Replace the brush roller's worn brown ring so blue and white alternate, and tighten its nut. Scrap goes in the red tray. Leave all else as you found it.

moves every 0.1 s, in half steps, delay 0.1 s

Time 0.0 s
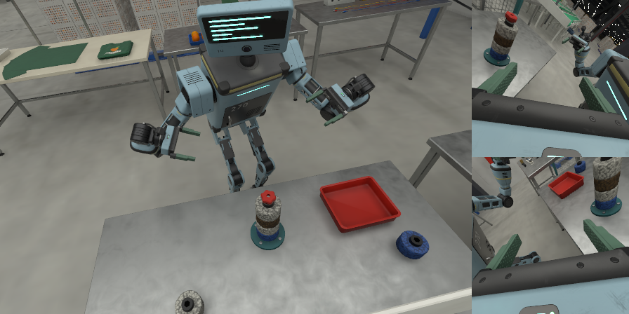C545 R450660425593536499490522403110e384700474 L567642444412522459453461579110e612692513

hold
B505499495
B516498483
B531495468
B544493455
B553491446
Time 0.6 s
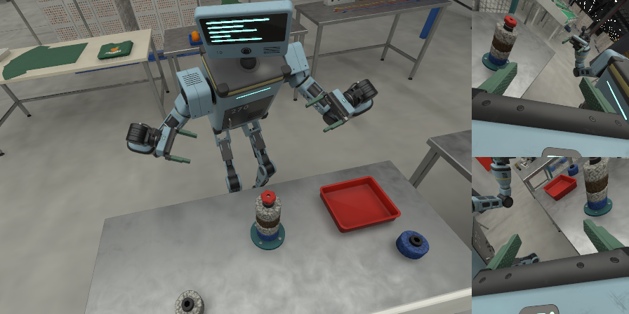C545 R444660418593536490482522404110e383700471 L562642426409522466460461583110e613692491

B555490443
B552491446
B544493455
B531495467
B516497483
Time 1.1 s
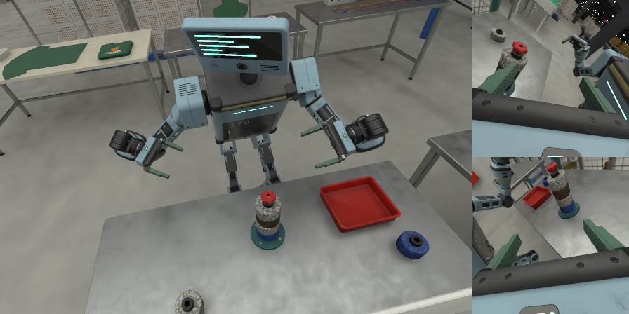C545 R429661402590536474465522409110e379700467 L547643388404522484476461589110e609692444

hold
hold
hold
hold
hold
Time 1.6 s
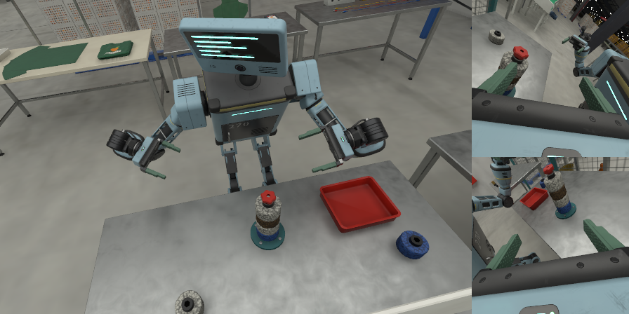C545 R429660403590536473464522409110e379700467 L547642388404522484476461589110e608692442

hold
hold
E503501
E521509
E551522
E585537
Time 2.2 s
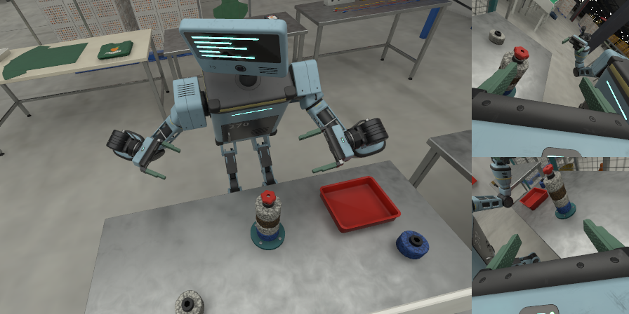C545 R429661402590536473464522409110e379700467 L546642388404522484476461589110e608692442

E610548
E619552
E610548
E583536
hold
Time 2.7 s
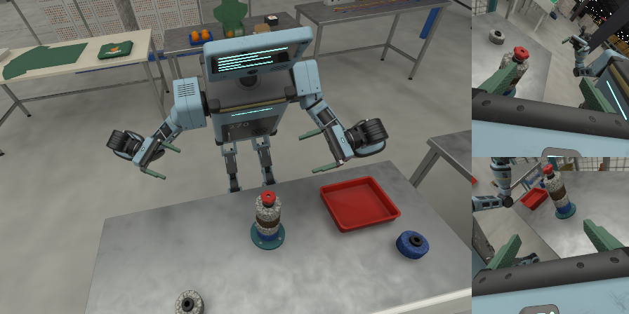C545 R429661402590536473464522409110e379700467 L546642388404522484477461589110e608692442

hold
hold
hold
hold
hold
hold
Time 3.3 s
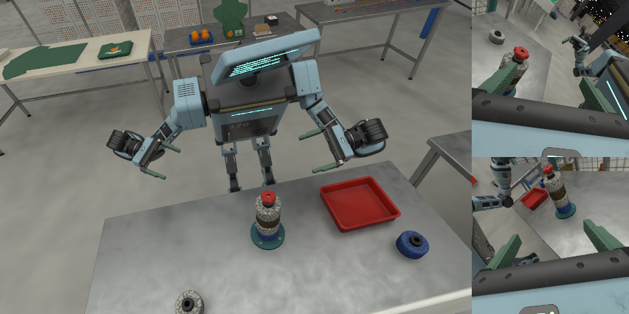C545 R429661402590536473464522409110e379700467 L546642388404522484477461589110e608692442

R515498487507504499500
R533496471517506497496
R553496454527510492500
R568494440535516489494
R579492435542518490500
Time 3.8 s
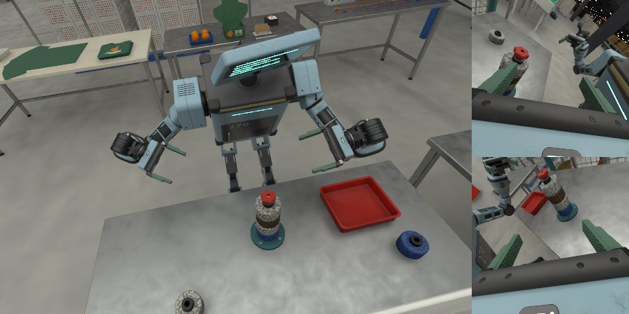C545 R439660393589536474459541418101e374694460 L546642388404522484477461589110e608692442

R584490434543518491496
R576492442541518492500
R565494452537518495500
R558494458535518496496e483422440
R552494462531516499500e496438439
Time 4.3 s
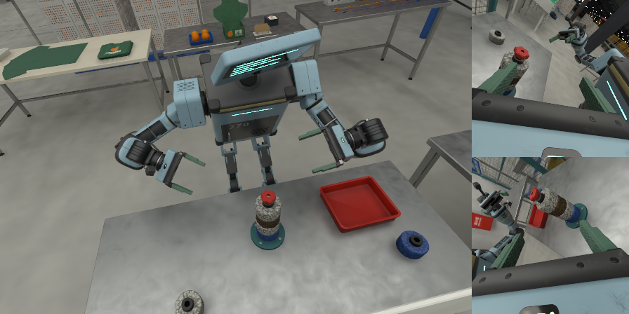C545 R459658379587541474452569447093e365672443 L546642388404522484476461589110e608692442

R548496466529516500500e518472434
R547496468530516500500e536508428
R554496467534518502496e558530414
R568494465541524505500e584530395
R581494461551530509496e596508387
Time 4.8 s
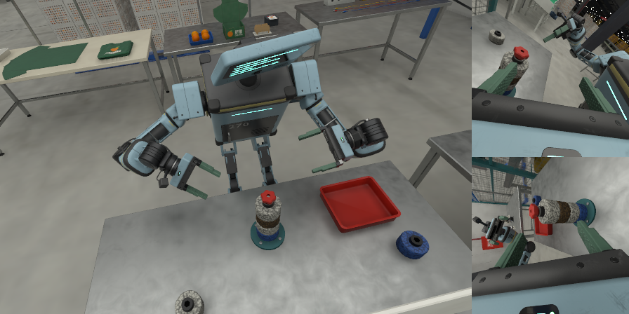C545 R472657370583550475445580475089e373672427 L546642388404522484477461589110e608692442

R582494464554534515500e600478389
R579494469554536522496
R573496478550540526500
R566496483547542532497
R559496489544542535500
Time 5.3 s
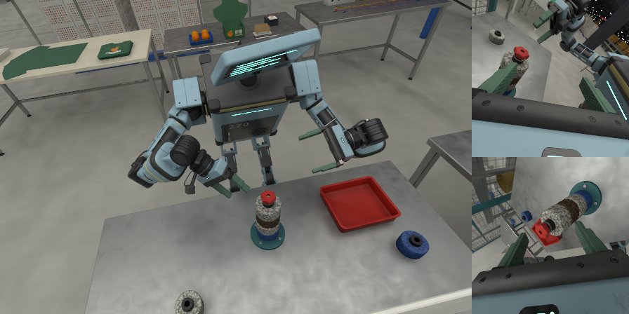C545 R493656362563575480432565534078e400666398 L546642388404522484477461589110e608692442

R555496494539544539497e601420451
R550496500533544543500e591398464
R544494504530542546497e587384477
R538496508524540544500e585388490
R532494507519536541500e578400502
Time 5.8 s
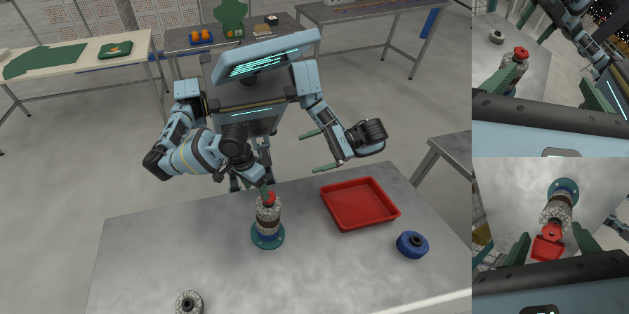C545 R507655361522597492438520576072e427641386 L546642388404522484477461589110e608692442

R522496505515526531500e562424508 Le502500501
R514496504509516519500e542448510
R505500502504508511500
R502498501
hold
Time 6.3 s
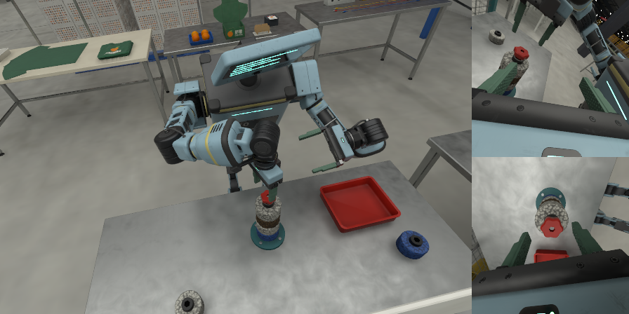C545 R511654363499600500451499587072e442623387 L546642388404522484477461589110e609692442

hold
R507514503499500497496e496498500
R513528506499502497491e497492501
R516536509500504500500e501490503
R516542509e504494502
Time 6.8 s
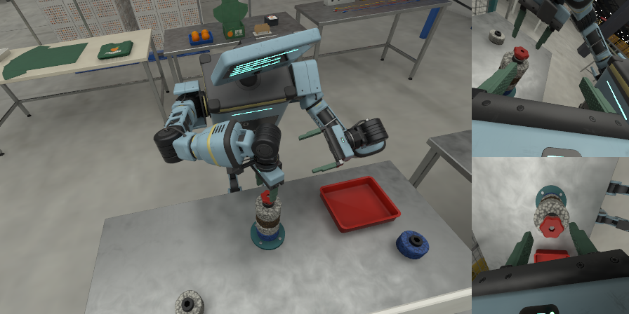C545 R514659364500600500453500588063e442622387 L546642388404522484477461589110e609692442

R510544507500502500500
R504540502
R500534500
R500526500
R500514500
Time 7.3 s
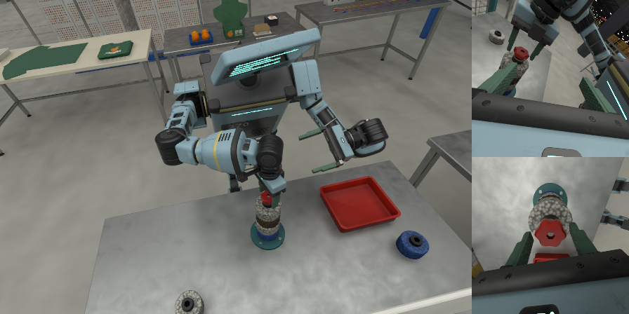C545 R515669365500600500453500589063e442625387 L546642388404522484477461589110e609692442

hold
hold
R500500500500500500472
hold
hold
hold
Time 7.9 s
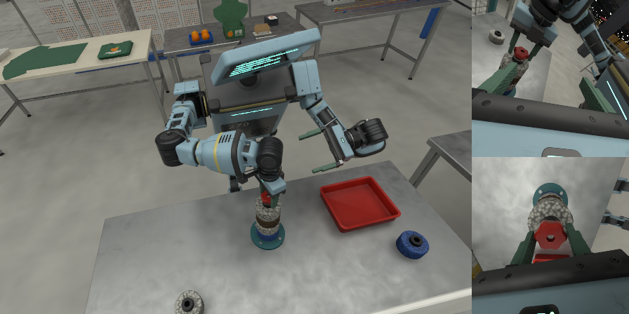C545 R515670365500600500453500589048e442625387 L546642388404522484477461589110e609692442

hold
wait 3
R500500500500476500500
R501500498500448500500
R501500498500418500500
R501500498500394500500
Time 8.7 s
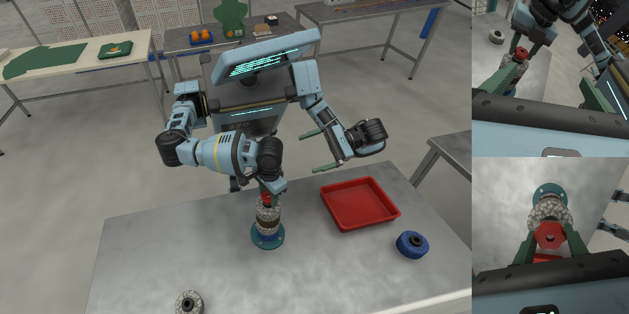C545 R515670365500600500432500573048e442626386 L546642388404522484477461589110e609692442

R501500498500384500500
R501500498500384500500
R501500498500384500500
R501500498503382499500
R501500498502382501500
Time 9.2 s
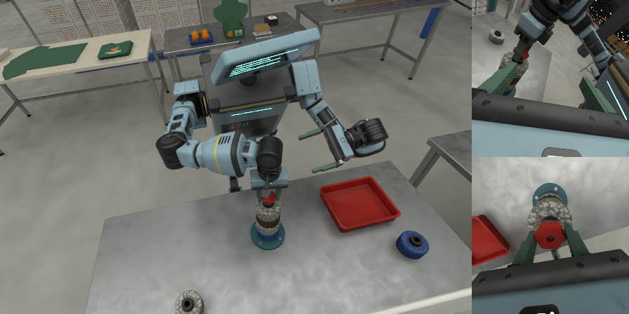C545 R515670365500600499401500486048e442628386 L546642388404522484477461589110e609692442

R501500498502384501500
R503500499503382499500
R503500499502382501500
R503500499502382501500
R503500499502382501500
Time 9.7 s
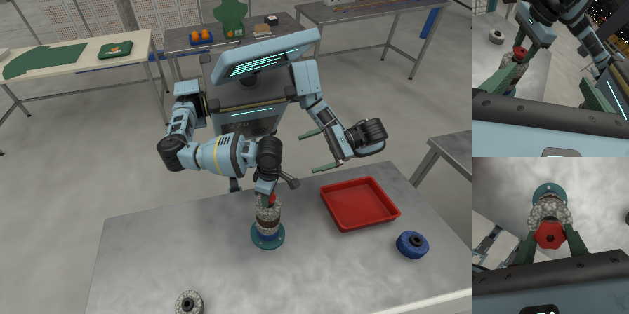C545 R515669365500600499479499402048e442631386 L546642388404522484477461589110e609692442

R503500499502382501500
R502500501502384501500
R502500501502384501500
R502500501502382501500
R502500501502382501500
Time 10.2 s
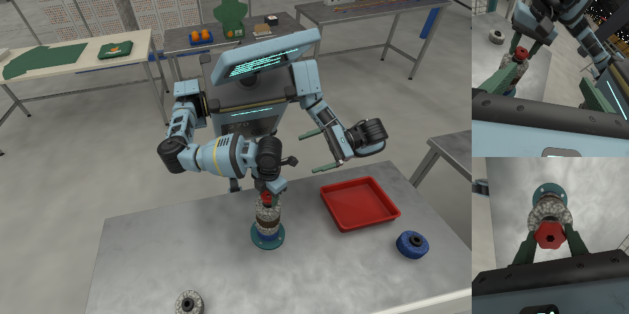C545 R515669364501600499578499437048e442632385 L546642388404522484477461589110e609692442

R502500501502382501500
R502500501501382503500
R502500501501382503500
R502500501501384503500
R500500500501388503500e499492502
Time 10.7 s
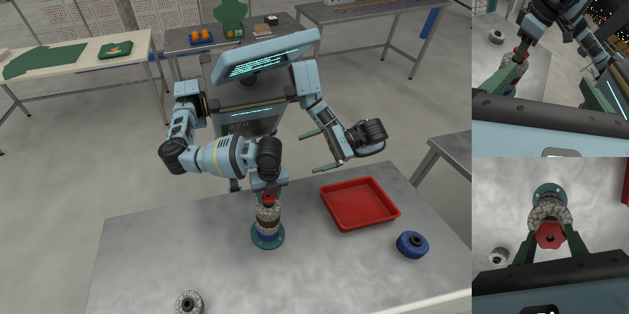C545 R515669364501600500591499541048e443634385 L546642388404522484477461589110e609692442

R500500500499406502500e497476503
R500500500499434502500
R500500500499464502500
hold
hold
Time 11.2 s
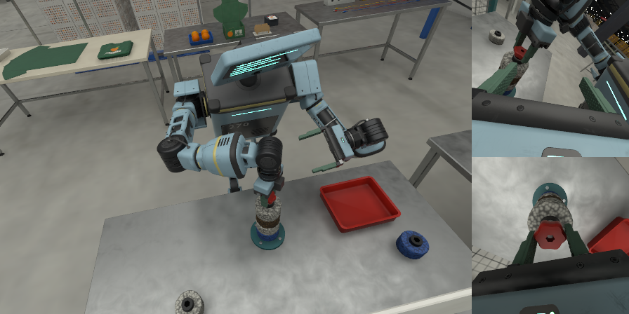C545 R515669365501600500550500587048e442631386 L546642388404522484477461589110e609692442

R500500500499524502511
R500500500499554502500e499482502
R500500500499584502500e497466507
R498498499500606500500
R500500500500616500500
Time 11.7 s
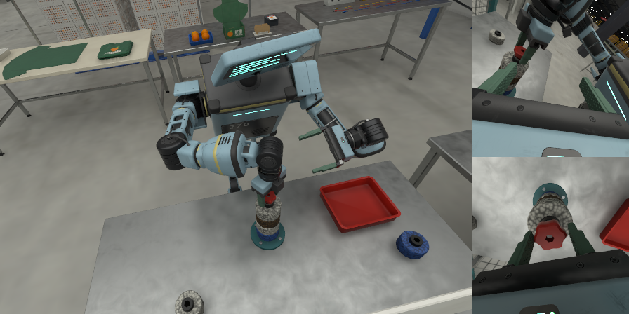C545 R515669365500600500584500555059e442626386 L546642388404522484477461589110e609692442

R500500500500620500500
R500500500500620500500e497486503
R500500500500618500500
R500500500500618500500
R500502500500620500500
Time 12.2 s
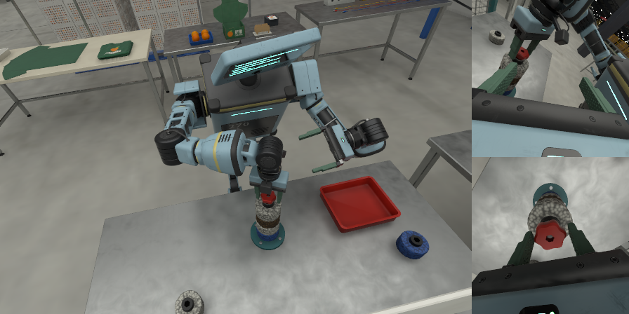C545 R515669365500600500591500459059e442624387 L546642388404522484477461589110e609692442

R500498500499620502500e500484504
R500498500499618502500
R500500500500618500500
R500500500500618500500e498482505
R500500500500618500500
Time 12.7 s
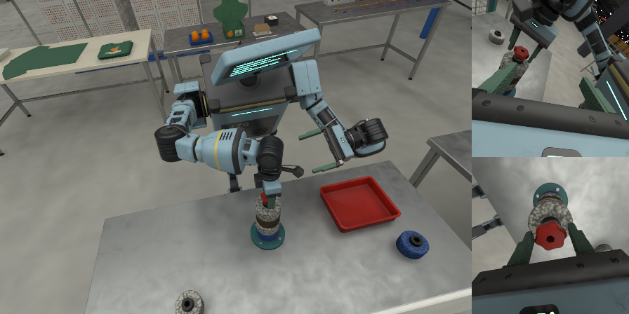C545 R515669365500600500502500400059e442621388 L546642388404522484477461589110e609692442

R500500500498620499500
R500500500500620500500
R500500500500618500500
R500500500499618502500e503478508
R500500500499618502500
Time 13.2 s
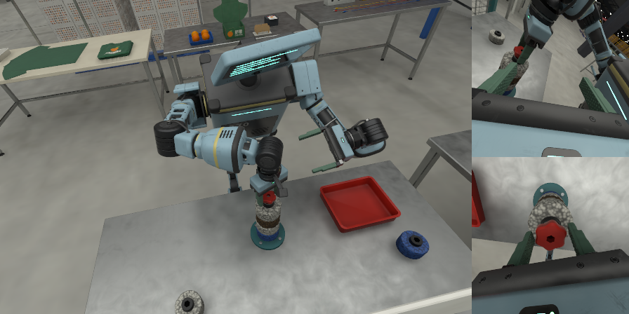C545 R515669365500600500406500465059e442615389 L546642388404522484477461589110e609692442

R500498500500618500500
R500500500500618500500
R500500500500618500500
R500500500500616500500
R500500500500594500500
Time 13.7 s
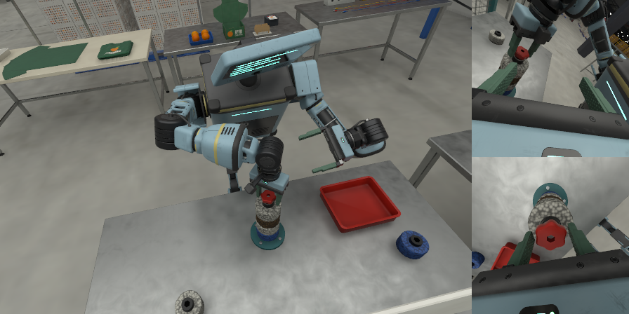C545 R515669365500600500427500568059e442611391 L546642388404522484477461589110e609692442

R500500500500562500476
R500500500500510500500
R500500500500460500500
R501500498500418500500
R501500498500392500500
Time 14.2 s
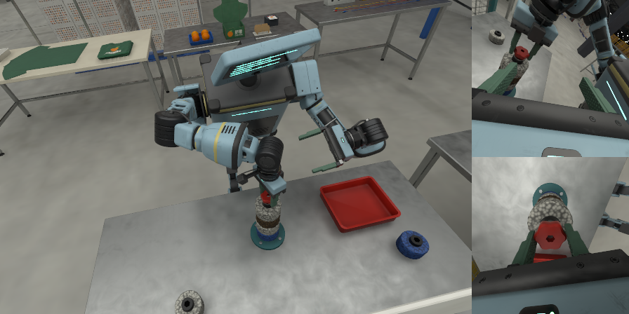C545 R515669365500600500438500578048e442611391 L546642388404522484477461589110e609692442

R501500498500384500500
R501500498500382500500
R501500498500380500500
R501500498500380500500
R501500498500380500500e500512496
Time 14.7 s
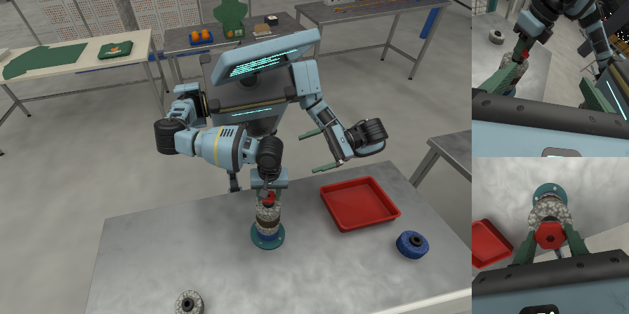C545 R515669365500600500402500481048e442617389 L546642388404522484477461589110e609692442

R501500498500380500500
R501500498500380500500
R501500498502380501500
R503500499502380501500
R503500499502382501500
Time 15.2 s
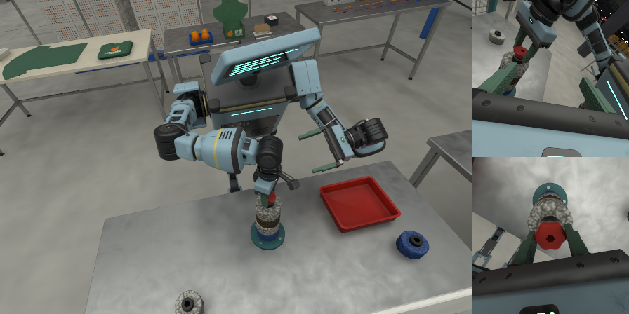C545 R515669365500600500465499406048e441620388 L546642388404522484477461589110e609692442

R503500499502382501500
R500500500502380501500e501508498
R500500500502380501500
R502500501502380501500
R502500501502382501500
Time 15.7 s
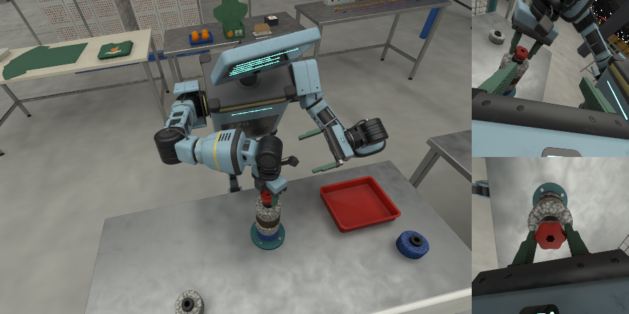C545 R515669365500600499576499435048e441624387 L546642388404522484477461589110e609692442

R502500501502382501500
R500500500502380501500
R500500500502380501500
R500500500502382501500e504504500
R500500500501384503500
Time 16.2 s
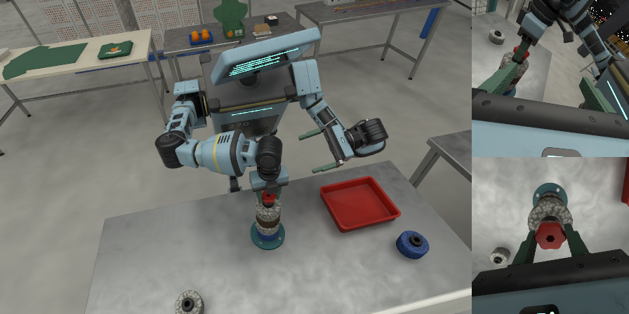C545 R515669365501600500595499530048e441627386 L546642388404522484477461589110e608692442

R500500500501404503500
R500500500501432503500
R500500500499462502500
hold
hold
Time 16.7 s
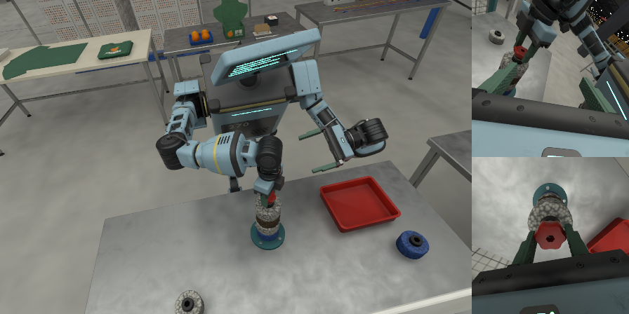C545 R515669365500600500549500587048e442628386 L546642388404522484477461589110e609692442

R500500500499526502511
R500500500499556502500
R500500500499586502500
R500500500500608500500e499490502
R500500500500616500500
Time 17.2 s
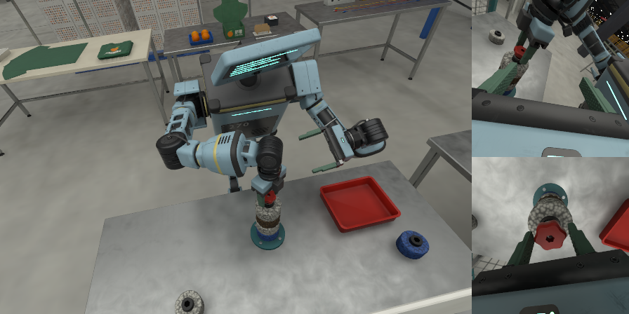C545 R515669365500600500583500555059e442627386 L546642388404522484477461589110e609692442

R500500500500618500500
R500500500500618500500
R500500500500620500500e498482504
R500500500500620500500
R500498500500618500500
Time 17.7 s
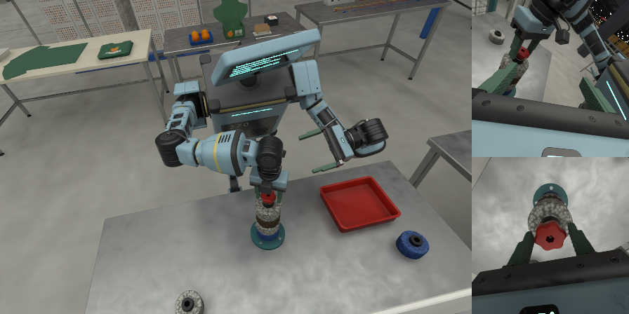C545 R515669365500600500586500449059e442624387 L546642388404522484477461589110e609692442

R500500500500618500500
R500500500500618500500
R500500500499620502500
R500500500499620502500
R500500500500618500500e500482504
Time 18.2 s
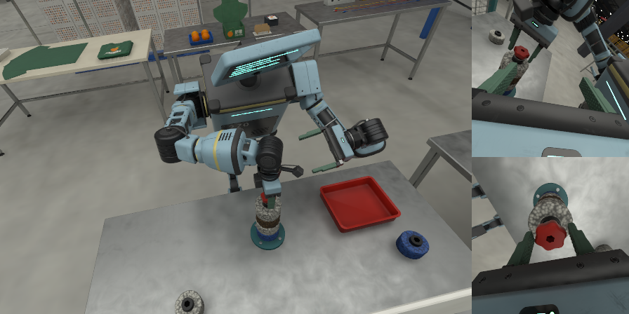C545 R515669365500600500491500400059e442621388 L546642388404522484477461589110e609692442

R500500500500618500500
R498498499498618499500
R500500500500618500500
R500500500500620500500
R502500501500618500500e506476507
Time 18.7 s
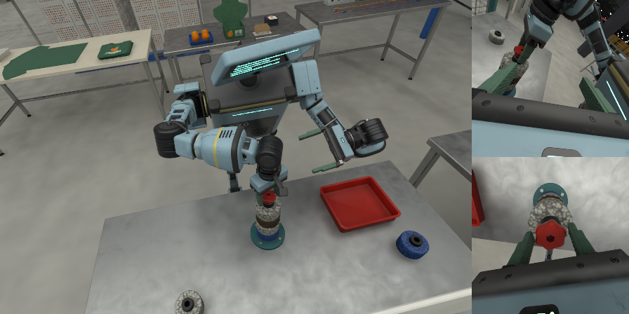C545 R515669365500600500407500464059e442617389 L546642388404522484477461589110e609692442

R500500500500618500500
R500500500500618500500
R500500500499620502500
R500500500499616502500
R500500500500594500500
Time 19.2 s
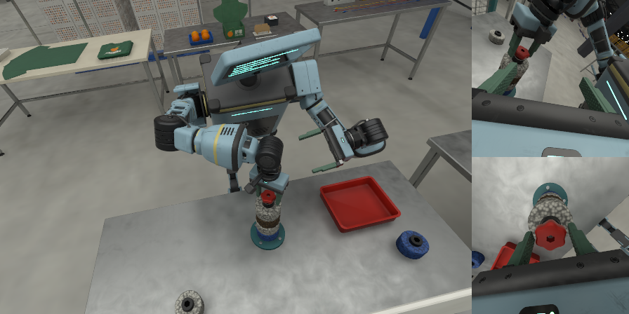C545 R515669365500600500427500568059e443611391 L546642388404522484477461589110e609692442

R500500500500564500476
R500500500500512500500
R500500500500460500500
R501500498500418500500
R501500498500392500500
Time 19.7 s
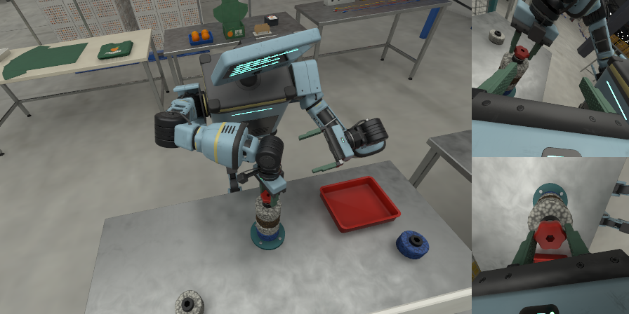C545 R515669365500600500438500579048e442612390 L546642388404522484477461589110e609692442

R501500498501382498500e496516494
R501500498501380498500
R501500498500382500500
R501500498500380500500
R501500498502380501500
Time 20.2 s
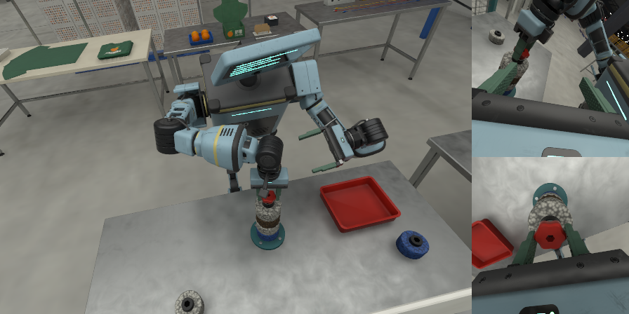C545 R515669365500600500400500492048e442616389 L546642388404522484477461589110e609692442

R501500498502380501500
R501500498500380500500e502510496
R503500499500380500500
R503500499500380500500
R503500499500380500500
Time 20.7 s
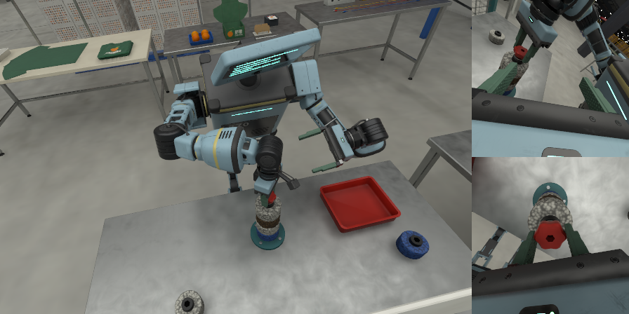C545 R515669365500600500464500407048e441620388 L546642388404522484477461589110e609692442

R503500499502380501500
R503500499502380501500
R503500499503380499500
R502500501503382499500e501508498
R502500501502380501500
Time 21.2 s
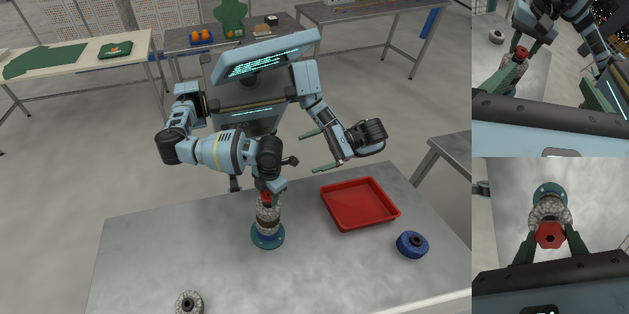C545 R515669365500600499568500427048e442624387 L546642388404522484477461589110e609692442

R502500501502380501500
R502500501502380501500
R502500501502380501500
R502500501502382501500
R500500500502386501500
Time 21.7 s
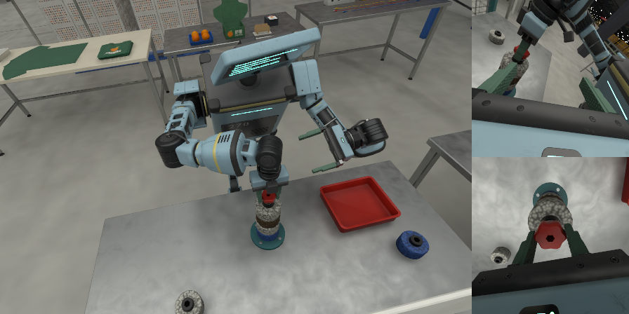C545 R515668364500600499595500530048e442627386 L546642388404522484477461589110e609692442

R500500500502404501500
R500500500502430501500
R500500500500462500500
hold
hold
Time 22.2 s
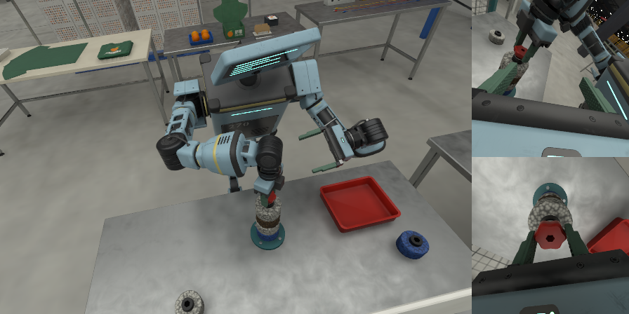C545 R515668365500600500548500588048e442629386 L546642388404522484477461589110e609692442

R500500500500526500511e500492500
R500500500500556500500
R500500500500584500500e498470505 Le501500498
R500500500500606500500
R500498500500618500500e498476505
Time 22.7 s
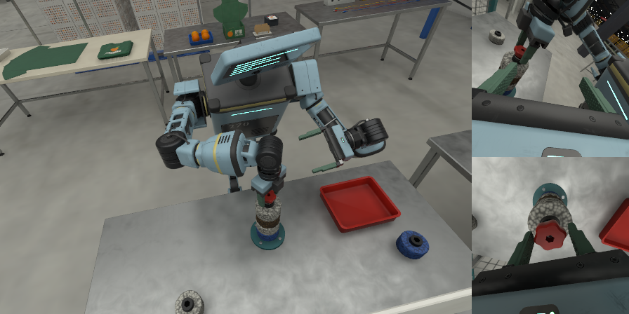C545 R515669365500600500577500564059e442626386 L546642388404522484477461589110e609692442

R500500500500620500500
R500500500500618500500
R500500500500618500500
R500500500500618500500e500482504
R500500500500618500500
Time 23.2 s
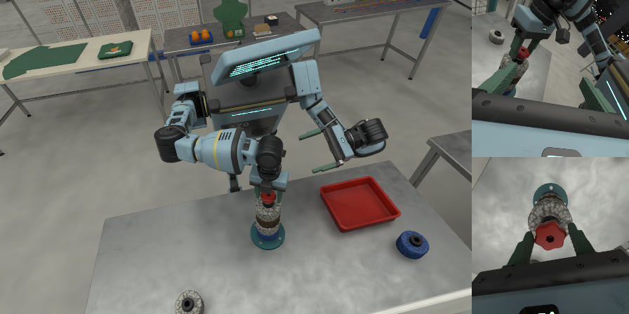C545 R515669365500600500591500459059e441621387 L546642388404522484477461589110e609692442

R500500500500618500500
R500500500500620500500
R500500500500620500500
R500500500500618500500e501478507
R500498500500612500500e505484504
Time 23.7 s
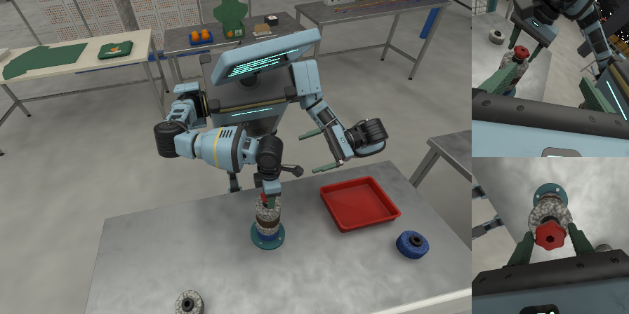C545 R515669365500600500491500400059e442616389 L546642388404522484477461589110e609692442

R500498500499606502500
R500502500500608500500
R500500500500614500500
R500500500500618500500
R500500500500618500500
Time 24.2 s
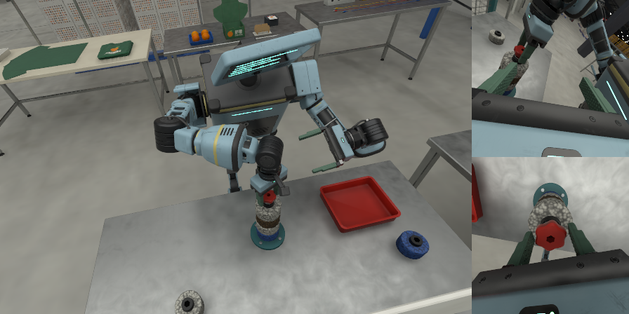C545 R515669365500600500414500448059e442613390 L546642388404522484477461589110e609692442

R500500500500618500500
R500500500499618502500e508472512
R500498500499618502500
R500498500500618500500
R500500500500602500500
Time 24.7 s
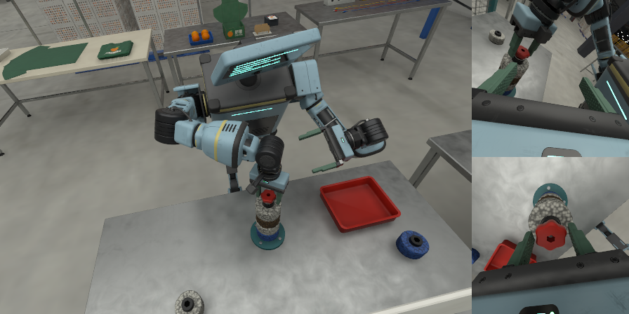C545 R515668365500600500423500563059e444606393 L546642388404522484477461589110e609692442

R500500500500576500476
R500500500500528500500
R500500500500474500500
R501500498500428500500
R501500498500398500500
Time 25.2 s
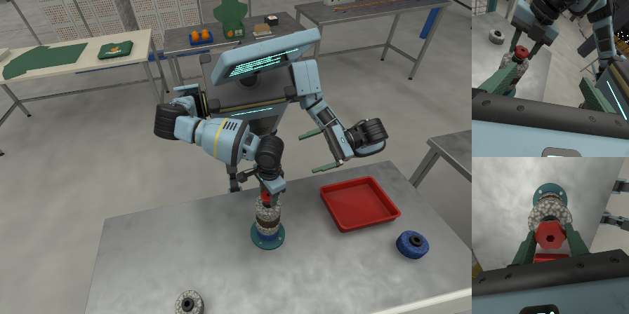C545 R515668365500600500442500582049e444607393 L546642388404522484477461589110e609692442

R501500498500386500500
R501500498500382500500e497518492
R501500498500380500500
R501500498500380500500
R501500498500382500500
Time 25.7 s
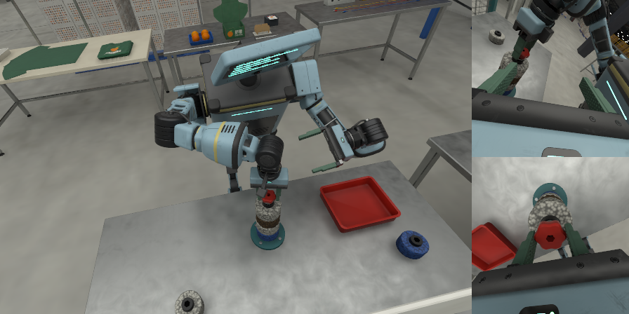C545 R515668365500600500401500487049e442612390 L546642388404522484477461589110e609692442

R501500498500382500500
R501500498500382500500e501516494
R501500498502380501500
R501500498502380501500
R503500499500380500500
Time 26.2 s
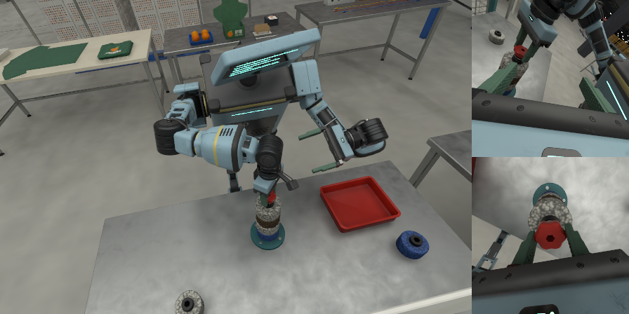C545 R515668365500600500468500405049e442617389 L546642388404522484477461589110e609692442

R503500499500382500500e502512496
R503500499502382501500
R502500501502380501500
R500500500502380501500
R500500500502380501500
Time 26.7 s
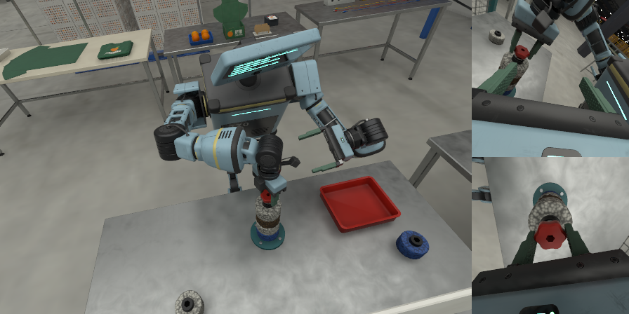C545 R515668365500600499571499430049e441622387 L546642388404522484477461589110e609692442

R502500501502382501500e503506499
R502500501502382501500
R502500501502380501500
R500502500502380501500
R500502500502382501500
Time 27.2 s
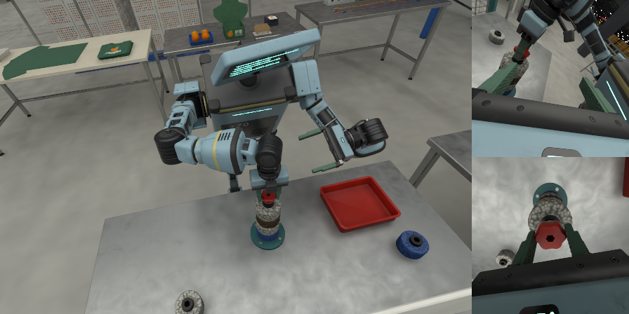C545 R515668365501600500594500534049e441625387 L546642388404522484477461589110e609692442

R500502500502398501500
R500502500500422500500
R500502500499454502500
R500502500499482502500
hold
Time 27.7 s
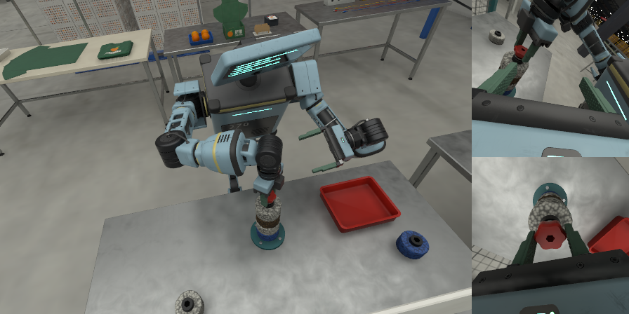C545 R515668365500600500549500587049e442627386 L546642388404522484477461589110e609692442

hold
R500502500500524500511
R500502500500554500500e499488502
R500502500499584502500
R501498498499606502500
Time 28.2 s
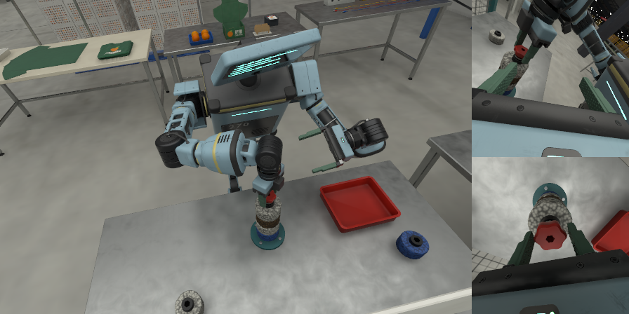C545 R515668365500600500570500571060e442625387 L546642388404522484477461589110e609692442

R500500500500618500500
R500498500500620500500
R500500500500618500500e498486504
R500500500500618500500
R500498500500618500500
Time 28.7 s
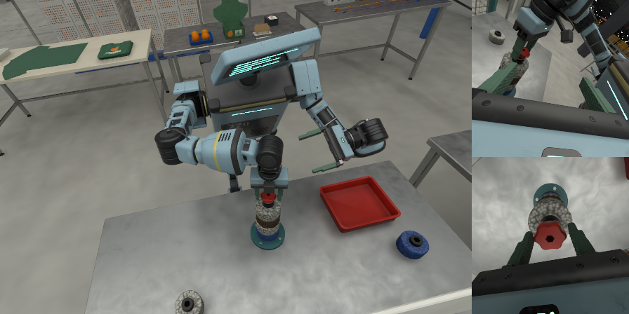C545 R515668365500600500595500470060e442622387 L546642388404522484477461589110e609692442

R500498500500618500500
R500500500500620500500e500482504
R500500500500620500500
R500500500499618502500
R500500500499618502500
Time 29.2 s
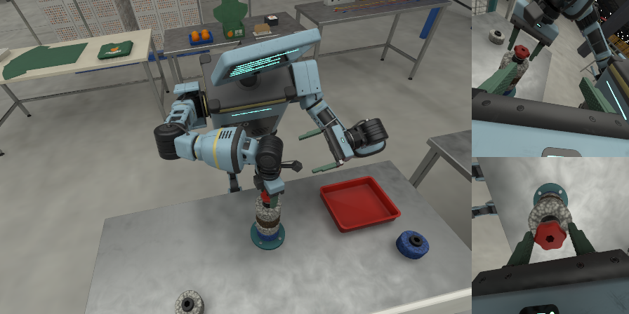C545 R515668365500600500514500401060e442618388 L546642388404522484477461589110e609692442

R500500500498618499500
R500500500498618499500e501476507
R500500500500618500500
R500500500500620500500
R500500500500620500500
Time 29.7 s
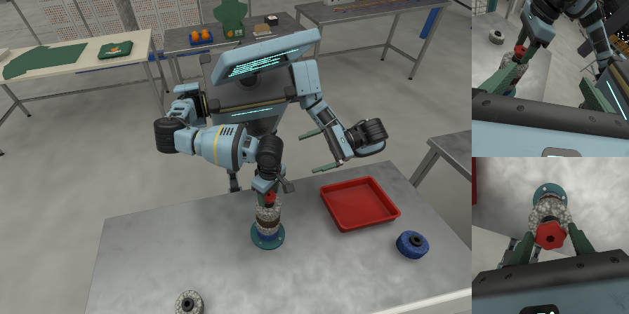C545 R515668365500600500424500435060e442614390 L546642388404522484477461589110e609692442

R500500500500618500500
R500500500500618500500
R500500500500614500500e507476510
R502498501500594500500
R502498501500564500476
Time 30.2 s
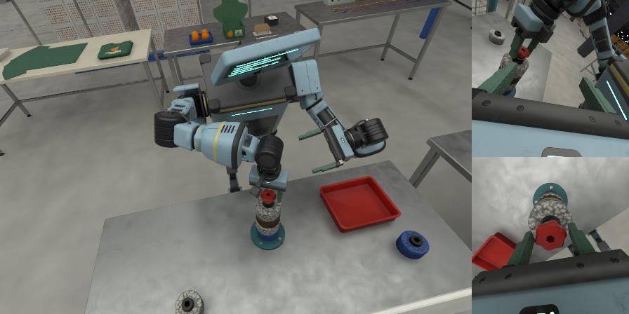C545 R515668364500600500408500539060e443609392 L546642388404522484477461589110e609692442

R500500500500512500500
R498500499500460500500
R499500497500418500500
R501500498500392500500
R501502498500382500500
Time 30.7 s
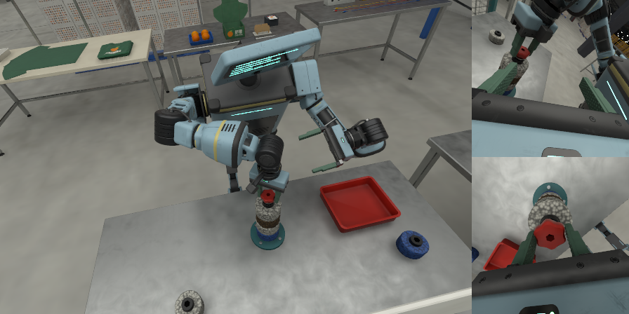C545 R515668365500600500403500525049e442611391 L546642388404522484477461589110e609692442

R502502496500380500500e501516494
R502502496500380500500
R502502496500380500500
R502502496500380500500
R503502497500380500500
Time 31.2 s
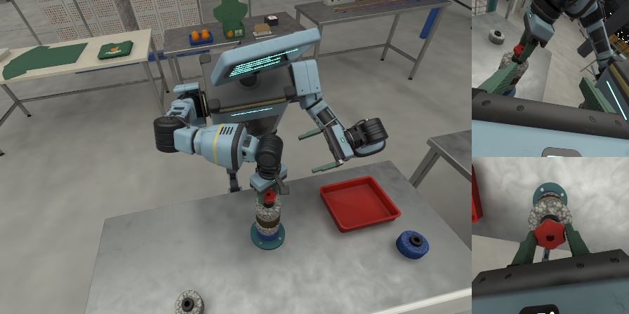C545 R515668365500600500435500424049e442616389 L546642388404522484477461589110e609692442

R503502499500378500500
R503502499502378501500e502514496
R503502499502380501500
R503502499502380501500
R503502499502378501500
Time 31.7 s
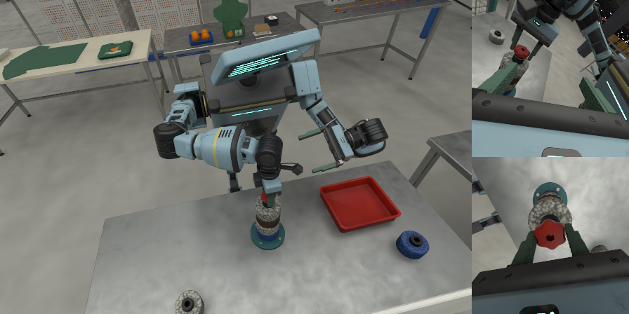C545 R514668365500600500540500408049e441620388 L546642388404522484477461589110e609692442

R502502501502378501500
R502502501502380501500e501510498
R502502501502380501500
R502502501502380501500
R502502501502380501500
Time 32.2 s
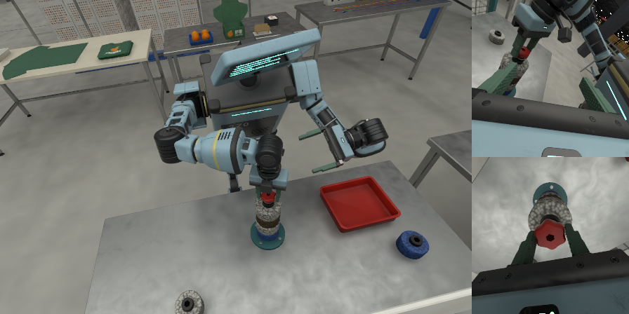C545 R515668364500600499599500485049e441623387 L546642388404522484477461589110e609692442

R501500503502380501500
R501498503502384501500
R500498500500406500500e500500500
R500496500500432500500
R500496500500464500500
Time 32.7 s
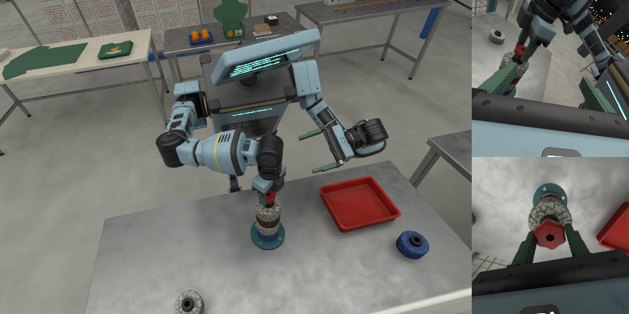C545 R515668365500600500562500578049e442626386 L546642388404522484477461589110e609692442

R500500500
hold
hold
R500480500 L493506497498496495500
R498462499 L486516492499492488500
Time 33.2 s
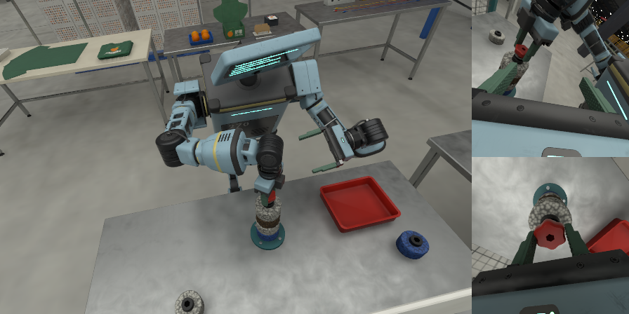C545 R515667365500600500549500587049e442625387 L546643388404523484476461589110e609692442

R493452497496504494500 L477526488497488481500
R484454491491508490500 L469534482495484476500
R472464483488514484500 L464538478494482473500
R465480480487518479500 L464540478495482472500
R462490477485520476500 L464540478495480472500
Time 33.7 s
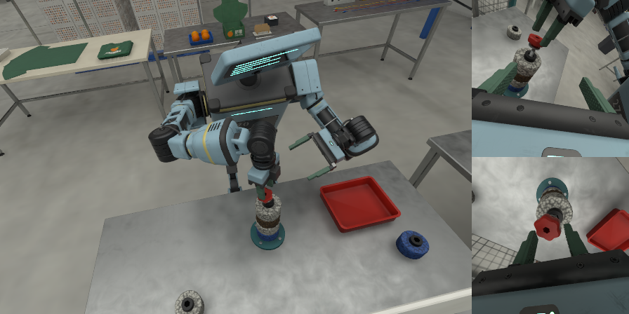C545 R511656362509599493556501583036e432621388 L539651383414540470457472586110e609689441

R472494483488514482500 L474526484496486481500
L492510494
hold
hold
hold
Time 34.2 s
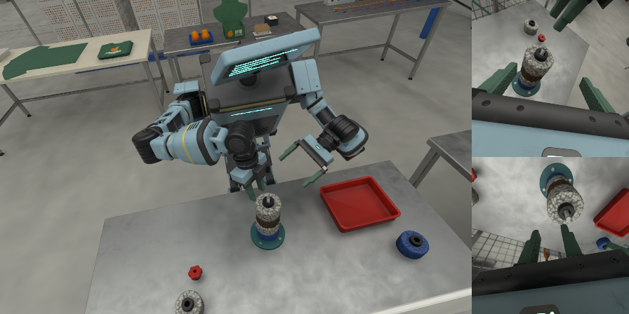C545 R506655359519597485562500578036e425623388 L535656381421549463448479583110e609688439

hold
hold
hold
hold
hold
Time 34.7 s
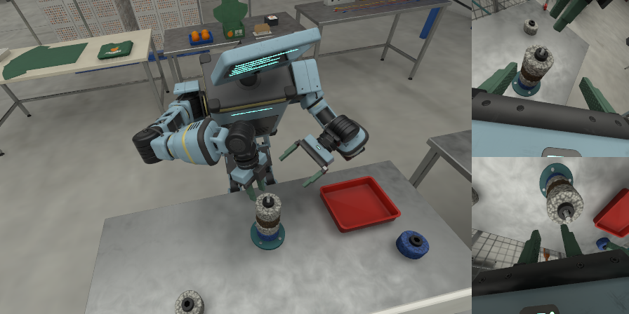C545 R506655359518597485562500578036e425623388 L535656381421549463448479583110e609688439

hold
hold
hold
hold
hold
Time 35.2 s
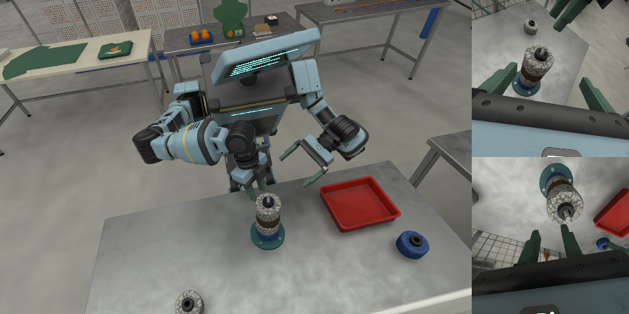C545 R506655359518597485562500578036e425623388 L535656381421549463448479583110e609688439

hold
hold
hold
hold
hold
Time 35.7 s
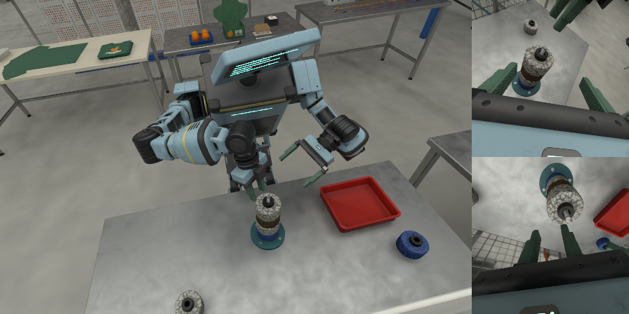C545 R506655359518597485562500578036e425623388 L535656381421549463448479583110e609688439

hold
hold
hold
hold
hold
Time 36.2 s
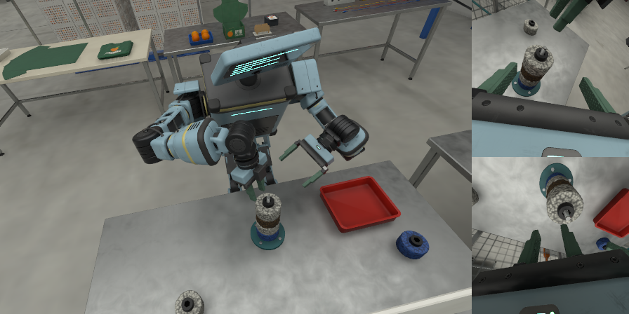C545 R506655359518597485562500578036e425623388 L535656381421549463448479583110e609688439

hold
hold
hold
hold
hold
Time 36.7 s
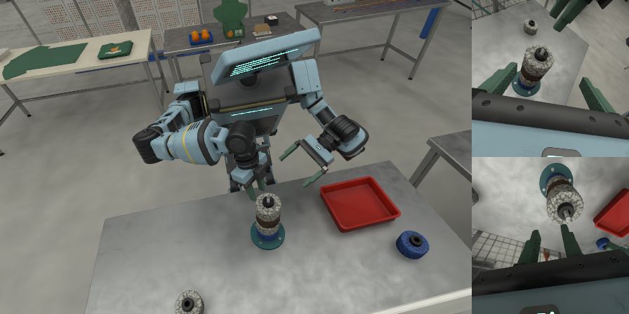C545 R506655359518597485562500578036e425623388 L535656381421549463448479583110e609688439

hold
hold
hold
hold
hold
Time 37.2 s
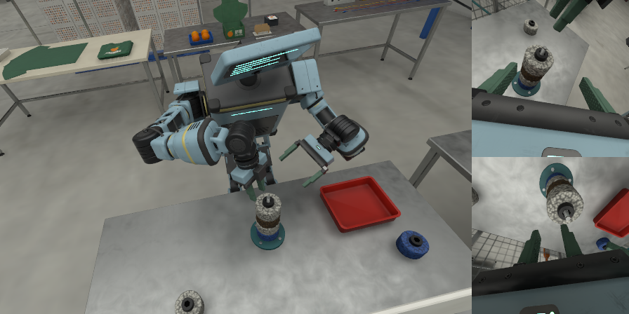C545 R506655359518597485562500578036e425623388 L535656381421549463448479583110e609688439

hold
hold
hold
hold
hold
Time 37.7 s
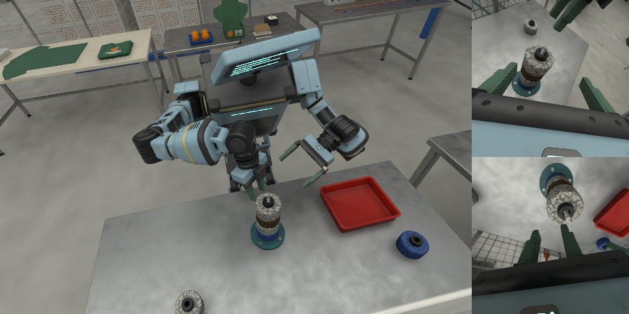C545 R506655359518597485562500578036e425623388 L535656381421549463448479583110e609688439

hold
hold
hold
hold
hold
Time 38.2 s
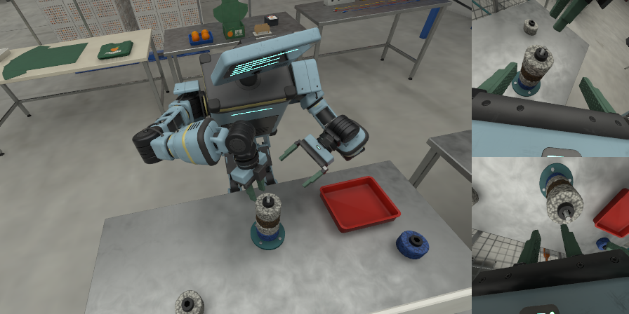C545 R506655359518597485562500578036e425623388 L535656381421549463448479583110e609688439

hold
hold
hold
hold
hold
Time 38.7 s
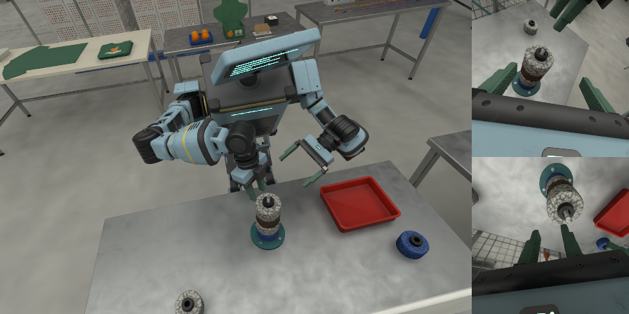C545 R506655359518597485562500578036e425623388 L535656381421549463448479583110e609688439

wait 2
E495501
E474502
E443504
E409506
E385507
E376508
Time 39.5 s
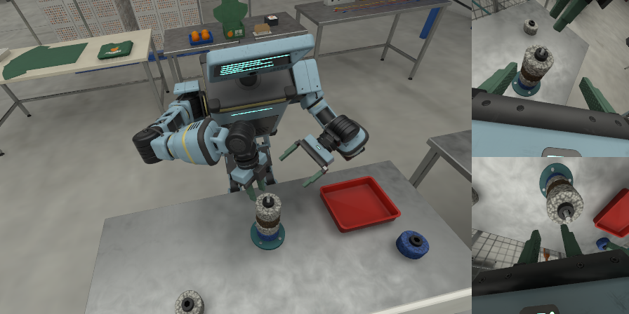C545 R506655359518597485562500578036e425623388 L535656381421549463448479583110e609688439

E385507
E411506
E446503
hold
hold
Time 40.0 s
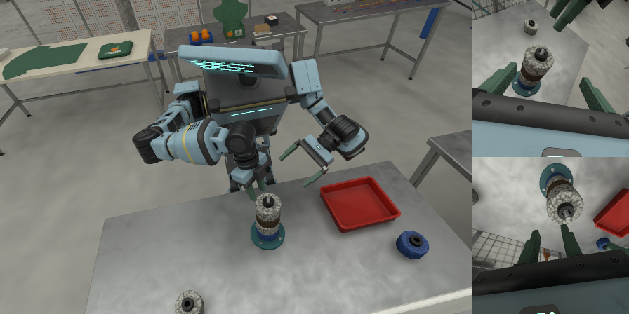C545 R506655359518597485562500578036e425623388 L535656381421549463448479583110e609688439

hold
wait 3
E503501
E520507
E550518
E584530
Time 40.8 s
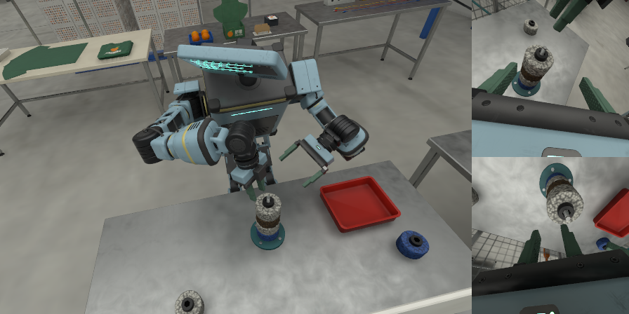C545 R506655359518597485562500578036e425623388 L535656381421549463448479583110e609688439

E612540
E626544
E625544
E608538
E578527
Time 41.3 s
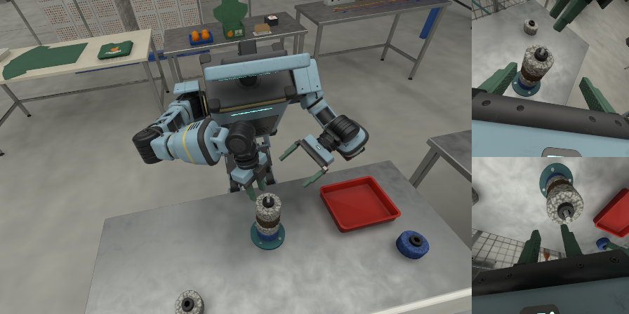C545 R506655359518597485562500578036e425623388 L535656381421549463448479583110e609688439

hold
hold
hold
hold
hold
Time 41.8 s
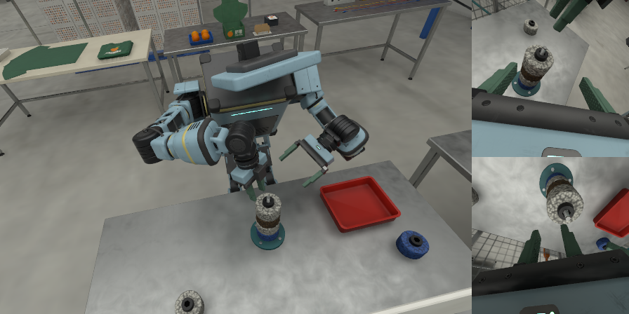C545 R506655359518597485562500578036e425623388 L535656381421549463448479583110e609688439

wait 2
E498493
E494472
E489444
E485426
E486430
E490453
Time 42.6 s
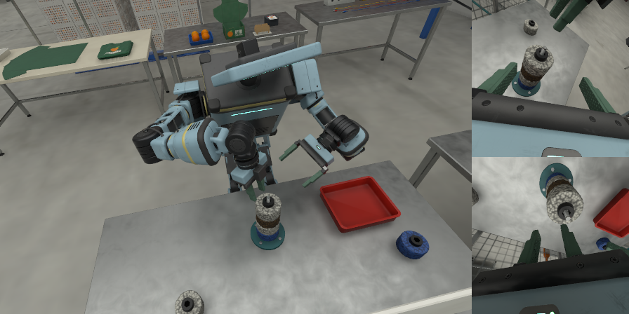C545 R506655359518597485562500578036e425623388 L535656381421549463448479583110e609688439

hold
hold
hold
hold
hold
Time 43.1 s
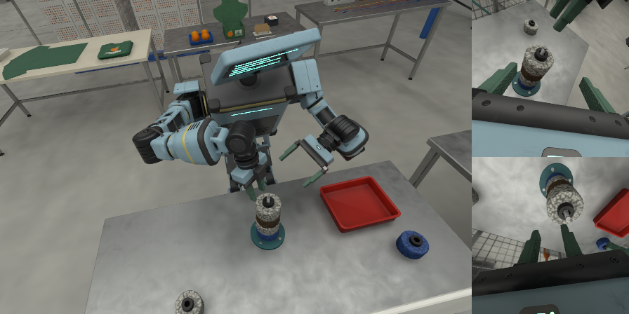C545 R506655359518597485562500578036e425623388 L535656381421549463448479583110e609688439

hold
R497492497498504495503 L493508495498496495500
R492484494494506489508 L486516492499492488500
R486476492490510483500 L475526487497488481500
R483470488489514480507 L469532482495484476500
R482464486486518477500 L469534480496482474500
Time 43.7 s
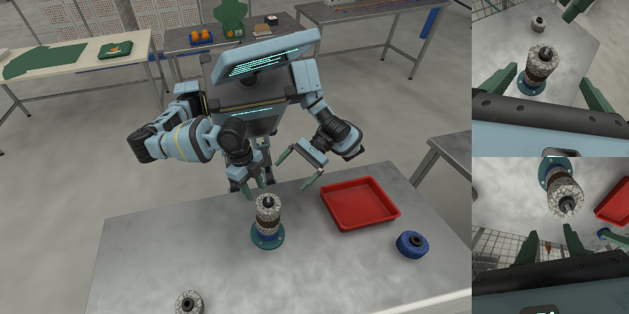C545 R504651358527594479567498575050e420623389 L531660378430556456440486579110e608687437

R480460485485518474507 L473532482495484476500
R479460484485518474500 L480524487495488481500
R479460484485518474506 L489514491497492488500
R480460485485518474500 L495506496
R480460485485516474506 L498502499501498498500
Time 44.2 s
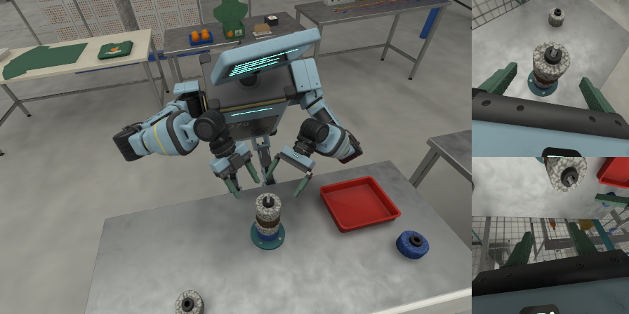C545 R498639353544580459578489562064e405624394 L525666374446565447430500572110e603684432

R480462485487516475500
R481466488490514478500
R487476490492510483500
R492484494493506490500
R495492496497504497500
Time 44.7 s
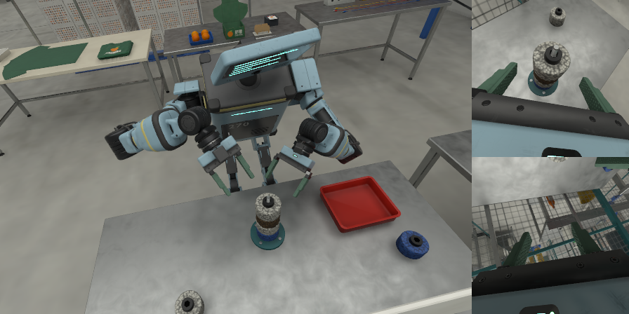C545 R494631351552567447581480555070e398626397 L525666374446565447430500571110e603684431

R500498500501502498503
hold
R500500500500500500500
hold
R500500500
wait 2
L492510492
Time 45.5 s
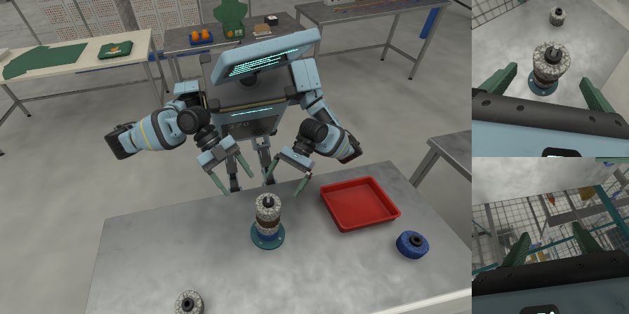C545 R494630350552566446582479554073e397626398 L525666374446565447430500571110e603684431

L481522483
L470534474
L464540467
L462544466
L464542467
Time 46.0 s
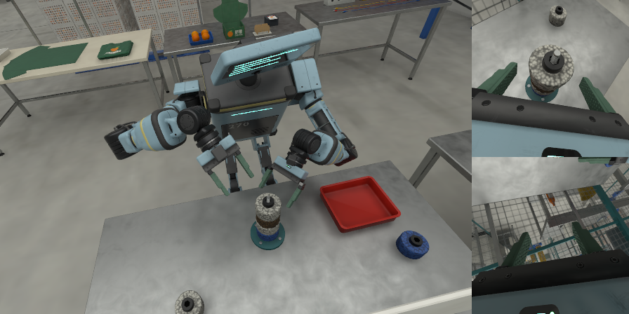C545 R494630350552566446582479554073e397626398 L518674368446565447430500571110e598687430

L470536469
L474530475
L482524481
L486518487
L492510492
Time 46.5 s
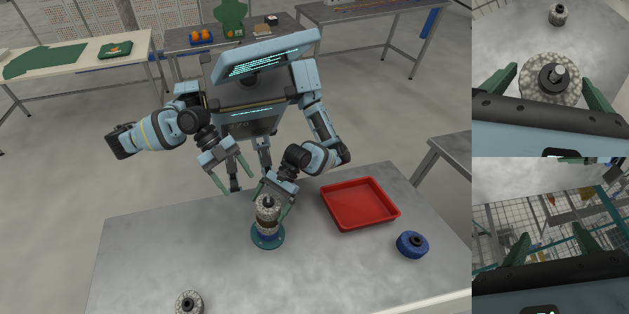C545 R494630350552566446582479554073e397626398 L511683361446565447430500571110e592690429

hold
hold
L500500500500500500465
hold
hold
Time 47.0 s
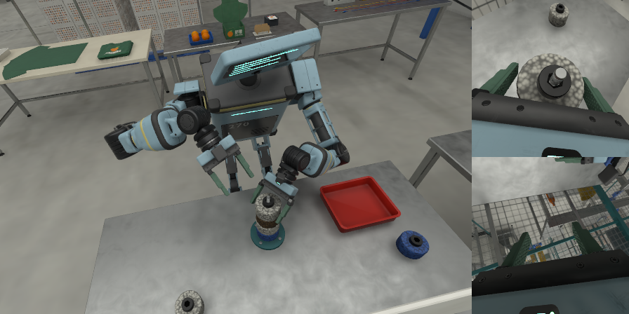C545 R494630350552566446582479554073e397626398 L510684360446565447430500571092e591690429

hold
hold
hold
L500478500
L500456500
L500438500
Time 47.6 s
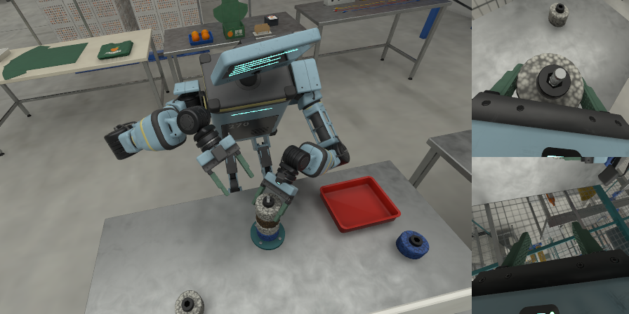C545 R494630350552566446582479554073e397626398 L510681360446565447430500571089e591688427

L500428500
L500422500
L503422499
L510428493
L522440485500498500500
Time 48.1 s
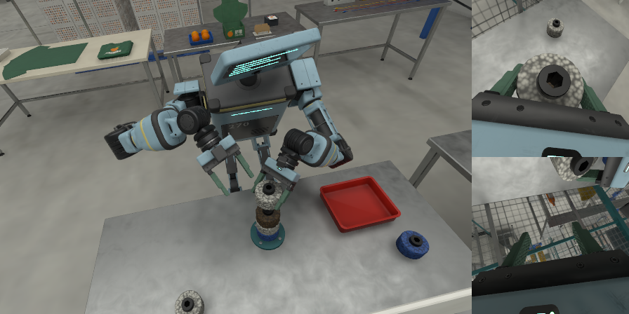C545 R494630350552566446582479554073e397626398 L511661360446565447430500571089e589676419

L549476467500494500500e515486500
L575516452500492500500
L585542445499492502500
L582552446499492502500
L574566451500492500500
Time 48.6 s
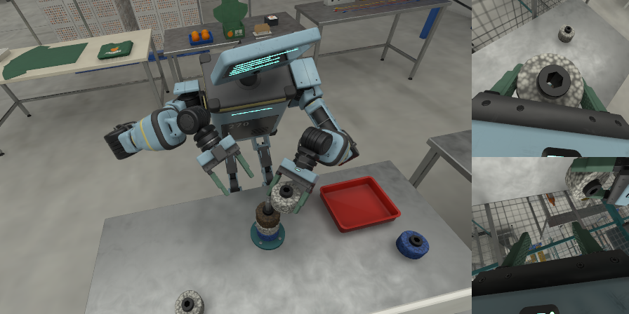C545 R494631350552566446582479554073e397626398 L527661349449565444426500567089e597677423

L561578459500492500500
L548592471498494499500
L536600478498496499500
L527606483500496500500
L524606484
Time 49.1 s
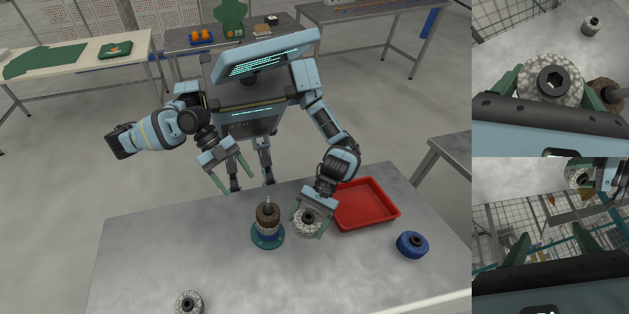C545 R494630350552566446582479554073e397626398 L541685340452565441422500563089e601687433

L523608486501498498500e495542531
L523606486
L520600489500498500500
L515588491
L509574495500498500500
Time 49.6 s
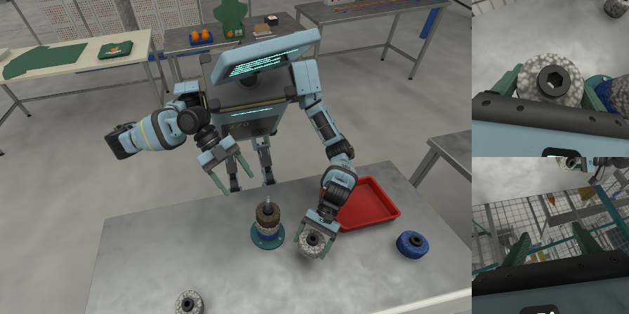C545 R494630350552566446582479554073e397626398 L547714336453565440421500562089e599697440

L503560499
L500544500
L499532502500500500521
L502516501
hold
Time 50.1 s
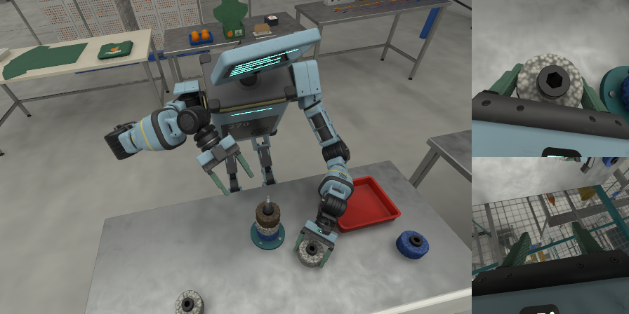C545 R494630350552566446582479554073e397626398 L548727336454565440421500561106e598700442

hold
hold
hold
L508486512
L519472526
L529456543
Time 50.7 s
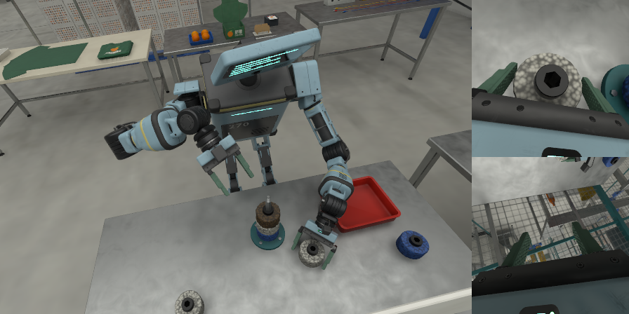C545 R494631350552566446582479554073e397626398 L549726336454565440421500561110e599700442

L528444556
L503438567500504500500
L473442576500508500500
L449448576500508500500
L435452574500510500500
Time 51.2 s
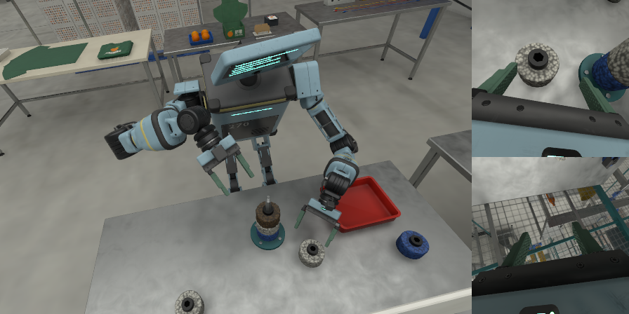C545 R494630350552566446582479554073e397626398 L551712353452565441422501563110e610699452

L430454574500510500500
L430456570502510501500
L423460556501510503500
L419462535499508502500
L420476493500506500500
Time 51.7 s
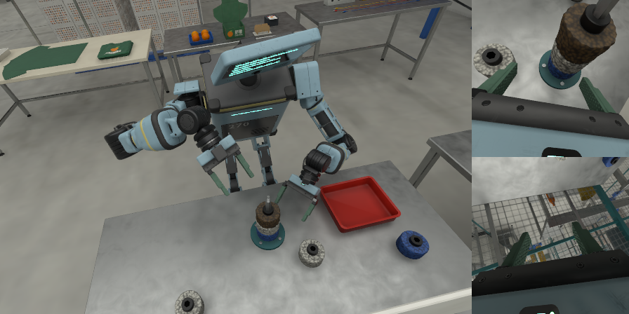C545 R494630350552566446582479554073e397626398 L530699373447565445429500570110e606700450

L427492457
L438498447
L452500455
L465500465
L475500476
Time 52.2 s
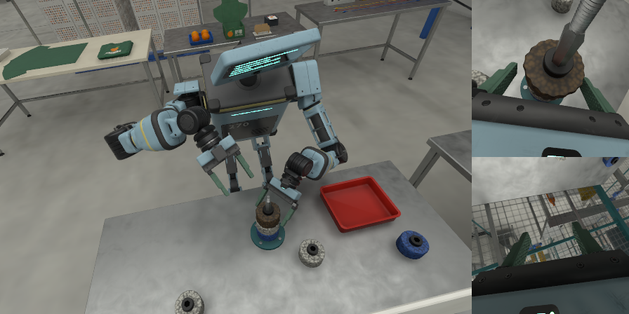C545 R494630350552566446582479554073e397626398 L513696363446565447430500571110e592699437

L486498487
hold
hold
L502500501500500500466
hold
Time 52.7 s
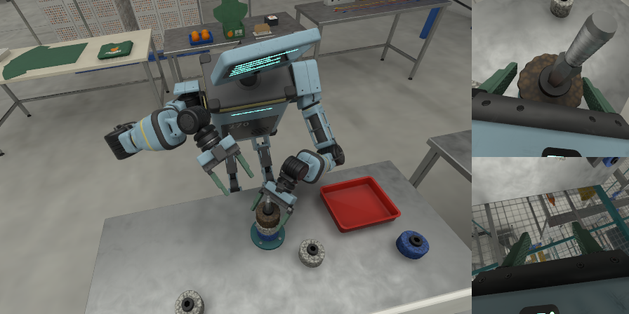C545 R494630350552566446582479554073e397626398 L511696360446565447430500571110e590698436

hold
hold
hold
hold
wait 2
L501480498
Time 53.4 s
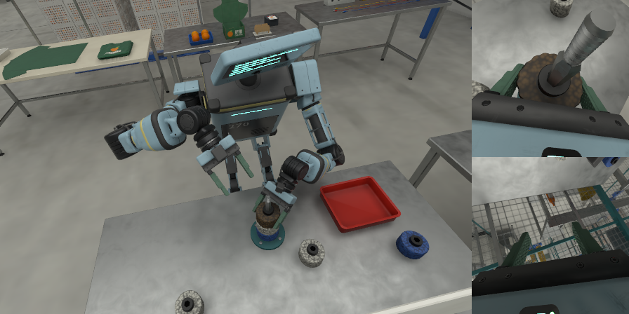C545 R494630350552566446582479554073e397626398 L510696361446565447430500571089e590698436

L501460498
L501438498
L501428498e489470469
L501422498e488466467
L501420498e491462466
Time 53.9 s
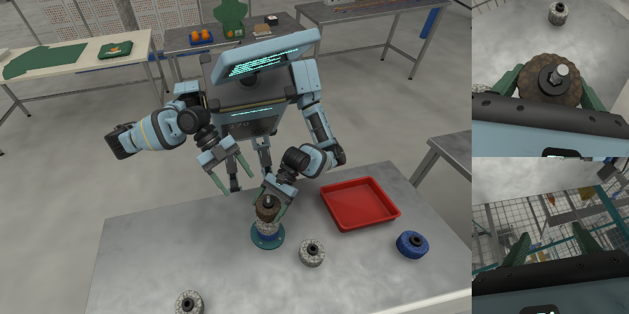C545 R494630350552566446582479554073e397626398 L510681361446565447430500571089e588692429

L501422498
L501422498
L501422498
L504426502
L524442506500494500500
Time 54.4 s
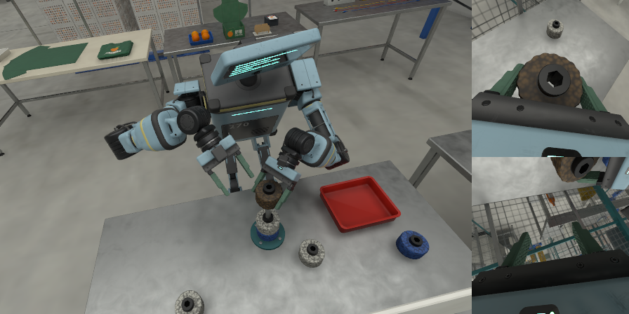C545 R494630350552566446582479554073e397626398 L511662360446565447430500571089e586682422

L551464509500488500500
L579496513500482500500
L596526516500476500500e558534543
L601538518500474500500e559542554
L601538518500476500500
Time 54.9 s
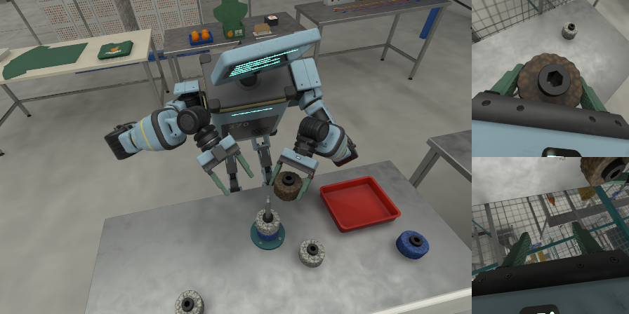C545 R494630350552566446582479554073e397626398 L532660364456565438418500557089e598683428

L603540519500476500500
L603544519500476500500
L601546518500476500500
L598548516501476498500
L597550518501476498500
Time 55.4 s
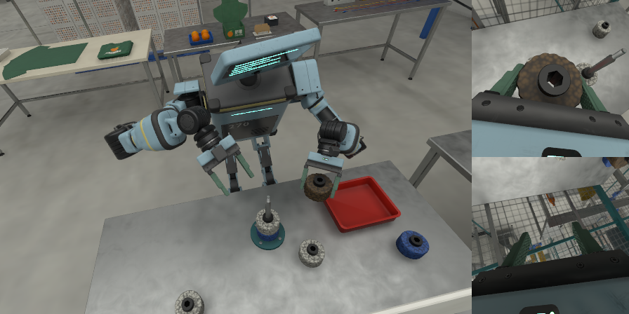C545 R494630350552566446582479554073e397626398 L557671369470564430408500540089e612689443

L597552518500476500500e537524584
L595556518500476500500
L592560519500478500500
L590560518500478500500
L590562518501478498500
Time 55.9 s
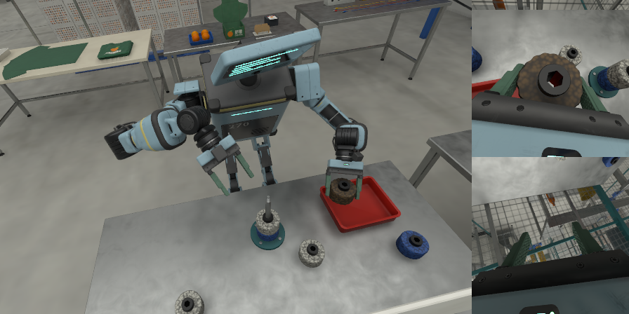C545 R494630350552566446582479554073e397626398 L586688374487565425401500517089e624695472

L590564518501478498500
L589562517500478500500
L582558518500480500500
L573550517500482500500
L556538511500486500500
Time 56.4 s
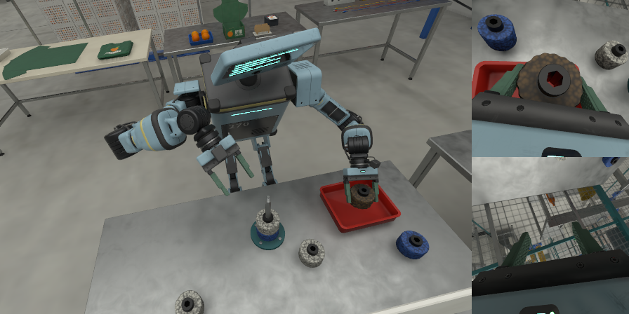C545 R494630350552566446582479554073e397626398 L607703378500565424400500499089e627696487

L536524507500490500500
L515512505
L504504502
L500500500
hold
L500502500
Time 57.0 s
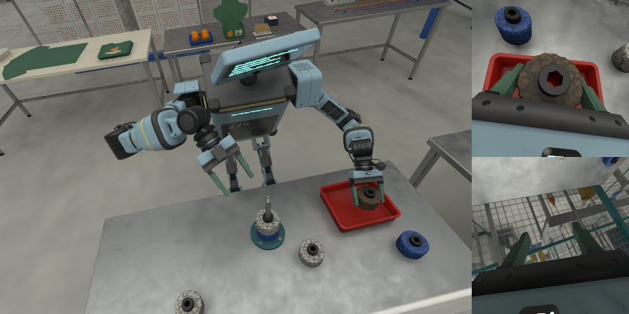C545 R494630350552566446582479554073e397626398 L614708379505565424400500493089e626696493

L500514500
L500532500
L500548500
L499556502
L499552502
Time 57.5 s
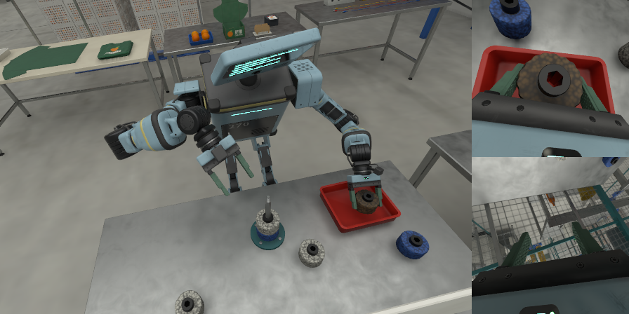C545 R494630350552566446582479554073e397626398 L614717379505565424400500493089e623699495

L497544501
L500534500
L500526500501500498521
L500514500
L499504502500500500500
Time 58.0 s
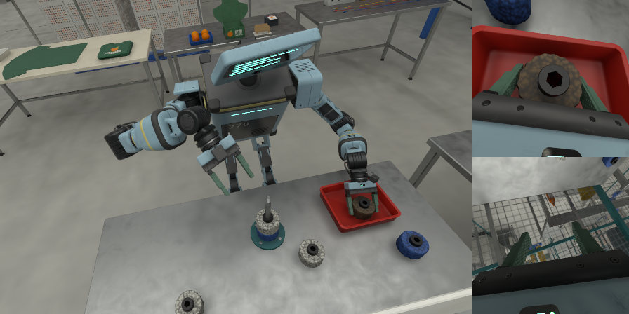C545 R494630350552566446582479554073e397626398 L614726379505565424400500493098e621702497

hold
L500500500
hold
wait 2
L500482504
L500460511
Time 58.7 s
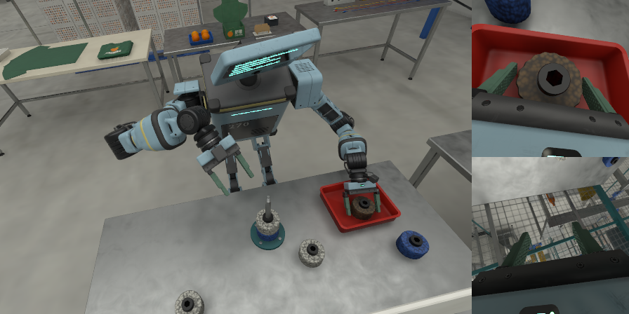C545 R494630350552566446582479554073e397626398 L613724380505565424400500493110e621702497

L503434514
L511420509500498500500
L540438483497494501500
L567468453496492500500
L581492435496492500500
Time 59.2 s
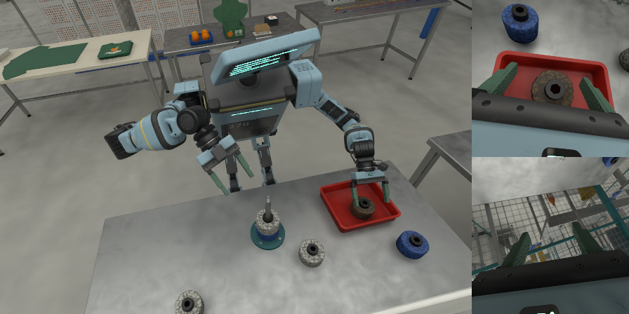C545 R494630351552566446582479554073e397626398 L619710379507564423400500490110e626697495

L582502431495492498500
L578506436495492498500
L569506443496492500500
L552506457497494501500
L532504472498496499500
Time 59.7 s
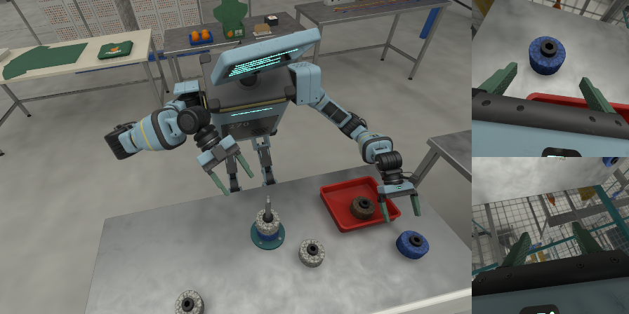C545 R494630350552566446582479554073e397626398 L640710362513561422401500483110e627695481

L515504487
hold
hold
hold
L499508488500496500500
L498518475500494500500
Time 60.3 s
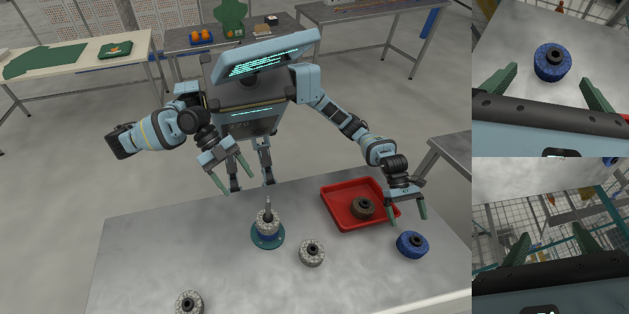C545 R494630350552566446582479554073e397626398 L643711359515560422402500482110e626695476

L500532461500492500500
L502538451500490500500
L505540450500492500500
L510538452500492500500
L510534456
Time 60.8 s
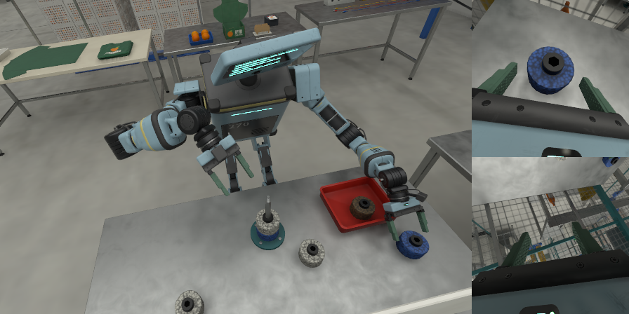C545 R494630350552566446582479554073e397626398 L644720347520560423403500475110e618698463

L509528465498496499500
L508522473
L506516481
L504508491
L501504498
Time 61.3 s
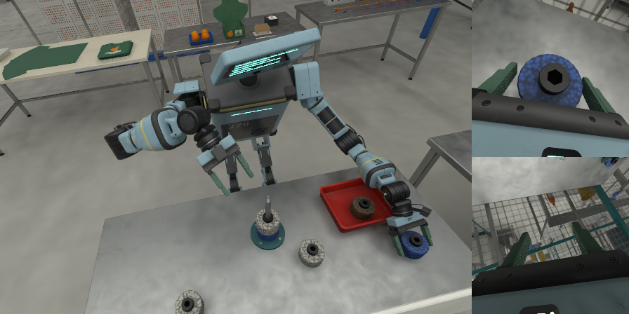C545 R494630350552566446582479554073e397626398 L646726339522560423404500472110e615697456

hold
L500498500501500498466
L500500500
hold
hold
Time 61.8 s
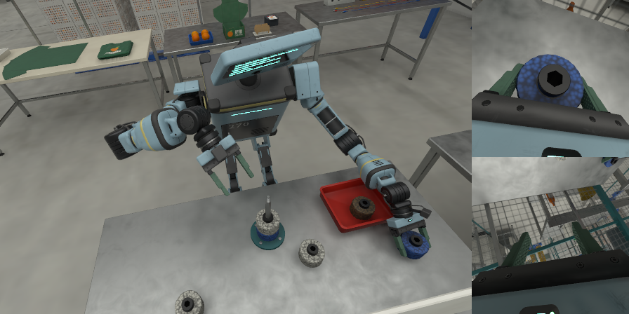C545 R494630350552566446582479554073e397626398 L646726339523560423404501472089e615697456

L500500500
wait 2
L498482499
L493462501
L475446502499506502500
L452444505501512503500
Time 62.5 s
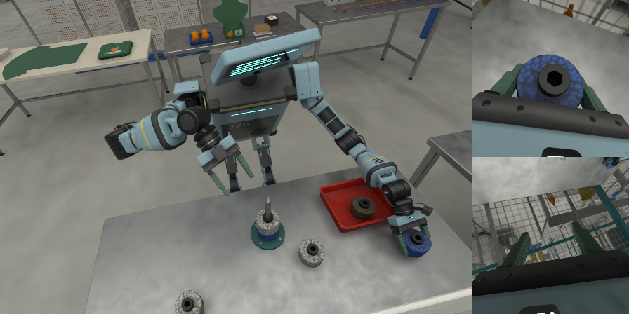C545 R494630350552566446582479554073e397626398 L643719339521560423404500474089e616696457

L431444509500518500500
L414446512500524500500
L405446513500526500500
L403446512500524500500
L404448510500524500500
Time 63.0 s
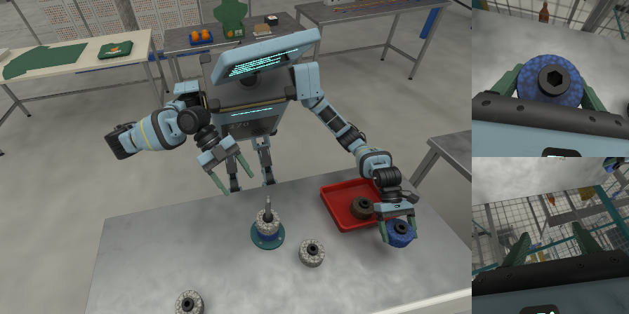C545 R494630350552566446582479554073e397626398 L620704342505560420400500493089e618696460

L406446511500526500500
L405446513501526503500
L405446513501524503500
L403446512500524500500
L405446513500524500500
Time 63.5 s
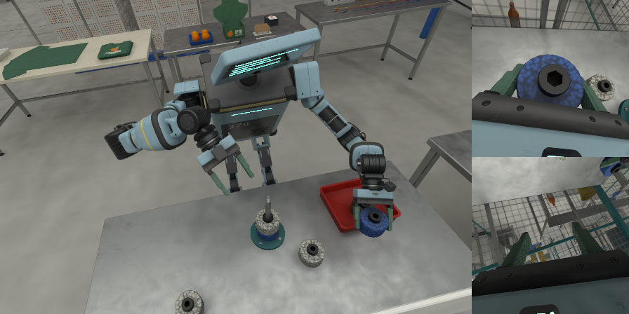C545 R494630350552566446582479554073e397626398 L597691346489560421401500514089e618694457

L405446513500526500500
L404446515500526500500
L404446515500524500500
L404446515499524502500
L404450515499524502500e468486453
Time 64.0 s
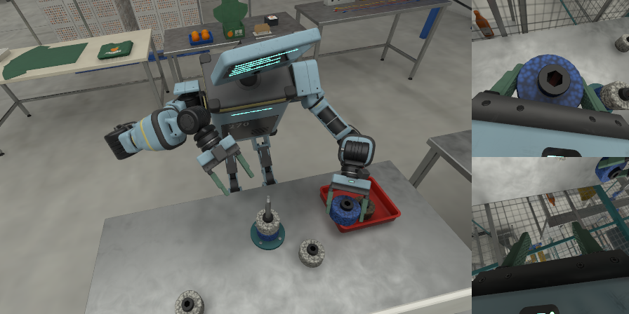C545 R494630350552566446582479554073e397626398 L568675350469560426408500539089e613690445

L404452515500526500500e464486452
L401454516500526500500
L401456518500526500500
L399462517500526500500
L396466518502526501500
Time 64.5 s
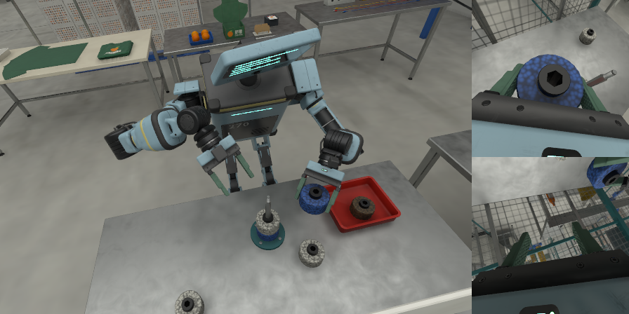C545 R494630350552566446582479554073e397626398 L544664354454560435418501558089e605686434

L396468518502526501500
L398472519499526502500
L405476517499526502500
L417482516500522500500e449488471
L441500511500516500500
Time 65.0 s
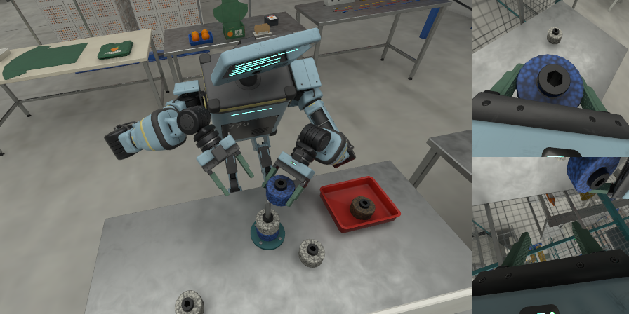C545 R494630350552566446582479554073e397626398 L517657359440560448435500576089e592680423

L464522506500510500500
L486530503
L495528502
L499516502
hold
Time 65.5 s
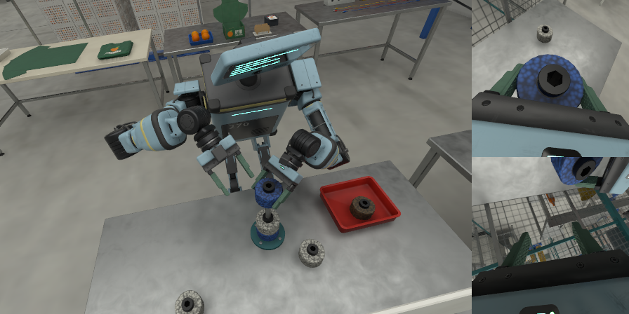C545 R494630350552566446582479554073e397626398 L509662361437560452440500580089e587682422

hold
L501500498
L501504498
L500508500
L500512500
L500510500
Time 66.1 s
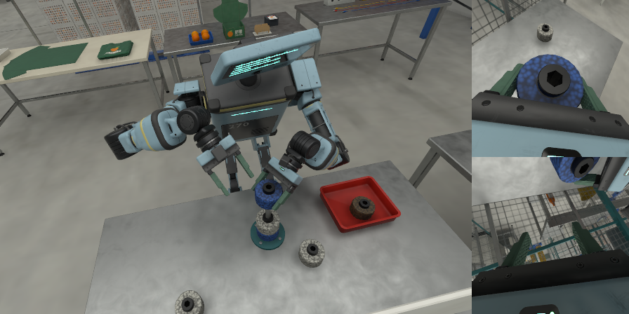C545 R494630350552566446582479554073e397626398 L510664360437560452440500580089e588684423

L500510500
L502510501
L502512501
L500510500
L500510500
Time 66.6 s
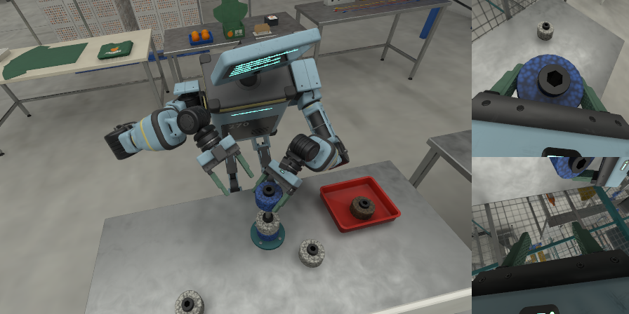C545 R494630350552566446582479554073e397626398 L510667361437560452440500580089e588686425

L500510500
L500510500
L500510500
L500510500
L500510500
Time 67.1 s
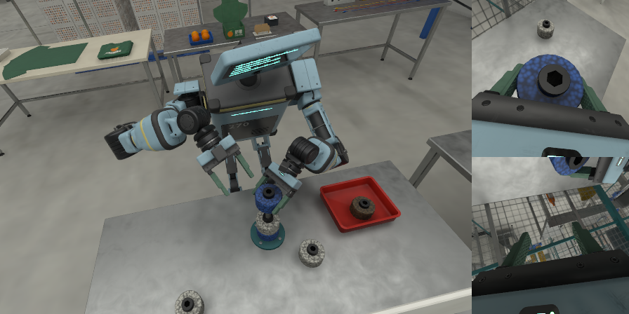C545 R494630350552566446582479554073e397626398 L510670360437560452440500580089e588687426

L500510500
L499510502
L499512502
L500512500
L500510500
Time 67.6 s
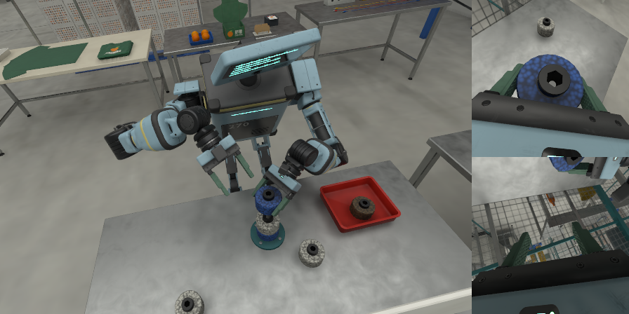C545 R494630350552566446582479554073e397626398 L510673361437560452440500580089e589689427

L500510500
L501512498
L501510498
L501512498
L501512498
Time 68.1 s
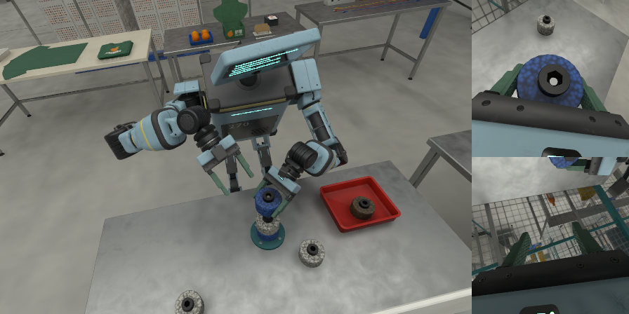C545 R494630350552566446582479554073e397626398 L509676361437560452440500580089e589691428

L501510498
L501508498
L501506498
hold
hold
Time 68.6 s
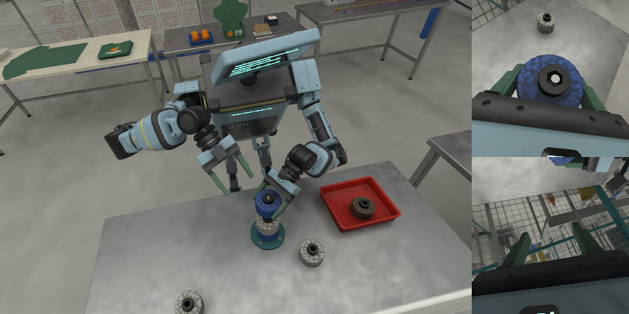C545 R494630350552566446582479554073e397626398 L509678361437560452440500580089e589692429

hold
L501516498
L501534498
L501550498
L501558498
L501554498
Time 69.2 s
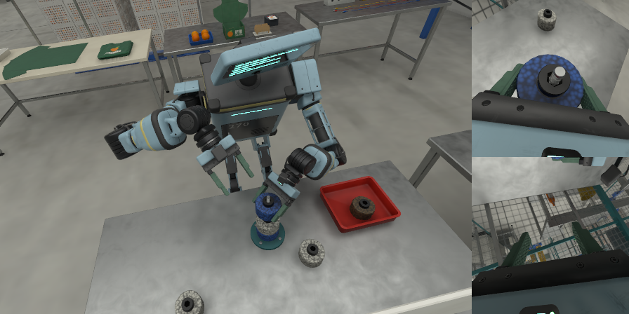C545 R494630350552566446582479554073e397626398 L509684361437560452440501580089e590695432

L501546498
L503536499
L503526499500500500521
L501514498
hold
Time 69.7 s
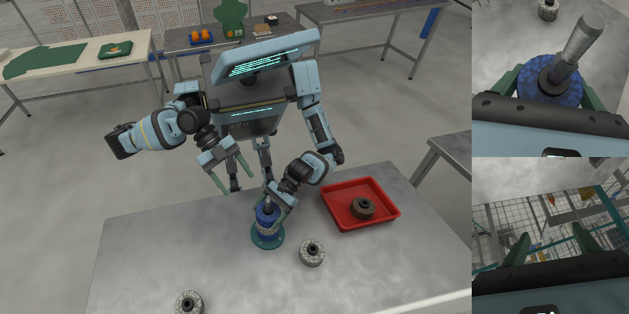C545 R494630350552566446582479554073e397626398 L510696360437560451439501580100e590700437

hold
hold
hold
L513488510e505502504
L528476521
L547464532
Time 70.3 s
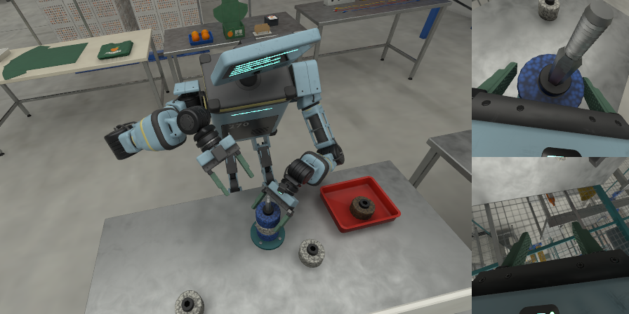C545 R494631350552566446582479554073e397626398 L512694362437560451440501580110e592700439

L564460534502498501500
L581486514502492501500
L592518490503488499500
L593540473501486498500
L590552463501484498500
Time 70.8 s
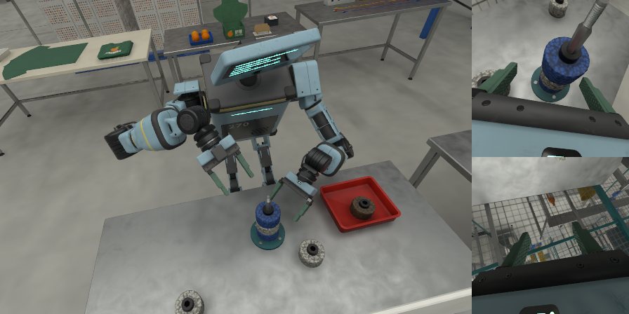C545 R494630350552566446582479554073e397626398 L532692365440561448434500575110e606699447

L587556460501482498500
L585554461501482498500
L580550463501484498500
L574546467501486498500
L554534476501490498500
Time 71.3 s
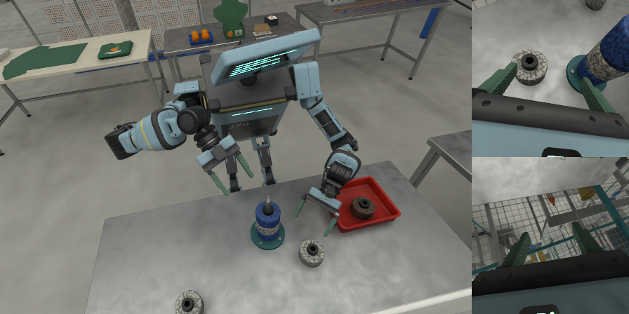C545 R494630350552566446582479554073e397626398 L555706354450562440424500565110e611699454

L532522486501492498500
L516510494
hold
hold
hold
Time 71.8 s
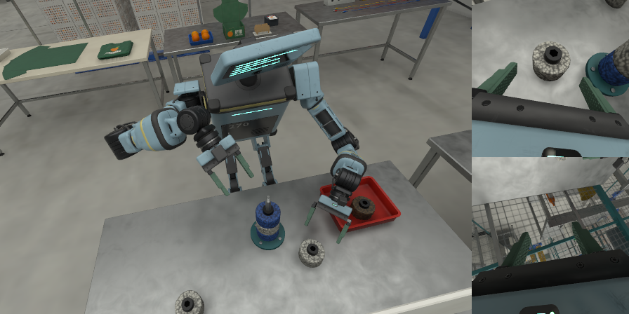C545 R494630350552566446582479554073e397626398 L562710351453563438421501561110e612699455

L491508490
L483520479
L474532469
L471540461
L469542460
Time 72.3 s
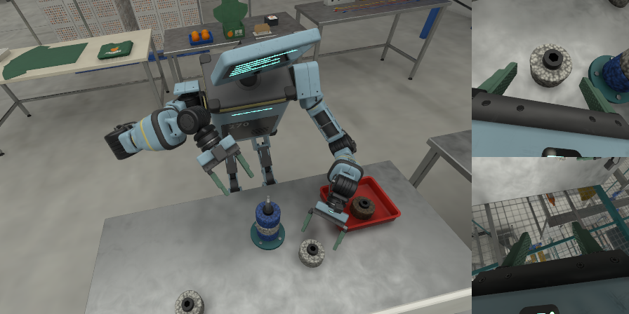C545 R494630350552566446582479554073e397626398 L556716345453563438421500561110e606701450

L471540461500500500500
L473534466
L477530473
L484522478
L488516484
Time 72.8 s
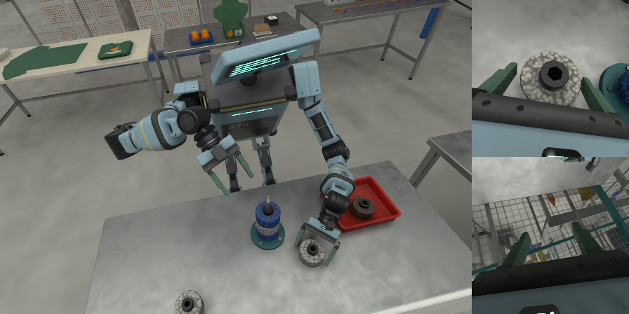C545 R494630350552566446582479554073e397626398 L550725336453563438421500561110e598701444

L492510492
hold
hold
L500498500500500500465
hold
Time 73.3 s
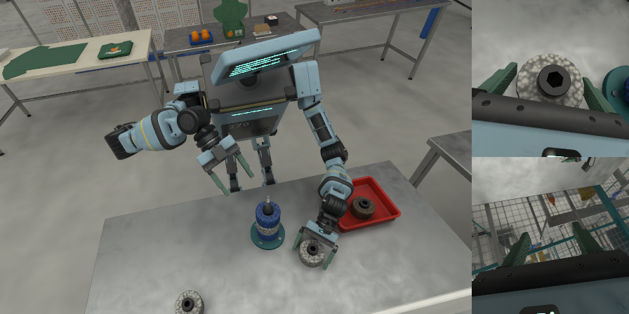C545 R494630350552566446582479554073e397626398 L549727335453563438421500561110e596701443

hold
hold
hold
hold
L500482500
L499462502
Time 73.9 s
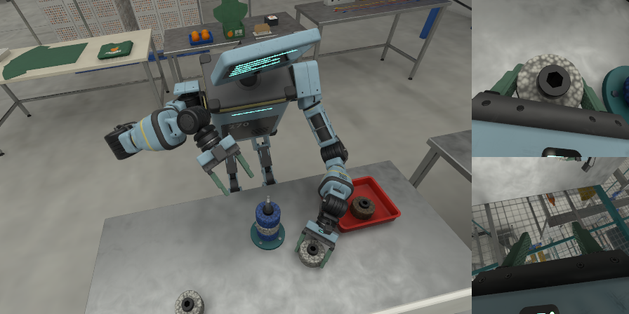C545 R494630350552566446582479554073e397626398 L549726335453563438421500561088e596701443

L494440508
L486428516500502500500e506490496
L477416527
L471410536500504500500
L471408537
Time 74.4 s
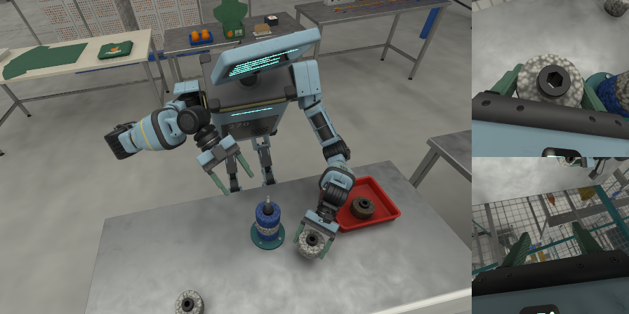C545 R494630350552566446582479554073e397626398 L546710339452563439421501562088e598699442

L468406538501504503500
L468406538502504501500
L468406538500504500500
L468406538500504500500
L468406538500504500500
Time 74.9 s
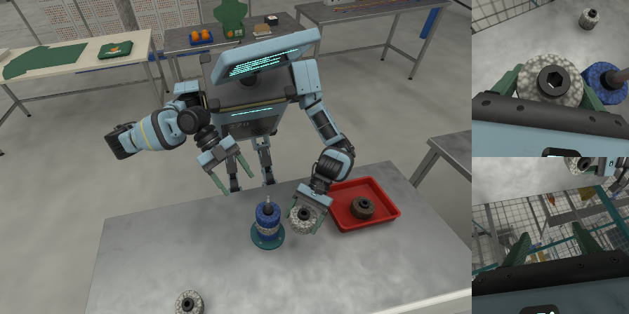C545 R494630350552566446582479554073e397626398 L537682351450563440423500564088e600691435

L468406538
L466408538500504500500e481462459
L450418529500506500500
L430436520
L421464507500504500500
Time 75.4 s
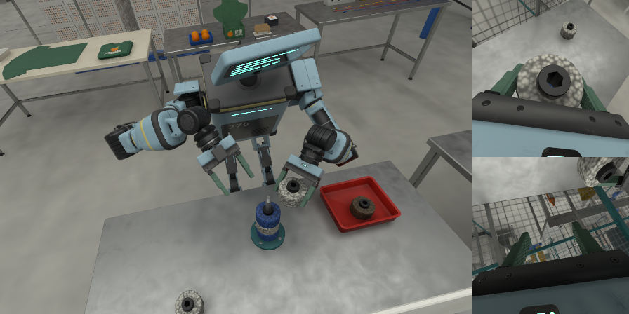C545 R494630350552566446582479554073e397626398 L525658360448563442426500567088e593680423

L423492497500506500500
L446514494
L469528495
L487534499
L496528500
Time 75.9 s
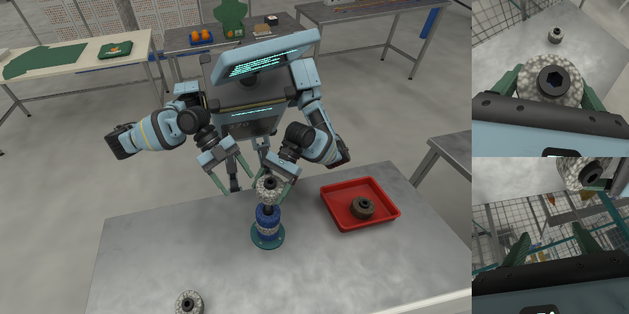C545 R494630350552566446582479554073e397626398 L510660360447563444428500569088e586680421

L500518500
hold
hold
hold
L500500500
L500506500
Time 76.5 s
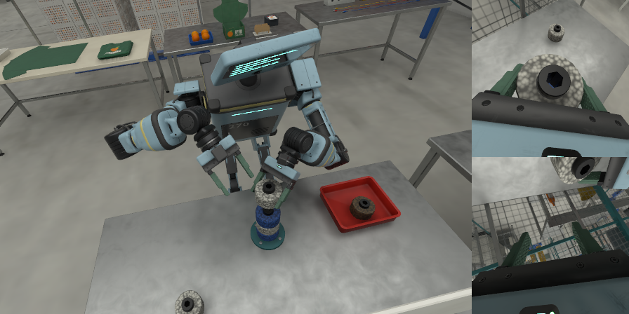C545 R494630350552566446582479554073e397626398 L510663360446563444428500569088e586682422

L500510500
L500512500
L500512500
L500510500
L500510500
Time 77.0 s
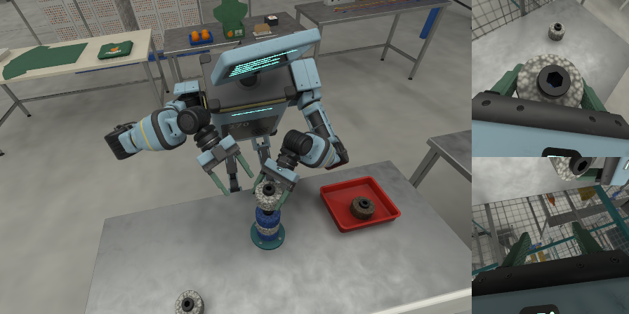C545 R494630350552566446582479554073e397626398 L510666360446563444428500569088e587684423

L500510500
L500512500
L500512500
L500510500
L502510501
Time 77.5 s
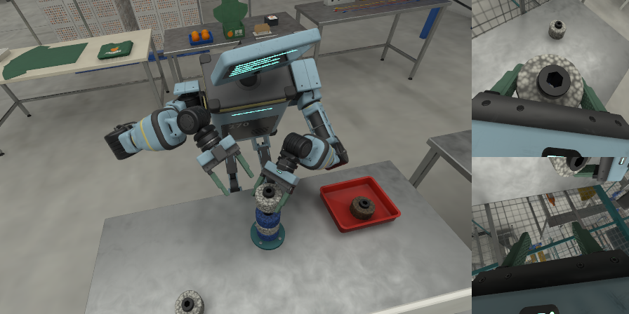C545 R494630350552566446582479554073e397626398 L510669360446563444428500569088e587686424

L501510503
L500510500
L500512500
L500512500
L500510500
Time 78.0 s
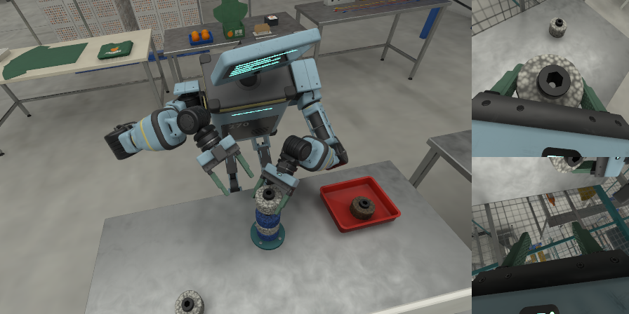C545 R494630350552566446582479554073e397626398 L510672360446563444428500569088e588687426

L500510500
L500512500
L503512499
L501512498
L501512498
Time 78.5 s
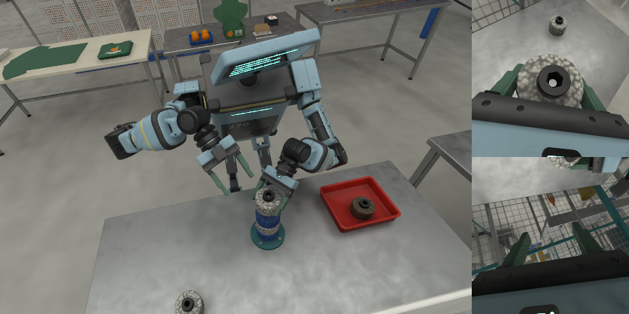C545 R494630350552566446582479554073e397626398 L510675360446563444428500569088e588689427

L501512498
L501512498
L501512498
L501512498e497510507
L503512499e497510507
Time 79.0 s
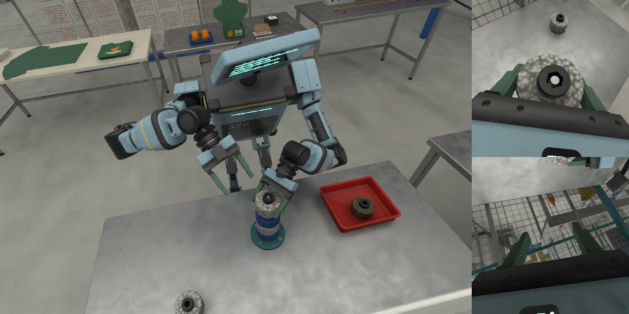C545 R494630350552566446582479554073e397626398 L510678360446563444428500569088e588690428

L503512499
L501510498
L501510498
L501512498
L501512498
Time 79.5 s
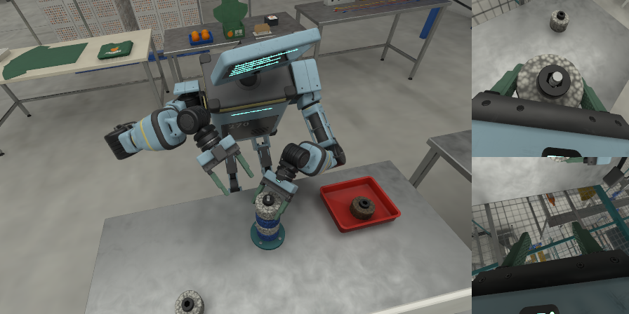C545 R494630350552566446582479554073e397626398 L510681360446563444428500569088e588693430

L503510499
L503510499
L501508498
hold
hold
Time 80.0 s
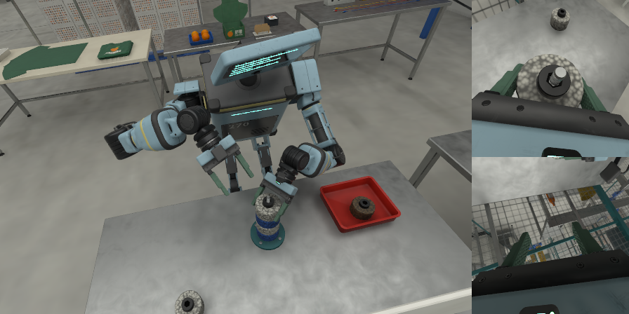C545 R494630350552566446582479554073e397626398 L510683360446563444428500569088e588694431

L501502498500500500522
hold
hold
hold
L503498503
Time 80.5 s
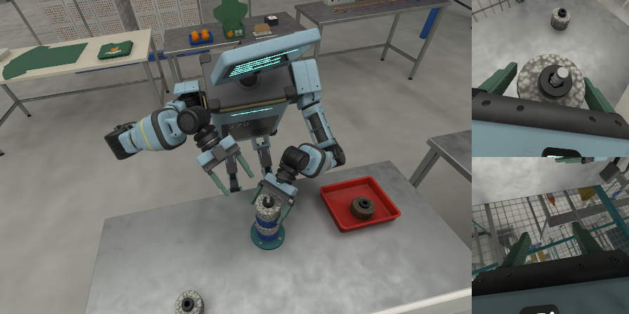C545 R494630350552566446582479554073e397626398 L510684360447563444428500569110e588694431

L513498515
L528500530
L549502548
L564502563500502500500
L575500568500504500500
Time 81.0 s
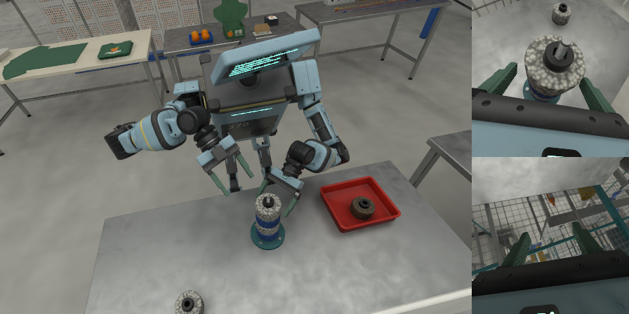C545 R494630350552566446582479554073e397626398 L520684370446563444428501569110e598696439

L583502569500508500500
L587504566502510501500
L588504563502512501500
L588504563499512502500
L589504565499512502500
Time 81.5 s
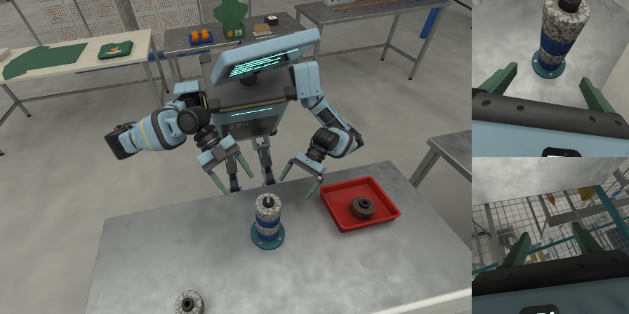C545 R494630350552566446582479554073e397626398 L541684386442563448434500575110e616696456

L585506570500512500500e566468614
L579506574500512500500e558460617
L571504572500512500500e550454616
L563502571500512500500e530462607
L556502572500512500500e500496600
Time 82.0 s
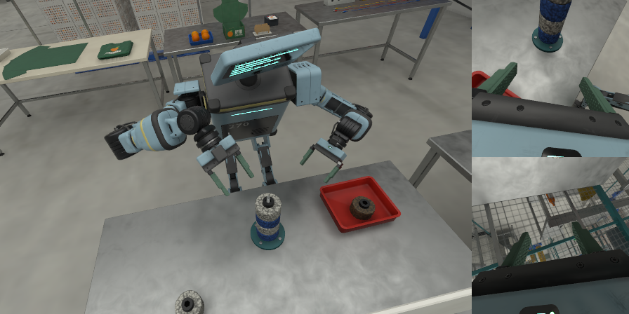C545 R494630350552566446582479554073e397626398 L564686408436562455443501582110e635684493

L552506575500510500500e480518596
L551506579501510503500e468524593
L551506588501510503500e457526594
L551506592500512500500e454520596
L548506591500512500500e453516582
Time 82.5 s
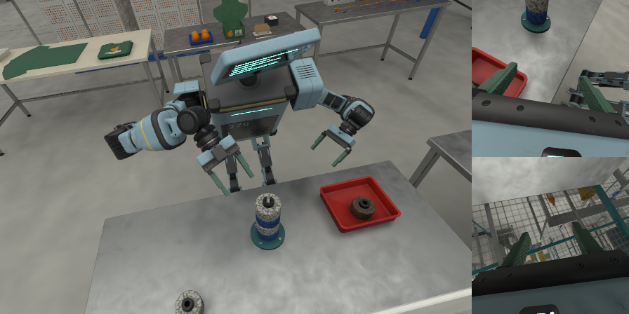C545 R494630350552566446582479554073e397626398 L578687430431562461452501588110e626690519

L542506579502510501500
L532504557502506501500
L520504535
L511504516502502501500
hold
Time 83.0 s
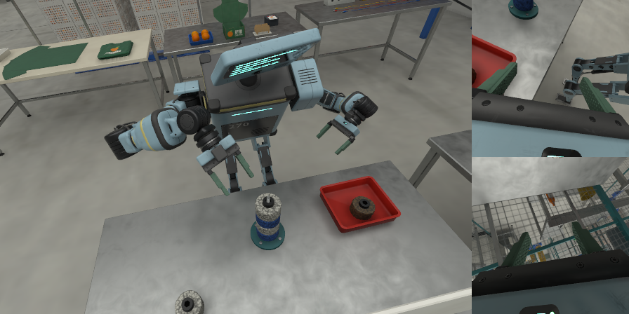C545 R494630350552566446582479554073e397626398 L586688444429561465456500590110e618692529

hold
L500500500
B499500500
B494500500
B487500500
B478500500
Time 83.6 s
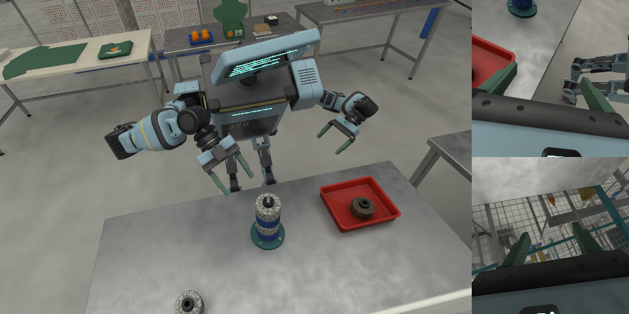C545 R494631351552567447582479554073e397626400 L585688445429562466457500590110e618692532

L498498504498500499500 B469500500
B461500500
B454500500
L501500503 B448500500
B443500500
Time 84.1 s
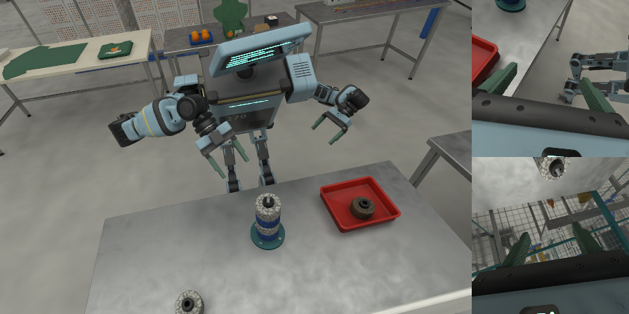C545 R490631371552567446582479554073e393626422 L582688465429562466457500590110e614692553

B439500500
B435500500
B432500500
B430500500
B430500501
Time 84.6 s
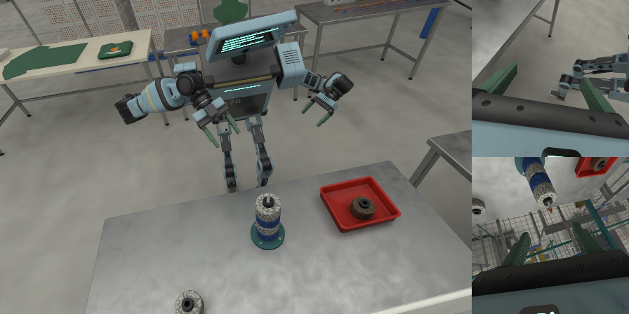C545 R483631406552566446582479554073e386626458 L575688500429562466457500590110e607692589

B431500501
B433500500
B436500500
B439500500
B444500500
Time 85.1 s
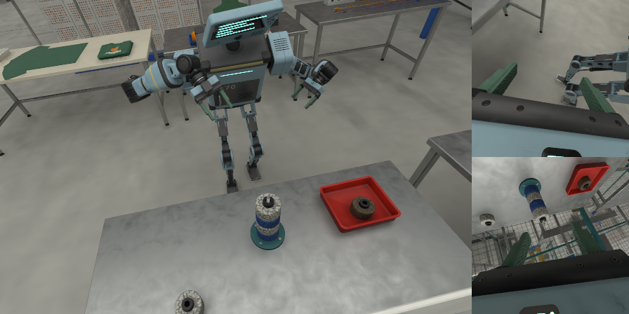C545 R477630439552566446582479554073e381626487 L569688533429562465457501590110e601692618

B450500500
B456500500
B463500500
B471500500
B479500500
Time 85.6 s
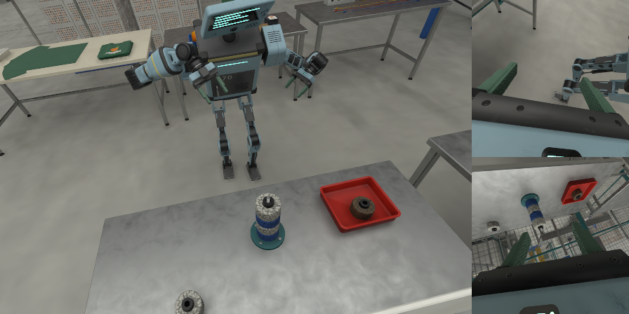C545 R472630467552566446582479554073e375626515 L564688561429561465457501590110e596692647

B487500500
hold
hold
hold
hold
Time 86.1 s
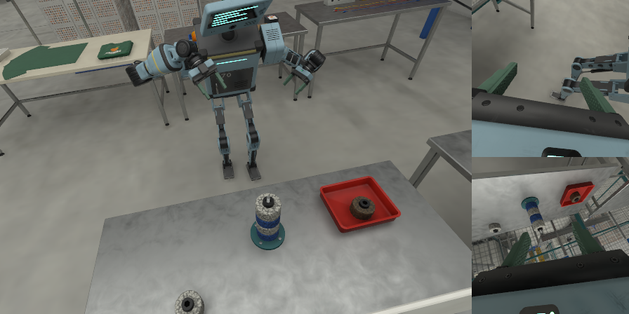C545 R472631471552566446582479554073e375626519 L563688565429562465456500590110e595692650

hold
hold
hold
hold
E492499
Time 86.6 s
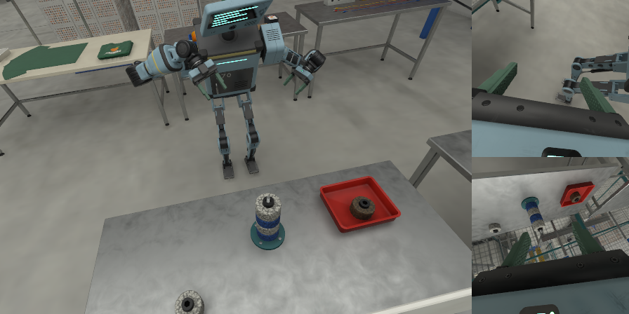C545 R472630471552566446582479554073e375626519 L563688565429562466457500590110e595692650

E470495
E439490
E406484
E379479
E361476
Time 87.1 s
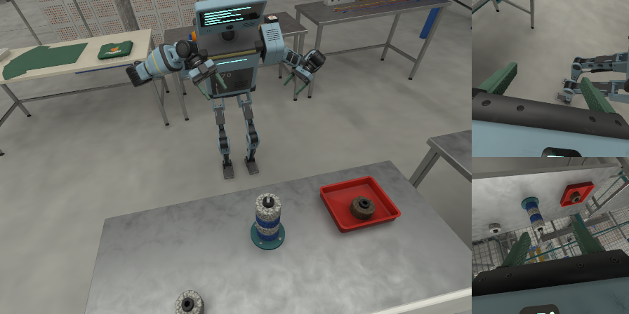C545 R472630471552566446582479554073e375626519 L563688565429562465457500590110e595692651

E354475
E359476
E376479
E403484
E438489
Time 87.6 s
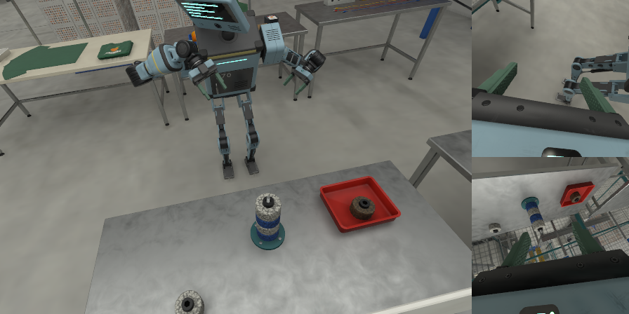C545 R471630471552566446582479554073e375626519 L563688565429562465457500590110e595692651

hold
hold
hold
hold
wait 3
E507500
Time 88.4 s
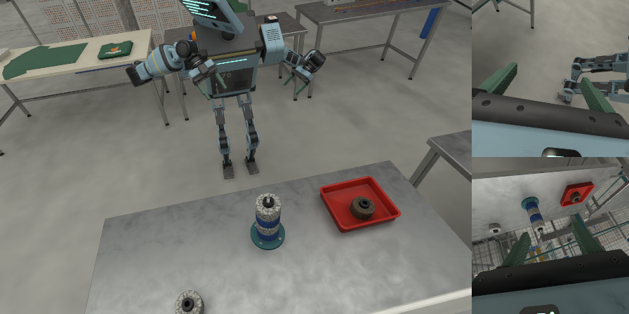C545 R472630471552566446582479554073e375626519 L563688565429562465457500590110e595692651

E524500
E548500
E575500
E600500
E624500
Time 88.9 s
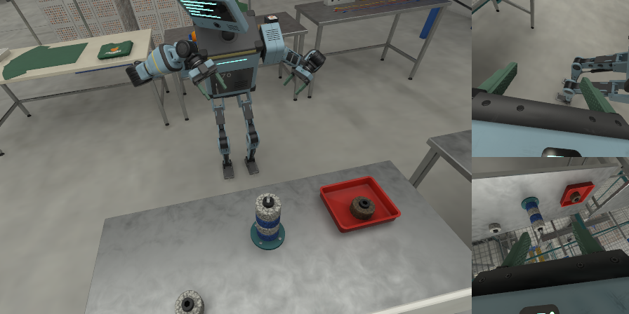C545 R471630471552566446582479554073e375626519 L563688565429562465457500590110e595692651

E643500
E659500
E669500
E674500
E673500
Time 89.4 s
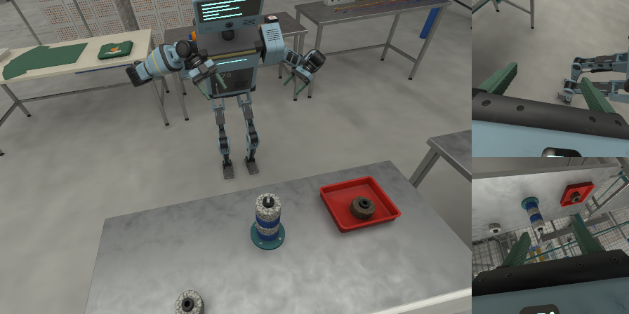C545 R472630471552566446582479554073e375626519 L563688565429562465457500590110e595692651

E666500
E655500
E639500
E619500
E594500
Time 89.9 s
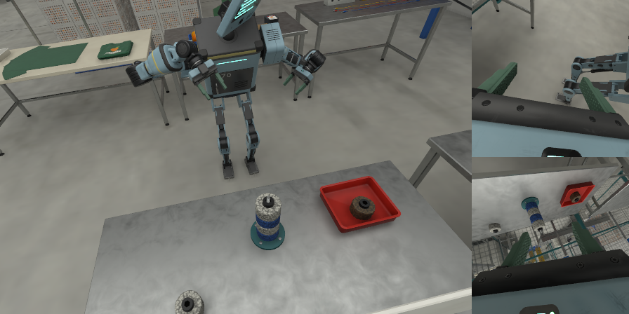C545 R472630471552566446582479554073e375626519 L563688565429562465457500590110e595692651

E567500
E539500
hold
hold
hold
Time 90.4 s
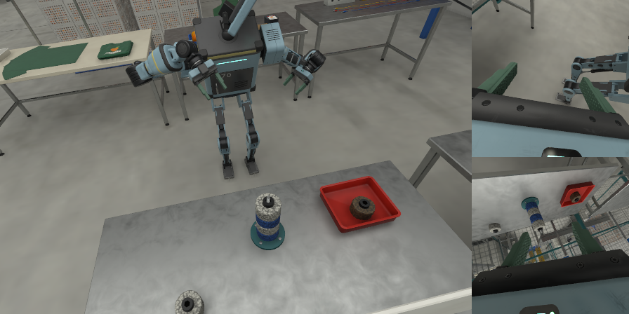C545 R471630471552566446582479554073e375626519 L563688565429562465457500590110e595692651

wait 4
B500500497
B500500493
B500500487
B500500482
B500500477
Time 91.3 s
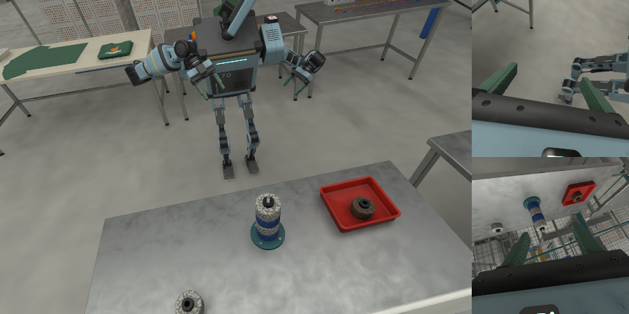C545 R468630472551566445583479552073e373626521 L562688563428562467458500591110e596692648

B500500472
B500500466
B500500461
B500500457
B500500453
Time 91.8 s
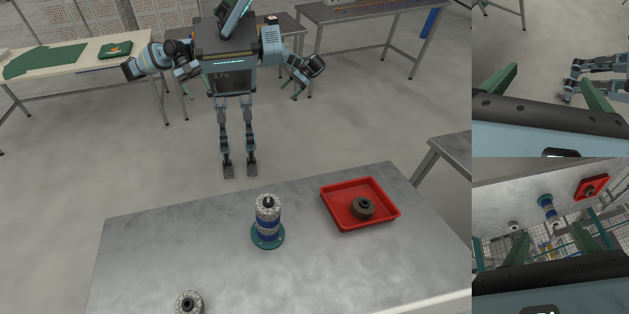C545 R449630474543566439589479541073e359626537 L554688552425562477471500596110e599692630

B500500449
B500500444
B500500440
B500500436
B500500433
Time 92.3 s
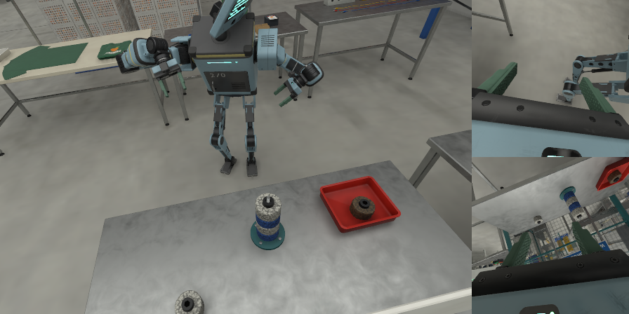C545 R419630482530566431595479521073e345626564 L538688537422562493492500600110e599692602

B500500430
B500500427
B500500424
B500500422
B500500420
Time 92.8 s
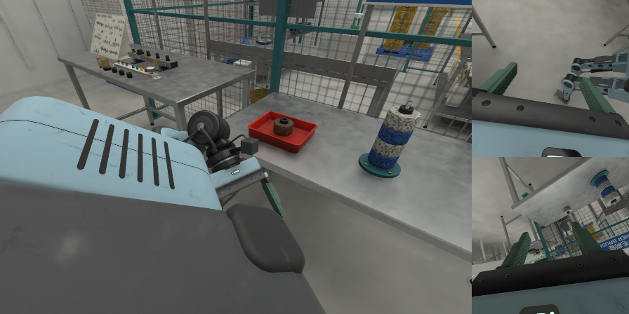C537 R617532232546566559436479574073e581528126 L512589310544562434417500445110e427594331

B500500419
B500500417
B500500416
B500500414
B500500414
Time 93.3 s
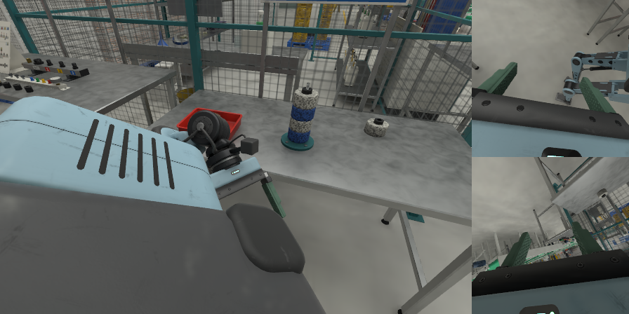C537 R617532232546566559436479574073e584528129 L512589310544562434417500445110e423594330

B500500415
B500500415
B500500415
B500500416
B500500417
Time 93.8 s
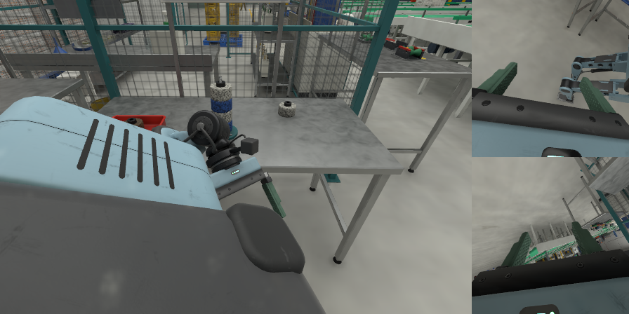C537 R617532232546566559436479574073e581528126 L512589310544562434417500445110e427594331

B500500419
B500500421
B500500423
B500500425
B500500428
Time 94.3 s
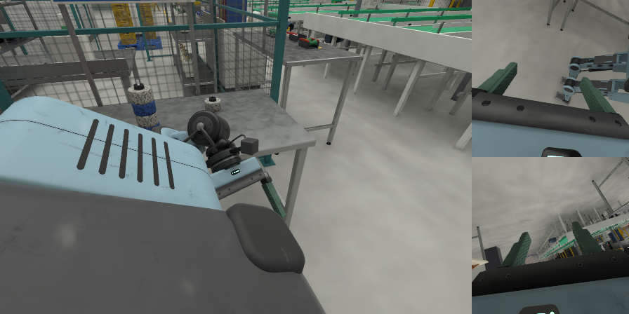C537 R617532232546566559436479574073e581528126 L512589310544562434417500445110e426594331

B500500431
B500500435
B500500438
B500500442
B500500446
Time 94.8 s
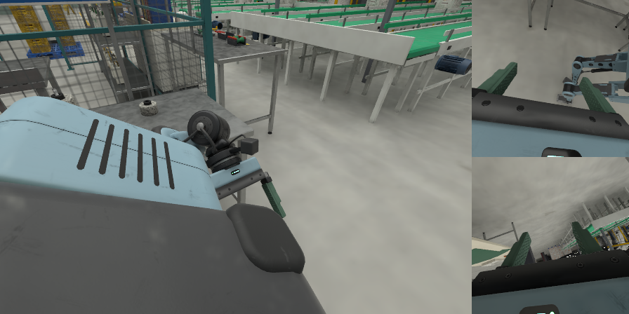C537 R617532232546566559436479574073e582528127 L512589310544562434417500445110e426594331

B500500450
B500500454
B500500459
B500500464
B500500469
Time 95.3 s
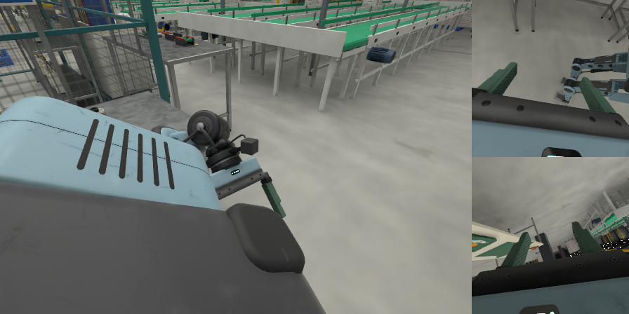C537 R617532232546566559436479574073e583528128 L512589310544562434417500445110e425594331

B500500474
B500500479
B500500484
B500500489
hold
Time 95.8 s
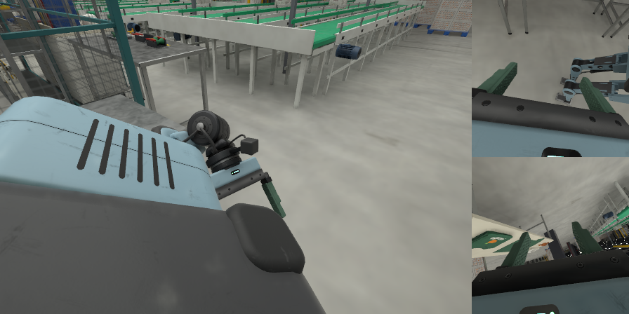C537 R617532232546566559436479574073e584528129 L512589310544562435417500445110e423594330

hold
hold
E491500
E470499
E439499
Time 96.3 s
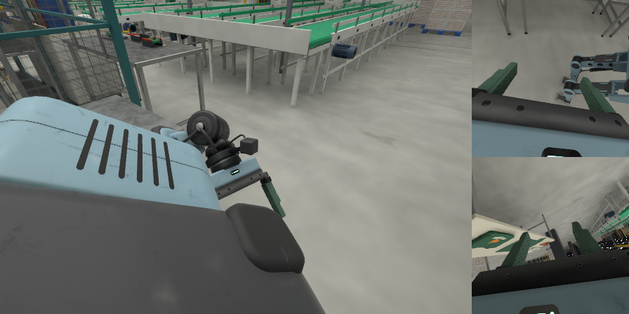C537 R617532234545566560434479572073e586528131 L511589310545562435418500443110e421594328

E406498
E378497
E360496
E353496
E357496
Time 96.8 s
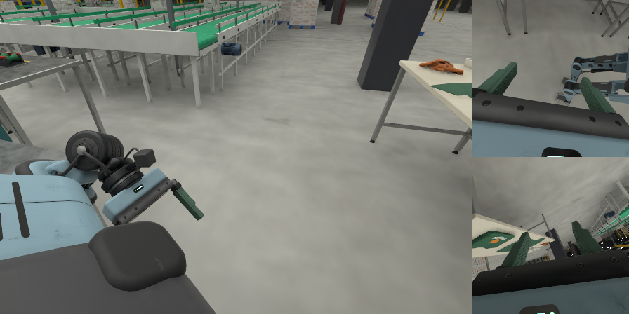C536 R594532295505566575406479525073e623528191 L464590301573562470462500408110e378594268

E373497
E400498
E434499
hold
hold
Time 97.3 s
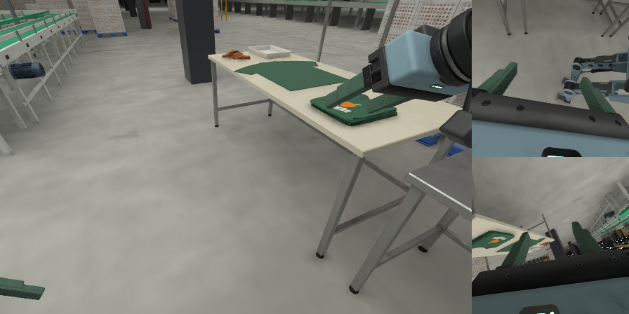C535 R541533334463566565407479469073e622529264 L428590268577562515519500402110e375595193

hold
hold
hold
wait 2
E492499
E470499
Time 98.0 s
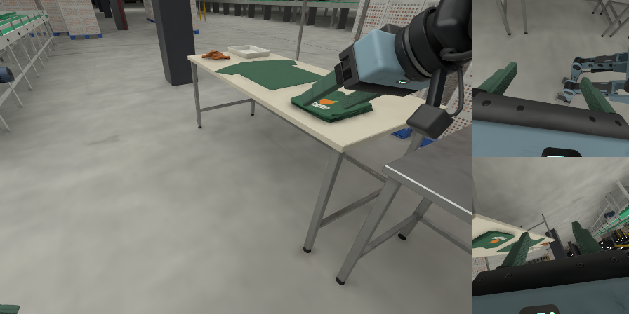C535 R537533335461566564408479466073e621529268 L427590265577562518522500402110e376595189

E439499
E406499
E378498
E360498
E353497
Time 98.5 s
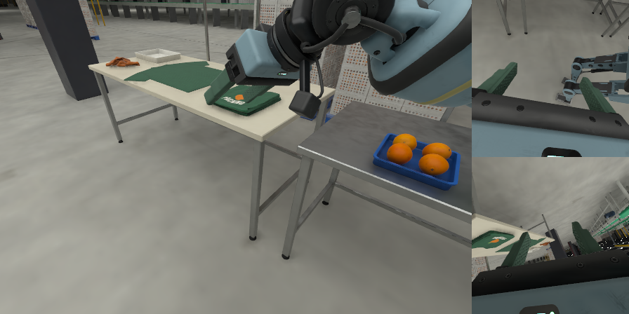C535 R480533339435566537436479426073e585529319 L417590224559562552566500425110e409595133

E357498
E373498
E400498
E434499
hold
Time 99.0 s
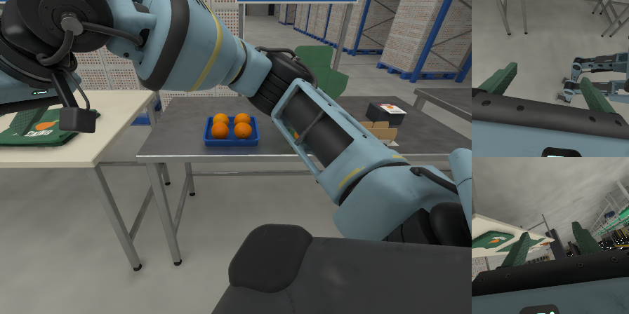C534 R418533305426566493490479403073e516529350 L433590175518562577597500477110e479595096

hold
hold
hold
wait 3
B500500498
B500500494
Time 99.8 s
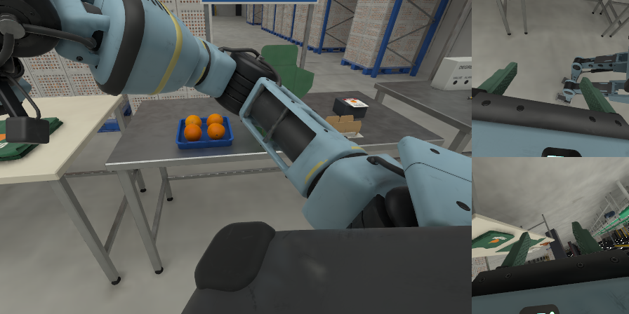C534 R412533298426566487498479402073e506529351 L437591170512562578599500485110e489595095

B500500489
B500500484
B500500479
B500500473
B500500468
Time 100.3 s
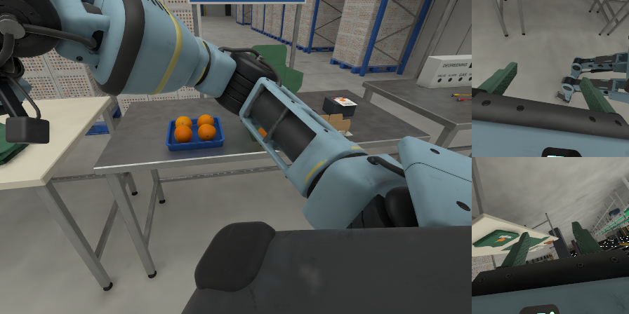C534 R412533298426566487498479402073e507529351 L437591170512562578599500485110e488595095

B500500464
B500500459
B500500454
B500500450
B500500446
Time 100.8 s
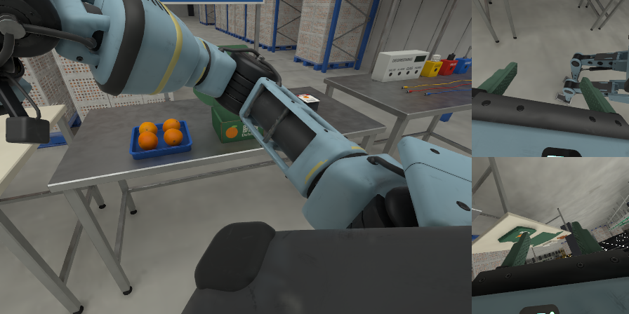C534 R412533298426566487498479402073e509529352 L437591170512562578599500485110e487595096

B500500441
B500500437
B500500434
B500500431
B500500428
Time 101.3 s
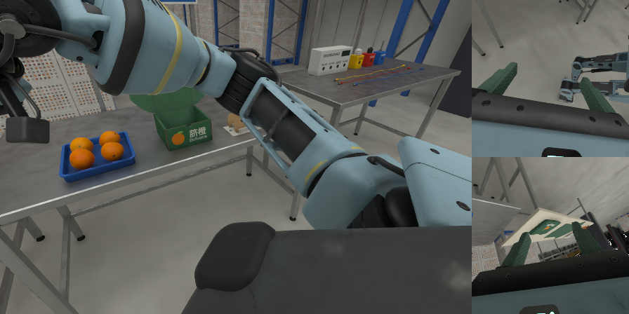C534 R412533298426566487498479402073e510529352 L437591170512562578599500485110e486595096

B500500425
B500500423
B500500421
B500500419
B500500417
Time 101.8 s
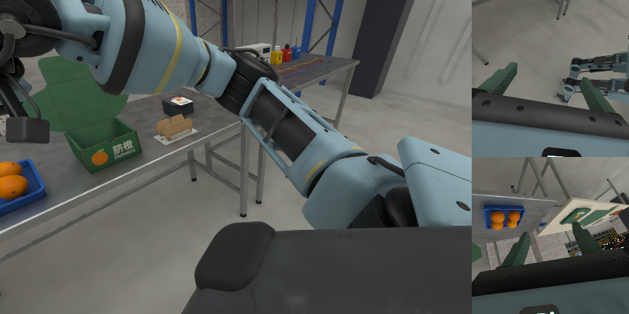C534 R412533298426566487498479402073e510529352 L437591170512562578599500485110e486595096

B500500415
B500500415
B500500415
B500500415
B500500415
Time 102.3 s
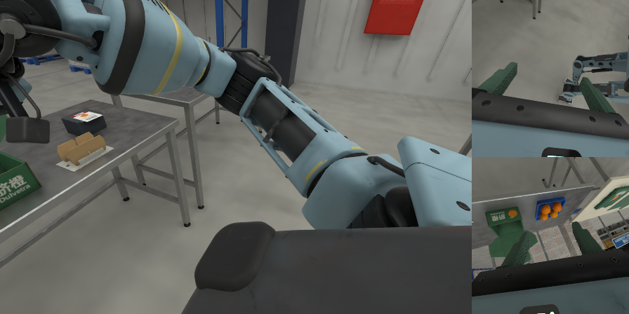C534 R412533298426566487498479402073e506529351 L437591170512562578599500485110e489595095

B500500415
B500500415
B500500417
B500500419
B500500420
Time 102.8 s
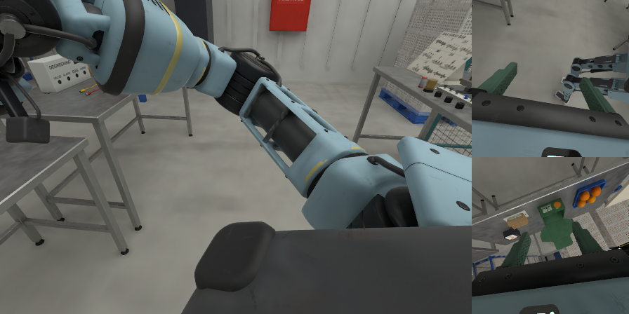C534 R412533298426566487498479402073e510529352 L437591170512562578599500485110e486595096

B500500422
B500500425
B500500428
B500500431
B500500434
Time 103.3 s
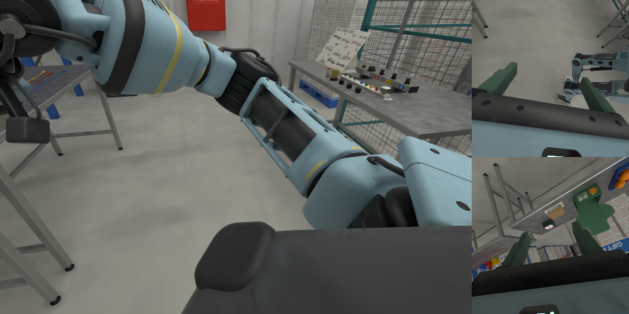C534 R412533298426566487498479402073e506529351 L437591170512562578599500485110e489595095

B500500437
B500500441
B500500445
B500500449
B500500454
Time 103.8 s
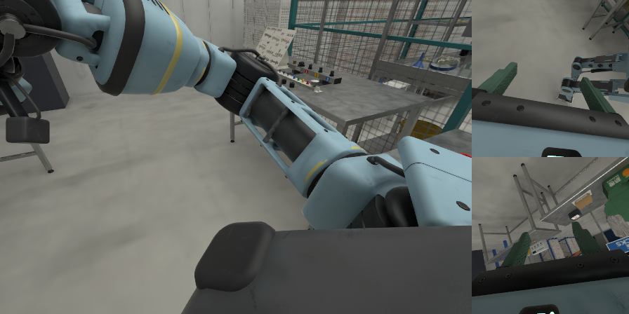C534 R412533298426566487498479402073e506529351 L437591170512562578599500485110e489595095

B500500459
B500500463
B500500468
B500500473
B500500479
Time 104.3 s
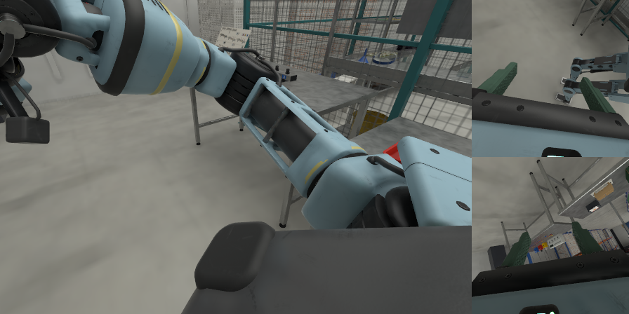C534 R412533298426566487498479402073e507529351 L437591170512562578599500485110e488595095

B500500484
B500500489
B500500494
hold
hold
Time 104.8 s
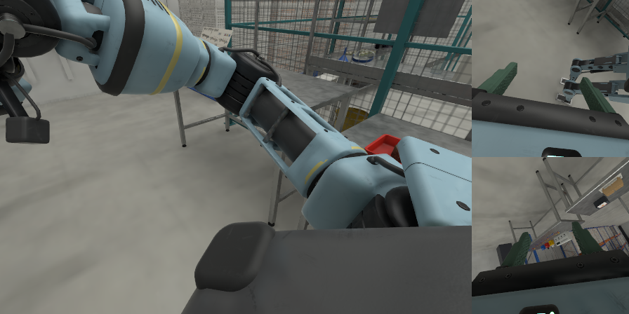C534 R412533298426566487498479402073e506529351 L437591170512562578599500485110e489595095

E502500
E516500
E542500
E575501
E606502
E630502
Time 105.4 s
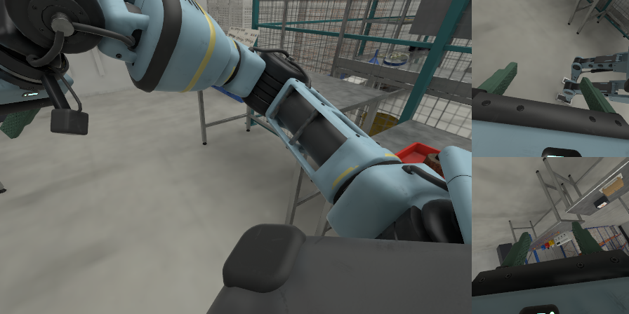C534 R429533315425566503478479405073e531529348 L427590184527562574594500465110e463595100

E644502
E647502
E638502
E617502
E587501
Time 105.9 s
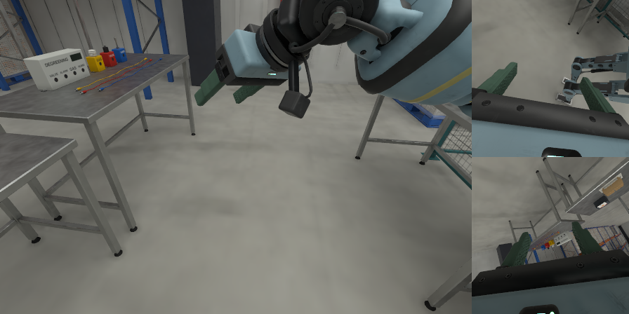C535 R510533341447566553419479446073e607529294 L419590246571562535544500410110e388595160

E552501
hold
hold
hold
hold
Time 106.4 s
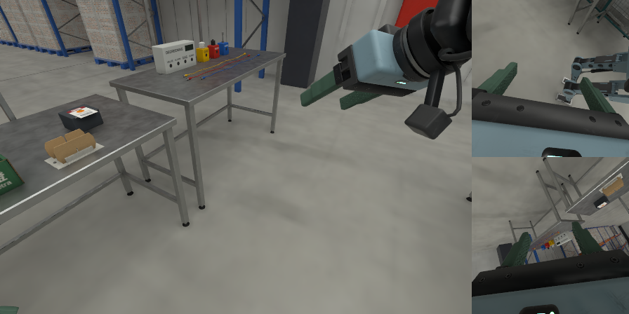C535 R538533335462566564408479466073e621529267 L427590265577562517522500402110e376595189

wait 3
B500500497
B499501492
B499502487
B499503482
B498504476
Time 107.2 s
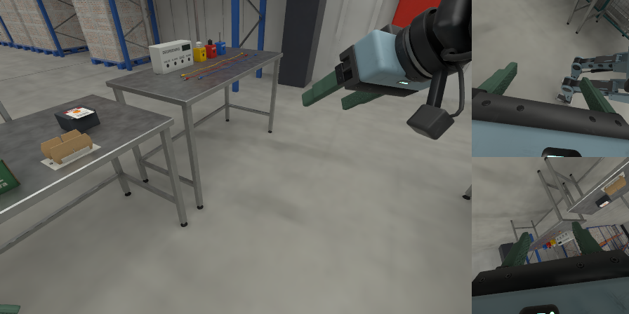C535 R538533335462566564408479467073e621529267 L427590265577562517521500402110e376595190

B497504471
B497505467
B497506462
B497506457
B497507452
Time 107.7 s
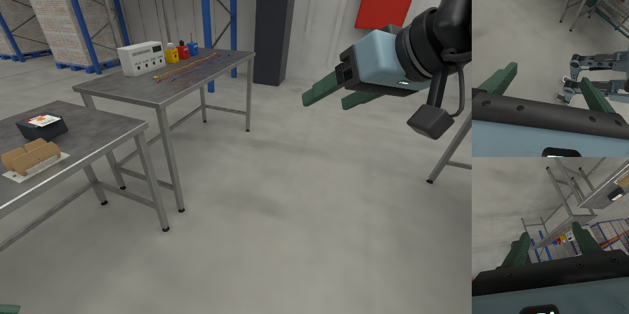C535 R538533335462566564408479467073e622529265 L427590265577562517521500402110e375595192

B496508448
B496508443
B496509440
B495510436
B495510433
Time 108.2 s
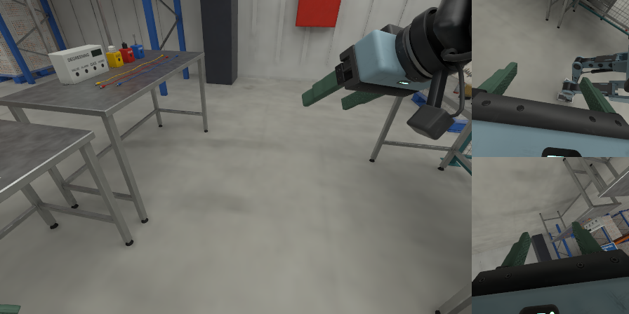C535 R538533335462566564408479467073e622529263 L427590265577562517521500402110e375595193

B495510430
B495511427
B494511424
B494512421
B494512419
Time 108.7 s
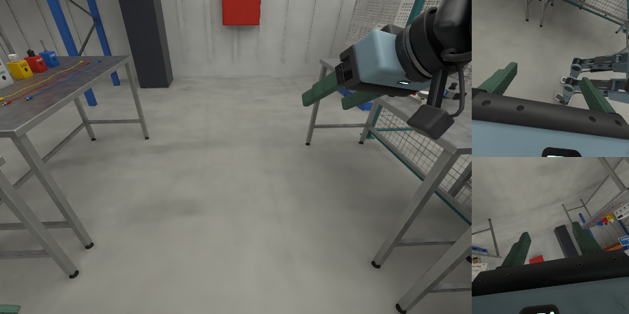C535 R538533335462566564408479467073e622529263 L427590265577562517521500402110e375595193

B495512418
B495513417
B494513416
B494513415
B494513414
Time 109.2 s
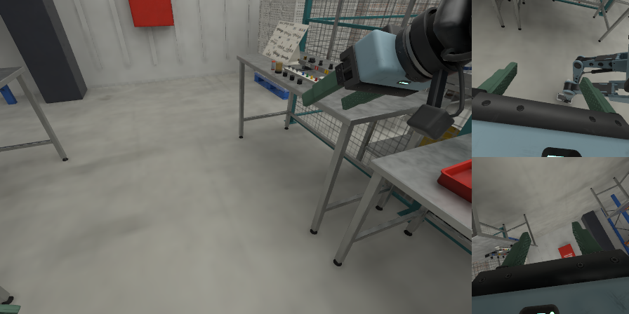C535 R538533335462566564408479467073e621529267 L427590265577562517521500402110e376595190

B494512414
B494512415
B494513416
B494513416
B494512417
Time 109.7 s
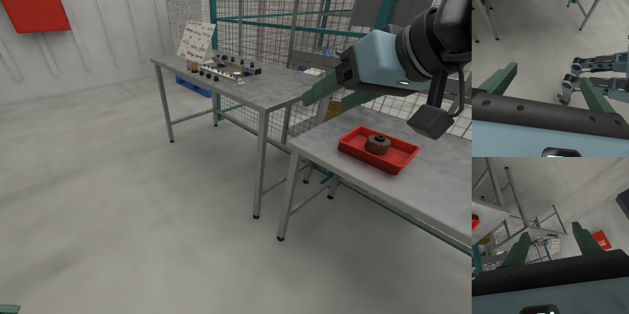C535 R538533335462566564408479467073e622529263 L427590265577562517521500402110e375595193

B494512419
B494512422
B495511424
B495511426
B495511429
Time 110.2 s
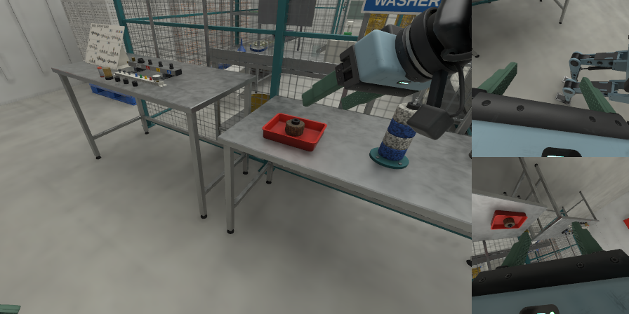C535 R538533335462566564408479467073e622529263 L427590266577562517521500402110e375595193

B495510432
B495509435
B495509439
B496509443
B496508447
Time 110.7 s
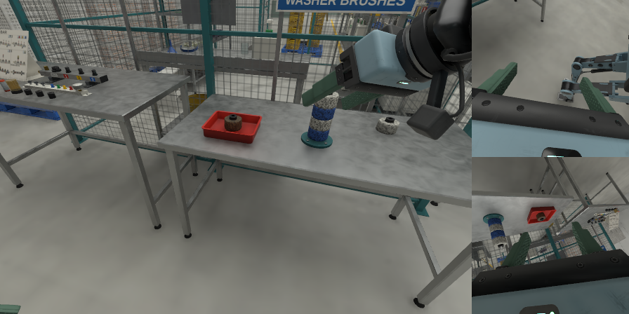C535 R538533335462566564408479467073e622529264 L427590265577562517521500402110e375595192

B496507452
B497506456
B497506461
B497505466
B498504471
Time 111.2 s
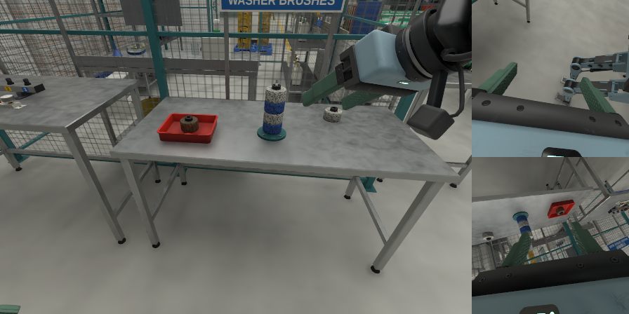C535 R538533335462566564408479467073e621529267 L427590265577562517521500402110e376595190

B498504475
B498503480
B499502486
B500501492
hold
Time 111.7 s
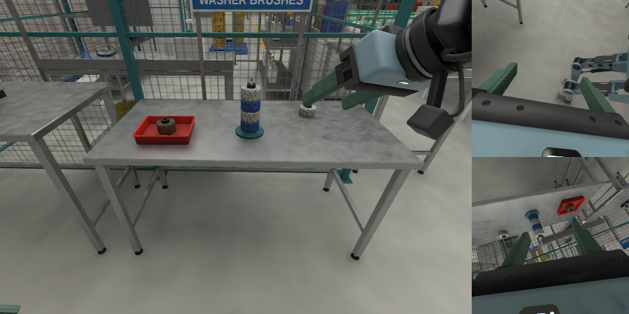C535 R538533335462566564408479467073e621529267 L427590266577562517521500402110e376595190

hold
hold
hold
R500502500 L500502500
R500508500e498514504 L500508500e502508500
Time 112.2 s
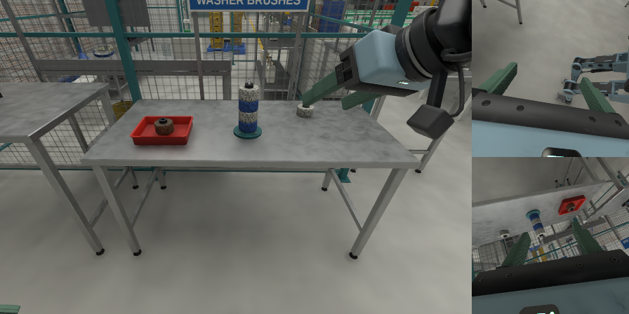C535 R538533335462566564408479467073e621529267 L427590265577562517521501402110e376595190

R500518502e498528508 L500514500e502516502
R500526502e498536510 L500522500e502524502
R500528500e498540510 L500528500e502528502
R500534500e498546510 L500534500e502534502
R500540500e498552510 L500540500e504540500
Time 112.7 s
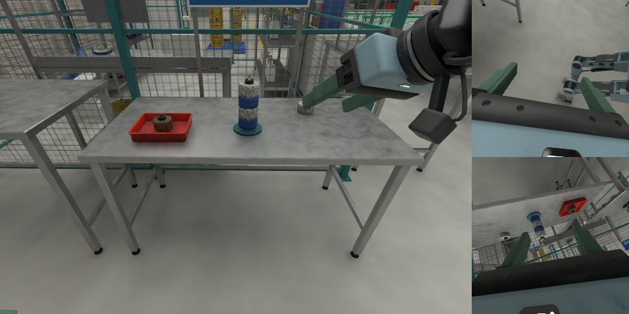C535 R538533334462566564408479467073e620530267 L427590264577562517521500402110e376594188

R500548500498500500500e500556510 L500546500498500500500e506544498
R500554502e500556508 L500552500e510544496
R500548502e502550508 L500548500e508540496
R500538500e500546506 L500540500e504536498
R500536500e500544508 L500538500e504536498
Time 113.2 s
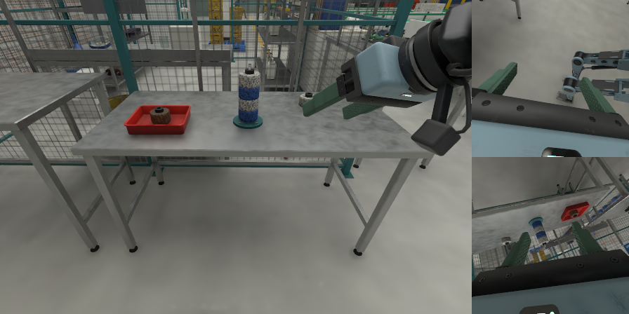C535 R538535331462567564408479467073e620535267 L427592261577562517521499402110e378595184

R500536500e500542506 L500536500e504536498
R500540500e502542506 L500538500e504536498
R500538500e502544508 L500538500e504536498
R500538500e500544508 L500538500e504536500
R500538502e500542508 L500536500e502536500
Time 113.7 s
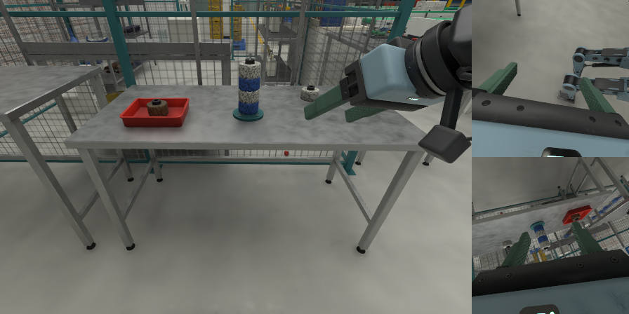C535 R537535328462567564408479467073e620536266 L427592258577562516521499402110e379594181

R500540502e502544508 L500540500e504538500
R500540500e500546510 L500540502e504540500
R500538500e500546510 L500540502e504540500
R500538500e500544510 L500540500e504540500
R500544500e500548512 L500542500e506542500
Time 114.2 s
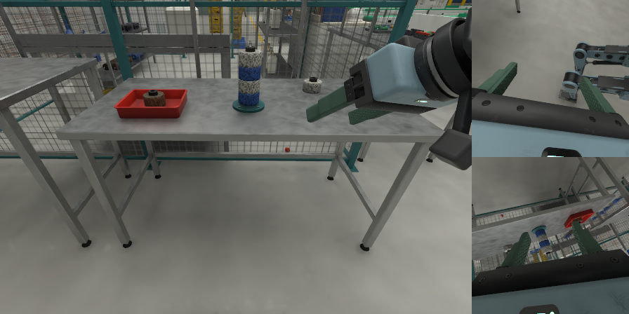C535 R537534324462567564408479467073e620537265 L426591254577562516521499402110e380593177

R500544502e500550512 L500542502e506544502
R500540502e500546512 L500540502e508546504
R500538500e500544512 L500540500e508546504
R500542500e500548512 L500544500498500500500e506546504
R500544500e500550514 L500552504496500500500e504546506
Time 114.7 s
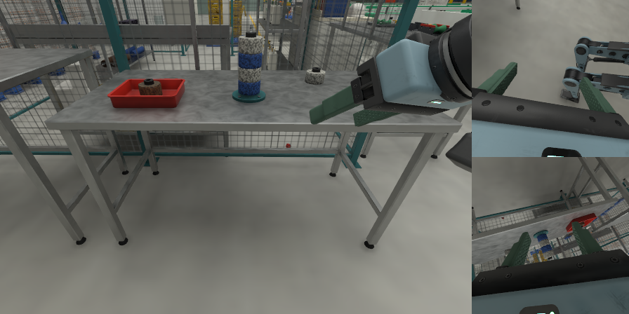C535 R537533320462567564408479467073e620537264 L426590250577562516521499402110e382593173

R500540500e500548514 L500550506496500500500e502544506
R500540500e500546514 L500550506496500500500e500540506
R500542500e500548514 L500554504496500500500e500540504
R500540500e498550516 L500554506494500500500e500540506
R500536500e498544516 L500546506e498538508
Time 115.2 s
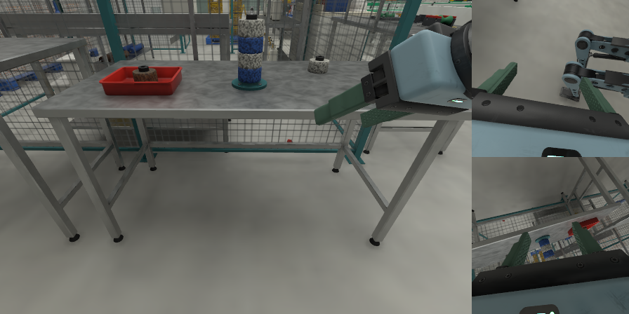C535 R537530315462567564408479467073e620537263 L426590246577562513521495402110e382590170

R498540500e500546514 L500552506496500500500e500538506
R500540500e500546514 L500552504496500500500e500538506
R500540500e500546514 L500550506496500500500e500540508
R500538498e498546514 L500546506496500502500e498538508
R498536498e498544514 L500544506e498536508
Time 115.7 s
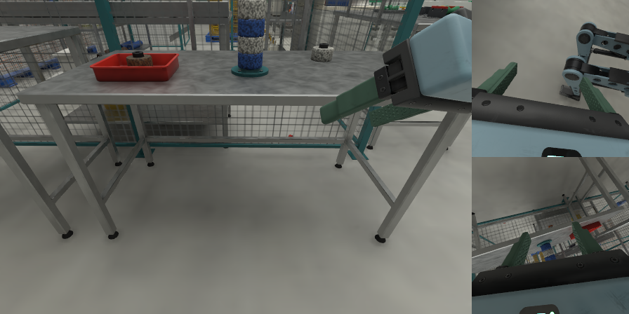C535 R537528310462567564408479467073e620536262 L426591243577563511521491403110e382588167

R498538498e500542512 L500540506498500500500e500536506
R500538498500500500500e500542510 L500536506e500534506
R500530498e500538510 L500530504498500500500e498530508
R500524498e498530510 L500522502e496524508
R500518498e498522506 L500514502e498516504
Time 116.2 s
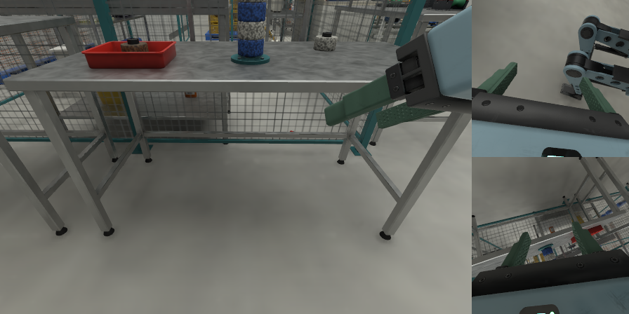C535 R536526307462567564408479467073e619536262 L426589242577563510521490403110e381586166

R500512500e500514502 L500508502e500508502
R500506500502500500500e500508500
hold
hold
hold
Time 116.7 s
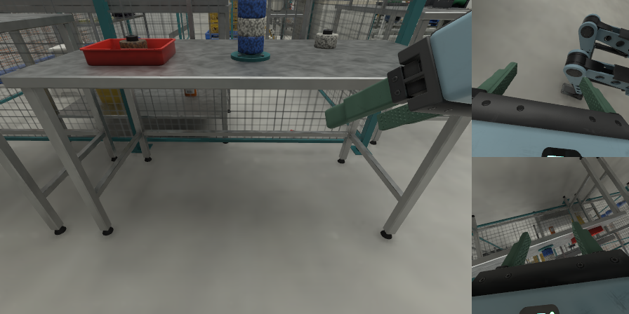C535 R536527306462566564408479466073e619537262 L426589242577563510521490403110e381586166

L500500500
R500494500e498498502 L500492500e500498502
R500480500e494488502 L500480498e498490504
R500464498e492474502 L500466498e496480506
R500450496e490462500 L500454500e492472508
R500446498e492456496 L500448500e490466508
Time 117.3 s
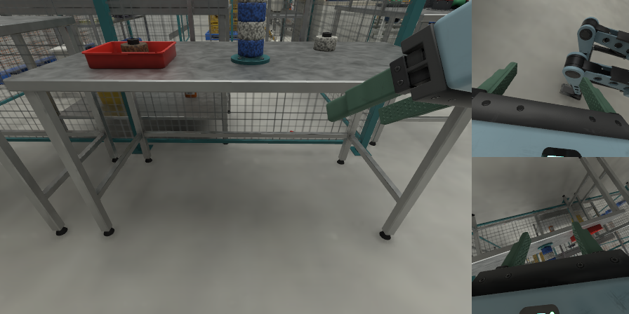C535 R537524307462566564408479467073e617536263 L426587243577564510522490403110e380587168

R500450500e494456494 L500450500e492464506
R500454500e496458492 L500454500e494462504
R500456498e498458488 L500458500e496462500
R500456500e498456488 L500456500502500500500e496460500
R500458500e498458488 L500456500e496460502
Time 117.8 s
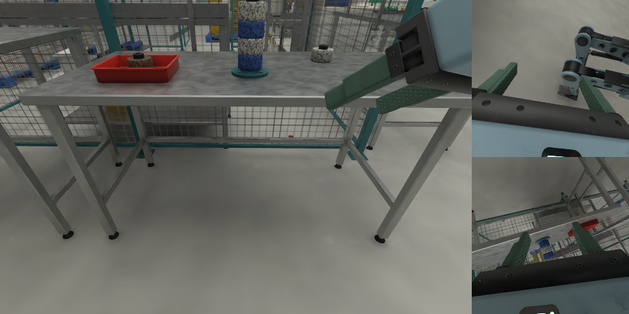C535 R537523311462566564408479466073e616537265 L426586247577563510521490403110e379589174

R500462500e498460488 L500460500e496460502
R500464502e500462488 L500464500e496460500
R500466504e500464488 L500466502e498462500
R500474504e500468486 L500472502498500500500e500464498
R500486502e502478486 L500482500e502470496
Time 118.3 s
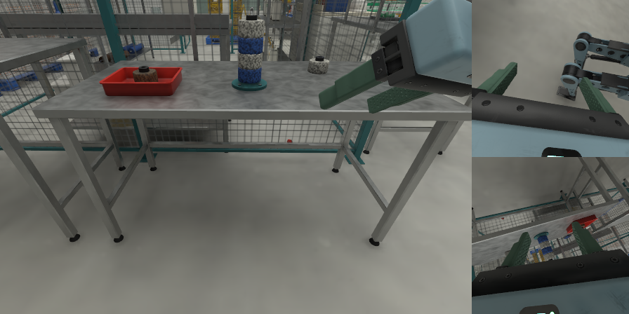C535 R537526316462566564408479466073e616540267 L426588251577563510521490403110e378592178

R500500502 L500496500
hold
hold
hold
hold
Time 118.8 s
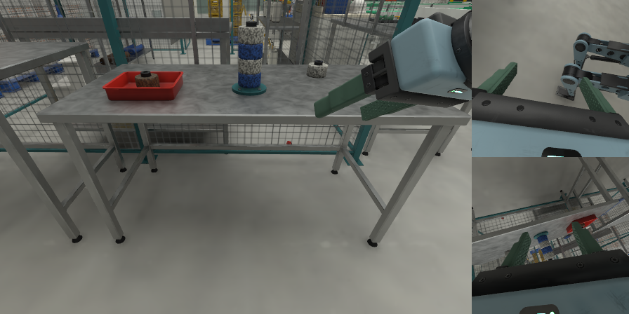C535 R537529317462566564408479467073e616541266 L426591252577564510521490403110e378592179

R500496500 L500498500
R500488498e500490498 L500490500e500492500
R500478498e500478494 L500480500e500480500
R500468498e500468490 L500470498e498470498
R500462498e500460490 L500462500e496462498
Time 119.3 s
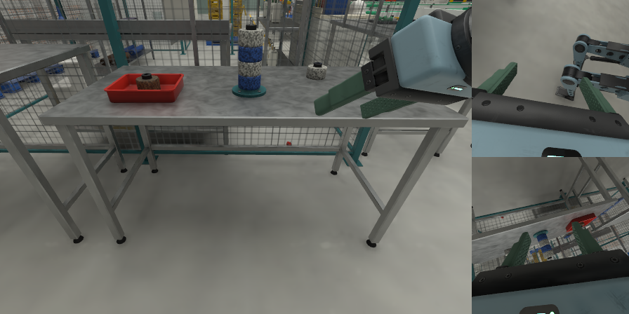C535 R537529318462566564408479466073e616541267 L426591254577563510521490403110e378592180

R500454498e498452488 L500454500e494456500
R500446500e496448490 L500446500e492452502
R500448500e496450490 L500448500502500500500e494454502
R500456500e498454490 L500456500e496458500
R500462500e500458490 L500462500e496460500
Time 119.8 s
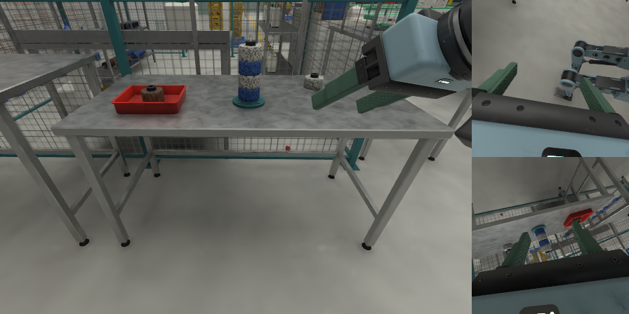C535 R537528322462566564408479467073e616542269 L426591258577563511521491403110e377594185

R500462500e500460490 L500462500e496462500
R500464500e500462492 L500464500e498462500
R500464500e498464492 L500466500e498462500
R500462500e498462492 L500462502e496462502
R500462500e498460492 L500462500e496462502
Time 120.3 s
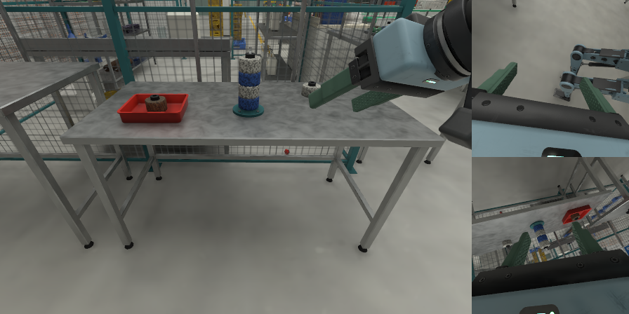C535 R537530326462566564408479467073e615541270 L427592262577563511521491403110e376594189

R500462500e500462492 L500462500e498464502
R500464500e500464492 L500464500e498464500
R500462502e498462494 L500462500e498462502
R500462502e498460494 L500460500e496462502
R500464500e500462494 L500464500e498464502
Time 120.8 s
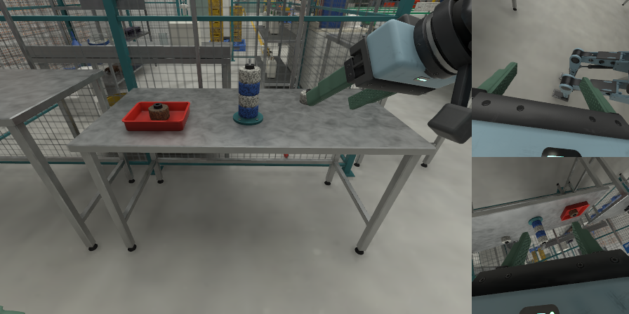C535 R538530330462566564408479466073e615541271 L427592265577563511521491403110e375595193

R500464500e500464494 L500464500e498464502
R500462500e498462494 L500462500e498462502
R500460500e498458494 L500458500e496460502
R500460502e500458494 L500460500e496460502
R500462502e500462494 L500462500e498462502
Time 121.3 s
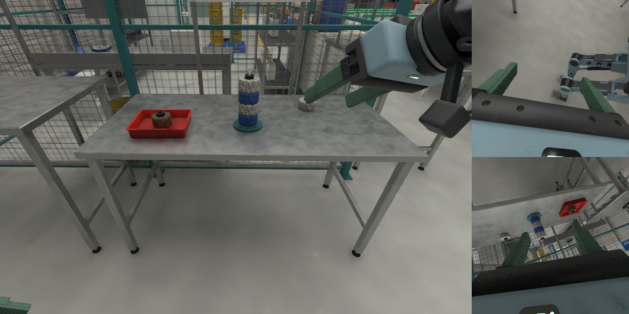C535 R538530333462566564408479467073e615541273 L427593268577563511521491403110e374595196

R500468500e500464494 L500466500498500500500e500464500
R500474500e502468492 L500474500e502464498
R502486502e502478494 L500484500e502476496
Le500490498
hold
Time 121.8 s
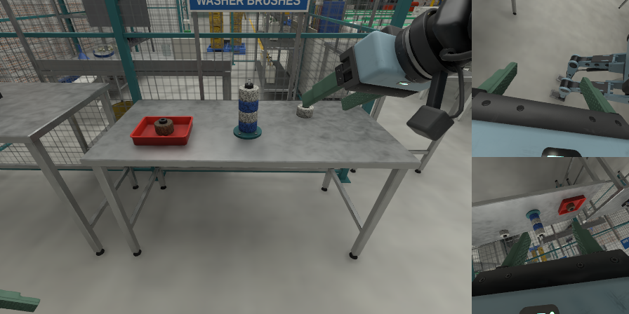C535 R538533335462566564408479467073e615543274 L427595270577564510521490403110e375597197

hold
R498496498500500500500
hold
R500498500
L502500502
L504504508498498500500
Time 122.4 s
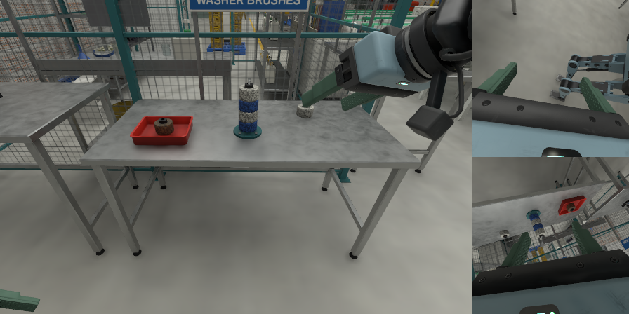C535 R538533335462566564408479467073e615543274 L427595270577564510521490403110e375596198

L508508516496494502500
L514512524496490504500e500506516
L520518530496488504500e504512522
L524520536496486504500e504510528
L526522542496484506500e502508532
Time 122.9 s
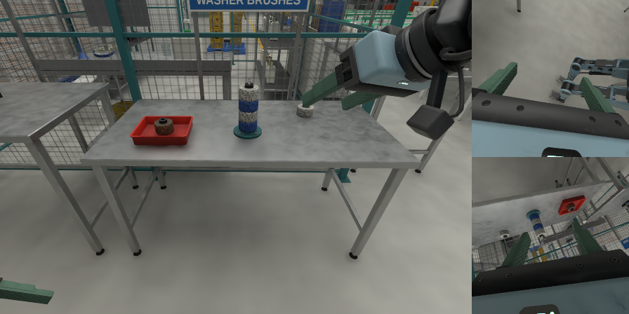C535 R538533335462566564408479467073e615543274 L431599276574566513529487405110e375598203

L530524546496482506500e502506536
L534526550496480506500e502506540
L538524552498480508500
L540522552500480508500
L540520552502478506500e504502542
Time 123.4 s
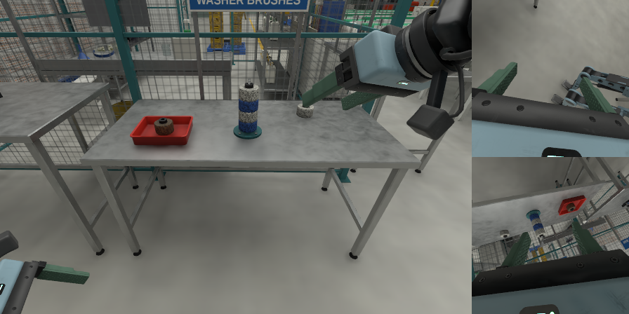C535 R538533335462566564408479467073e615543274 L440605290567571523546486412110e375599214

L542518550504478504500e502500542
L542516548506480504500e502498542
L542512544508482504500e502496542
L542508540510484502500e500494540
L540506534510486500500e500494536
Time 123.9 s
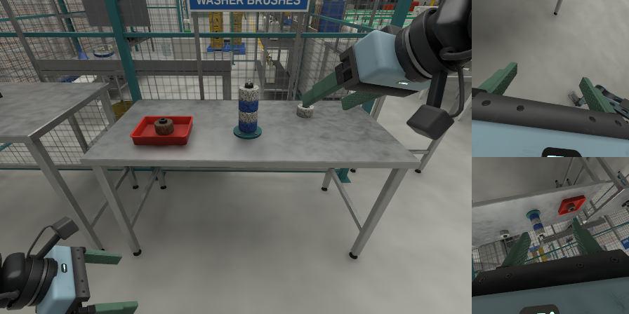C535 R538533335462566564408479467073e615543274 L450610302559572537560491421110e376599224

L538504530510486500500e500492532
L534500524510488498500e500490530
L530500520510492498500e500492526
L526500516510494498500e500492522
L522498512508496498500e500492518
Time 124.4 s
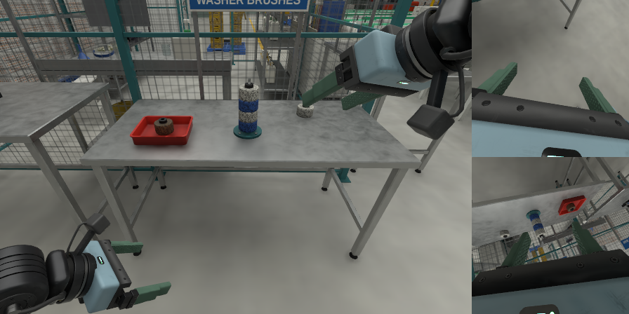C535 R538533335462566564408479467073e615542274 L461610310554567550569498428110e376596234

L518498508506498498500e500492514
L512498506504498498500e500494510
L506500502e500498506
L504500500e500500502
hold
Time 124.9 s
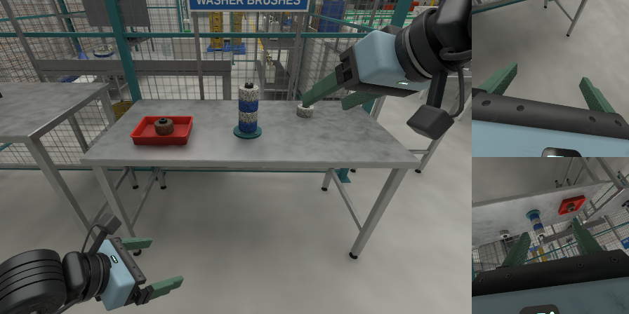C535 R538533335462566564408479467073e615543274 L465610312554565554571500430110e376595236

hold
hold
hold
R500504500498502502500
R500510502496504506500
R502516502496508510500
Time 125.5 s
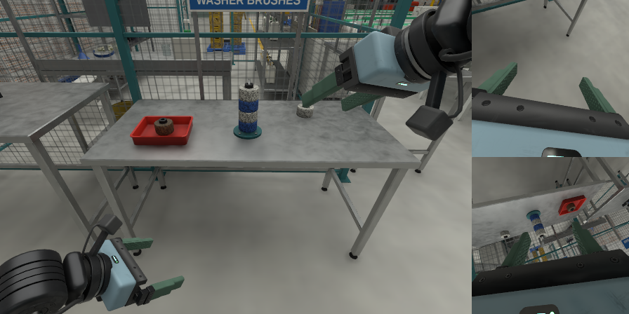C535 R538534335462567564408478468073e615543274 L465610312554564554571500430110e376595237

R502522502494512514500
R502528504490514516500
R502536504486518520500e504534496
R504542502484522524500e504540494
R504548502484524528500e506544490
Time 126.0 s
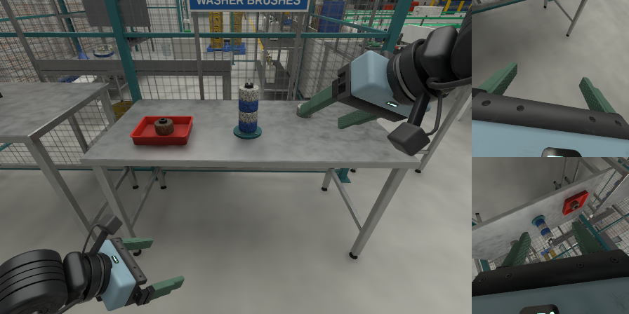C535 R539543336459566563410459486073e617551272 L465610312554564554571500429110e376595237

R506550500482528532500e508544486
R506556498478530534500e508548484
R506560496478532536500
R506566494476534536500
R506566492474536538500
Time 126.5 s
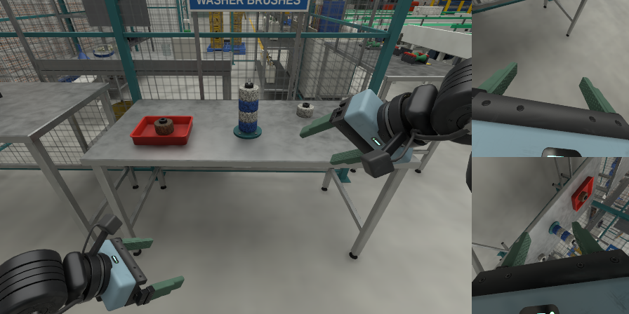C535 R540558335456565562429432521073e620564267 L465610311554565554571500429110e376595237

R508568488472538540500
R508568484472540542500
R508568482470542542500
R508568478470542542500
R508566476470540542500
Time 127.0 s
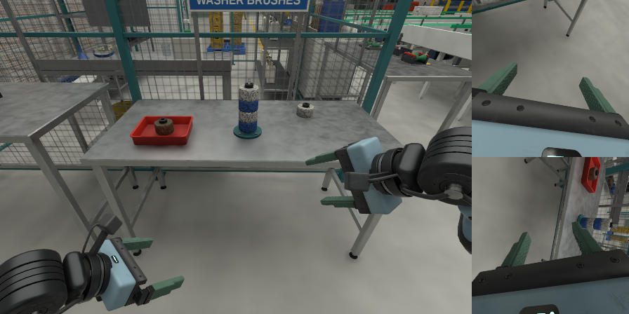C535 R542577331454564561474424560073e623578257 L465610311554564554571500429110e376595237

R510564472470540540500
R510560470470540538500
R508558468470540538500
R506556468470540538500
R506550466472538536500e510526452
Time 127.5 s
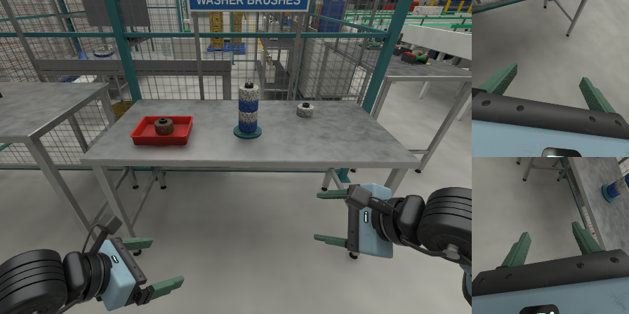C535 R544592324452564560522442579073e624587247 L465610311554564554571500429110e376595237

R508546466474534534500e512518452
R506542466476532530500e510516456
R504538468478530528500e506516460
R504534470478528526500e506512462
R504528472480526524500e504510466
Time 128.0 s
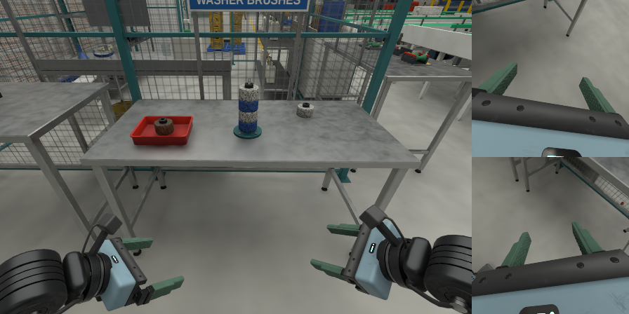C535 R546604314452564560562477575073e627594232 L465610311554564554571500429110e376595237

R504524476484522520500e504508470
R502522478486518518500e504506474
R502516480488516514500e504504478
R502512484490512510500e502502482
R502508490492508508500e502502488
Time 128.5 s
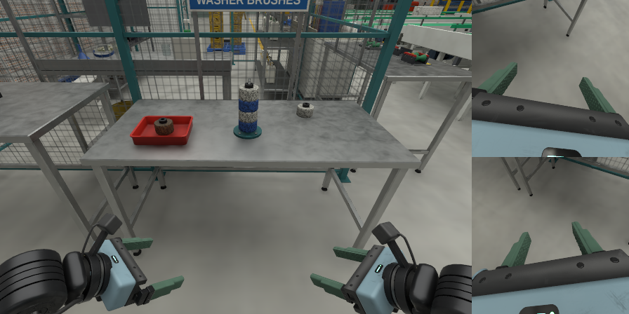C535 R547609308452564560576497565073e628595225 L465610312554564554571500429110e376595237

R500506494496506506500e502502492
hold
hold
hold
hold
Le518526488
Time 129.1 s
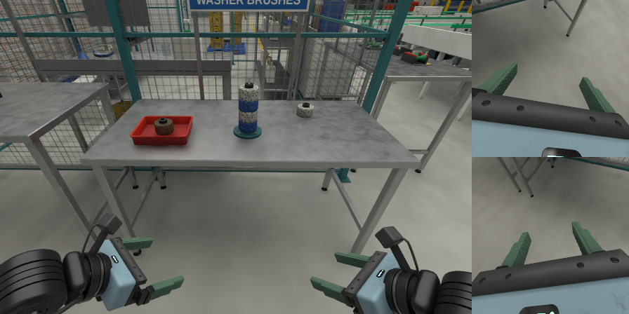C535 R547610307452564560578500563073e628595224 L465610311554564554571500429110e376595237

Le538550478
Le546556474
Le550554476
Le556554478
Le560552480
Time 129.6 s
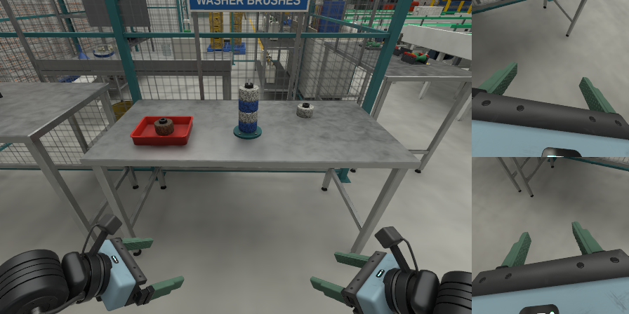C535 R547610308452564560578500563073e628595224 L465610312554564554571500429110e385607232

Le564548482
L502500500e570546482
Le574542484
Le576536486
Le578532488
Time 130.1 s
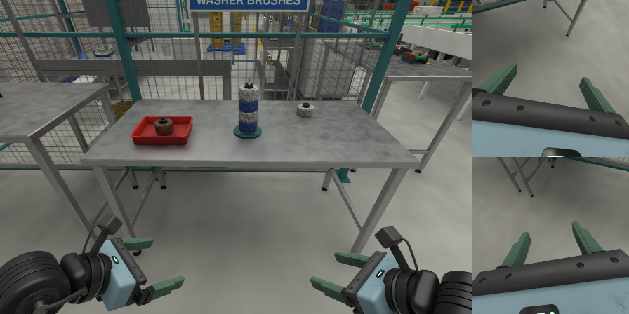C535 R547610308452564560578500563073e628596224 L465610312554564554571500430110e408621226

L500500500e578528492
L500500498500500500500e558518496
hold
hold
hold
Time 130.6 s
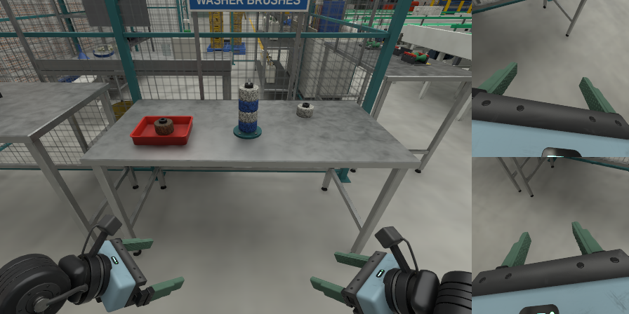C535 R547610308452564560578500563073e628595224 L465610311554564554571500430110e419625225

Re488516494
Re470538488
Re456552484
Re448554482
Re444554484
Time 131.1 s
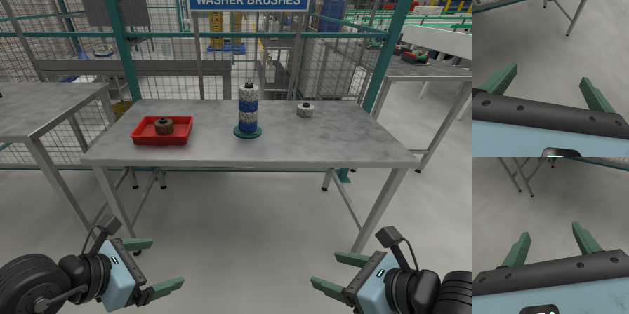C535 R547610308452564560578500563073e620605221 L465610311554564554571500430110e419625225

Re440552486
Re434550488
Re430546490
R500502500498500500500e428542492
Re424538494
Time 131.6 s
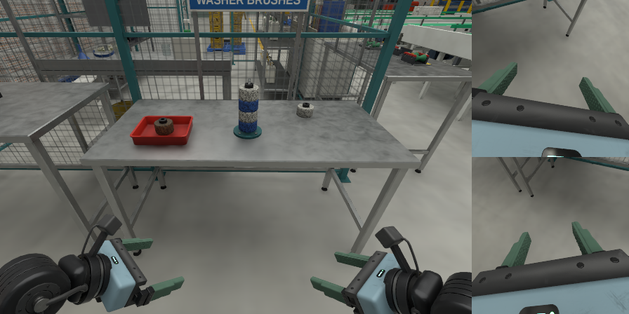C535 R547610308451564559578500563073e602618217 L465610311554564554571500430110e419625225

R498500500e422534496
Re420530498
Re428524500
R500500498
hold
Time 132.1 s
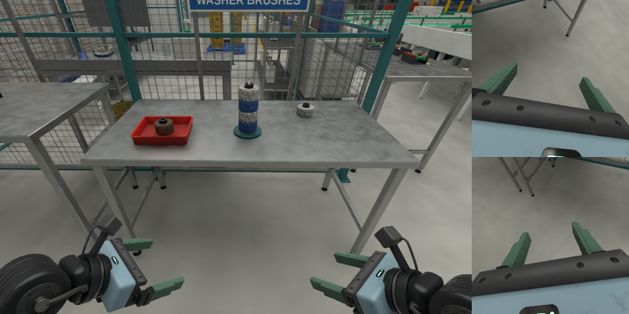C535 R547610307451564559578500563073e584625217 L465610311554564554571500430110e419625225

hold
hold
hold
B501500498
B504500493
B507500486
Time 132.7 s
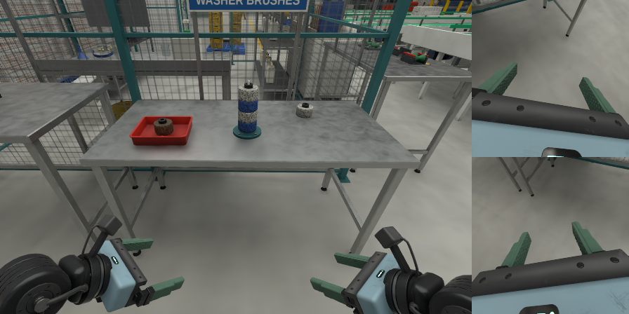C535 R547610308452564559578500563073e584625217 L465610312554564555571500430110e419625225

B511500478
B514500472
B518500466
B521499460
B523499454
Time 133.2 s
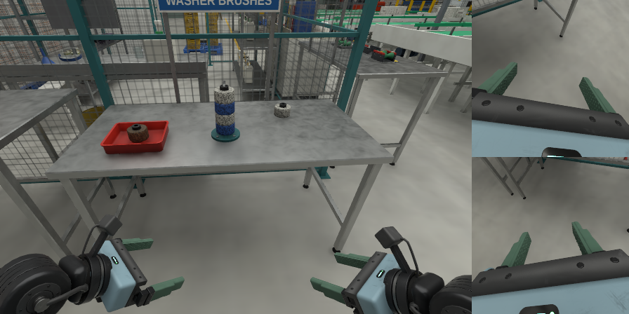C535 R547610307452564559578500563073e584625217 L465610312554564555571500430110e419625223

B526499448
B529499443
B532498438
B534498434
B535498430
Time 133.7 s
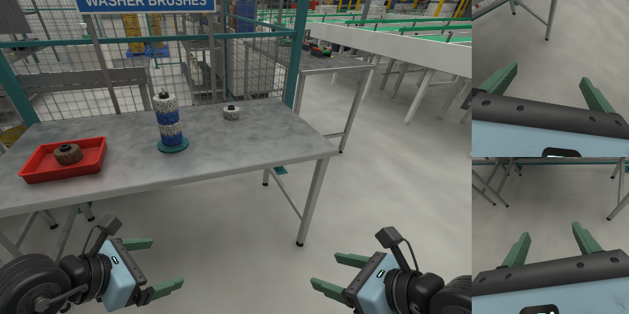C535 R547610307452564559578500563073e584625217 L465610311554564554571500430110e419625225

B537498426
B539497423
B540497421
L502500502 B541497419
R500500500 B542497417
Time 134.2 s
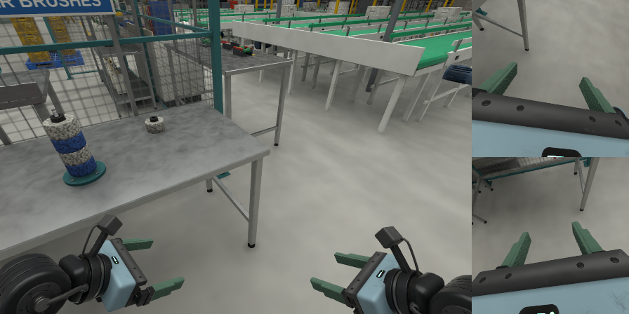C535 R547610307452564559578500563073e584625217 L465610311554564554571500430110e418625220

B542497417
B542497417
B542497417
B542497417
B541497418
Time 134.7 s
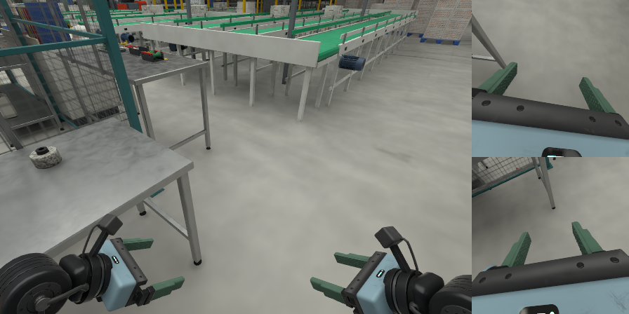C535 R547610307452564559578500563073e585625217 L465610312554564554571500430110e419625225

B540497420
B539498423
B537498426
B536498430
B534498434
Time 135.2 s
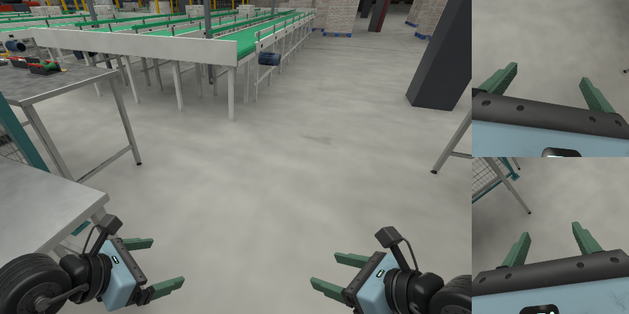C535 R547610307452564559578500563073e585625217 L465610312554564554571500430110e420625225

B531498438
B529499443
B526499448
B523499453
B521499459
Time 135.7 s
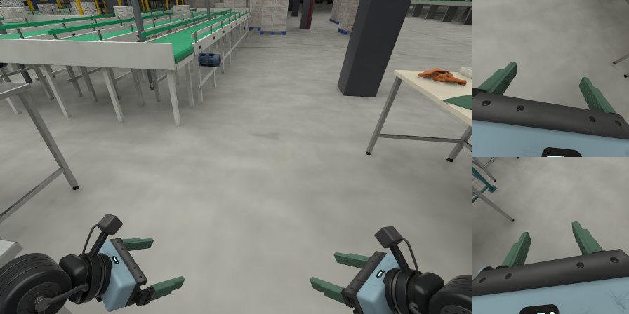C535 R547610307452564559578500563073e585625216 L465610311554564554571500430110e419625225

B518500466
B514500472
B511500478
B507500485
B504500492
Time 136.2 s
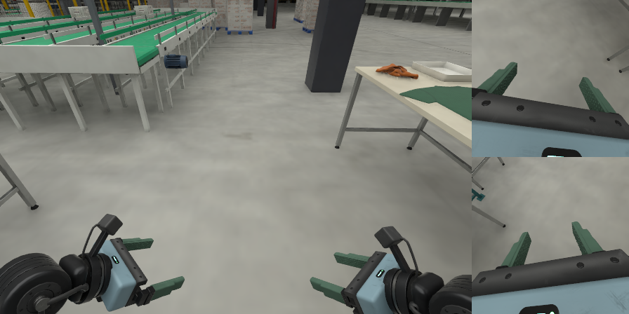C535 R547610307452564559578500563073e584625217 L465610311554564554571500430110e419625225

hold
B503500500
B506500501
B510500500
B513500500
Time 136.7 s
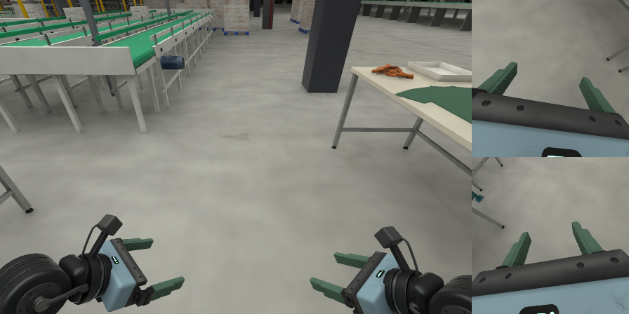C535 R547610307452564559578500563073e584625217 L465610312554564554571500430110e419625225

B517500500
B520500500
B523500499
B527500499
B530500500
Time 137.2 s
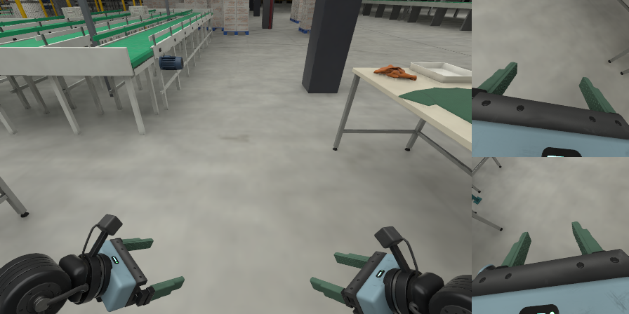C535 R547610308452564559578500563073e584625216 L465610312554564554571500430110e419625224

B533500500
B536500500
B539500500
B541500500
B544500500
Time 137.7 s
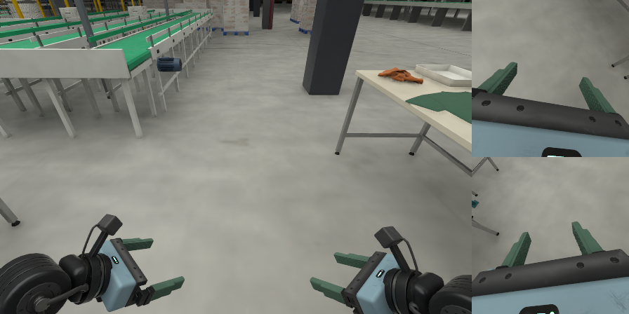C535 R547610307452564559578500563073e584625217 L465610312554564554571500430110e419625225

B547500500
B550500500
B552500499
B555500499
B557500500
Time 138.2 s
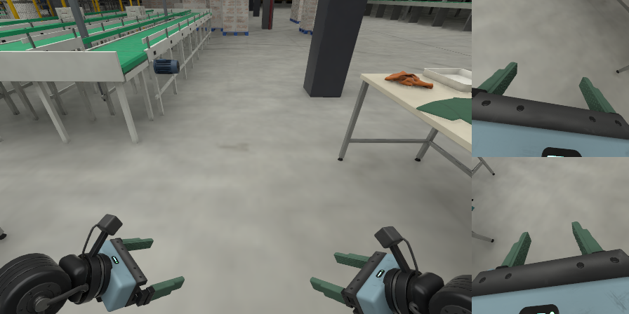C535 R547610308452564559578500563073e584625217 L465610312554564554571500430110e419625225

B560500500
B562500500
B563500500
B565500500
B567500499
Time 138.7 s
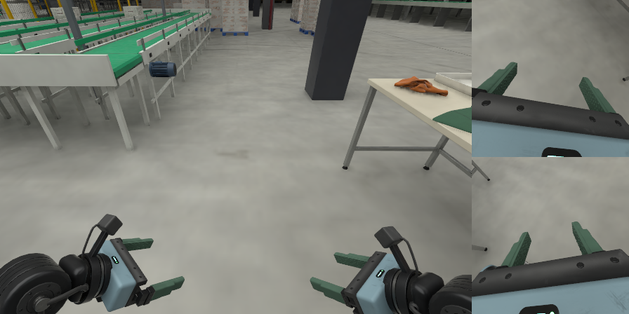C535 R547610308452564559578500563073e584625217 L465610312554564554571500430110e419625225

B568500499
B570500500
R500500500 B572500500
B572500500
B573500499
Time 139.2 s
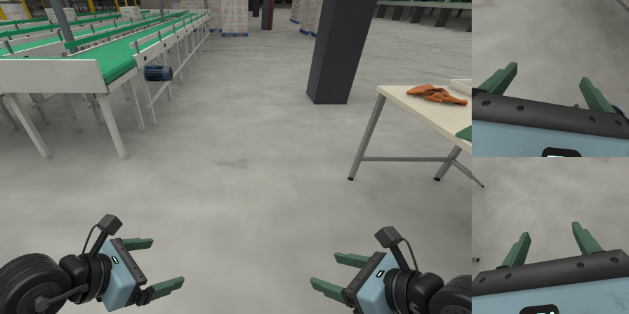C535 R547610307452564559578500563073e584625217 L465610311554564554571500430110e419625225

B574500499
B575500500
B576500500
B576500500
B576500499
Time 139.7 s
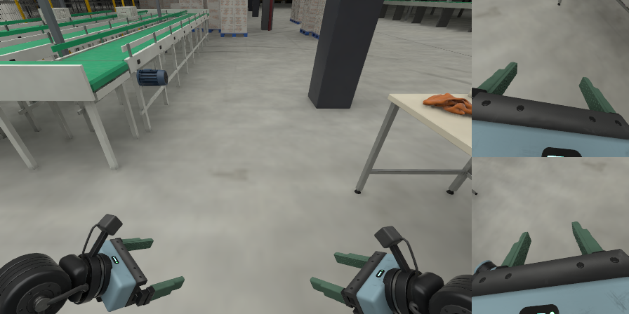C535 R547610307452564559578500563073e584625217 L465610312554564554571500430110e419625225

B576500499
B576500500
B576500500
B575500500
B575500500
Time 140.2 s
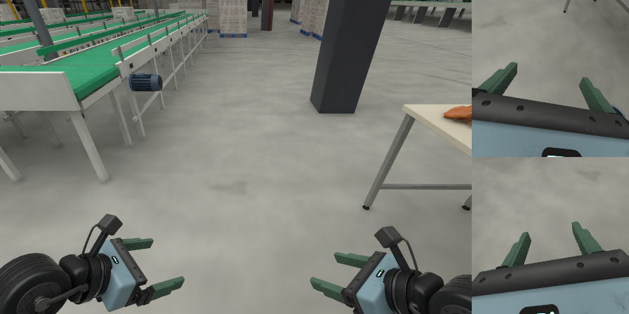C535 R547610307452564559578500563073e584625213 L465610312554564554571500430110e419625221

B574500500
B573500499
B572500499
B571500500
B569500500
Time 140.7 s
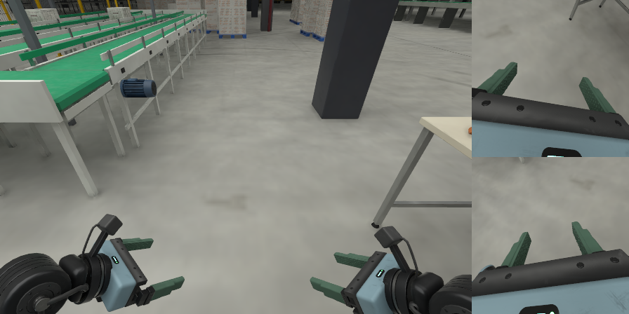C535 R547610307452564559578500563073e584625213 L465610312554564554571500430110e419625221

B568500499
B567500499
B565500500
B563500500
B561500500
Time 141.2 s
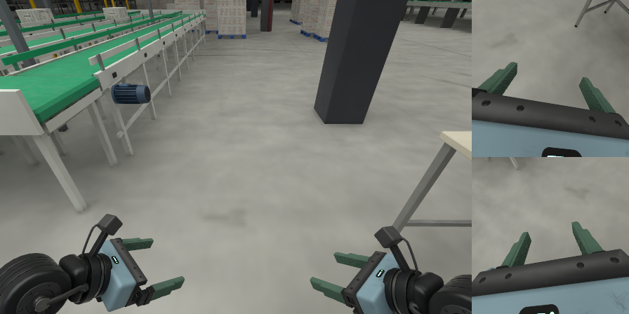C535 R547610307452564559578500563073e584625213 L465610311554564554571500430110e419625221

B559500500
B556500500
B554500499
B552500499
B549500500
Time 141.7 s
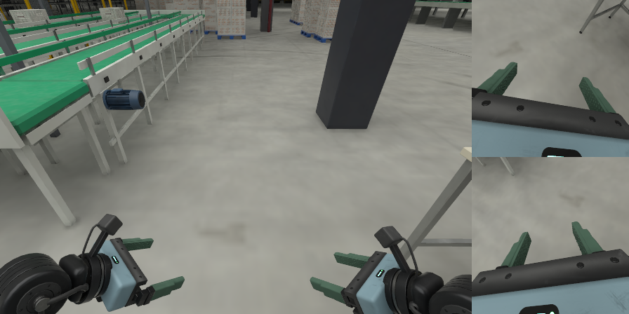C535 R547610307452564559578500563073e584625217 L465610312554564554571500430110e419625225

B547500500
B544500500
B541500500
B538500500
B535500500
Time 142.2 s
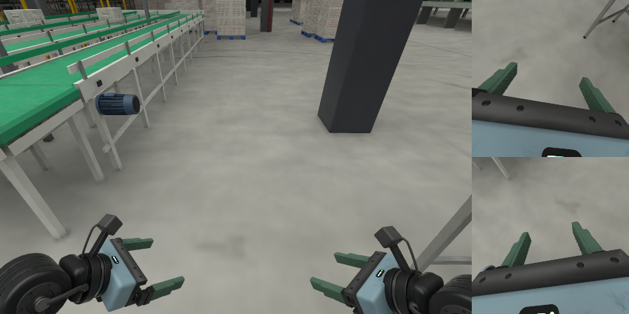C535 R547610307452564559578500563073e584625217 L465610311554564554571500430110e419625225

B532500500
B529500500
B525500500
B522500500
B519500499
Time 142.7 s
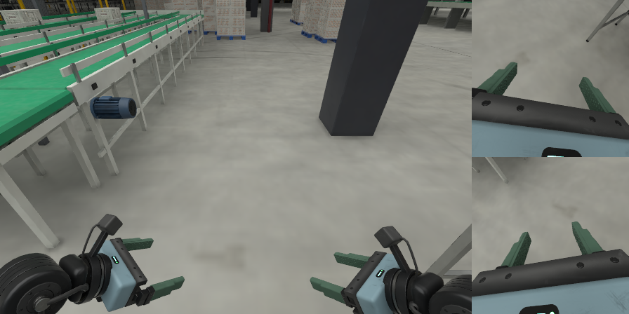C535 R547610307452564559578500563073e584625217 L465610311554564554571500430110e419625225

B516500499
B512500500
B509500501
B506500500
hold
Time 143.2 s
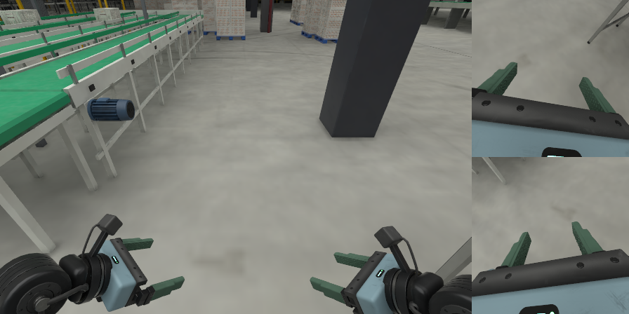C535 R547610307452564559578500563073e584625217 L465610312554564554571500430110e419625225

B502500503
B506500510
B512500517
B517500523
B521500529
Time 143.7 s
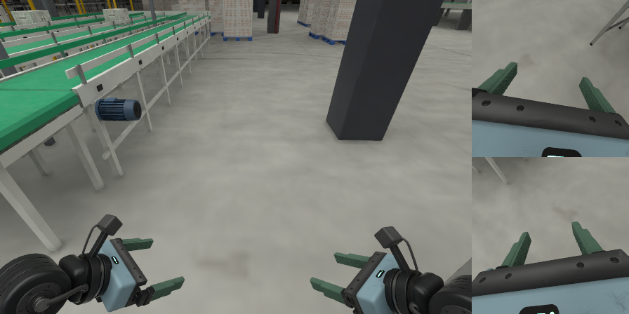C535 R547610308452564559578500563073e584625217 L465610312554564554571500430110e419625225

B525501535
B529501541
B533501547
B537502553
B541502558
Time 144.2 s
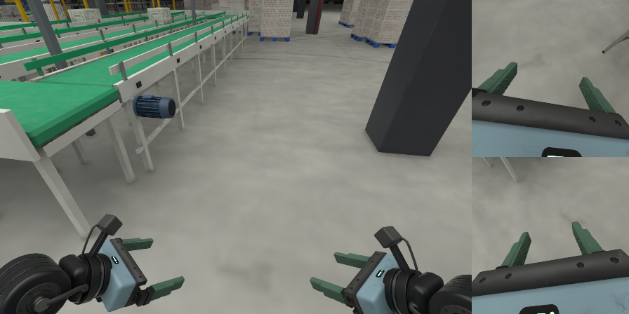C535 R547610308452564559578500563073e584625217 L465610312554564555571500430110e419625225

B545503563
B547503567
B550503571
B552503574
B554504577
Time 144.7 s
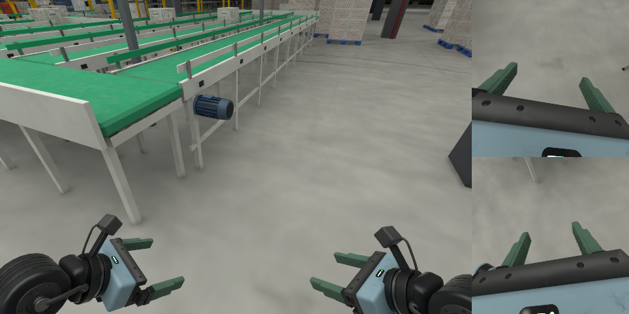C535 R547610308452564559578500563073e584625217 L465610312554564555571500430110e419625225

B556505579
B557505581
B558504583
B558504584
B559505584
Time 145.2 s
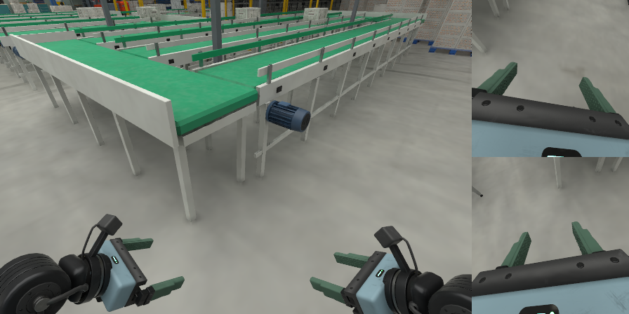C535 R547610308452564559578500563073e585625211 L465610312554564554571500430110e420625224

B559505584
B558504583
B557504581
B556504579
B554504577
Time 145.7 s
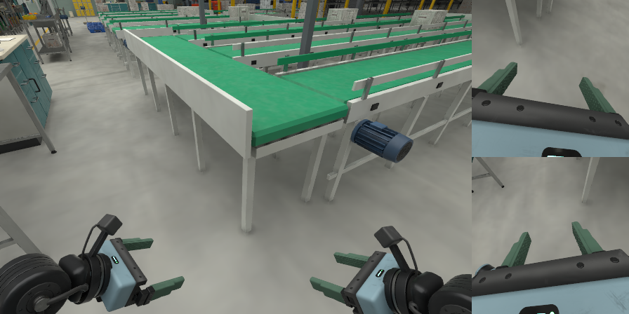C535 R547610308452564559578500563073e584625211 L465610312554564554571500430110e420625224

B552504575
B550503571
B548503567
B544503563
B541502558
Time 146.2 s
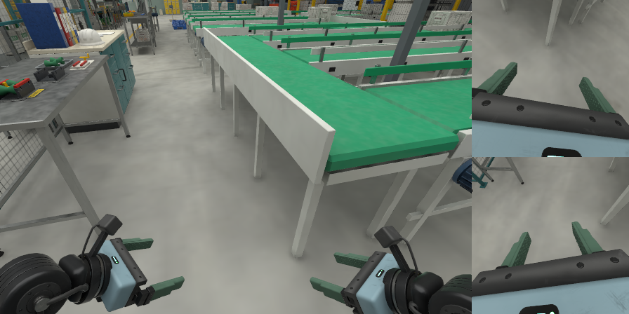C535 R547610307452564559578500563073e584625217 L465610311554564554571500430110e419625225

B537502553
B533501548
B529501542
B526501536
B521501530
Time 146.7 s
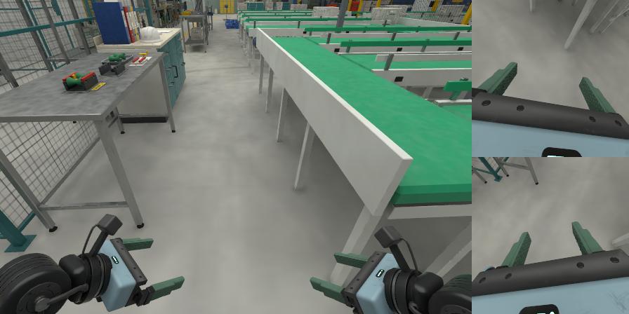C535 R547610307452564559578500563073e584625217 L465610311554564554571500430110e419625225

B516500523
B512500516
B507500510
hold
hold
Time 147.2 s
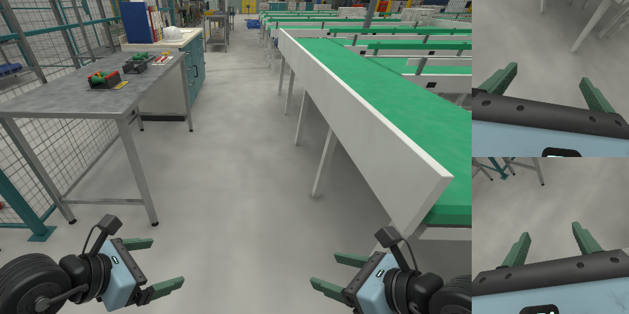C535 R547610307452564559578500563073e584625216 L465610311554564554571500430110e419625225

hold
hold
hold
hold
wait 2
B503500500
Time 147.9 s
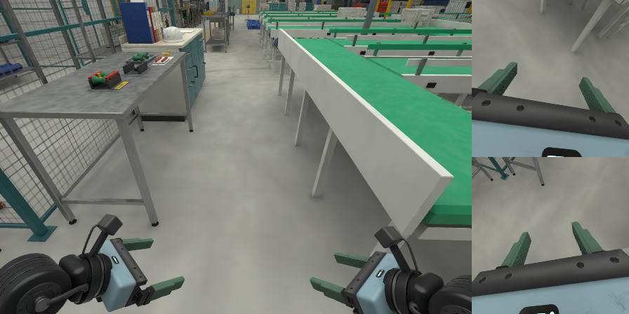C535 R547610308452564559578500563073e584625217 L465610312554564554571500430110e419625225

B508500500
B514500500
B519500500
B524500500
B529500500
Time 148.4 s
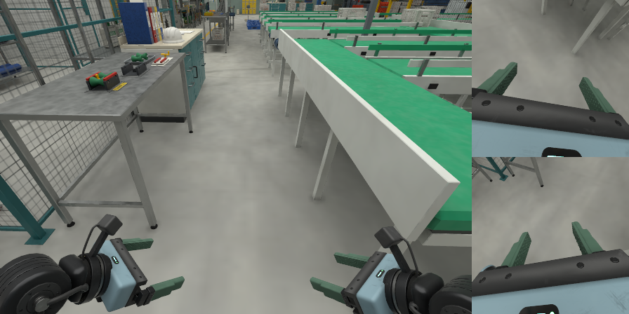C535 R547610308452564559578500563073e584625217 L465610312554564555571500430110e419625225

B534501500
B538501500
B543500500
B547500500
B551501500
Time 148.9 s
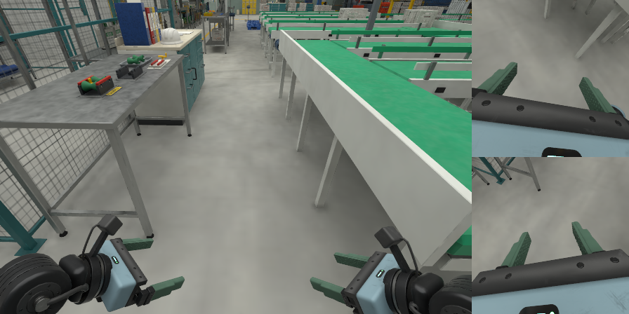C535 R547610308452564559578500563073e584625217 L465610312554564555571500430110e419625225

B555501500
B558500500
B561500500
B564501500
B567501499
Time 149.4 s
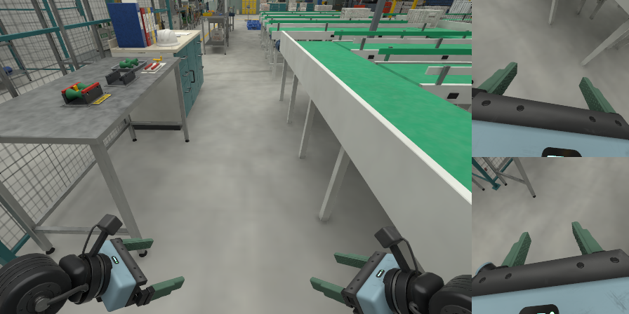C535 R547610308452564559578500563073e584625217 L465610312554564554571500430110e419625225

B569501499
B570500500
B572500500
B573501500
B574501500
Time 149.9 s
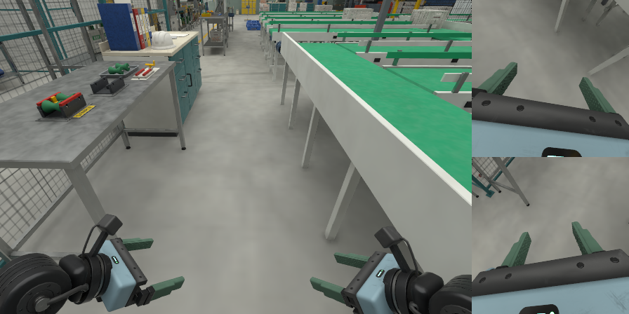C535 R547610308452564559578500563073e584625217 L465610312554564554571500430110e419625225

B574501500
B573501500
B573501500
B572500500
B571500500
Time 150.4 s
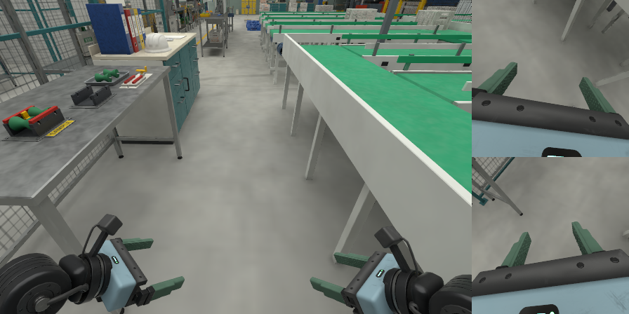C535 R547610307452564559578500563073e585625217 L465610312554564554571500430110e419625225

B569501500
B567501500
B565501500
B562500500
B559500500
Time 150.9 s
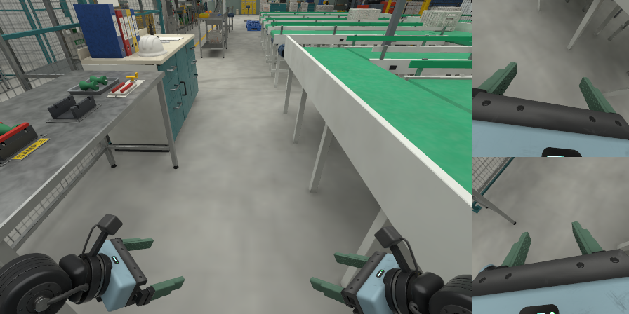C535 R547610307452564559578500563073e584625213 L465610311554564554571500430110e419625221

B556501500
B552501499
B548500499
B544500500
B539500500
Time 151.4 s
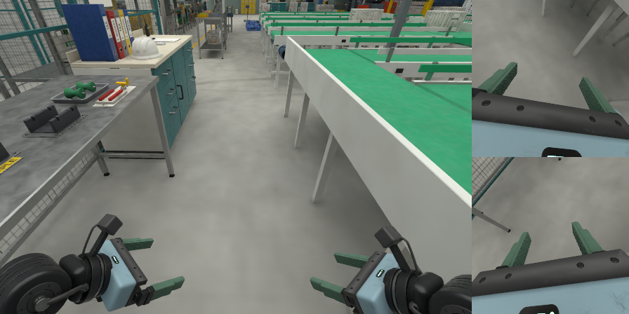C535 R547610307452564559578500563073e584625214 L465610311554564554571500430110e419625222

B535501500
B530501500
B525500500
B520500500
B515500500
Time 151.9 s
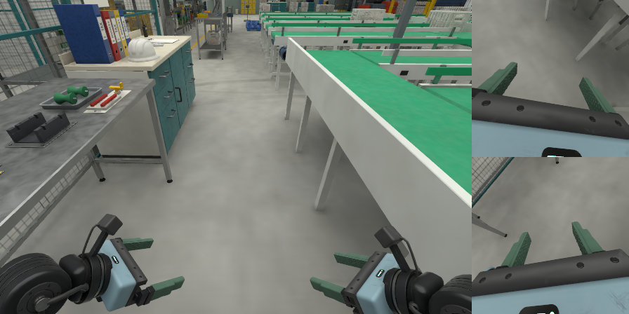C535 R547610307452564559578500563073e584625217 L465610311554564554571500430110e419625225

B510500500
hold
B502500500
B504500500
B508500500
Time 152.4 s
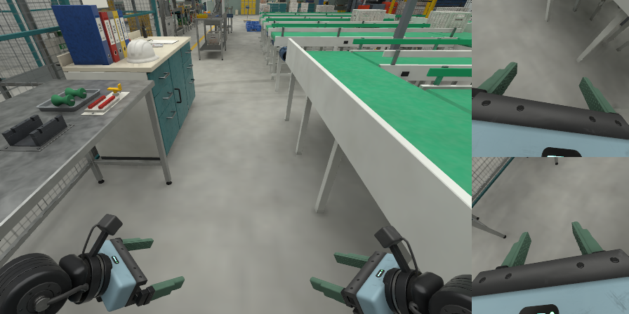C535 R547610308452564559578500563073e584625217 L465610312554564554571500430110e419625225

B513500500
B517500500
B521500500
B524500500
B528500500
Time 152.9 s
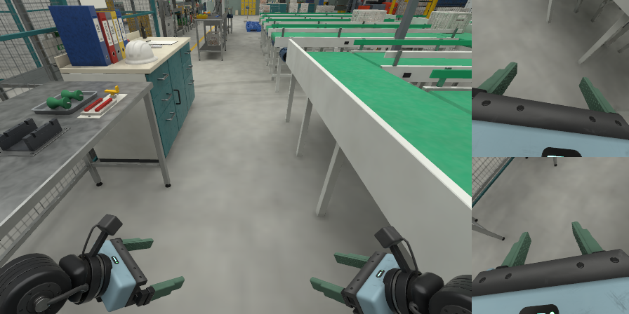C535 R547610308452564559578500563073e584625217 L465610312554564554571500430110e419625225

B531500500
B535500500
B538500500
B542500500
B545500500
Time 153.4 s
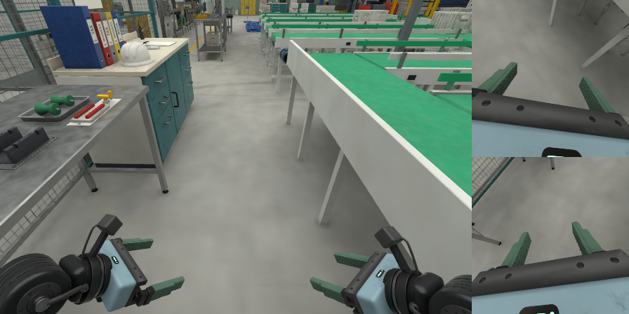C535 R547610308452564559578500563073e584625215 L465610312554564554571500430110e419625223

B548500500
B550500500
B553500500
B556500500
B559500500
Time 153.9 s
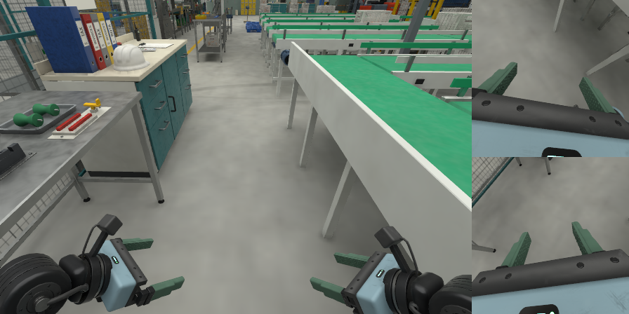C535 R547610308452564559578500563073e584625217 L465610312554564554571500430110e419625225

B562500500
B564500500
B565500500
B567500500
B569500500
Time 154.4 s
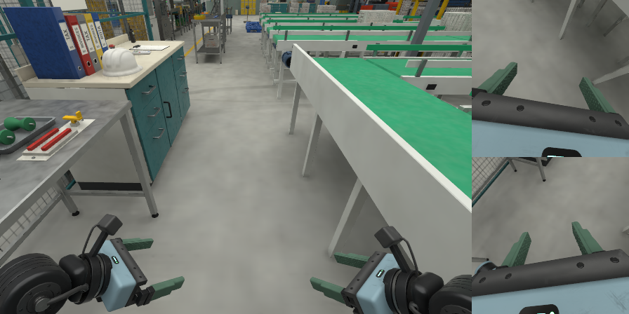C535 R547610308452564559578500563073e584625217 L465610312554564554571500430110e419625225

B570500500
B571500500
B573500500
B574500500
B575500500
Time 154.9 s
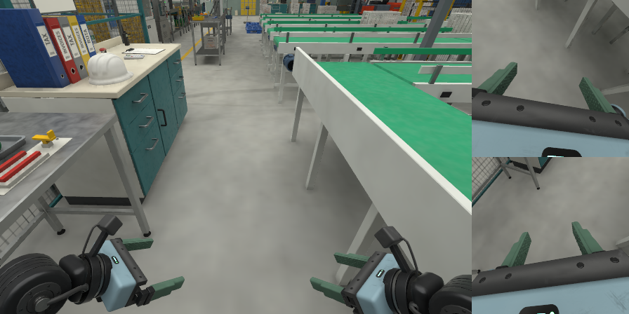C535 R547610308452564559578500563073e584625213 L465610312554564554571500430110e419625221

B575500500
B575500500
B575500500
B575500500
B575500500
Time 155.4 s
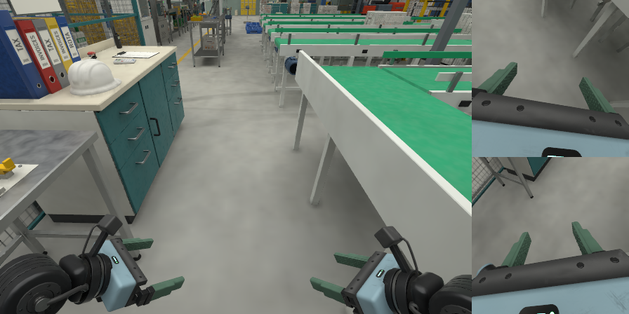C535 R547610307452564559578500563073e584625217 L465610312554564554571500430110e419625225

B575500500
B574500500
B573500500
B572500500
B571500500
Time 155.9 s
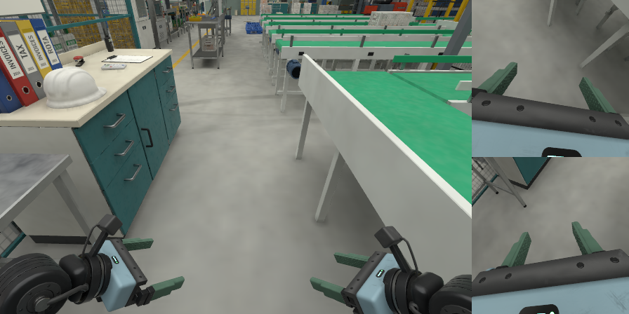C535 R547610307452564559578500563073e584625213 L465610312554564554571500430110e419625221

B569500500
B567500500
B565500500
B564500500
B562500500
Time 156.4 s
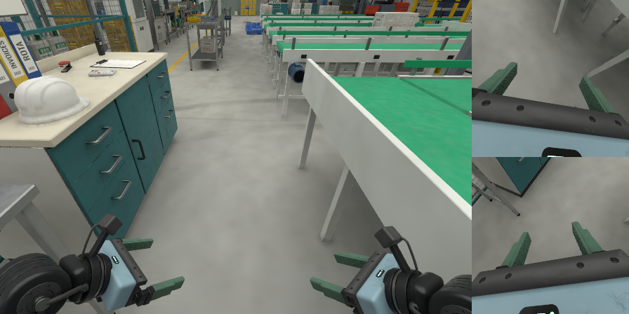C535 R547610308452564559578500563073e584625217 L465610312554564554571500430110e419625225

B559500500
B556500500
B554500500
B551500500
B549500500
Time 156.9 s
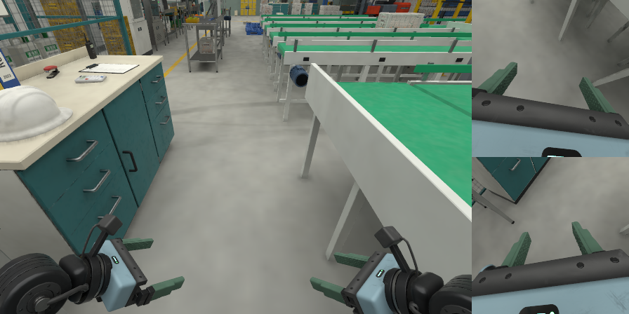C535 R547610307452564559578500563073e584625217 L465610311554564554571500430110e419625225

B546500500
B542500500
B538500500
B535500500
B532500500
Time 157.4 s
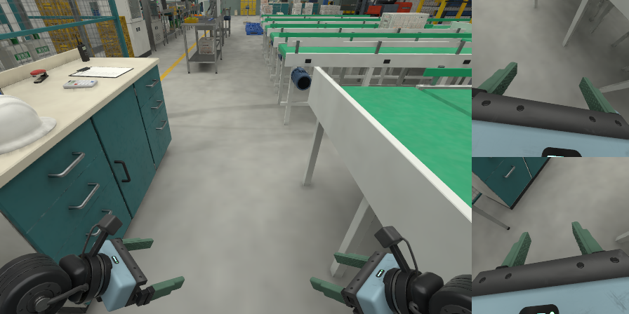C535 R547610307452564559578500563073e584625217 L465610312554564554571500430110e419625225

B528500500
B524500500
B521500500
B517500500
B513500500
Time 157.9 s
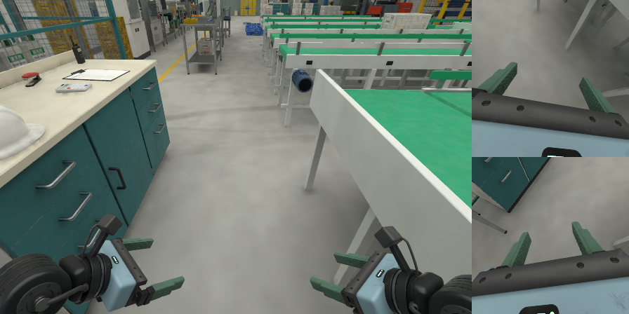C535 R547610307452564559578500563073e584625217 L465610311554564554571500430110e419625225

B509500500
B506500500
hold
B503500500
B506500500
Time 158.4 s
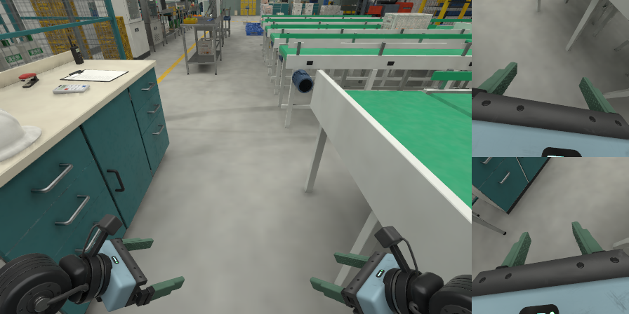C535 R547610308452564559578500563073e584625217 L465610312554564554571500430110e419625225

B510500500
B514500500
B518500500
B521500500
B525500500
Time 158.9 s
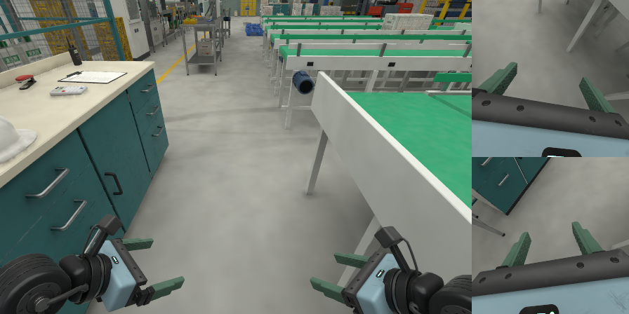C535 R547610308452564559578500563073e584625217 L465610312554564554571500430110e419625225

B529500500
B532500500
B536500500
B539500499
B542500499
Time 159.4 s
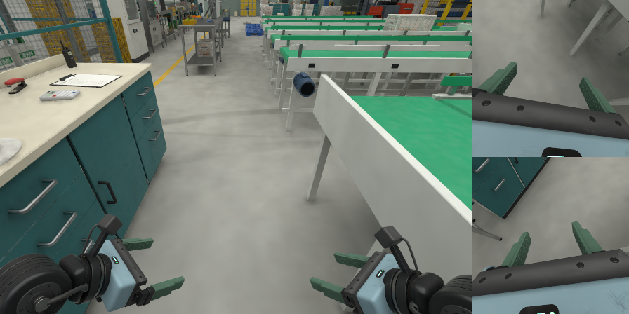C535 R547610308452564559578500563073e584625217 L465610312554564554571500430110e419625225

B545500500
B548500500
B551500500
B554500500
B557500500
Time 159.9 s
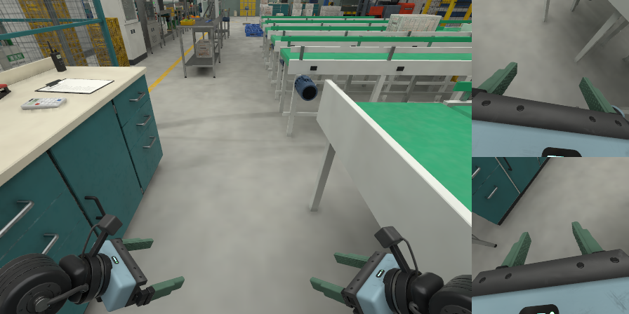C535 R547610308452564559578500563073e584625217 L465610312554564554571500430110e419625225

B559500500
B561500500
B563500500
B565500500
B567500499
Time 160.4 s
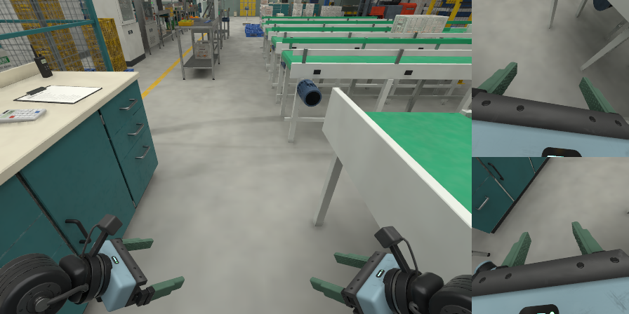C535 R547610308452564559578500563073e584625213 L465610312554564554571500430110e419625222

B569500499
B571500500
B572500500
B573500500
B574500500
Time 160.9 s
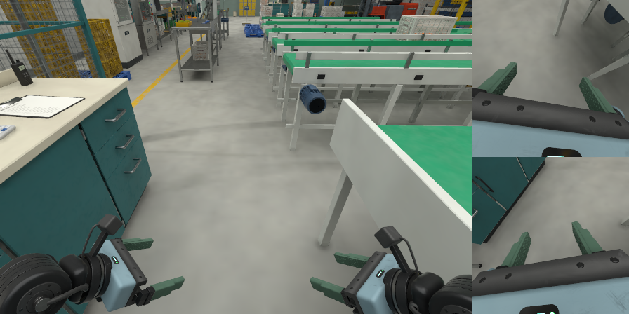C535 R547610308452564559578500563073e584625217 L465610312554564554571500430110e419625225

B574500500
B575500500
B575500500
B575500499
B575500499
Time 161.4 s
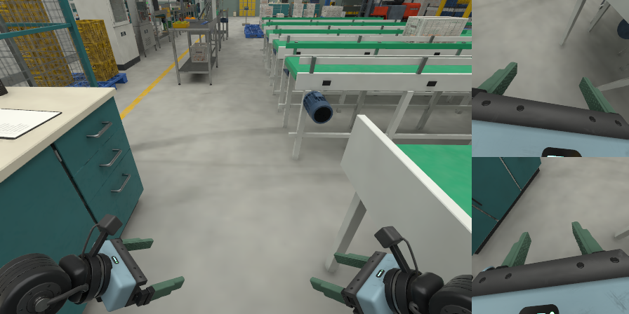C535 R547610307452564559578500563073e584625217 L465610312554564554571500430110e419625225

B575500500
B575500500
B574500500
B574500500
B573500500
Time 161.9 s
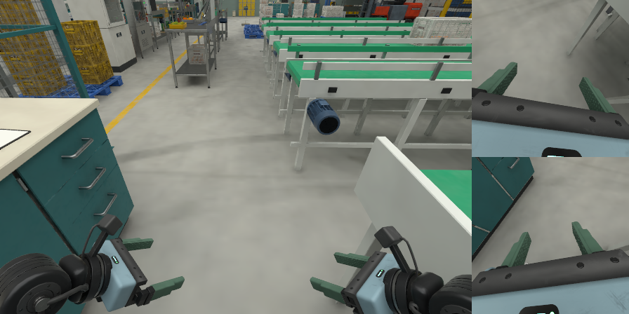C535 R547610308452564559578500563073e584625217 L465610312554564554571500430110e419625225

B571500500
B569500500
B568500499
B566500499
B565500500
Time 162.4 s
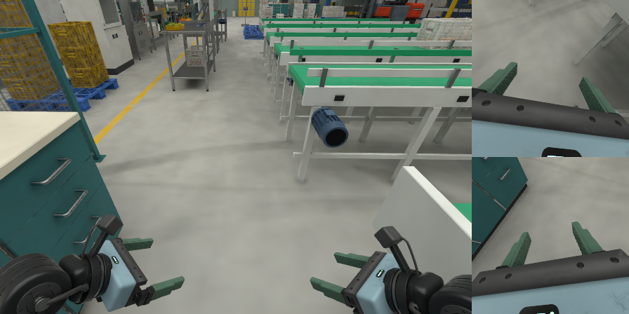C535 R547610307452564559578500563073e584625213 L465610312554564554571500430110e419625221

B563500500
B560499500
B557499500
B555500500
B553500500
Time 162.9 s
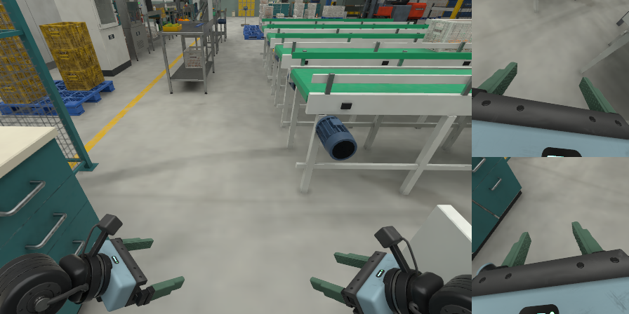C535 R547610308452564559578500563073e584625217 L465610312554564554571500430110e419625225

B550500500
B546500500
B543500500
B540500500
B537500499
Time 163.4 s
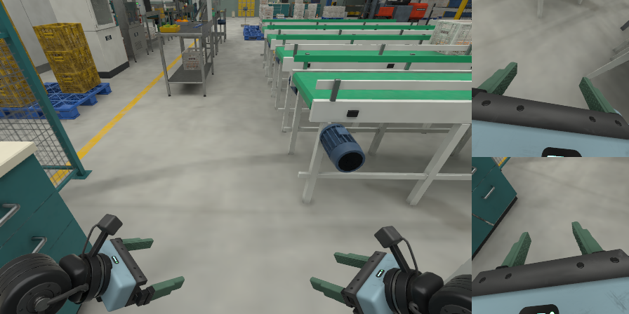C535 R547610308452564559578500563073e584625215 L465610312554564554571500430110e419625223

B534500499
B530500500
B527500500
B523500500
B519500500
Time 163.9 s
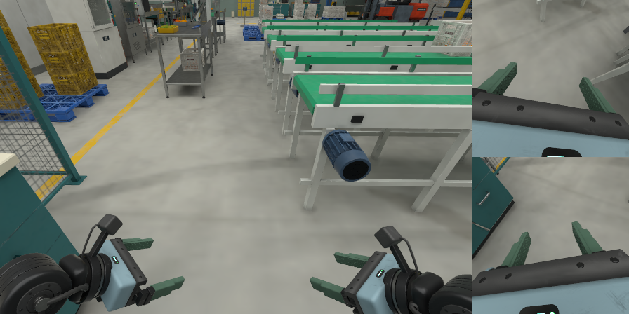C535 R547610307452564559578500563073e584625215 L465610312554564554571500430110e419625224

B515500500
B512500500
B508500500
B504500500
hold
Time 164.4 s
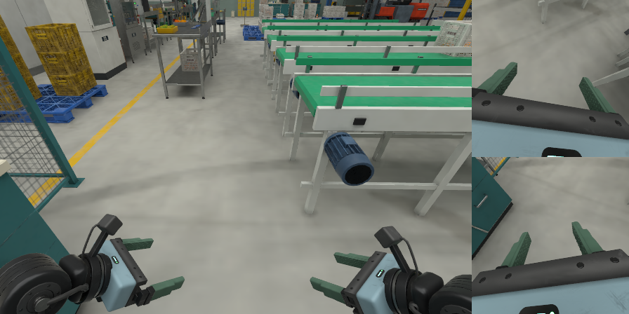C535 R547610307452564559578500563073e584625216 L465610311554564554571500430110e419625224

hold
hold
hold
hold
B502500500
B506500501
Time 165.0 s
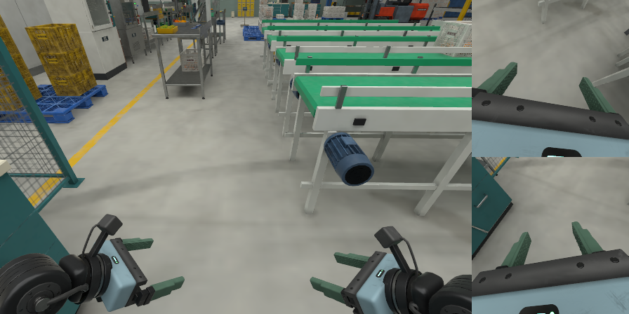C535 R547610308452564559578500563073e584625217 L465610312554564554571500430110e419625225

B510500501
B514500502
B518500502
B522500503
B526500503
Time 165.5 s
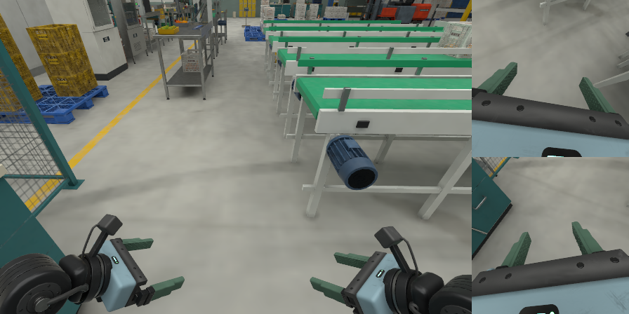C535 R547610308452564559578500563073e584625217 L465610312554564555571500430110e419625225

B530500503
B533500504
B537500505
B541500505
B544500505
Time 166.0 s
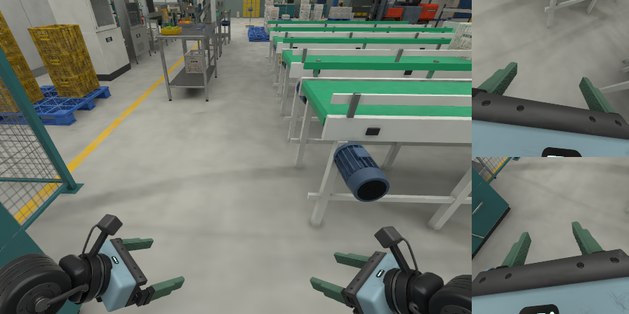C535 R547610308452564559578500563073e584625217 L465610312554564555571500430110e419625225

B547500506
B550500506
B553500506
B556501507
B559501507
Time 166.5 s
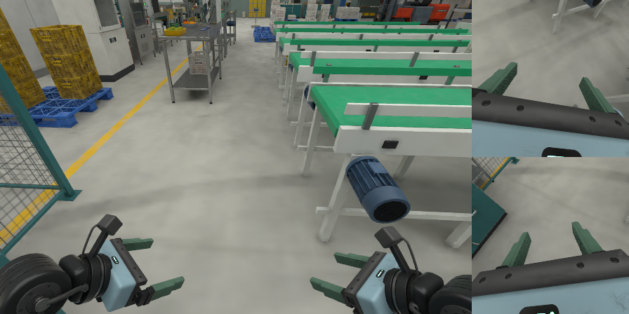C535 R547610308452564559578500563073e584625217 L465610312554564554571500430110e419625225

B561500507
B563500508
B566500508
B568500508
B569500508
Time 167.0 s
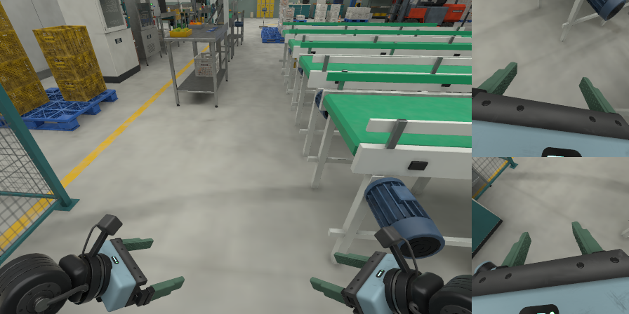C535 R547610308452564559578500563073e584625217 L465610312554564554571500430110e419625225

B571501509
B572501509
B573501509
B574500509
B574500509
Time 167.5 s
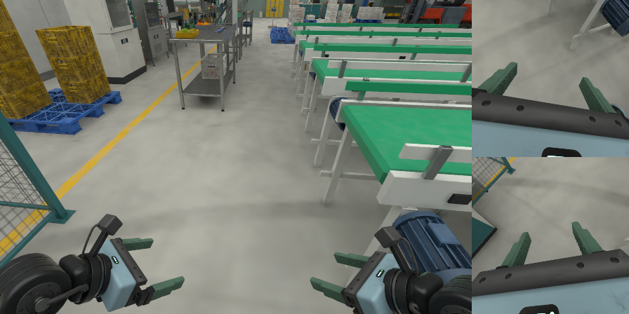C535 R547610307452564559578500563073e584625212 L465610312554564554571500430110e419625221

B575500509
B575501509
B575501509
B575500509
B575500509
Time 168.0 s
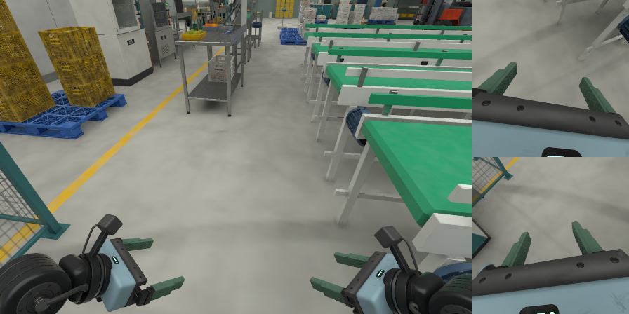C535 R547610307452564559578500563073e585625217 L465610312554564554571500430110e419625225

B574500509
B573501509
B572501509
B570500508
B569500508
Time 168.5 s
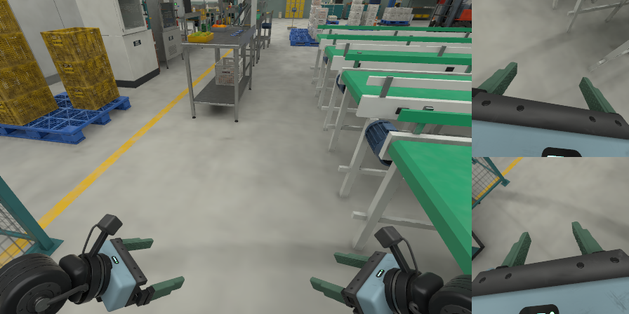C535 R547610307452564559578500563073e585625217 L465610311554564554571500430110e419625225

B567500508
B565500508
B563501508
B561501507
B558500507
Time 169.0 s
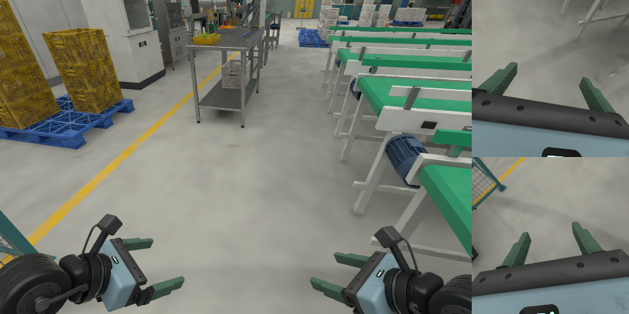C535 R547610307452564559578500563073e584625217 L465610312554564554571500430110e419625225

B555500507
B552500506
B550500506
B547500506
B543500505
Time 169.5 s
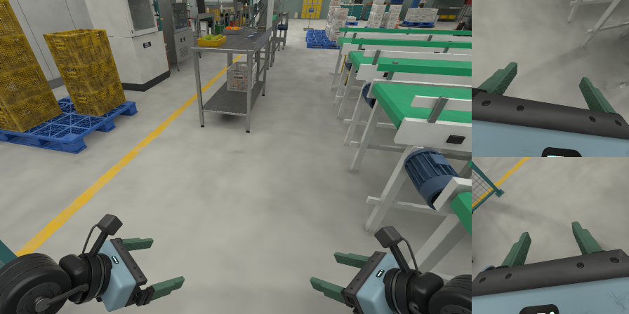C535 R547610307452564559578500563073e584625217 L465610311554564554571500430110e419625225

B539500505
B536500504
B532500504
B529500503
B525500503
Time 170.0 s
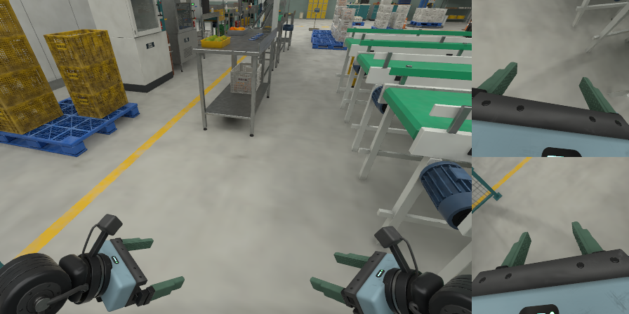C535 R547610307452564559578500563073e584625217 L465610311554564554571500430110e419625225

B521500503
B517500502
B513500501
B509500501
B505500501
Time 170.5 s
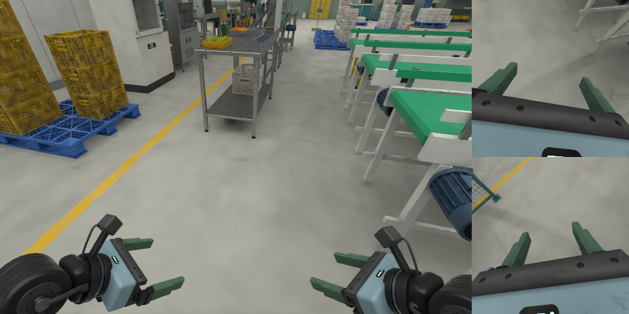C535 R547610307452564559578500563073e584625217 L465610311554564554571500430110e419625225

B503500501
B504500502
B510500504
B517500507
B523500509
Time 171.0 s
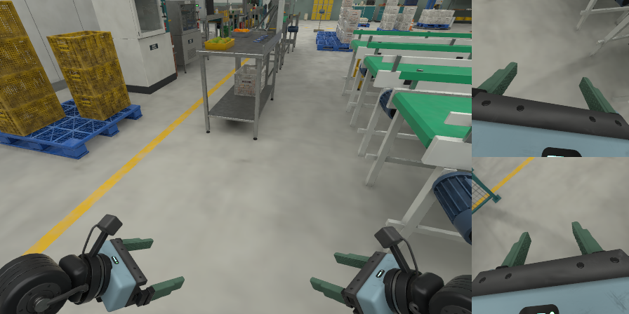C535 R547610308452564560578500563073e584625217 L465610312554564555571500430110e419625226

B528500511
B533500514
B538500516
B543499518
B548499520
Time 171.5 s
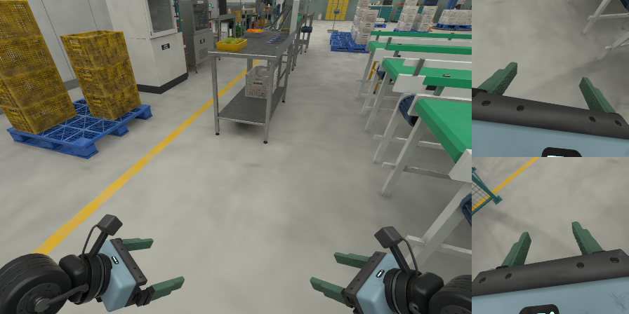C535 R547610308452564559578500563073e584625214 L465610312554564555571500430110e419625223

B552500522
B556501523
B559500524
B563500526
B565500528
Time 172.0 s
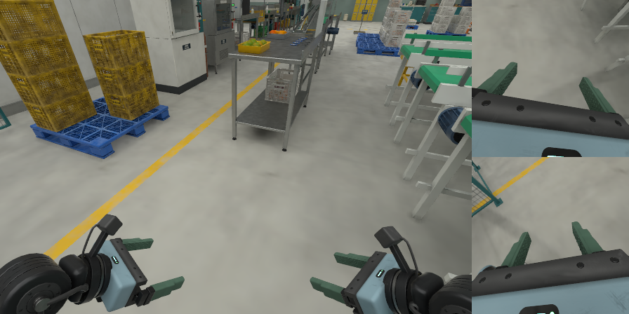C535 R547610308452564559578500563073e584625213 L465610312554564554571500430110e420625223

B568501529
B570501529
B571500529
B572500530
B573501531
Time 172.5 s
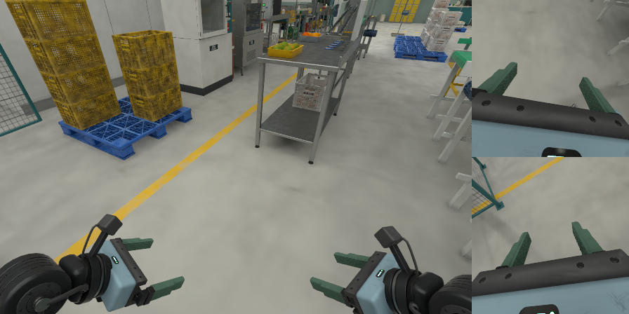C535 R547610308452564559578500563073e584625217 L465610312554564554571500430110e419625225

B574501531
B573501530
B572500530
B570500529
B569500529
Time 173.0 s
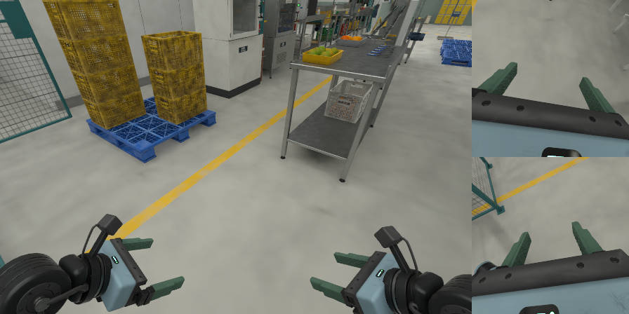C535 R547610308452564559578500563073e584625217 L465610312554564554571500430110e419625225

B567501528
B565501527
B561500525
B558500524
B554500523
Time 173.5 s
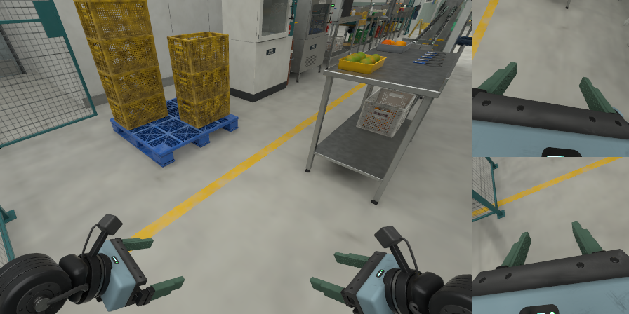C535 R547610307452564559578500563073e584625217 L465610311554564554571500430110e419625225

B550500521
B545500519
B541500517
B536499515
B530499512
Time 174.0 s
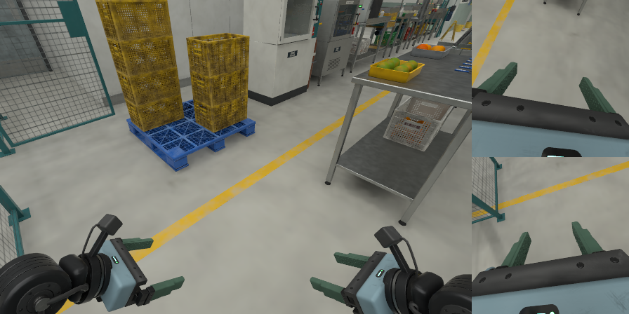C535 R547610307452564559578500563073e584625217 L465610311554564554571500430110e419625225

B525500510
B520500508
B514500506
B508500504
hold
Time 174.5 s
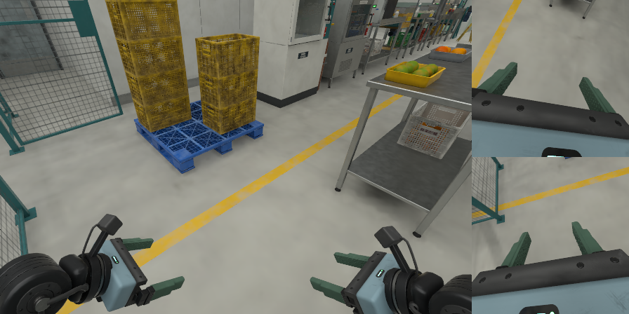C535 R547610307452564559578500563073e584625216 L465610311554564554571500430110e419625224

B504500502
B509500504
B515500507
B521500509
B527500512
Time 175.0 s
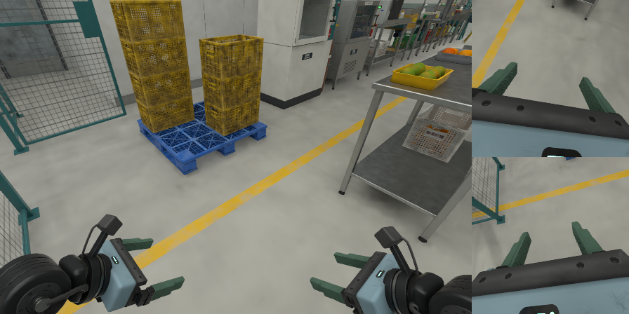C535 R547610308452564559578500563073e584625217 L465610312554564555571500430110e419625225

B532500515
B537501517
B541501519
B546501521
B550501523
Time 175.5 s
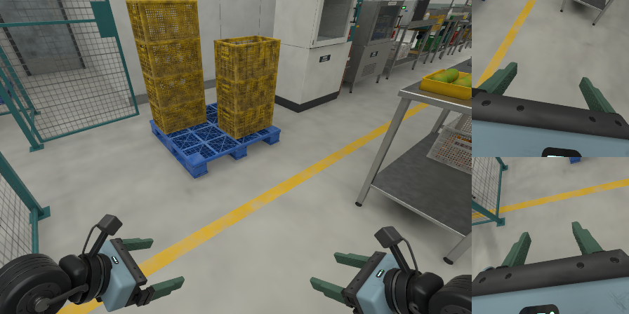C535 R547610308452564559578500563073e584625217 L465610312554564555571500430110e419625225

B554502525
B558502527
B562502529
B564502530
B567502531
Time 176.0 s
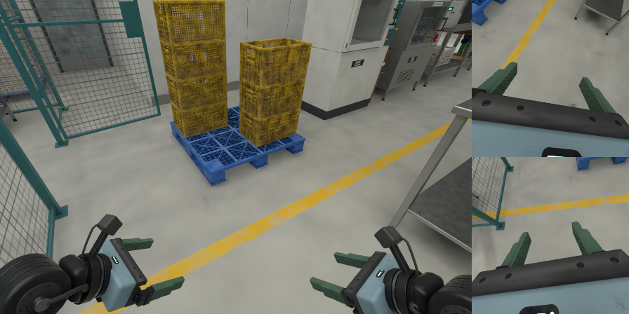C535 R547610308452564559578500563073e584625217 L465610312554564554571500430110e419625225

B569502532
B571503533
B572503534
B573503534
B573503534
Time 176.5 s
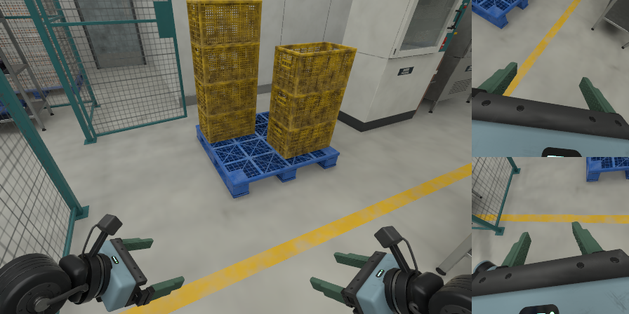C535 R547610308452564559578500563073e584625212 L465610312554564554571500430110e420625222

B573502534
B573502534
B572503533
B570503533
B568502532
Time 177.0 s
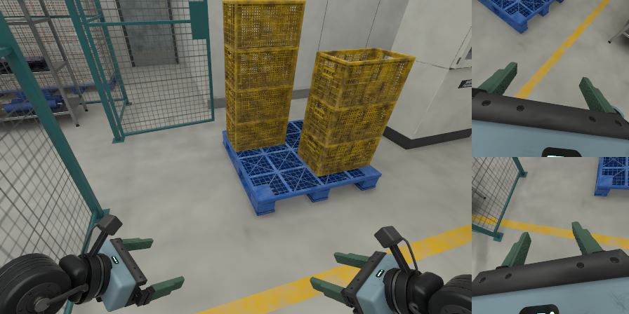C535 R547610307452564559578500563073e584625217 L465610311554564554571500430110e419625225

B566502531
B564502529
B561502528
B558502527
B554501525
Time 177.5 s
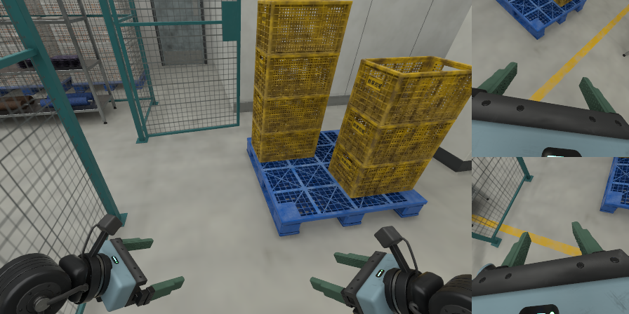C535 R547610307452564559578500563073e584625217 L465610311554564554571500430110e419625225

B550501523
B545501521
B540501519
B535501517
B531501514
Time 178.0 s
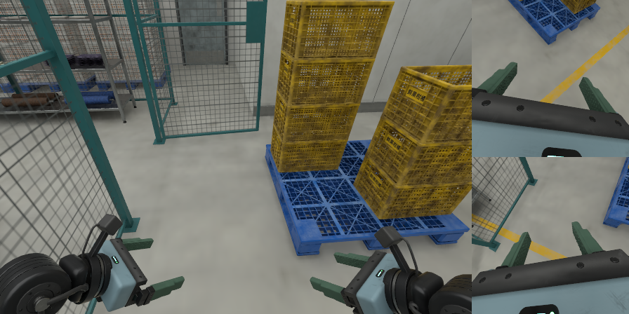C535 R547610307452564559578500563073e584625214 L465610311554564554571500430110e419625223

B525500512
B520500509
B514500507
B509500504
hold
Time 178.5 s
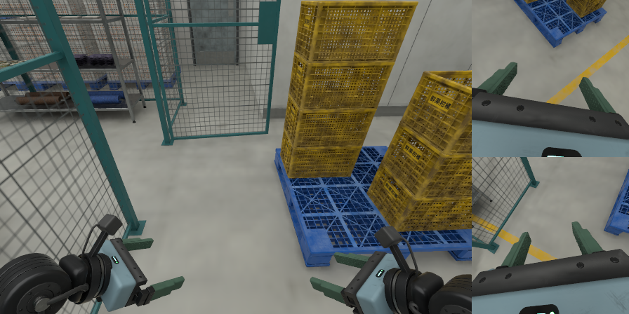C535 R547610307452564559578500563073e584625217 L465610311554564554571500430110e419625225

B504500500
B510500500
B519501501
B526501502
B533501502
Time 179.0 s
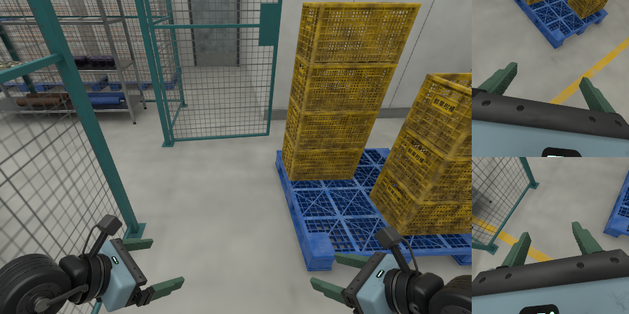C535 R547610308452564559578500563073e584625217 L465610312554564555571500430110e419625225

B539500502
B545500503
B551501503
B556502503
B560502504
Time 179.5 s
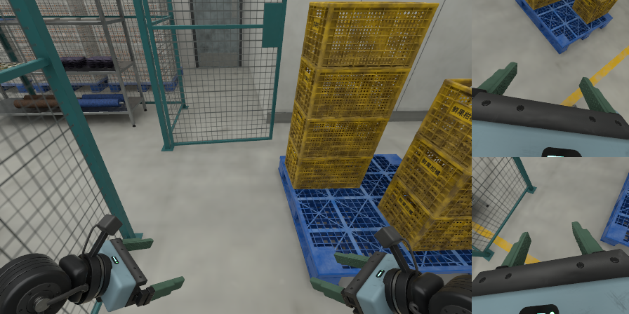C535 R547610308452564559578500563073e584625217 L465610312554564555571500430110e419625225

B563501504
B566501504
B568501504
B570502504
B571502504
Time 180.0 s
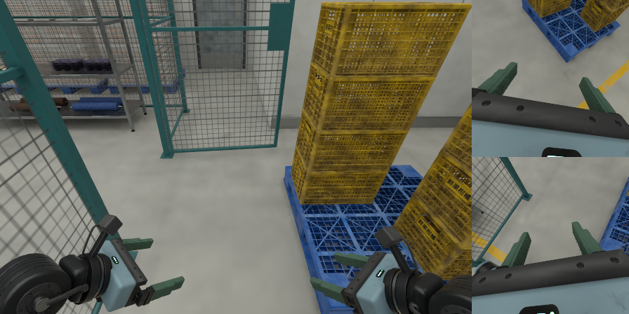C535 R547610308452564559578500563073e584625217 L465610312554564554571500430110e419625225

B572502504
B571501504
B569501504
B567501504
B564502504
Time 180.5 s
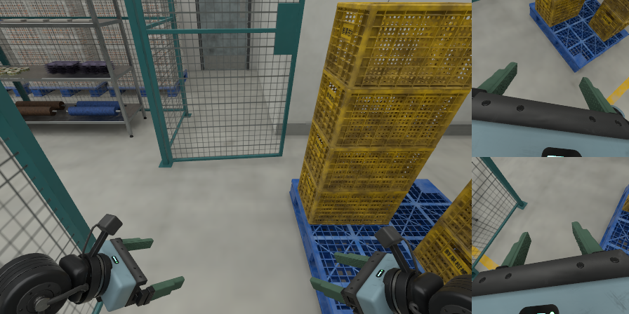C535 R547610307452564559578500563073e584625217 L465610312554564554571500430110e419625225

B560502504
B556501504
B552501503
B546501503
B540501502
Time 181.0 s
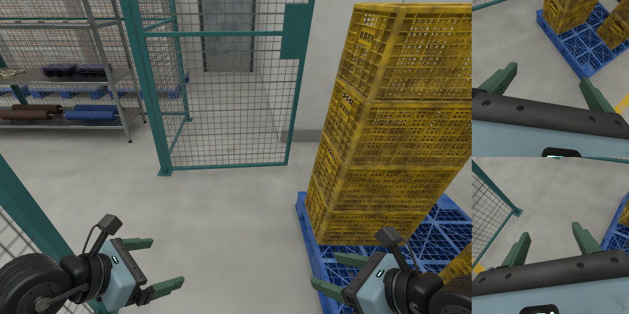C535 R547610307452564559578500563073e584625214 L465610311554564554571500430110e419625222

B534500502
B527500502
B520500501
B513501501
B506500500
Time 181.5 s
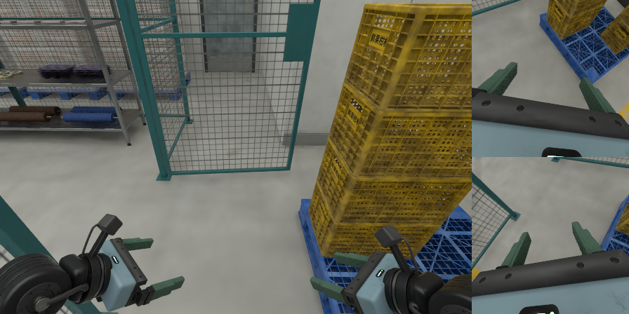C535 R547610307452564559578500563073e584625216 L465610311554564554571500430110e419625225

B504499503
B509498509
B518496517
B527494525
B535492532
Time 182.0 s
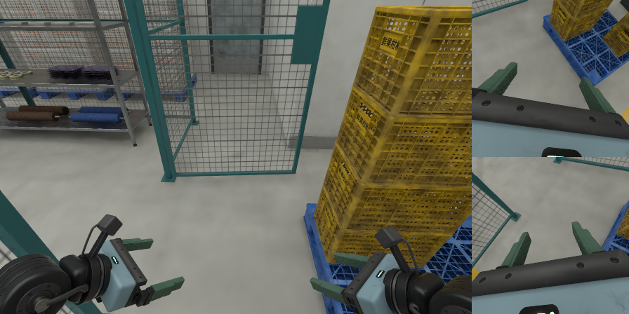C535 R547610308452564560578500563073e585625217 L465610312554564555571500430110e420625225

B542491539
B548490545
B554489550
B558489554
B562488558
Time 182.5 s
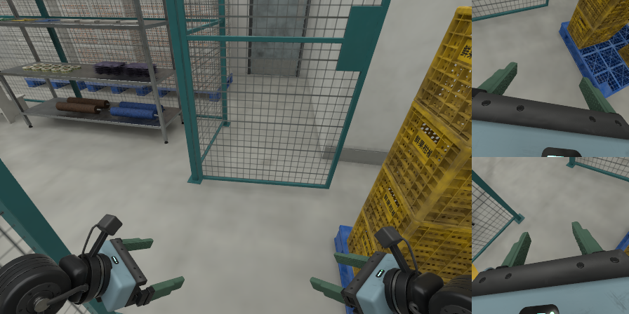C535 R547610308452564559578500563073e584625217 L465610312554564555571500430110e419625225

B565488561
B568487563
B569487564
B568487564
B567488563
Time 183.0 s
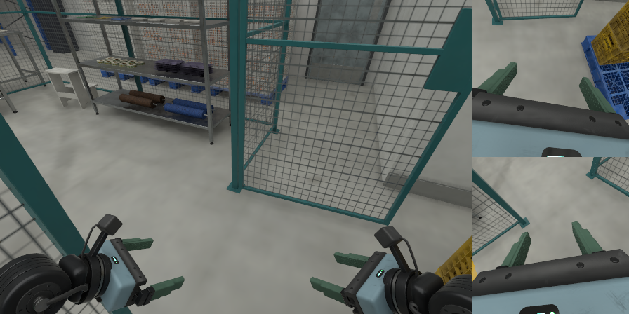C535 R547610308452564559578500563073e583625211 L465610311554564554571500430110e419625223

B565488561
B562488559
B559488555
B554489550
B548490545
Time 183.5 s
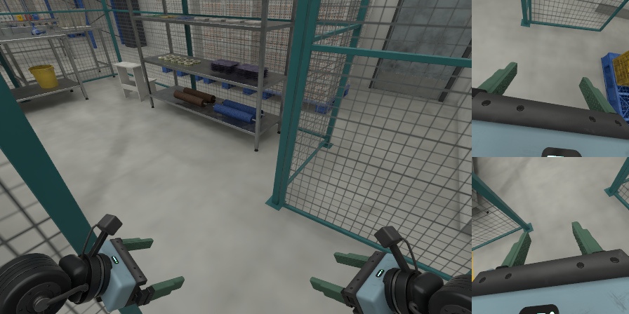C535 R547610307452564559578500563073e584625217 L465610311554564554571500430110e419625225

B541492539
B534493532
B526494525
B519495518
B511497510
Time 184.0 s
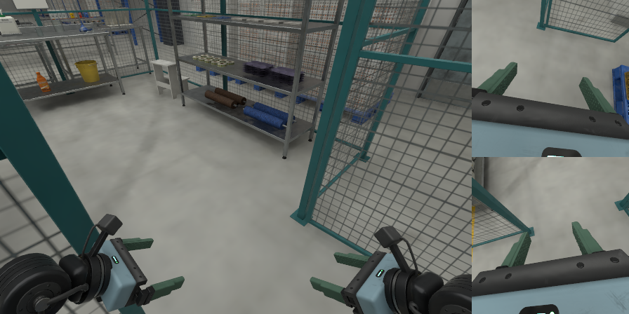C535 R547610307452564559578500563073e584625216 L465610311554564554571500430110e419625225

hold
hold
hold
hold
hold
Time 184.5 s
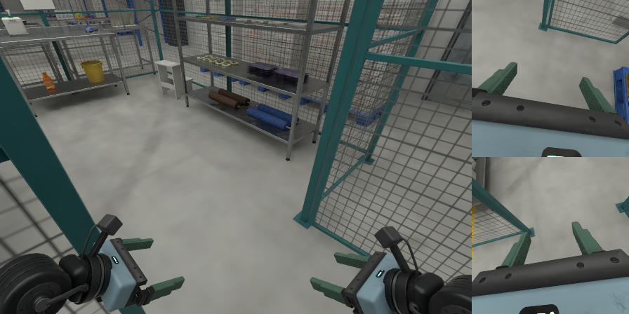C535 R547610308452564559578500563073e584625217 L465610312554564554571500430110e419625225

E501495
E506476
E514446
E523412
E530384
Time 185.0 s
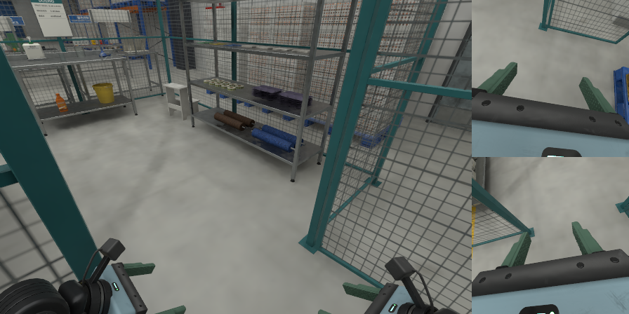C525 R551615304455564562581500559073e584630211 L469615312557564552567500426110e419630228

E534367
E535365
E531378
E525403
E516438
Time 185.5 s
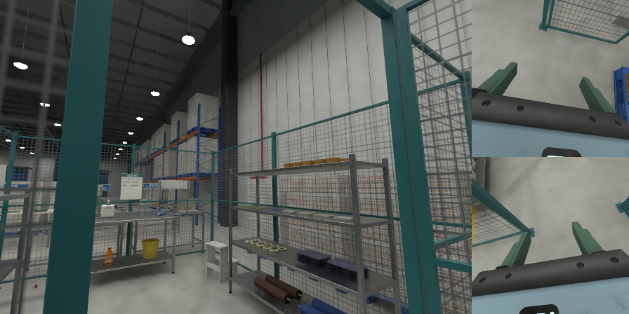C486 R564633296466564569590500544073e580648199 L485633319565564541553500415110e421648245

hold
hold
hold
hold
hold
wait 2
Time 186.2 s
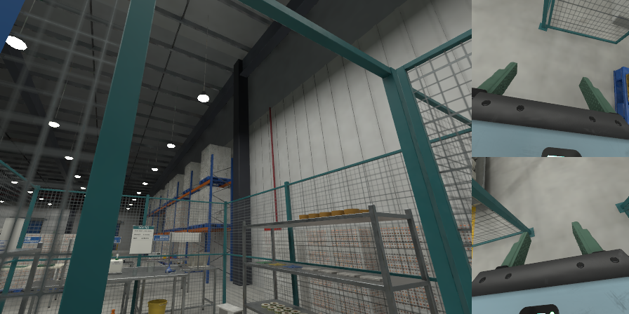C480 R566635296468564570591500541073e579650198 L488635321566564539551500414110e422650248

E512499
E538497
E571493
E603490
E626487
E637486
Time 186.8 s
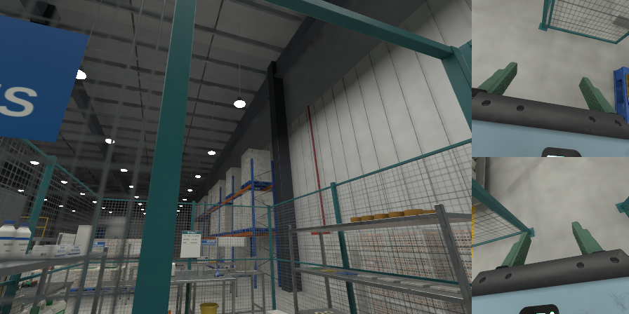C478 R584636272492564576599500511073e566651176 L518636321575564516521500402110e432651273

E633487
E616489
E586492
E551495
hold
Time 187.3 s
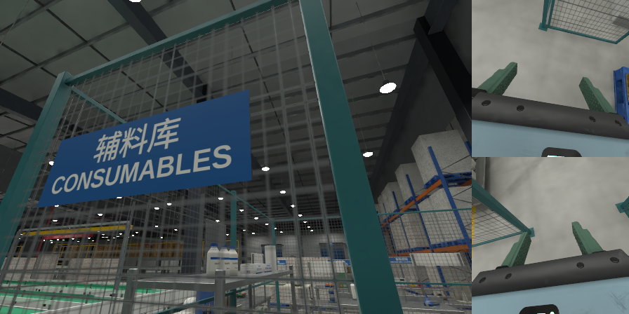C474 R595637216538564566587500450073e523652149 L569637294570564469460500409110e472652306

hold
hold
hold
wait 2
E497502
E483515
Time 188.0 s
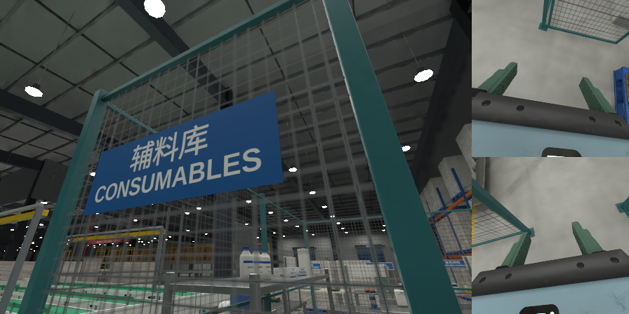C474 R594637212541564564584500446073e519652148 L572637291568564466455500411110e476652307

E457538
E425567
E394594
E369616
E354629
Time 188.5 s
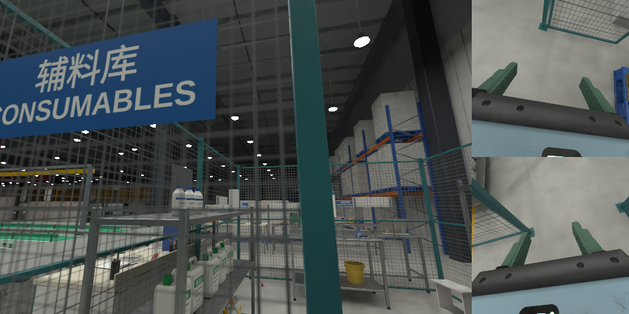C491 R595630239518564574597500477073e545645154 L548630307576564490487500401110e451645290

E349634
E355628
E371614
E396592
E429563
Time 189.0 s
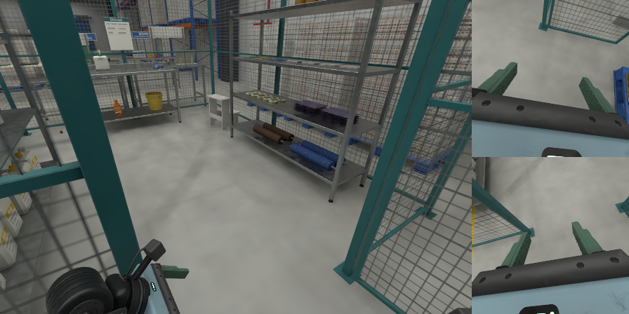C533 R554611303457564563583500556073e583626209 L472611314558564550565500424110e420626232

hold
hold
hold
hold
hold
hold
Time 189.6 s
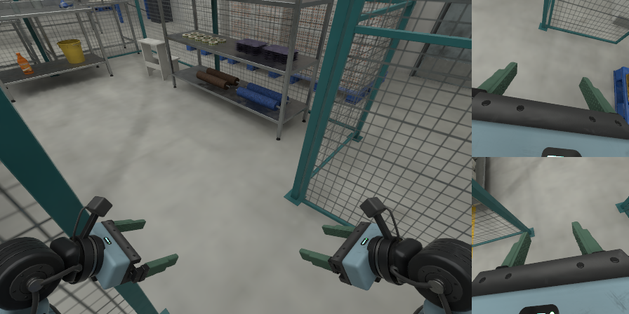C540 R543608311449564557574500567073e585623222 L460608310551564557574500433110e419623222

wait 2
B502497501
B506493503
B510490505
B513486506
B516483508
B518479509
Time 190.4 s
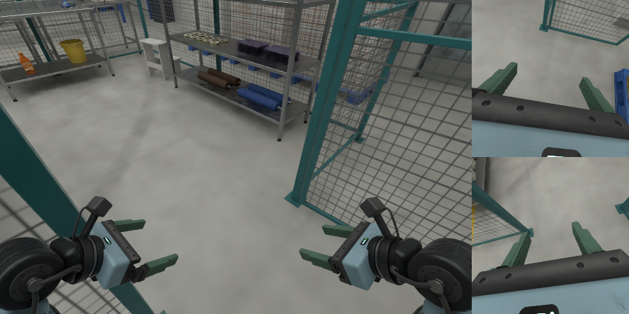C540 R543608311449564557574500567073e585623222 L461608310551564557574500433110e420623222

B521476510
B524474512
B527472513
B529469514
B530467515
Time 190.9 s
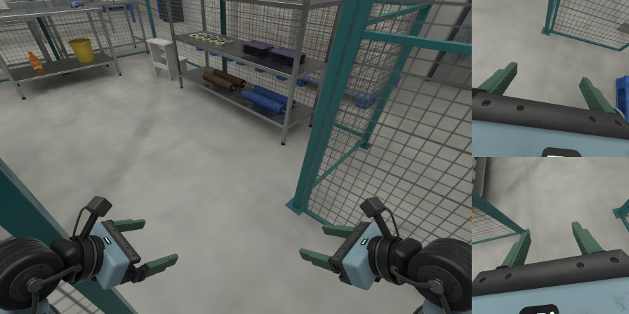C540 R543608311449564557574500567073e587623224 L461608311551564557574500433110e421623223

B532466516
B533464516
B534463516
B535463517
B536462518
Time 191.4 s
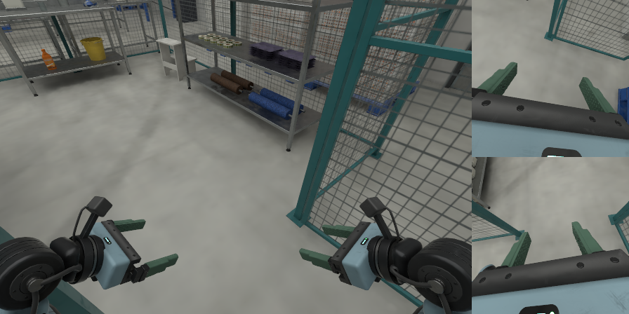C540 R543608311449564557574500567073e585623222 L461608310551564557574500433110e420623222

B535462517
B535463517
B534464517
B533464516
B532465515
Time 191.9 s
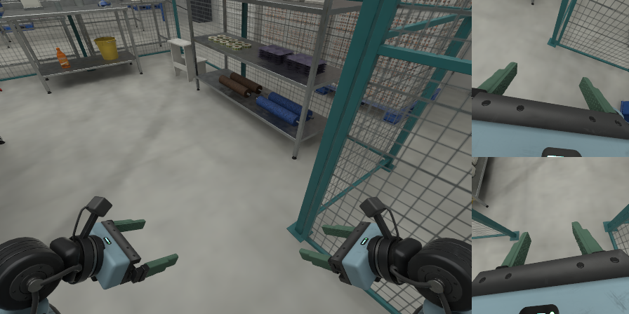C540 R543608311449564557574500567073e585623222 L460608310551564557575500433110e419623222

B530467515
B528470514
B526472513
B524474511
B521477510
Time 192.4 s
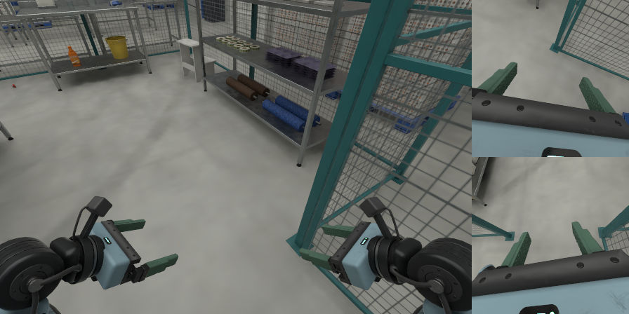C540 R543608311449564557574500567073e586623223 L461608310551564557574500433110e421623223

B518481509
B516484508
B512487506
B509490504
B506493503
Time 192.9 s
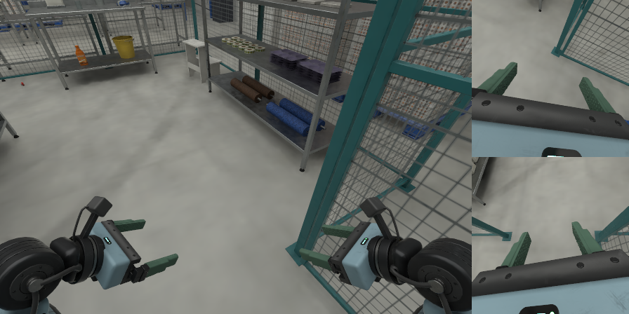C540 R543608310449564557574500567073e585623222 L460608310551564557574500433110e419623222

hold
B505498504
B513496512
B524492522
B534488531
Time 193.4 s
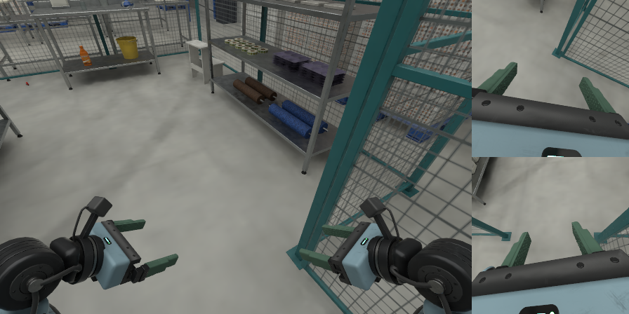C540 R543608311449564557574500567073e585623223 L461608311551564557575500433110e420623223

B543486539
B550484545
B556482550
B560481555
B562481557
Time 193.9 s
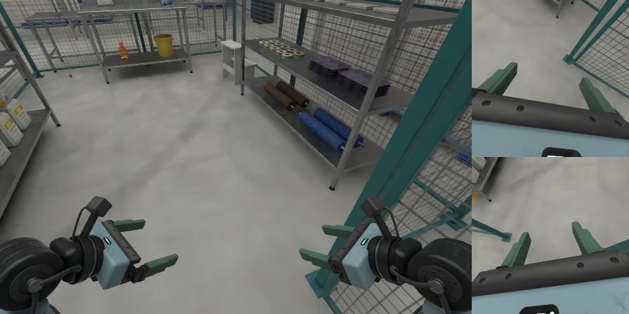C540 R543608311449564557574500567073e585623222 L460608311551564557575500433110e420623222

B563481557
B562481556
B559482554
B555483550
B549485545
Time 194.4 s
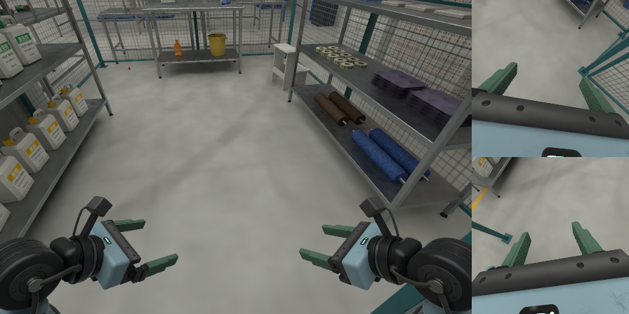C540 R543608311449564557574500567073e584623222 L460608310551564557574500433110e419623221

B541487538
B532489529
B522492520
B512496512
B504499504
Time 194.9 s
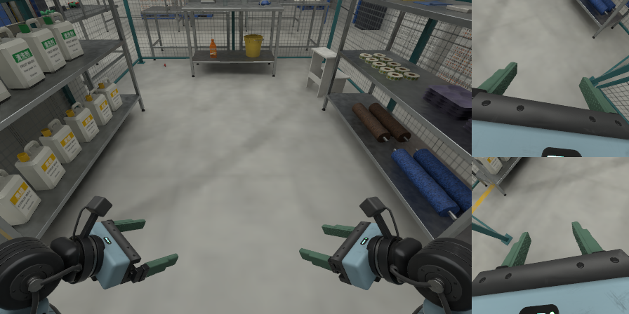C540 R543608310449565557574500567073e584623221 L460608310551564557574500433110e419623221

B504500500
B509500499
B515500500
B521500500
B526500500
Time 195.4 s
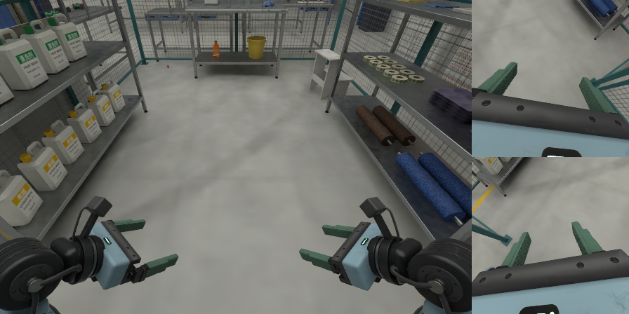C540 R543608311449564557574500567073e585623222 L460608311551564557575500433110e419623222

B531500500
B535500500
B540500500
B544500499
B548500499
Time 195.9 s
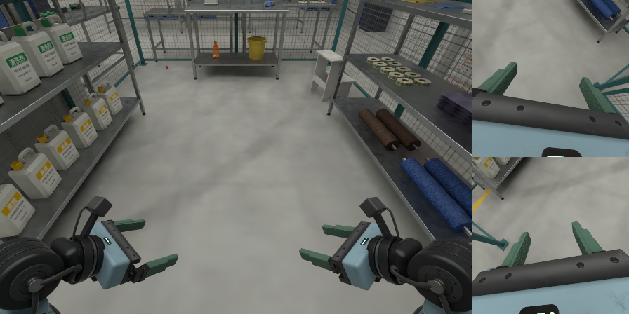C540 R543608311449564557574500567073e585623222 L460608311551564557575500433110e419623222

B552500500
B556500500
B559500500
B562500500
B564500500
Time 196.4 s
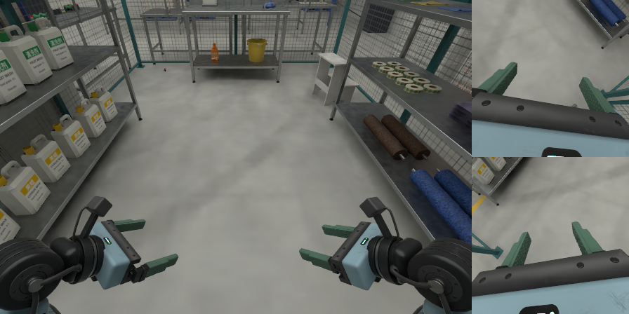C540 R543608311449564557574500567073e585623225 L460608311551564557575500433110e419623225

B567500499
B569500499
B571500500
B572500500
B573500499
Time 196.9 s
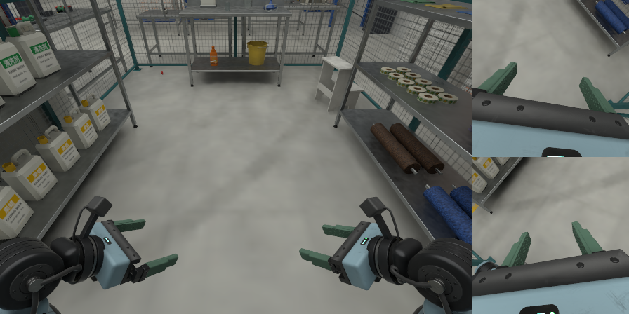C540 R543608311449564557574500567073e585623226 L460608310551564557575500433110e419623226

B574500499
B574500500
B574500500
B573499500
B572499499
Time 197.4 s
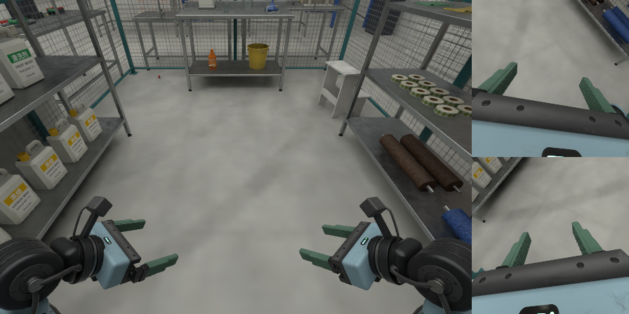C540 R543608311449564557574500567073e585623226 L460608310551564557574500433110e420623226

B571500499
B569500500
B567500500
B564500500
B561500499
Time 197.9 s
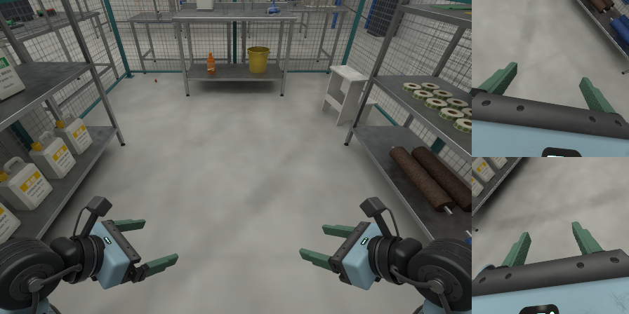C540 R543608311449564557574500567073e585623225 L460608310551564557574500433110e419623225

B558500499
B555500500
B552500500
B548500500
B543500500
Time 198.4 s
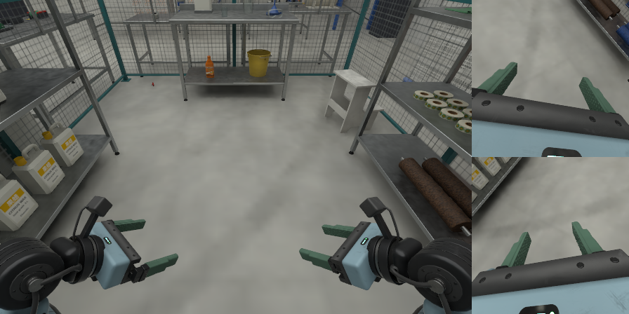C540 R543608311449564557574500567073e585623224 L460608310551564557574500433110e419623224

B539500500
B534500499
B529500499
B524500500
B520500500
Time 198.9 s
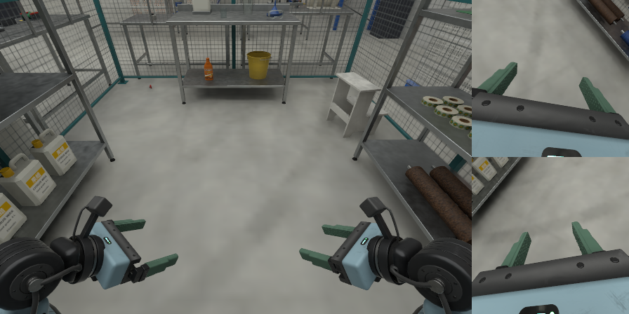C540 R543608310449564557574500567073e585623223 L460608310551564557574500433110e419623223

B515500500
B509500500
hold
B503500501
B506500501
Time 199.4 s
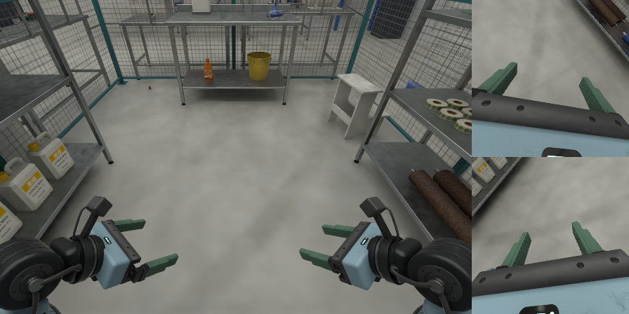C540 R543608311449564557574500567073e585623222 L460608311551564557574500433110e419623222

B512500502
B518501503
B524501505
B528501506
B533500506
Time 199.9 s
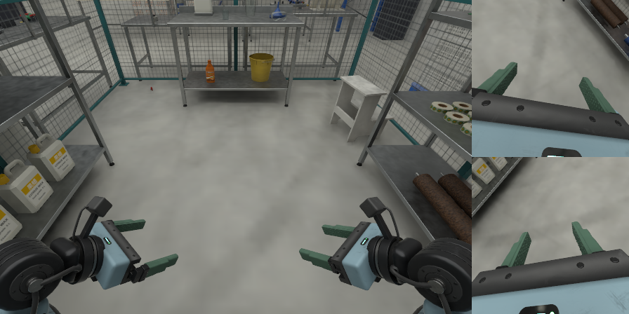C540 R543608311449564557574500567073e585623224 L461608311551564557575500433110e419623224

B537500507
B542501508
B546502509
B550502510
B554501511
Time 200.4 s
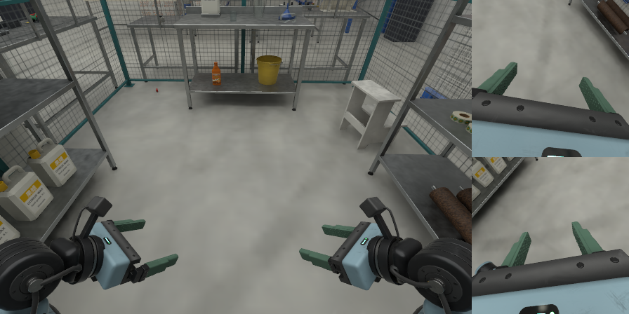C540 R543608311449564557574500567073e585623225 L460608311551564557575500433110e419623225

B558501511
B560501512
B563502512
B566502513
B569502513
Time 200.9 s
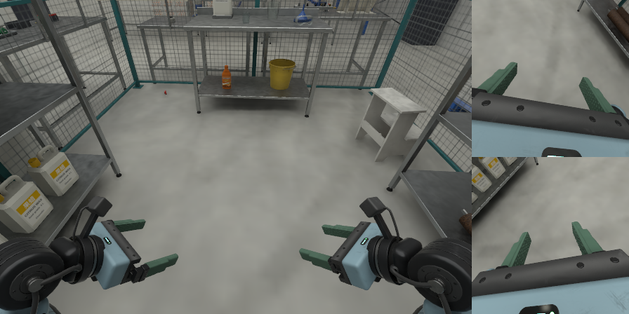C540 R543608311449564557574500567073e584623226 L460608311551564557575500433110e419623225

B570502514
B571502514
B572502514
B574502514
B574502515
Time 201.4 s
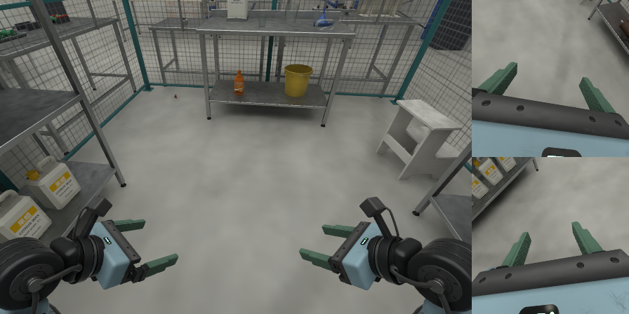C540 R543608311449564557574500567073e584623227 L460608311551564557574500433110e419623226

B574502515
B573503514
B572503514
B571502514
B570501514
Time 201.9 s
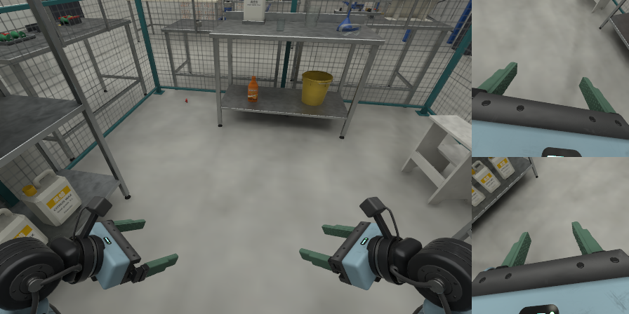C540 R543608311449564557574500567073e585623222 L460608310551564557575500433110e419623222

B568502513
B565502513
B563502512
B560501512
B557501511
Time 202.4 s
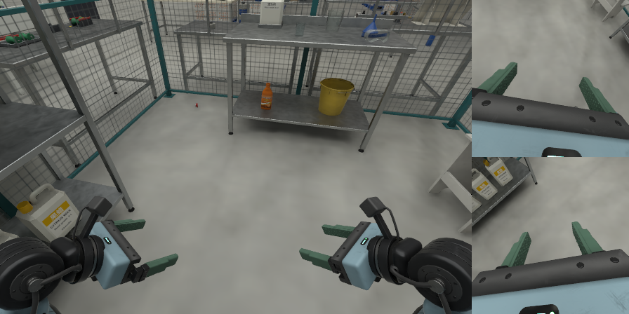C540 R543608311449564557574500567073e585623225 L461608310551564557574500433110e419623225

B554501511
B550502510
B545502509
B541501508
B536500507
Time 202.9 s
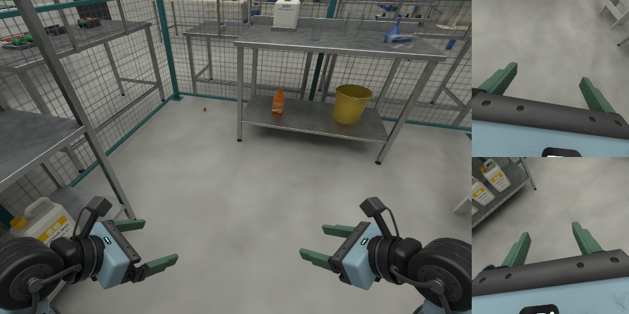C540 R543608310449564557574500567073e585623222 L460608310551564557574500433110e419623221

B532500506
B527501505
B522501504
B517500503
B511500502
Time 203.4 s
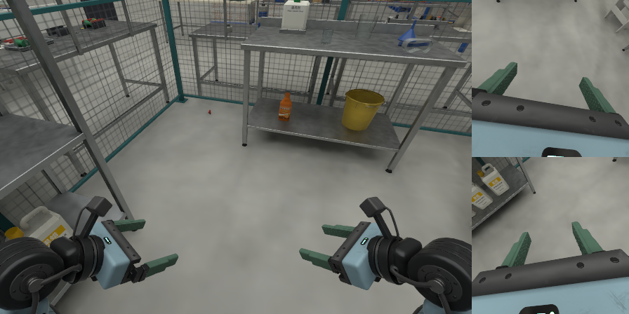C540 R543608310449564557574500567073e585623222 L461608310551564557574500433110e420623222

B506500501
B503500501
B504500501
B509500501
B515500501
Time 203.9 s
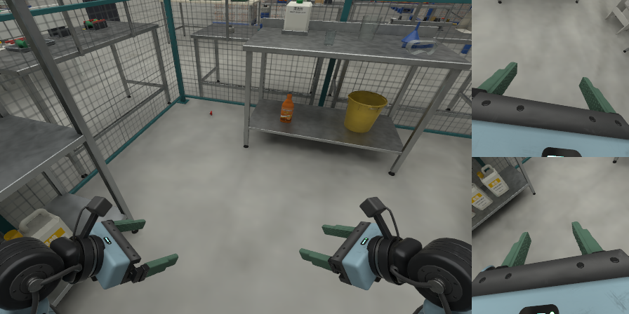C540 R543608311449564557574500567073e585623223 L460608311551564557574500433110e419623223

B521500501
B526500502
B530500503
B534500503
B539500503
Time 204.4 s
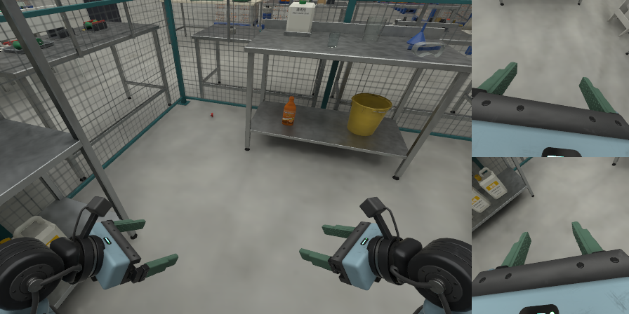C540 R543608311449564557574500567073e585623224 L460608311551564557575500433110e419623224

B544500504
B548500504
B552500504
B556500505
B559500505
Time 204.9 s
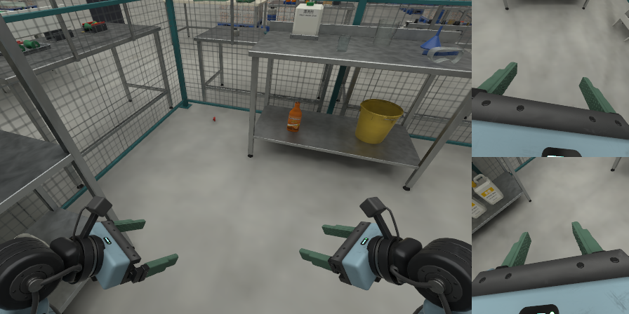C540 R543608311449564557574500567073e585623222 L460608311551564557575500433110e419623222

B561500505
B564500506
B567500506
B569500506
B571500506
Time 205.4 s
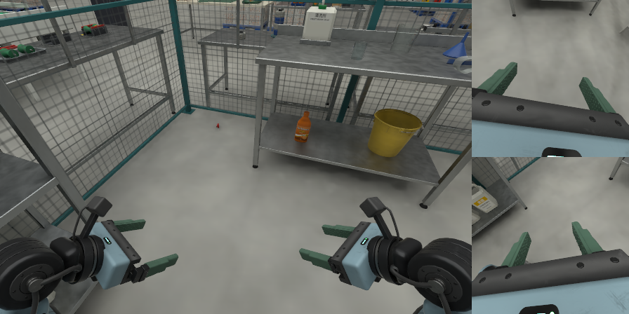C540 R543608311449564557574500567073e585623222 L460608311551564557574500433110e419623222

B572500506
B573501506
B573501506
B574500506
B574500507
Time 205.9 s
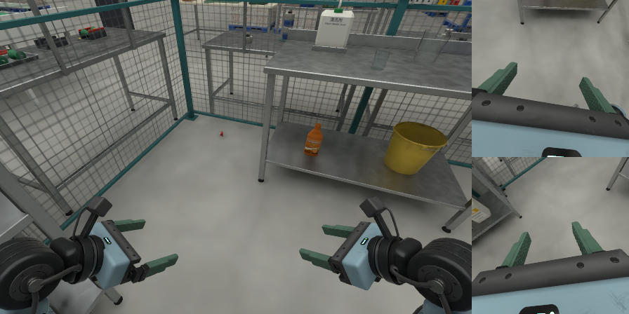C540 R543608311449564557574500567073e585623222 L460608310551564557575500433110e419623222

B573500507
B572500506
B571500506
B570500506
B568500506
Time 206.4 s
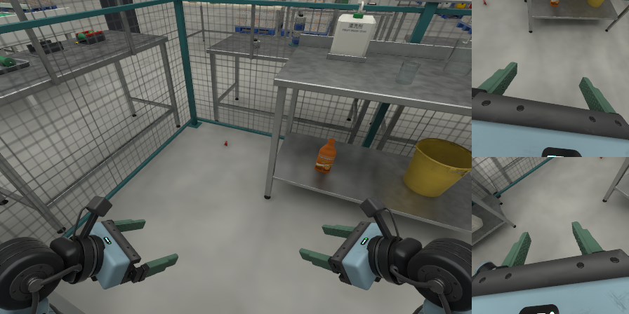C540 R543608311449564557574500567073e585623226 L460608310551564557574500433110e419623225

B566500505
B563500505
B560500505
B556500505
B553500505
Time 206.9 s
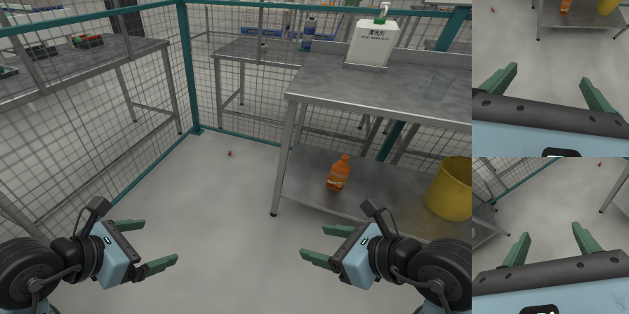C540 R543608310449564557574500567073e585623225 L460608310551564557574500433110e419623224

B549500504
B545500504
B541500504
B536500503
B531500502
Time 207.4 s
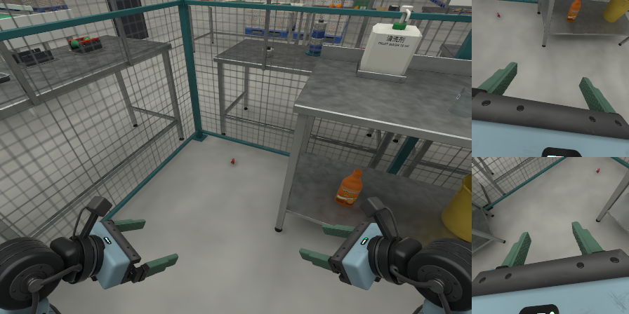C540 R543608311449564557574500567073e585623224 L460608310551564557574500433110e419623223

B527500502
B522500502
B517500502
B511500501
B506500500
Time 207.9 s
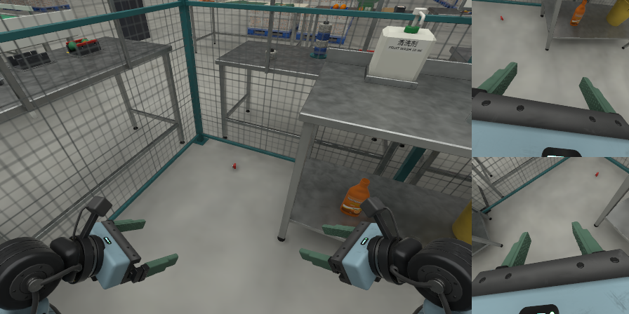C540 R543608310449564557574500567073e585623221 L460608310551564557574500433110e419623221

hold
hold
R496518492500494498500 L494516488498498502500
R494540484498488496500 L488536476496496502495
R490564474496484496500 L482558462494492502500
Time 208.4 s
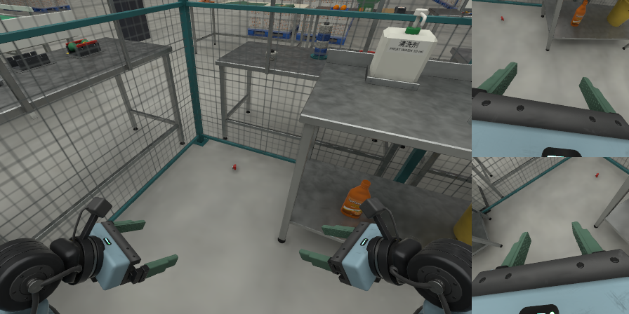C540 R542611310448565555572500569073e586623219 L460611309550565557575500434108e419623217

R486584464496478494500 L476574452492490504497
R484596458496474492500e514498444 L472586444492490506500e506494396
R484600458496472492503e512496452 L470590440492488506496
R484602458496472492500e514494462 L472590438490488506500
R484602458496472492500e514494470 L472590440490488506497
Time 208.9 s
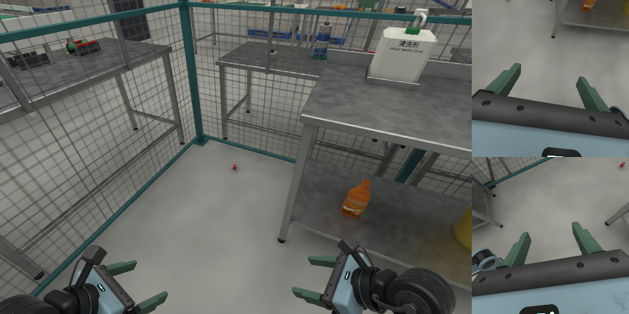C540 R538635300442571540555498584076e590622206 L453632295542571556581498442098e420621190

R484602458496472492500e512494480 L470590440490488506500
R486602456496472492500e510494486 L470590438490488506496
R486600456496472492500e508496494 L470590440490488506500
R486602456496472490503e504500502 L472592440492488506497
R486602458496472490500e498502508 L472590438492488506500
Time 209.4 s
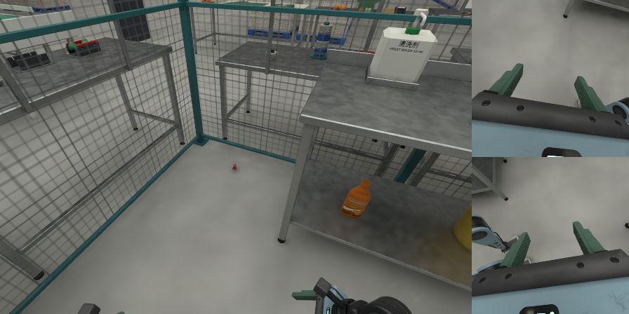C540 R534663288439576521531498595076e592621203 L445657279531578554587498452088e424614170

R486600458496472492500e494504512 L470590438490488506496
R488592460496474494500e490504516 L470590440490490506500
R490582466496478494500 L472588440490490506497
R492560474498482494500 L472582442490488506500
R494538484498488496500 L476572450492490506500
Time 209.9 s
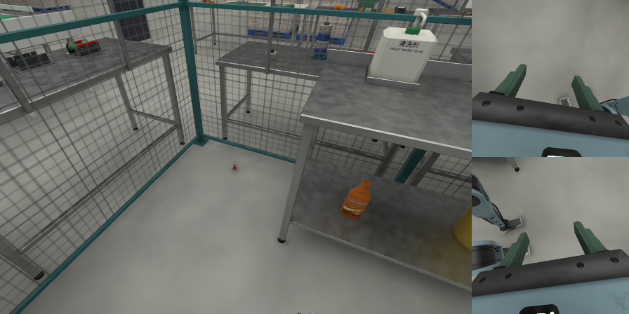C540 R531687279441581505509500600079e590622206 L438679264523584550592499460081e427609163

R498518494 L484554462494492504500
L488536476
L494518488498498502500
hold
hold
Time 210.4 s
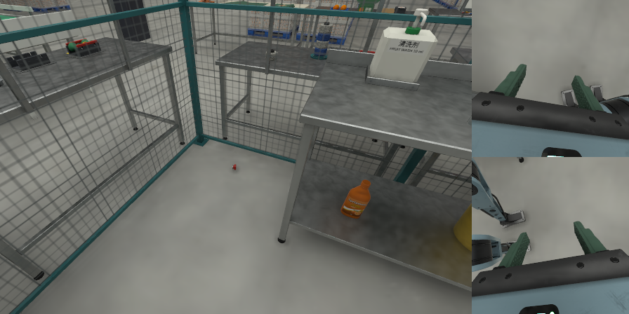C540 R530692277442582502503500600079e590622208 L433693255517587547594500466081e429608161

hold
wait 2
B503500500
B509501500
R500502500 B518503500
B528505500
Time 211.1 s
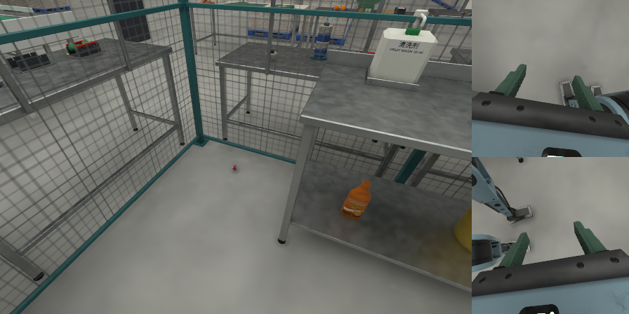C540 R530692277442582502504500600079e590622208 L433693255517587547594500466081e429608162

B537506499
B544507499
B551509500
B557510500
B561510499
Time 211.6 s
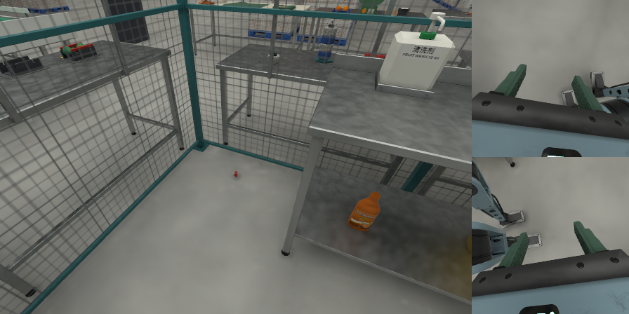C540 R530692277442582502504500600079e589622208 L433692255517587547594500466081e429608161

B565510499
L500500500 B567511499
B567511500
B566511500
B563511499
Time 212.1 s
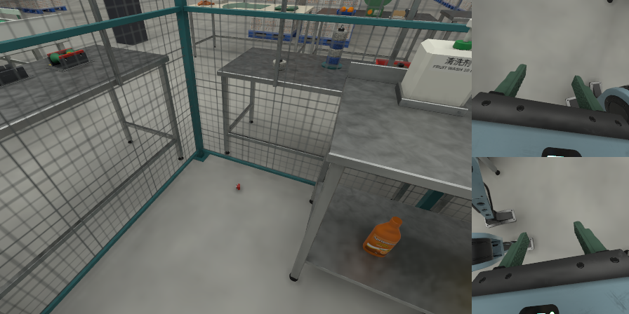C540 R530692276442582502504500600079e589622211 L433693255517587547594500466081e429608164

B560510499
B555509499
B549508500
B542507500
B534505500
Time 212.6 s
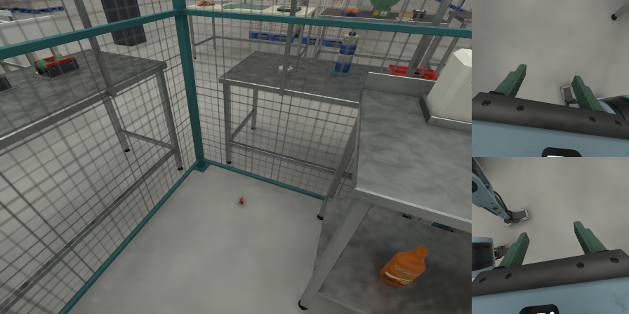C540 R530692276442582502504501600079e589622209 L433693254517587547594500466081e429608163

B525504499
B516503500
B507502500
B504502500
B509505500
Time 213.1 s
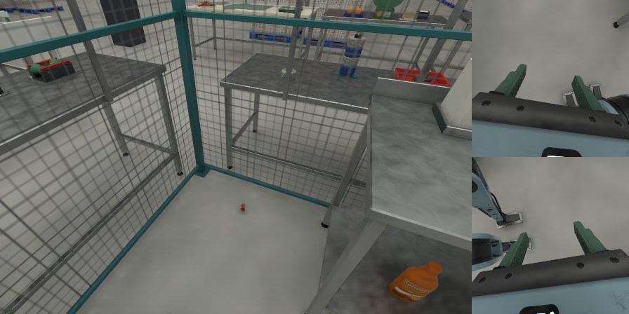C540 R530692276442582502504501600079e590622208 L433693255517587547594500466081e429608161

B517509501
B526514501
B533518501
B539522501
B544525501
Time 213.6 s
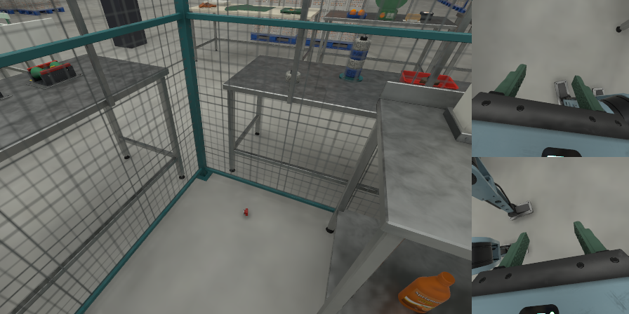C540 R530692277442582502504500600079e588622210 L433692255517587547594500466081e428608163

B549527501
B553529501
B556531502
B559533502
B560534502
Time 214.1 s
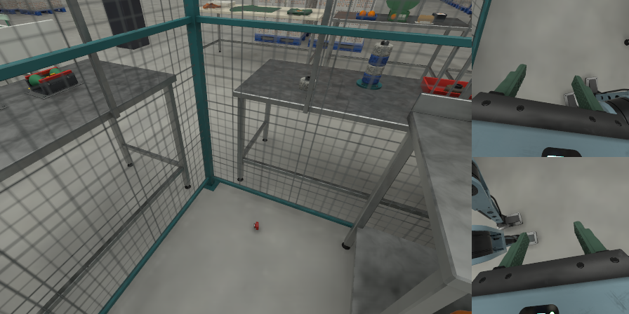C540 R530692277442582502504500600079e588622211 L433692255517587547594500466081e427608164

B561534502
B560533502
B559532501
B556531501
B553530501
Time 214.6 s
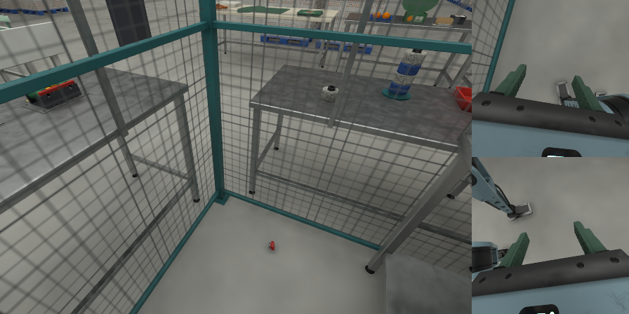C540 R530692276442582502504500600079e588622211 L433693255517587547594500466081e428608164

B549528502
B545525502
B539522501
B533518500
B526514501
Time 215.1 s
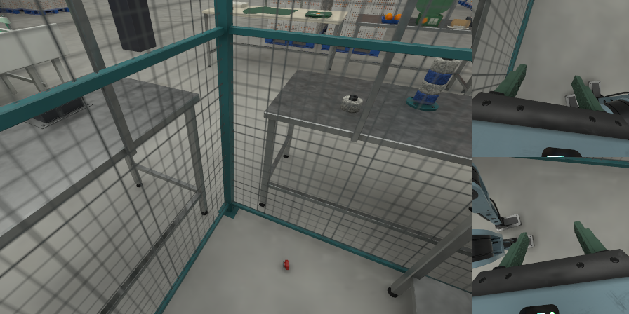C540 R530692276442582502504501600079e589622209 L433693254517587547594500466081e428608162

B518510501
B511506500
hold
hold
hold
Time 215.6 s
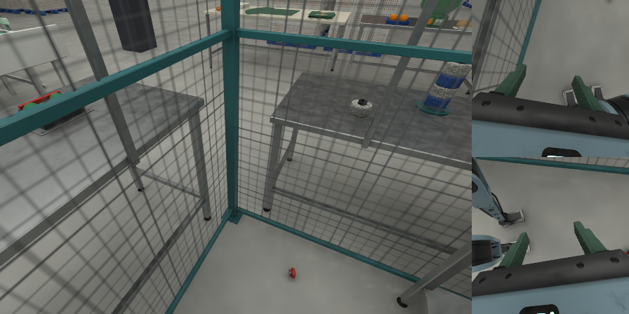C540 R530692276442582502504501600079e590622207 L433693255517587547594500466081e429608161

B503499500
B509497500
B517493500
B526488501
B534484501
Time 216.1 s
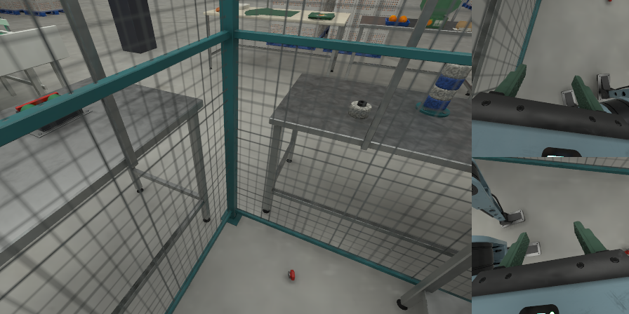C540 R530692277442582502504500600079e590622208 L434693255517587547594500466081e430608161

B541481501
B546478501
B551476501
B556474501
B559472501
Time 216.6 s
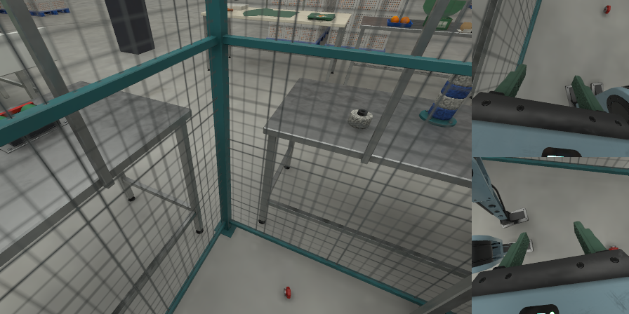C540 R530692277442582502504500600079e591622211 L433693255517587547594500466081e431608165

B561471502
B562471502
B561471502
B560472501
B558473501
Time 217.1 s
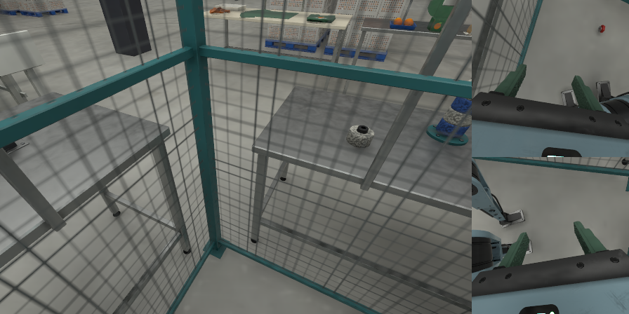C540 R530692276442582502504500600079e590622208 L433693255517587547594500466081e429608161

B554475501
B550477501
B544479501
B537482501
B530486501
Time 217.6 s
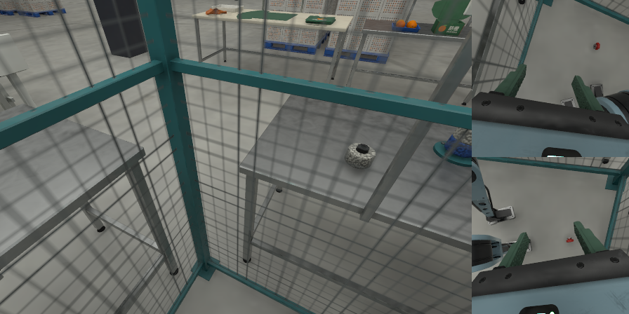C540 R530692276442582502504501600079e590622209 L433693254517587547594500466081e430608162

B522490501
B514493500
hold
hold
hold
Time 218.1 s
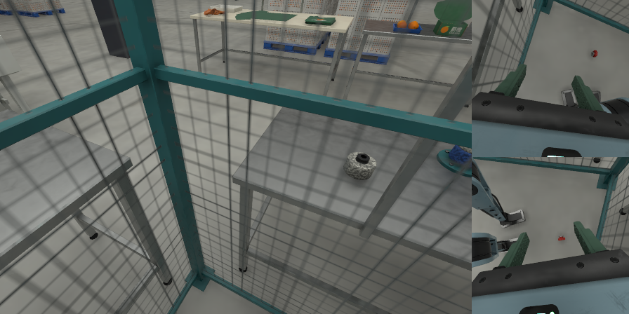C540 R530692276442582502504501600079e589622207 L433692254517587547594500466081e429608160

hold
hold
hold
R500504498 L500504498
R500510498e512506506 L500510498e500508500
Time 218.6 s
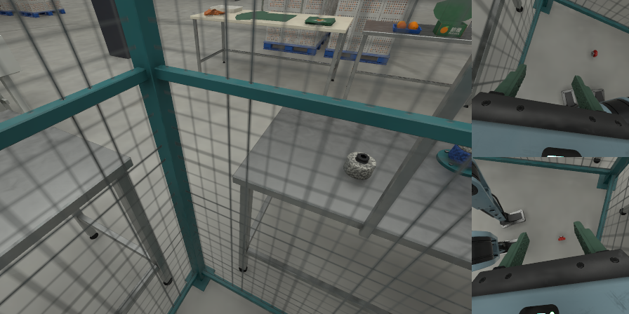C540 R530692276442582502504500600079e590622208 L433693255517587547594500466081e429608161

R500518498e522512510 L500518498e500516500
R500524500e520520512 L500524500e500522500
R500530500e516526510 L500530500500500500500e500528502
R500538498e514532510 L500536498e500534502
R502544500e514534512 L500542498e500536504
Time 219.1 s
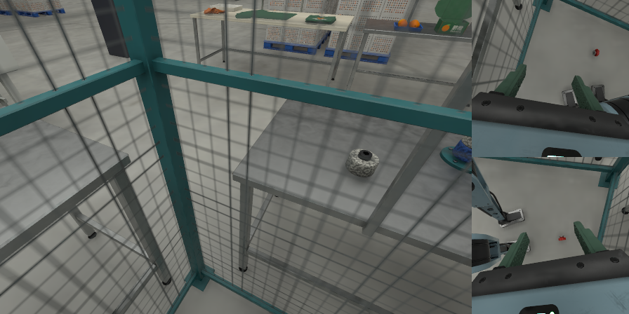C540 R530693274442582502504501600079e594621208 L433693252517587547594500466081e429608159

R500548500e510534514 L500550500e500538506
R500548500498500500500e506534512 L500550500e498538508
R500542500e506534508 L500542500e498536504
R502538500e508534506 L500538500e500536502
R500538500e508536504 L500538500e500536504
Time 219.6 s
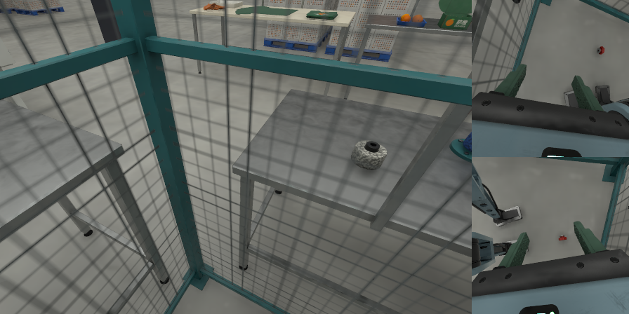C540 R530694271442582501504502600079e597620208 L433694249517587547594500466081e429607158

R498544502e506538506 L500542500498500500500e500538504
R500544500e506538506 L500544500e500538506
R502540500e508536504 L500540500e500536504
R500540500e506536506 L500542500e500536502
R500540500e506538506 L500540500e500536502
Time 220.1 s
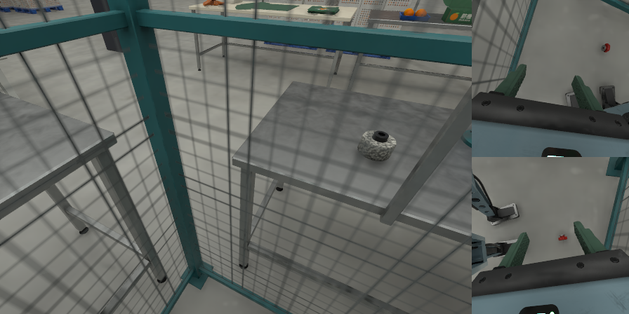C540 R530694268442582501504502600079e598618207 L433694246517587546594500466081e429606156

R500542500e506538506 L500542500e500536502
R500542500e506538504 L500540500e500536504
R500540500e506538504 L500540500e500536502
R500540500e506540504 L500538500e500536502
R500542500e506540506 L500542500e500538504
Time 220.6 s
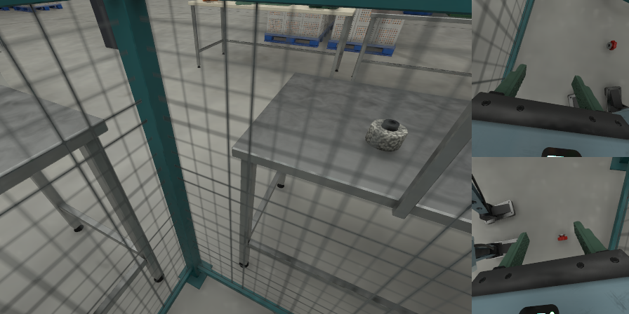C540 R530693264442582501504502600079e600616204 L433694242517587546594500466081e429603153

R500542502e508540506 L500542500e500538504
R500542502e508542506 L500544500e500538504
R500542500e508542504 L500542500e500538504
R500542500e506542504 L500542500e500538504
R500540500e508540504 L500538502e502536502
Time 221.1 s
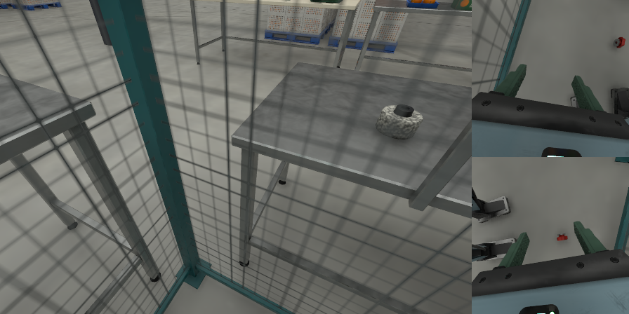C540 R530692259442582501503502600079e602615201 L433692237517587546594500466081e429600149

R500540500e508540504 L500540502e502536504
R500538502e508540504 L500538500e500534502
R500538502e508540504 L500538500e500534502
R500538502e508540504 L500540500e500534504
R500538500e508540504 L500540502e502534504
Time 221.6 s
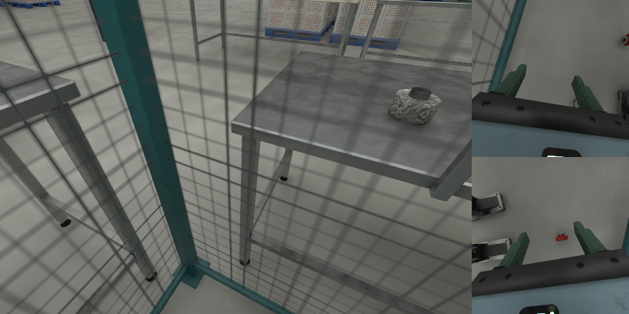C540 R530689255442582501504502600079e604613198 L433689233517587546594500466081e429597145

R500540500e508540506 L500538502e502534504
R500540500e508540506 L500538500e500534504
R500540502e506540506 L500540500e500534504
R500538502502500500500e506538504 L500540502502500500500e502534504
R500538502e506536506 L500540502e502534506
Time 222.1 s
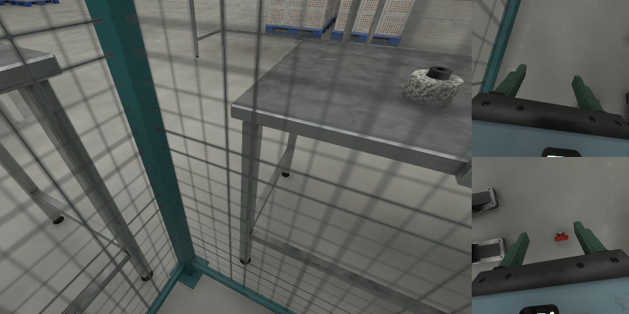C540 R530687251442582501504502600079e605610195 L433687229517587546594500466081e429593142

R500538500e506534506 L500538500e502532506
R500534502e506532506 L500534500e502530504
R500528502e506528506 L500528502e504526502
R500520500e506518506 L500520500e504518502
R500514500e504508504 L500514500e504510502
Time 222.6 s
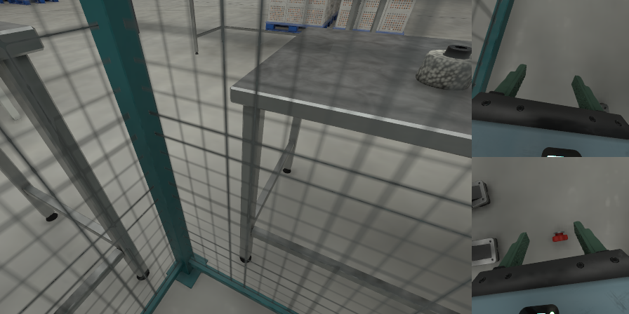C540 R530686248442582501503501600079e607608193 L433686226517587547594500466081e430591140

Re502502502 Le502506502
hold
hold
R500520502500500504500
R500540504500502508497
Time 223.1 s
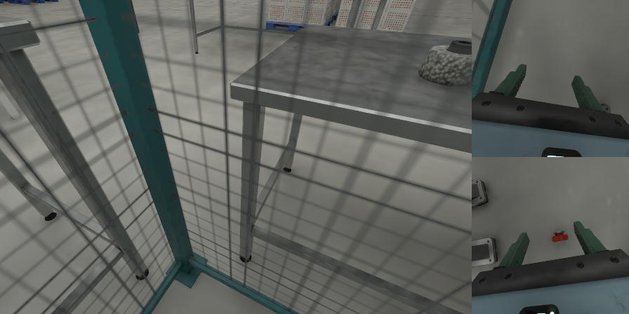C540 R530686247442582502504501600079e607608194 L433686226517587547594500466081e431590140

R502560504502504512500
R502576506502504514497
R502580506500504514500
R502576508500502514500
R502558506502502512500
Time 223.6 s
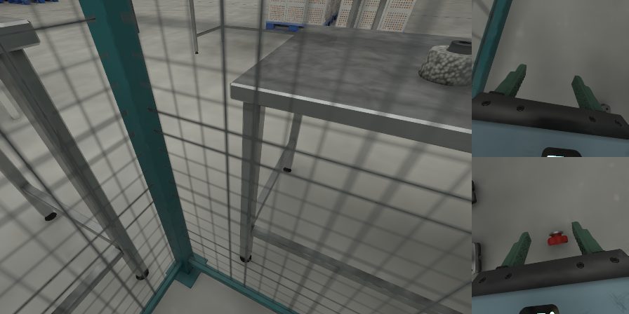C540 R530705249433574504506501600073e598614200 L433686226517587547594500466081e431591140

R502538504502502508500
R502520498
R500506500
hold
hold
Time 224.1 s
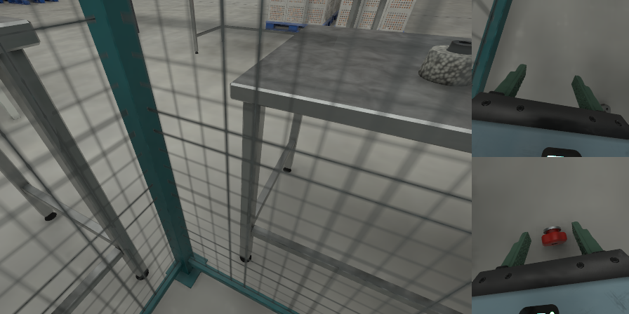C540 R531712250429570505507500600073e593615202 L433686226517587547594500466081e431591140

R500502500
R502506500
R502510500
R500510500
R500512500
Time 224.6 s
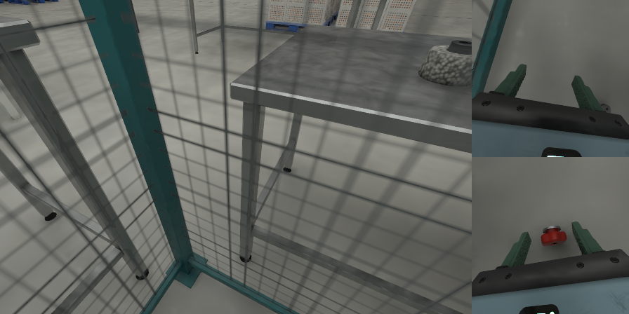C540 R531714250429570505507500600073e591616202 L433687226517587547594500466081e431591140

R500512502
R500512500
R502510500500502500500
R502510500
R500512502
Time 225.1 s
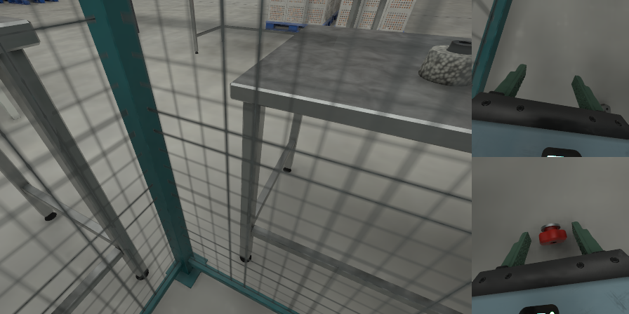C540 R531716250429570505508500600073e589617204 L433687226517587547594500466081e431591140

R500512502
R500512500
R500510500
R500510500
R500512498
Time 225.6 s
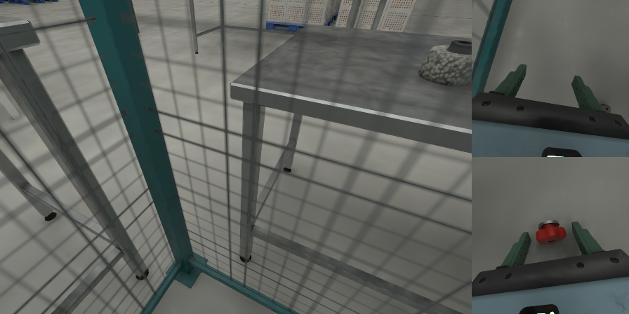C540 R531720251429570506508500600073e585618206 L433687226517587547594500466081e431591140

R500512498
R500510500
R500510502
R500512500
R500512500
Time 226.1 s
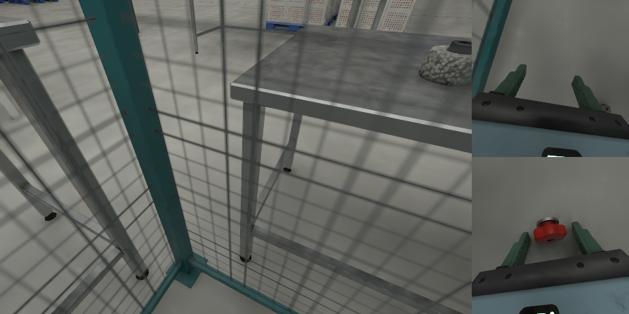C540 R531723251429570506508500600072e582618208 L433687226517587547594500466081e431591140

R500500500
hold
hold
hold
hold
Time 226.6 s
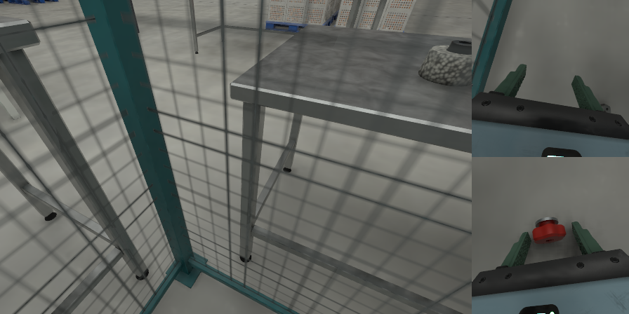C540 R531723251429570506508500600073e582618208 L433687226517587547594500466081e431591140

hold
R502496498
R500492498500500500495
R500494498
R500498500500500500495
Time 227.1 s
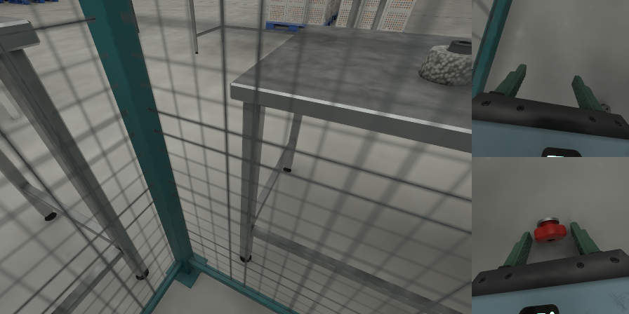C540 R531722250429570506508500600068e584618207 L433687226517587547594500466081e431591140

hold
R498500500500500500495
hold
R500500500500500500495
hold
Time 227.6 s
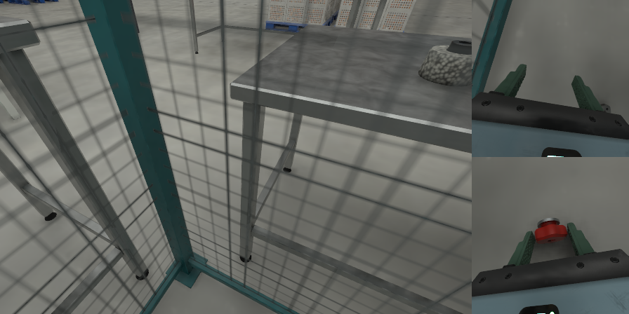C540 R531722250429570506508500600053e584618207 L433687226517587547594500466081e431591140

R500500500500500500495
hold
R500500500500500500495
hold
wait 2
R500486502
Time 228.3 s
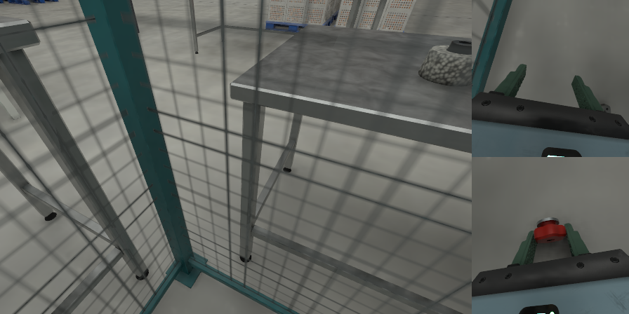C540 R531722250429570506508500600049e584618207 L433687226517587547594500466081e431591140

R500472502
R502460500
R500452500
R500438502
R500428500
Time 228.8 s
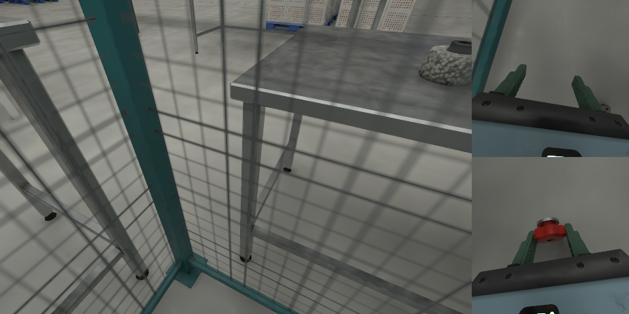C540 R531713250430571506508500600049e592616202 L433687226517587547594500466081e431591140

R500424500
R500424500
R500426502
R500434500
R498450502
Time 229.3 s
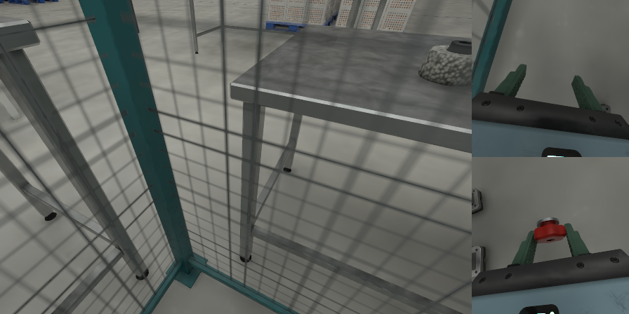C540 R531691250429571505508500600049e610607197 L433687226517587547594500466081e431591140

R498468502
R500484500
hold
hold
hold
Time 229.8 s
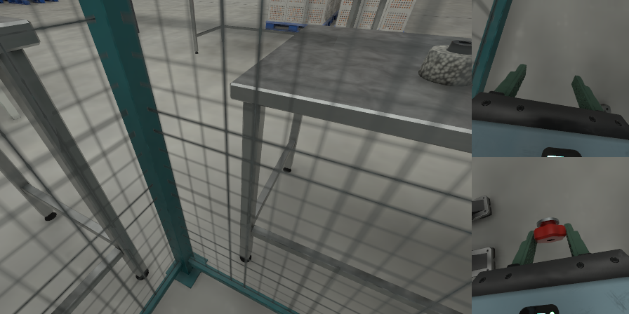C540 R531685250429570505508501600049e612605197 L433687226517587547594500466081e431591140

L500498500
R500494502e498496496 L500494500e502496498
R500486500e498490496 L500488500e504490498
R500480500e502482498 L500480500e506484496
R500472500e504476500 L500472500e506478496
R500464502e504468500 L500464500e504472494
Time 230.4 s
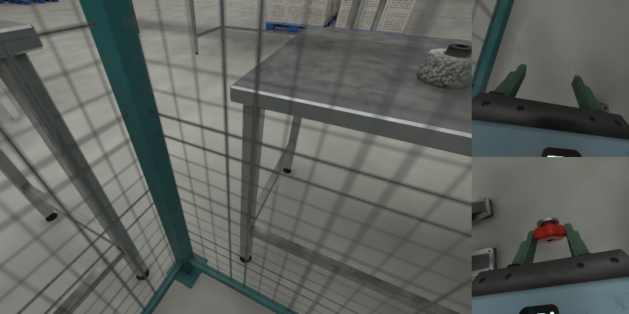C540 R531685251429570505508500600049e612606197 L433686226517587547594500466081e431591140

R500458502e504462498 L500458502e504468494
R500452500e504458496 L500452502e506464492
R500444500e506454496 L500446502e508460490
R500448502502500500500e504454498 L500448502502500500500e506462492
R500456502e500458498 L500456500e504464494
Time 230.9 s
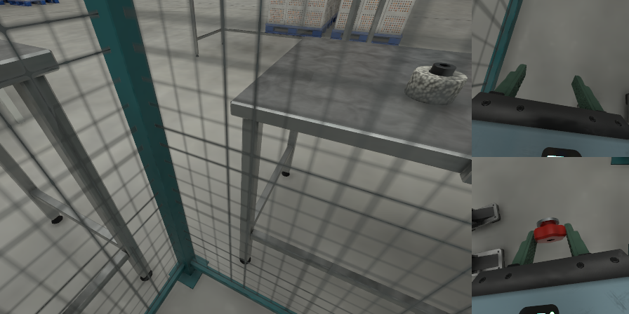C540 R531682255429570506508500600049e613604200 L433684230517587547594500466081e433591141

R500460500e498460498 L500460500e502466496
R500458500e496458498 L500460500e502466496
R500458500e496456498 L500458502e502466498
R500458500e496456498 L500458502e502464498
R500460502e496456500 L500460500e500466498
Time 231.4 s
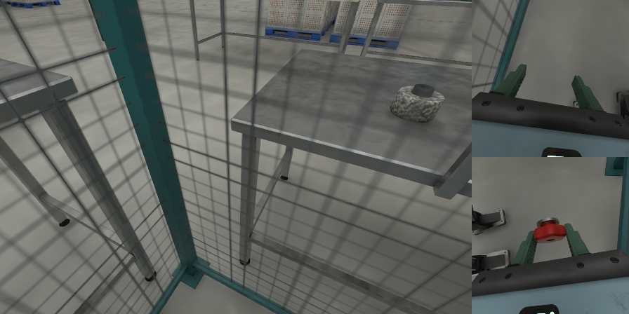C540 R531683259429570506508500600049e613607204 L433685235517586547594501466081e434595144

R500458502e496456500 L500460500e500464496
R500460500e496456498 L500460500e500464498
R500458500e496456498 L500458500e502464498
R500458500e496458498 L500458502e502464498
R500462500e496458498 L500462500e500466498
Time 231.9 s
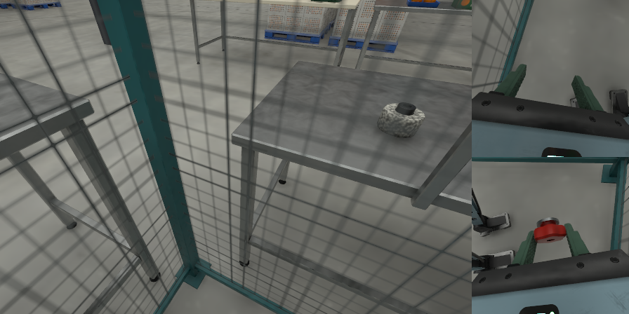C540 R531686265429570506508499600049e611608208 L433687240517586547594500466081e434599148

R500462500e496460498 L500464500e500466498
R500462500e496460498 L500462500e500466498
R500460500e498458498 L500458500e502464496
R500460500e498458500 L500460500e502464498
R500458500e500458500 L500460500e500464498
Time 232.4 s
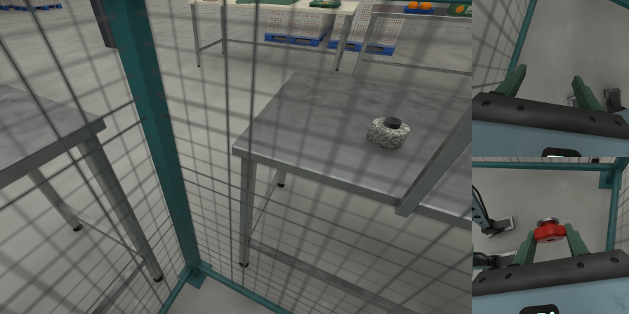C540 R531688269429570506508499600049e610610212 L433689244517586547594501466081e434602152

R500460500e498458500 L500460500e500464498
R500460498e498458498 L500460500e500464498
R500460498e500458498 L500460500e500464496
R500458500e500460500 L500458498e500464496
R502460500e500460500 L500460500e500464496
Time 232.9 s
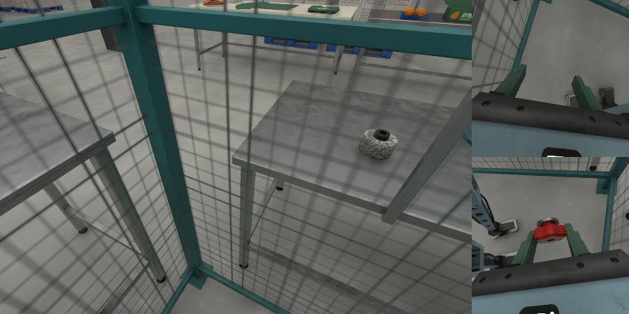C540 R531689273429570506508499600049e610610216 L433690248517586547594501466081e434604155

R500462500e500460500 L500462500e500466498
R500460500e500460500 L500460500e500466498
R500458500e500460500 L500458500e498464496
R500460500e500460500 L500460500e498464498
R500458500e502460502 L500460500e498464498
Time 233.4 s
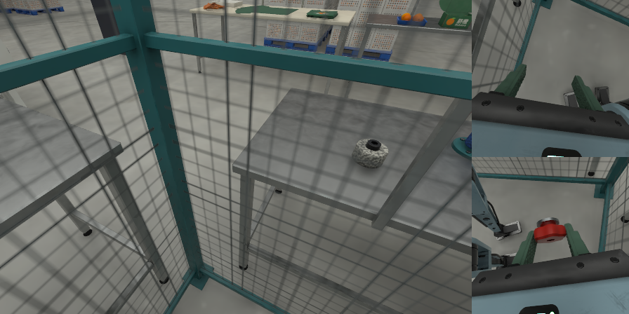C540 R531689276429570506508499600049e610610219 L433690251517586547594500466081e434606158

R500460500e500460500 L500460500e498464498
R500462500e500460500 L500460500e498464498
R500466498498500500500e498462500 L500464498e498466500
R500470498e496464500 L500470498498500500500e498468500
R500476498e496470500 L500478498e498474502
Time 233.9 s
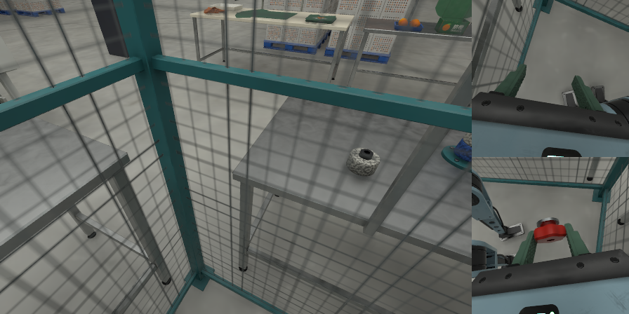C540 R531690279429570506508500600049e610612222 L433691254517586547594501466081e434608160

R500486498e498480500 L500486498e496482500
R500494498 L500494496
hold
hold
hold
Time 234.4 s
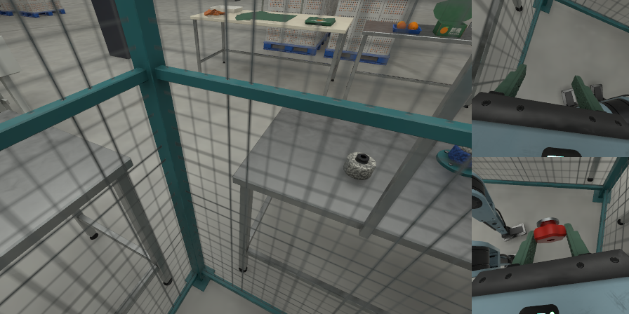C540 R531691279429570505508501600049e609612223 L433693255517587547594500466081e433609161

hold
Re494504492
Re482514476
Re472522466
R498500498e468522464
Re464520466
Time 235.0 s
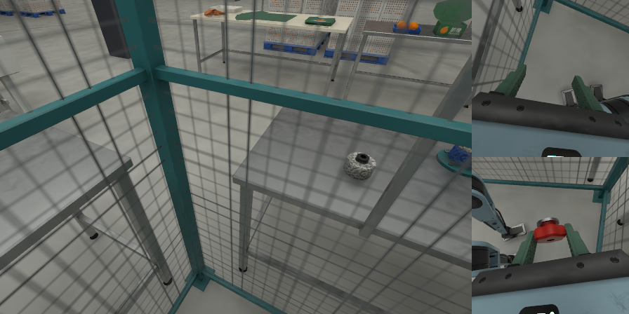C540 R531691279429570505508500600049e604616217 L433693255517587547594500466081e433609161

Re460520468
Re458520470
Re456520470
Re452518472
Re452516476
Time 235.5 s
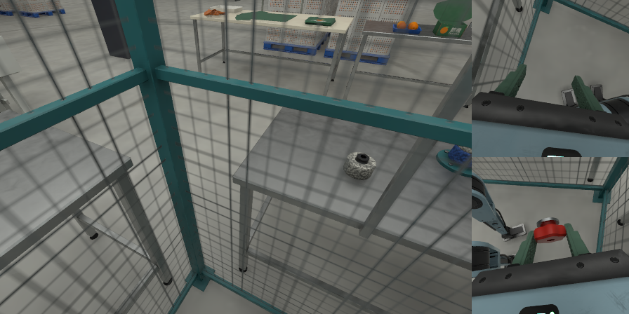C540 R531691279429570506508500600049e595620210 L433693255517587547594500466081e433609161

hold
hold
hold
hold
B498501500
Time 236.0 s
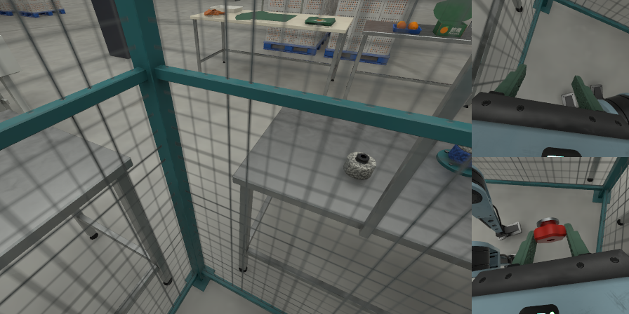C540 R531691279429571506508500600049e589622207 L433692255517587547594500466081e433609161

B493503500
B485507500
B477512500
B469516499
B461519499
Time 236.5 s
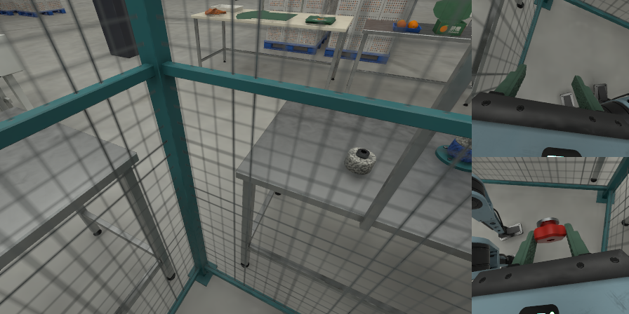C540 R531691279429570506508500600049e589622207 L433692254517587547594500466081e433609161

R500498498 B455522500
B450525500
B446527499
B442528499
B439529499
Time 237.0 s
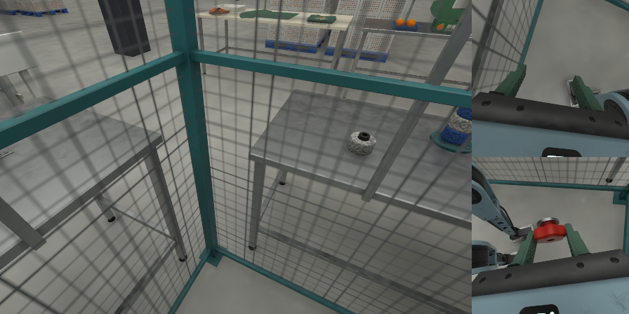C540 R531691279429570506508500600049e589622207 L433692254517587547594500466081e433609161

B439530499
B439531499
B440530500
B442528500
B446526499
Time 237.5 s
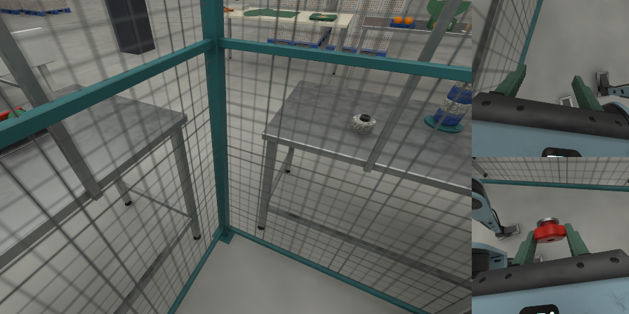C540 R531691279429571506508500600049e589622207 L433692255517587547594500466081e433609161

B451524499
B456522499
B462519500
B469515500
B477511500
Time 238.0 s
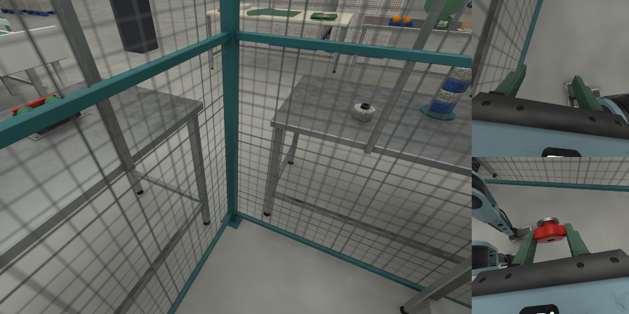C540 R531691280429571506508500600049e589622208 L434692255517587547594500466081e433609162

B485507499
B493503500
B496499500
B492495500
B484491500
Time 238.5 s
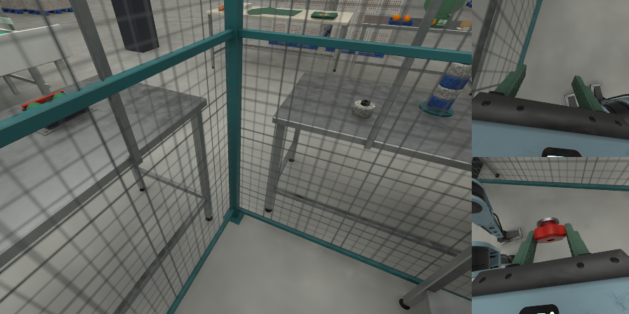C540 R531691279429571506508500600049e589622207 L433692254517587546594500466081e433609160

B475487500
B468483500
B462480500
B456477500
B451474500
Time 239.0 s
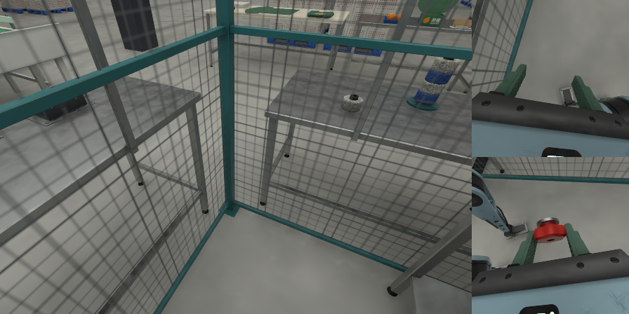C540 R531691279429571506508500600049e589622207 L433692254517587547594500466081e433609161

B447471500
B443469500
B441468500
B440467500
B439467499
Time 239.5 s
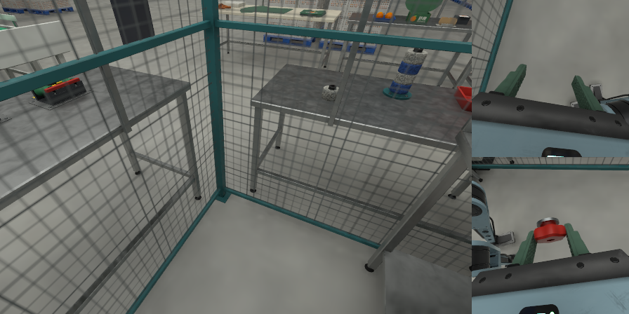C540 R531691279429570506508500600049e589622207 L433692255517587547594500466081e433609161

B439467499
B441468500
B443469500
B446471500
B450473500
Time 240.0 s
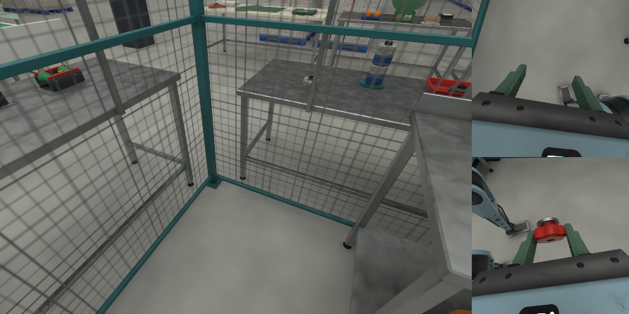C540 R531691279429570506508500600049e589622207 L433692255517587547594500466081e433609161

B455475500
B461478500
B467482500
B473486500
B480490500
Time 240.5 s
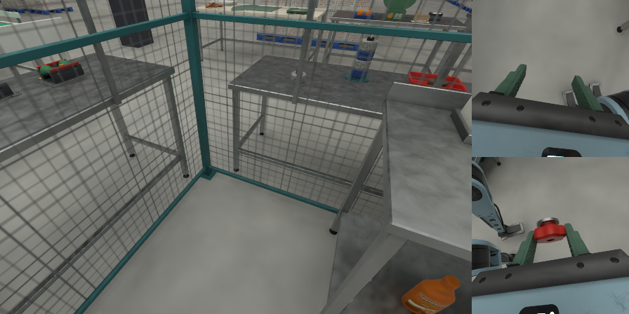C540 R531691280429570506508500600049e589622208 L433692255517587547594500466081e433609161

B488493500
R500502502498500500500 B495497500
B499500503
B499502508
B497502515
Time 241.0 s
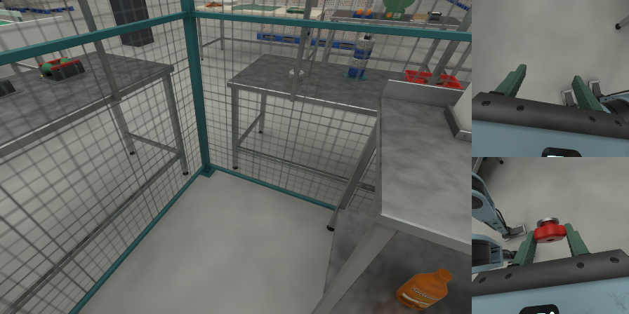C540 R531691279429570505508501600049e589622207 L433692255517587547594500466081e433609161

B494502521
B493503526
B492504532
B491504538
B489505543
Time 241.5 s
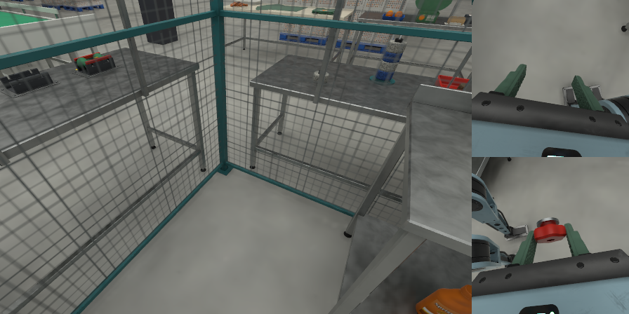C540 R531691279429571505508501600049e590622207 L433692255517587547594500466081e433609162

B488505548
B487506553
B486507558
B485507562
B484507566
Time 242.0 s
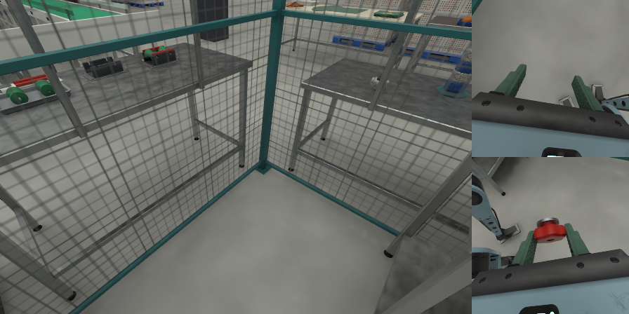C540 R531691279429571505508501600049e589622208 L433692255517587547594500466081e433609161

B483507570
B482508573
B481509576
B481509578
B480508580
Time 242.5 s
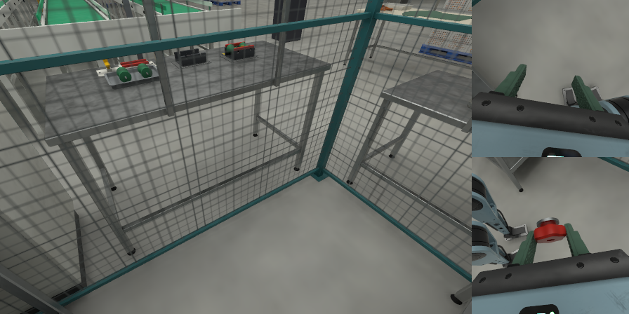C540 R531691279429571505508501600049e590622206 L433692255517587547594500466081e433609164

B480508582
B479509584
B479509585
B479509585
B480509584
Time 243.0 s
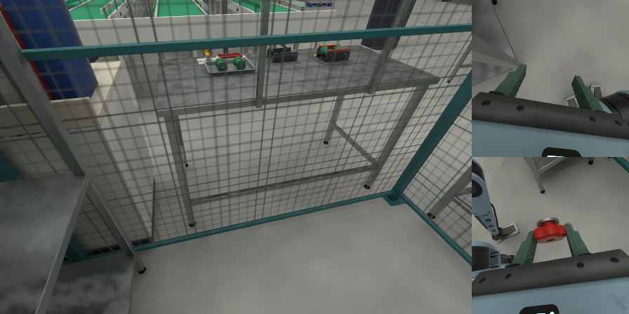C540 R531691279429571505508501600049e590622206 L433692255517587547594500466081e433609164

B480509583
B479509583
B480509582
B480508580
B481508578
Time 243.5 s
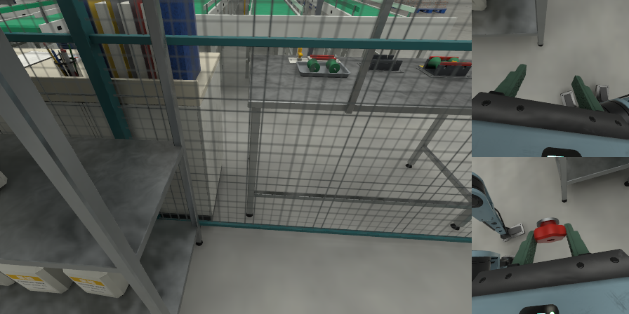C540 R531691280429571505508501600049e590622206 L433692255517587547594500466081e433609164

B482508575
B482508572
B483508569
B484507565
B485507561
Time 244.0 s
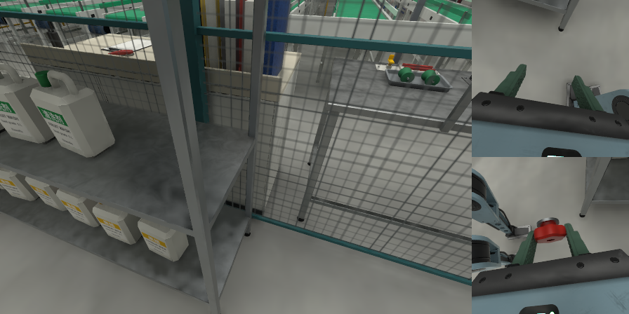C540 R531691279429571505508501600049e589622208 L433692255517587547594500466081e433609161

B486506557
B488506552
B489505547
B490505542
B491504537
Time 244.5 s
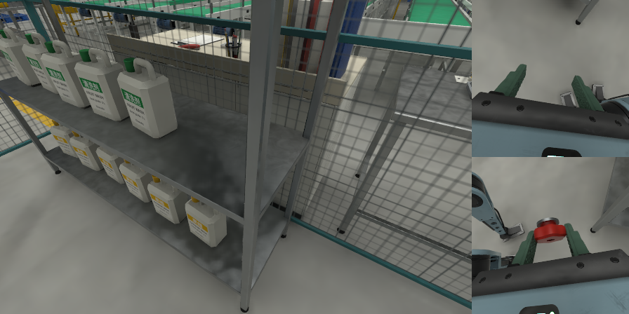C540 R531691279429571505508501600049e589622208 L433692255517587547594500466081e433609161

B493504531
B494503525
B495502519
B497502513
B498501507
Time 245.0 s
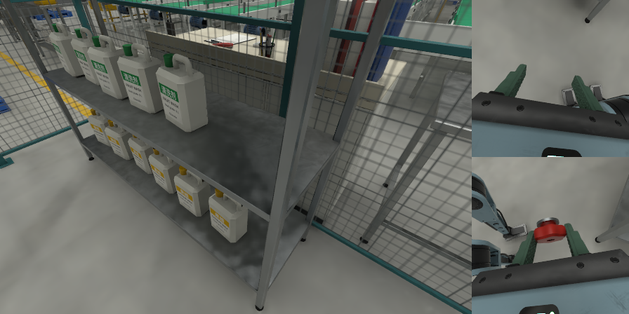C540 R531691279429570505508501600049e589622207 L433692255517587547594500466081e433609162

B500501504
B502501507
B505502514
B508504523
B511506531
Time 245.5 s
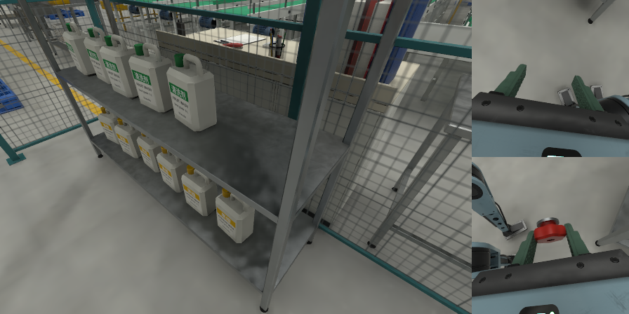C540 R531691280429570505508501600049e589622208 L433692255517587547594500466081e433609161

B514508539
B516509547
B518510554
B519511559
B521513564
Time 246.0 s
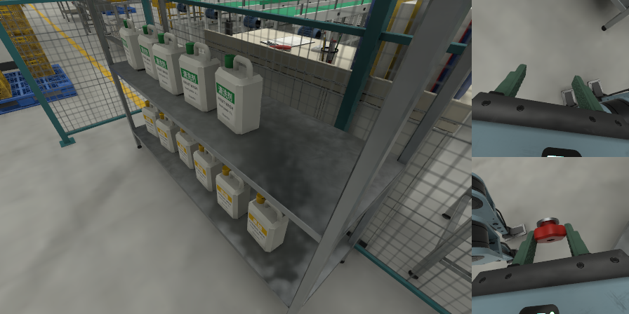C540 R531691279429570505508501600049e590622205 L433692255517587547594500466081e433609162

B523514569
B525514574
B526515577
B526516579
B526516581
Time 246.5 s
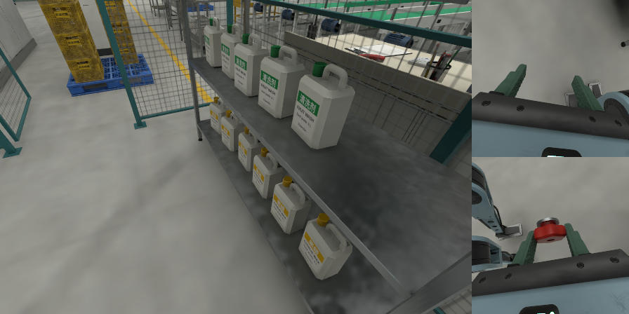C540 R531691279429570505508501600049e590622203 L433692255517587547594500466081e432609162

B527516582
B527516582
B527516581
B526516579
B525516577
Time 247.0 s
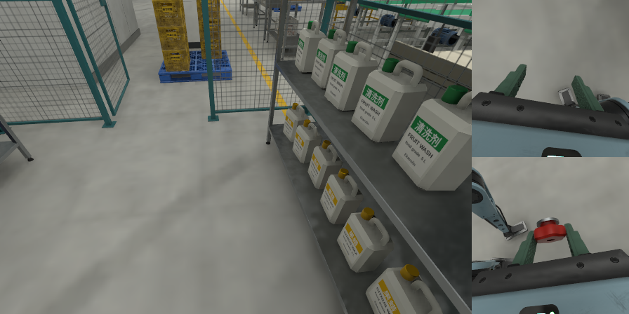C540 R531691279429570505508501600049e589622208 L433692255517587547594500466081e433609161

B525515574
B523513569
B521512564
R500498498 B520511559
B518510553
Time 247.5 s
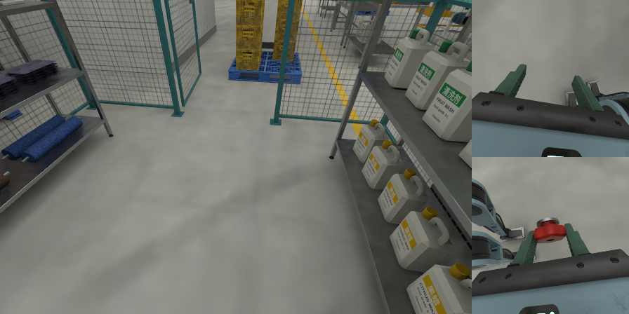C540 R531691279429570505508501600049e589622208 L433692255517587547594500466081e433609161

B515509546
B513507539
B511506531
B508504523
B505503515
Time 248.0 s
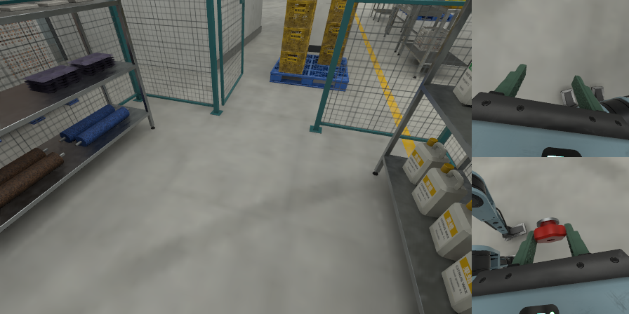C540 R531691279429571505508501600049e589622207 L433692254517587547594500466081e433609161

hold
B502500501
B507500500
B513501500
B519502500
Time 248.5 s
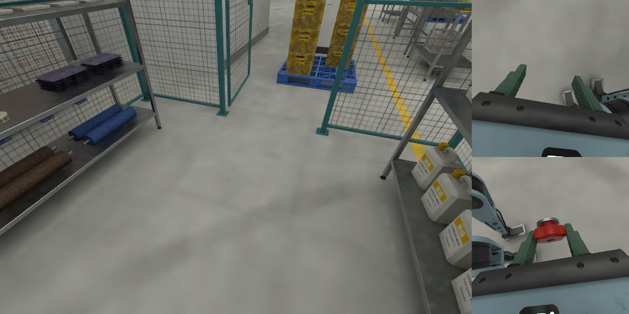C540 R531691280429570505508501600049e589622207 L433692255517587547594500466081e433609161

B524503500
B529503500
B535503500
B540503499
B544504499
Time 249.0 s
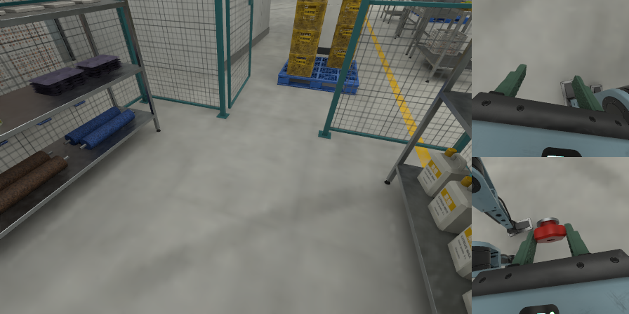C540 R531691279429570505508501600049e589622208 L433692255517587547594500466081e433609161

B548505500
B553505500
B557505500
B560506499
B563506499
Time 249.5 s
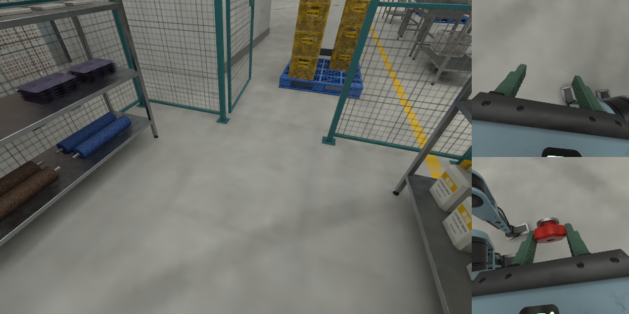C540 R531691279429570505508501600049e589622204 L433692255517587547594500466081e433609158

B566506499
B568506500
B570507500
B571507500
B572507499
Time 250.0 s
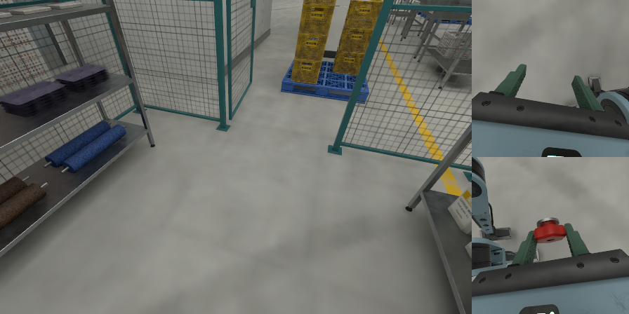C540 R531691279429571505508501600049e589622208 L433692255517587547594500466081e433609161

B573506499
B573506499
B573507500
B572507500
B570507499
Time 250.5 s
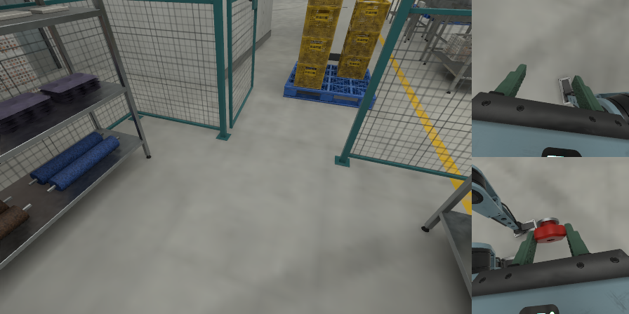C540 R531691279429570505508501600049e589622203 L433692255517587547594500466081e433609157

B569507499
B567506499
B565506500
B561506500
B558505500
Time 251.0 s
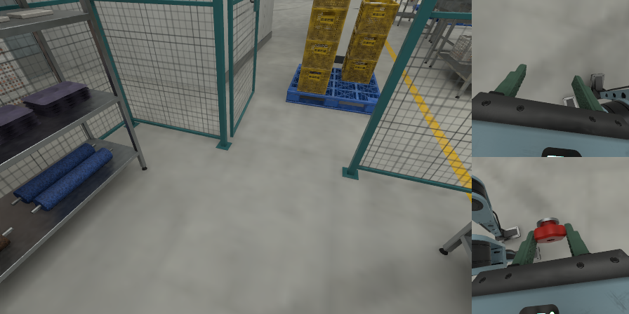C540 R531691279429570505508501600049e589622204 L433692255517587547594500466081e433609157

B554505499
B550505499
B546504500
B542504500
B537503500
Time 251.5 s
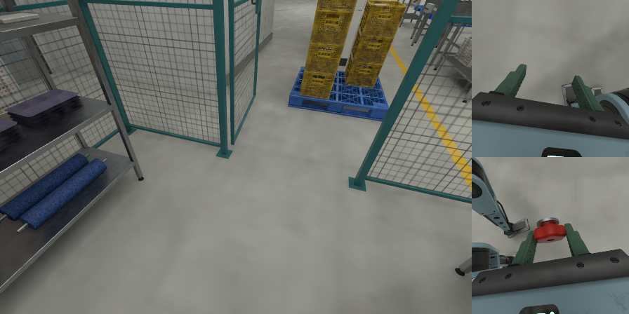C540 R531691279429570505508501600049e589622207 L433692255517587547594500466081e433609161

B532503500
B526503500
B521502499
B515501499
B510501500
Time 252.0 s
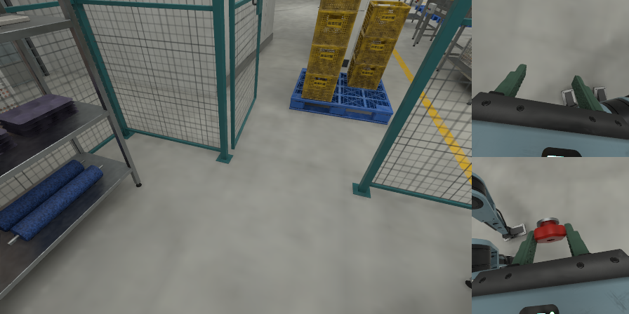C540 R531691279429571505508501600049e589622206 L433692255517587547594500466081e433609160

hold
B504500499
B510500497
B518500495
B526501493
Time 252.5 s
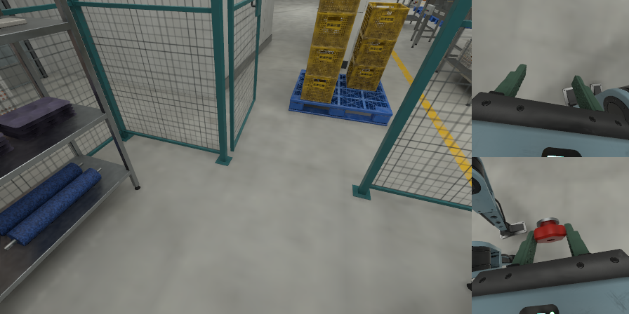C540 R531691280429570505508501600049e589622208 L433692255517587547594500466081e433609161

B534501491
B541501489
B547501488
B552501486
B557501485
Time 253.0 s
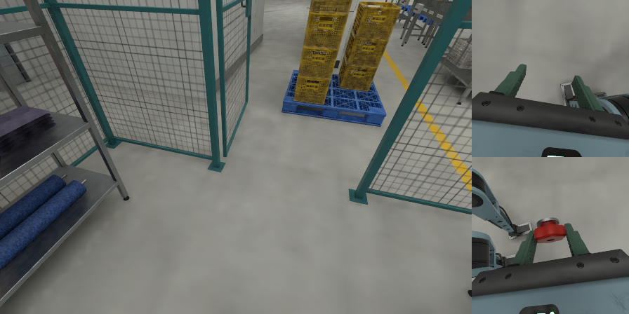C540 R531691279429570505508501600049e589622208 L433692255517587547594500466081e433609161

B562501484
B566501483
B568501481
B569501481
B570501481
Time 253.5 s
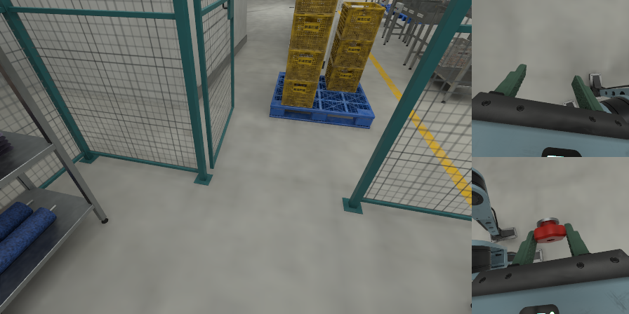C540 R531691279429570505508501600049e589622207 L433692255517587547594500466081e433609161

B571501481
B570501481
B568501482
B566501483
B562501483
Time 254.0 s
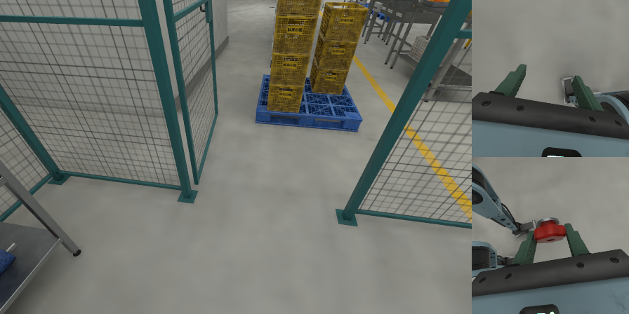C540 R531691279429570505508501600049e589622207 L433692255517587547594500466081e433609161

B558501484
B553501486
B547501488
B541501489
B534501491
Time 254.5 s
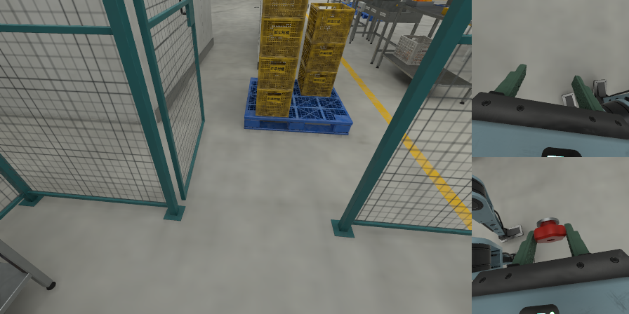C540 R531691279429570505508501600049e589622207 L433692254517587546594500466081e433609161

B527501493
B519500494
B512500496
hold
hold
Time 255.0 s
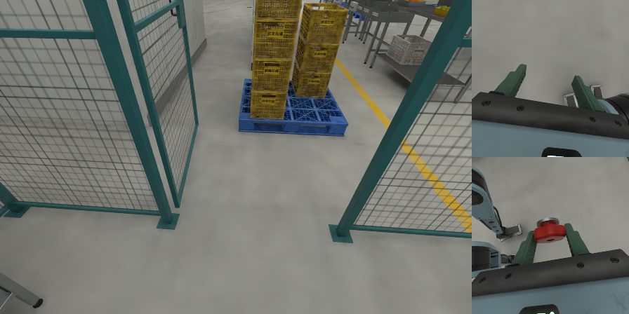C540 R531691279429570505508501600049e589622207 L433692254517587546594500466081e433609161

hold
hold
hold
hold
B504500500
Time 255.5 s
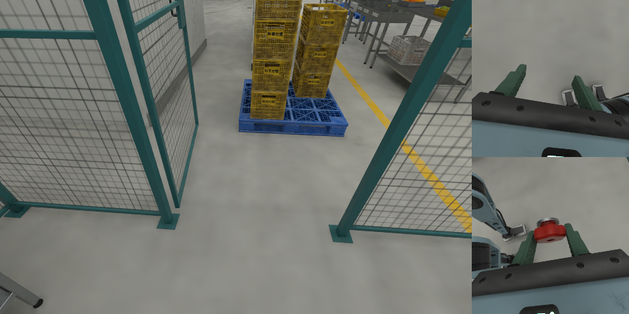C540 R531691279429570505508501600049e589622207 L433692255517587547594500466081e433609161

B511500499
B519499498
B526499498
B532499498
B539499497
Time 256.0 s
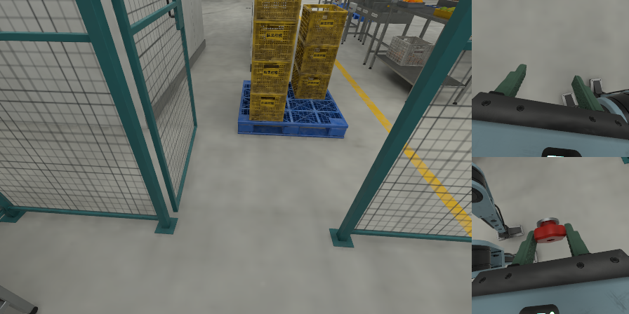C540 R531691279429570505508501600049e589622206 L433692255517587547594500466081e433609159

B545498496
B550498496
B555498496
B559498496
B563498495
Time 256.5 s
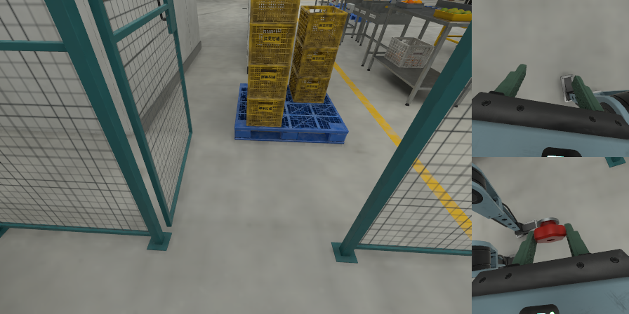C540 R531691279429570505508501600049e589622208 L433692255517587547594500466081e433609161

B567498495
B569497495
B570497495
B571497495
B571498494
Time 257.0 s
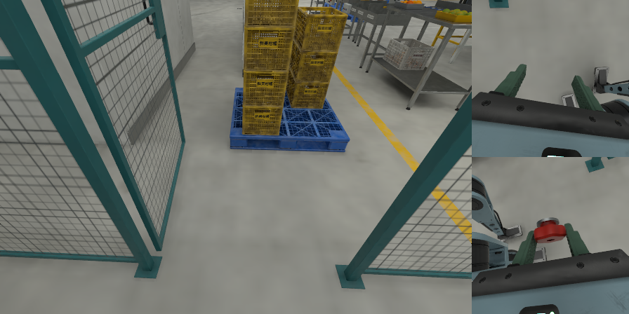C540 R531691279429570505508501600049e589622208 L433692255517587547594500466081e433609161

B570498494
B569498495
B567497495
B564497495
B561498495
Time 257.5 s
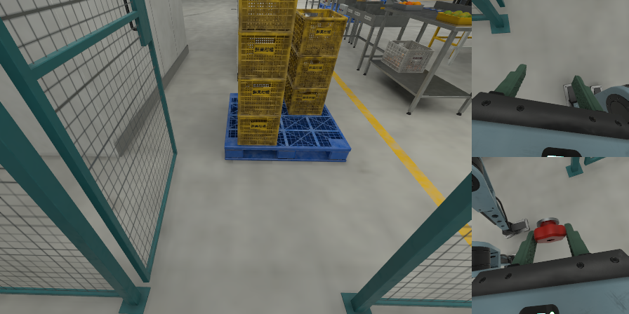C540 R531691279429571505508501600049e589622207 L433692254517587547594500466081e433609161

B557498496
B552498496
B547498497
B541499497
B534499497
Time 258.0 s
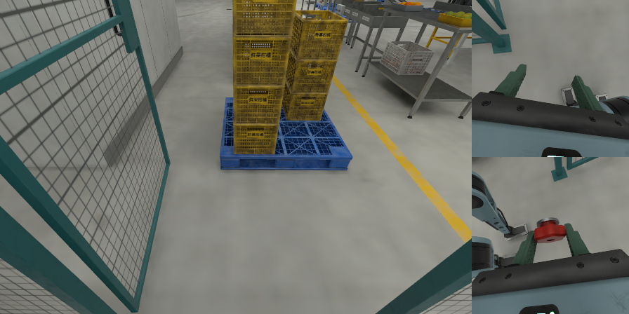C540 R531691279429570505508501600049e589622207 L433692254517587546594500466081e433609161

B527499498
B521499499
B514500499
B507500499
B503500500
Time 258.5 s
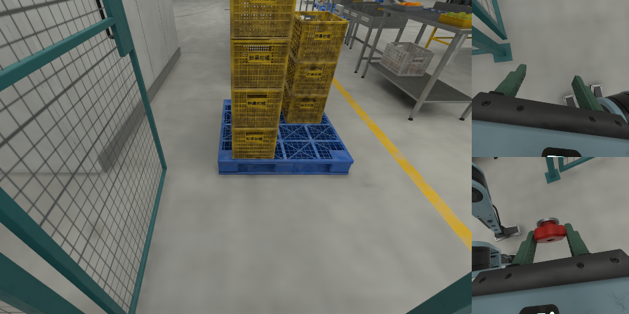C540 R531691279429570505508501600049e589622207 L433692254517587546594500466081e433609161

B506500500
B513500500
B520500500
B526500500
B532500500
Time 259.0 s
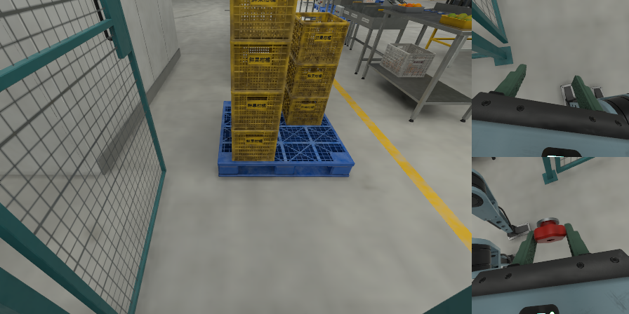C540 R531691279429570505508501600049e589622208 L433692255517587547594500466081e433609161

B537500500
B543500500
B548500500
B552500500
B556500500
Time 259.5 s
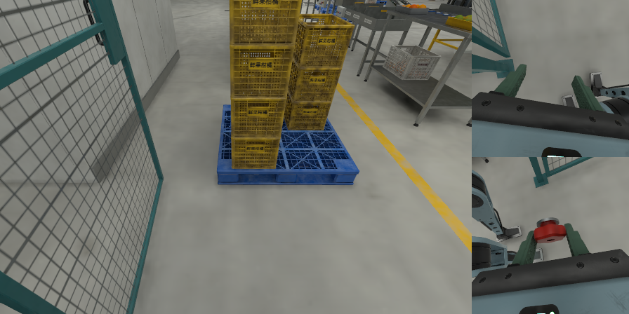C540 R531691279429570505508501600049e589622208 L433692255517587547594500466081e433609161

B560500500
B563500500
B566500500
B568500500
B570500500
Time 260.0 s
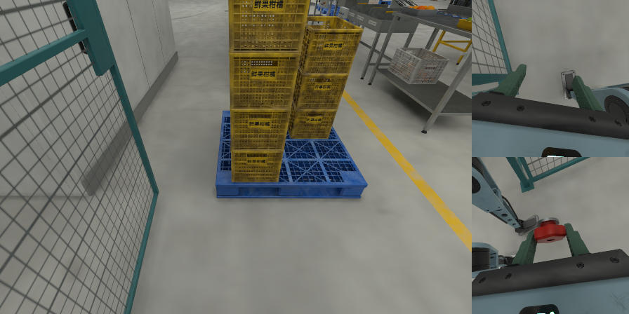C540 R531691279429570505508501600049e589622204 L433692255517587547594500466081e433609157

B572500500
B572500500
B572500500
B573500500
B572500500
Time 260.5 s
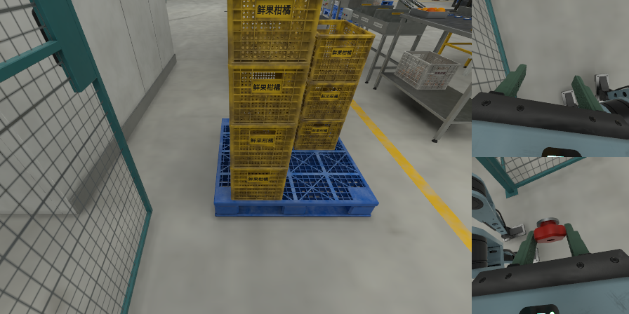C540 R531691279429570505508501600049e589622208 L433692255517587547594500466081e433609161

B570500500
B568500500
B566500500
B563500501
B560500501
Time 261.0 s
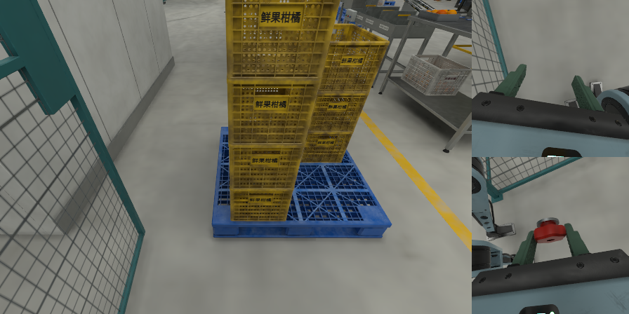C540 R531691279429571505508501600049e589622207 L433692255517587547594500466081e433609161

B556500500
B551500499
B547500500
B542500500
B537500500
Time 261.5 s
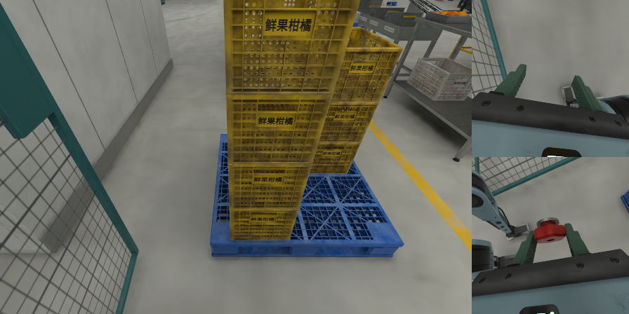C540 R531691279429570505508501600049e589622207 L433692254517587547594500466081e433609161

B531500500
B525500500
B519500500
B513500500
B507500500
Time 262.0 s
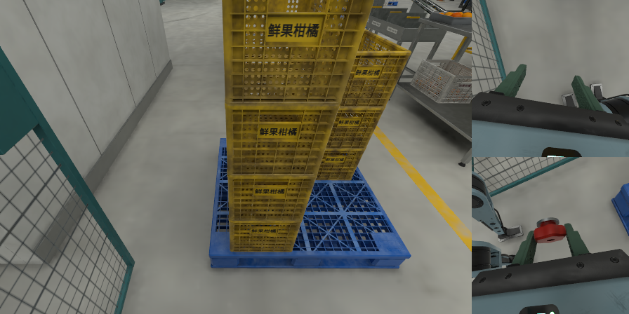C540 R531691279429570505508501600049e589622207 L433692254517587547594500466081e433609161

B503500499
B504499494
B508497486
B512495478
B517494471
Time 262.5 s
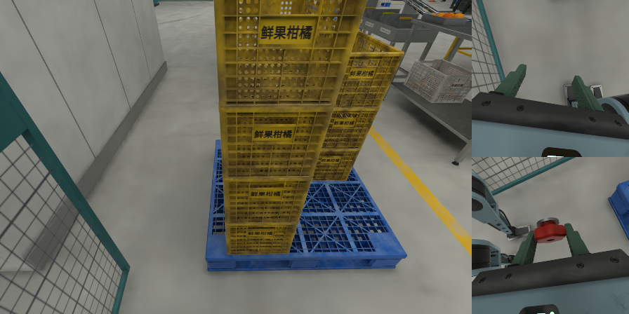C540 R531691279429571505508501600049e589622207 L433692255517587547594500466081e433609161

B521492464
B525490457
B528489451
B531488445
B534486440
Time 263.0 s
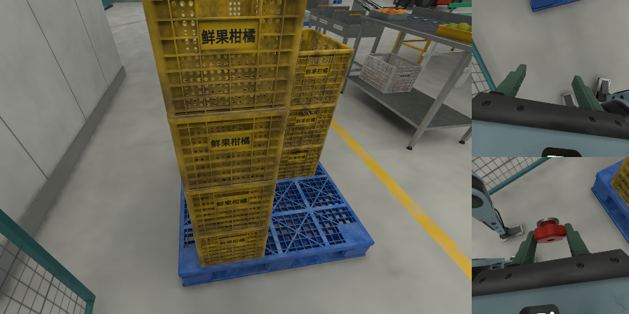C540 R531691279429570505508501600049e588622208 L433692255517587547594500466081e433609158

B537485435
B539484430
B541482426
B543481423
B545481421
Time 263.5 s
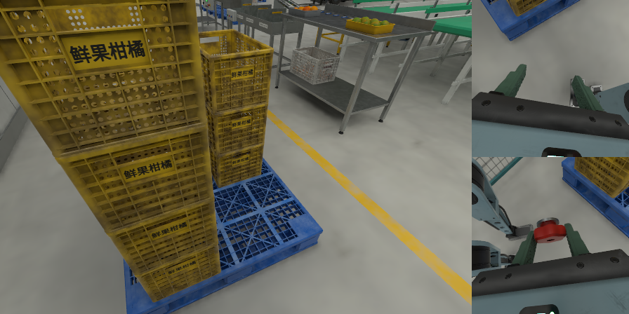C540 R531691279429571505508501600049e588622208 L434692255517587547594500466081e433609157

B546481419
B546480418
B546480417
B546480417
B546480417
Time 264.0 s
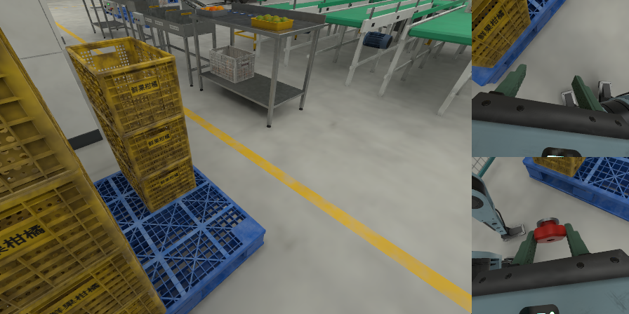C540 R531691279429570505508501600049e589622207 L433692255517587547594500466081e433609161

B545480419
B544481422
B543482424
B541483428
B538484432
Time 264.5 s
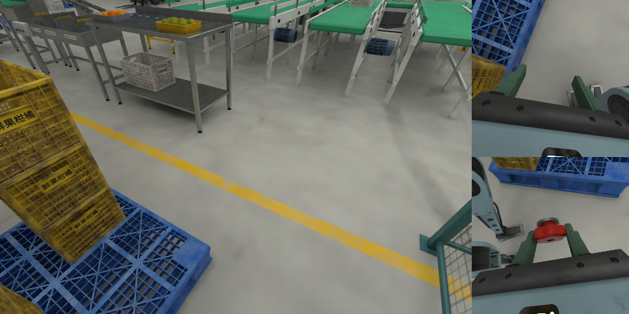C540 R531691279429570505508501600049e589622207 L433692255517587547594500466081e433609161

B535485437
B533486441
B530488447
B526490453
B523492460
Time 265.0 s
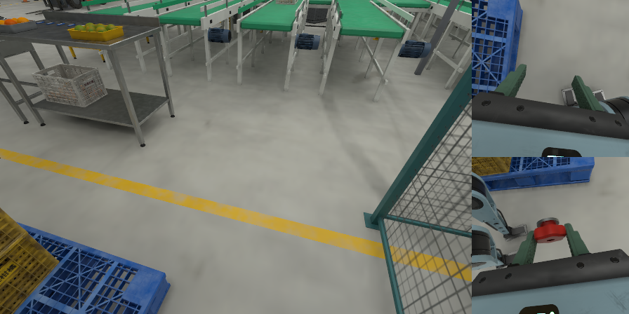C540 R531691279429570505508501600049e589622207 L433692254517587546594500466081e433609161

B519493466
B515494473
B511496481
B507498488
hold
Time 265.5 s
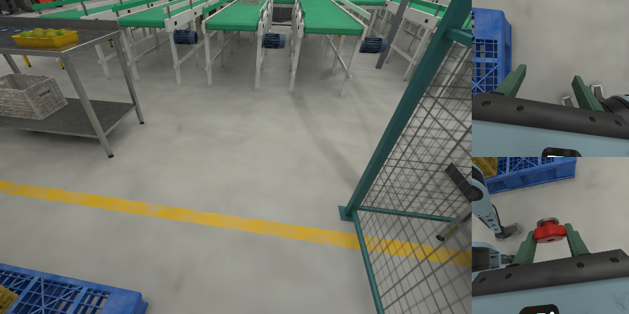C540 R531691279429570505508501600049e589622207 L433692255517587547594500466081e433609161

B502500499
B505499500
B509499500
B512499499
B516499499
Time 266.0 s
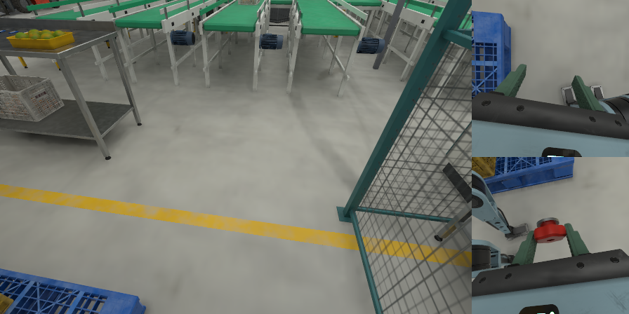C540 R531691279429570505508501600049e589622207 L433692255517587547594500466081e433609160

B519499498
B522498498
B526498498
B529498498
B532498497
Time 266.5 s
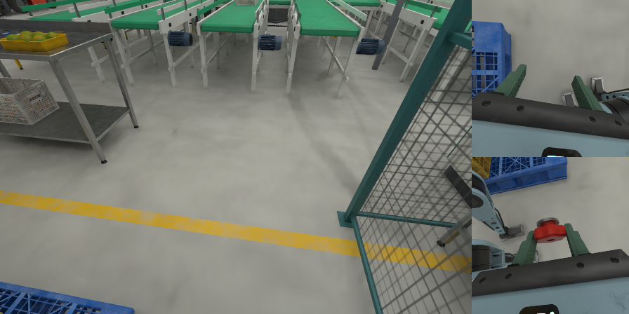C540 R531691279429570505508501600049e589622206 L433692255517587547594500466081e433609160

B535498497
B539497497
B542497497
B544497496
B547497496
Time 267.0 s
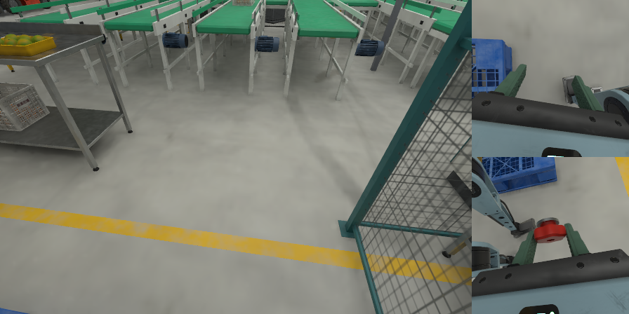C540 R531691279429570505508501600049e589622207 L433692255517587547594500466081e433609161

B550496496
B552496496
B554496495
B557496495
B560496495
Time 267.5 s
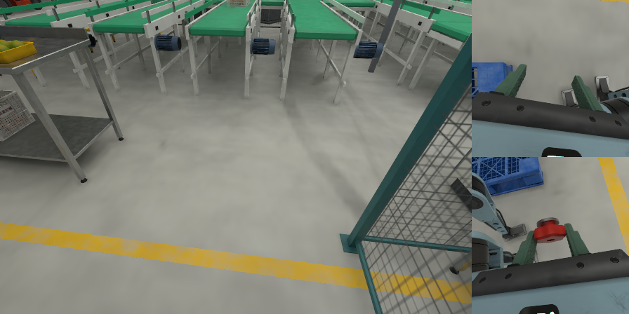C540 R531691279429570505508501600049e589622205 L433692255517587547594500466081e433609158

B562495495
B563495495
B565495495
B567495494
B568495494
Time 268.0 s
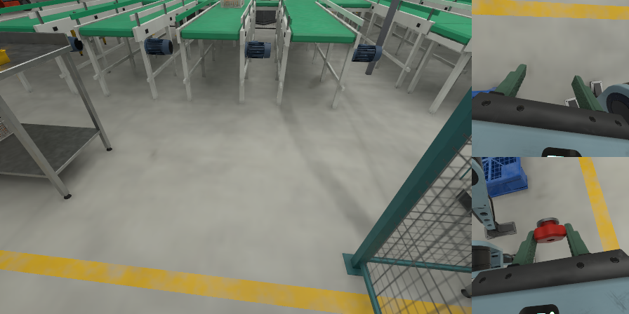C540 R531691279429571505508501600049e589622208 L433692255517587547594500466081e433609161

B570495494
B571495494
B572495494
B574495494
B574495494
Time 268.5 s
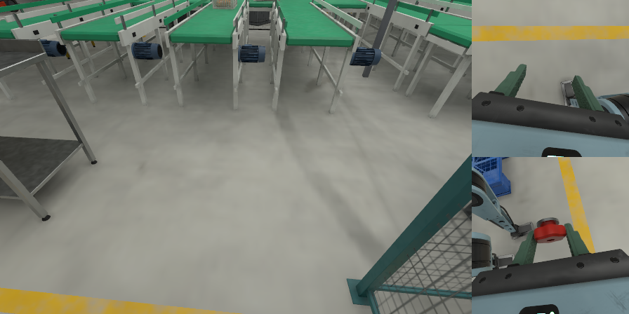C540 R531691279429571505508501600049e589622208 L433692255517587547594500466081e433609161

B575494494
B575494494
B576494494
B576495494
B575495493
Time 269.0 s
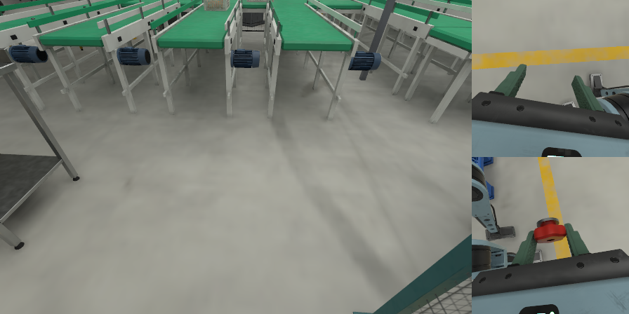C540 R531691279429570505508501600049e589622207 L433692255517587547594500466081e433609161

B575494493
B575494494
B575495494
B574495494
B573495494
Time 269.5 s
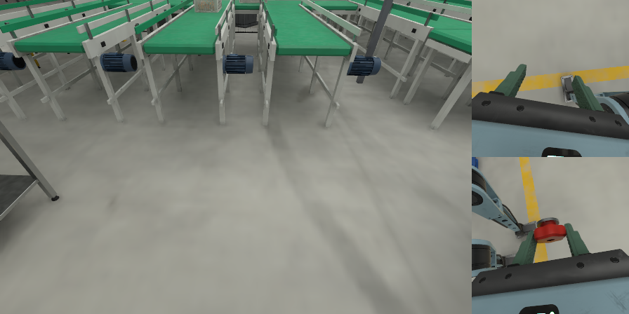C540 R531691279429570505508501600049e589622203 L433692255517587547594500466081e433609157

B572494494
B571494494
B570495494
B568495494
B566495495
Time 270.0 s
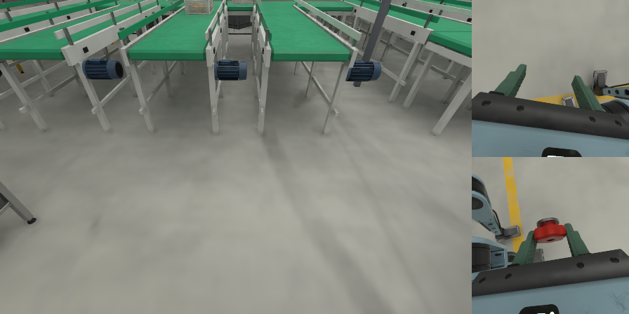C540 R531691279429571505508501600049e589622207 L433692255517587547594500466081e433609161

B565495495
B563496495
B561496495
B559496495
B557496495
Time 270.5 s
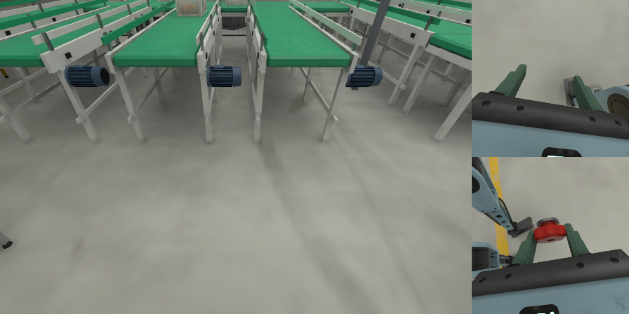C540 R531691279429571505508501600049e589622204 L433692255517587547594500466081e433609158

B554496495
B551496496
B549496496
B547497496
B544497496
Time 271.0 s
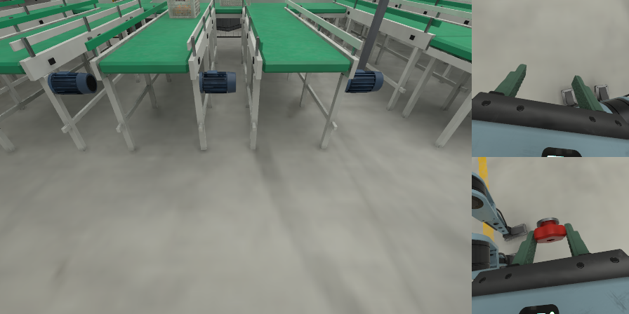C540 R531691279429570505508501600049e589622207 L433692255517587547594500466081e433609161

B540497497
B537497497
B535498497
B532498497
B528498498
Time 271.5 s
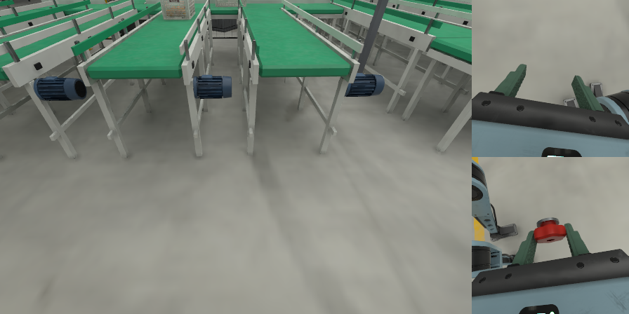C540 R531691279429570505508501600049e589622207 L433692254517587547594500466081e433609161

B524498498
B521498498
B518499499
B515499499
B512499499
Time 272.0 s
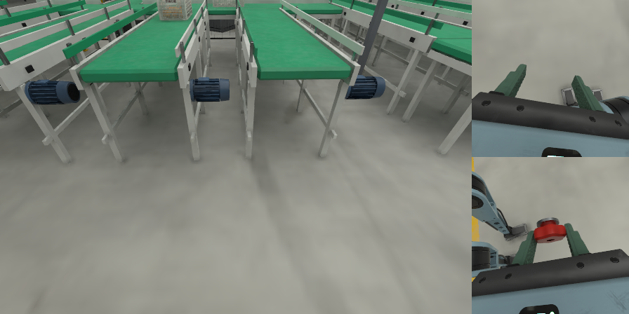C540 R531691279429570505508501600049e589622206 L433692254517587547594500466081e433609160

B508500499
hold
B502500499
B505500498
B510500496
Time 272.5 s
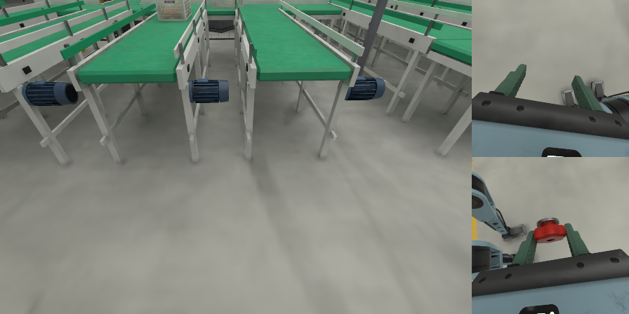C540 R531691280429570505508501600049e589622208 L433692255517587547594500466081e433609162

B516500493
B522500489
B528499487
B533499485
B538500482
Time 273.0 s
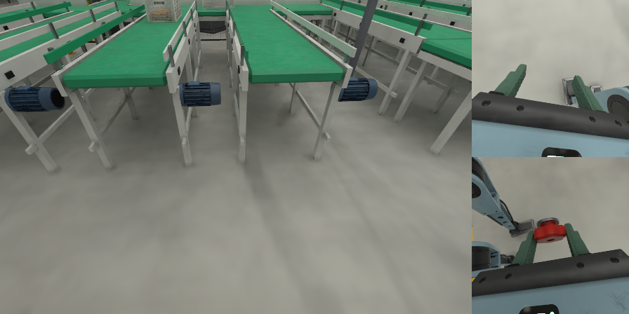C540 R531691279429570505508501600049e589622208 L433692255517587547594500466081e433609161

B542500480
B547499478
B551499476
B555499473
B559499472
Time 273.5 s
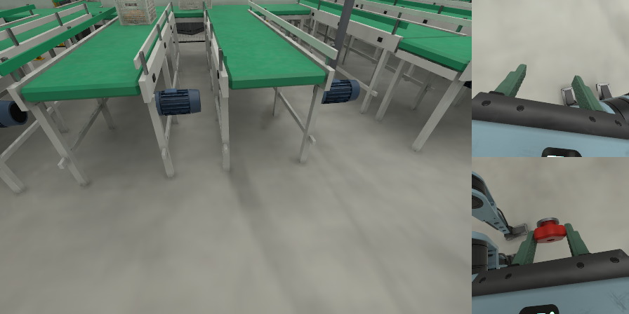C540 R531691279429570505508501600049e589622208 L433692255517587547594500466081e433609161

B562498471
B565498469
B567498468
B569498467
B571498466
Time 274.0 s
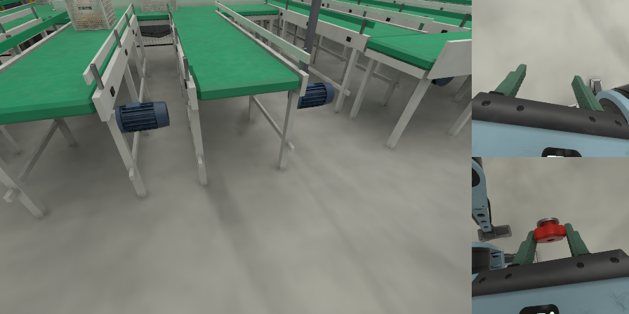C540 R531691279429571505508501600049e589622208 L433692255517587547594500466081e433609161

B572498466
B573498466
B573498465
B573498465
B573498466
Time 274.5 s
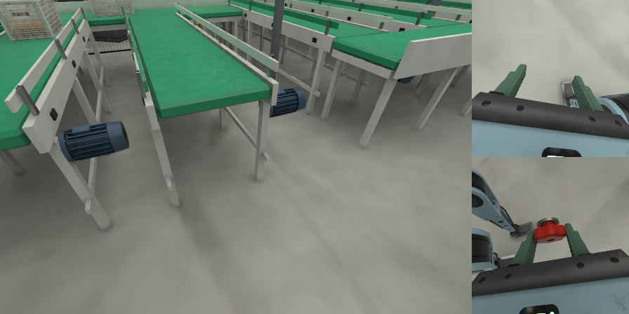C540 R531691279429571505508501600049e589622205 L433692255517587547594500466081e434609156

B572498466
B570498467
B568498468
B565498469
B563499470
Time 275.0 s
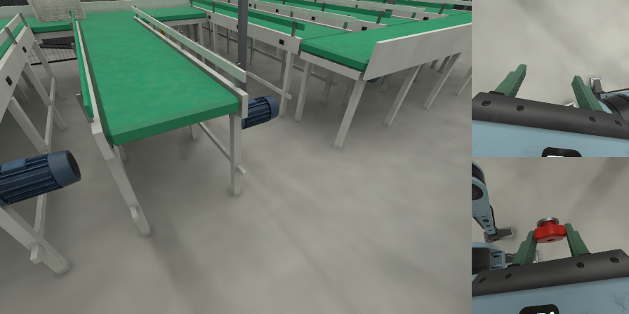C540 R531691279429570505508501600049e589622205 L433692255517587547594500466081e434609157

B560499471
B556499473
B552499475
B548499477
B544499479
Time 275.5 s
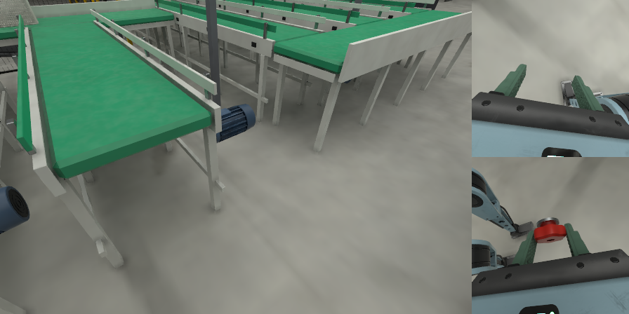C540 R531691279429570505508501600049e589622207 L433692255517587547594500466081e433609161

B539500482
B534500484
B529500486
B524500489
B518500492
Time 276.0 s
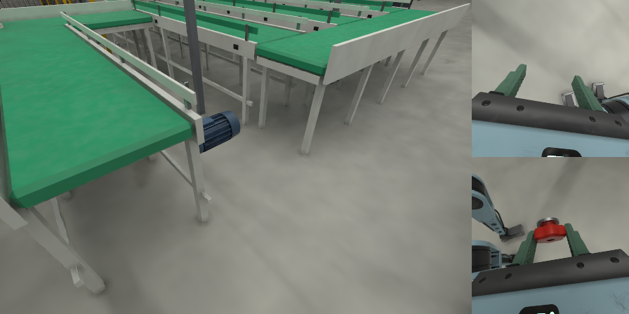C540 R531691279429570505508501600049e589622207 L433692254517587547594500466081e433609161

B513500494
B507500496
B503500499
B504500499
B509500496
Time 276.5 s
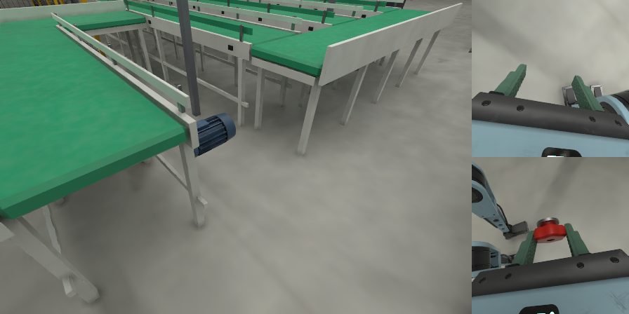C540 R531691280429570505508501600049e589622208 L433692255517587547594500466081e433609162

B515500493
B521500491
B526500489
B530500486
B535500484
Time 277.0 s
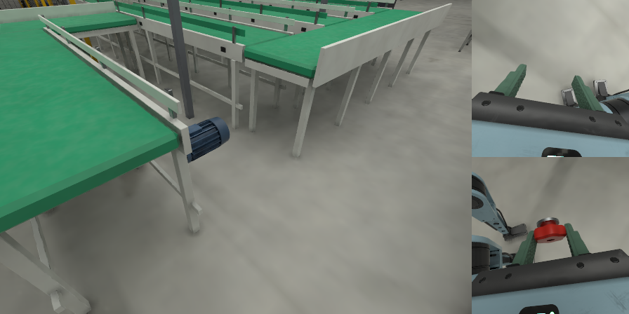C540 R531691279429570505508501600049e589622208 L433692255517587547594500466081e433609161

B540500483
B544500481
B548500478
B552500477
B556499475
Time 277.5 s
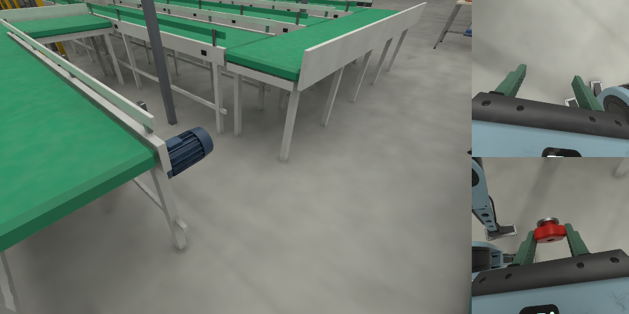C540 R531691279429570505508501600049e589622208 L433692255517587547594500466081e433609161

B559499474
B562499472
B564500471
B567500470
B569499470
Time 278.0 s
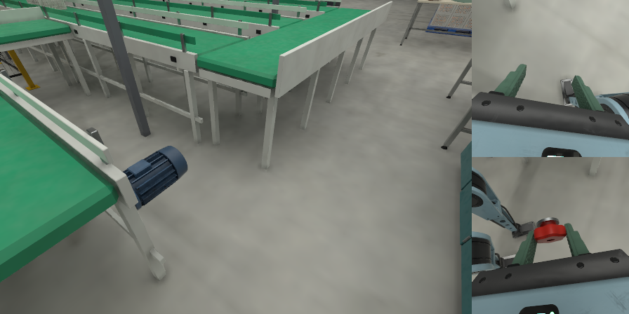C540 R531691279429570505508501600049e589622205 L433692255517587547594500466081e434609157

B571499469
B572499468
B573499467
B574499467
B574499467
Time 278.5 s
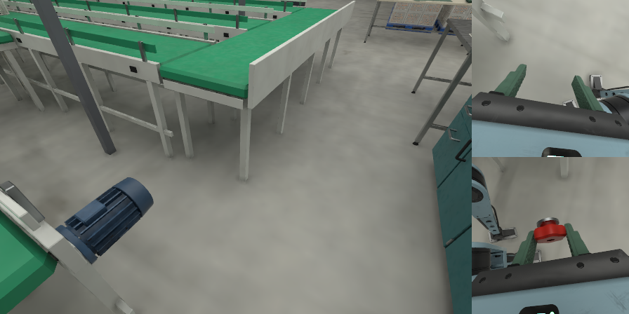C540 R531691279429571505508501600049e589622208 L433692255517587547594500466081e433609161

B574499467
B573499467
B572499468
B571499469
B569499470
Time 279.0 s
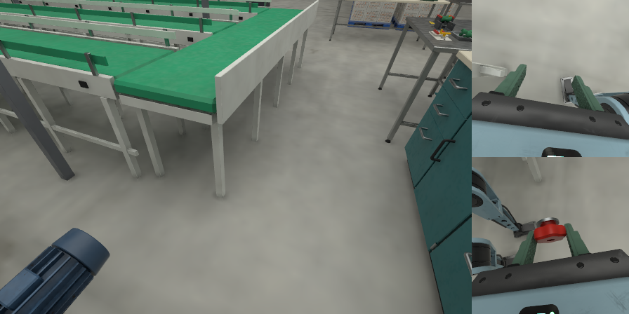C540 R531691279429570505508501600049e589622207 L433692255517587547594500466081e433609161

B567499470
B565499471
B562499472
B559499474
B555500475
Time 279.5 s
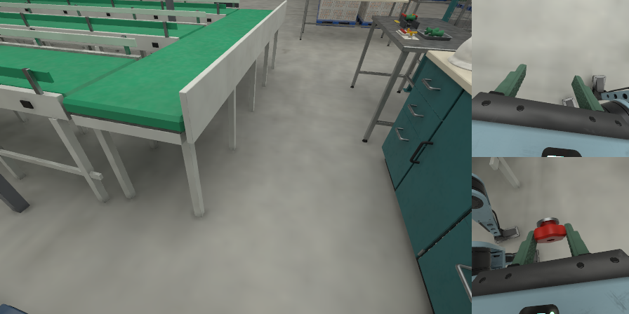C540 R531691279429570505508501600049e589622207 L433692255517587547594500466081e433609161

B551500477
B548500479
B544500481
B539500482
B535500484
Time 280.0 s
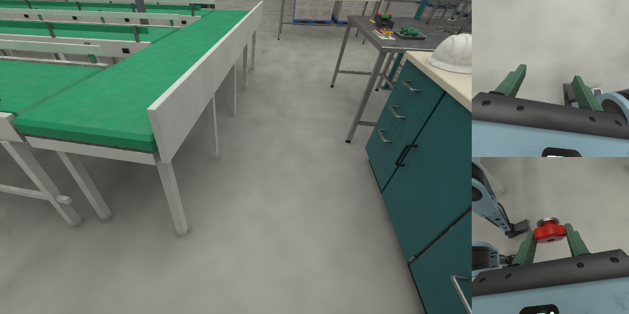C540 R531691279429570505508501600049e589622206 L433692254517587546594500466081e433609158

B530500487
B525500489
B520500491
B515500493
B509500496
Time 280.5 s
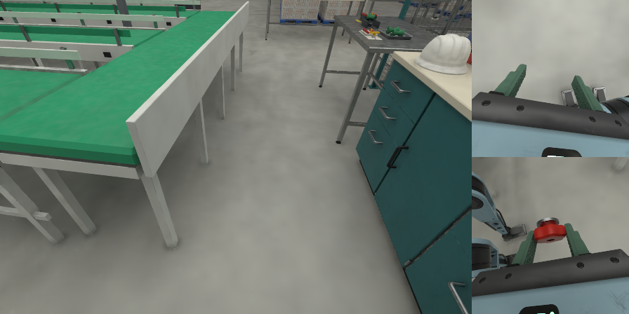C540 R531691279429570505508501600049e589622207 L433692255517587547594500466081e433609161

B504500498
hold
hold
hold
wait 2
B504499499
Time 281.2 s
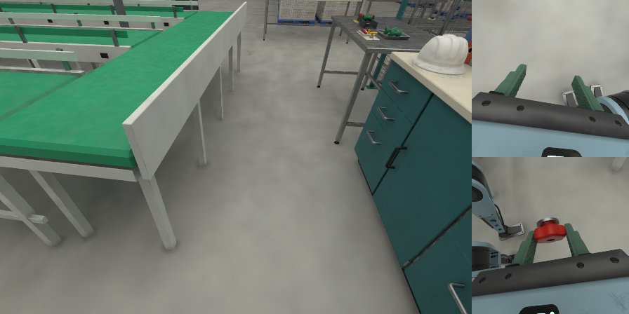C540 R531691279429570505508501600049e589622207 L433692255517587547594500466081e433609161

B510498499
B517497498
B523496497
B529496497
B534495496
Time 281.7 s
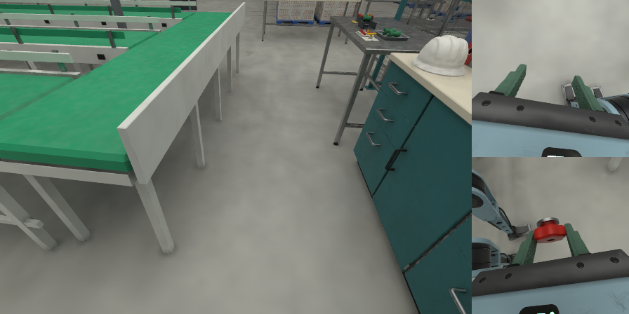C540 R531691279429570505508501600049e589622209 L433692255517587547594500466081e433609163

B538493495
B543492495
B548492495
B553491494
B557490493
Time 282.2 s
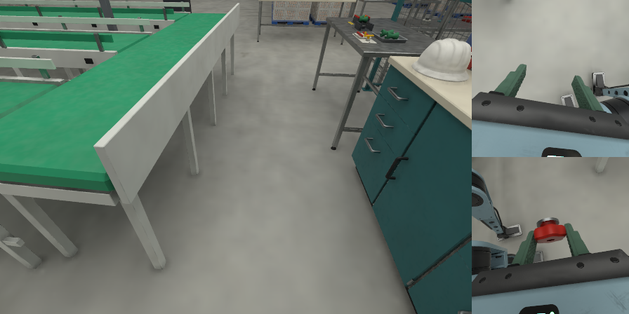C540 R531691279429570505508501600049e590622211 L433692255517587547594500466081e433609164

B560490493
B563489492
B566488492
B568488492
B570488492
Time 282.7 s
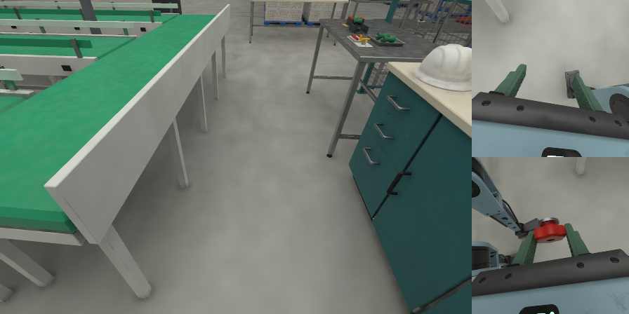C540 R531691279429571505508501600049e590622211 L433692255517587547594500466081e434609165

B571488492
B571488491
B571487491
B572487491
B571488492
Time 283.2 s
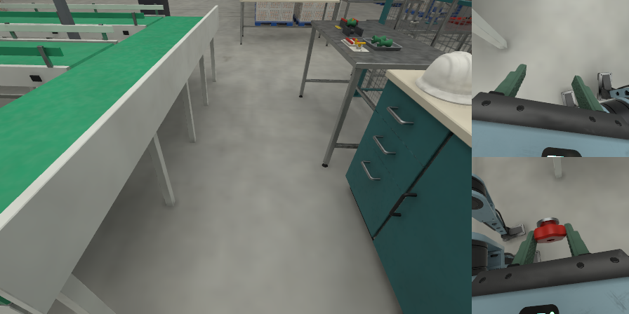C540 R531691279429571505508501600049e590622211 L433692255517587547594500466081e434609165

B570488492
B568488492
B565489492
B562489493
B559490493
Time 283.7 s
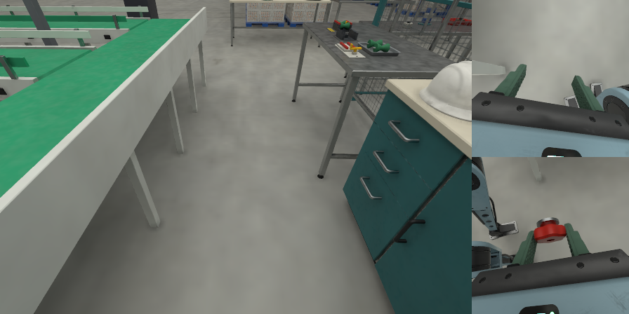C540 R531691279429570505508501600049e590622210 L433692255517587547594500466081e433609164

B556490493
B552491494
B548492494
B543493495
B538493496
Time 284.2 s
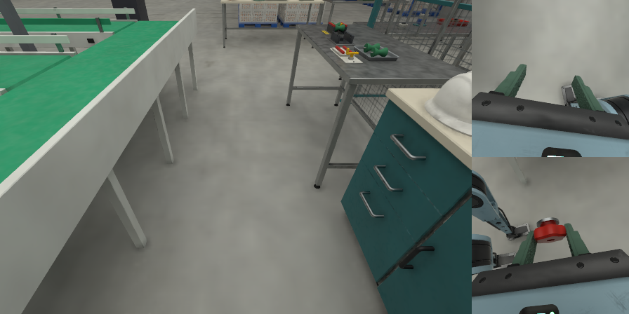C540 R531691279429570505508501600049e589622207 L433692254517587547594500466081e433609161

B533494496
B527495496
B521497497
B515498499
B510499499
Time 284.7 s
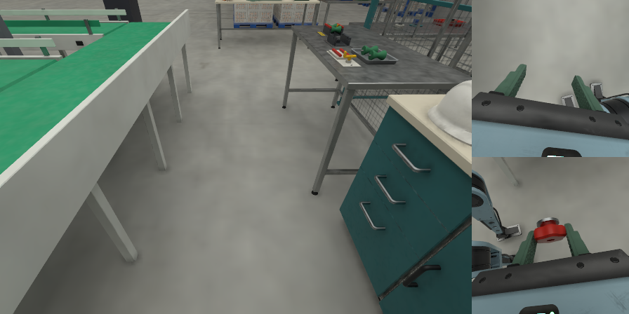C540 R531691279429570505508501600049e589622208 L433692254517587547594500466081e433609161

hold
B503500500
B506500500
B511500500
B517500500
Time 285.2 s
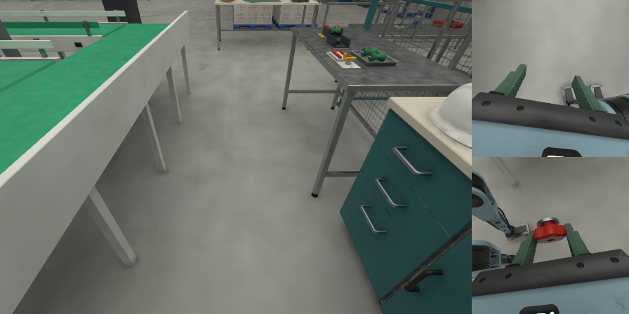C540 R531691280429570505508501600049e589622209 L433692255517587547594500466081e433609162

B522499500
B526499500
B530500500
B535501500
B539500500
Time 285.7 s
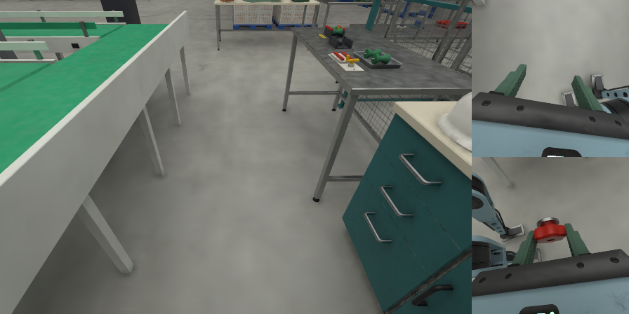C540 R531691279429570505508501600049e589622210 L433692255517587547594500466081e433609163

B543500500
B546500500
B550500500
B554500500
B557500500
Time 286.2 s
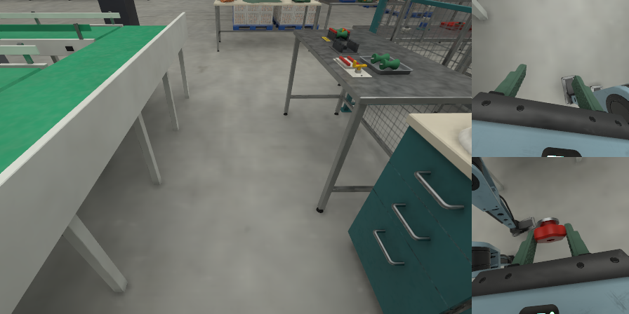C540 R531691279429571505508501600049e589622211 L433692255517587547594500466081e433609164

B560500500
B563500500
B565500500
B567500500
B569500500
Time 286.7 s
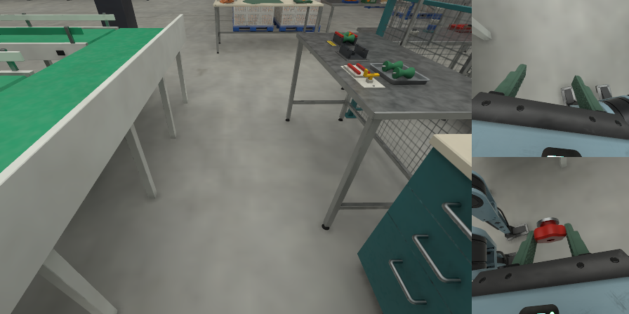C540 R531691279429571505508501600049e589622211 L433692255517587547594500466081e433609165

B571500500
B572500500
B573500500
B574500500
B574500499
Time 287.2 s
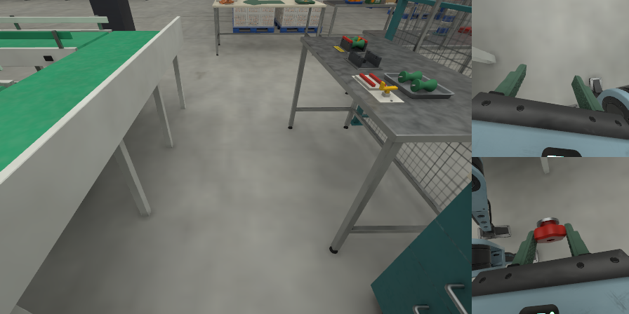C540 R531691279429570505508501600049e589622212 L433692255517587547594500466081e433609165

B574500499
B574500500
B574500500
B573500500
B572500500
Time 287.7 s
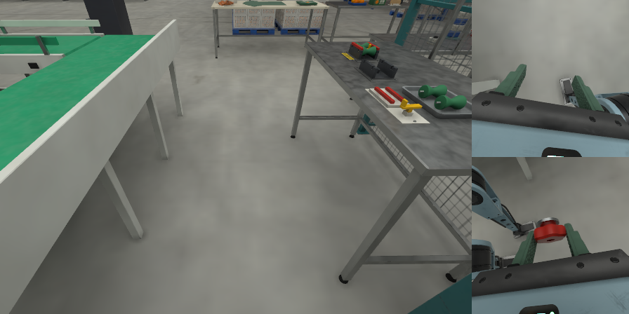C540 R531691279429571505508501600049e589622212 L433692255517587547594500466081e433609165

B570500500
B568500500
B566500500
B564500500
B562500500
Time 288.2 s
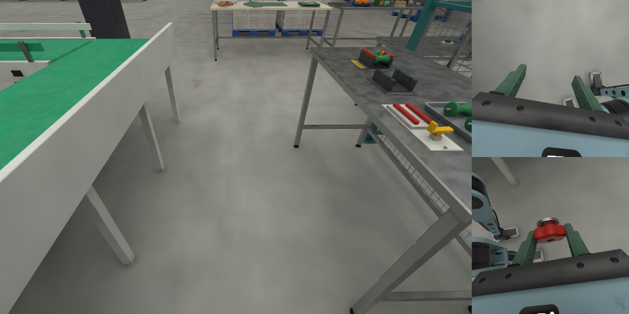C540 R531691279429571505508501600049e589622207 L433692255517587547594500466081e433609161

B559500500
B555500500
B552500500
B548500500
B545500500
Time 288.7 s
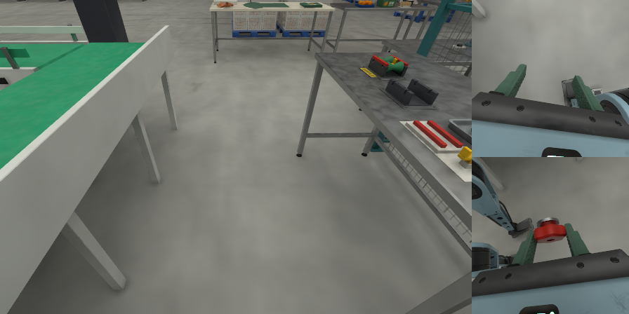C540 R531691279429570505508501600049e589622207 L433692255517587547594500466081e433609161

B541500500
B537500500
B532500500
B528500500
B524500500
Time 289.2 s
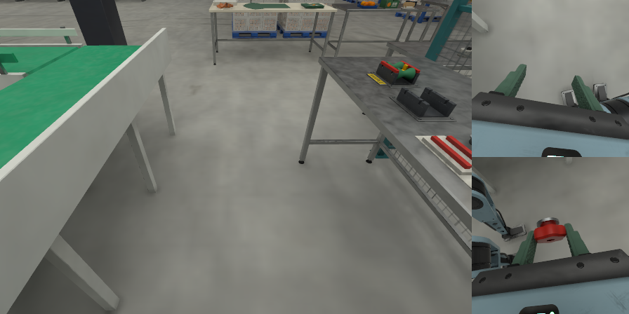C540 R531691279429570505508501600049e589622209 L433692254517587547594500466081e433609162

B519500500
B514500500
B509500500
B505500500
B503500500
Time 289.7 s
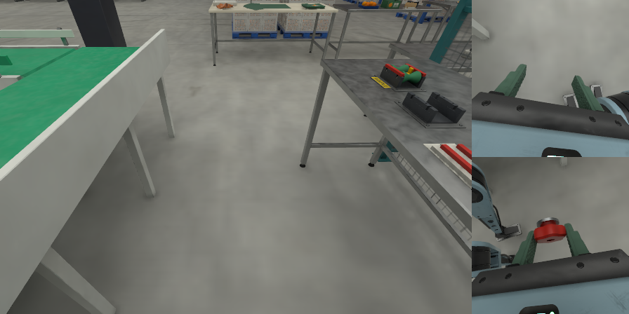C540 R531691279429570505508501600049e589622207 L433692255517587547594500466081e433609161

B505500500
B509500500
B515500500
B520500500
B524500500
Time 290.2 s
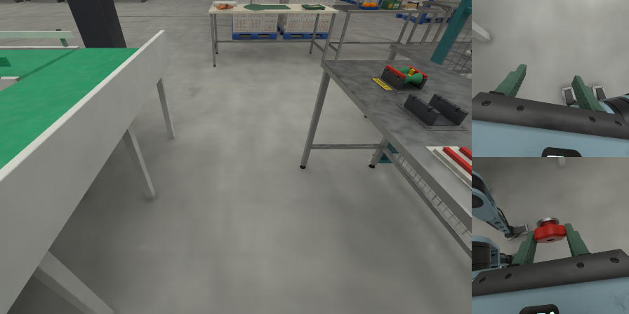C540 R531691279429570505508501600049e589622208 L433692255517587547594500466081e433609161

B529500501
B534500501
B538500500
B541500500
B545500501
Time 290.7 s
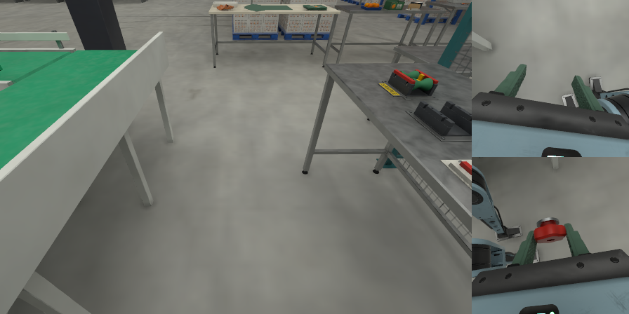C540 R531691279429570505508501600049e589622210 L433692255517587547594500466081e433609163

B549501501
B553501501
B557500501
B560500501
B562500501
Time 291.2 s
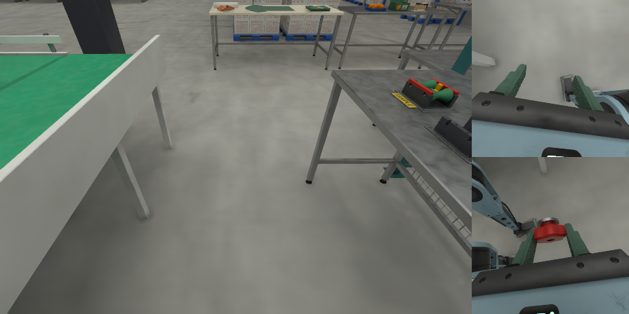C540 R531691279429571505508501600049e589622208 L433692255517587547594500466081e433609161

B564500501
B567501501
B569501501
B571500501
B572500501
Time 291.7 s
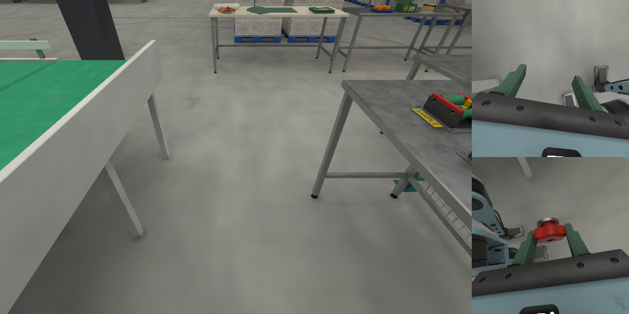C540 R531691279429571505508501600049e589622208 L433692255517587547594500466081e433609161

B573500501
B574500501
B574501501
B574501501
B574500501
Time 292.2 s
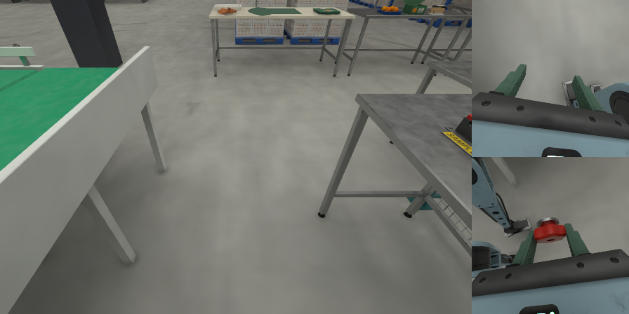C540 R531691279429570505508501600049e589622212 L433692255517587547594500466081e433609165

B574500501
B573500501
B572501501
B570501501
B568500501
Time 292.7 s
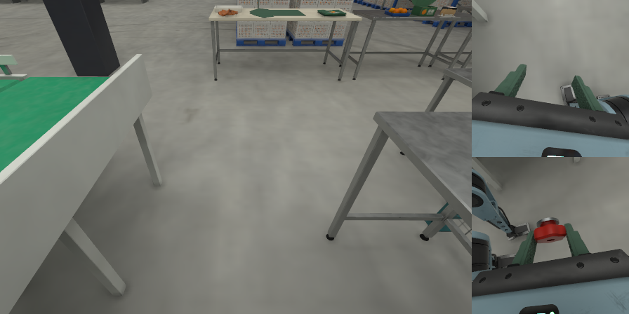C540 R531691279429570505508501600049e589622207 L433692255517587547594500466081e433609161

B566500501
B564500501
B562500500
B558501500
B555501501
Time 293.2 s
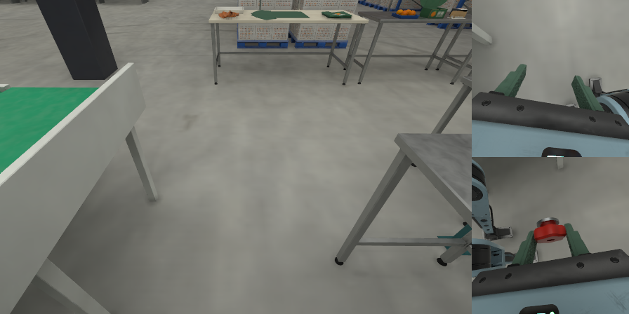C540 R531691279429571505508501600049e589622207 L433692255517587547594500466081e433609161

B552500501
B548500501
B544500501
B540500501
B536500500
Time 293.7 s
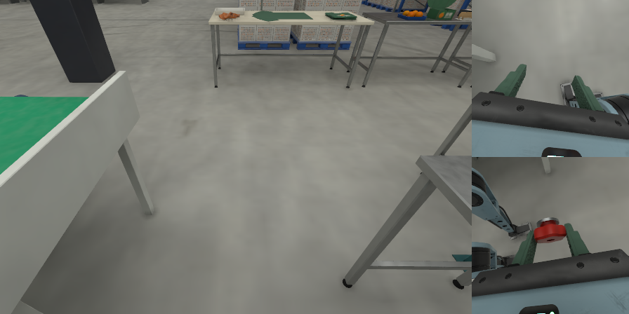C540 R531691279429570505508501600049e589622209 L433692255517587547594500466081e433609163

B532500500
B527500500
B522501500
B518501500
B513500501
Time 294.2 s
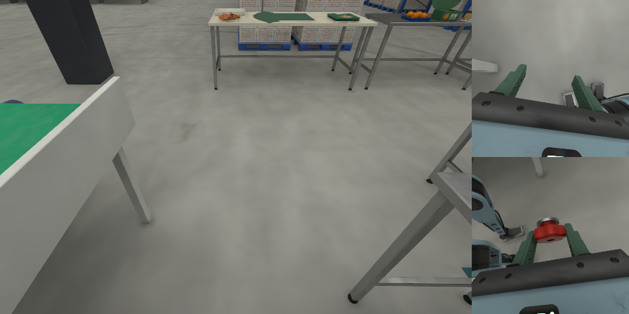C540 R531691279429570505508501600049e589622208 L433692255517587547594500466081e433609162

B508500501
B504500500
hold
hold
hold
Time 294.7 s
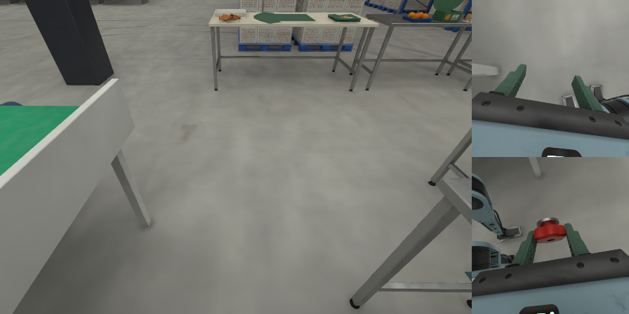C540 R531691279429570505508501600049e589622207 L433692255517587547594500466081e433609161

B502500500
B505500500
B510500500
B514500500
B517500500
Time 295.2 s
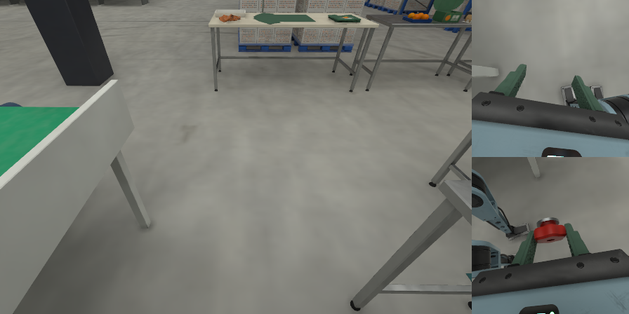C540 R531691279429570505508501600049e589622207 L433692255517587547594500466081e433609161

B521499500
B525499500
B528500500
B532500500
B536500500
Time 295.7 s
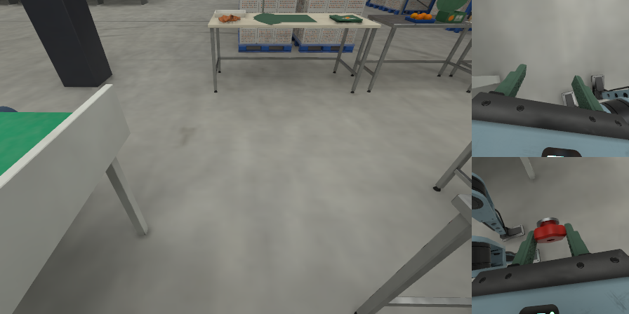C540 R531691279429570505508501600049e589622208 L433692255517587547594500466081e433609161

B539499500
B542499500
B545499500
B549500500
B552500500
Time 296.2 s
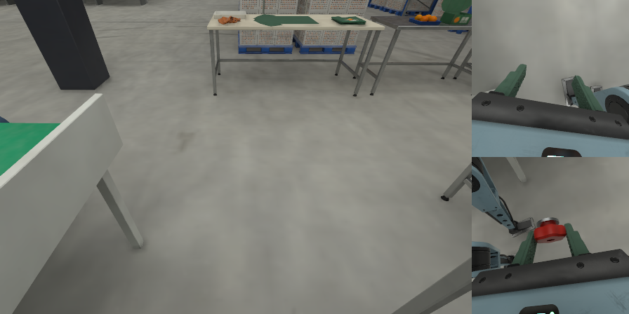C540 R531691279429570505508501600049e589622205 L433692255517587547594500466081e433609159

B554499499
B557499499
B560499500
B562499500
B564499500
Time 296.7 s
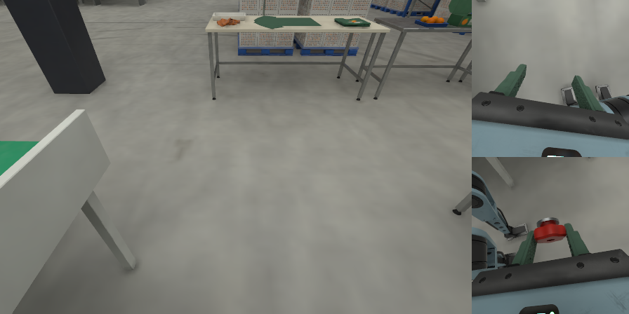C540 R531691279429571505508501600049e589622207 L433692255517587547594500466081e433609161

B566499500
B568499500
B569499500
B571499500
B572499500
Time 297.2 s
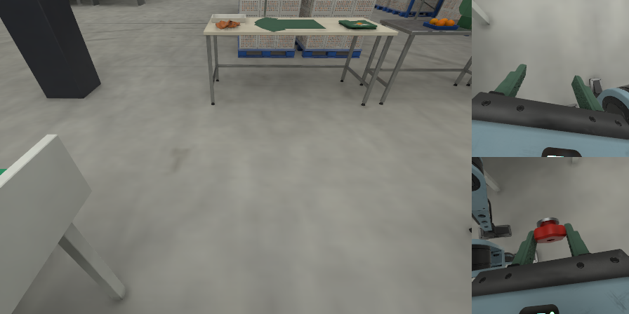C540 R531691279429571505508501600049e589622204 L433692255517587547594500466081e433609157

B573499500
B574499500
B575499499
B575499499
B575499500
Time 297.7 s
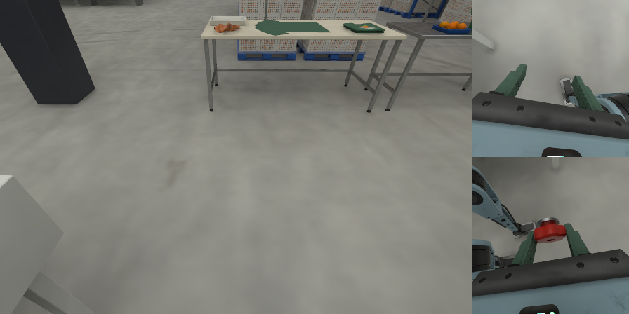C540 R531691279429571505508501600049e589622207 L433692255517587547594500466081e433609161

B575499500
B575499500
B575499500
B574499500
B573499500
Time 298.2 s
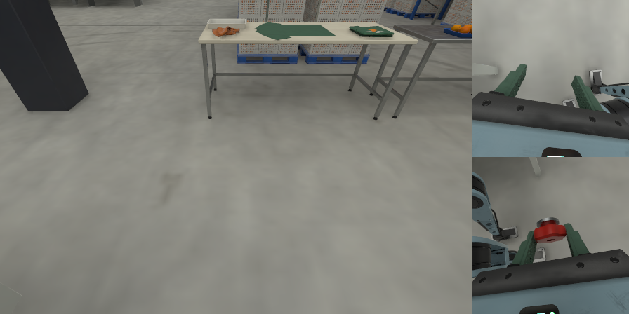C540 R531691279429571505508501600049e589622203 L433692255517587547594500466081e433609157

B572499500
B571499500
B570499499
B568499499
B566499500
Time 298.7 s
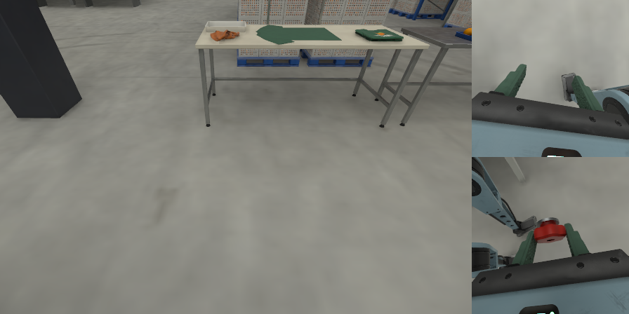C540 R531691279429571505508501600049e589622207 L433692255517587547594500466081e433609161

B564499500
B562499500
B560499500
B558499500
B555500500
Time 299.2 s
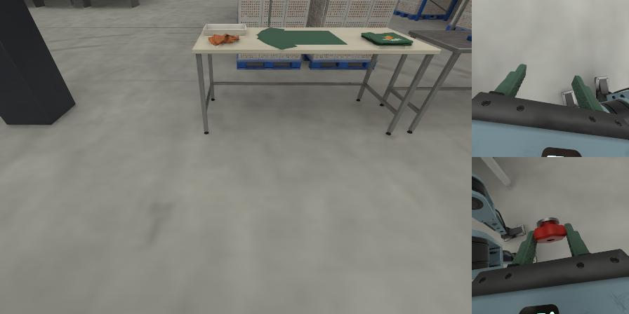C540 R531691279429571505508501600049e589622207 L433692255517587547594500466081e433609161

B552500500
B548499500
B545499500
B542499500
B540500500
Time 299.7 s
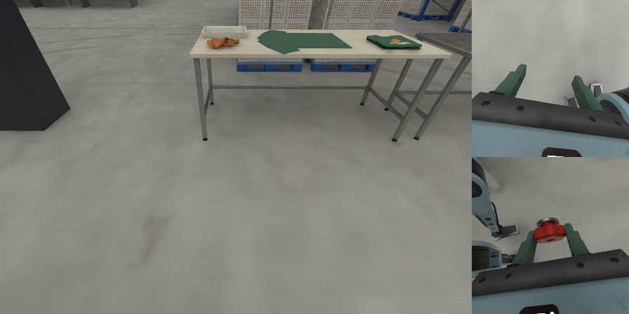C540 R531691279429570505508501600049e589622207 L433692255517587547594500466081e433609161

B536500500
B532500500
B528499499
B525499499
B521500500
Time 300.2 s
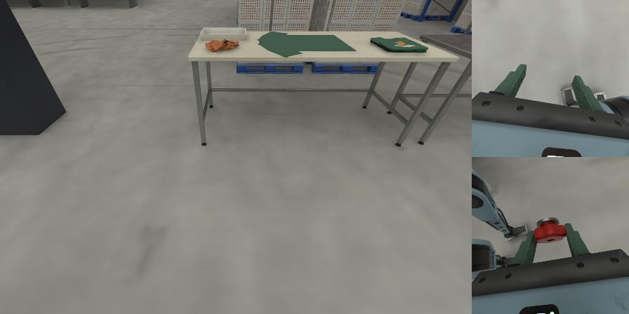C540 R531691279429570505508501600049e589622207 L433692255517587547594500466081e433609161

B517500501
B513500500
B510500500
B506500500
hold
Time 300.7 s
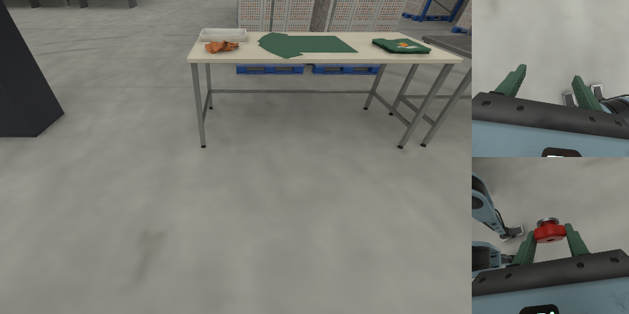C540 R531691279429570505508501600049e589622207 L433692254517587547594500466081e433609161

B502500498
B505500496
B510500494
B514500492
B517500490
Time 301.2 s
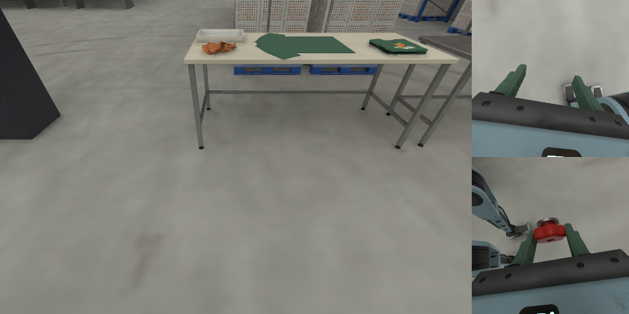C540 R531691279429570505508501600049e589622207 L433692255517587547594500466081e433609161

B520499487
B523499485
B527500483
B530500481
B533499479
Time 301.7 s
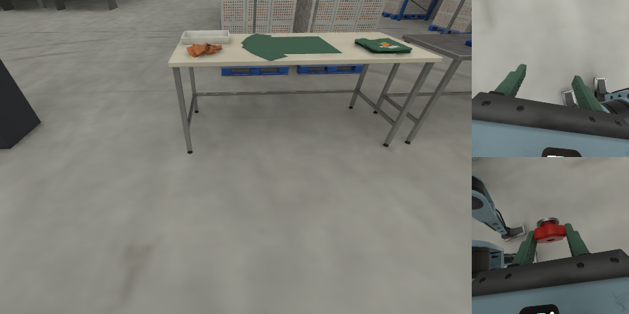C540 R531691279429570505508501600049e589622208 L433692255517587547594500466081e433609161

B537499477
B540499475
B543499473
B545499471
B548499469
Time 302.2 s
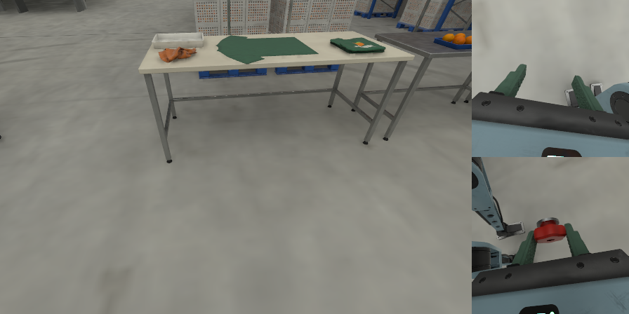C540 R531691279429570505508501600049e589622207 L433692255517587547594500466081e433609161

B551498468
B554498466
B556498464
B559498463
B561498462
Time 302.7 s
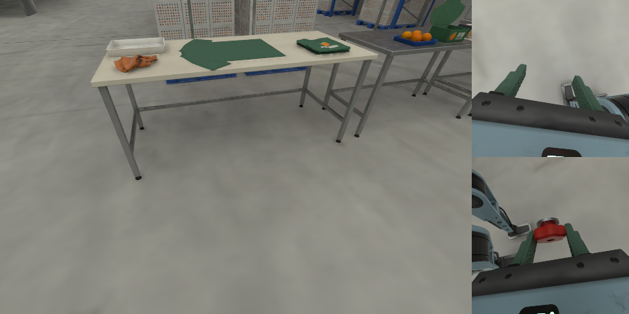C540 R531691279429570505508501600049e589622208 L433692255517587547594500466081e433609161

B563498460
B564498459
B566497458
B568497457
B570497456
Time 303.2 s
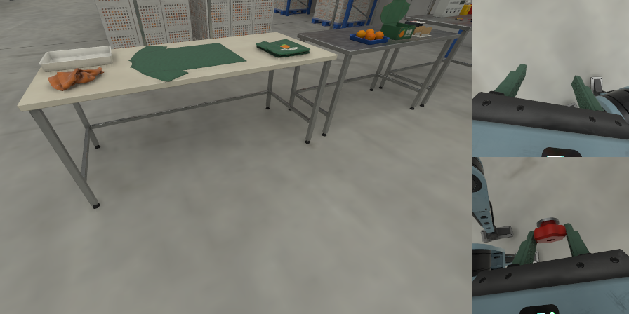C540 R531691279429571505508501600049e589622205 L433692255517587547594500466081e434609156

B571497455
B572497454
B573497453
B574497453
B575497453
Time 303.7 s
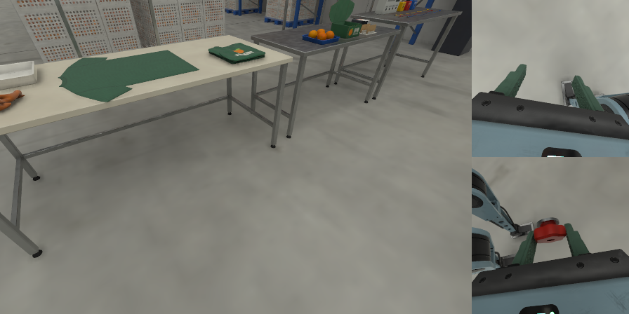C540 R531691279429571505508501600049e589622207 L433692255517587547594500466081e433609161

B575497452
B575497452
B575496452
B576496452
B576497452
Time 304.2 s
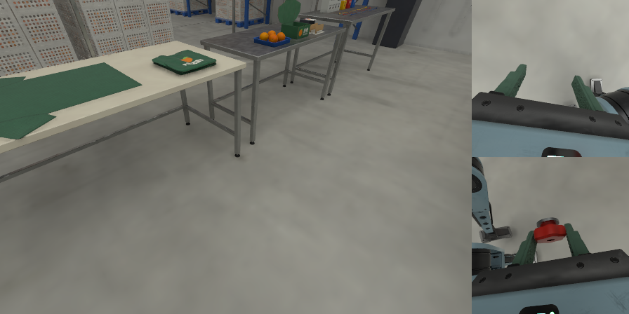C540 R531691279429571505508501600049e589622208 L433692255517587547594500466081e433609161

B575497453
B575497453
B574497453
B573497453
B572497454
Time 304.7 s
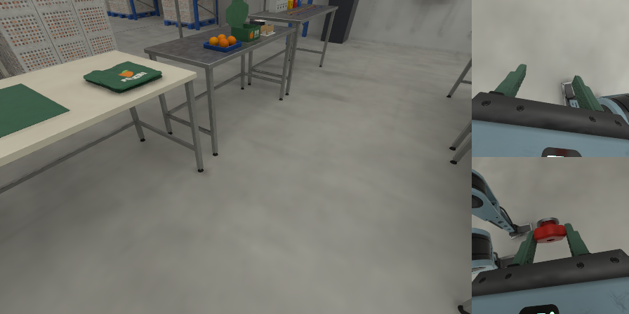C540 R531691279429571505508501600049e589622207 L433692255517587547594500466081e433609161

B571497455
B570497456
B568497457
B566497458
B565498459
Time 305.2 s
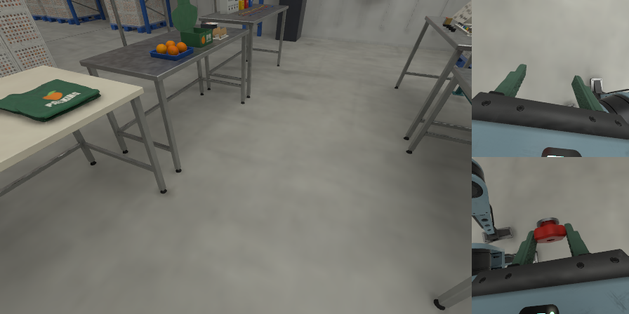C540 R531691279429570505508501600049e589622207 L433692255517587547594500466081e433609161

B563498460
B561498461
B558498463
B556498464
B554498466
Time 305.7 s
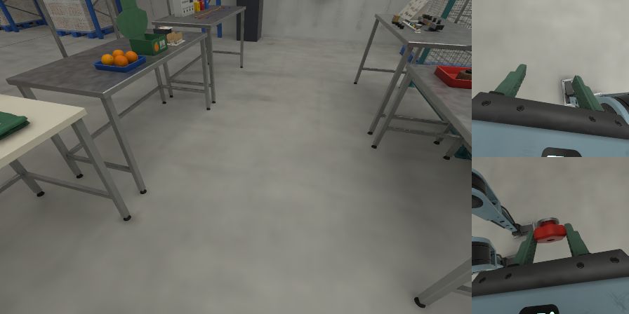C540 R531691279429570505508501600049e589622205 L433692255517587547594500466081e434609157

B552498468
B549499469
B546499471
B542499473
B539499475
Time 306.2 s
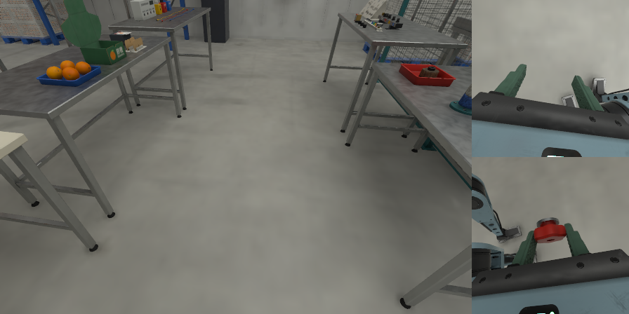C540 R531691279429570505508501600049e589622207 L433692255517587547594500466081e433609161

B537499476
B534499479
B530500481
B527500483
B524500485
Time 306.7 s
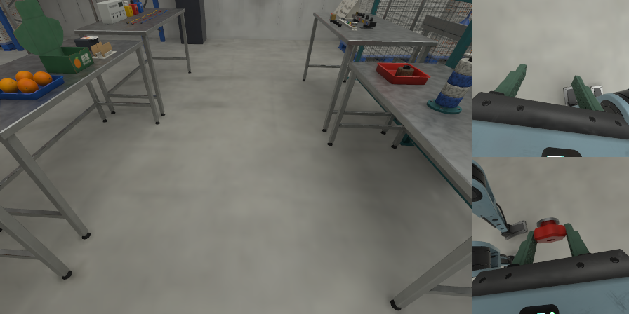C540 R531691279429570505508501600049e589622207 L433692255517587547594500466081e433609161

B520500487
B516500489
B513500492
B510500494
B506500496
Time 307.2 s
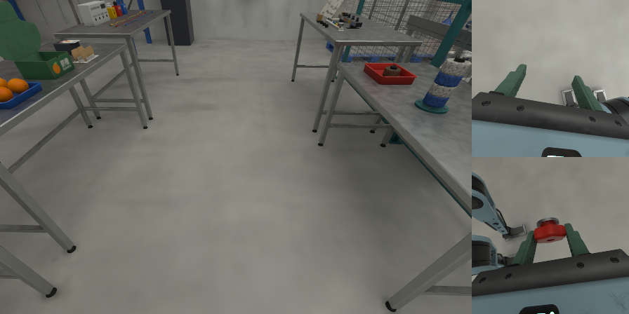C540 R531691279429570505508501600049e589622207 L433692255517587547594500466081e433609161

hold
B503500500
B507500500
B513501499
B519502498
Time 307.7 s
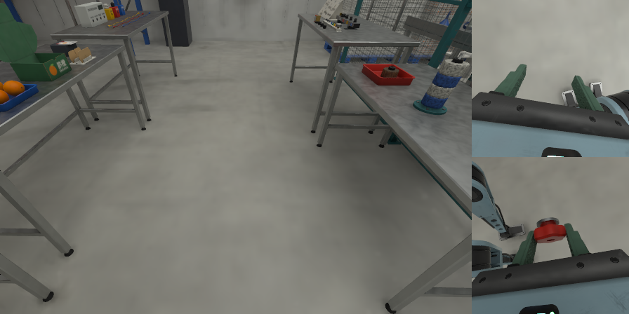C540 R531691279429570505508501600049e589622207 L433692255517587547594500466081e433609161

B525503498
B530503498
B534503498
B539504497
B544504497
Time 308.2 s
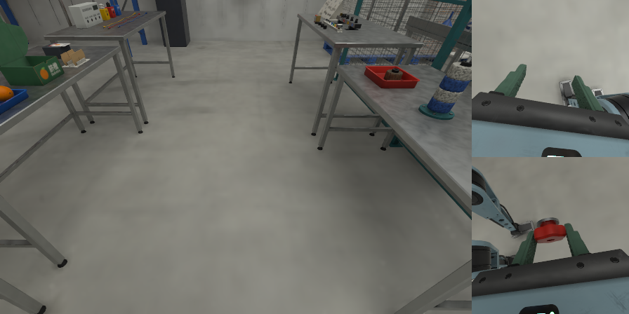C540 R531691280429570505508501600049e589622208 L433692255517587547594500466081e433609161

B548505496
B552505496
B556505496
B560506496
B563506496
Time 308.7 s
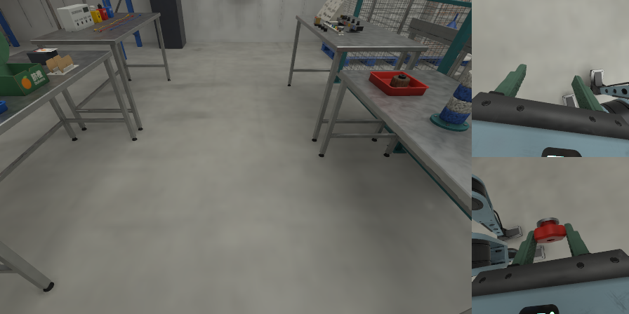C540 R531691280429570505508501600049e589622205 L433692255517587547594500466081e433609158

B565506495
B567506495
B569507495
B571507495
B573507495
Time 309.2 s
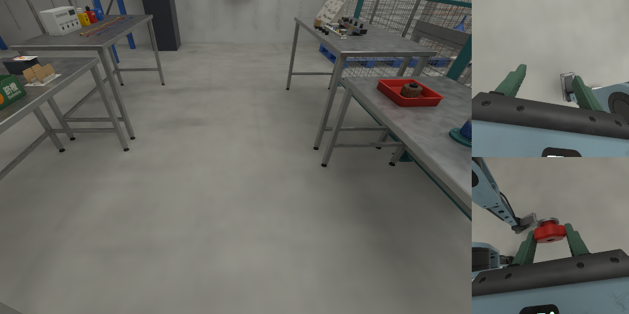C540 R531691279429571505508501600049e589622208 L433692255517587547594500466081e433609161

B573507495
B573507494
B573507494
B572507495
B571507495
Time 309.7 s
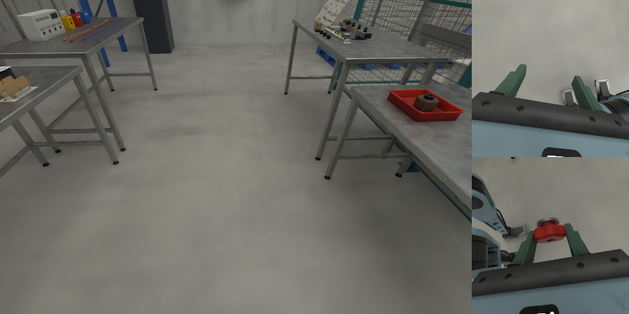C540 R531691279429571505508501600049e589622207 L433692255517587547594500466081e433609161

B570506495
B568506495
B566506495
B563506496
B560506496
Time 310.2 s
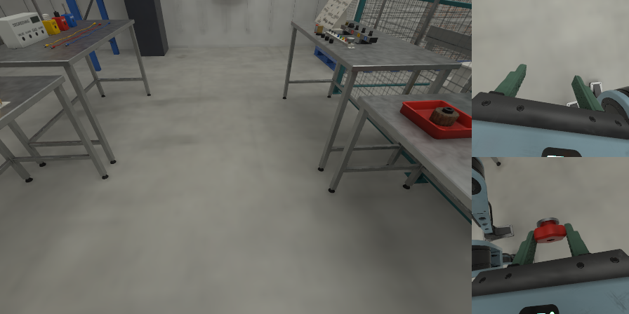C540 R531691279429571505508501600049e589622204 L433692255517587547594500466081e433609157

B556506496
B553505496
B549505496
B544504497
B539504497
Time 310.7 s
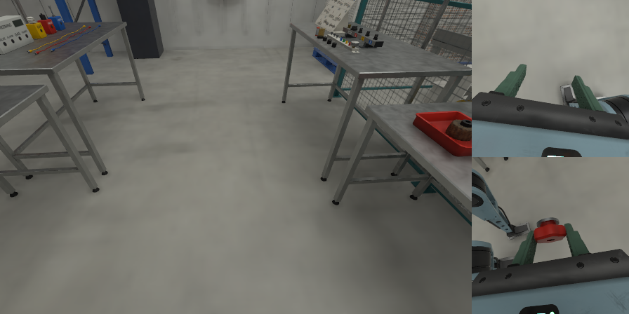C540 R531691279429571505508501600049e589622207 L433692254517587546594500466081e433609161

B535504497
B530503498
B525502499
B520502499
B514501499
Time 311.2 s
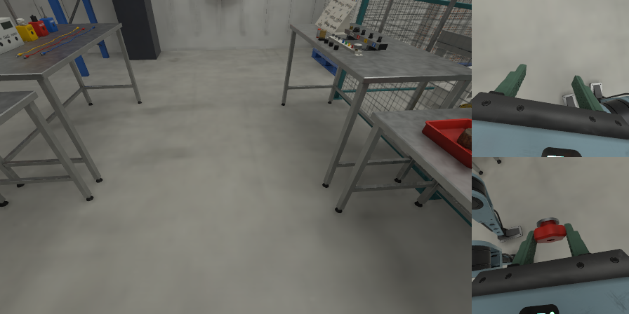C540 R531691279429570505508501600049e589622206 L433692254517587547594500466081e433609160

B508501499
hold
B502501496
B504503489
B508506482
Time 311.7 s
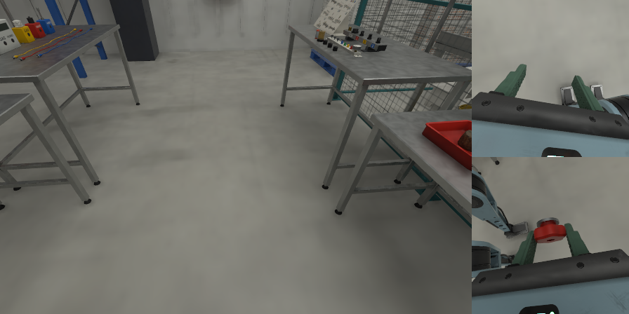C540 R531691280429570505508501600049e589622208 L433692255517587547594500466081e433609161

B512508475
B515510468
B517512462
B520514456
B523516450
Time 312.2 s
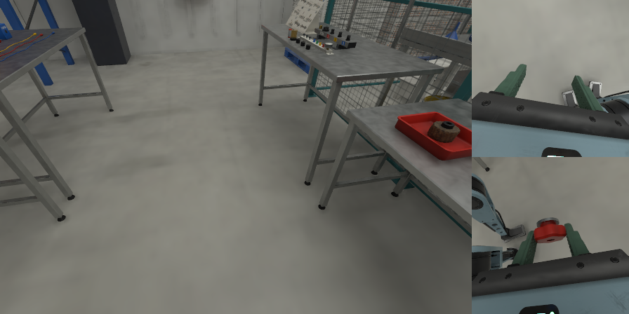C540 R531691279429570505508501600049e589622208 L433692255517587547594500466081e433609161

B525517444
B527518439
B529520434
B532521430
B534522427
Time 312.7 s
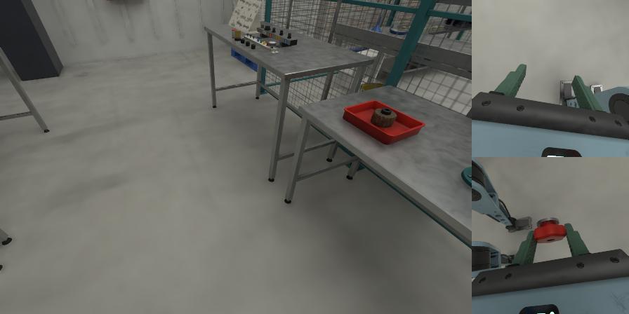C540 R531691279429570505508501600049e589622208 L433692255517587547594500466081e433609161

B535523424
B536523421
B537523419
B538524417
B538525417
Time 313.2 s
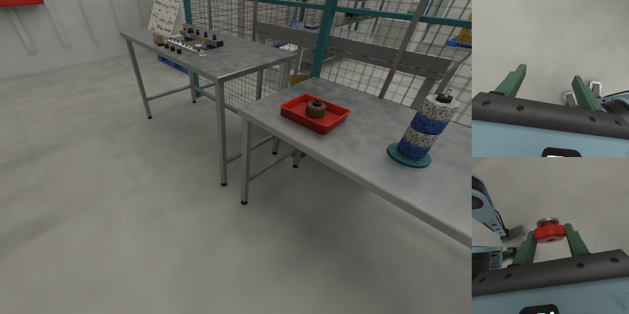C540 R531691279429570505508501600049e589622208 L433692255517587547594500466081e433609161

B538525416
B538524417
B537523418
B536523420
B535523423
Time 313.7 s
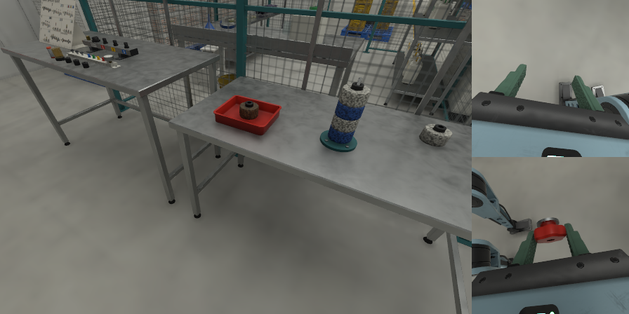C540 R531691279429570505508501600049e590622208 L433692255517587547594500466081e436609157

B534523425
B533522428
B531520432
B529519437
B526517442
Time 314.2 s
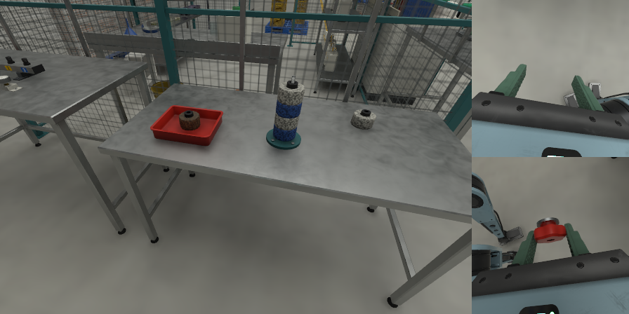C540 R531691279429570505508501600049e589622207 L433692255517587547594500466081e433609161

B524516447
B521515453
B518513459
B515511465
B512509472
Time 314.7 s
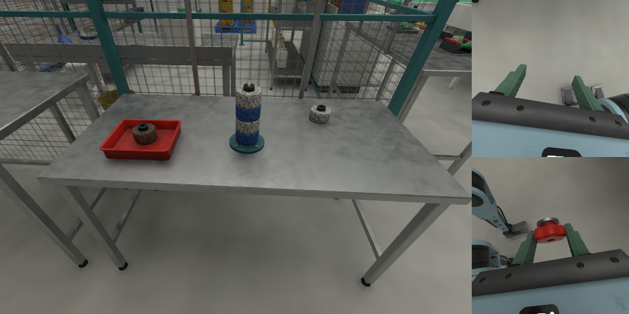C540 R531691279429570505508501600049e589622207 L433692255517587547594500466081e433609161

B509506479
B506504486
B503502493
hold
hold
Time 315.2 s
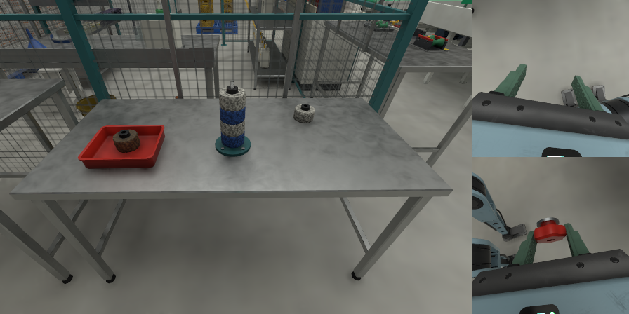C540 R531691279429570505508501600049e589622207 L433692255517587547594500466081e433609161

R504492504504496496500
R508484510510490494500
R512474516514484490500
R516466522518480486500
R518462526522478484500
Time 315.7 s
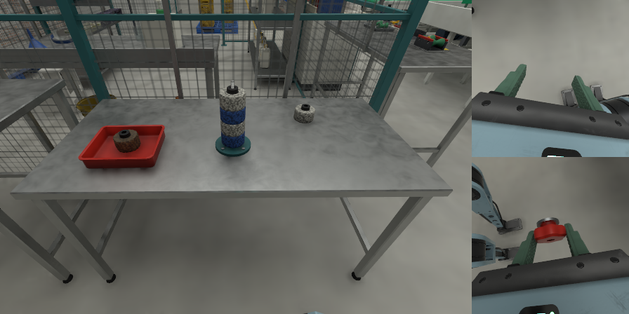C540 R533687282433574505499492600049e592622208 L433692255517587547594500466081e433609161

R518460526522476484500
R518460526522476484500
R518460526522476484500
R520458526522476482500
R518458526522476482500e520490518
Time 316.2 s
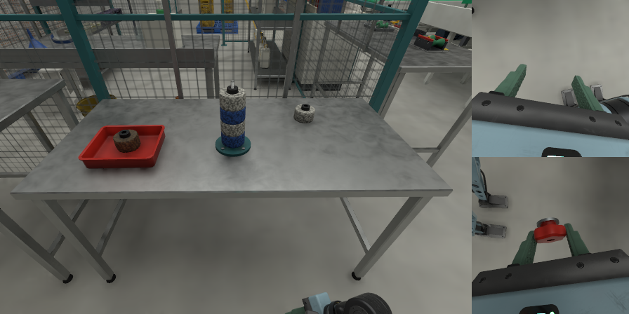C540 R539675289446584509472472592049e601618215 L433692255517587547594500466081e433609161

R518458528522476484500e518490520
R518458528522474484500e522488522
R518458528524474484500
R518458526522476484500
R520458528522476482500
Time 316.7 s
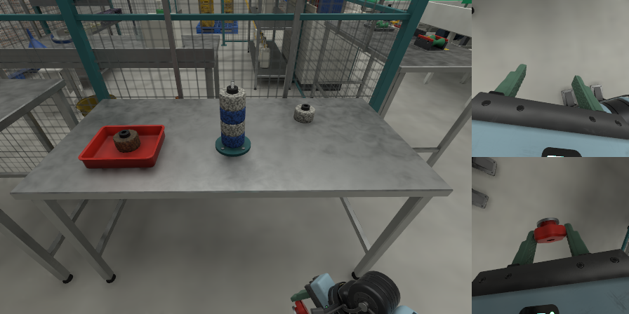C540 R544663297457589516447460575049e607614221 L433692255517587547594500466081e433609161

R518458528524476482500
R518458528522476484500
R518458528522476484500
R518458528522476484500
R518456528522476484500
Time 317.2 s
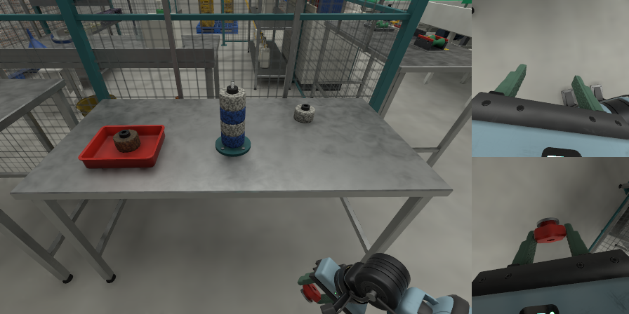C540 R549651304467590527425457551049e613609227 L433692255517587547594500466081e433609161

R518456528524476484500e516482518
R518456528524476482500e516484516
R518456530522476482500e518480518
R518456528522476484500
R516456528522476484500
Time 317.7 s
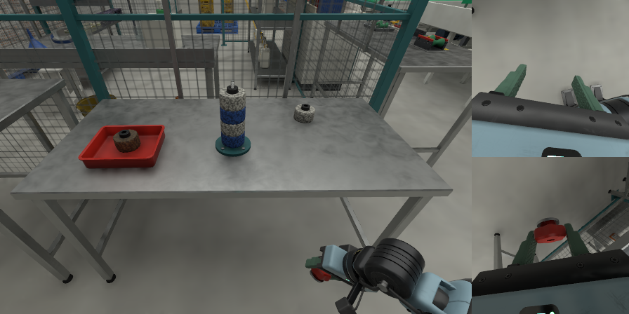C540 R553640311473588539411462525049e617605231 L433692255517587547594500466081e433609161

R516456528522476482500
R516454530524476482500
R516454530524476484500
R516456528522476484500
R516456528522476484500
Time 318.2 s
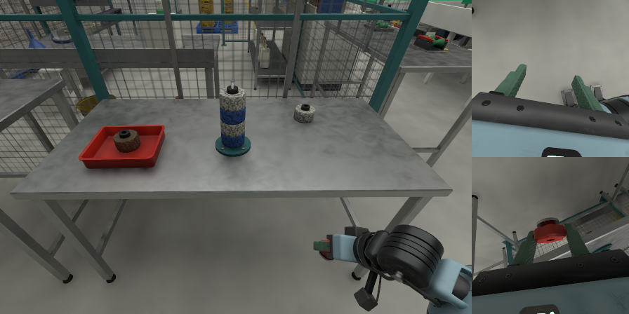C540 R558627320477582553403476494049e624596236 L433692255517587547594500466081e433609161

R516454528522476484500
R516454526522476484500
R514456526522478484500
R512462524520480486500
R508472518514486490500
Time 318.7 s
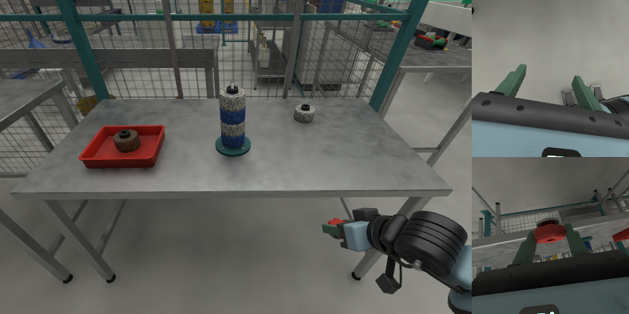C540 R562615327476573564405495470049e629589238 L433692255517587547594500466081e433609161

R506482510510490492500
R504490506
hold
hold
hold
B503500499
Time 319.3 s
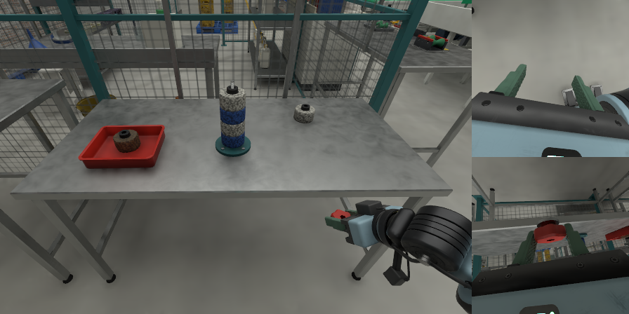C540 R563613328475571566406499466049e630587238 L433692255517587547594500466081e433609161

B509501500
B519502500
B529503500
B539504500
B547505500
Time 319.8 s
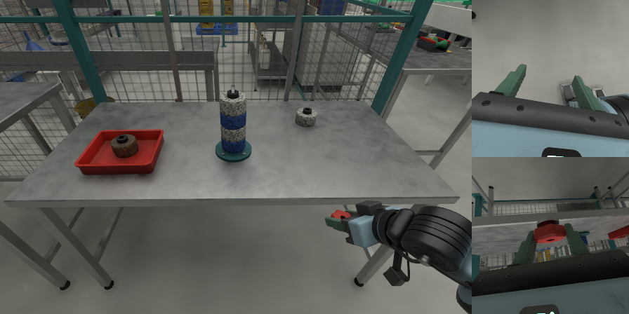C540 R563613328475571566406499466049e630587239 L433692255517587547594500466081e433609161

B553505500
B559506500
B563506501
B566507501
B567507500
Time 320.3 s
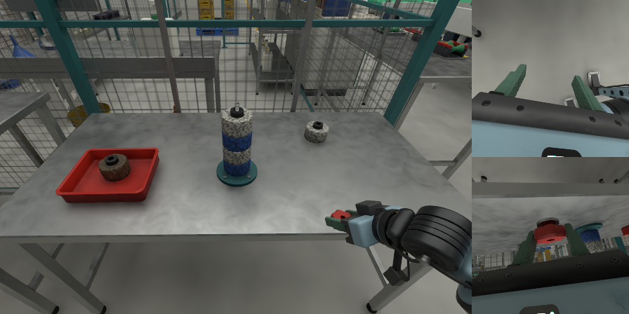C540 R563613328475571566406499466049e630587238 L433692255517587547594500466081e433609161

B567507500
B565506500
B562506500
B557506500
B550505501
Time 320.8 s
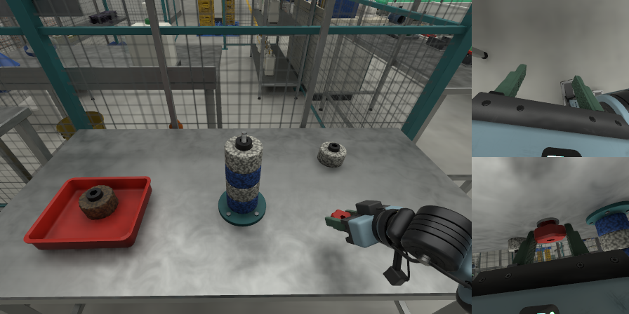C540 R563613328475571566406499466049e630587238 L433692254517587546594500466081e433609161

B543504501
B535503500
B526503500
B516502500
hold
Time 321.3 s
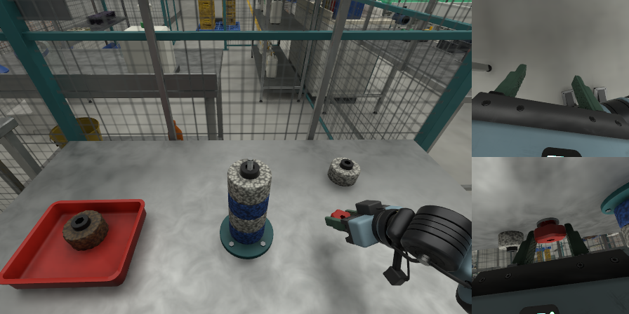C540 R563613328475571566406499466049e630587238 L433692254517587546594500466081e433609160

R500498496
hold
hold
hold
R500516500
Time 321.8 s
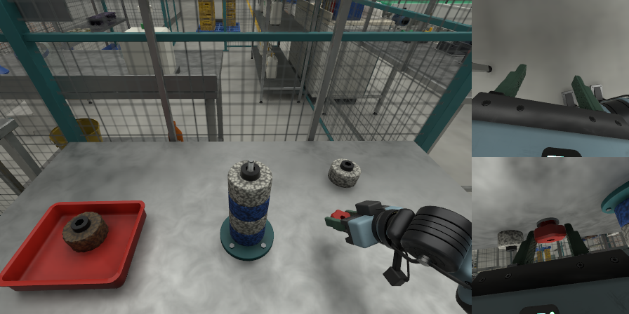C540 R563613328475571566406499466049e630587238 L433692255517587547594500466081e433609161

R500532498
R500544498
R500550500
R500544500
R500530500
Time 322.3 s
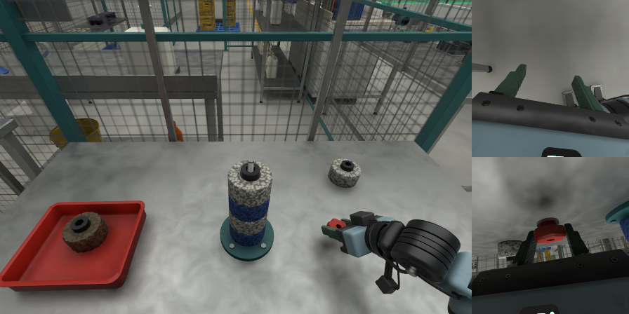C540 R563624328475571566406499466049e629591236 L433692255517587547594500466081e433609161

R500516500
hold
hold
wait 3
R500504498
R500508498
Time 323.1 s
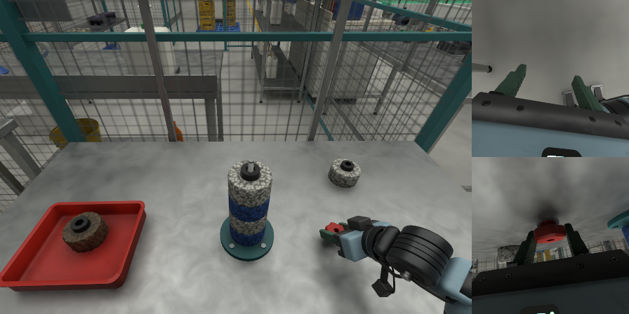C540 R563626328475571566406499466049e628592235 L433692255517587547594500466081e433609161

R500512498
R500512500
R500510500
R500500500
hold
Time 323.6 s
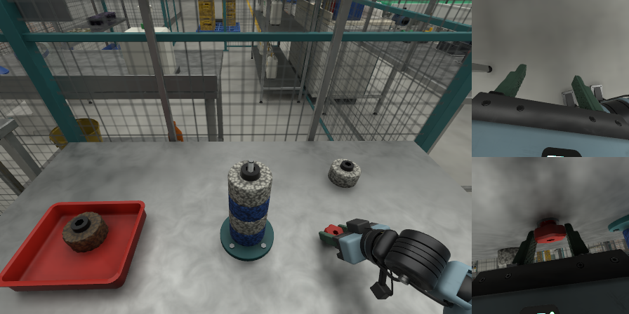C540 R563628328475571566406499466049e628592235 L433692255517587547594500466081e433609161

hold
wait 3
R500500500500500500523
hold
hold
hold
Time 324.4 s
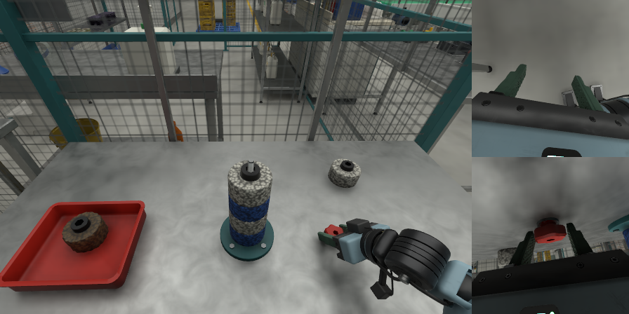C540 R563628328475571566406499466070e628592235 L433692255517587547594500466081e433609161

hold
R502498498494500498500
R502494498488500496500
R500488500478500492500
R500486498472500490500
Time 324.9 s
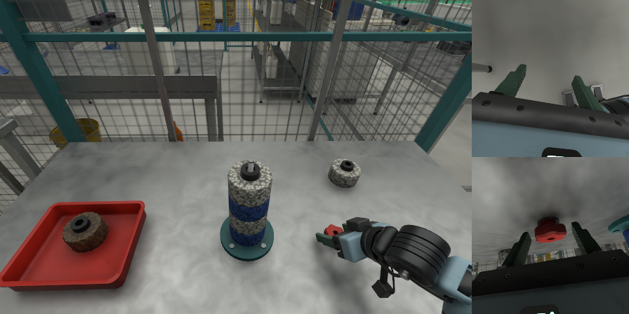C540 R563627328476574563406499466072e628591236 L433692255517587547594500466081e433609161

R500482496468500488500
R500482496464500486500
R500480496464500486500
R502480496464500488500
R502478496464500488500
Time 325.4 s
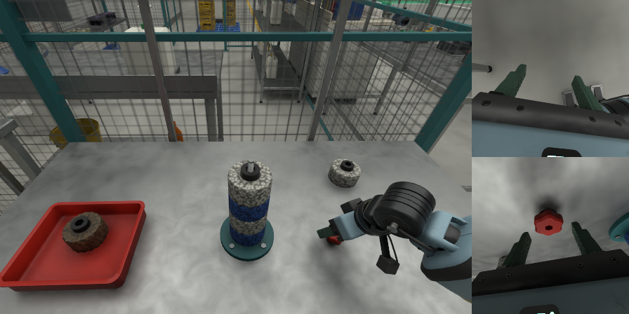C540 R563623327486592538406500466072e623588251 L433692255517587547594500466081e433609161

R500478496464500488500
R500480496468500488500e476466556
R502482496470500488500e482458550
R502484496478500490500e486466536
R500488498486500494500e490476524
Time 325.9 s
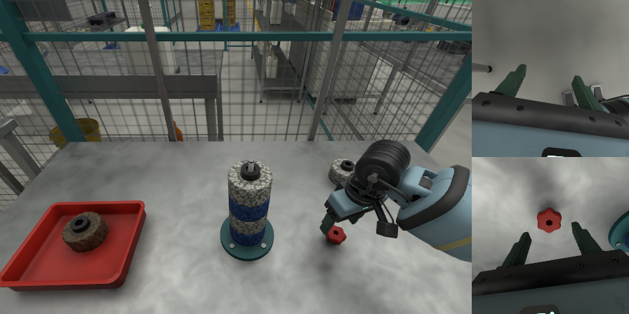C540 R563617326497600507406500466072e616580266 L433692255517587547594500466081e433609161

R500494498492500498500
hold
hold
R500516500500500500496e506494498
R502530498500498500500e510490496
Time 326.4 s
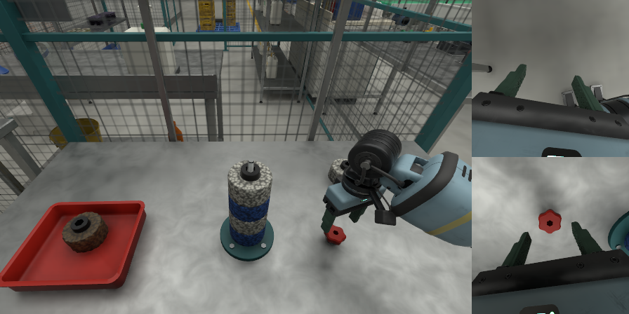C540 R563616325500600500406500466072e614577270 L433692255517587547594500466081e433609161

R502534498500498500494e508498494
R500536498502498500496
R500536498
R502532498
R500528500
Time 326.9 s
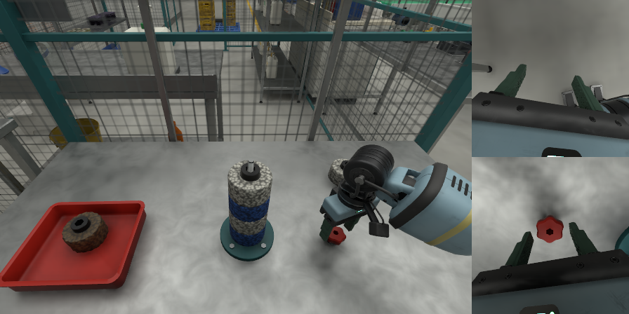C540 R564626325500600500407500464064e616578268 L433692255517587547594500466081e433609161

R500522500
R500512500
hold
hold
R500500500500500500494
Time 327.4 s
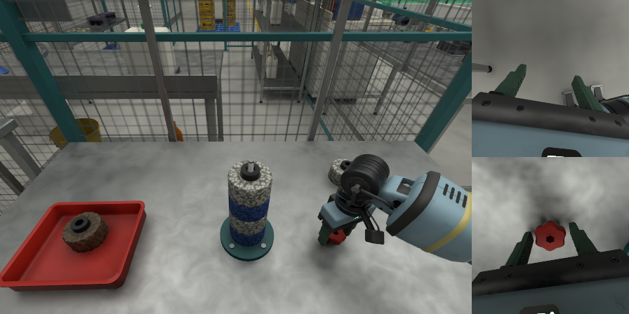C540 R564630325500600500407500464064e615579267 L433692255517587547594500466081e433609161

hold
R500500500500500500494
hold
R500500500500500500494
hold
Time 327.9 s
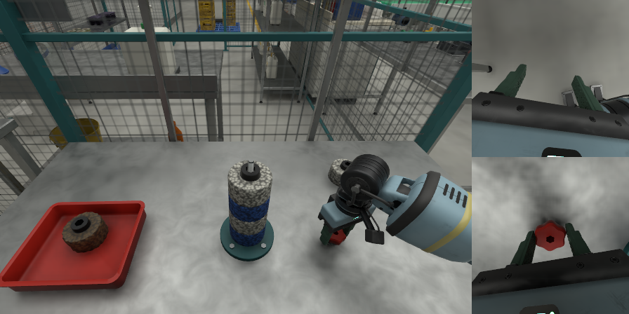C540 R564630325500600500407500464049e615579267 L433692255517587547594500466081e433609161

R500500500500500500494
hold
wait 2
R500482500
R498462500
R496440502500498500500
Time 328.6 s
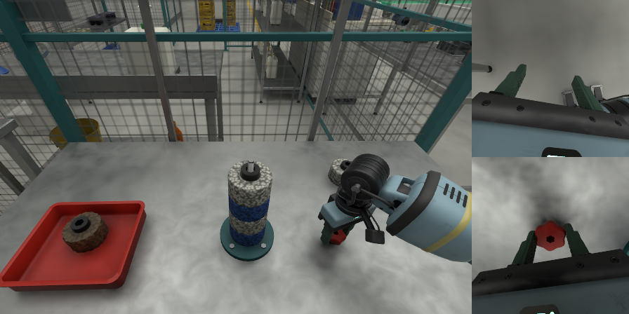C540 R564628325500600500407500464048e615579267 L433692255517587547594500466081e433609161

R492424502498496500500e506452522
R484412502498492500500e506430530
R476404502500488500500e500426532
R470404500500486500500e496420532
R466404500500486500500e490420530
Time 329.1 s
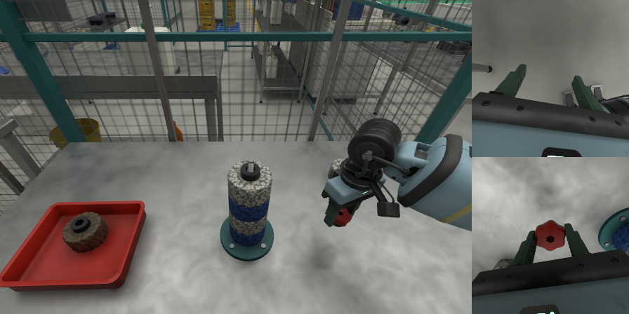C540 R559604325500600500409500458048e616560275 L433692255517587547594500466081e433609161

R466402502500486502500e484422528
R464402502498486502500e478422526
R462406502498484500500e470422526
R456408504500484500500e468422522
R444416502500484500500e456426524
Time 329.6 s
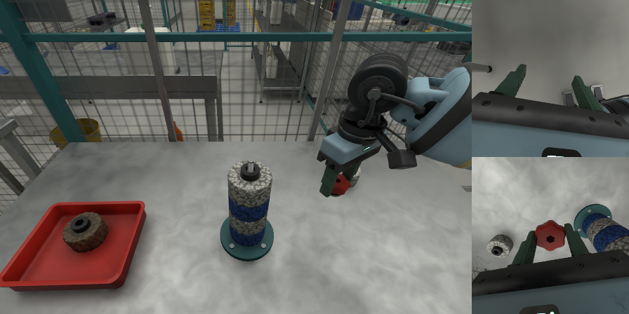C540 R549578325500600500416500445048e610539282 L433693255517587547594500466081e433609161

R434422502500482500500e448430524
R426432504500482500500e436440524
R418442504500482500500
R410454504502482500500
R406464504502482502500
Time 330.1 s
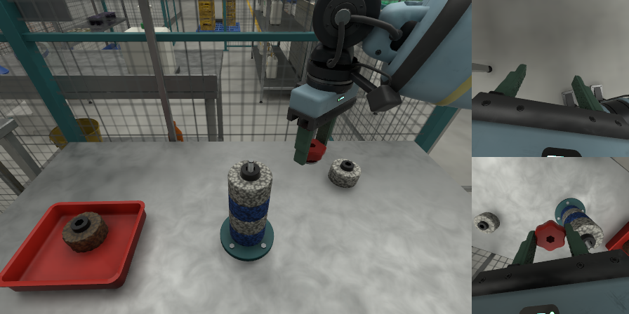C540 R532561326500600499426500433048e596526288 L433692255517587547594500466081e433609161

R410476502500484502500
R420482502500488500500
R442490502500490500500
R464494502
R484498502
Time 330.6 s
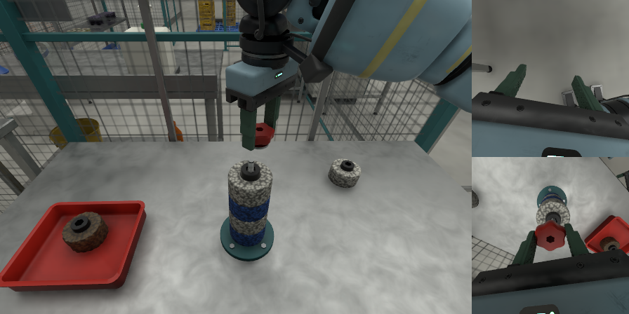C540 R509554326500600500436500423048e574522292 L433692255517587547594500466081e433609161

hold
R500500500500498500500
hold
hold
R500512500
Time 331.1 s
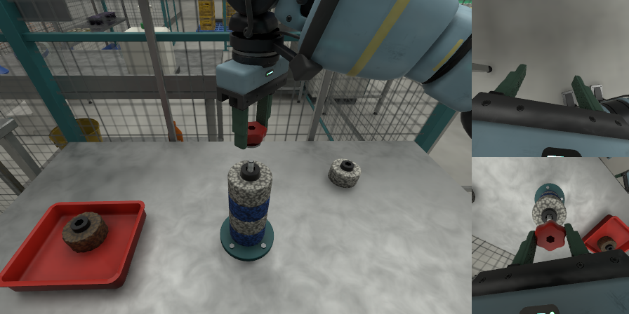C540 R508554327500600500436500423048e573521292 L433692255517587547594500466081e433609161

R502524502
R502532502
R502534502
R502530502
R500522500
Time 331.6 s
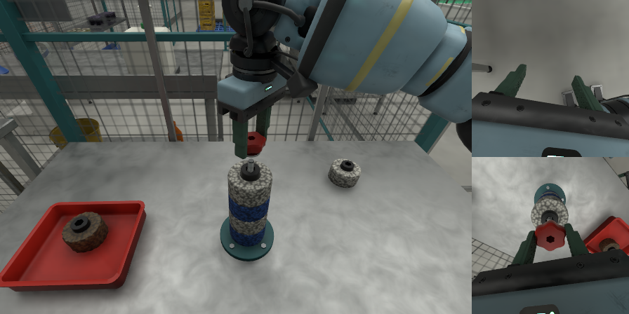C540 R508561327500600500436500423048e575526293 L433692255517587547594500466081e433609161

R500510500
hold
hold
hold
R500502500
R500506500
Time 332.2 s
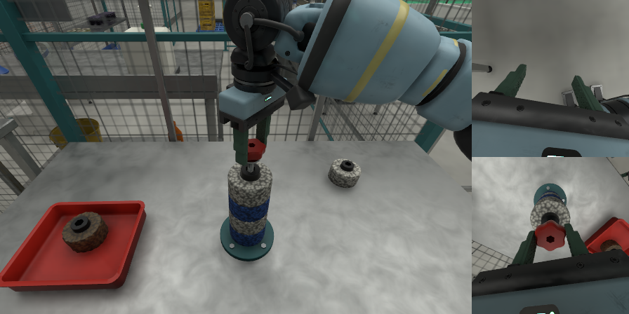C540 R508563327500600500436500423048e575527293 L433692255517587547594500466081e433609161

R500510500
R500510500
R500510500
R500510500
R500512500
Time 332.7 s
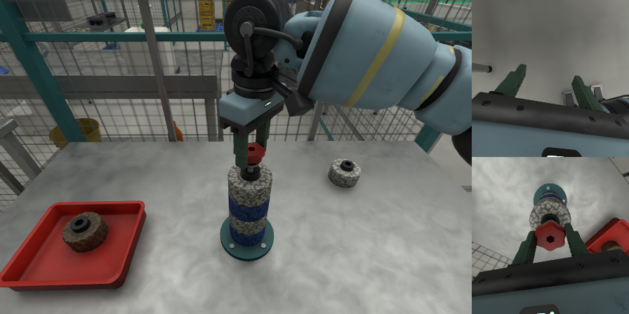C540 R508566327500600500436500423048e576528293 L433692255517587547594500466081e433609161

R500512500
R500510500
R500510500
R500510500
R498508500
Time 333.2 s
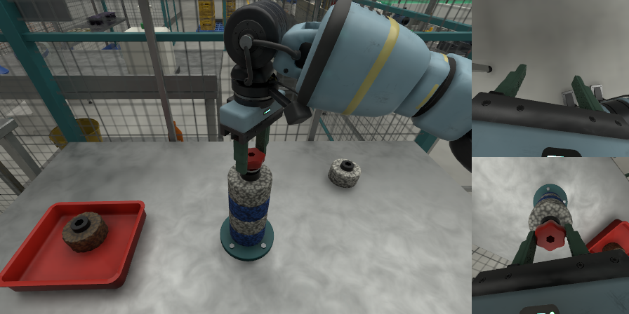C540 R509568327500600500436500423048e576530294 L433692255517587547594500466081e433609161

R498510500e502496500
R500500500e502498500
Re500504502
hold
hold
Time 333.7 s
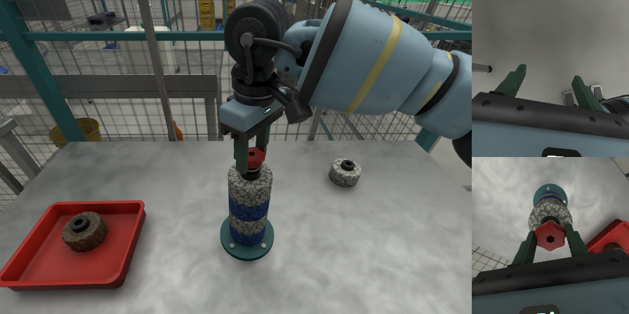C540 R509568327500600500436500423048e576529293 L433692255517587547594500466081e433608161

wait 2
R498500500500526500490
R498500500500554500500
R498500500500584500500e504476494
R498500500500606500500
R498500502500616500500
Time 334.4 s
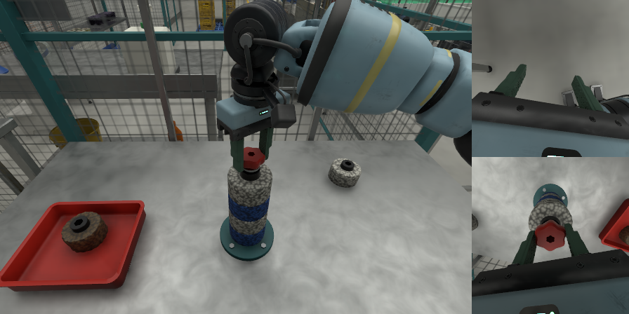C540 R508568327500600500412500452048e576527293 L433692255517587547594500466081e433609161

R500500502502618500500e500488498
R500500502502620500500
R500500502500620498500
R500500502500618498500e498482496
R500500502500618498500
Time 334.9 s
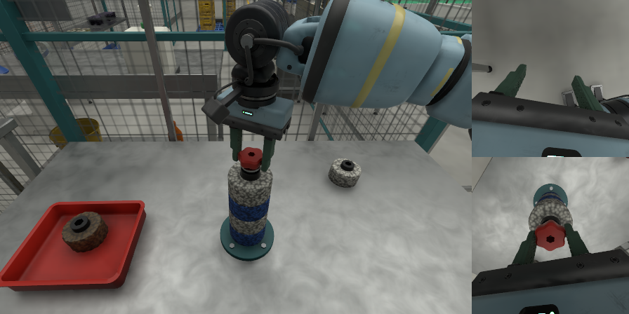C540 R508568327499600500424500566048e577522292 L433692255517587547594500466081e433608161

R500500500500620498500
R500500500500620498500
R500500500500620498500
R500500500498618498500e492480496
R500500500498618498500
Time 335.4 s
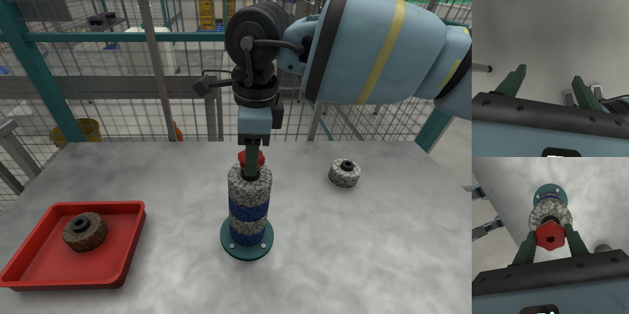C540 R508569327499600500516500599048e577520291 L433692255517587547594500466081e433609161

R500500500498618498500
R500500500498612498500
R500500500498606498500
R500500500498608498500
R500500498498614498500
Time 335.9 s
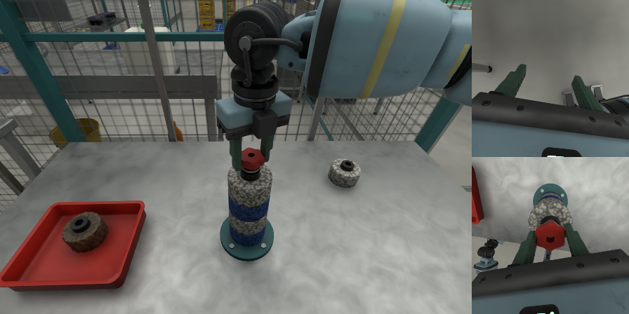C540 R508569327500600501597500524048e576515290 L433692255517587547594500466081e433609161

R500500498498618500500
R498500498498620500500
R498500500498620500500
R498500500498618500500
R498500500498600500500
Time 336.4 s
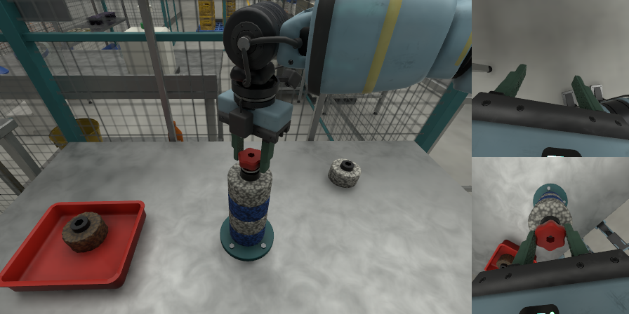C540 R508569327500600500573500431048e575511289 L433692255517587547594500466081e433609161

R498500500498576500500
R498500500498546500500
hold
hold
R500500500
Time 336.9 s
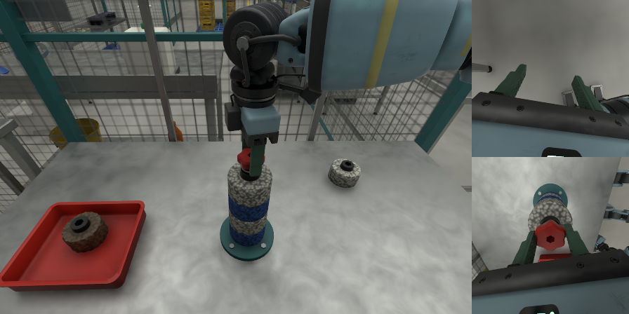C540 R509569327500600500521500402048e574509288 L433692255517587547594500466081e433609161

hold
hold
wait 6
R498500500500476500512
R498500500500448500500
R500502500498418500500
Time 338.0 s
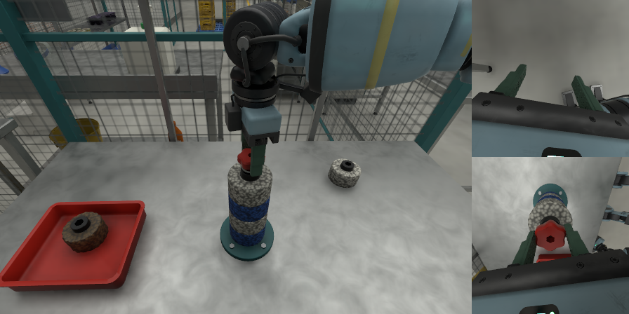C540 R508569327500600500534500406060e575510288 L433692255517587547594500466081e433609161

R500502500498396500500
R500500500500386500500
R500500500500384500500
R500500500500382502500
R500500500500382502500e504512504
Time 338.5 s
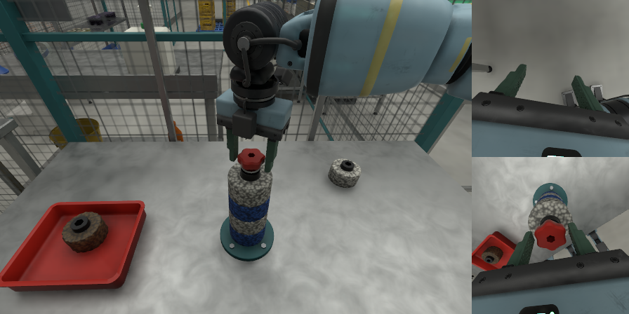C540 R508569327500600500597500477060e576516290 L433692255517587547594500466081e433609161

R500500500500382500500
R500500500500384500500
R500502500500384500500
R500500500500384500500
R500500500500384500500
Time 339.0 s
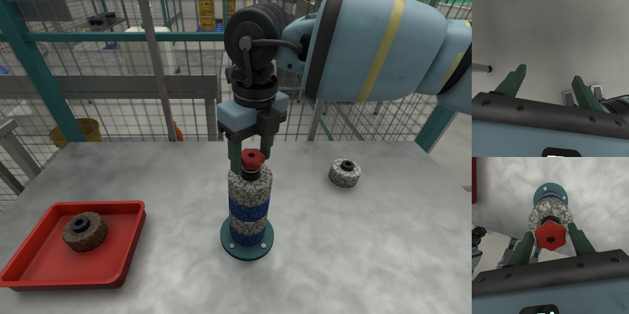C540 R508569327500600500564500577060e576520291 L433692255517587547594500466081e433609161

R500500500500382500500
R500500500500382500500e502510502
R500500500500384500500
R500500500500384500500
R500502500498382500500
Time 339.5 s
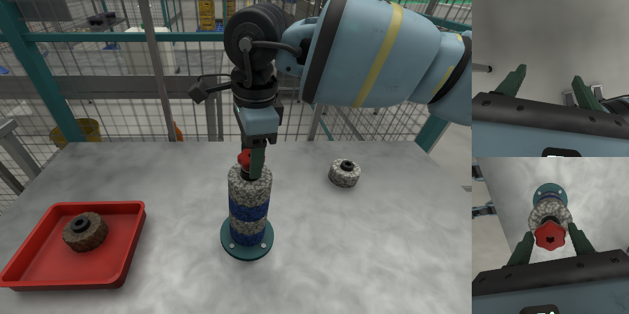C540 R508569327500600500461500592060e577524292 L433693255517587547594500466081e433609161

R500500500498382500500
R500500500500384500500
R500500500500384500500e502506500
R500500500500384500500
R500500500500382500500
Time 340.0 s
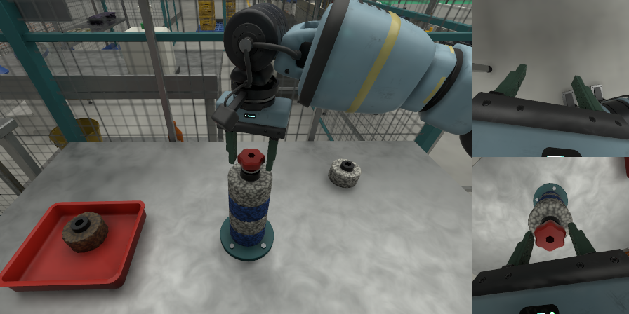C540 R508569327500600500401500517060e576526293 L433692255517587547594500466081e433609161

R500500500500386500500
R500500500498408500500
R500500500498438500476
R500500500500490500500
R500500500500540500500
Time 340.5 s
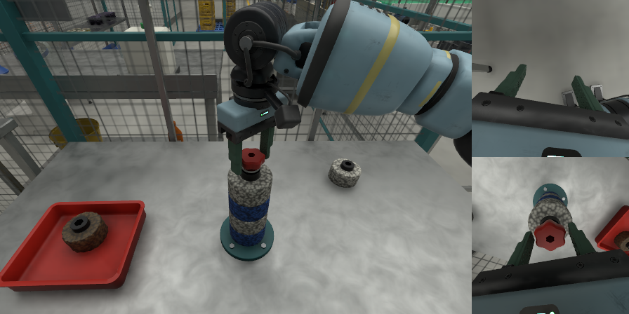C540 R508569327500600500426500433050e576528293 L433692255517587547594500466081e433609161

R500500500500582500500e500488498
R500500500502608500500
R500500500500618500500
R500500500500618498500
R500500500500618498500
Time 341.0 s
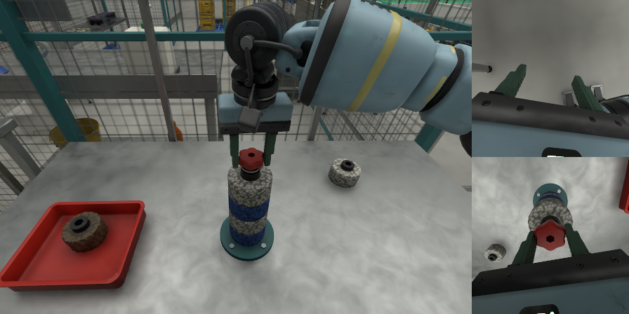C540 R508569327500600500401500513048e577526293 L433692255517587547594500466081e433609161

R500500500500618498500e500484496
R500500500500620498500
R500500500500620498500
R500500500500618498500
R498500500500618498500
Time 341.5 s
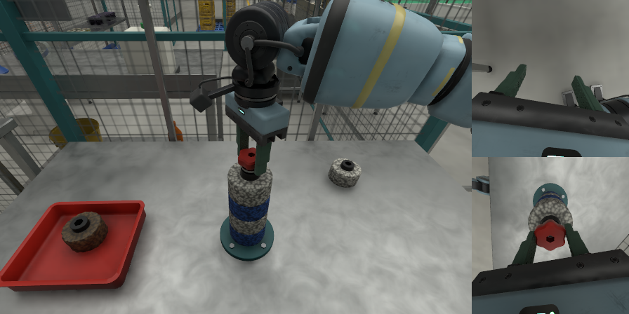C540 R508569327499600500469500595048e577523292 L433692255517587547594500466081e433608161

R498500500500620498500e496482496
R498500500498620498500
R498500500498618500500
R498500500500618500500
R498500500500620500500e496478494
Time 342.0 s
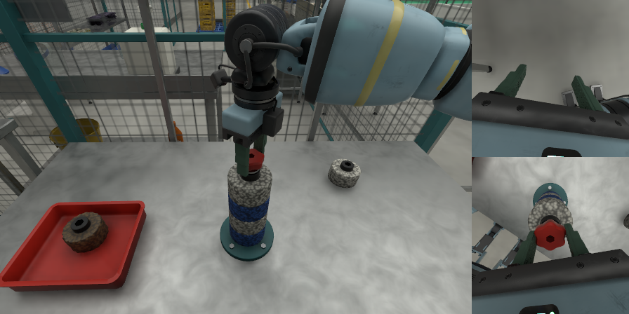C540 R508569327500600500572500570048e577520291 L433693255517587547594500466081e433609161

R498500500500620500500
R498500500500618500500
R500500500500618500500
R500500500500618500500
R500500500500618500500e492478494
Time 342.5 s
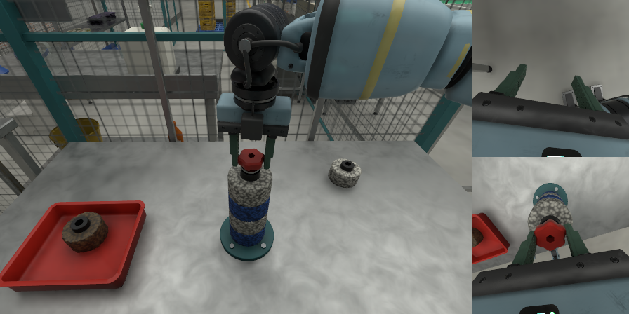C540 R508569327500600500597500476048e576515290 L433692255517587547594500466081e433609161

R500500500500620500500
R500500500500616500500
R500500500500594500500
R500500500500568500500
R500500500500538500500
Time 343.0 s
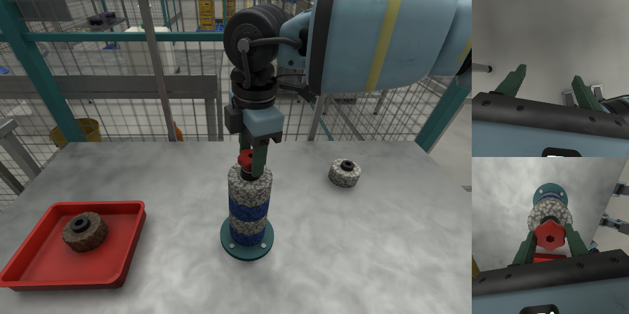C540 R508569327500600500528500404048e575510288 L433692255517587547594500466081e433609161

hold
hold
R500500500500474500511
R500500500500444500500
R500500500500414500500
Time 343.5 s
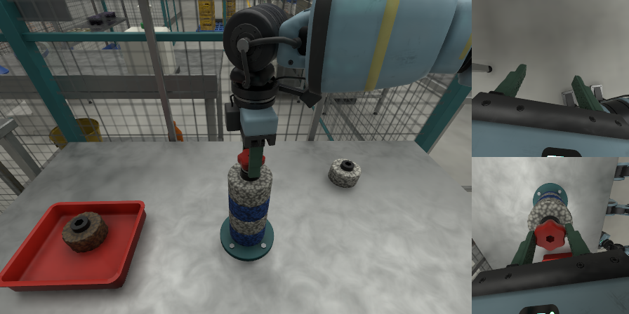C540 R508569327500600500519500402058e575510288 L433692255517587547594500466081e433609161

R500500500498392500500e502516506
R500500500500384500500
R500500500500382500500
R500500500500382500500
R500502500500382500500
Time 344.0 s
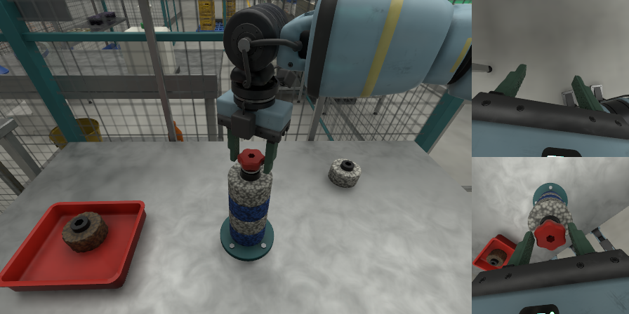C540 R508569327500600500592500461059e576514290 L433692255517587547594500466081e433609161

R500502500500380500500
R500500500500380500500e502514504
R500500500500382500500
R500500500498382500500
R500500500498382500500
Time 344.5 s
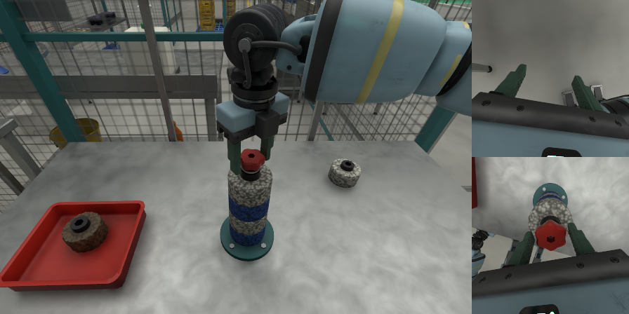C540 R508569327500600500568500574059e576520292 L433692255517587547594500466081e433609161

R500500502500382502500e502508502
R500500500500380502500
R500500500500380500500
R500500500500382500500
R500500500500382500500
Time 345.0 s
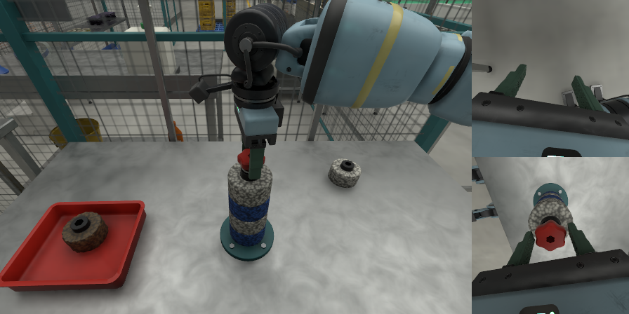C540 R508569327500600500463500593059e577524292 L433692255517587547594500466081e433609161

R500500500500382500500
R500500500500382500500
R500500500498380500500
R500502500500380500500e498506502
R500500500500382500500
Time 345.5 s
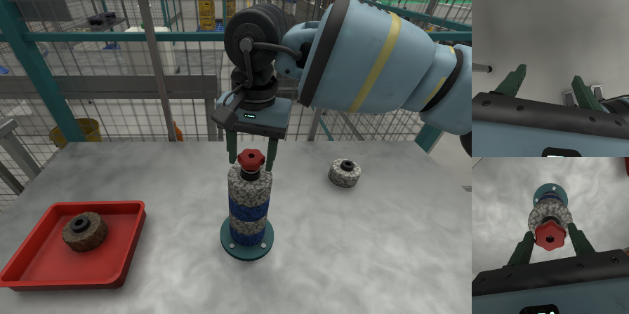C540 R508569327500600500400500507059e576527293 L433692255517587547594500466081e433609161

R500500500500386500500
R500500500500404500500
R500502500500434500476
R500500500500488500500
R500500500500540500500
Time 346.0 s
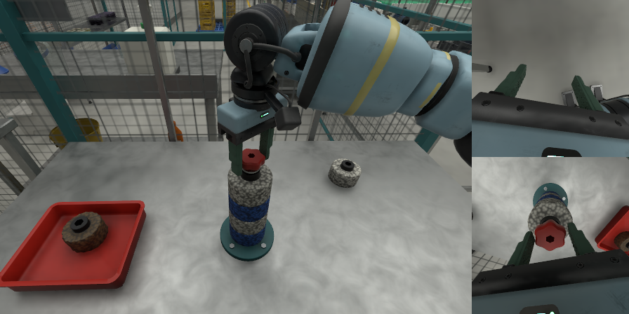C540 R508569327500600500427500432049e576529293 L433692255517587547594500466081e433609161

R500500500500582500500e504488496
R500500500500608500500
R500500500500616500500
R500500500500618500500
R500500500500620500500
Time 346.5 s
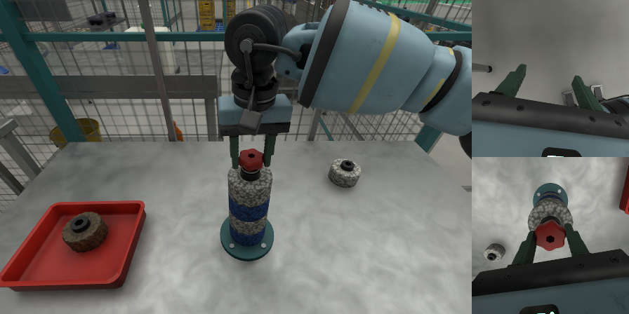C540 R508569327500600500400500501048e577527293 L433692255517587547594500466081e433609161

R500500500500620500500
R500500500500618500500e502484496
R498500500500618500500
R498500500500620498500
R498500500500620498500
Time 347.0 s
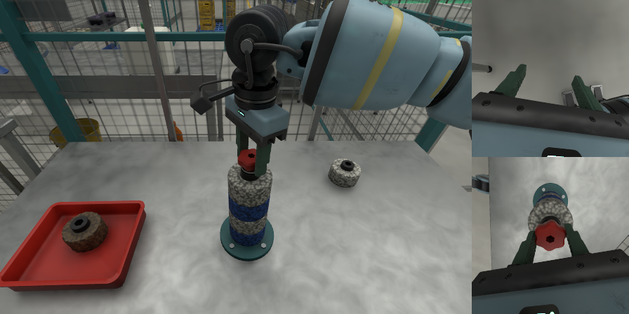C540 R509569327500600500457500590048e577524292 L433692255517587547594500466081e433609161

R498498500500618500500
R498498500500618500500e498482496
R498498500500618500500
R498498500500618500500
R498498500500620500500
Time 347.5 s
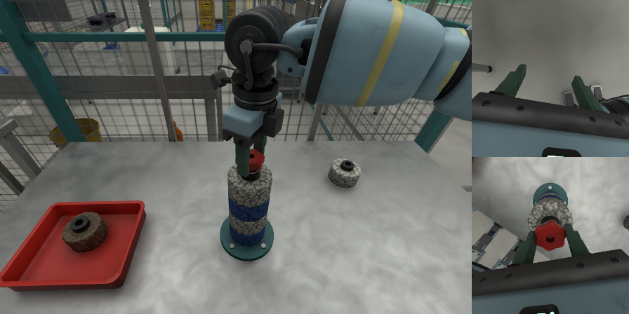C540 R508570327500600500563500578048e577520291 L433692255517587547594500466081e433609161

R498498500500620500500e496478494
R498498500500618500500
R500498500500618500500
R500498502500620500500
R500498502500620500500
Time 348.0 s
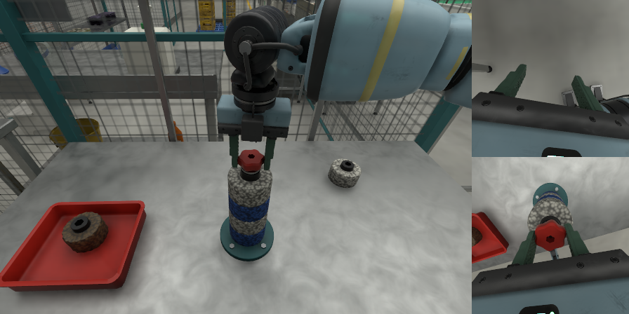C540 R508570327500600500597500478048e576516290 L433692255517587547594500466081e433609161

R500498500500618500500e494476492
R500498500500614500500
R500498500500594500500
R500498500500570500500
R500498500500538500500
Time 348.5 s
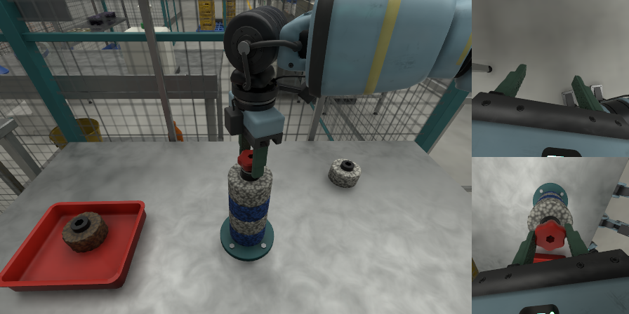C540 R508570327500600500530500405048e575511288 L433692255517587547594500466081e433609161

hold
R500498500500502500500
hold
R500498500500496500511
R500498500500474500500
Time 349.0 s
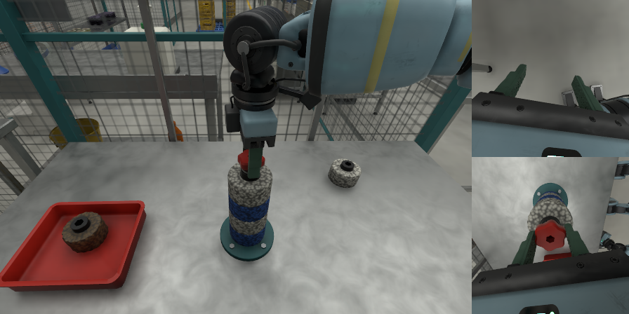C540 R508570327500600500513500401048e575510288 L433692255517587547594500466081e433609161

R500500500500448500500
R500502500498418500500
R500500500498394500500
R500500500500384500500
R500502500502380500500e504514504
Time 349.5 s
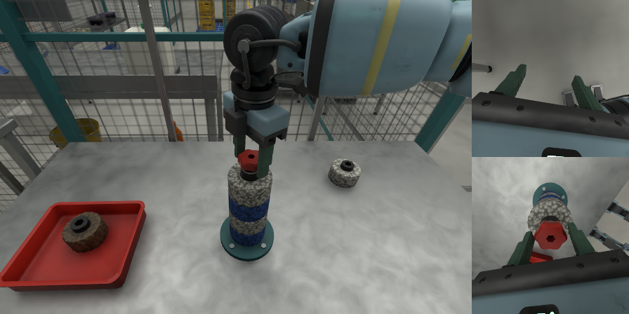C540 R508570327500600499574500433059e576515290 L433692255517587547594500466081e433609161

R500502500500380500500
R500500500500382500500
R500500500500382500500
R502500500500380500500
R500500500500380500500
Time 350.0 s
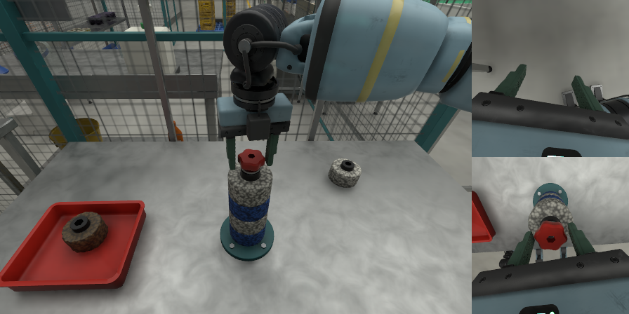C540 R508569327500600500593500538059e577519291 L433692255517587547594500466081e433609161

R500500500498382500500e500508502
R500500500498382500500
R500500500500382500500
R500502500500382502500
R500500500500382502500
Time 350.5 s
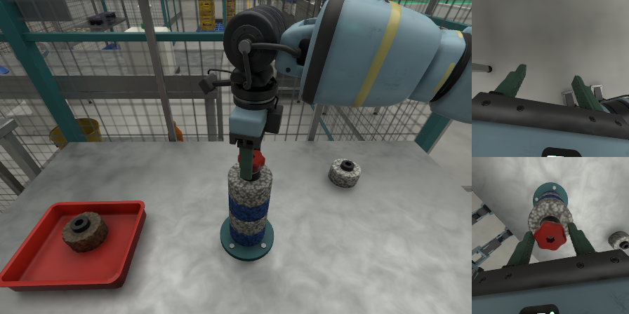C540 R508570327500600500507500600059e577523292 L433692255517587547594500466081e433609161

R500500500500380500500
R500500500500380500500
R500500500500382500500
R500500500500382500500e498506502
R500500500500380500500
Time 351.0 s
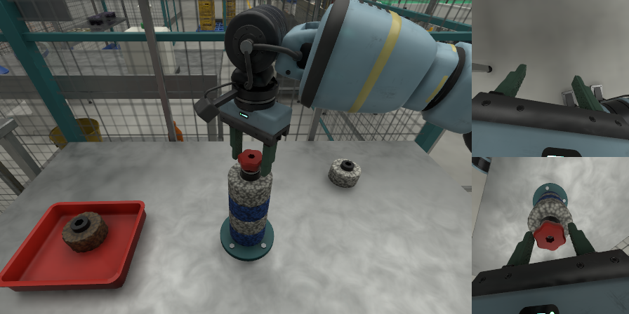C540 R508570327500600500419500559059e577526293 L433692255517587547594500466081e433609161

R500500500500382500500
R500502500498382500500
R500500500498384500500
R500500500500406500500
R500500500502436500476
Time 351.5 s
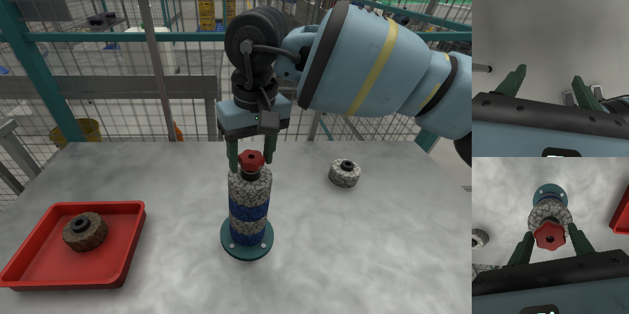C540 R508570327500600500416500446059e576529293 L433692255517587547594500466081e433609161

R500500500500488500500
R500500500500540500500e500492500
R500500500500582500500
R500500500500608500500
R500500500500618500500
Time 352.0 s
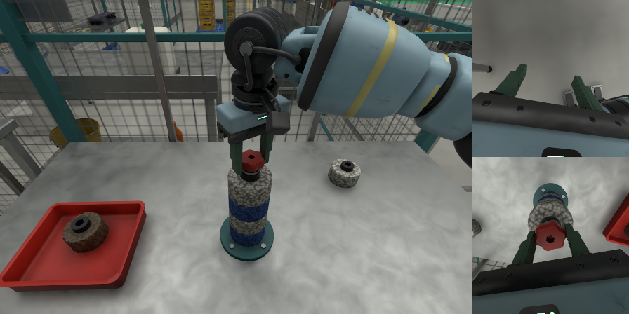C540 R508570327500600500405500468049e577528293 L433693255517587547594500466081e433609161

R500500500500618500500e502484496
R500500500500618500500
R500500500500618500500
R500500500500618500500
R500500500500620498500
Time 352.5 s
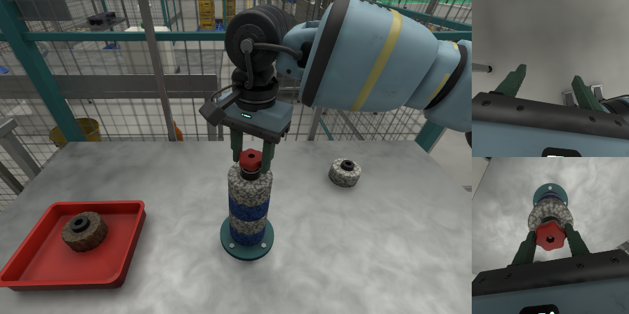C540 R508569327500600500430500571049e577524292 L433692255517587547594500466081e433608161

R500500500500620498500
R500500500500618498500
R500500500500618498500e498482496
R500500500500620498500
R500500500500620498500
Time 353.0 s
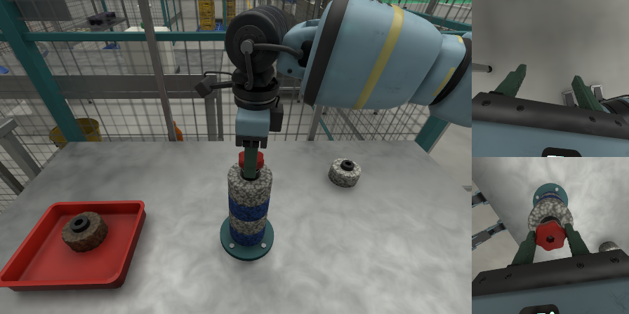C540 R508570327499600500522500597049e577522292 L433692255517587547594500466081e433609161

R500500500500618498500
R500500500498618498500e496480494
R500500500498620498500
R500500500500620500500
R500500500500618500500
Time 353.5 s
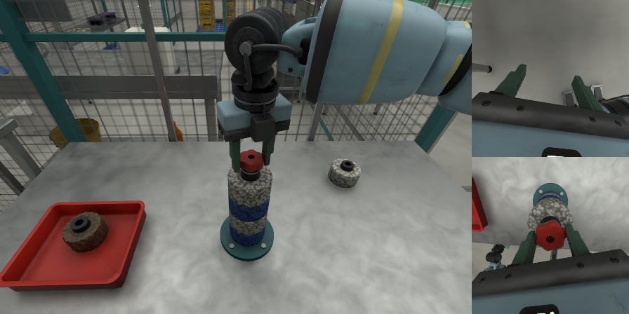C540 R508570327500600500599500511049e577517291 L433692255517587547594500466081e433609161

R500500500500618500500
R500500500500618500500
R500500500500620500500e490476494
R500498500500616500500
R500498500500594500500
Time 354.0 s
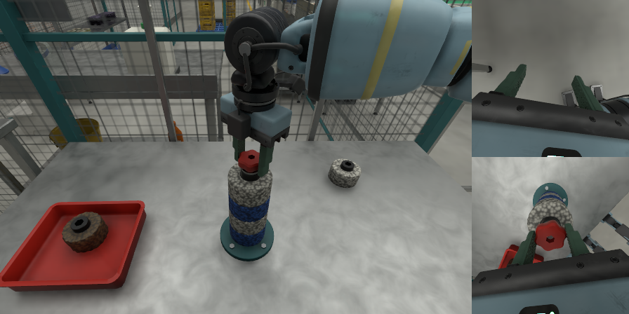C540 R508570327500600500553500415049e576512289 L433692255517587547594500466081e433609161

R500498500500568500500
R500498500500538500500
hold
hold
hold
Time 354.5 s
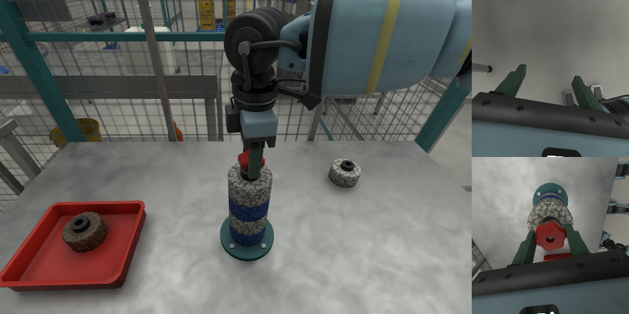C540 R508570327500600500513500401049e575510288 L433692255517587547594500466081e433609161

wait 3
R500496500
hold
hold
R500496500500464500510
R500496500500424500500
R500500500498398500500
R500502500498388500500
R500502500500382500500
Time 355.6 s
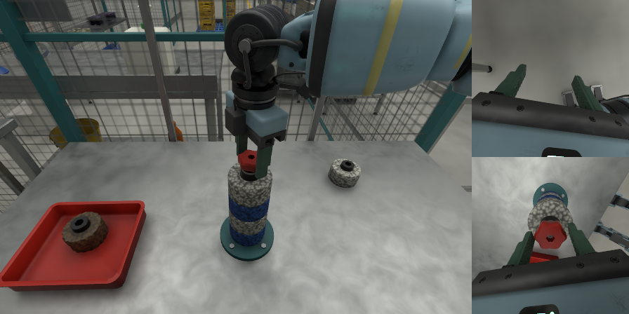C540 R508570327500600499566500425059e576514290 L433692255517587547594500466081e433609161

R500500500502380500500e502512504
R500502500500382500500
R500500500500382500500
R500500500500382500500
R500500500500382500500
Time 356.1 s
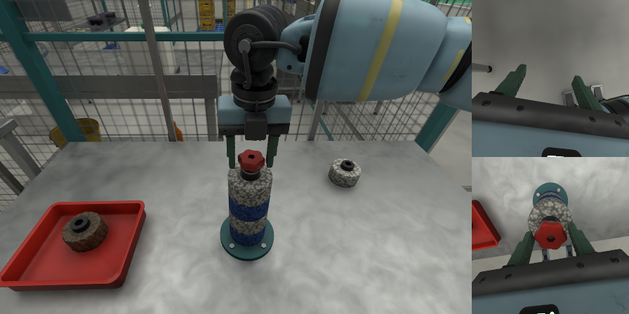C540 R508569327500600500596500527059e576519291 L433692255517587547594500466081e433609161

R500502500500382500500
R500500500500380500500e504512502
R500500500500380500500
R500500500498382500500
R500502500498382500500
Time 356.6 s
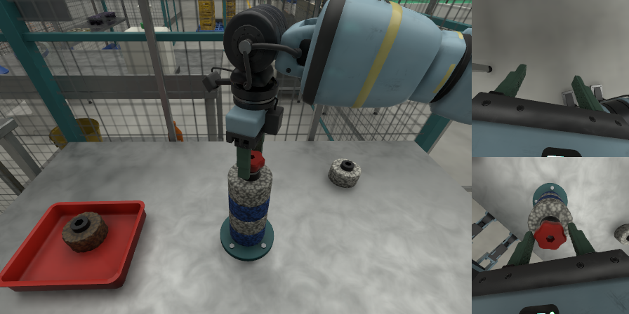C540 R508570327500600500528500596059e577522292 L433692255517587547594500466081e433609161

R500500500500380502500
R500500500500382502500e500506502
R500500500500382500500
R500500500500382500500
R500500500500382500500
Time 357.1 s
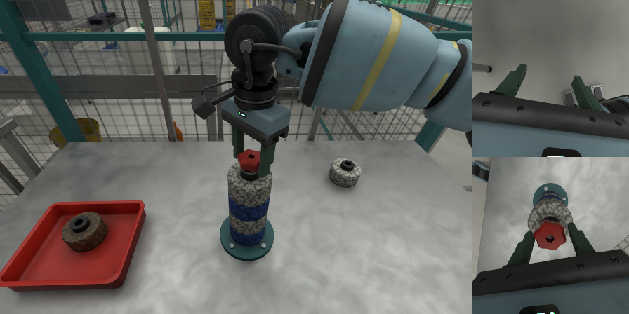C540 R508569327500600500419500559059e577526293 L433692255517587547594500466081e433609161

R500500500500380500500
R500500500500382500500
R500500500500394500500
R500502500500416500476e500500500
R500500500500472500500
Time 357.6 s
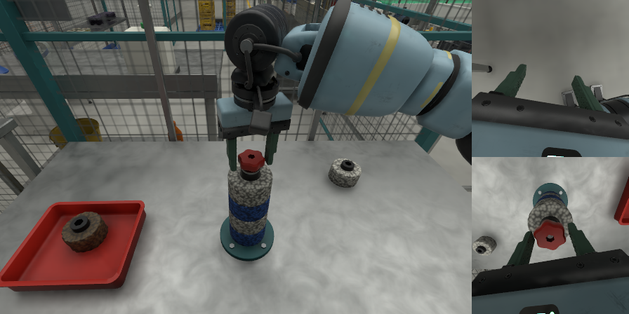C540 R508570327500600500409500459059e577528293 L433692255517587547594500466081e433608161

R500498500500530500500
R500500498500576500500
R500500498500604500500
R500500498500614500500
R500500498500616500500
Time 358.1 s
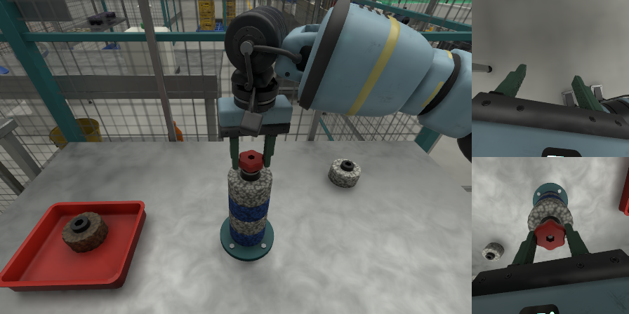C540 R508570327500600500400500510048e577527293 L433692255517587547594500466081e433609161

R498500498500616500500e498486498
R498500500500614500500
R498500500500614500500
R498500500500616500500
R498500500500616500500e500484496
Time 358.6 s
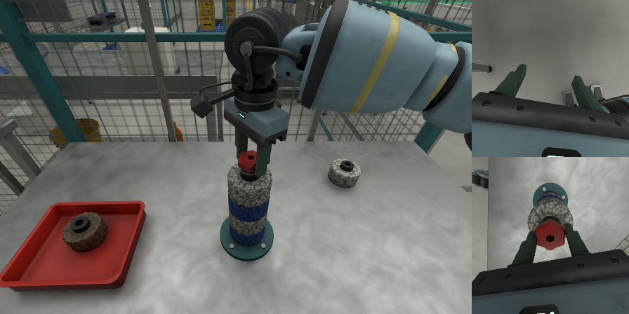C540 R508570327500600500452500588048e577525293 L433693255517587547594500466081e433609161

R498500500500614500500
R498500500500616500500
R498500500500616500500
R498500500500614500500
R498500500500614500500e496482496
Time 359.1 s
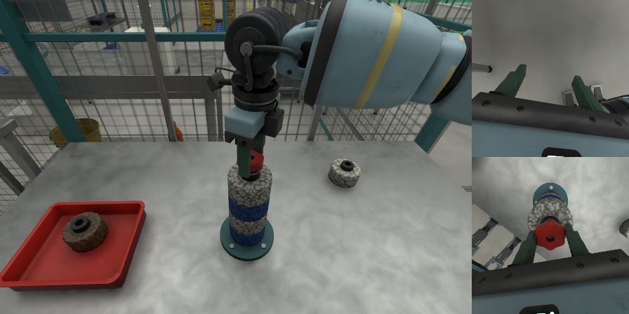C540 R508570327500600500556500583048e577522292 L433692255517587547594500466081e433609161

R498500502500616500500
R498500502500616500500
R498500502500616500500
R498500502500612500500e494478494
R500500502500596500500
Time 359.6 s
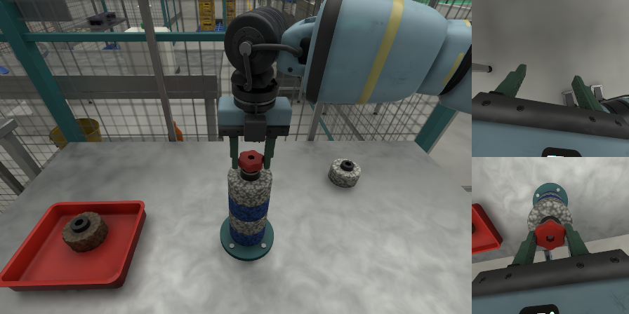C540 R508570327500600500598500479048e576516290 L433692255517587547594500466081e433609161

R500500502500580500500
R500500502500562500500
R500500502500546500500
R500500502500528500500
hold
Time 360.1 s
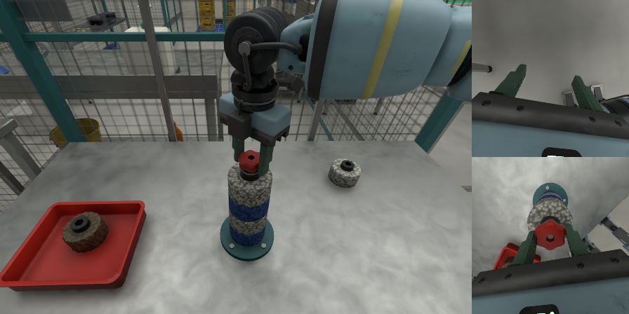C540 R508570327500600500571500430048e576514290 L433692255517587547594500466081e433609161

hold
R500500502500510500524
hold
hold
hold
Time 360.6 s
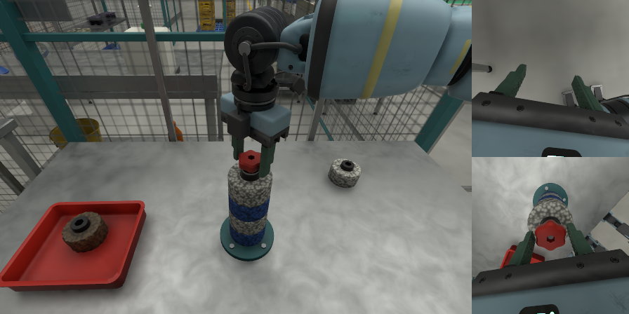C540 R508570327500600500569500427070e576514289 L433692255517587547594500466081e433609161

R500496498
R500482498
R500464500
R508452508504500502500
R518450514512500506506
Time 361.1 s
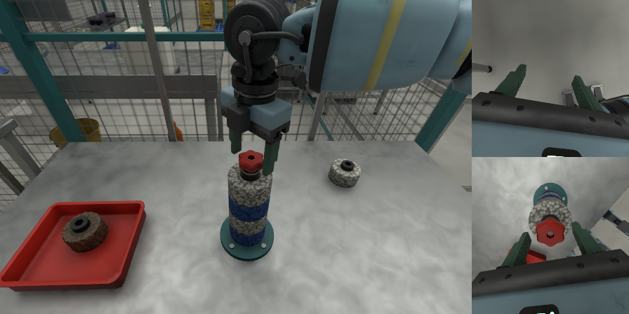C540 R508566327500600500568500426072e576512289 L433692255517587547594500466081e433609161

R532468524520500512500
R544492532526500514504
R548508538530500516500
R548508538532500516504
R548508536530500516500
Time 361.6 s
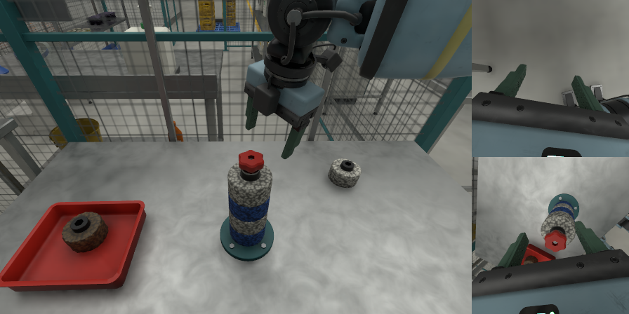C540 R517560334489597520566522429082e590510285 L433692255517587547594500466081e433609161

R548508536530500516504
R550508536530502516500
R550508536530502516505e566522468
R548506534532500516500e564526466
R548506534530500516503e558532468
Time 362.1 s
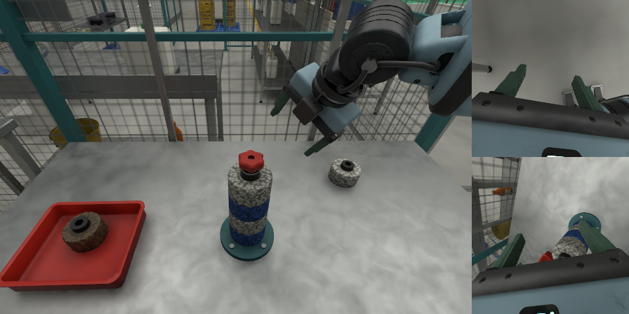C540 R531562344475585547560551439095e609516277 L433692255517587547594500466081e433609161

R546506532528502516500e554536468
R540504528524502514500e542528472
R528502520518500510500
R518502512512500506500
R508502506506500502500
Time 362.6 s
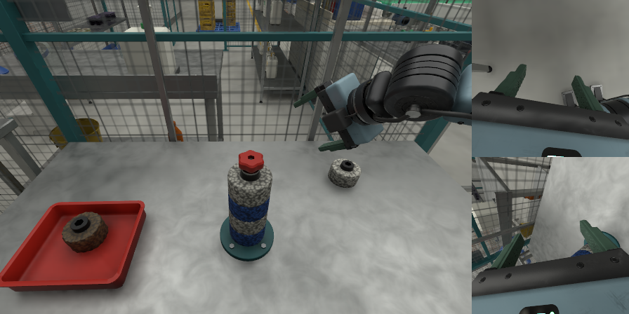C540 R542563352465566566551573454098e623525269 L433692255517587547594500466081e433609161

hold
hold
R500500500
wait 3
R500502502
hold
hold
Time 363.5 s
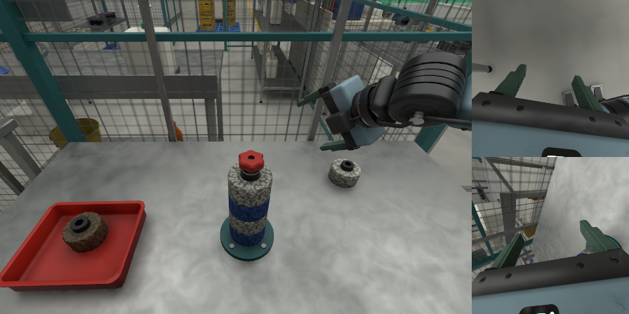C540 R543564353465565567551574455098e623525269 L433692255517587547594500466081e433609161

hold
hold
hold
hold
hold
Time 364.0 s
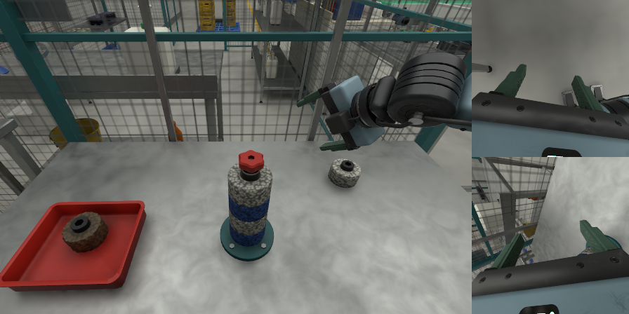C540 R543564353464565567551574455098e623525269 L433692255517587547594500466081e433609161

hold
hold
hold
hold
hold
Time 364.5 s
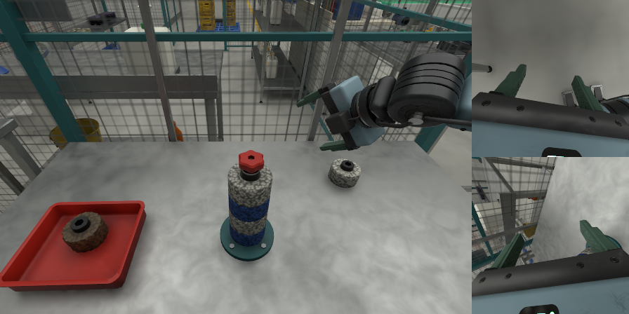C540 R543564353464565567551574455098e623525269 L433692255517587547594500466081e433609161

done
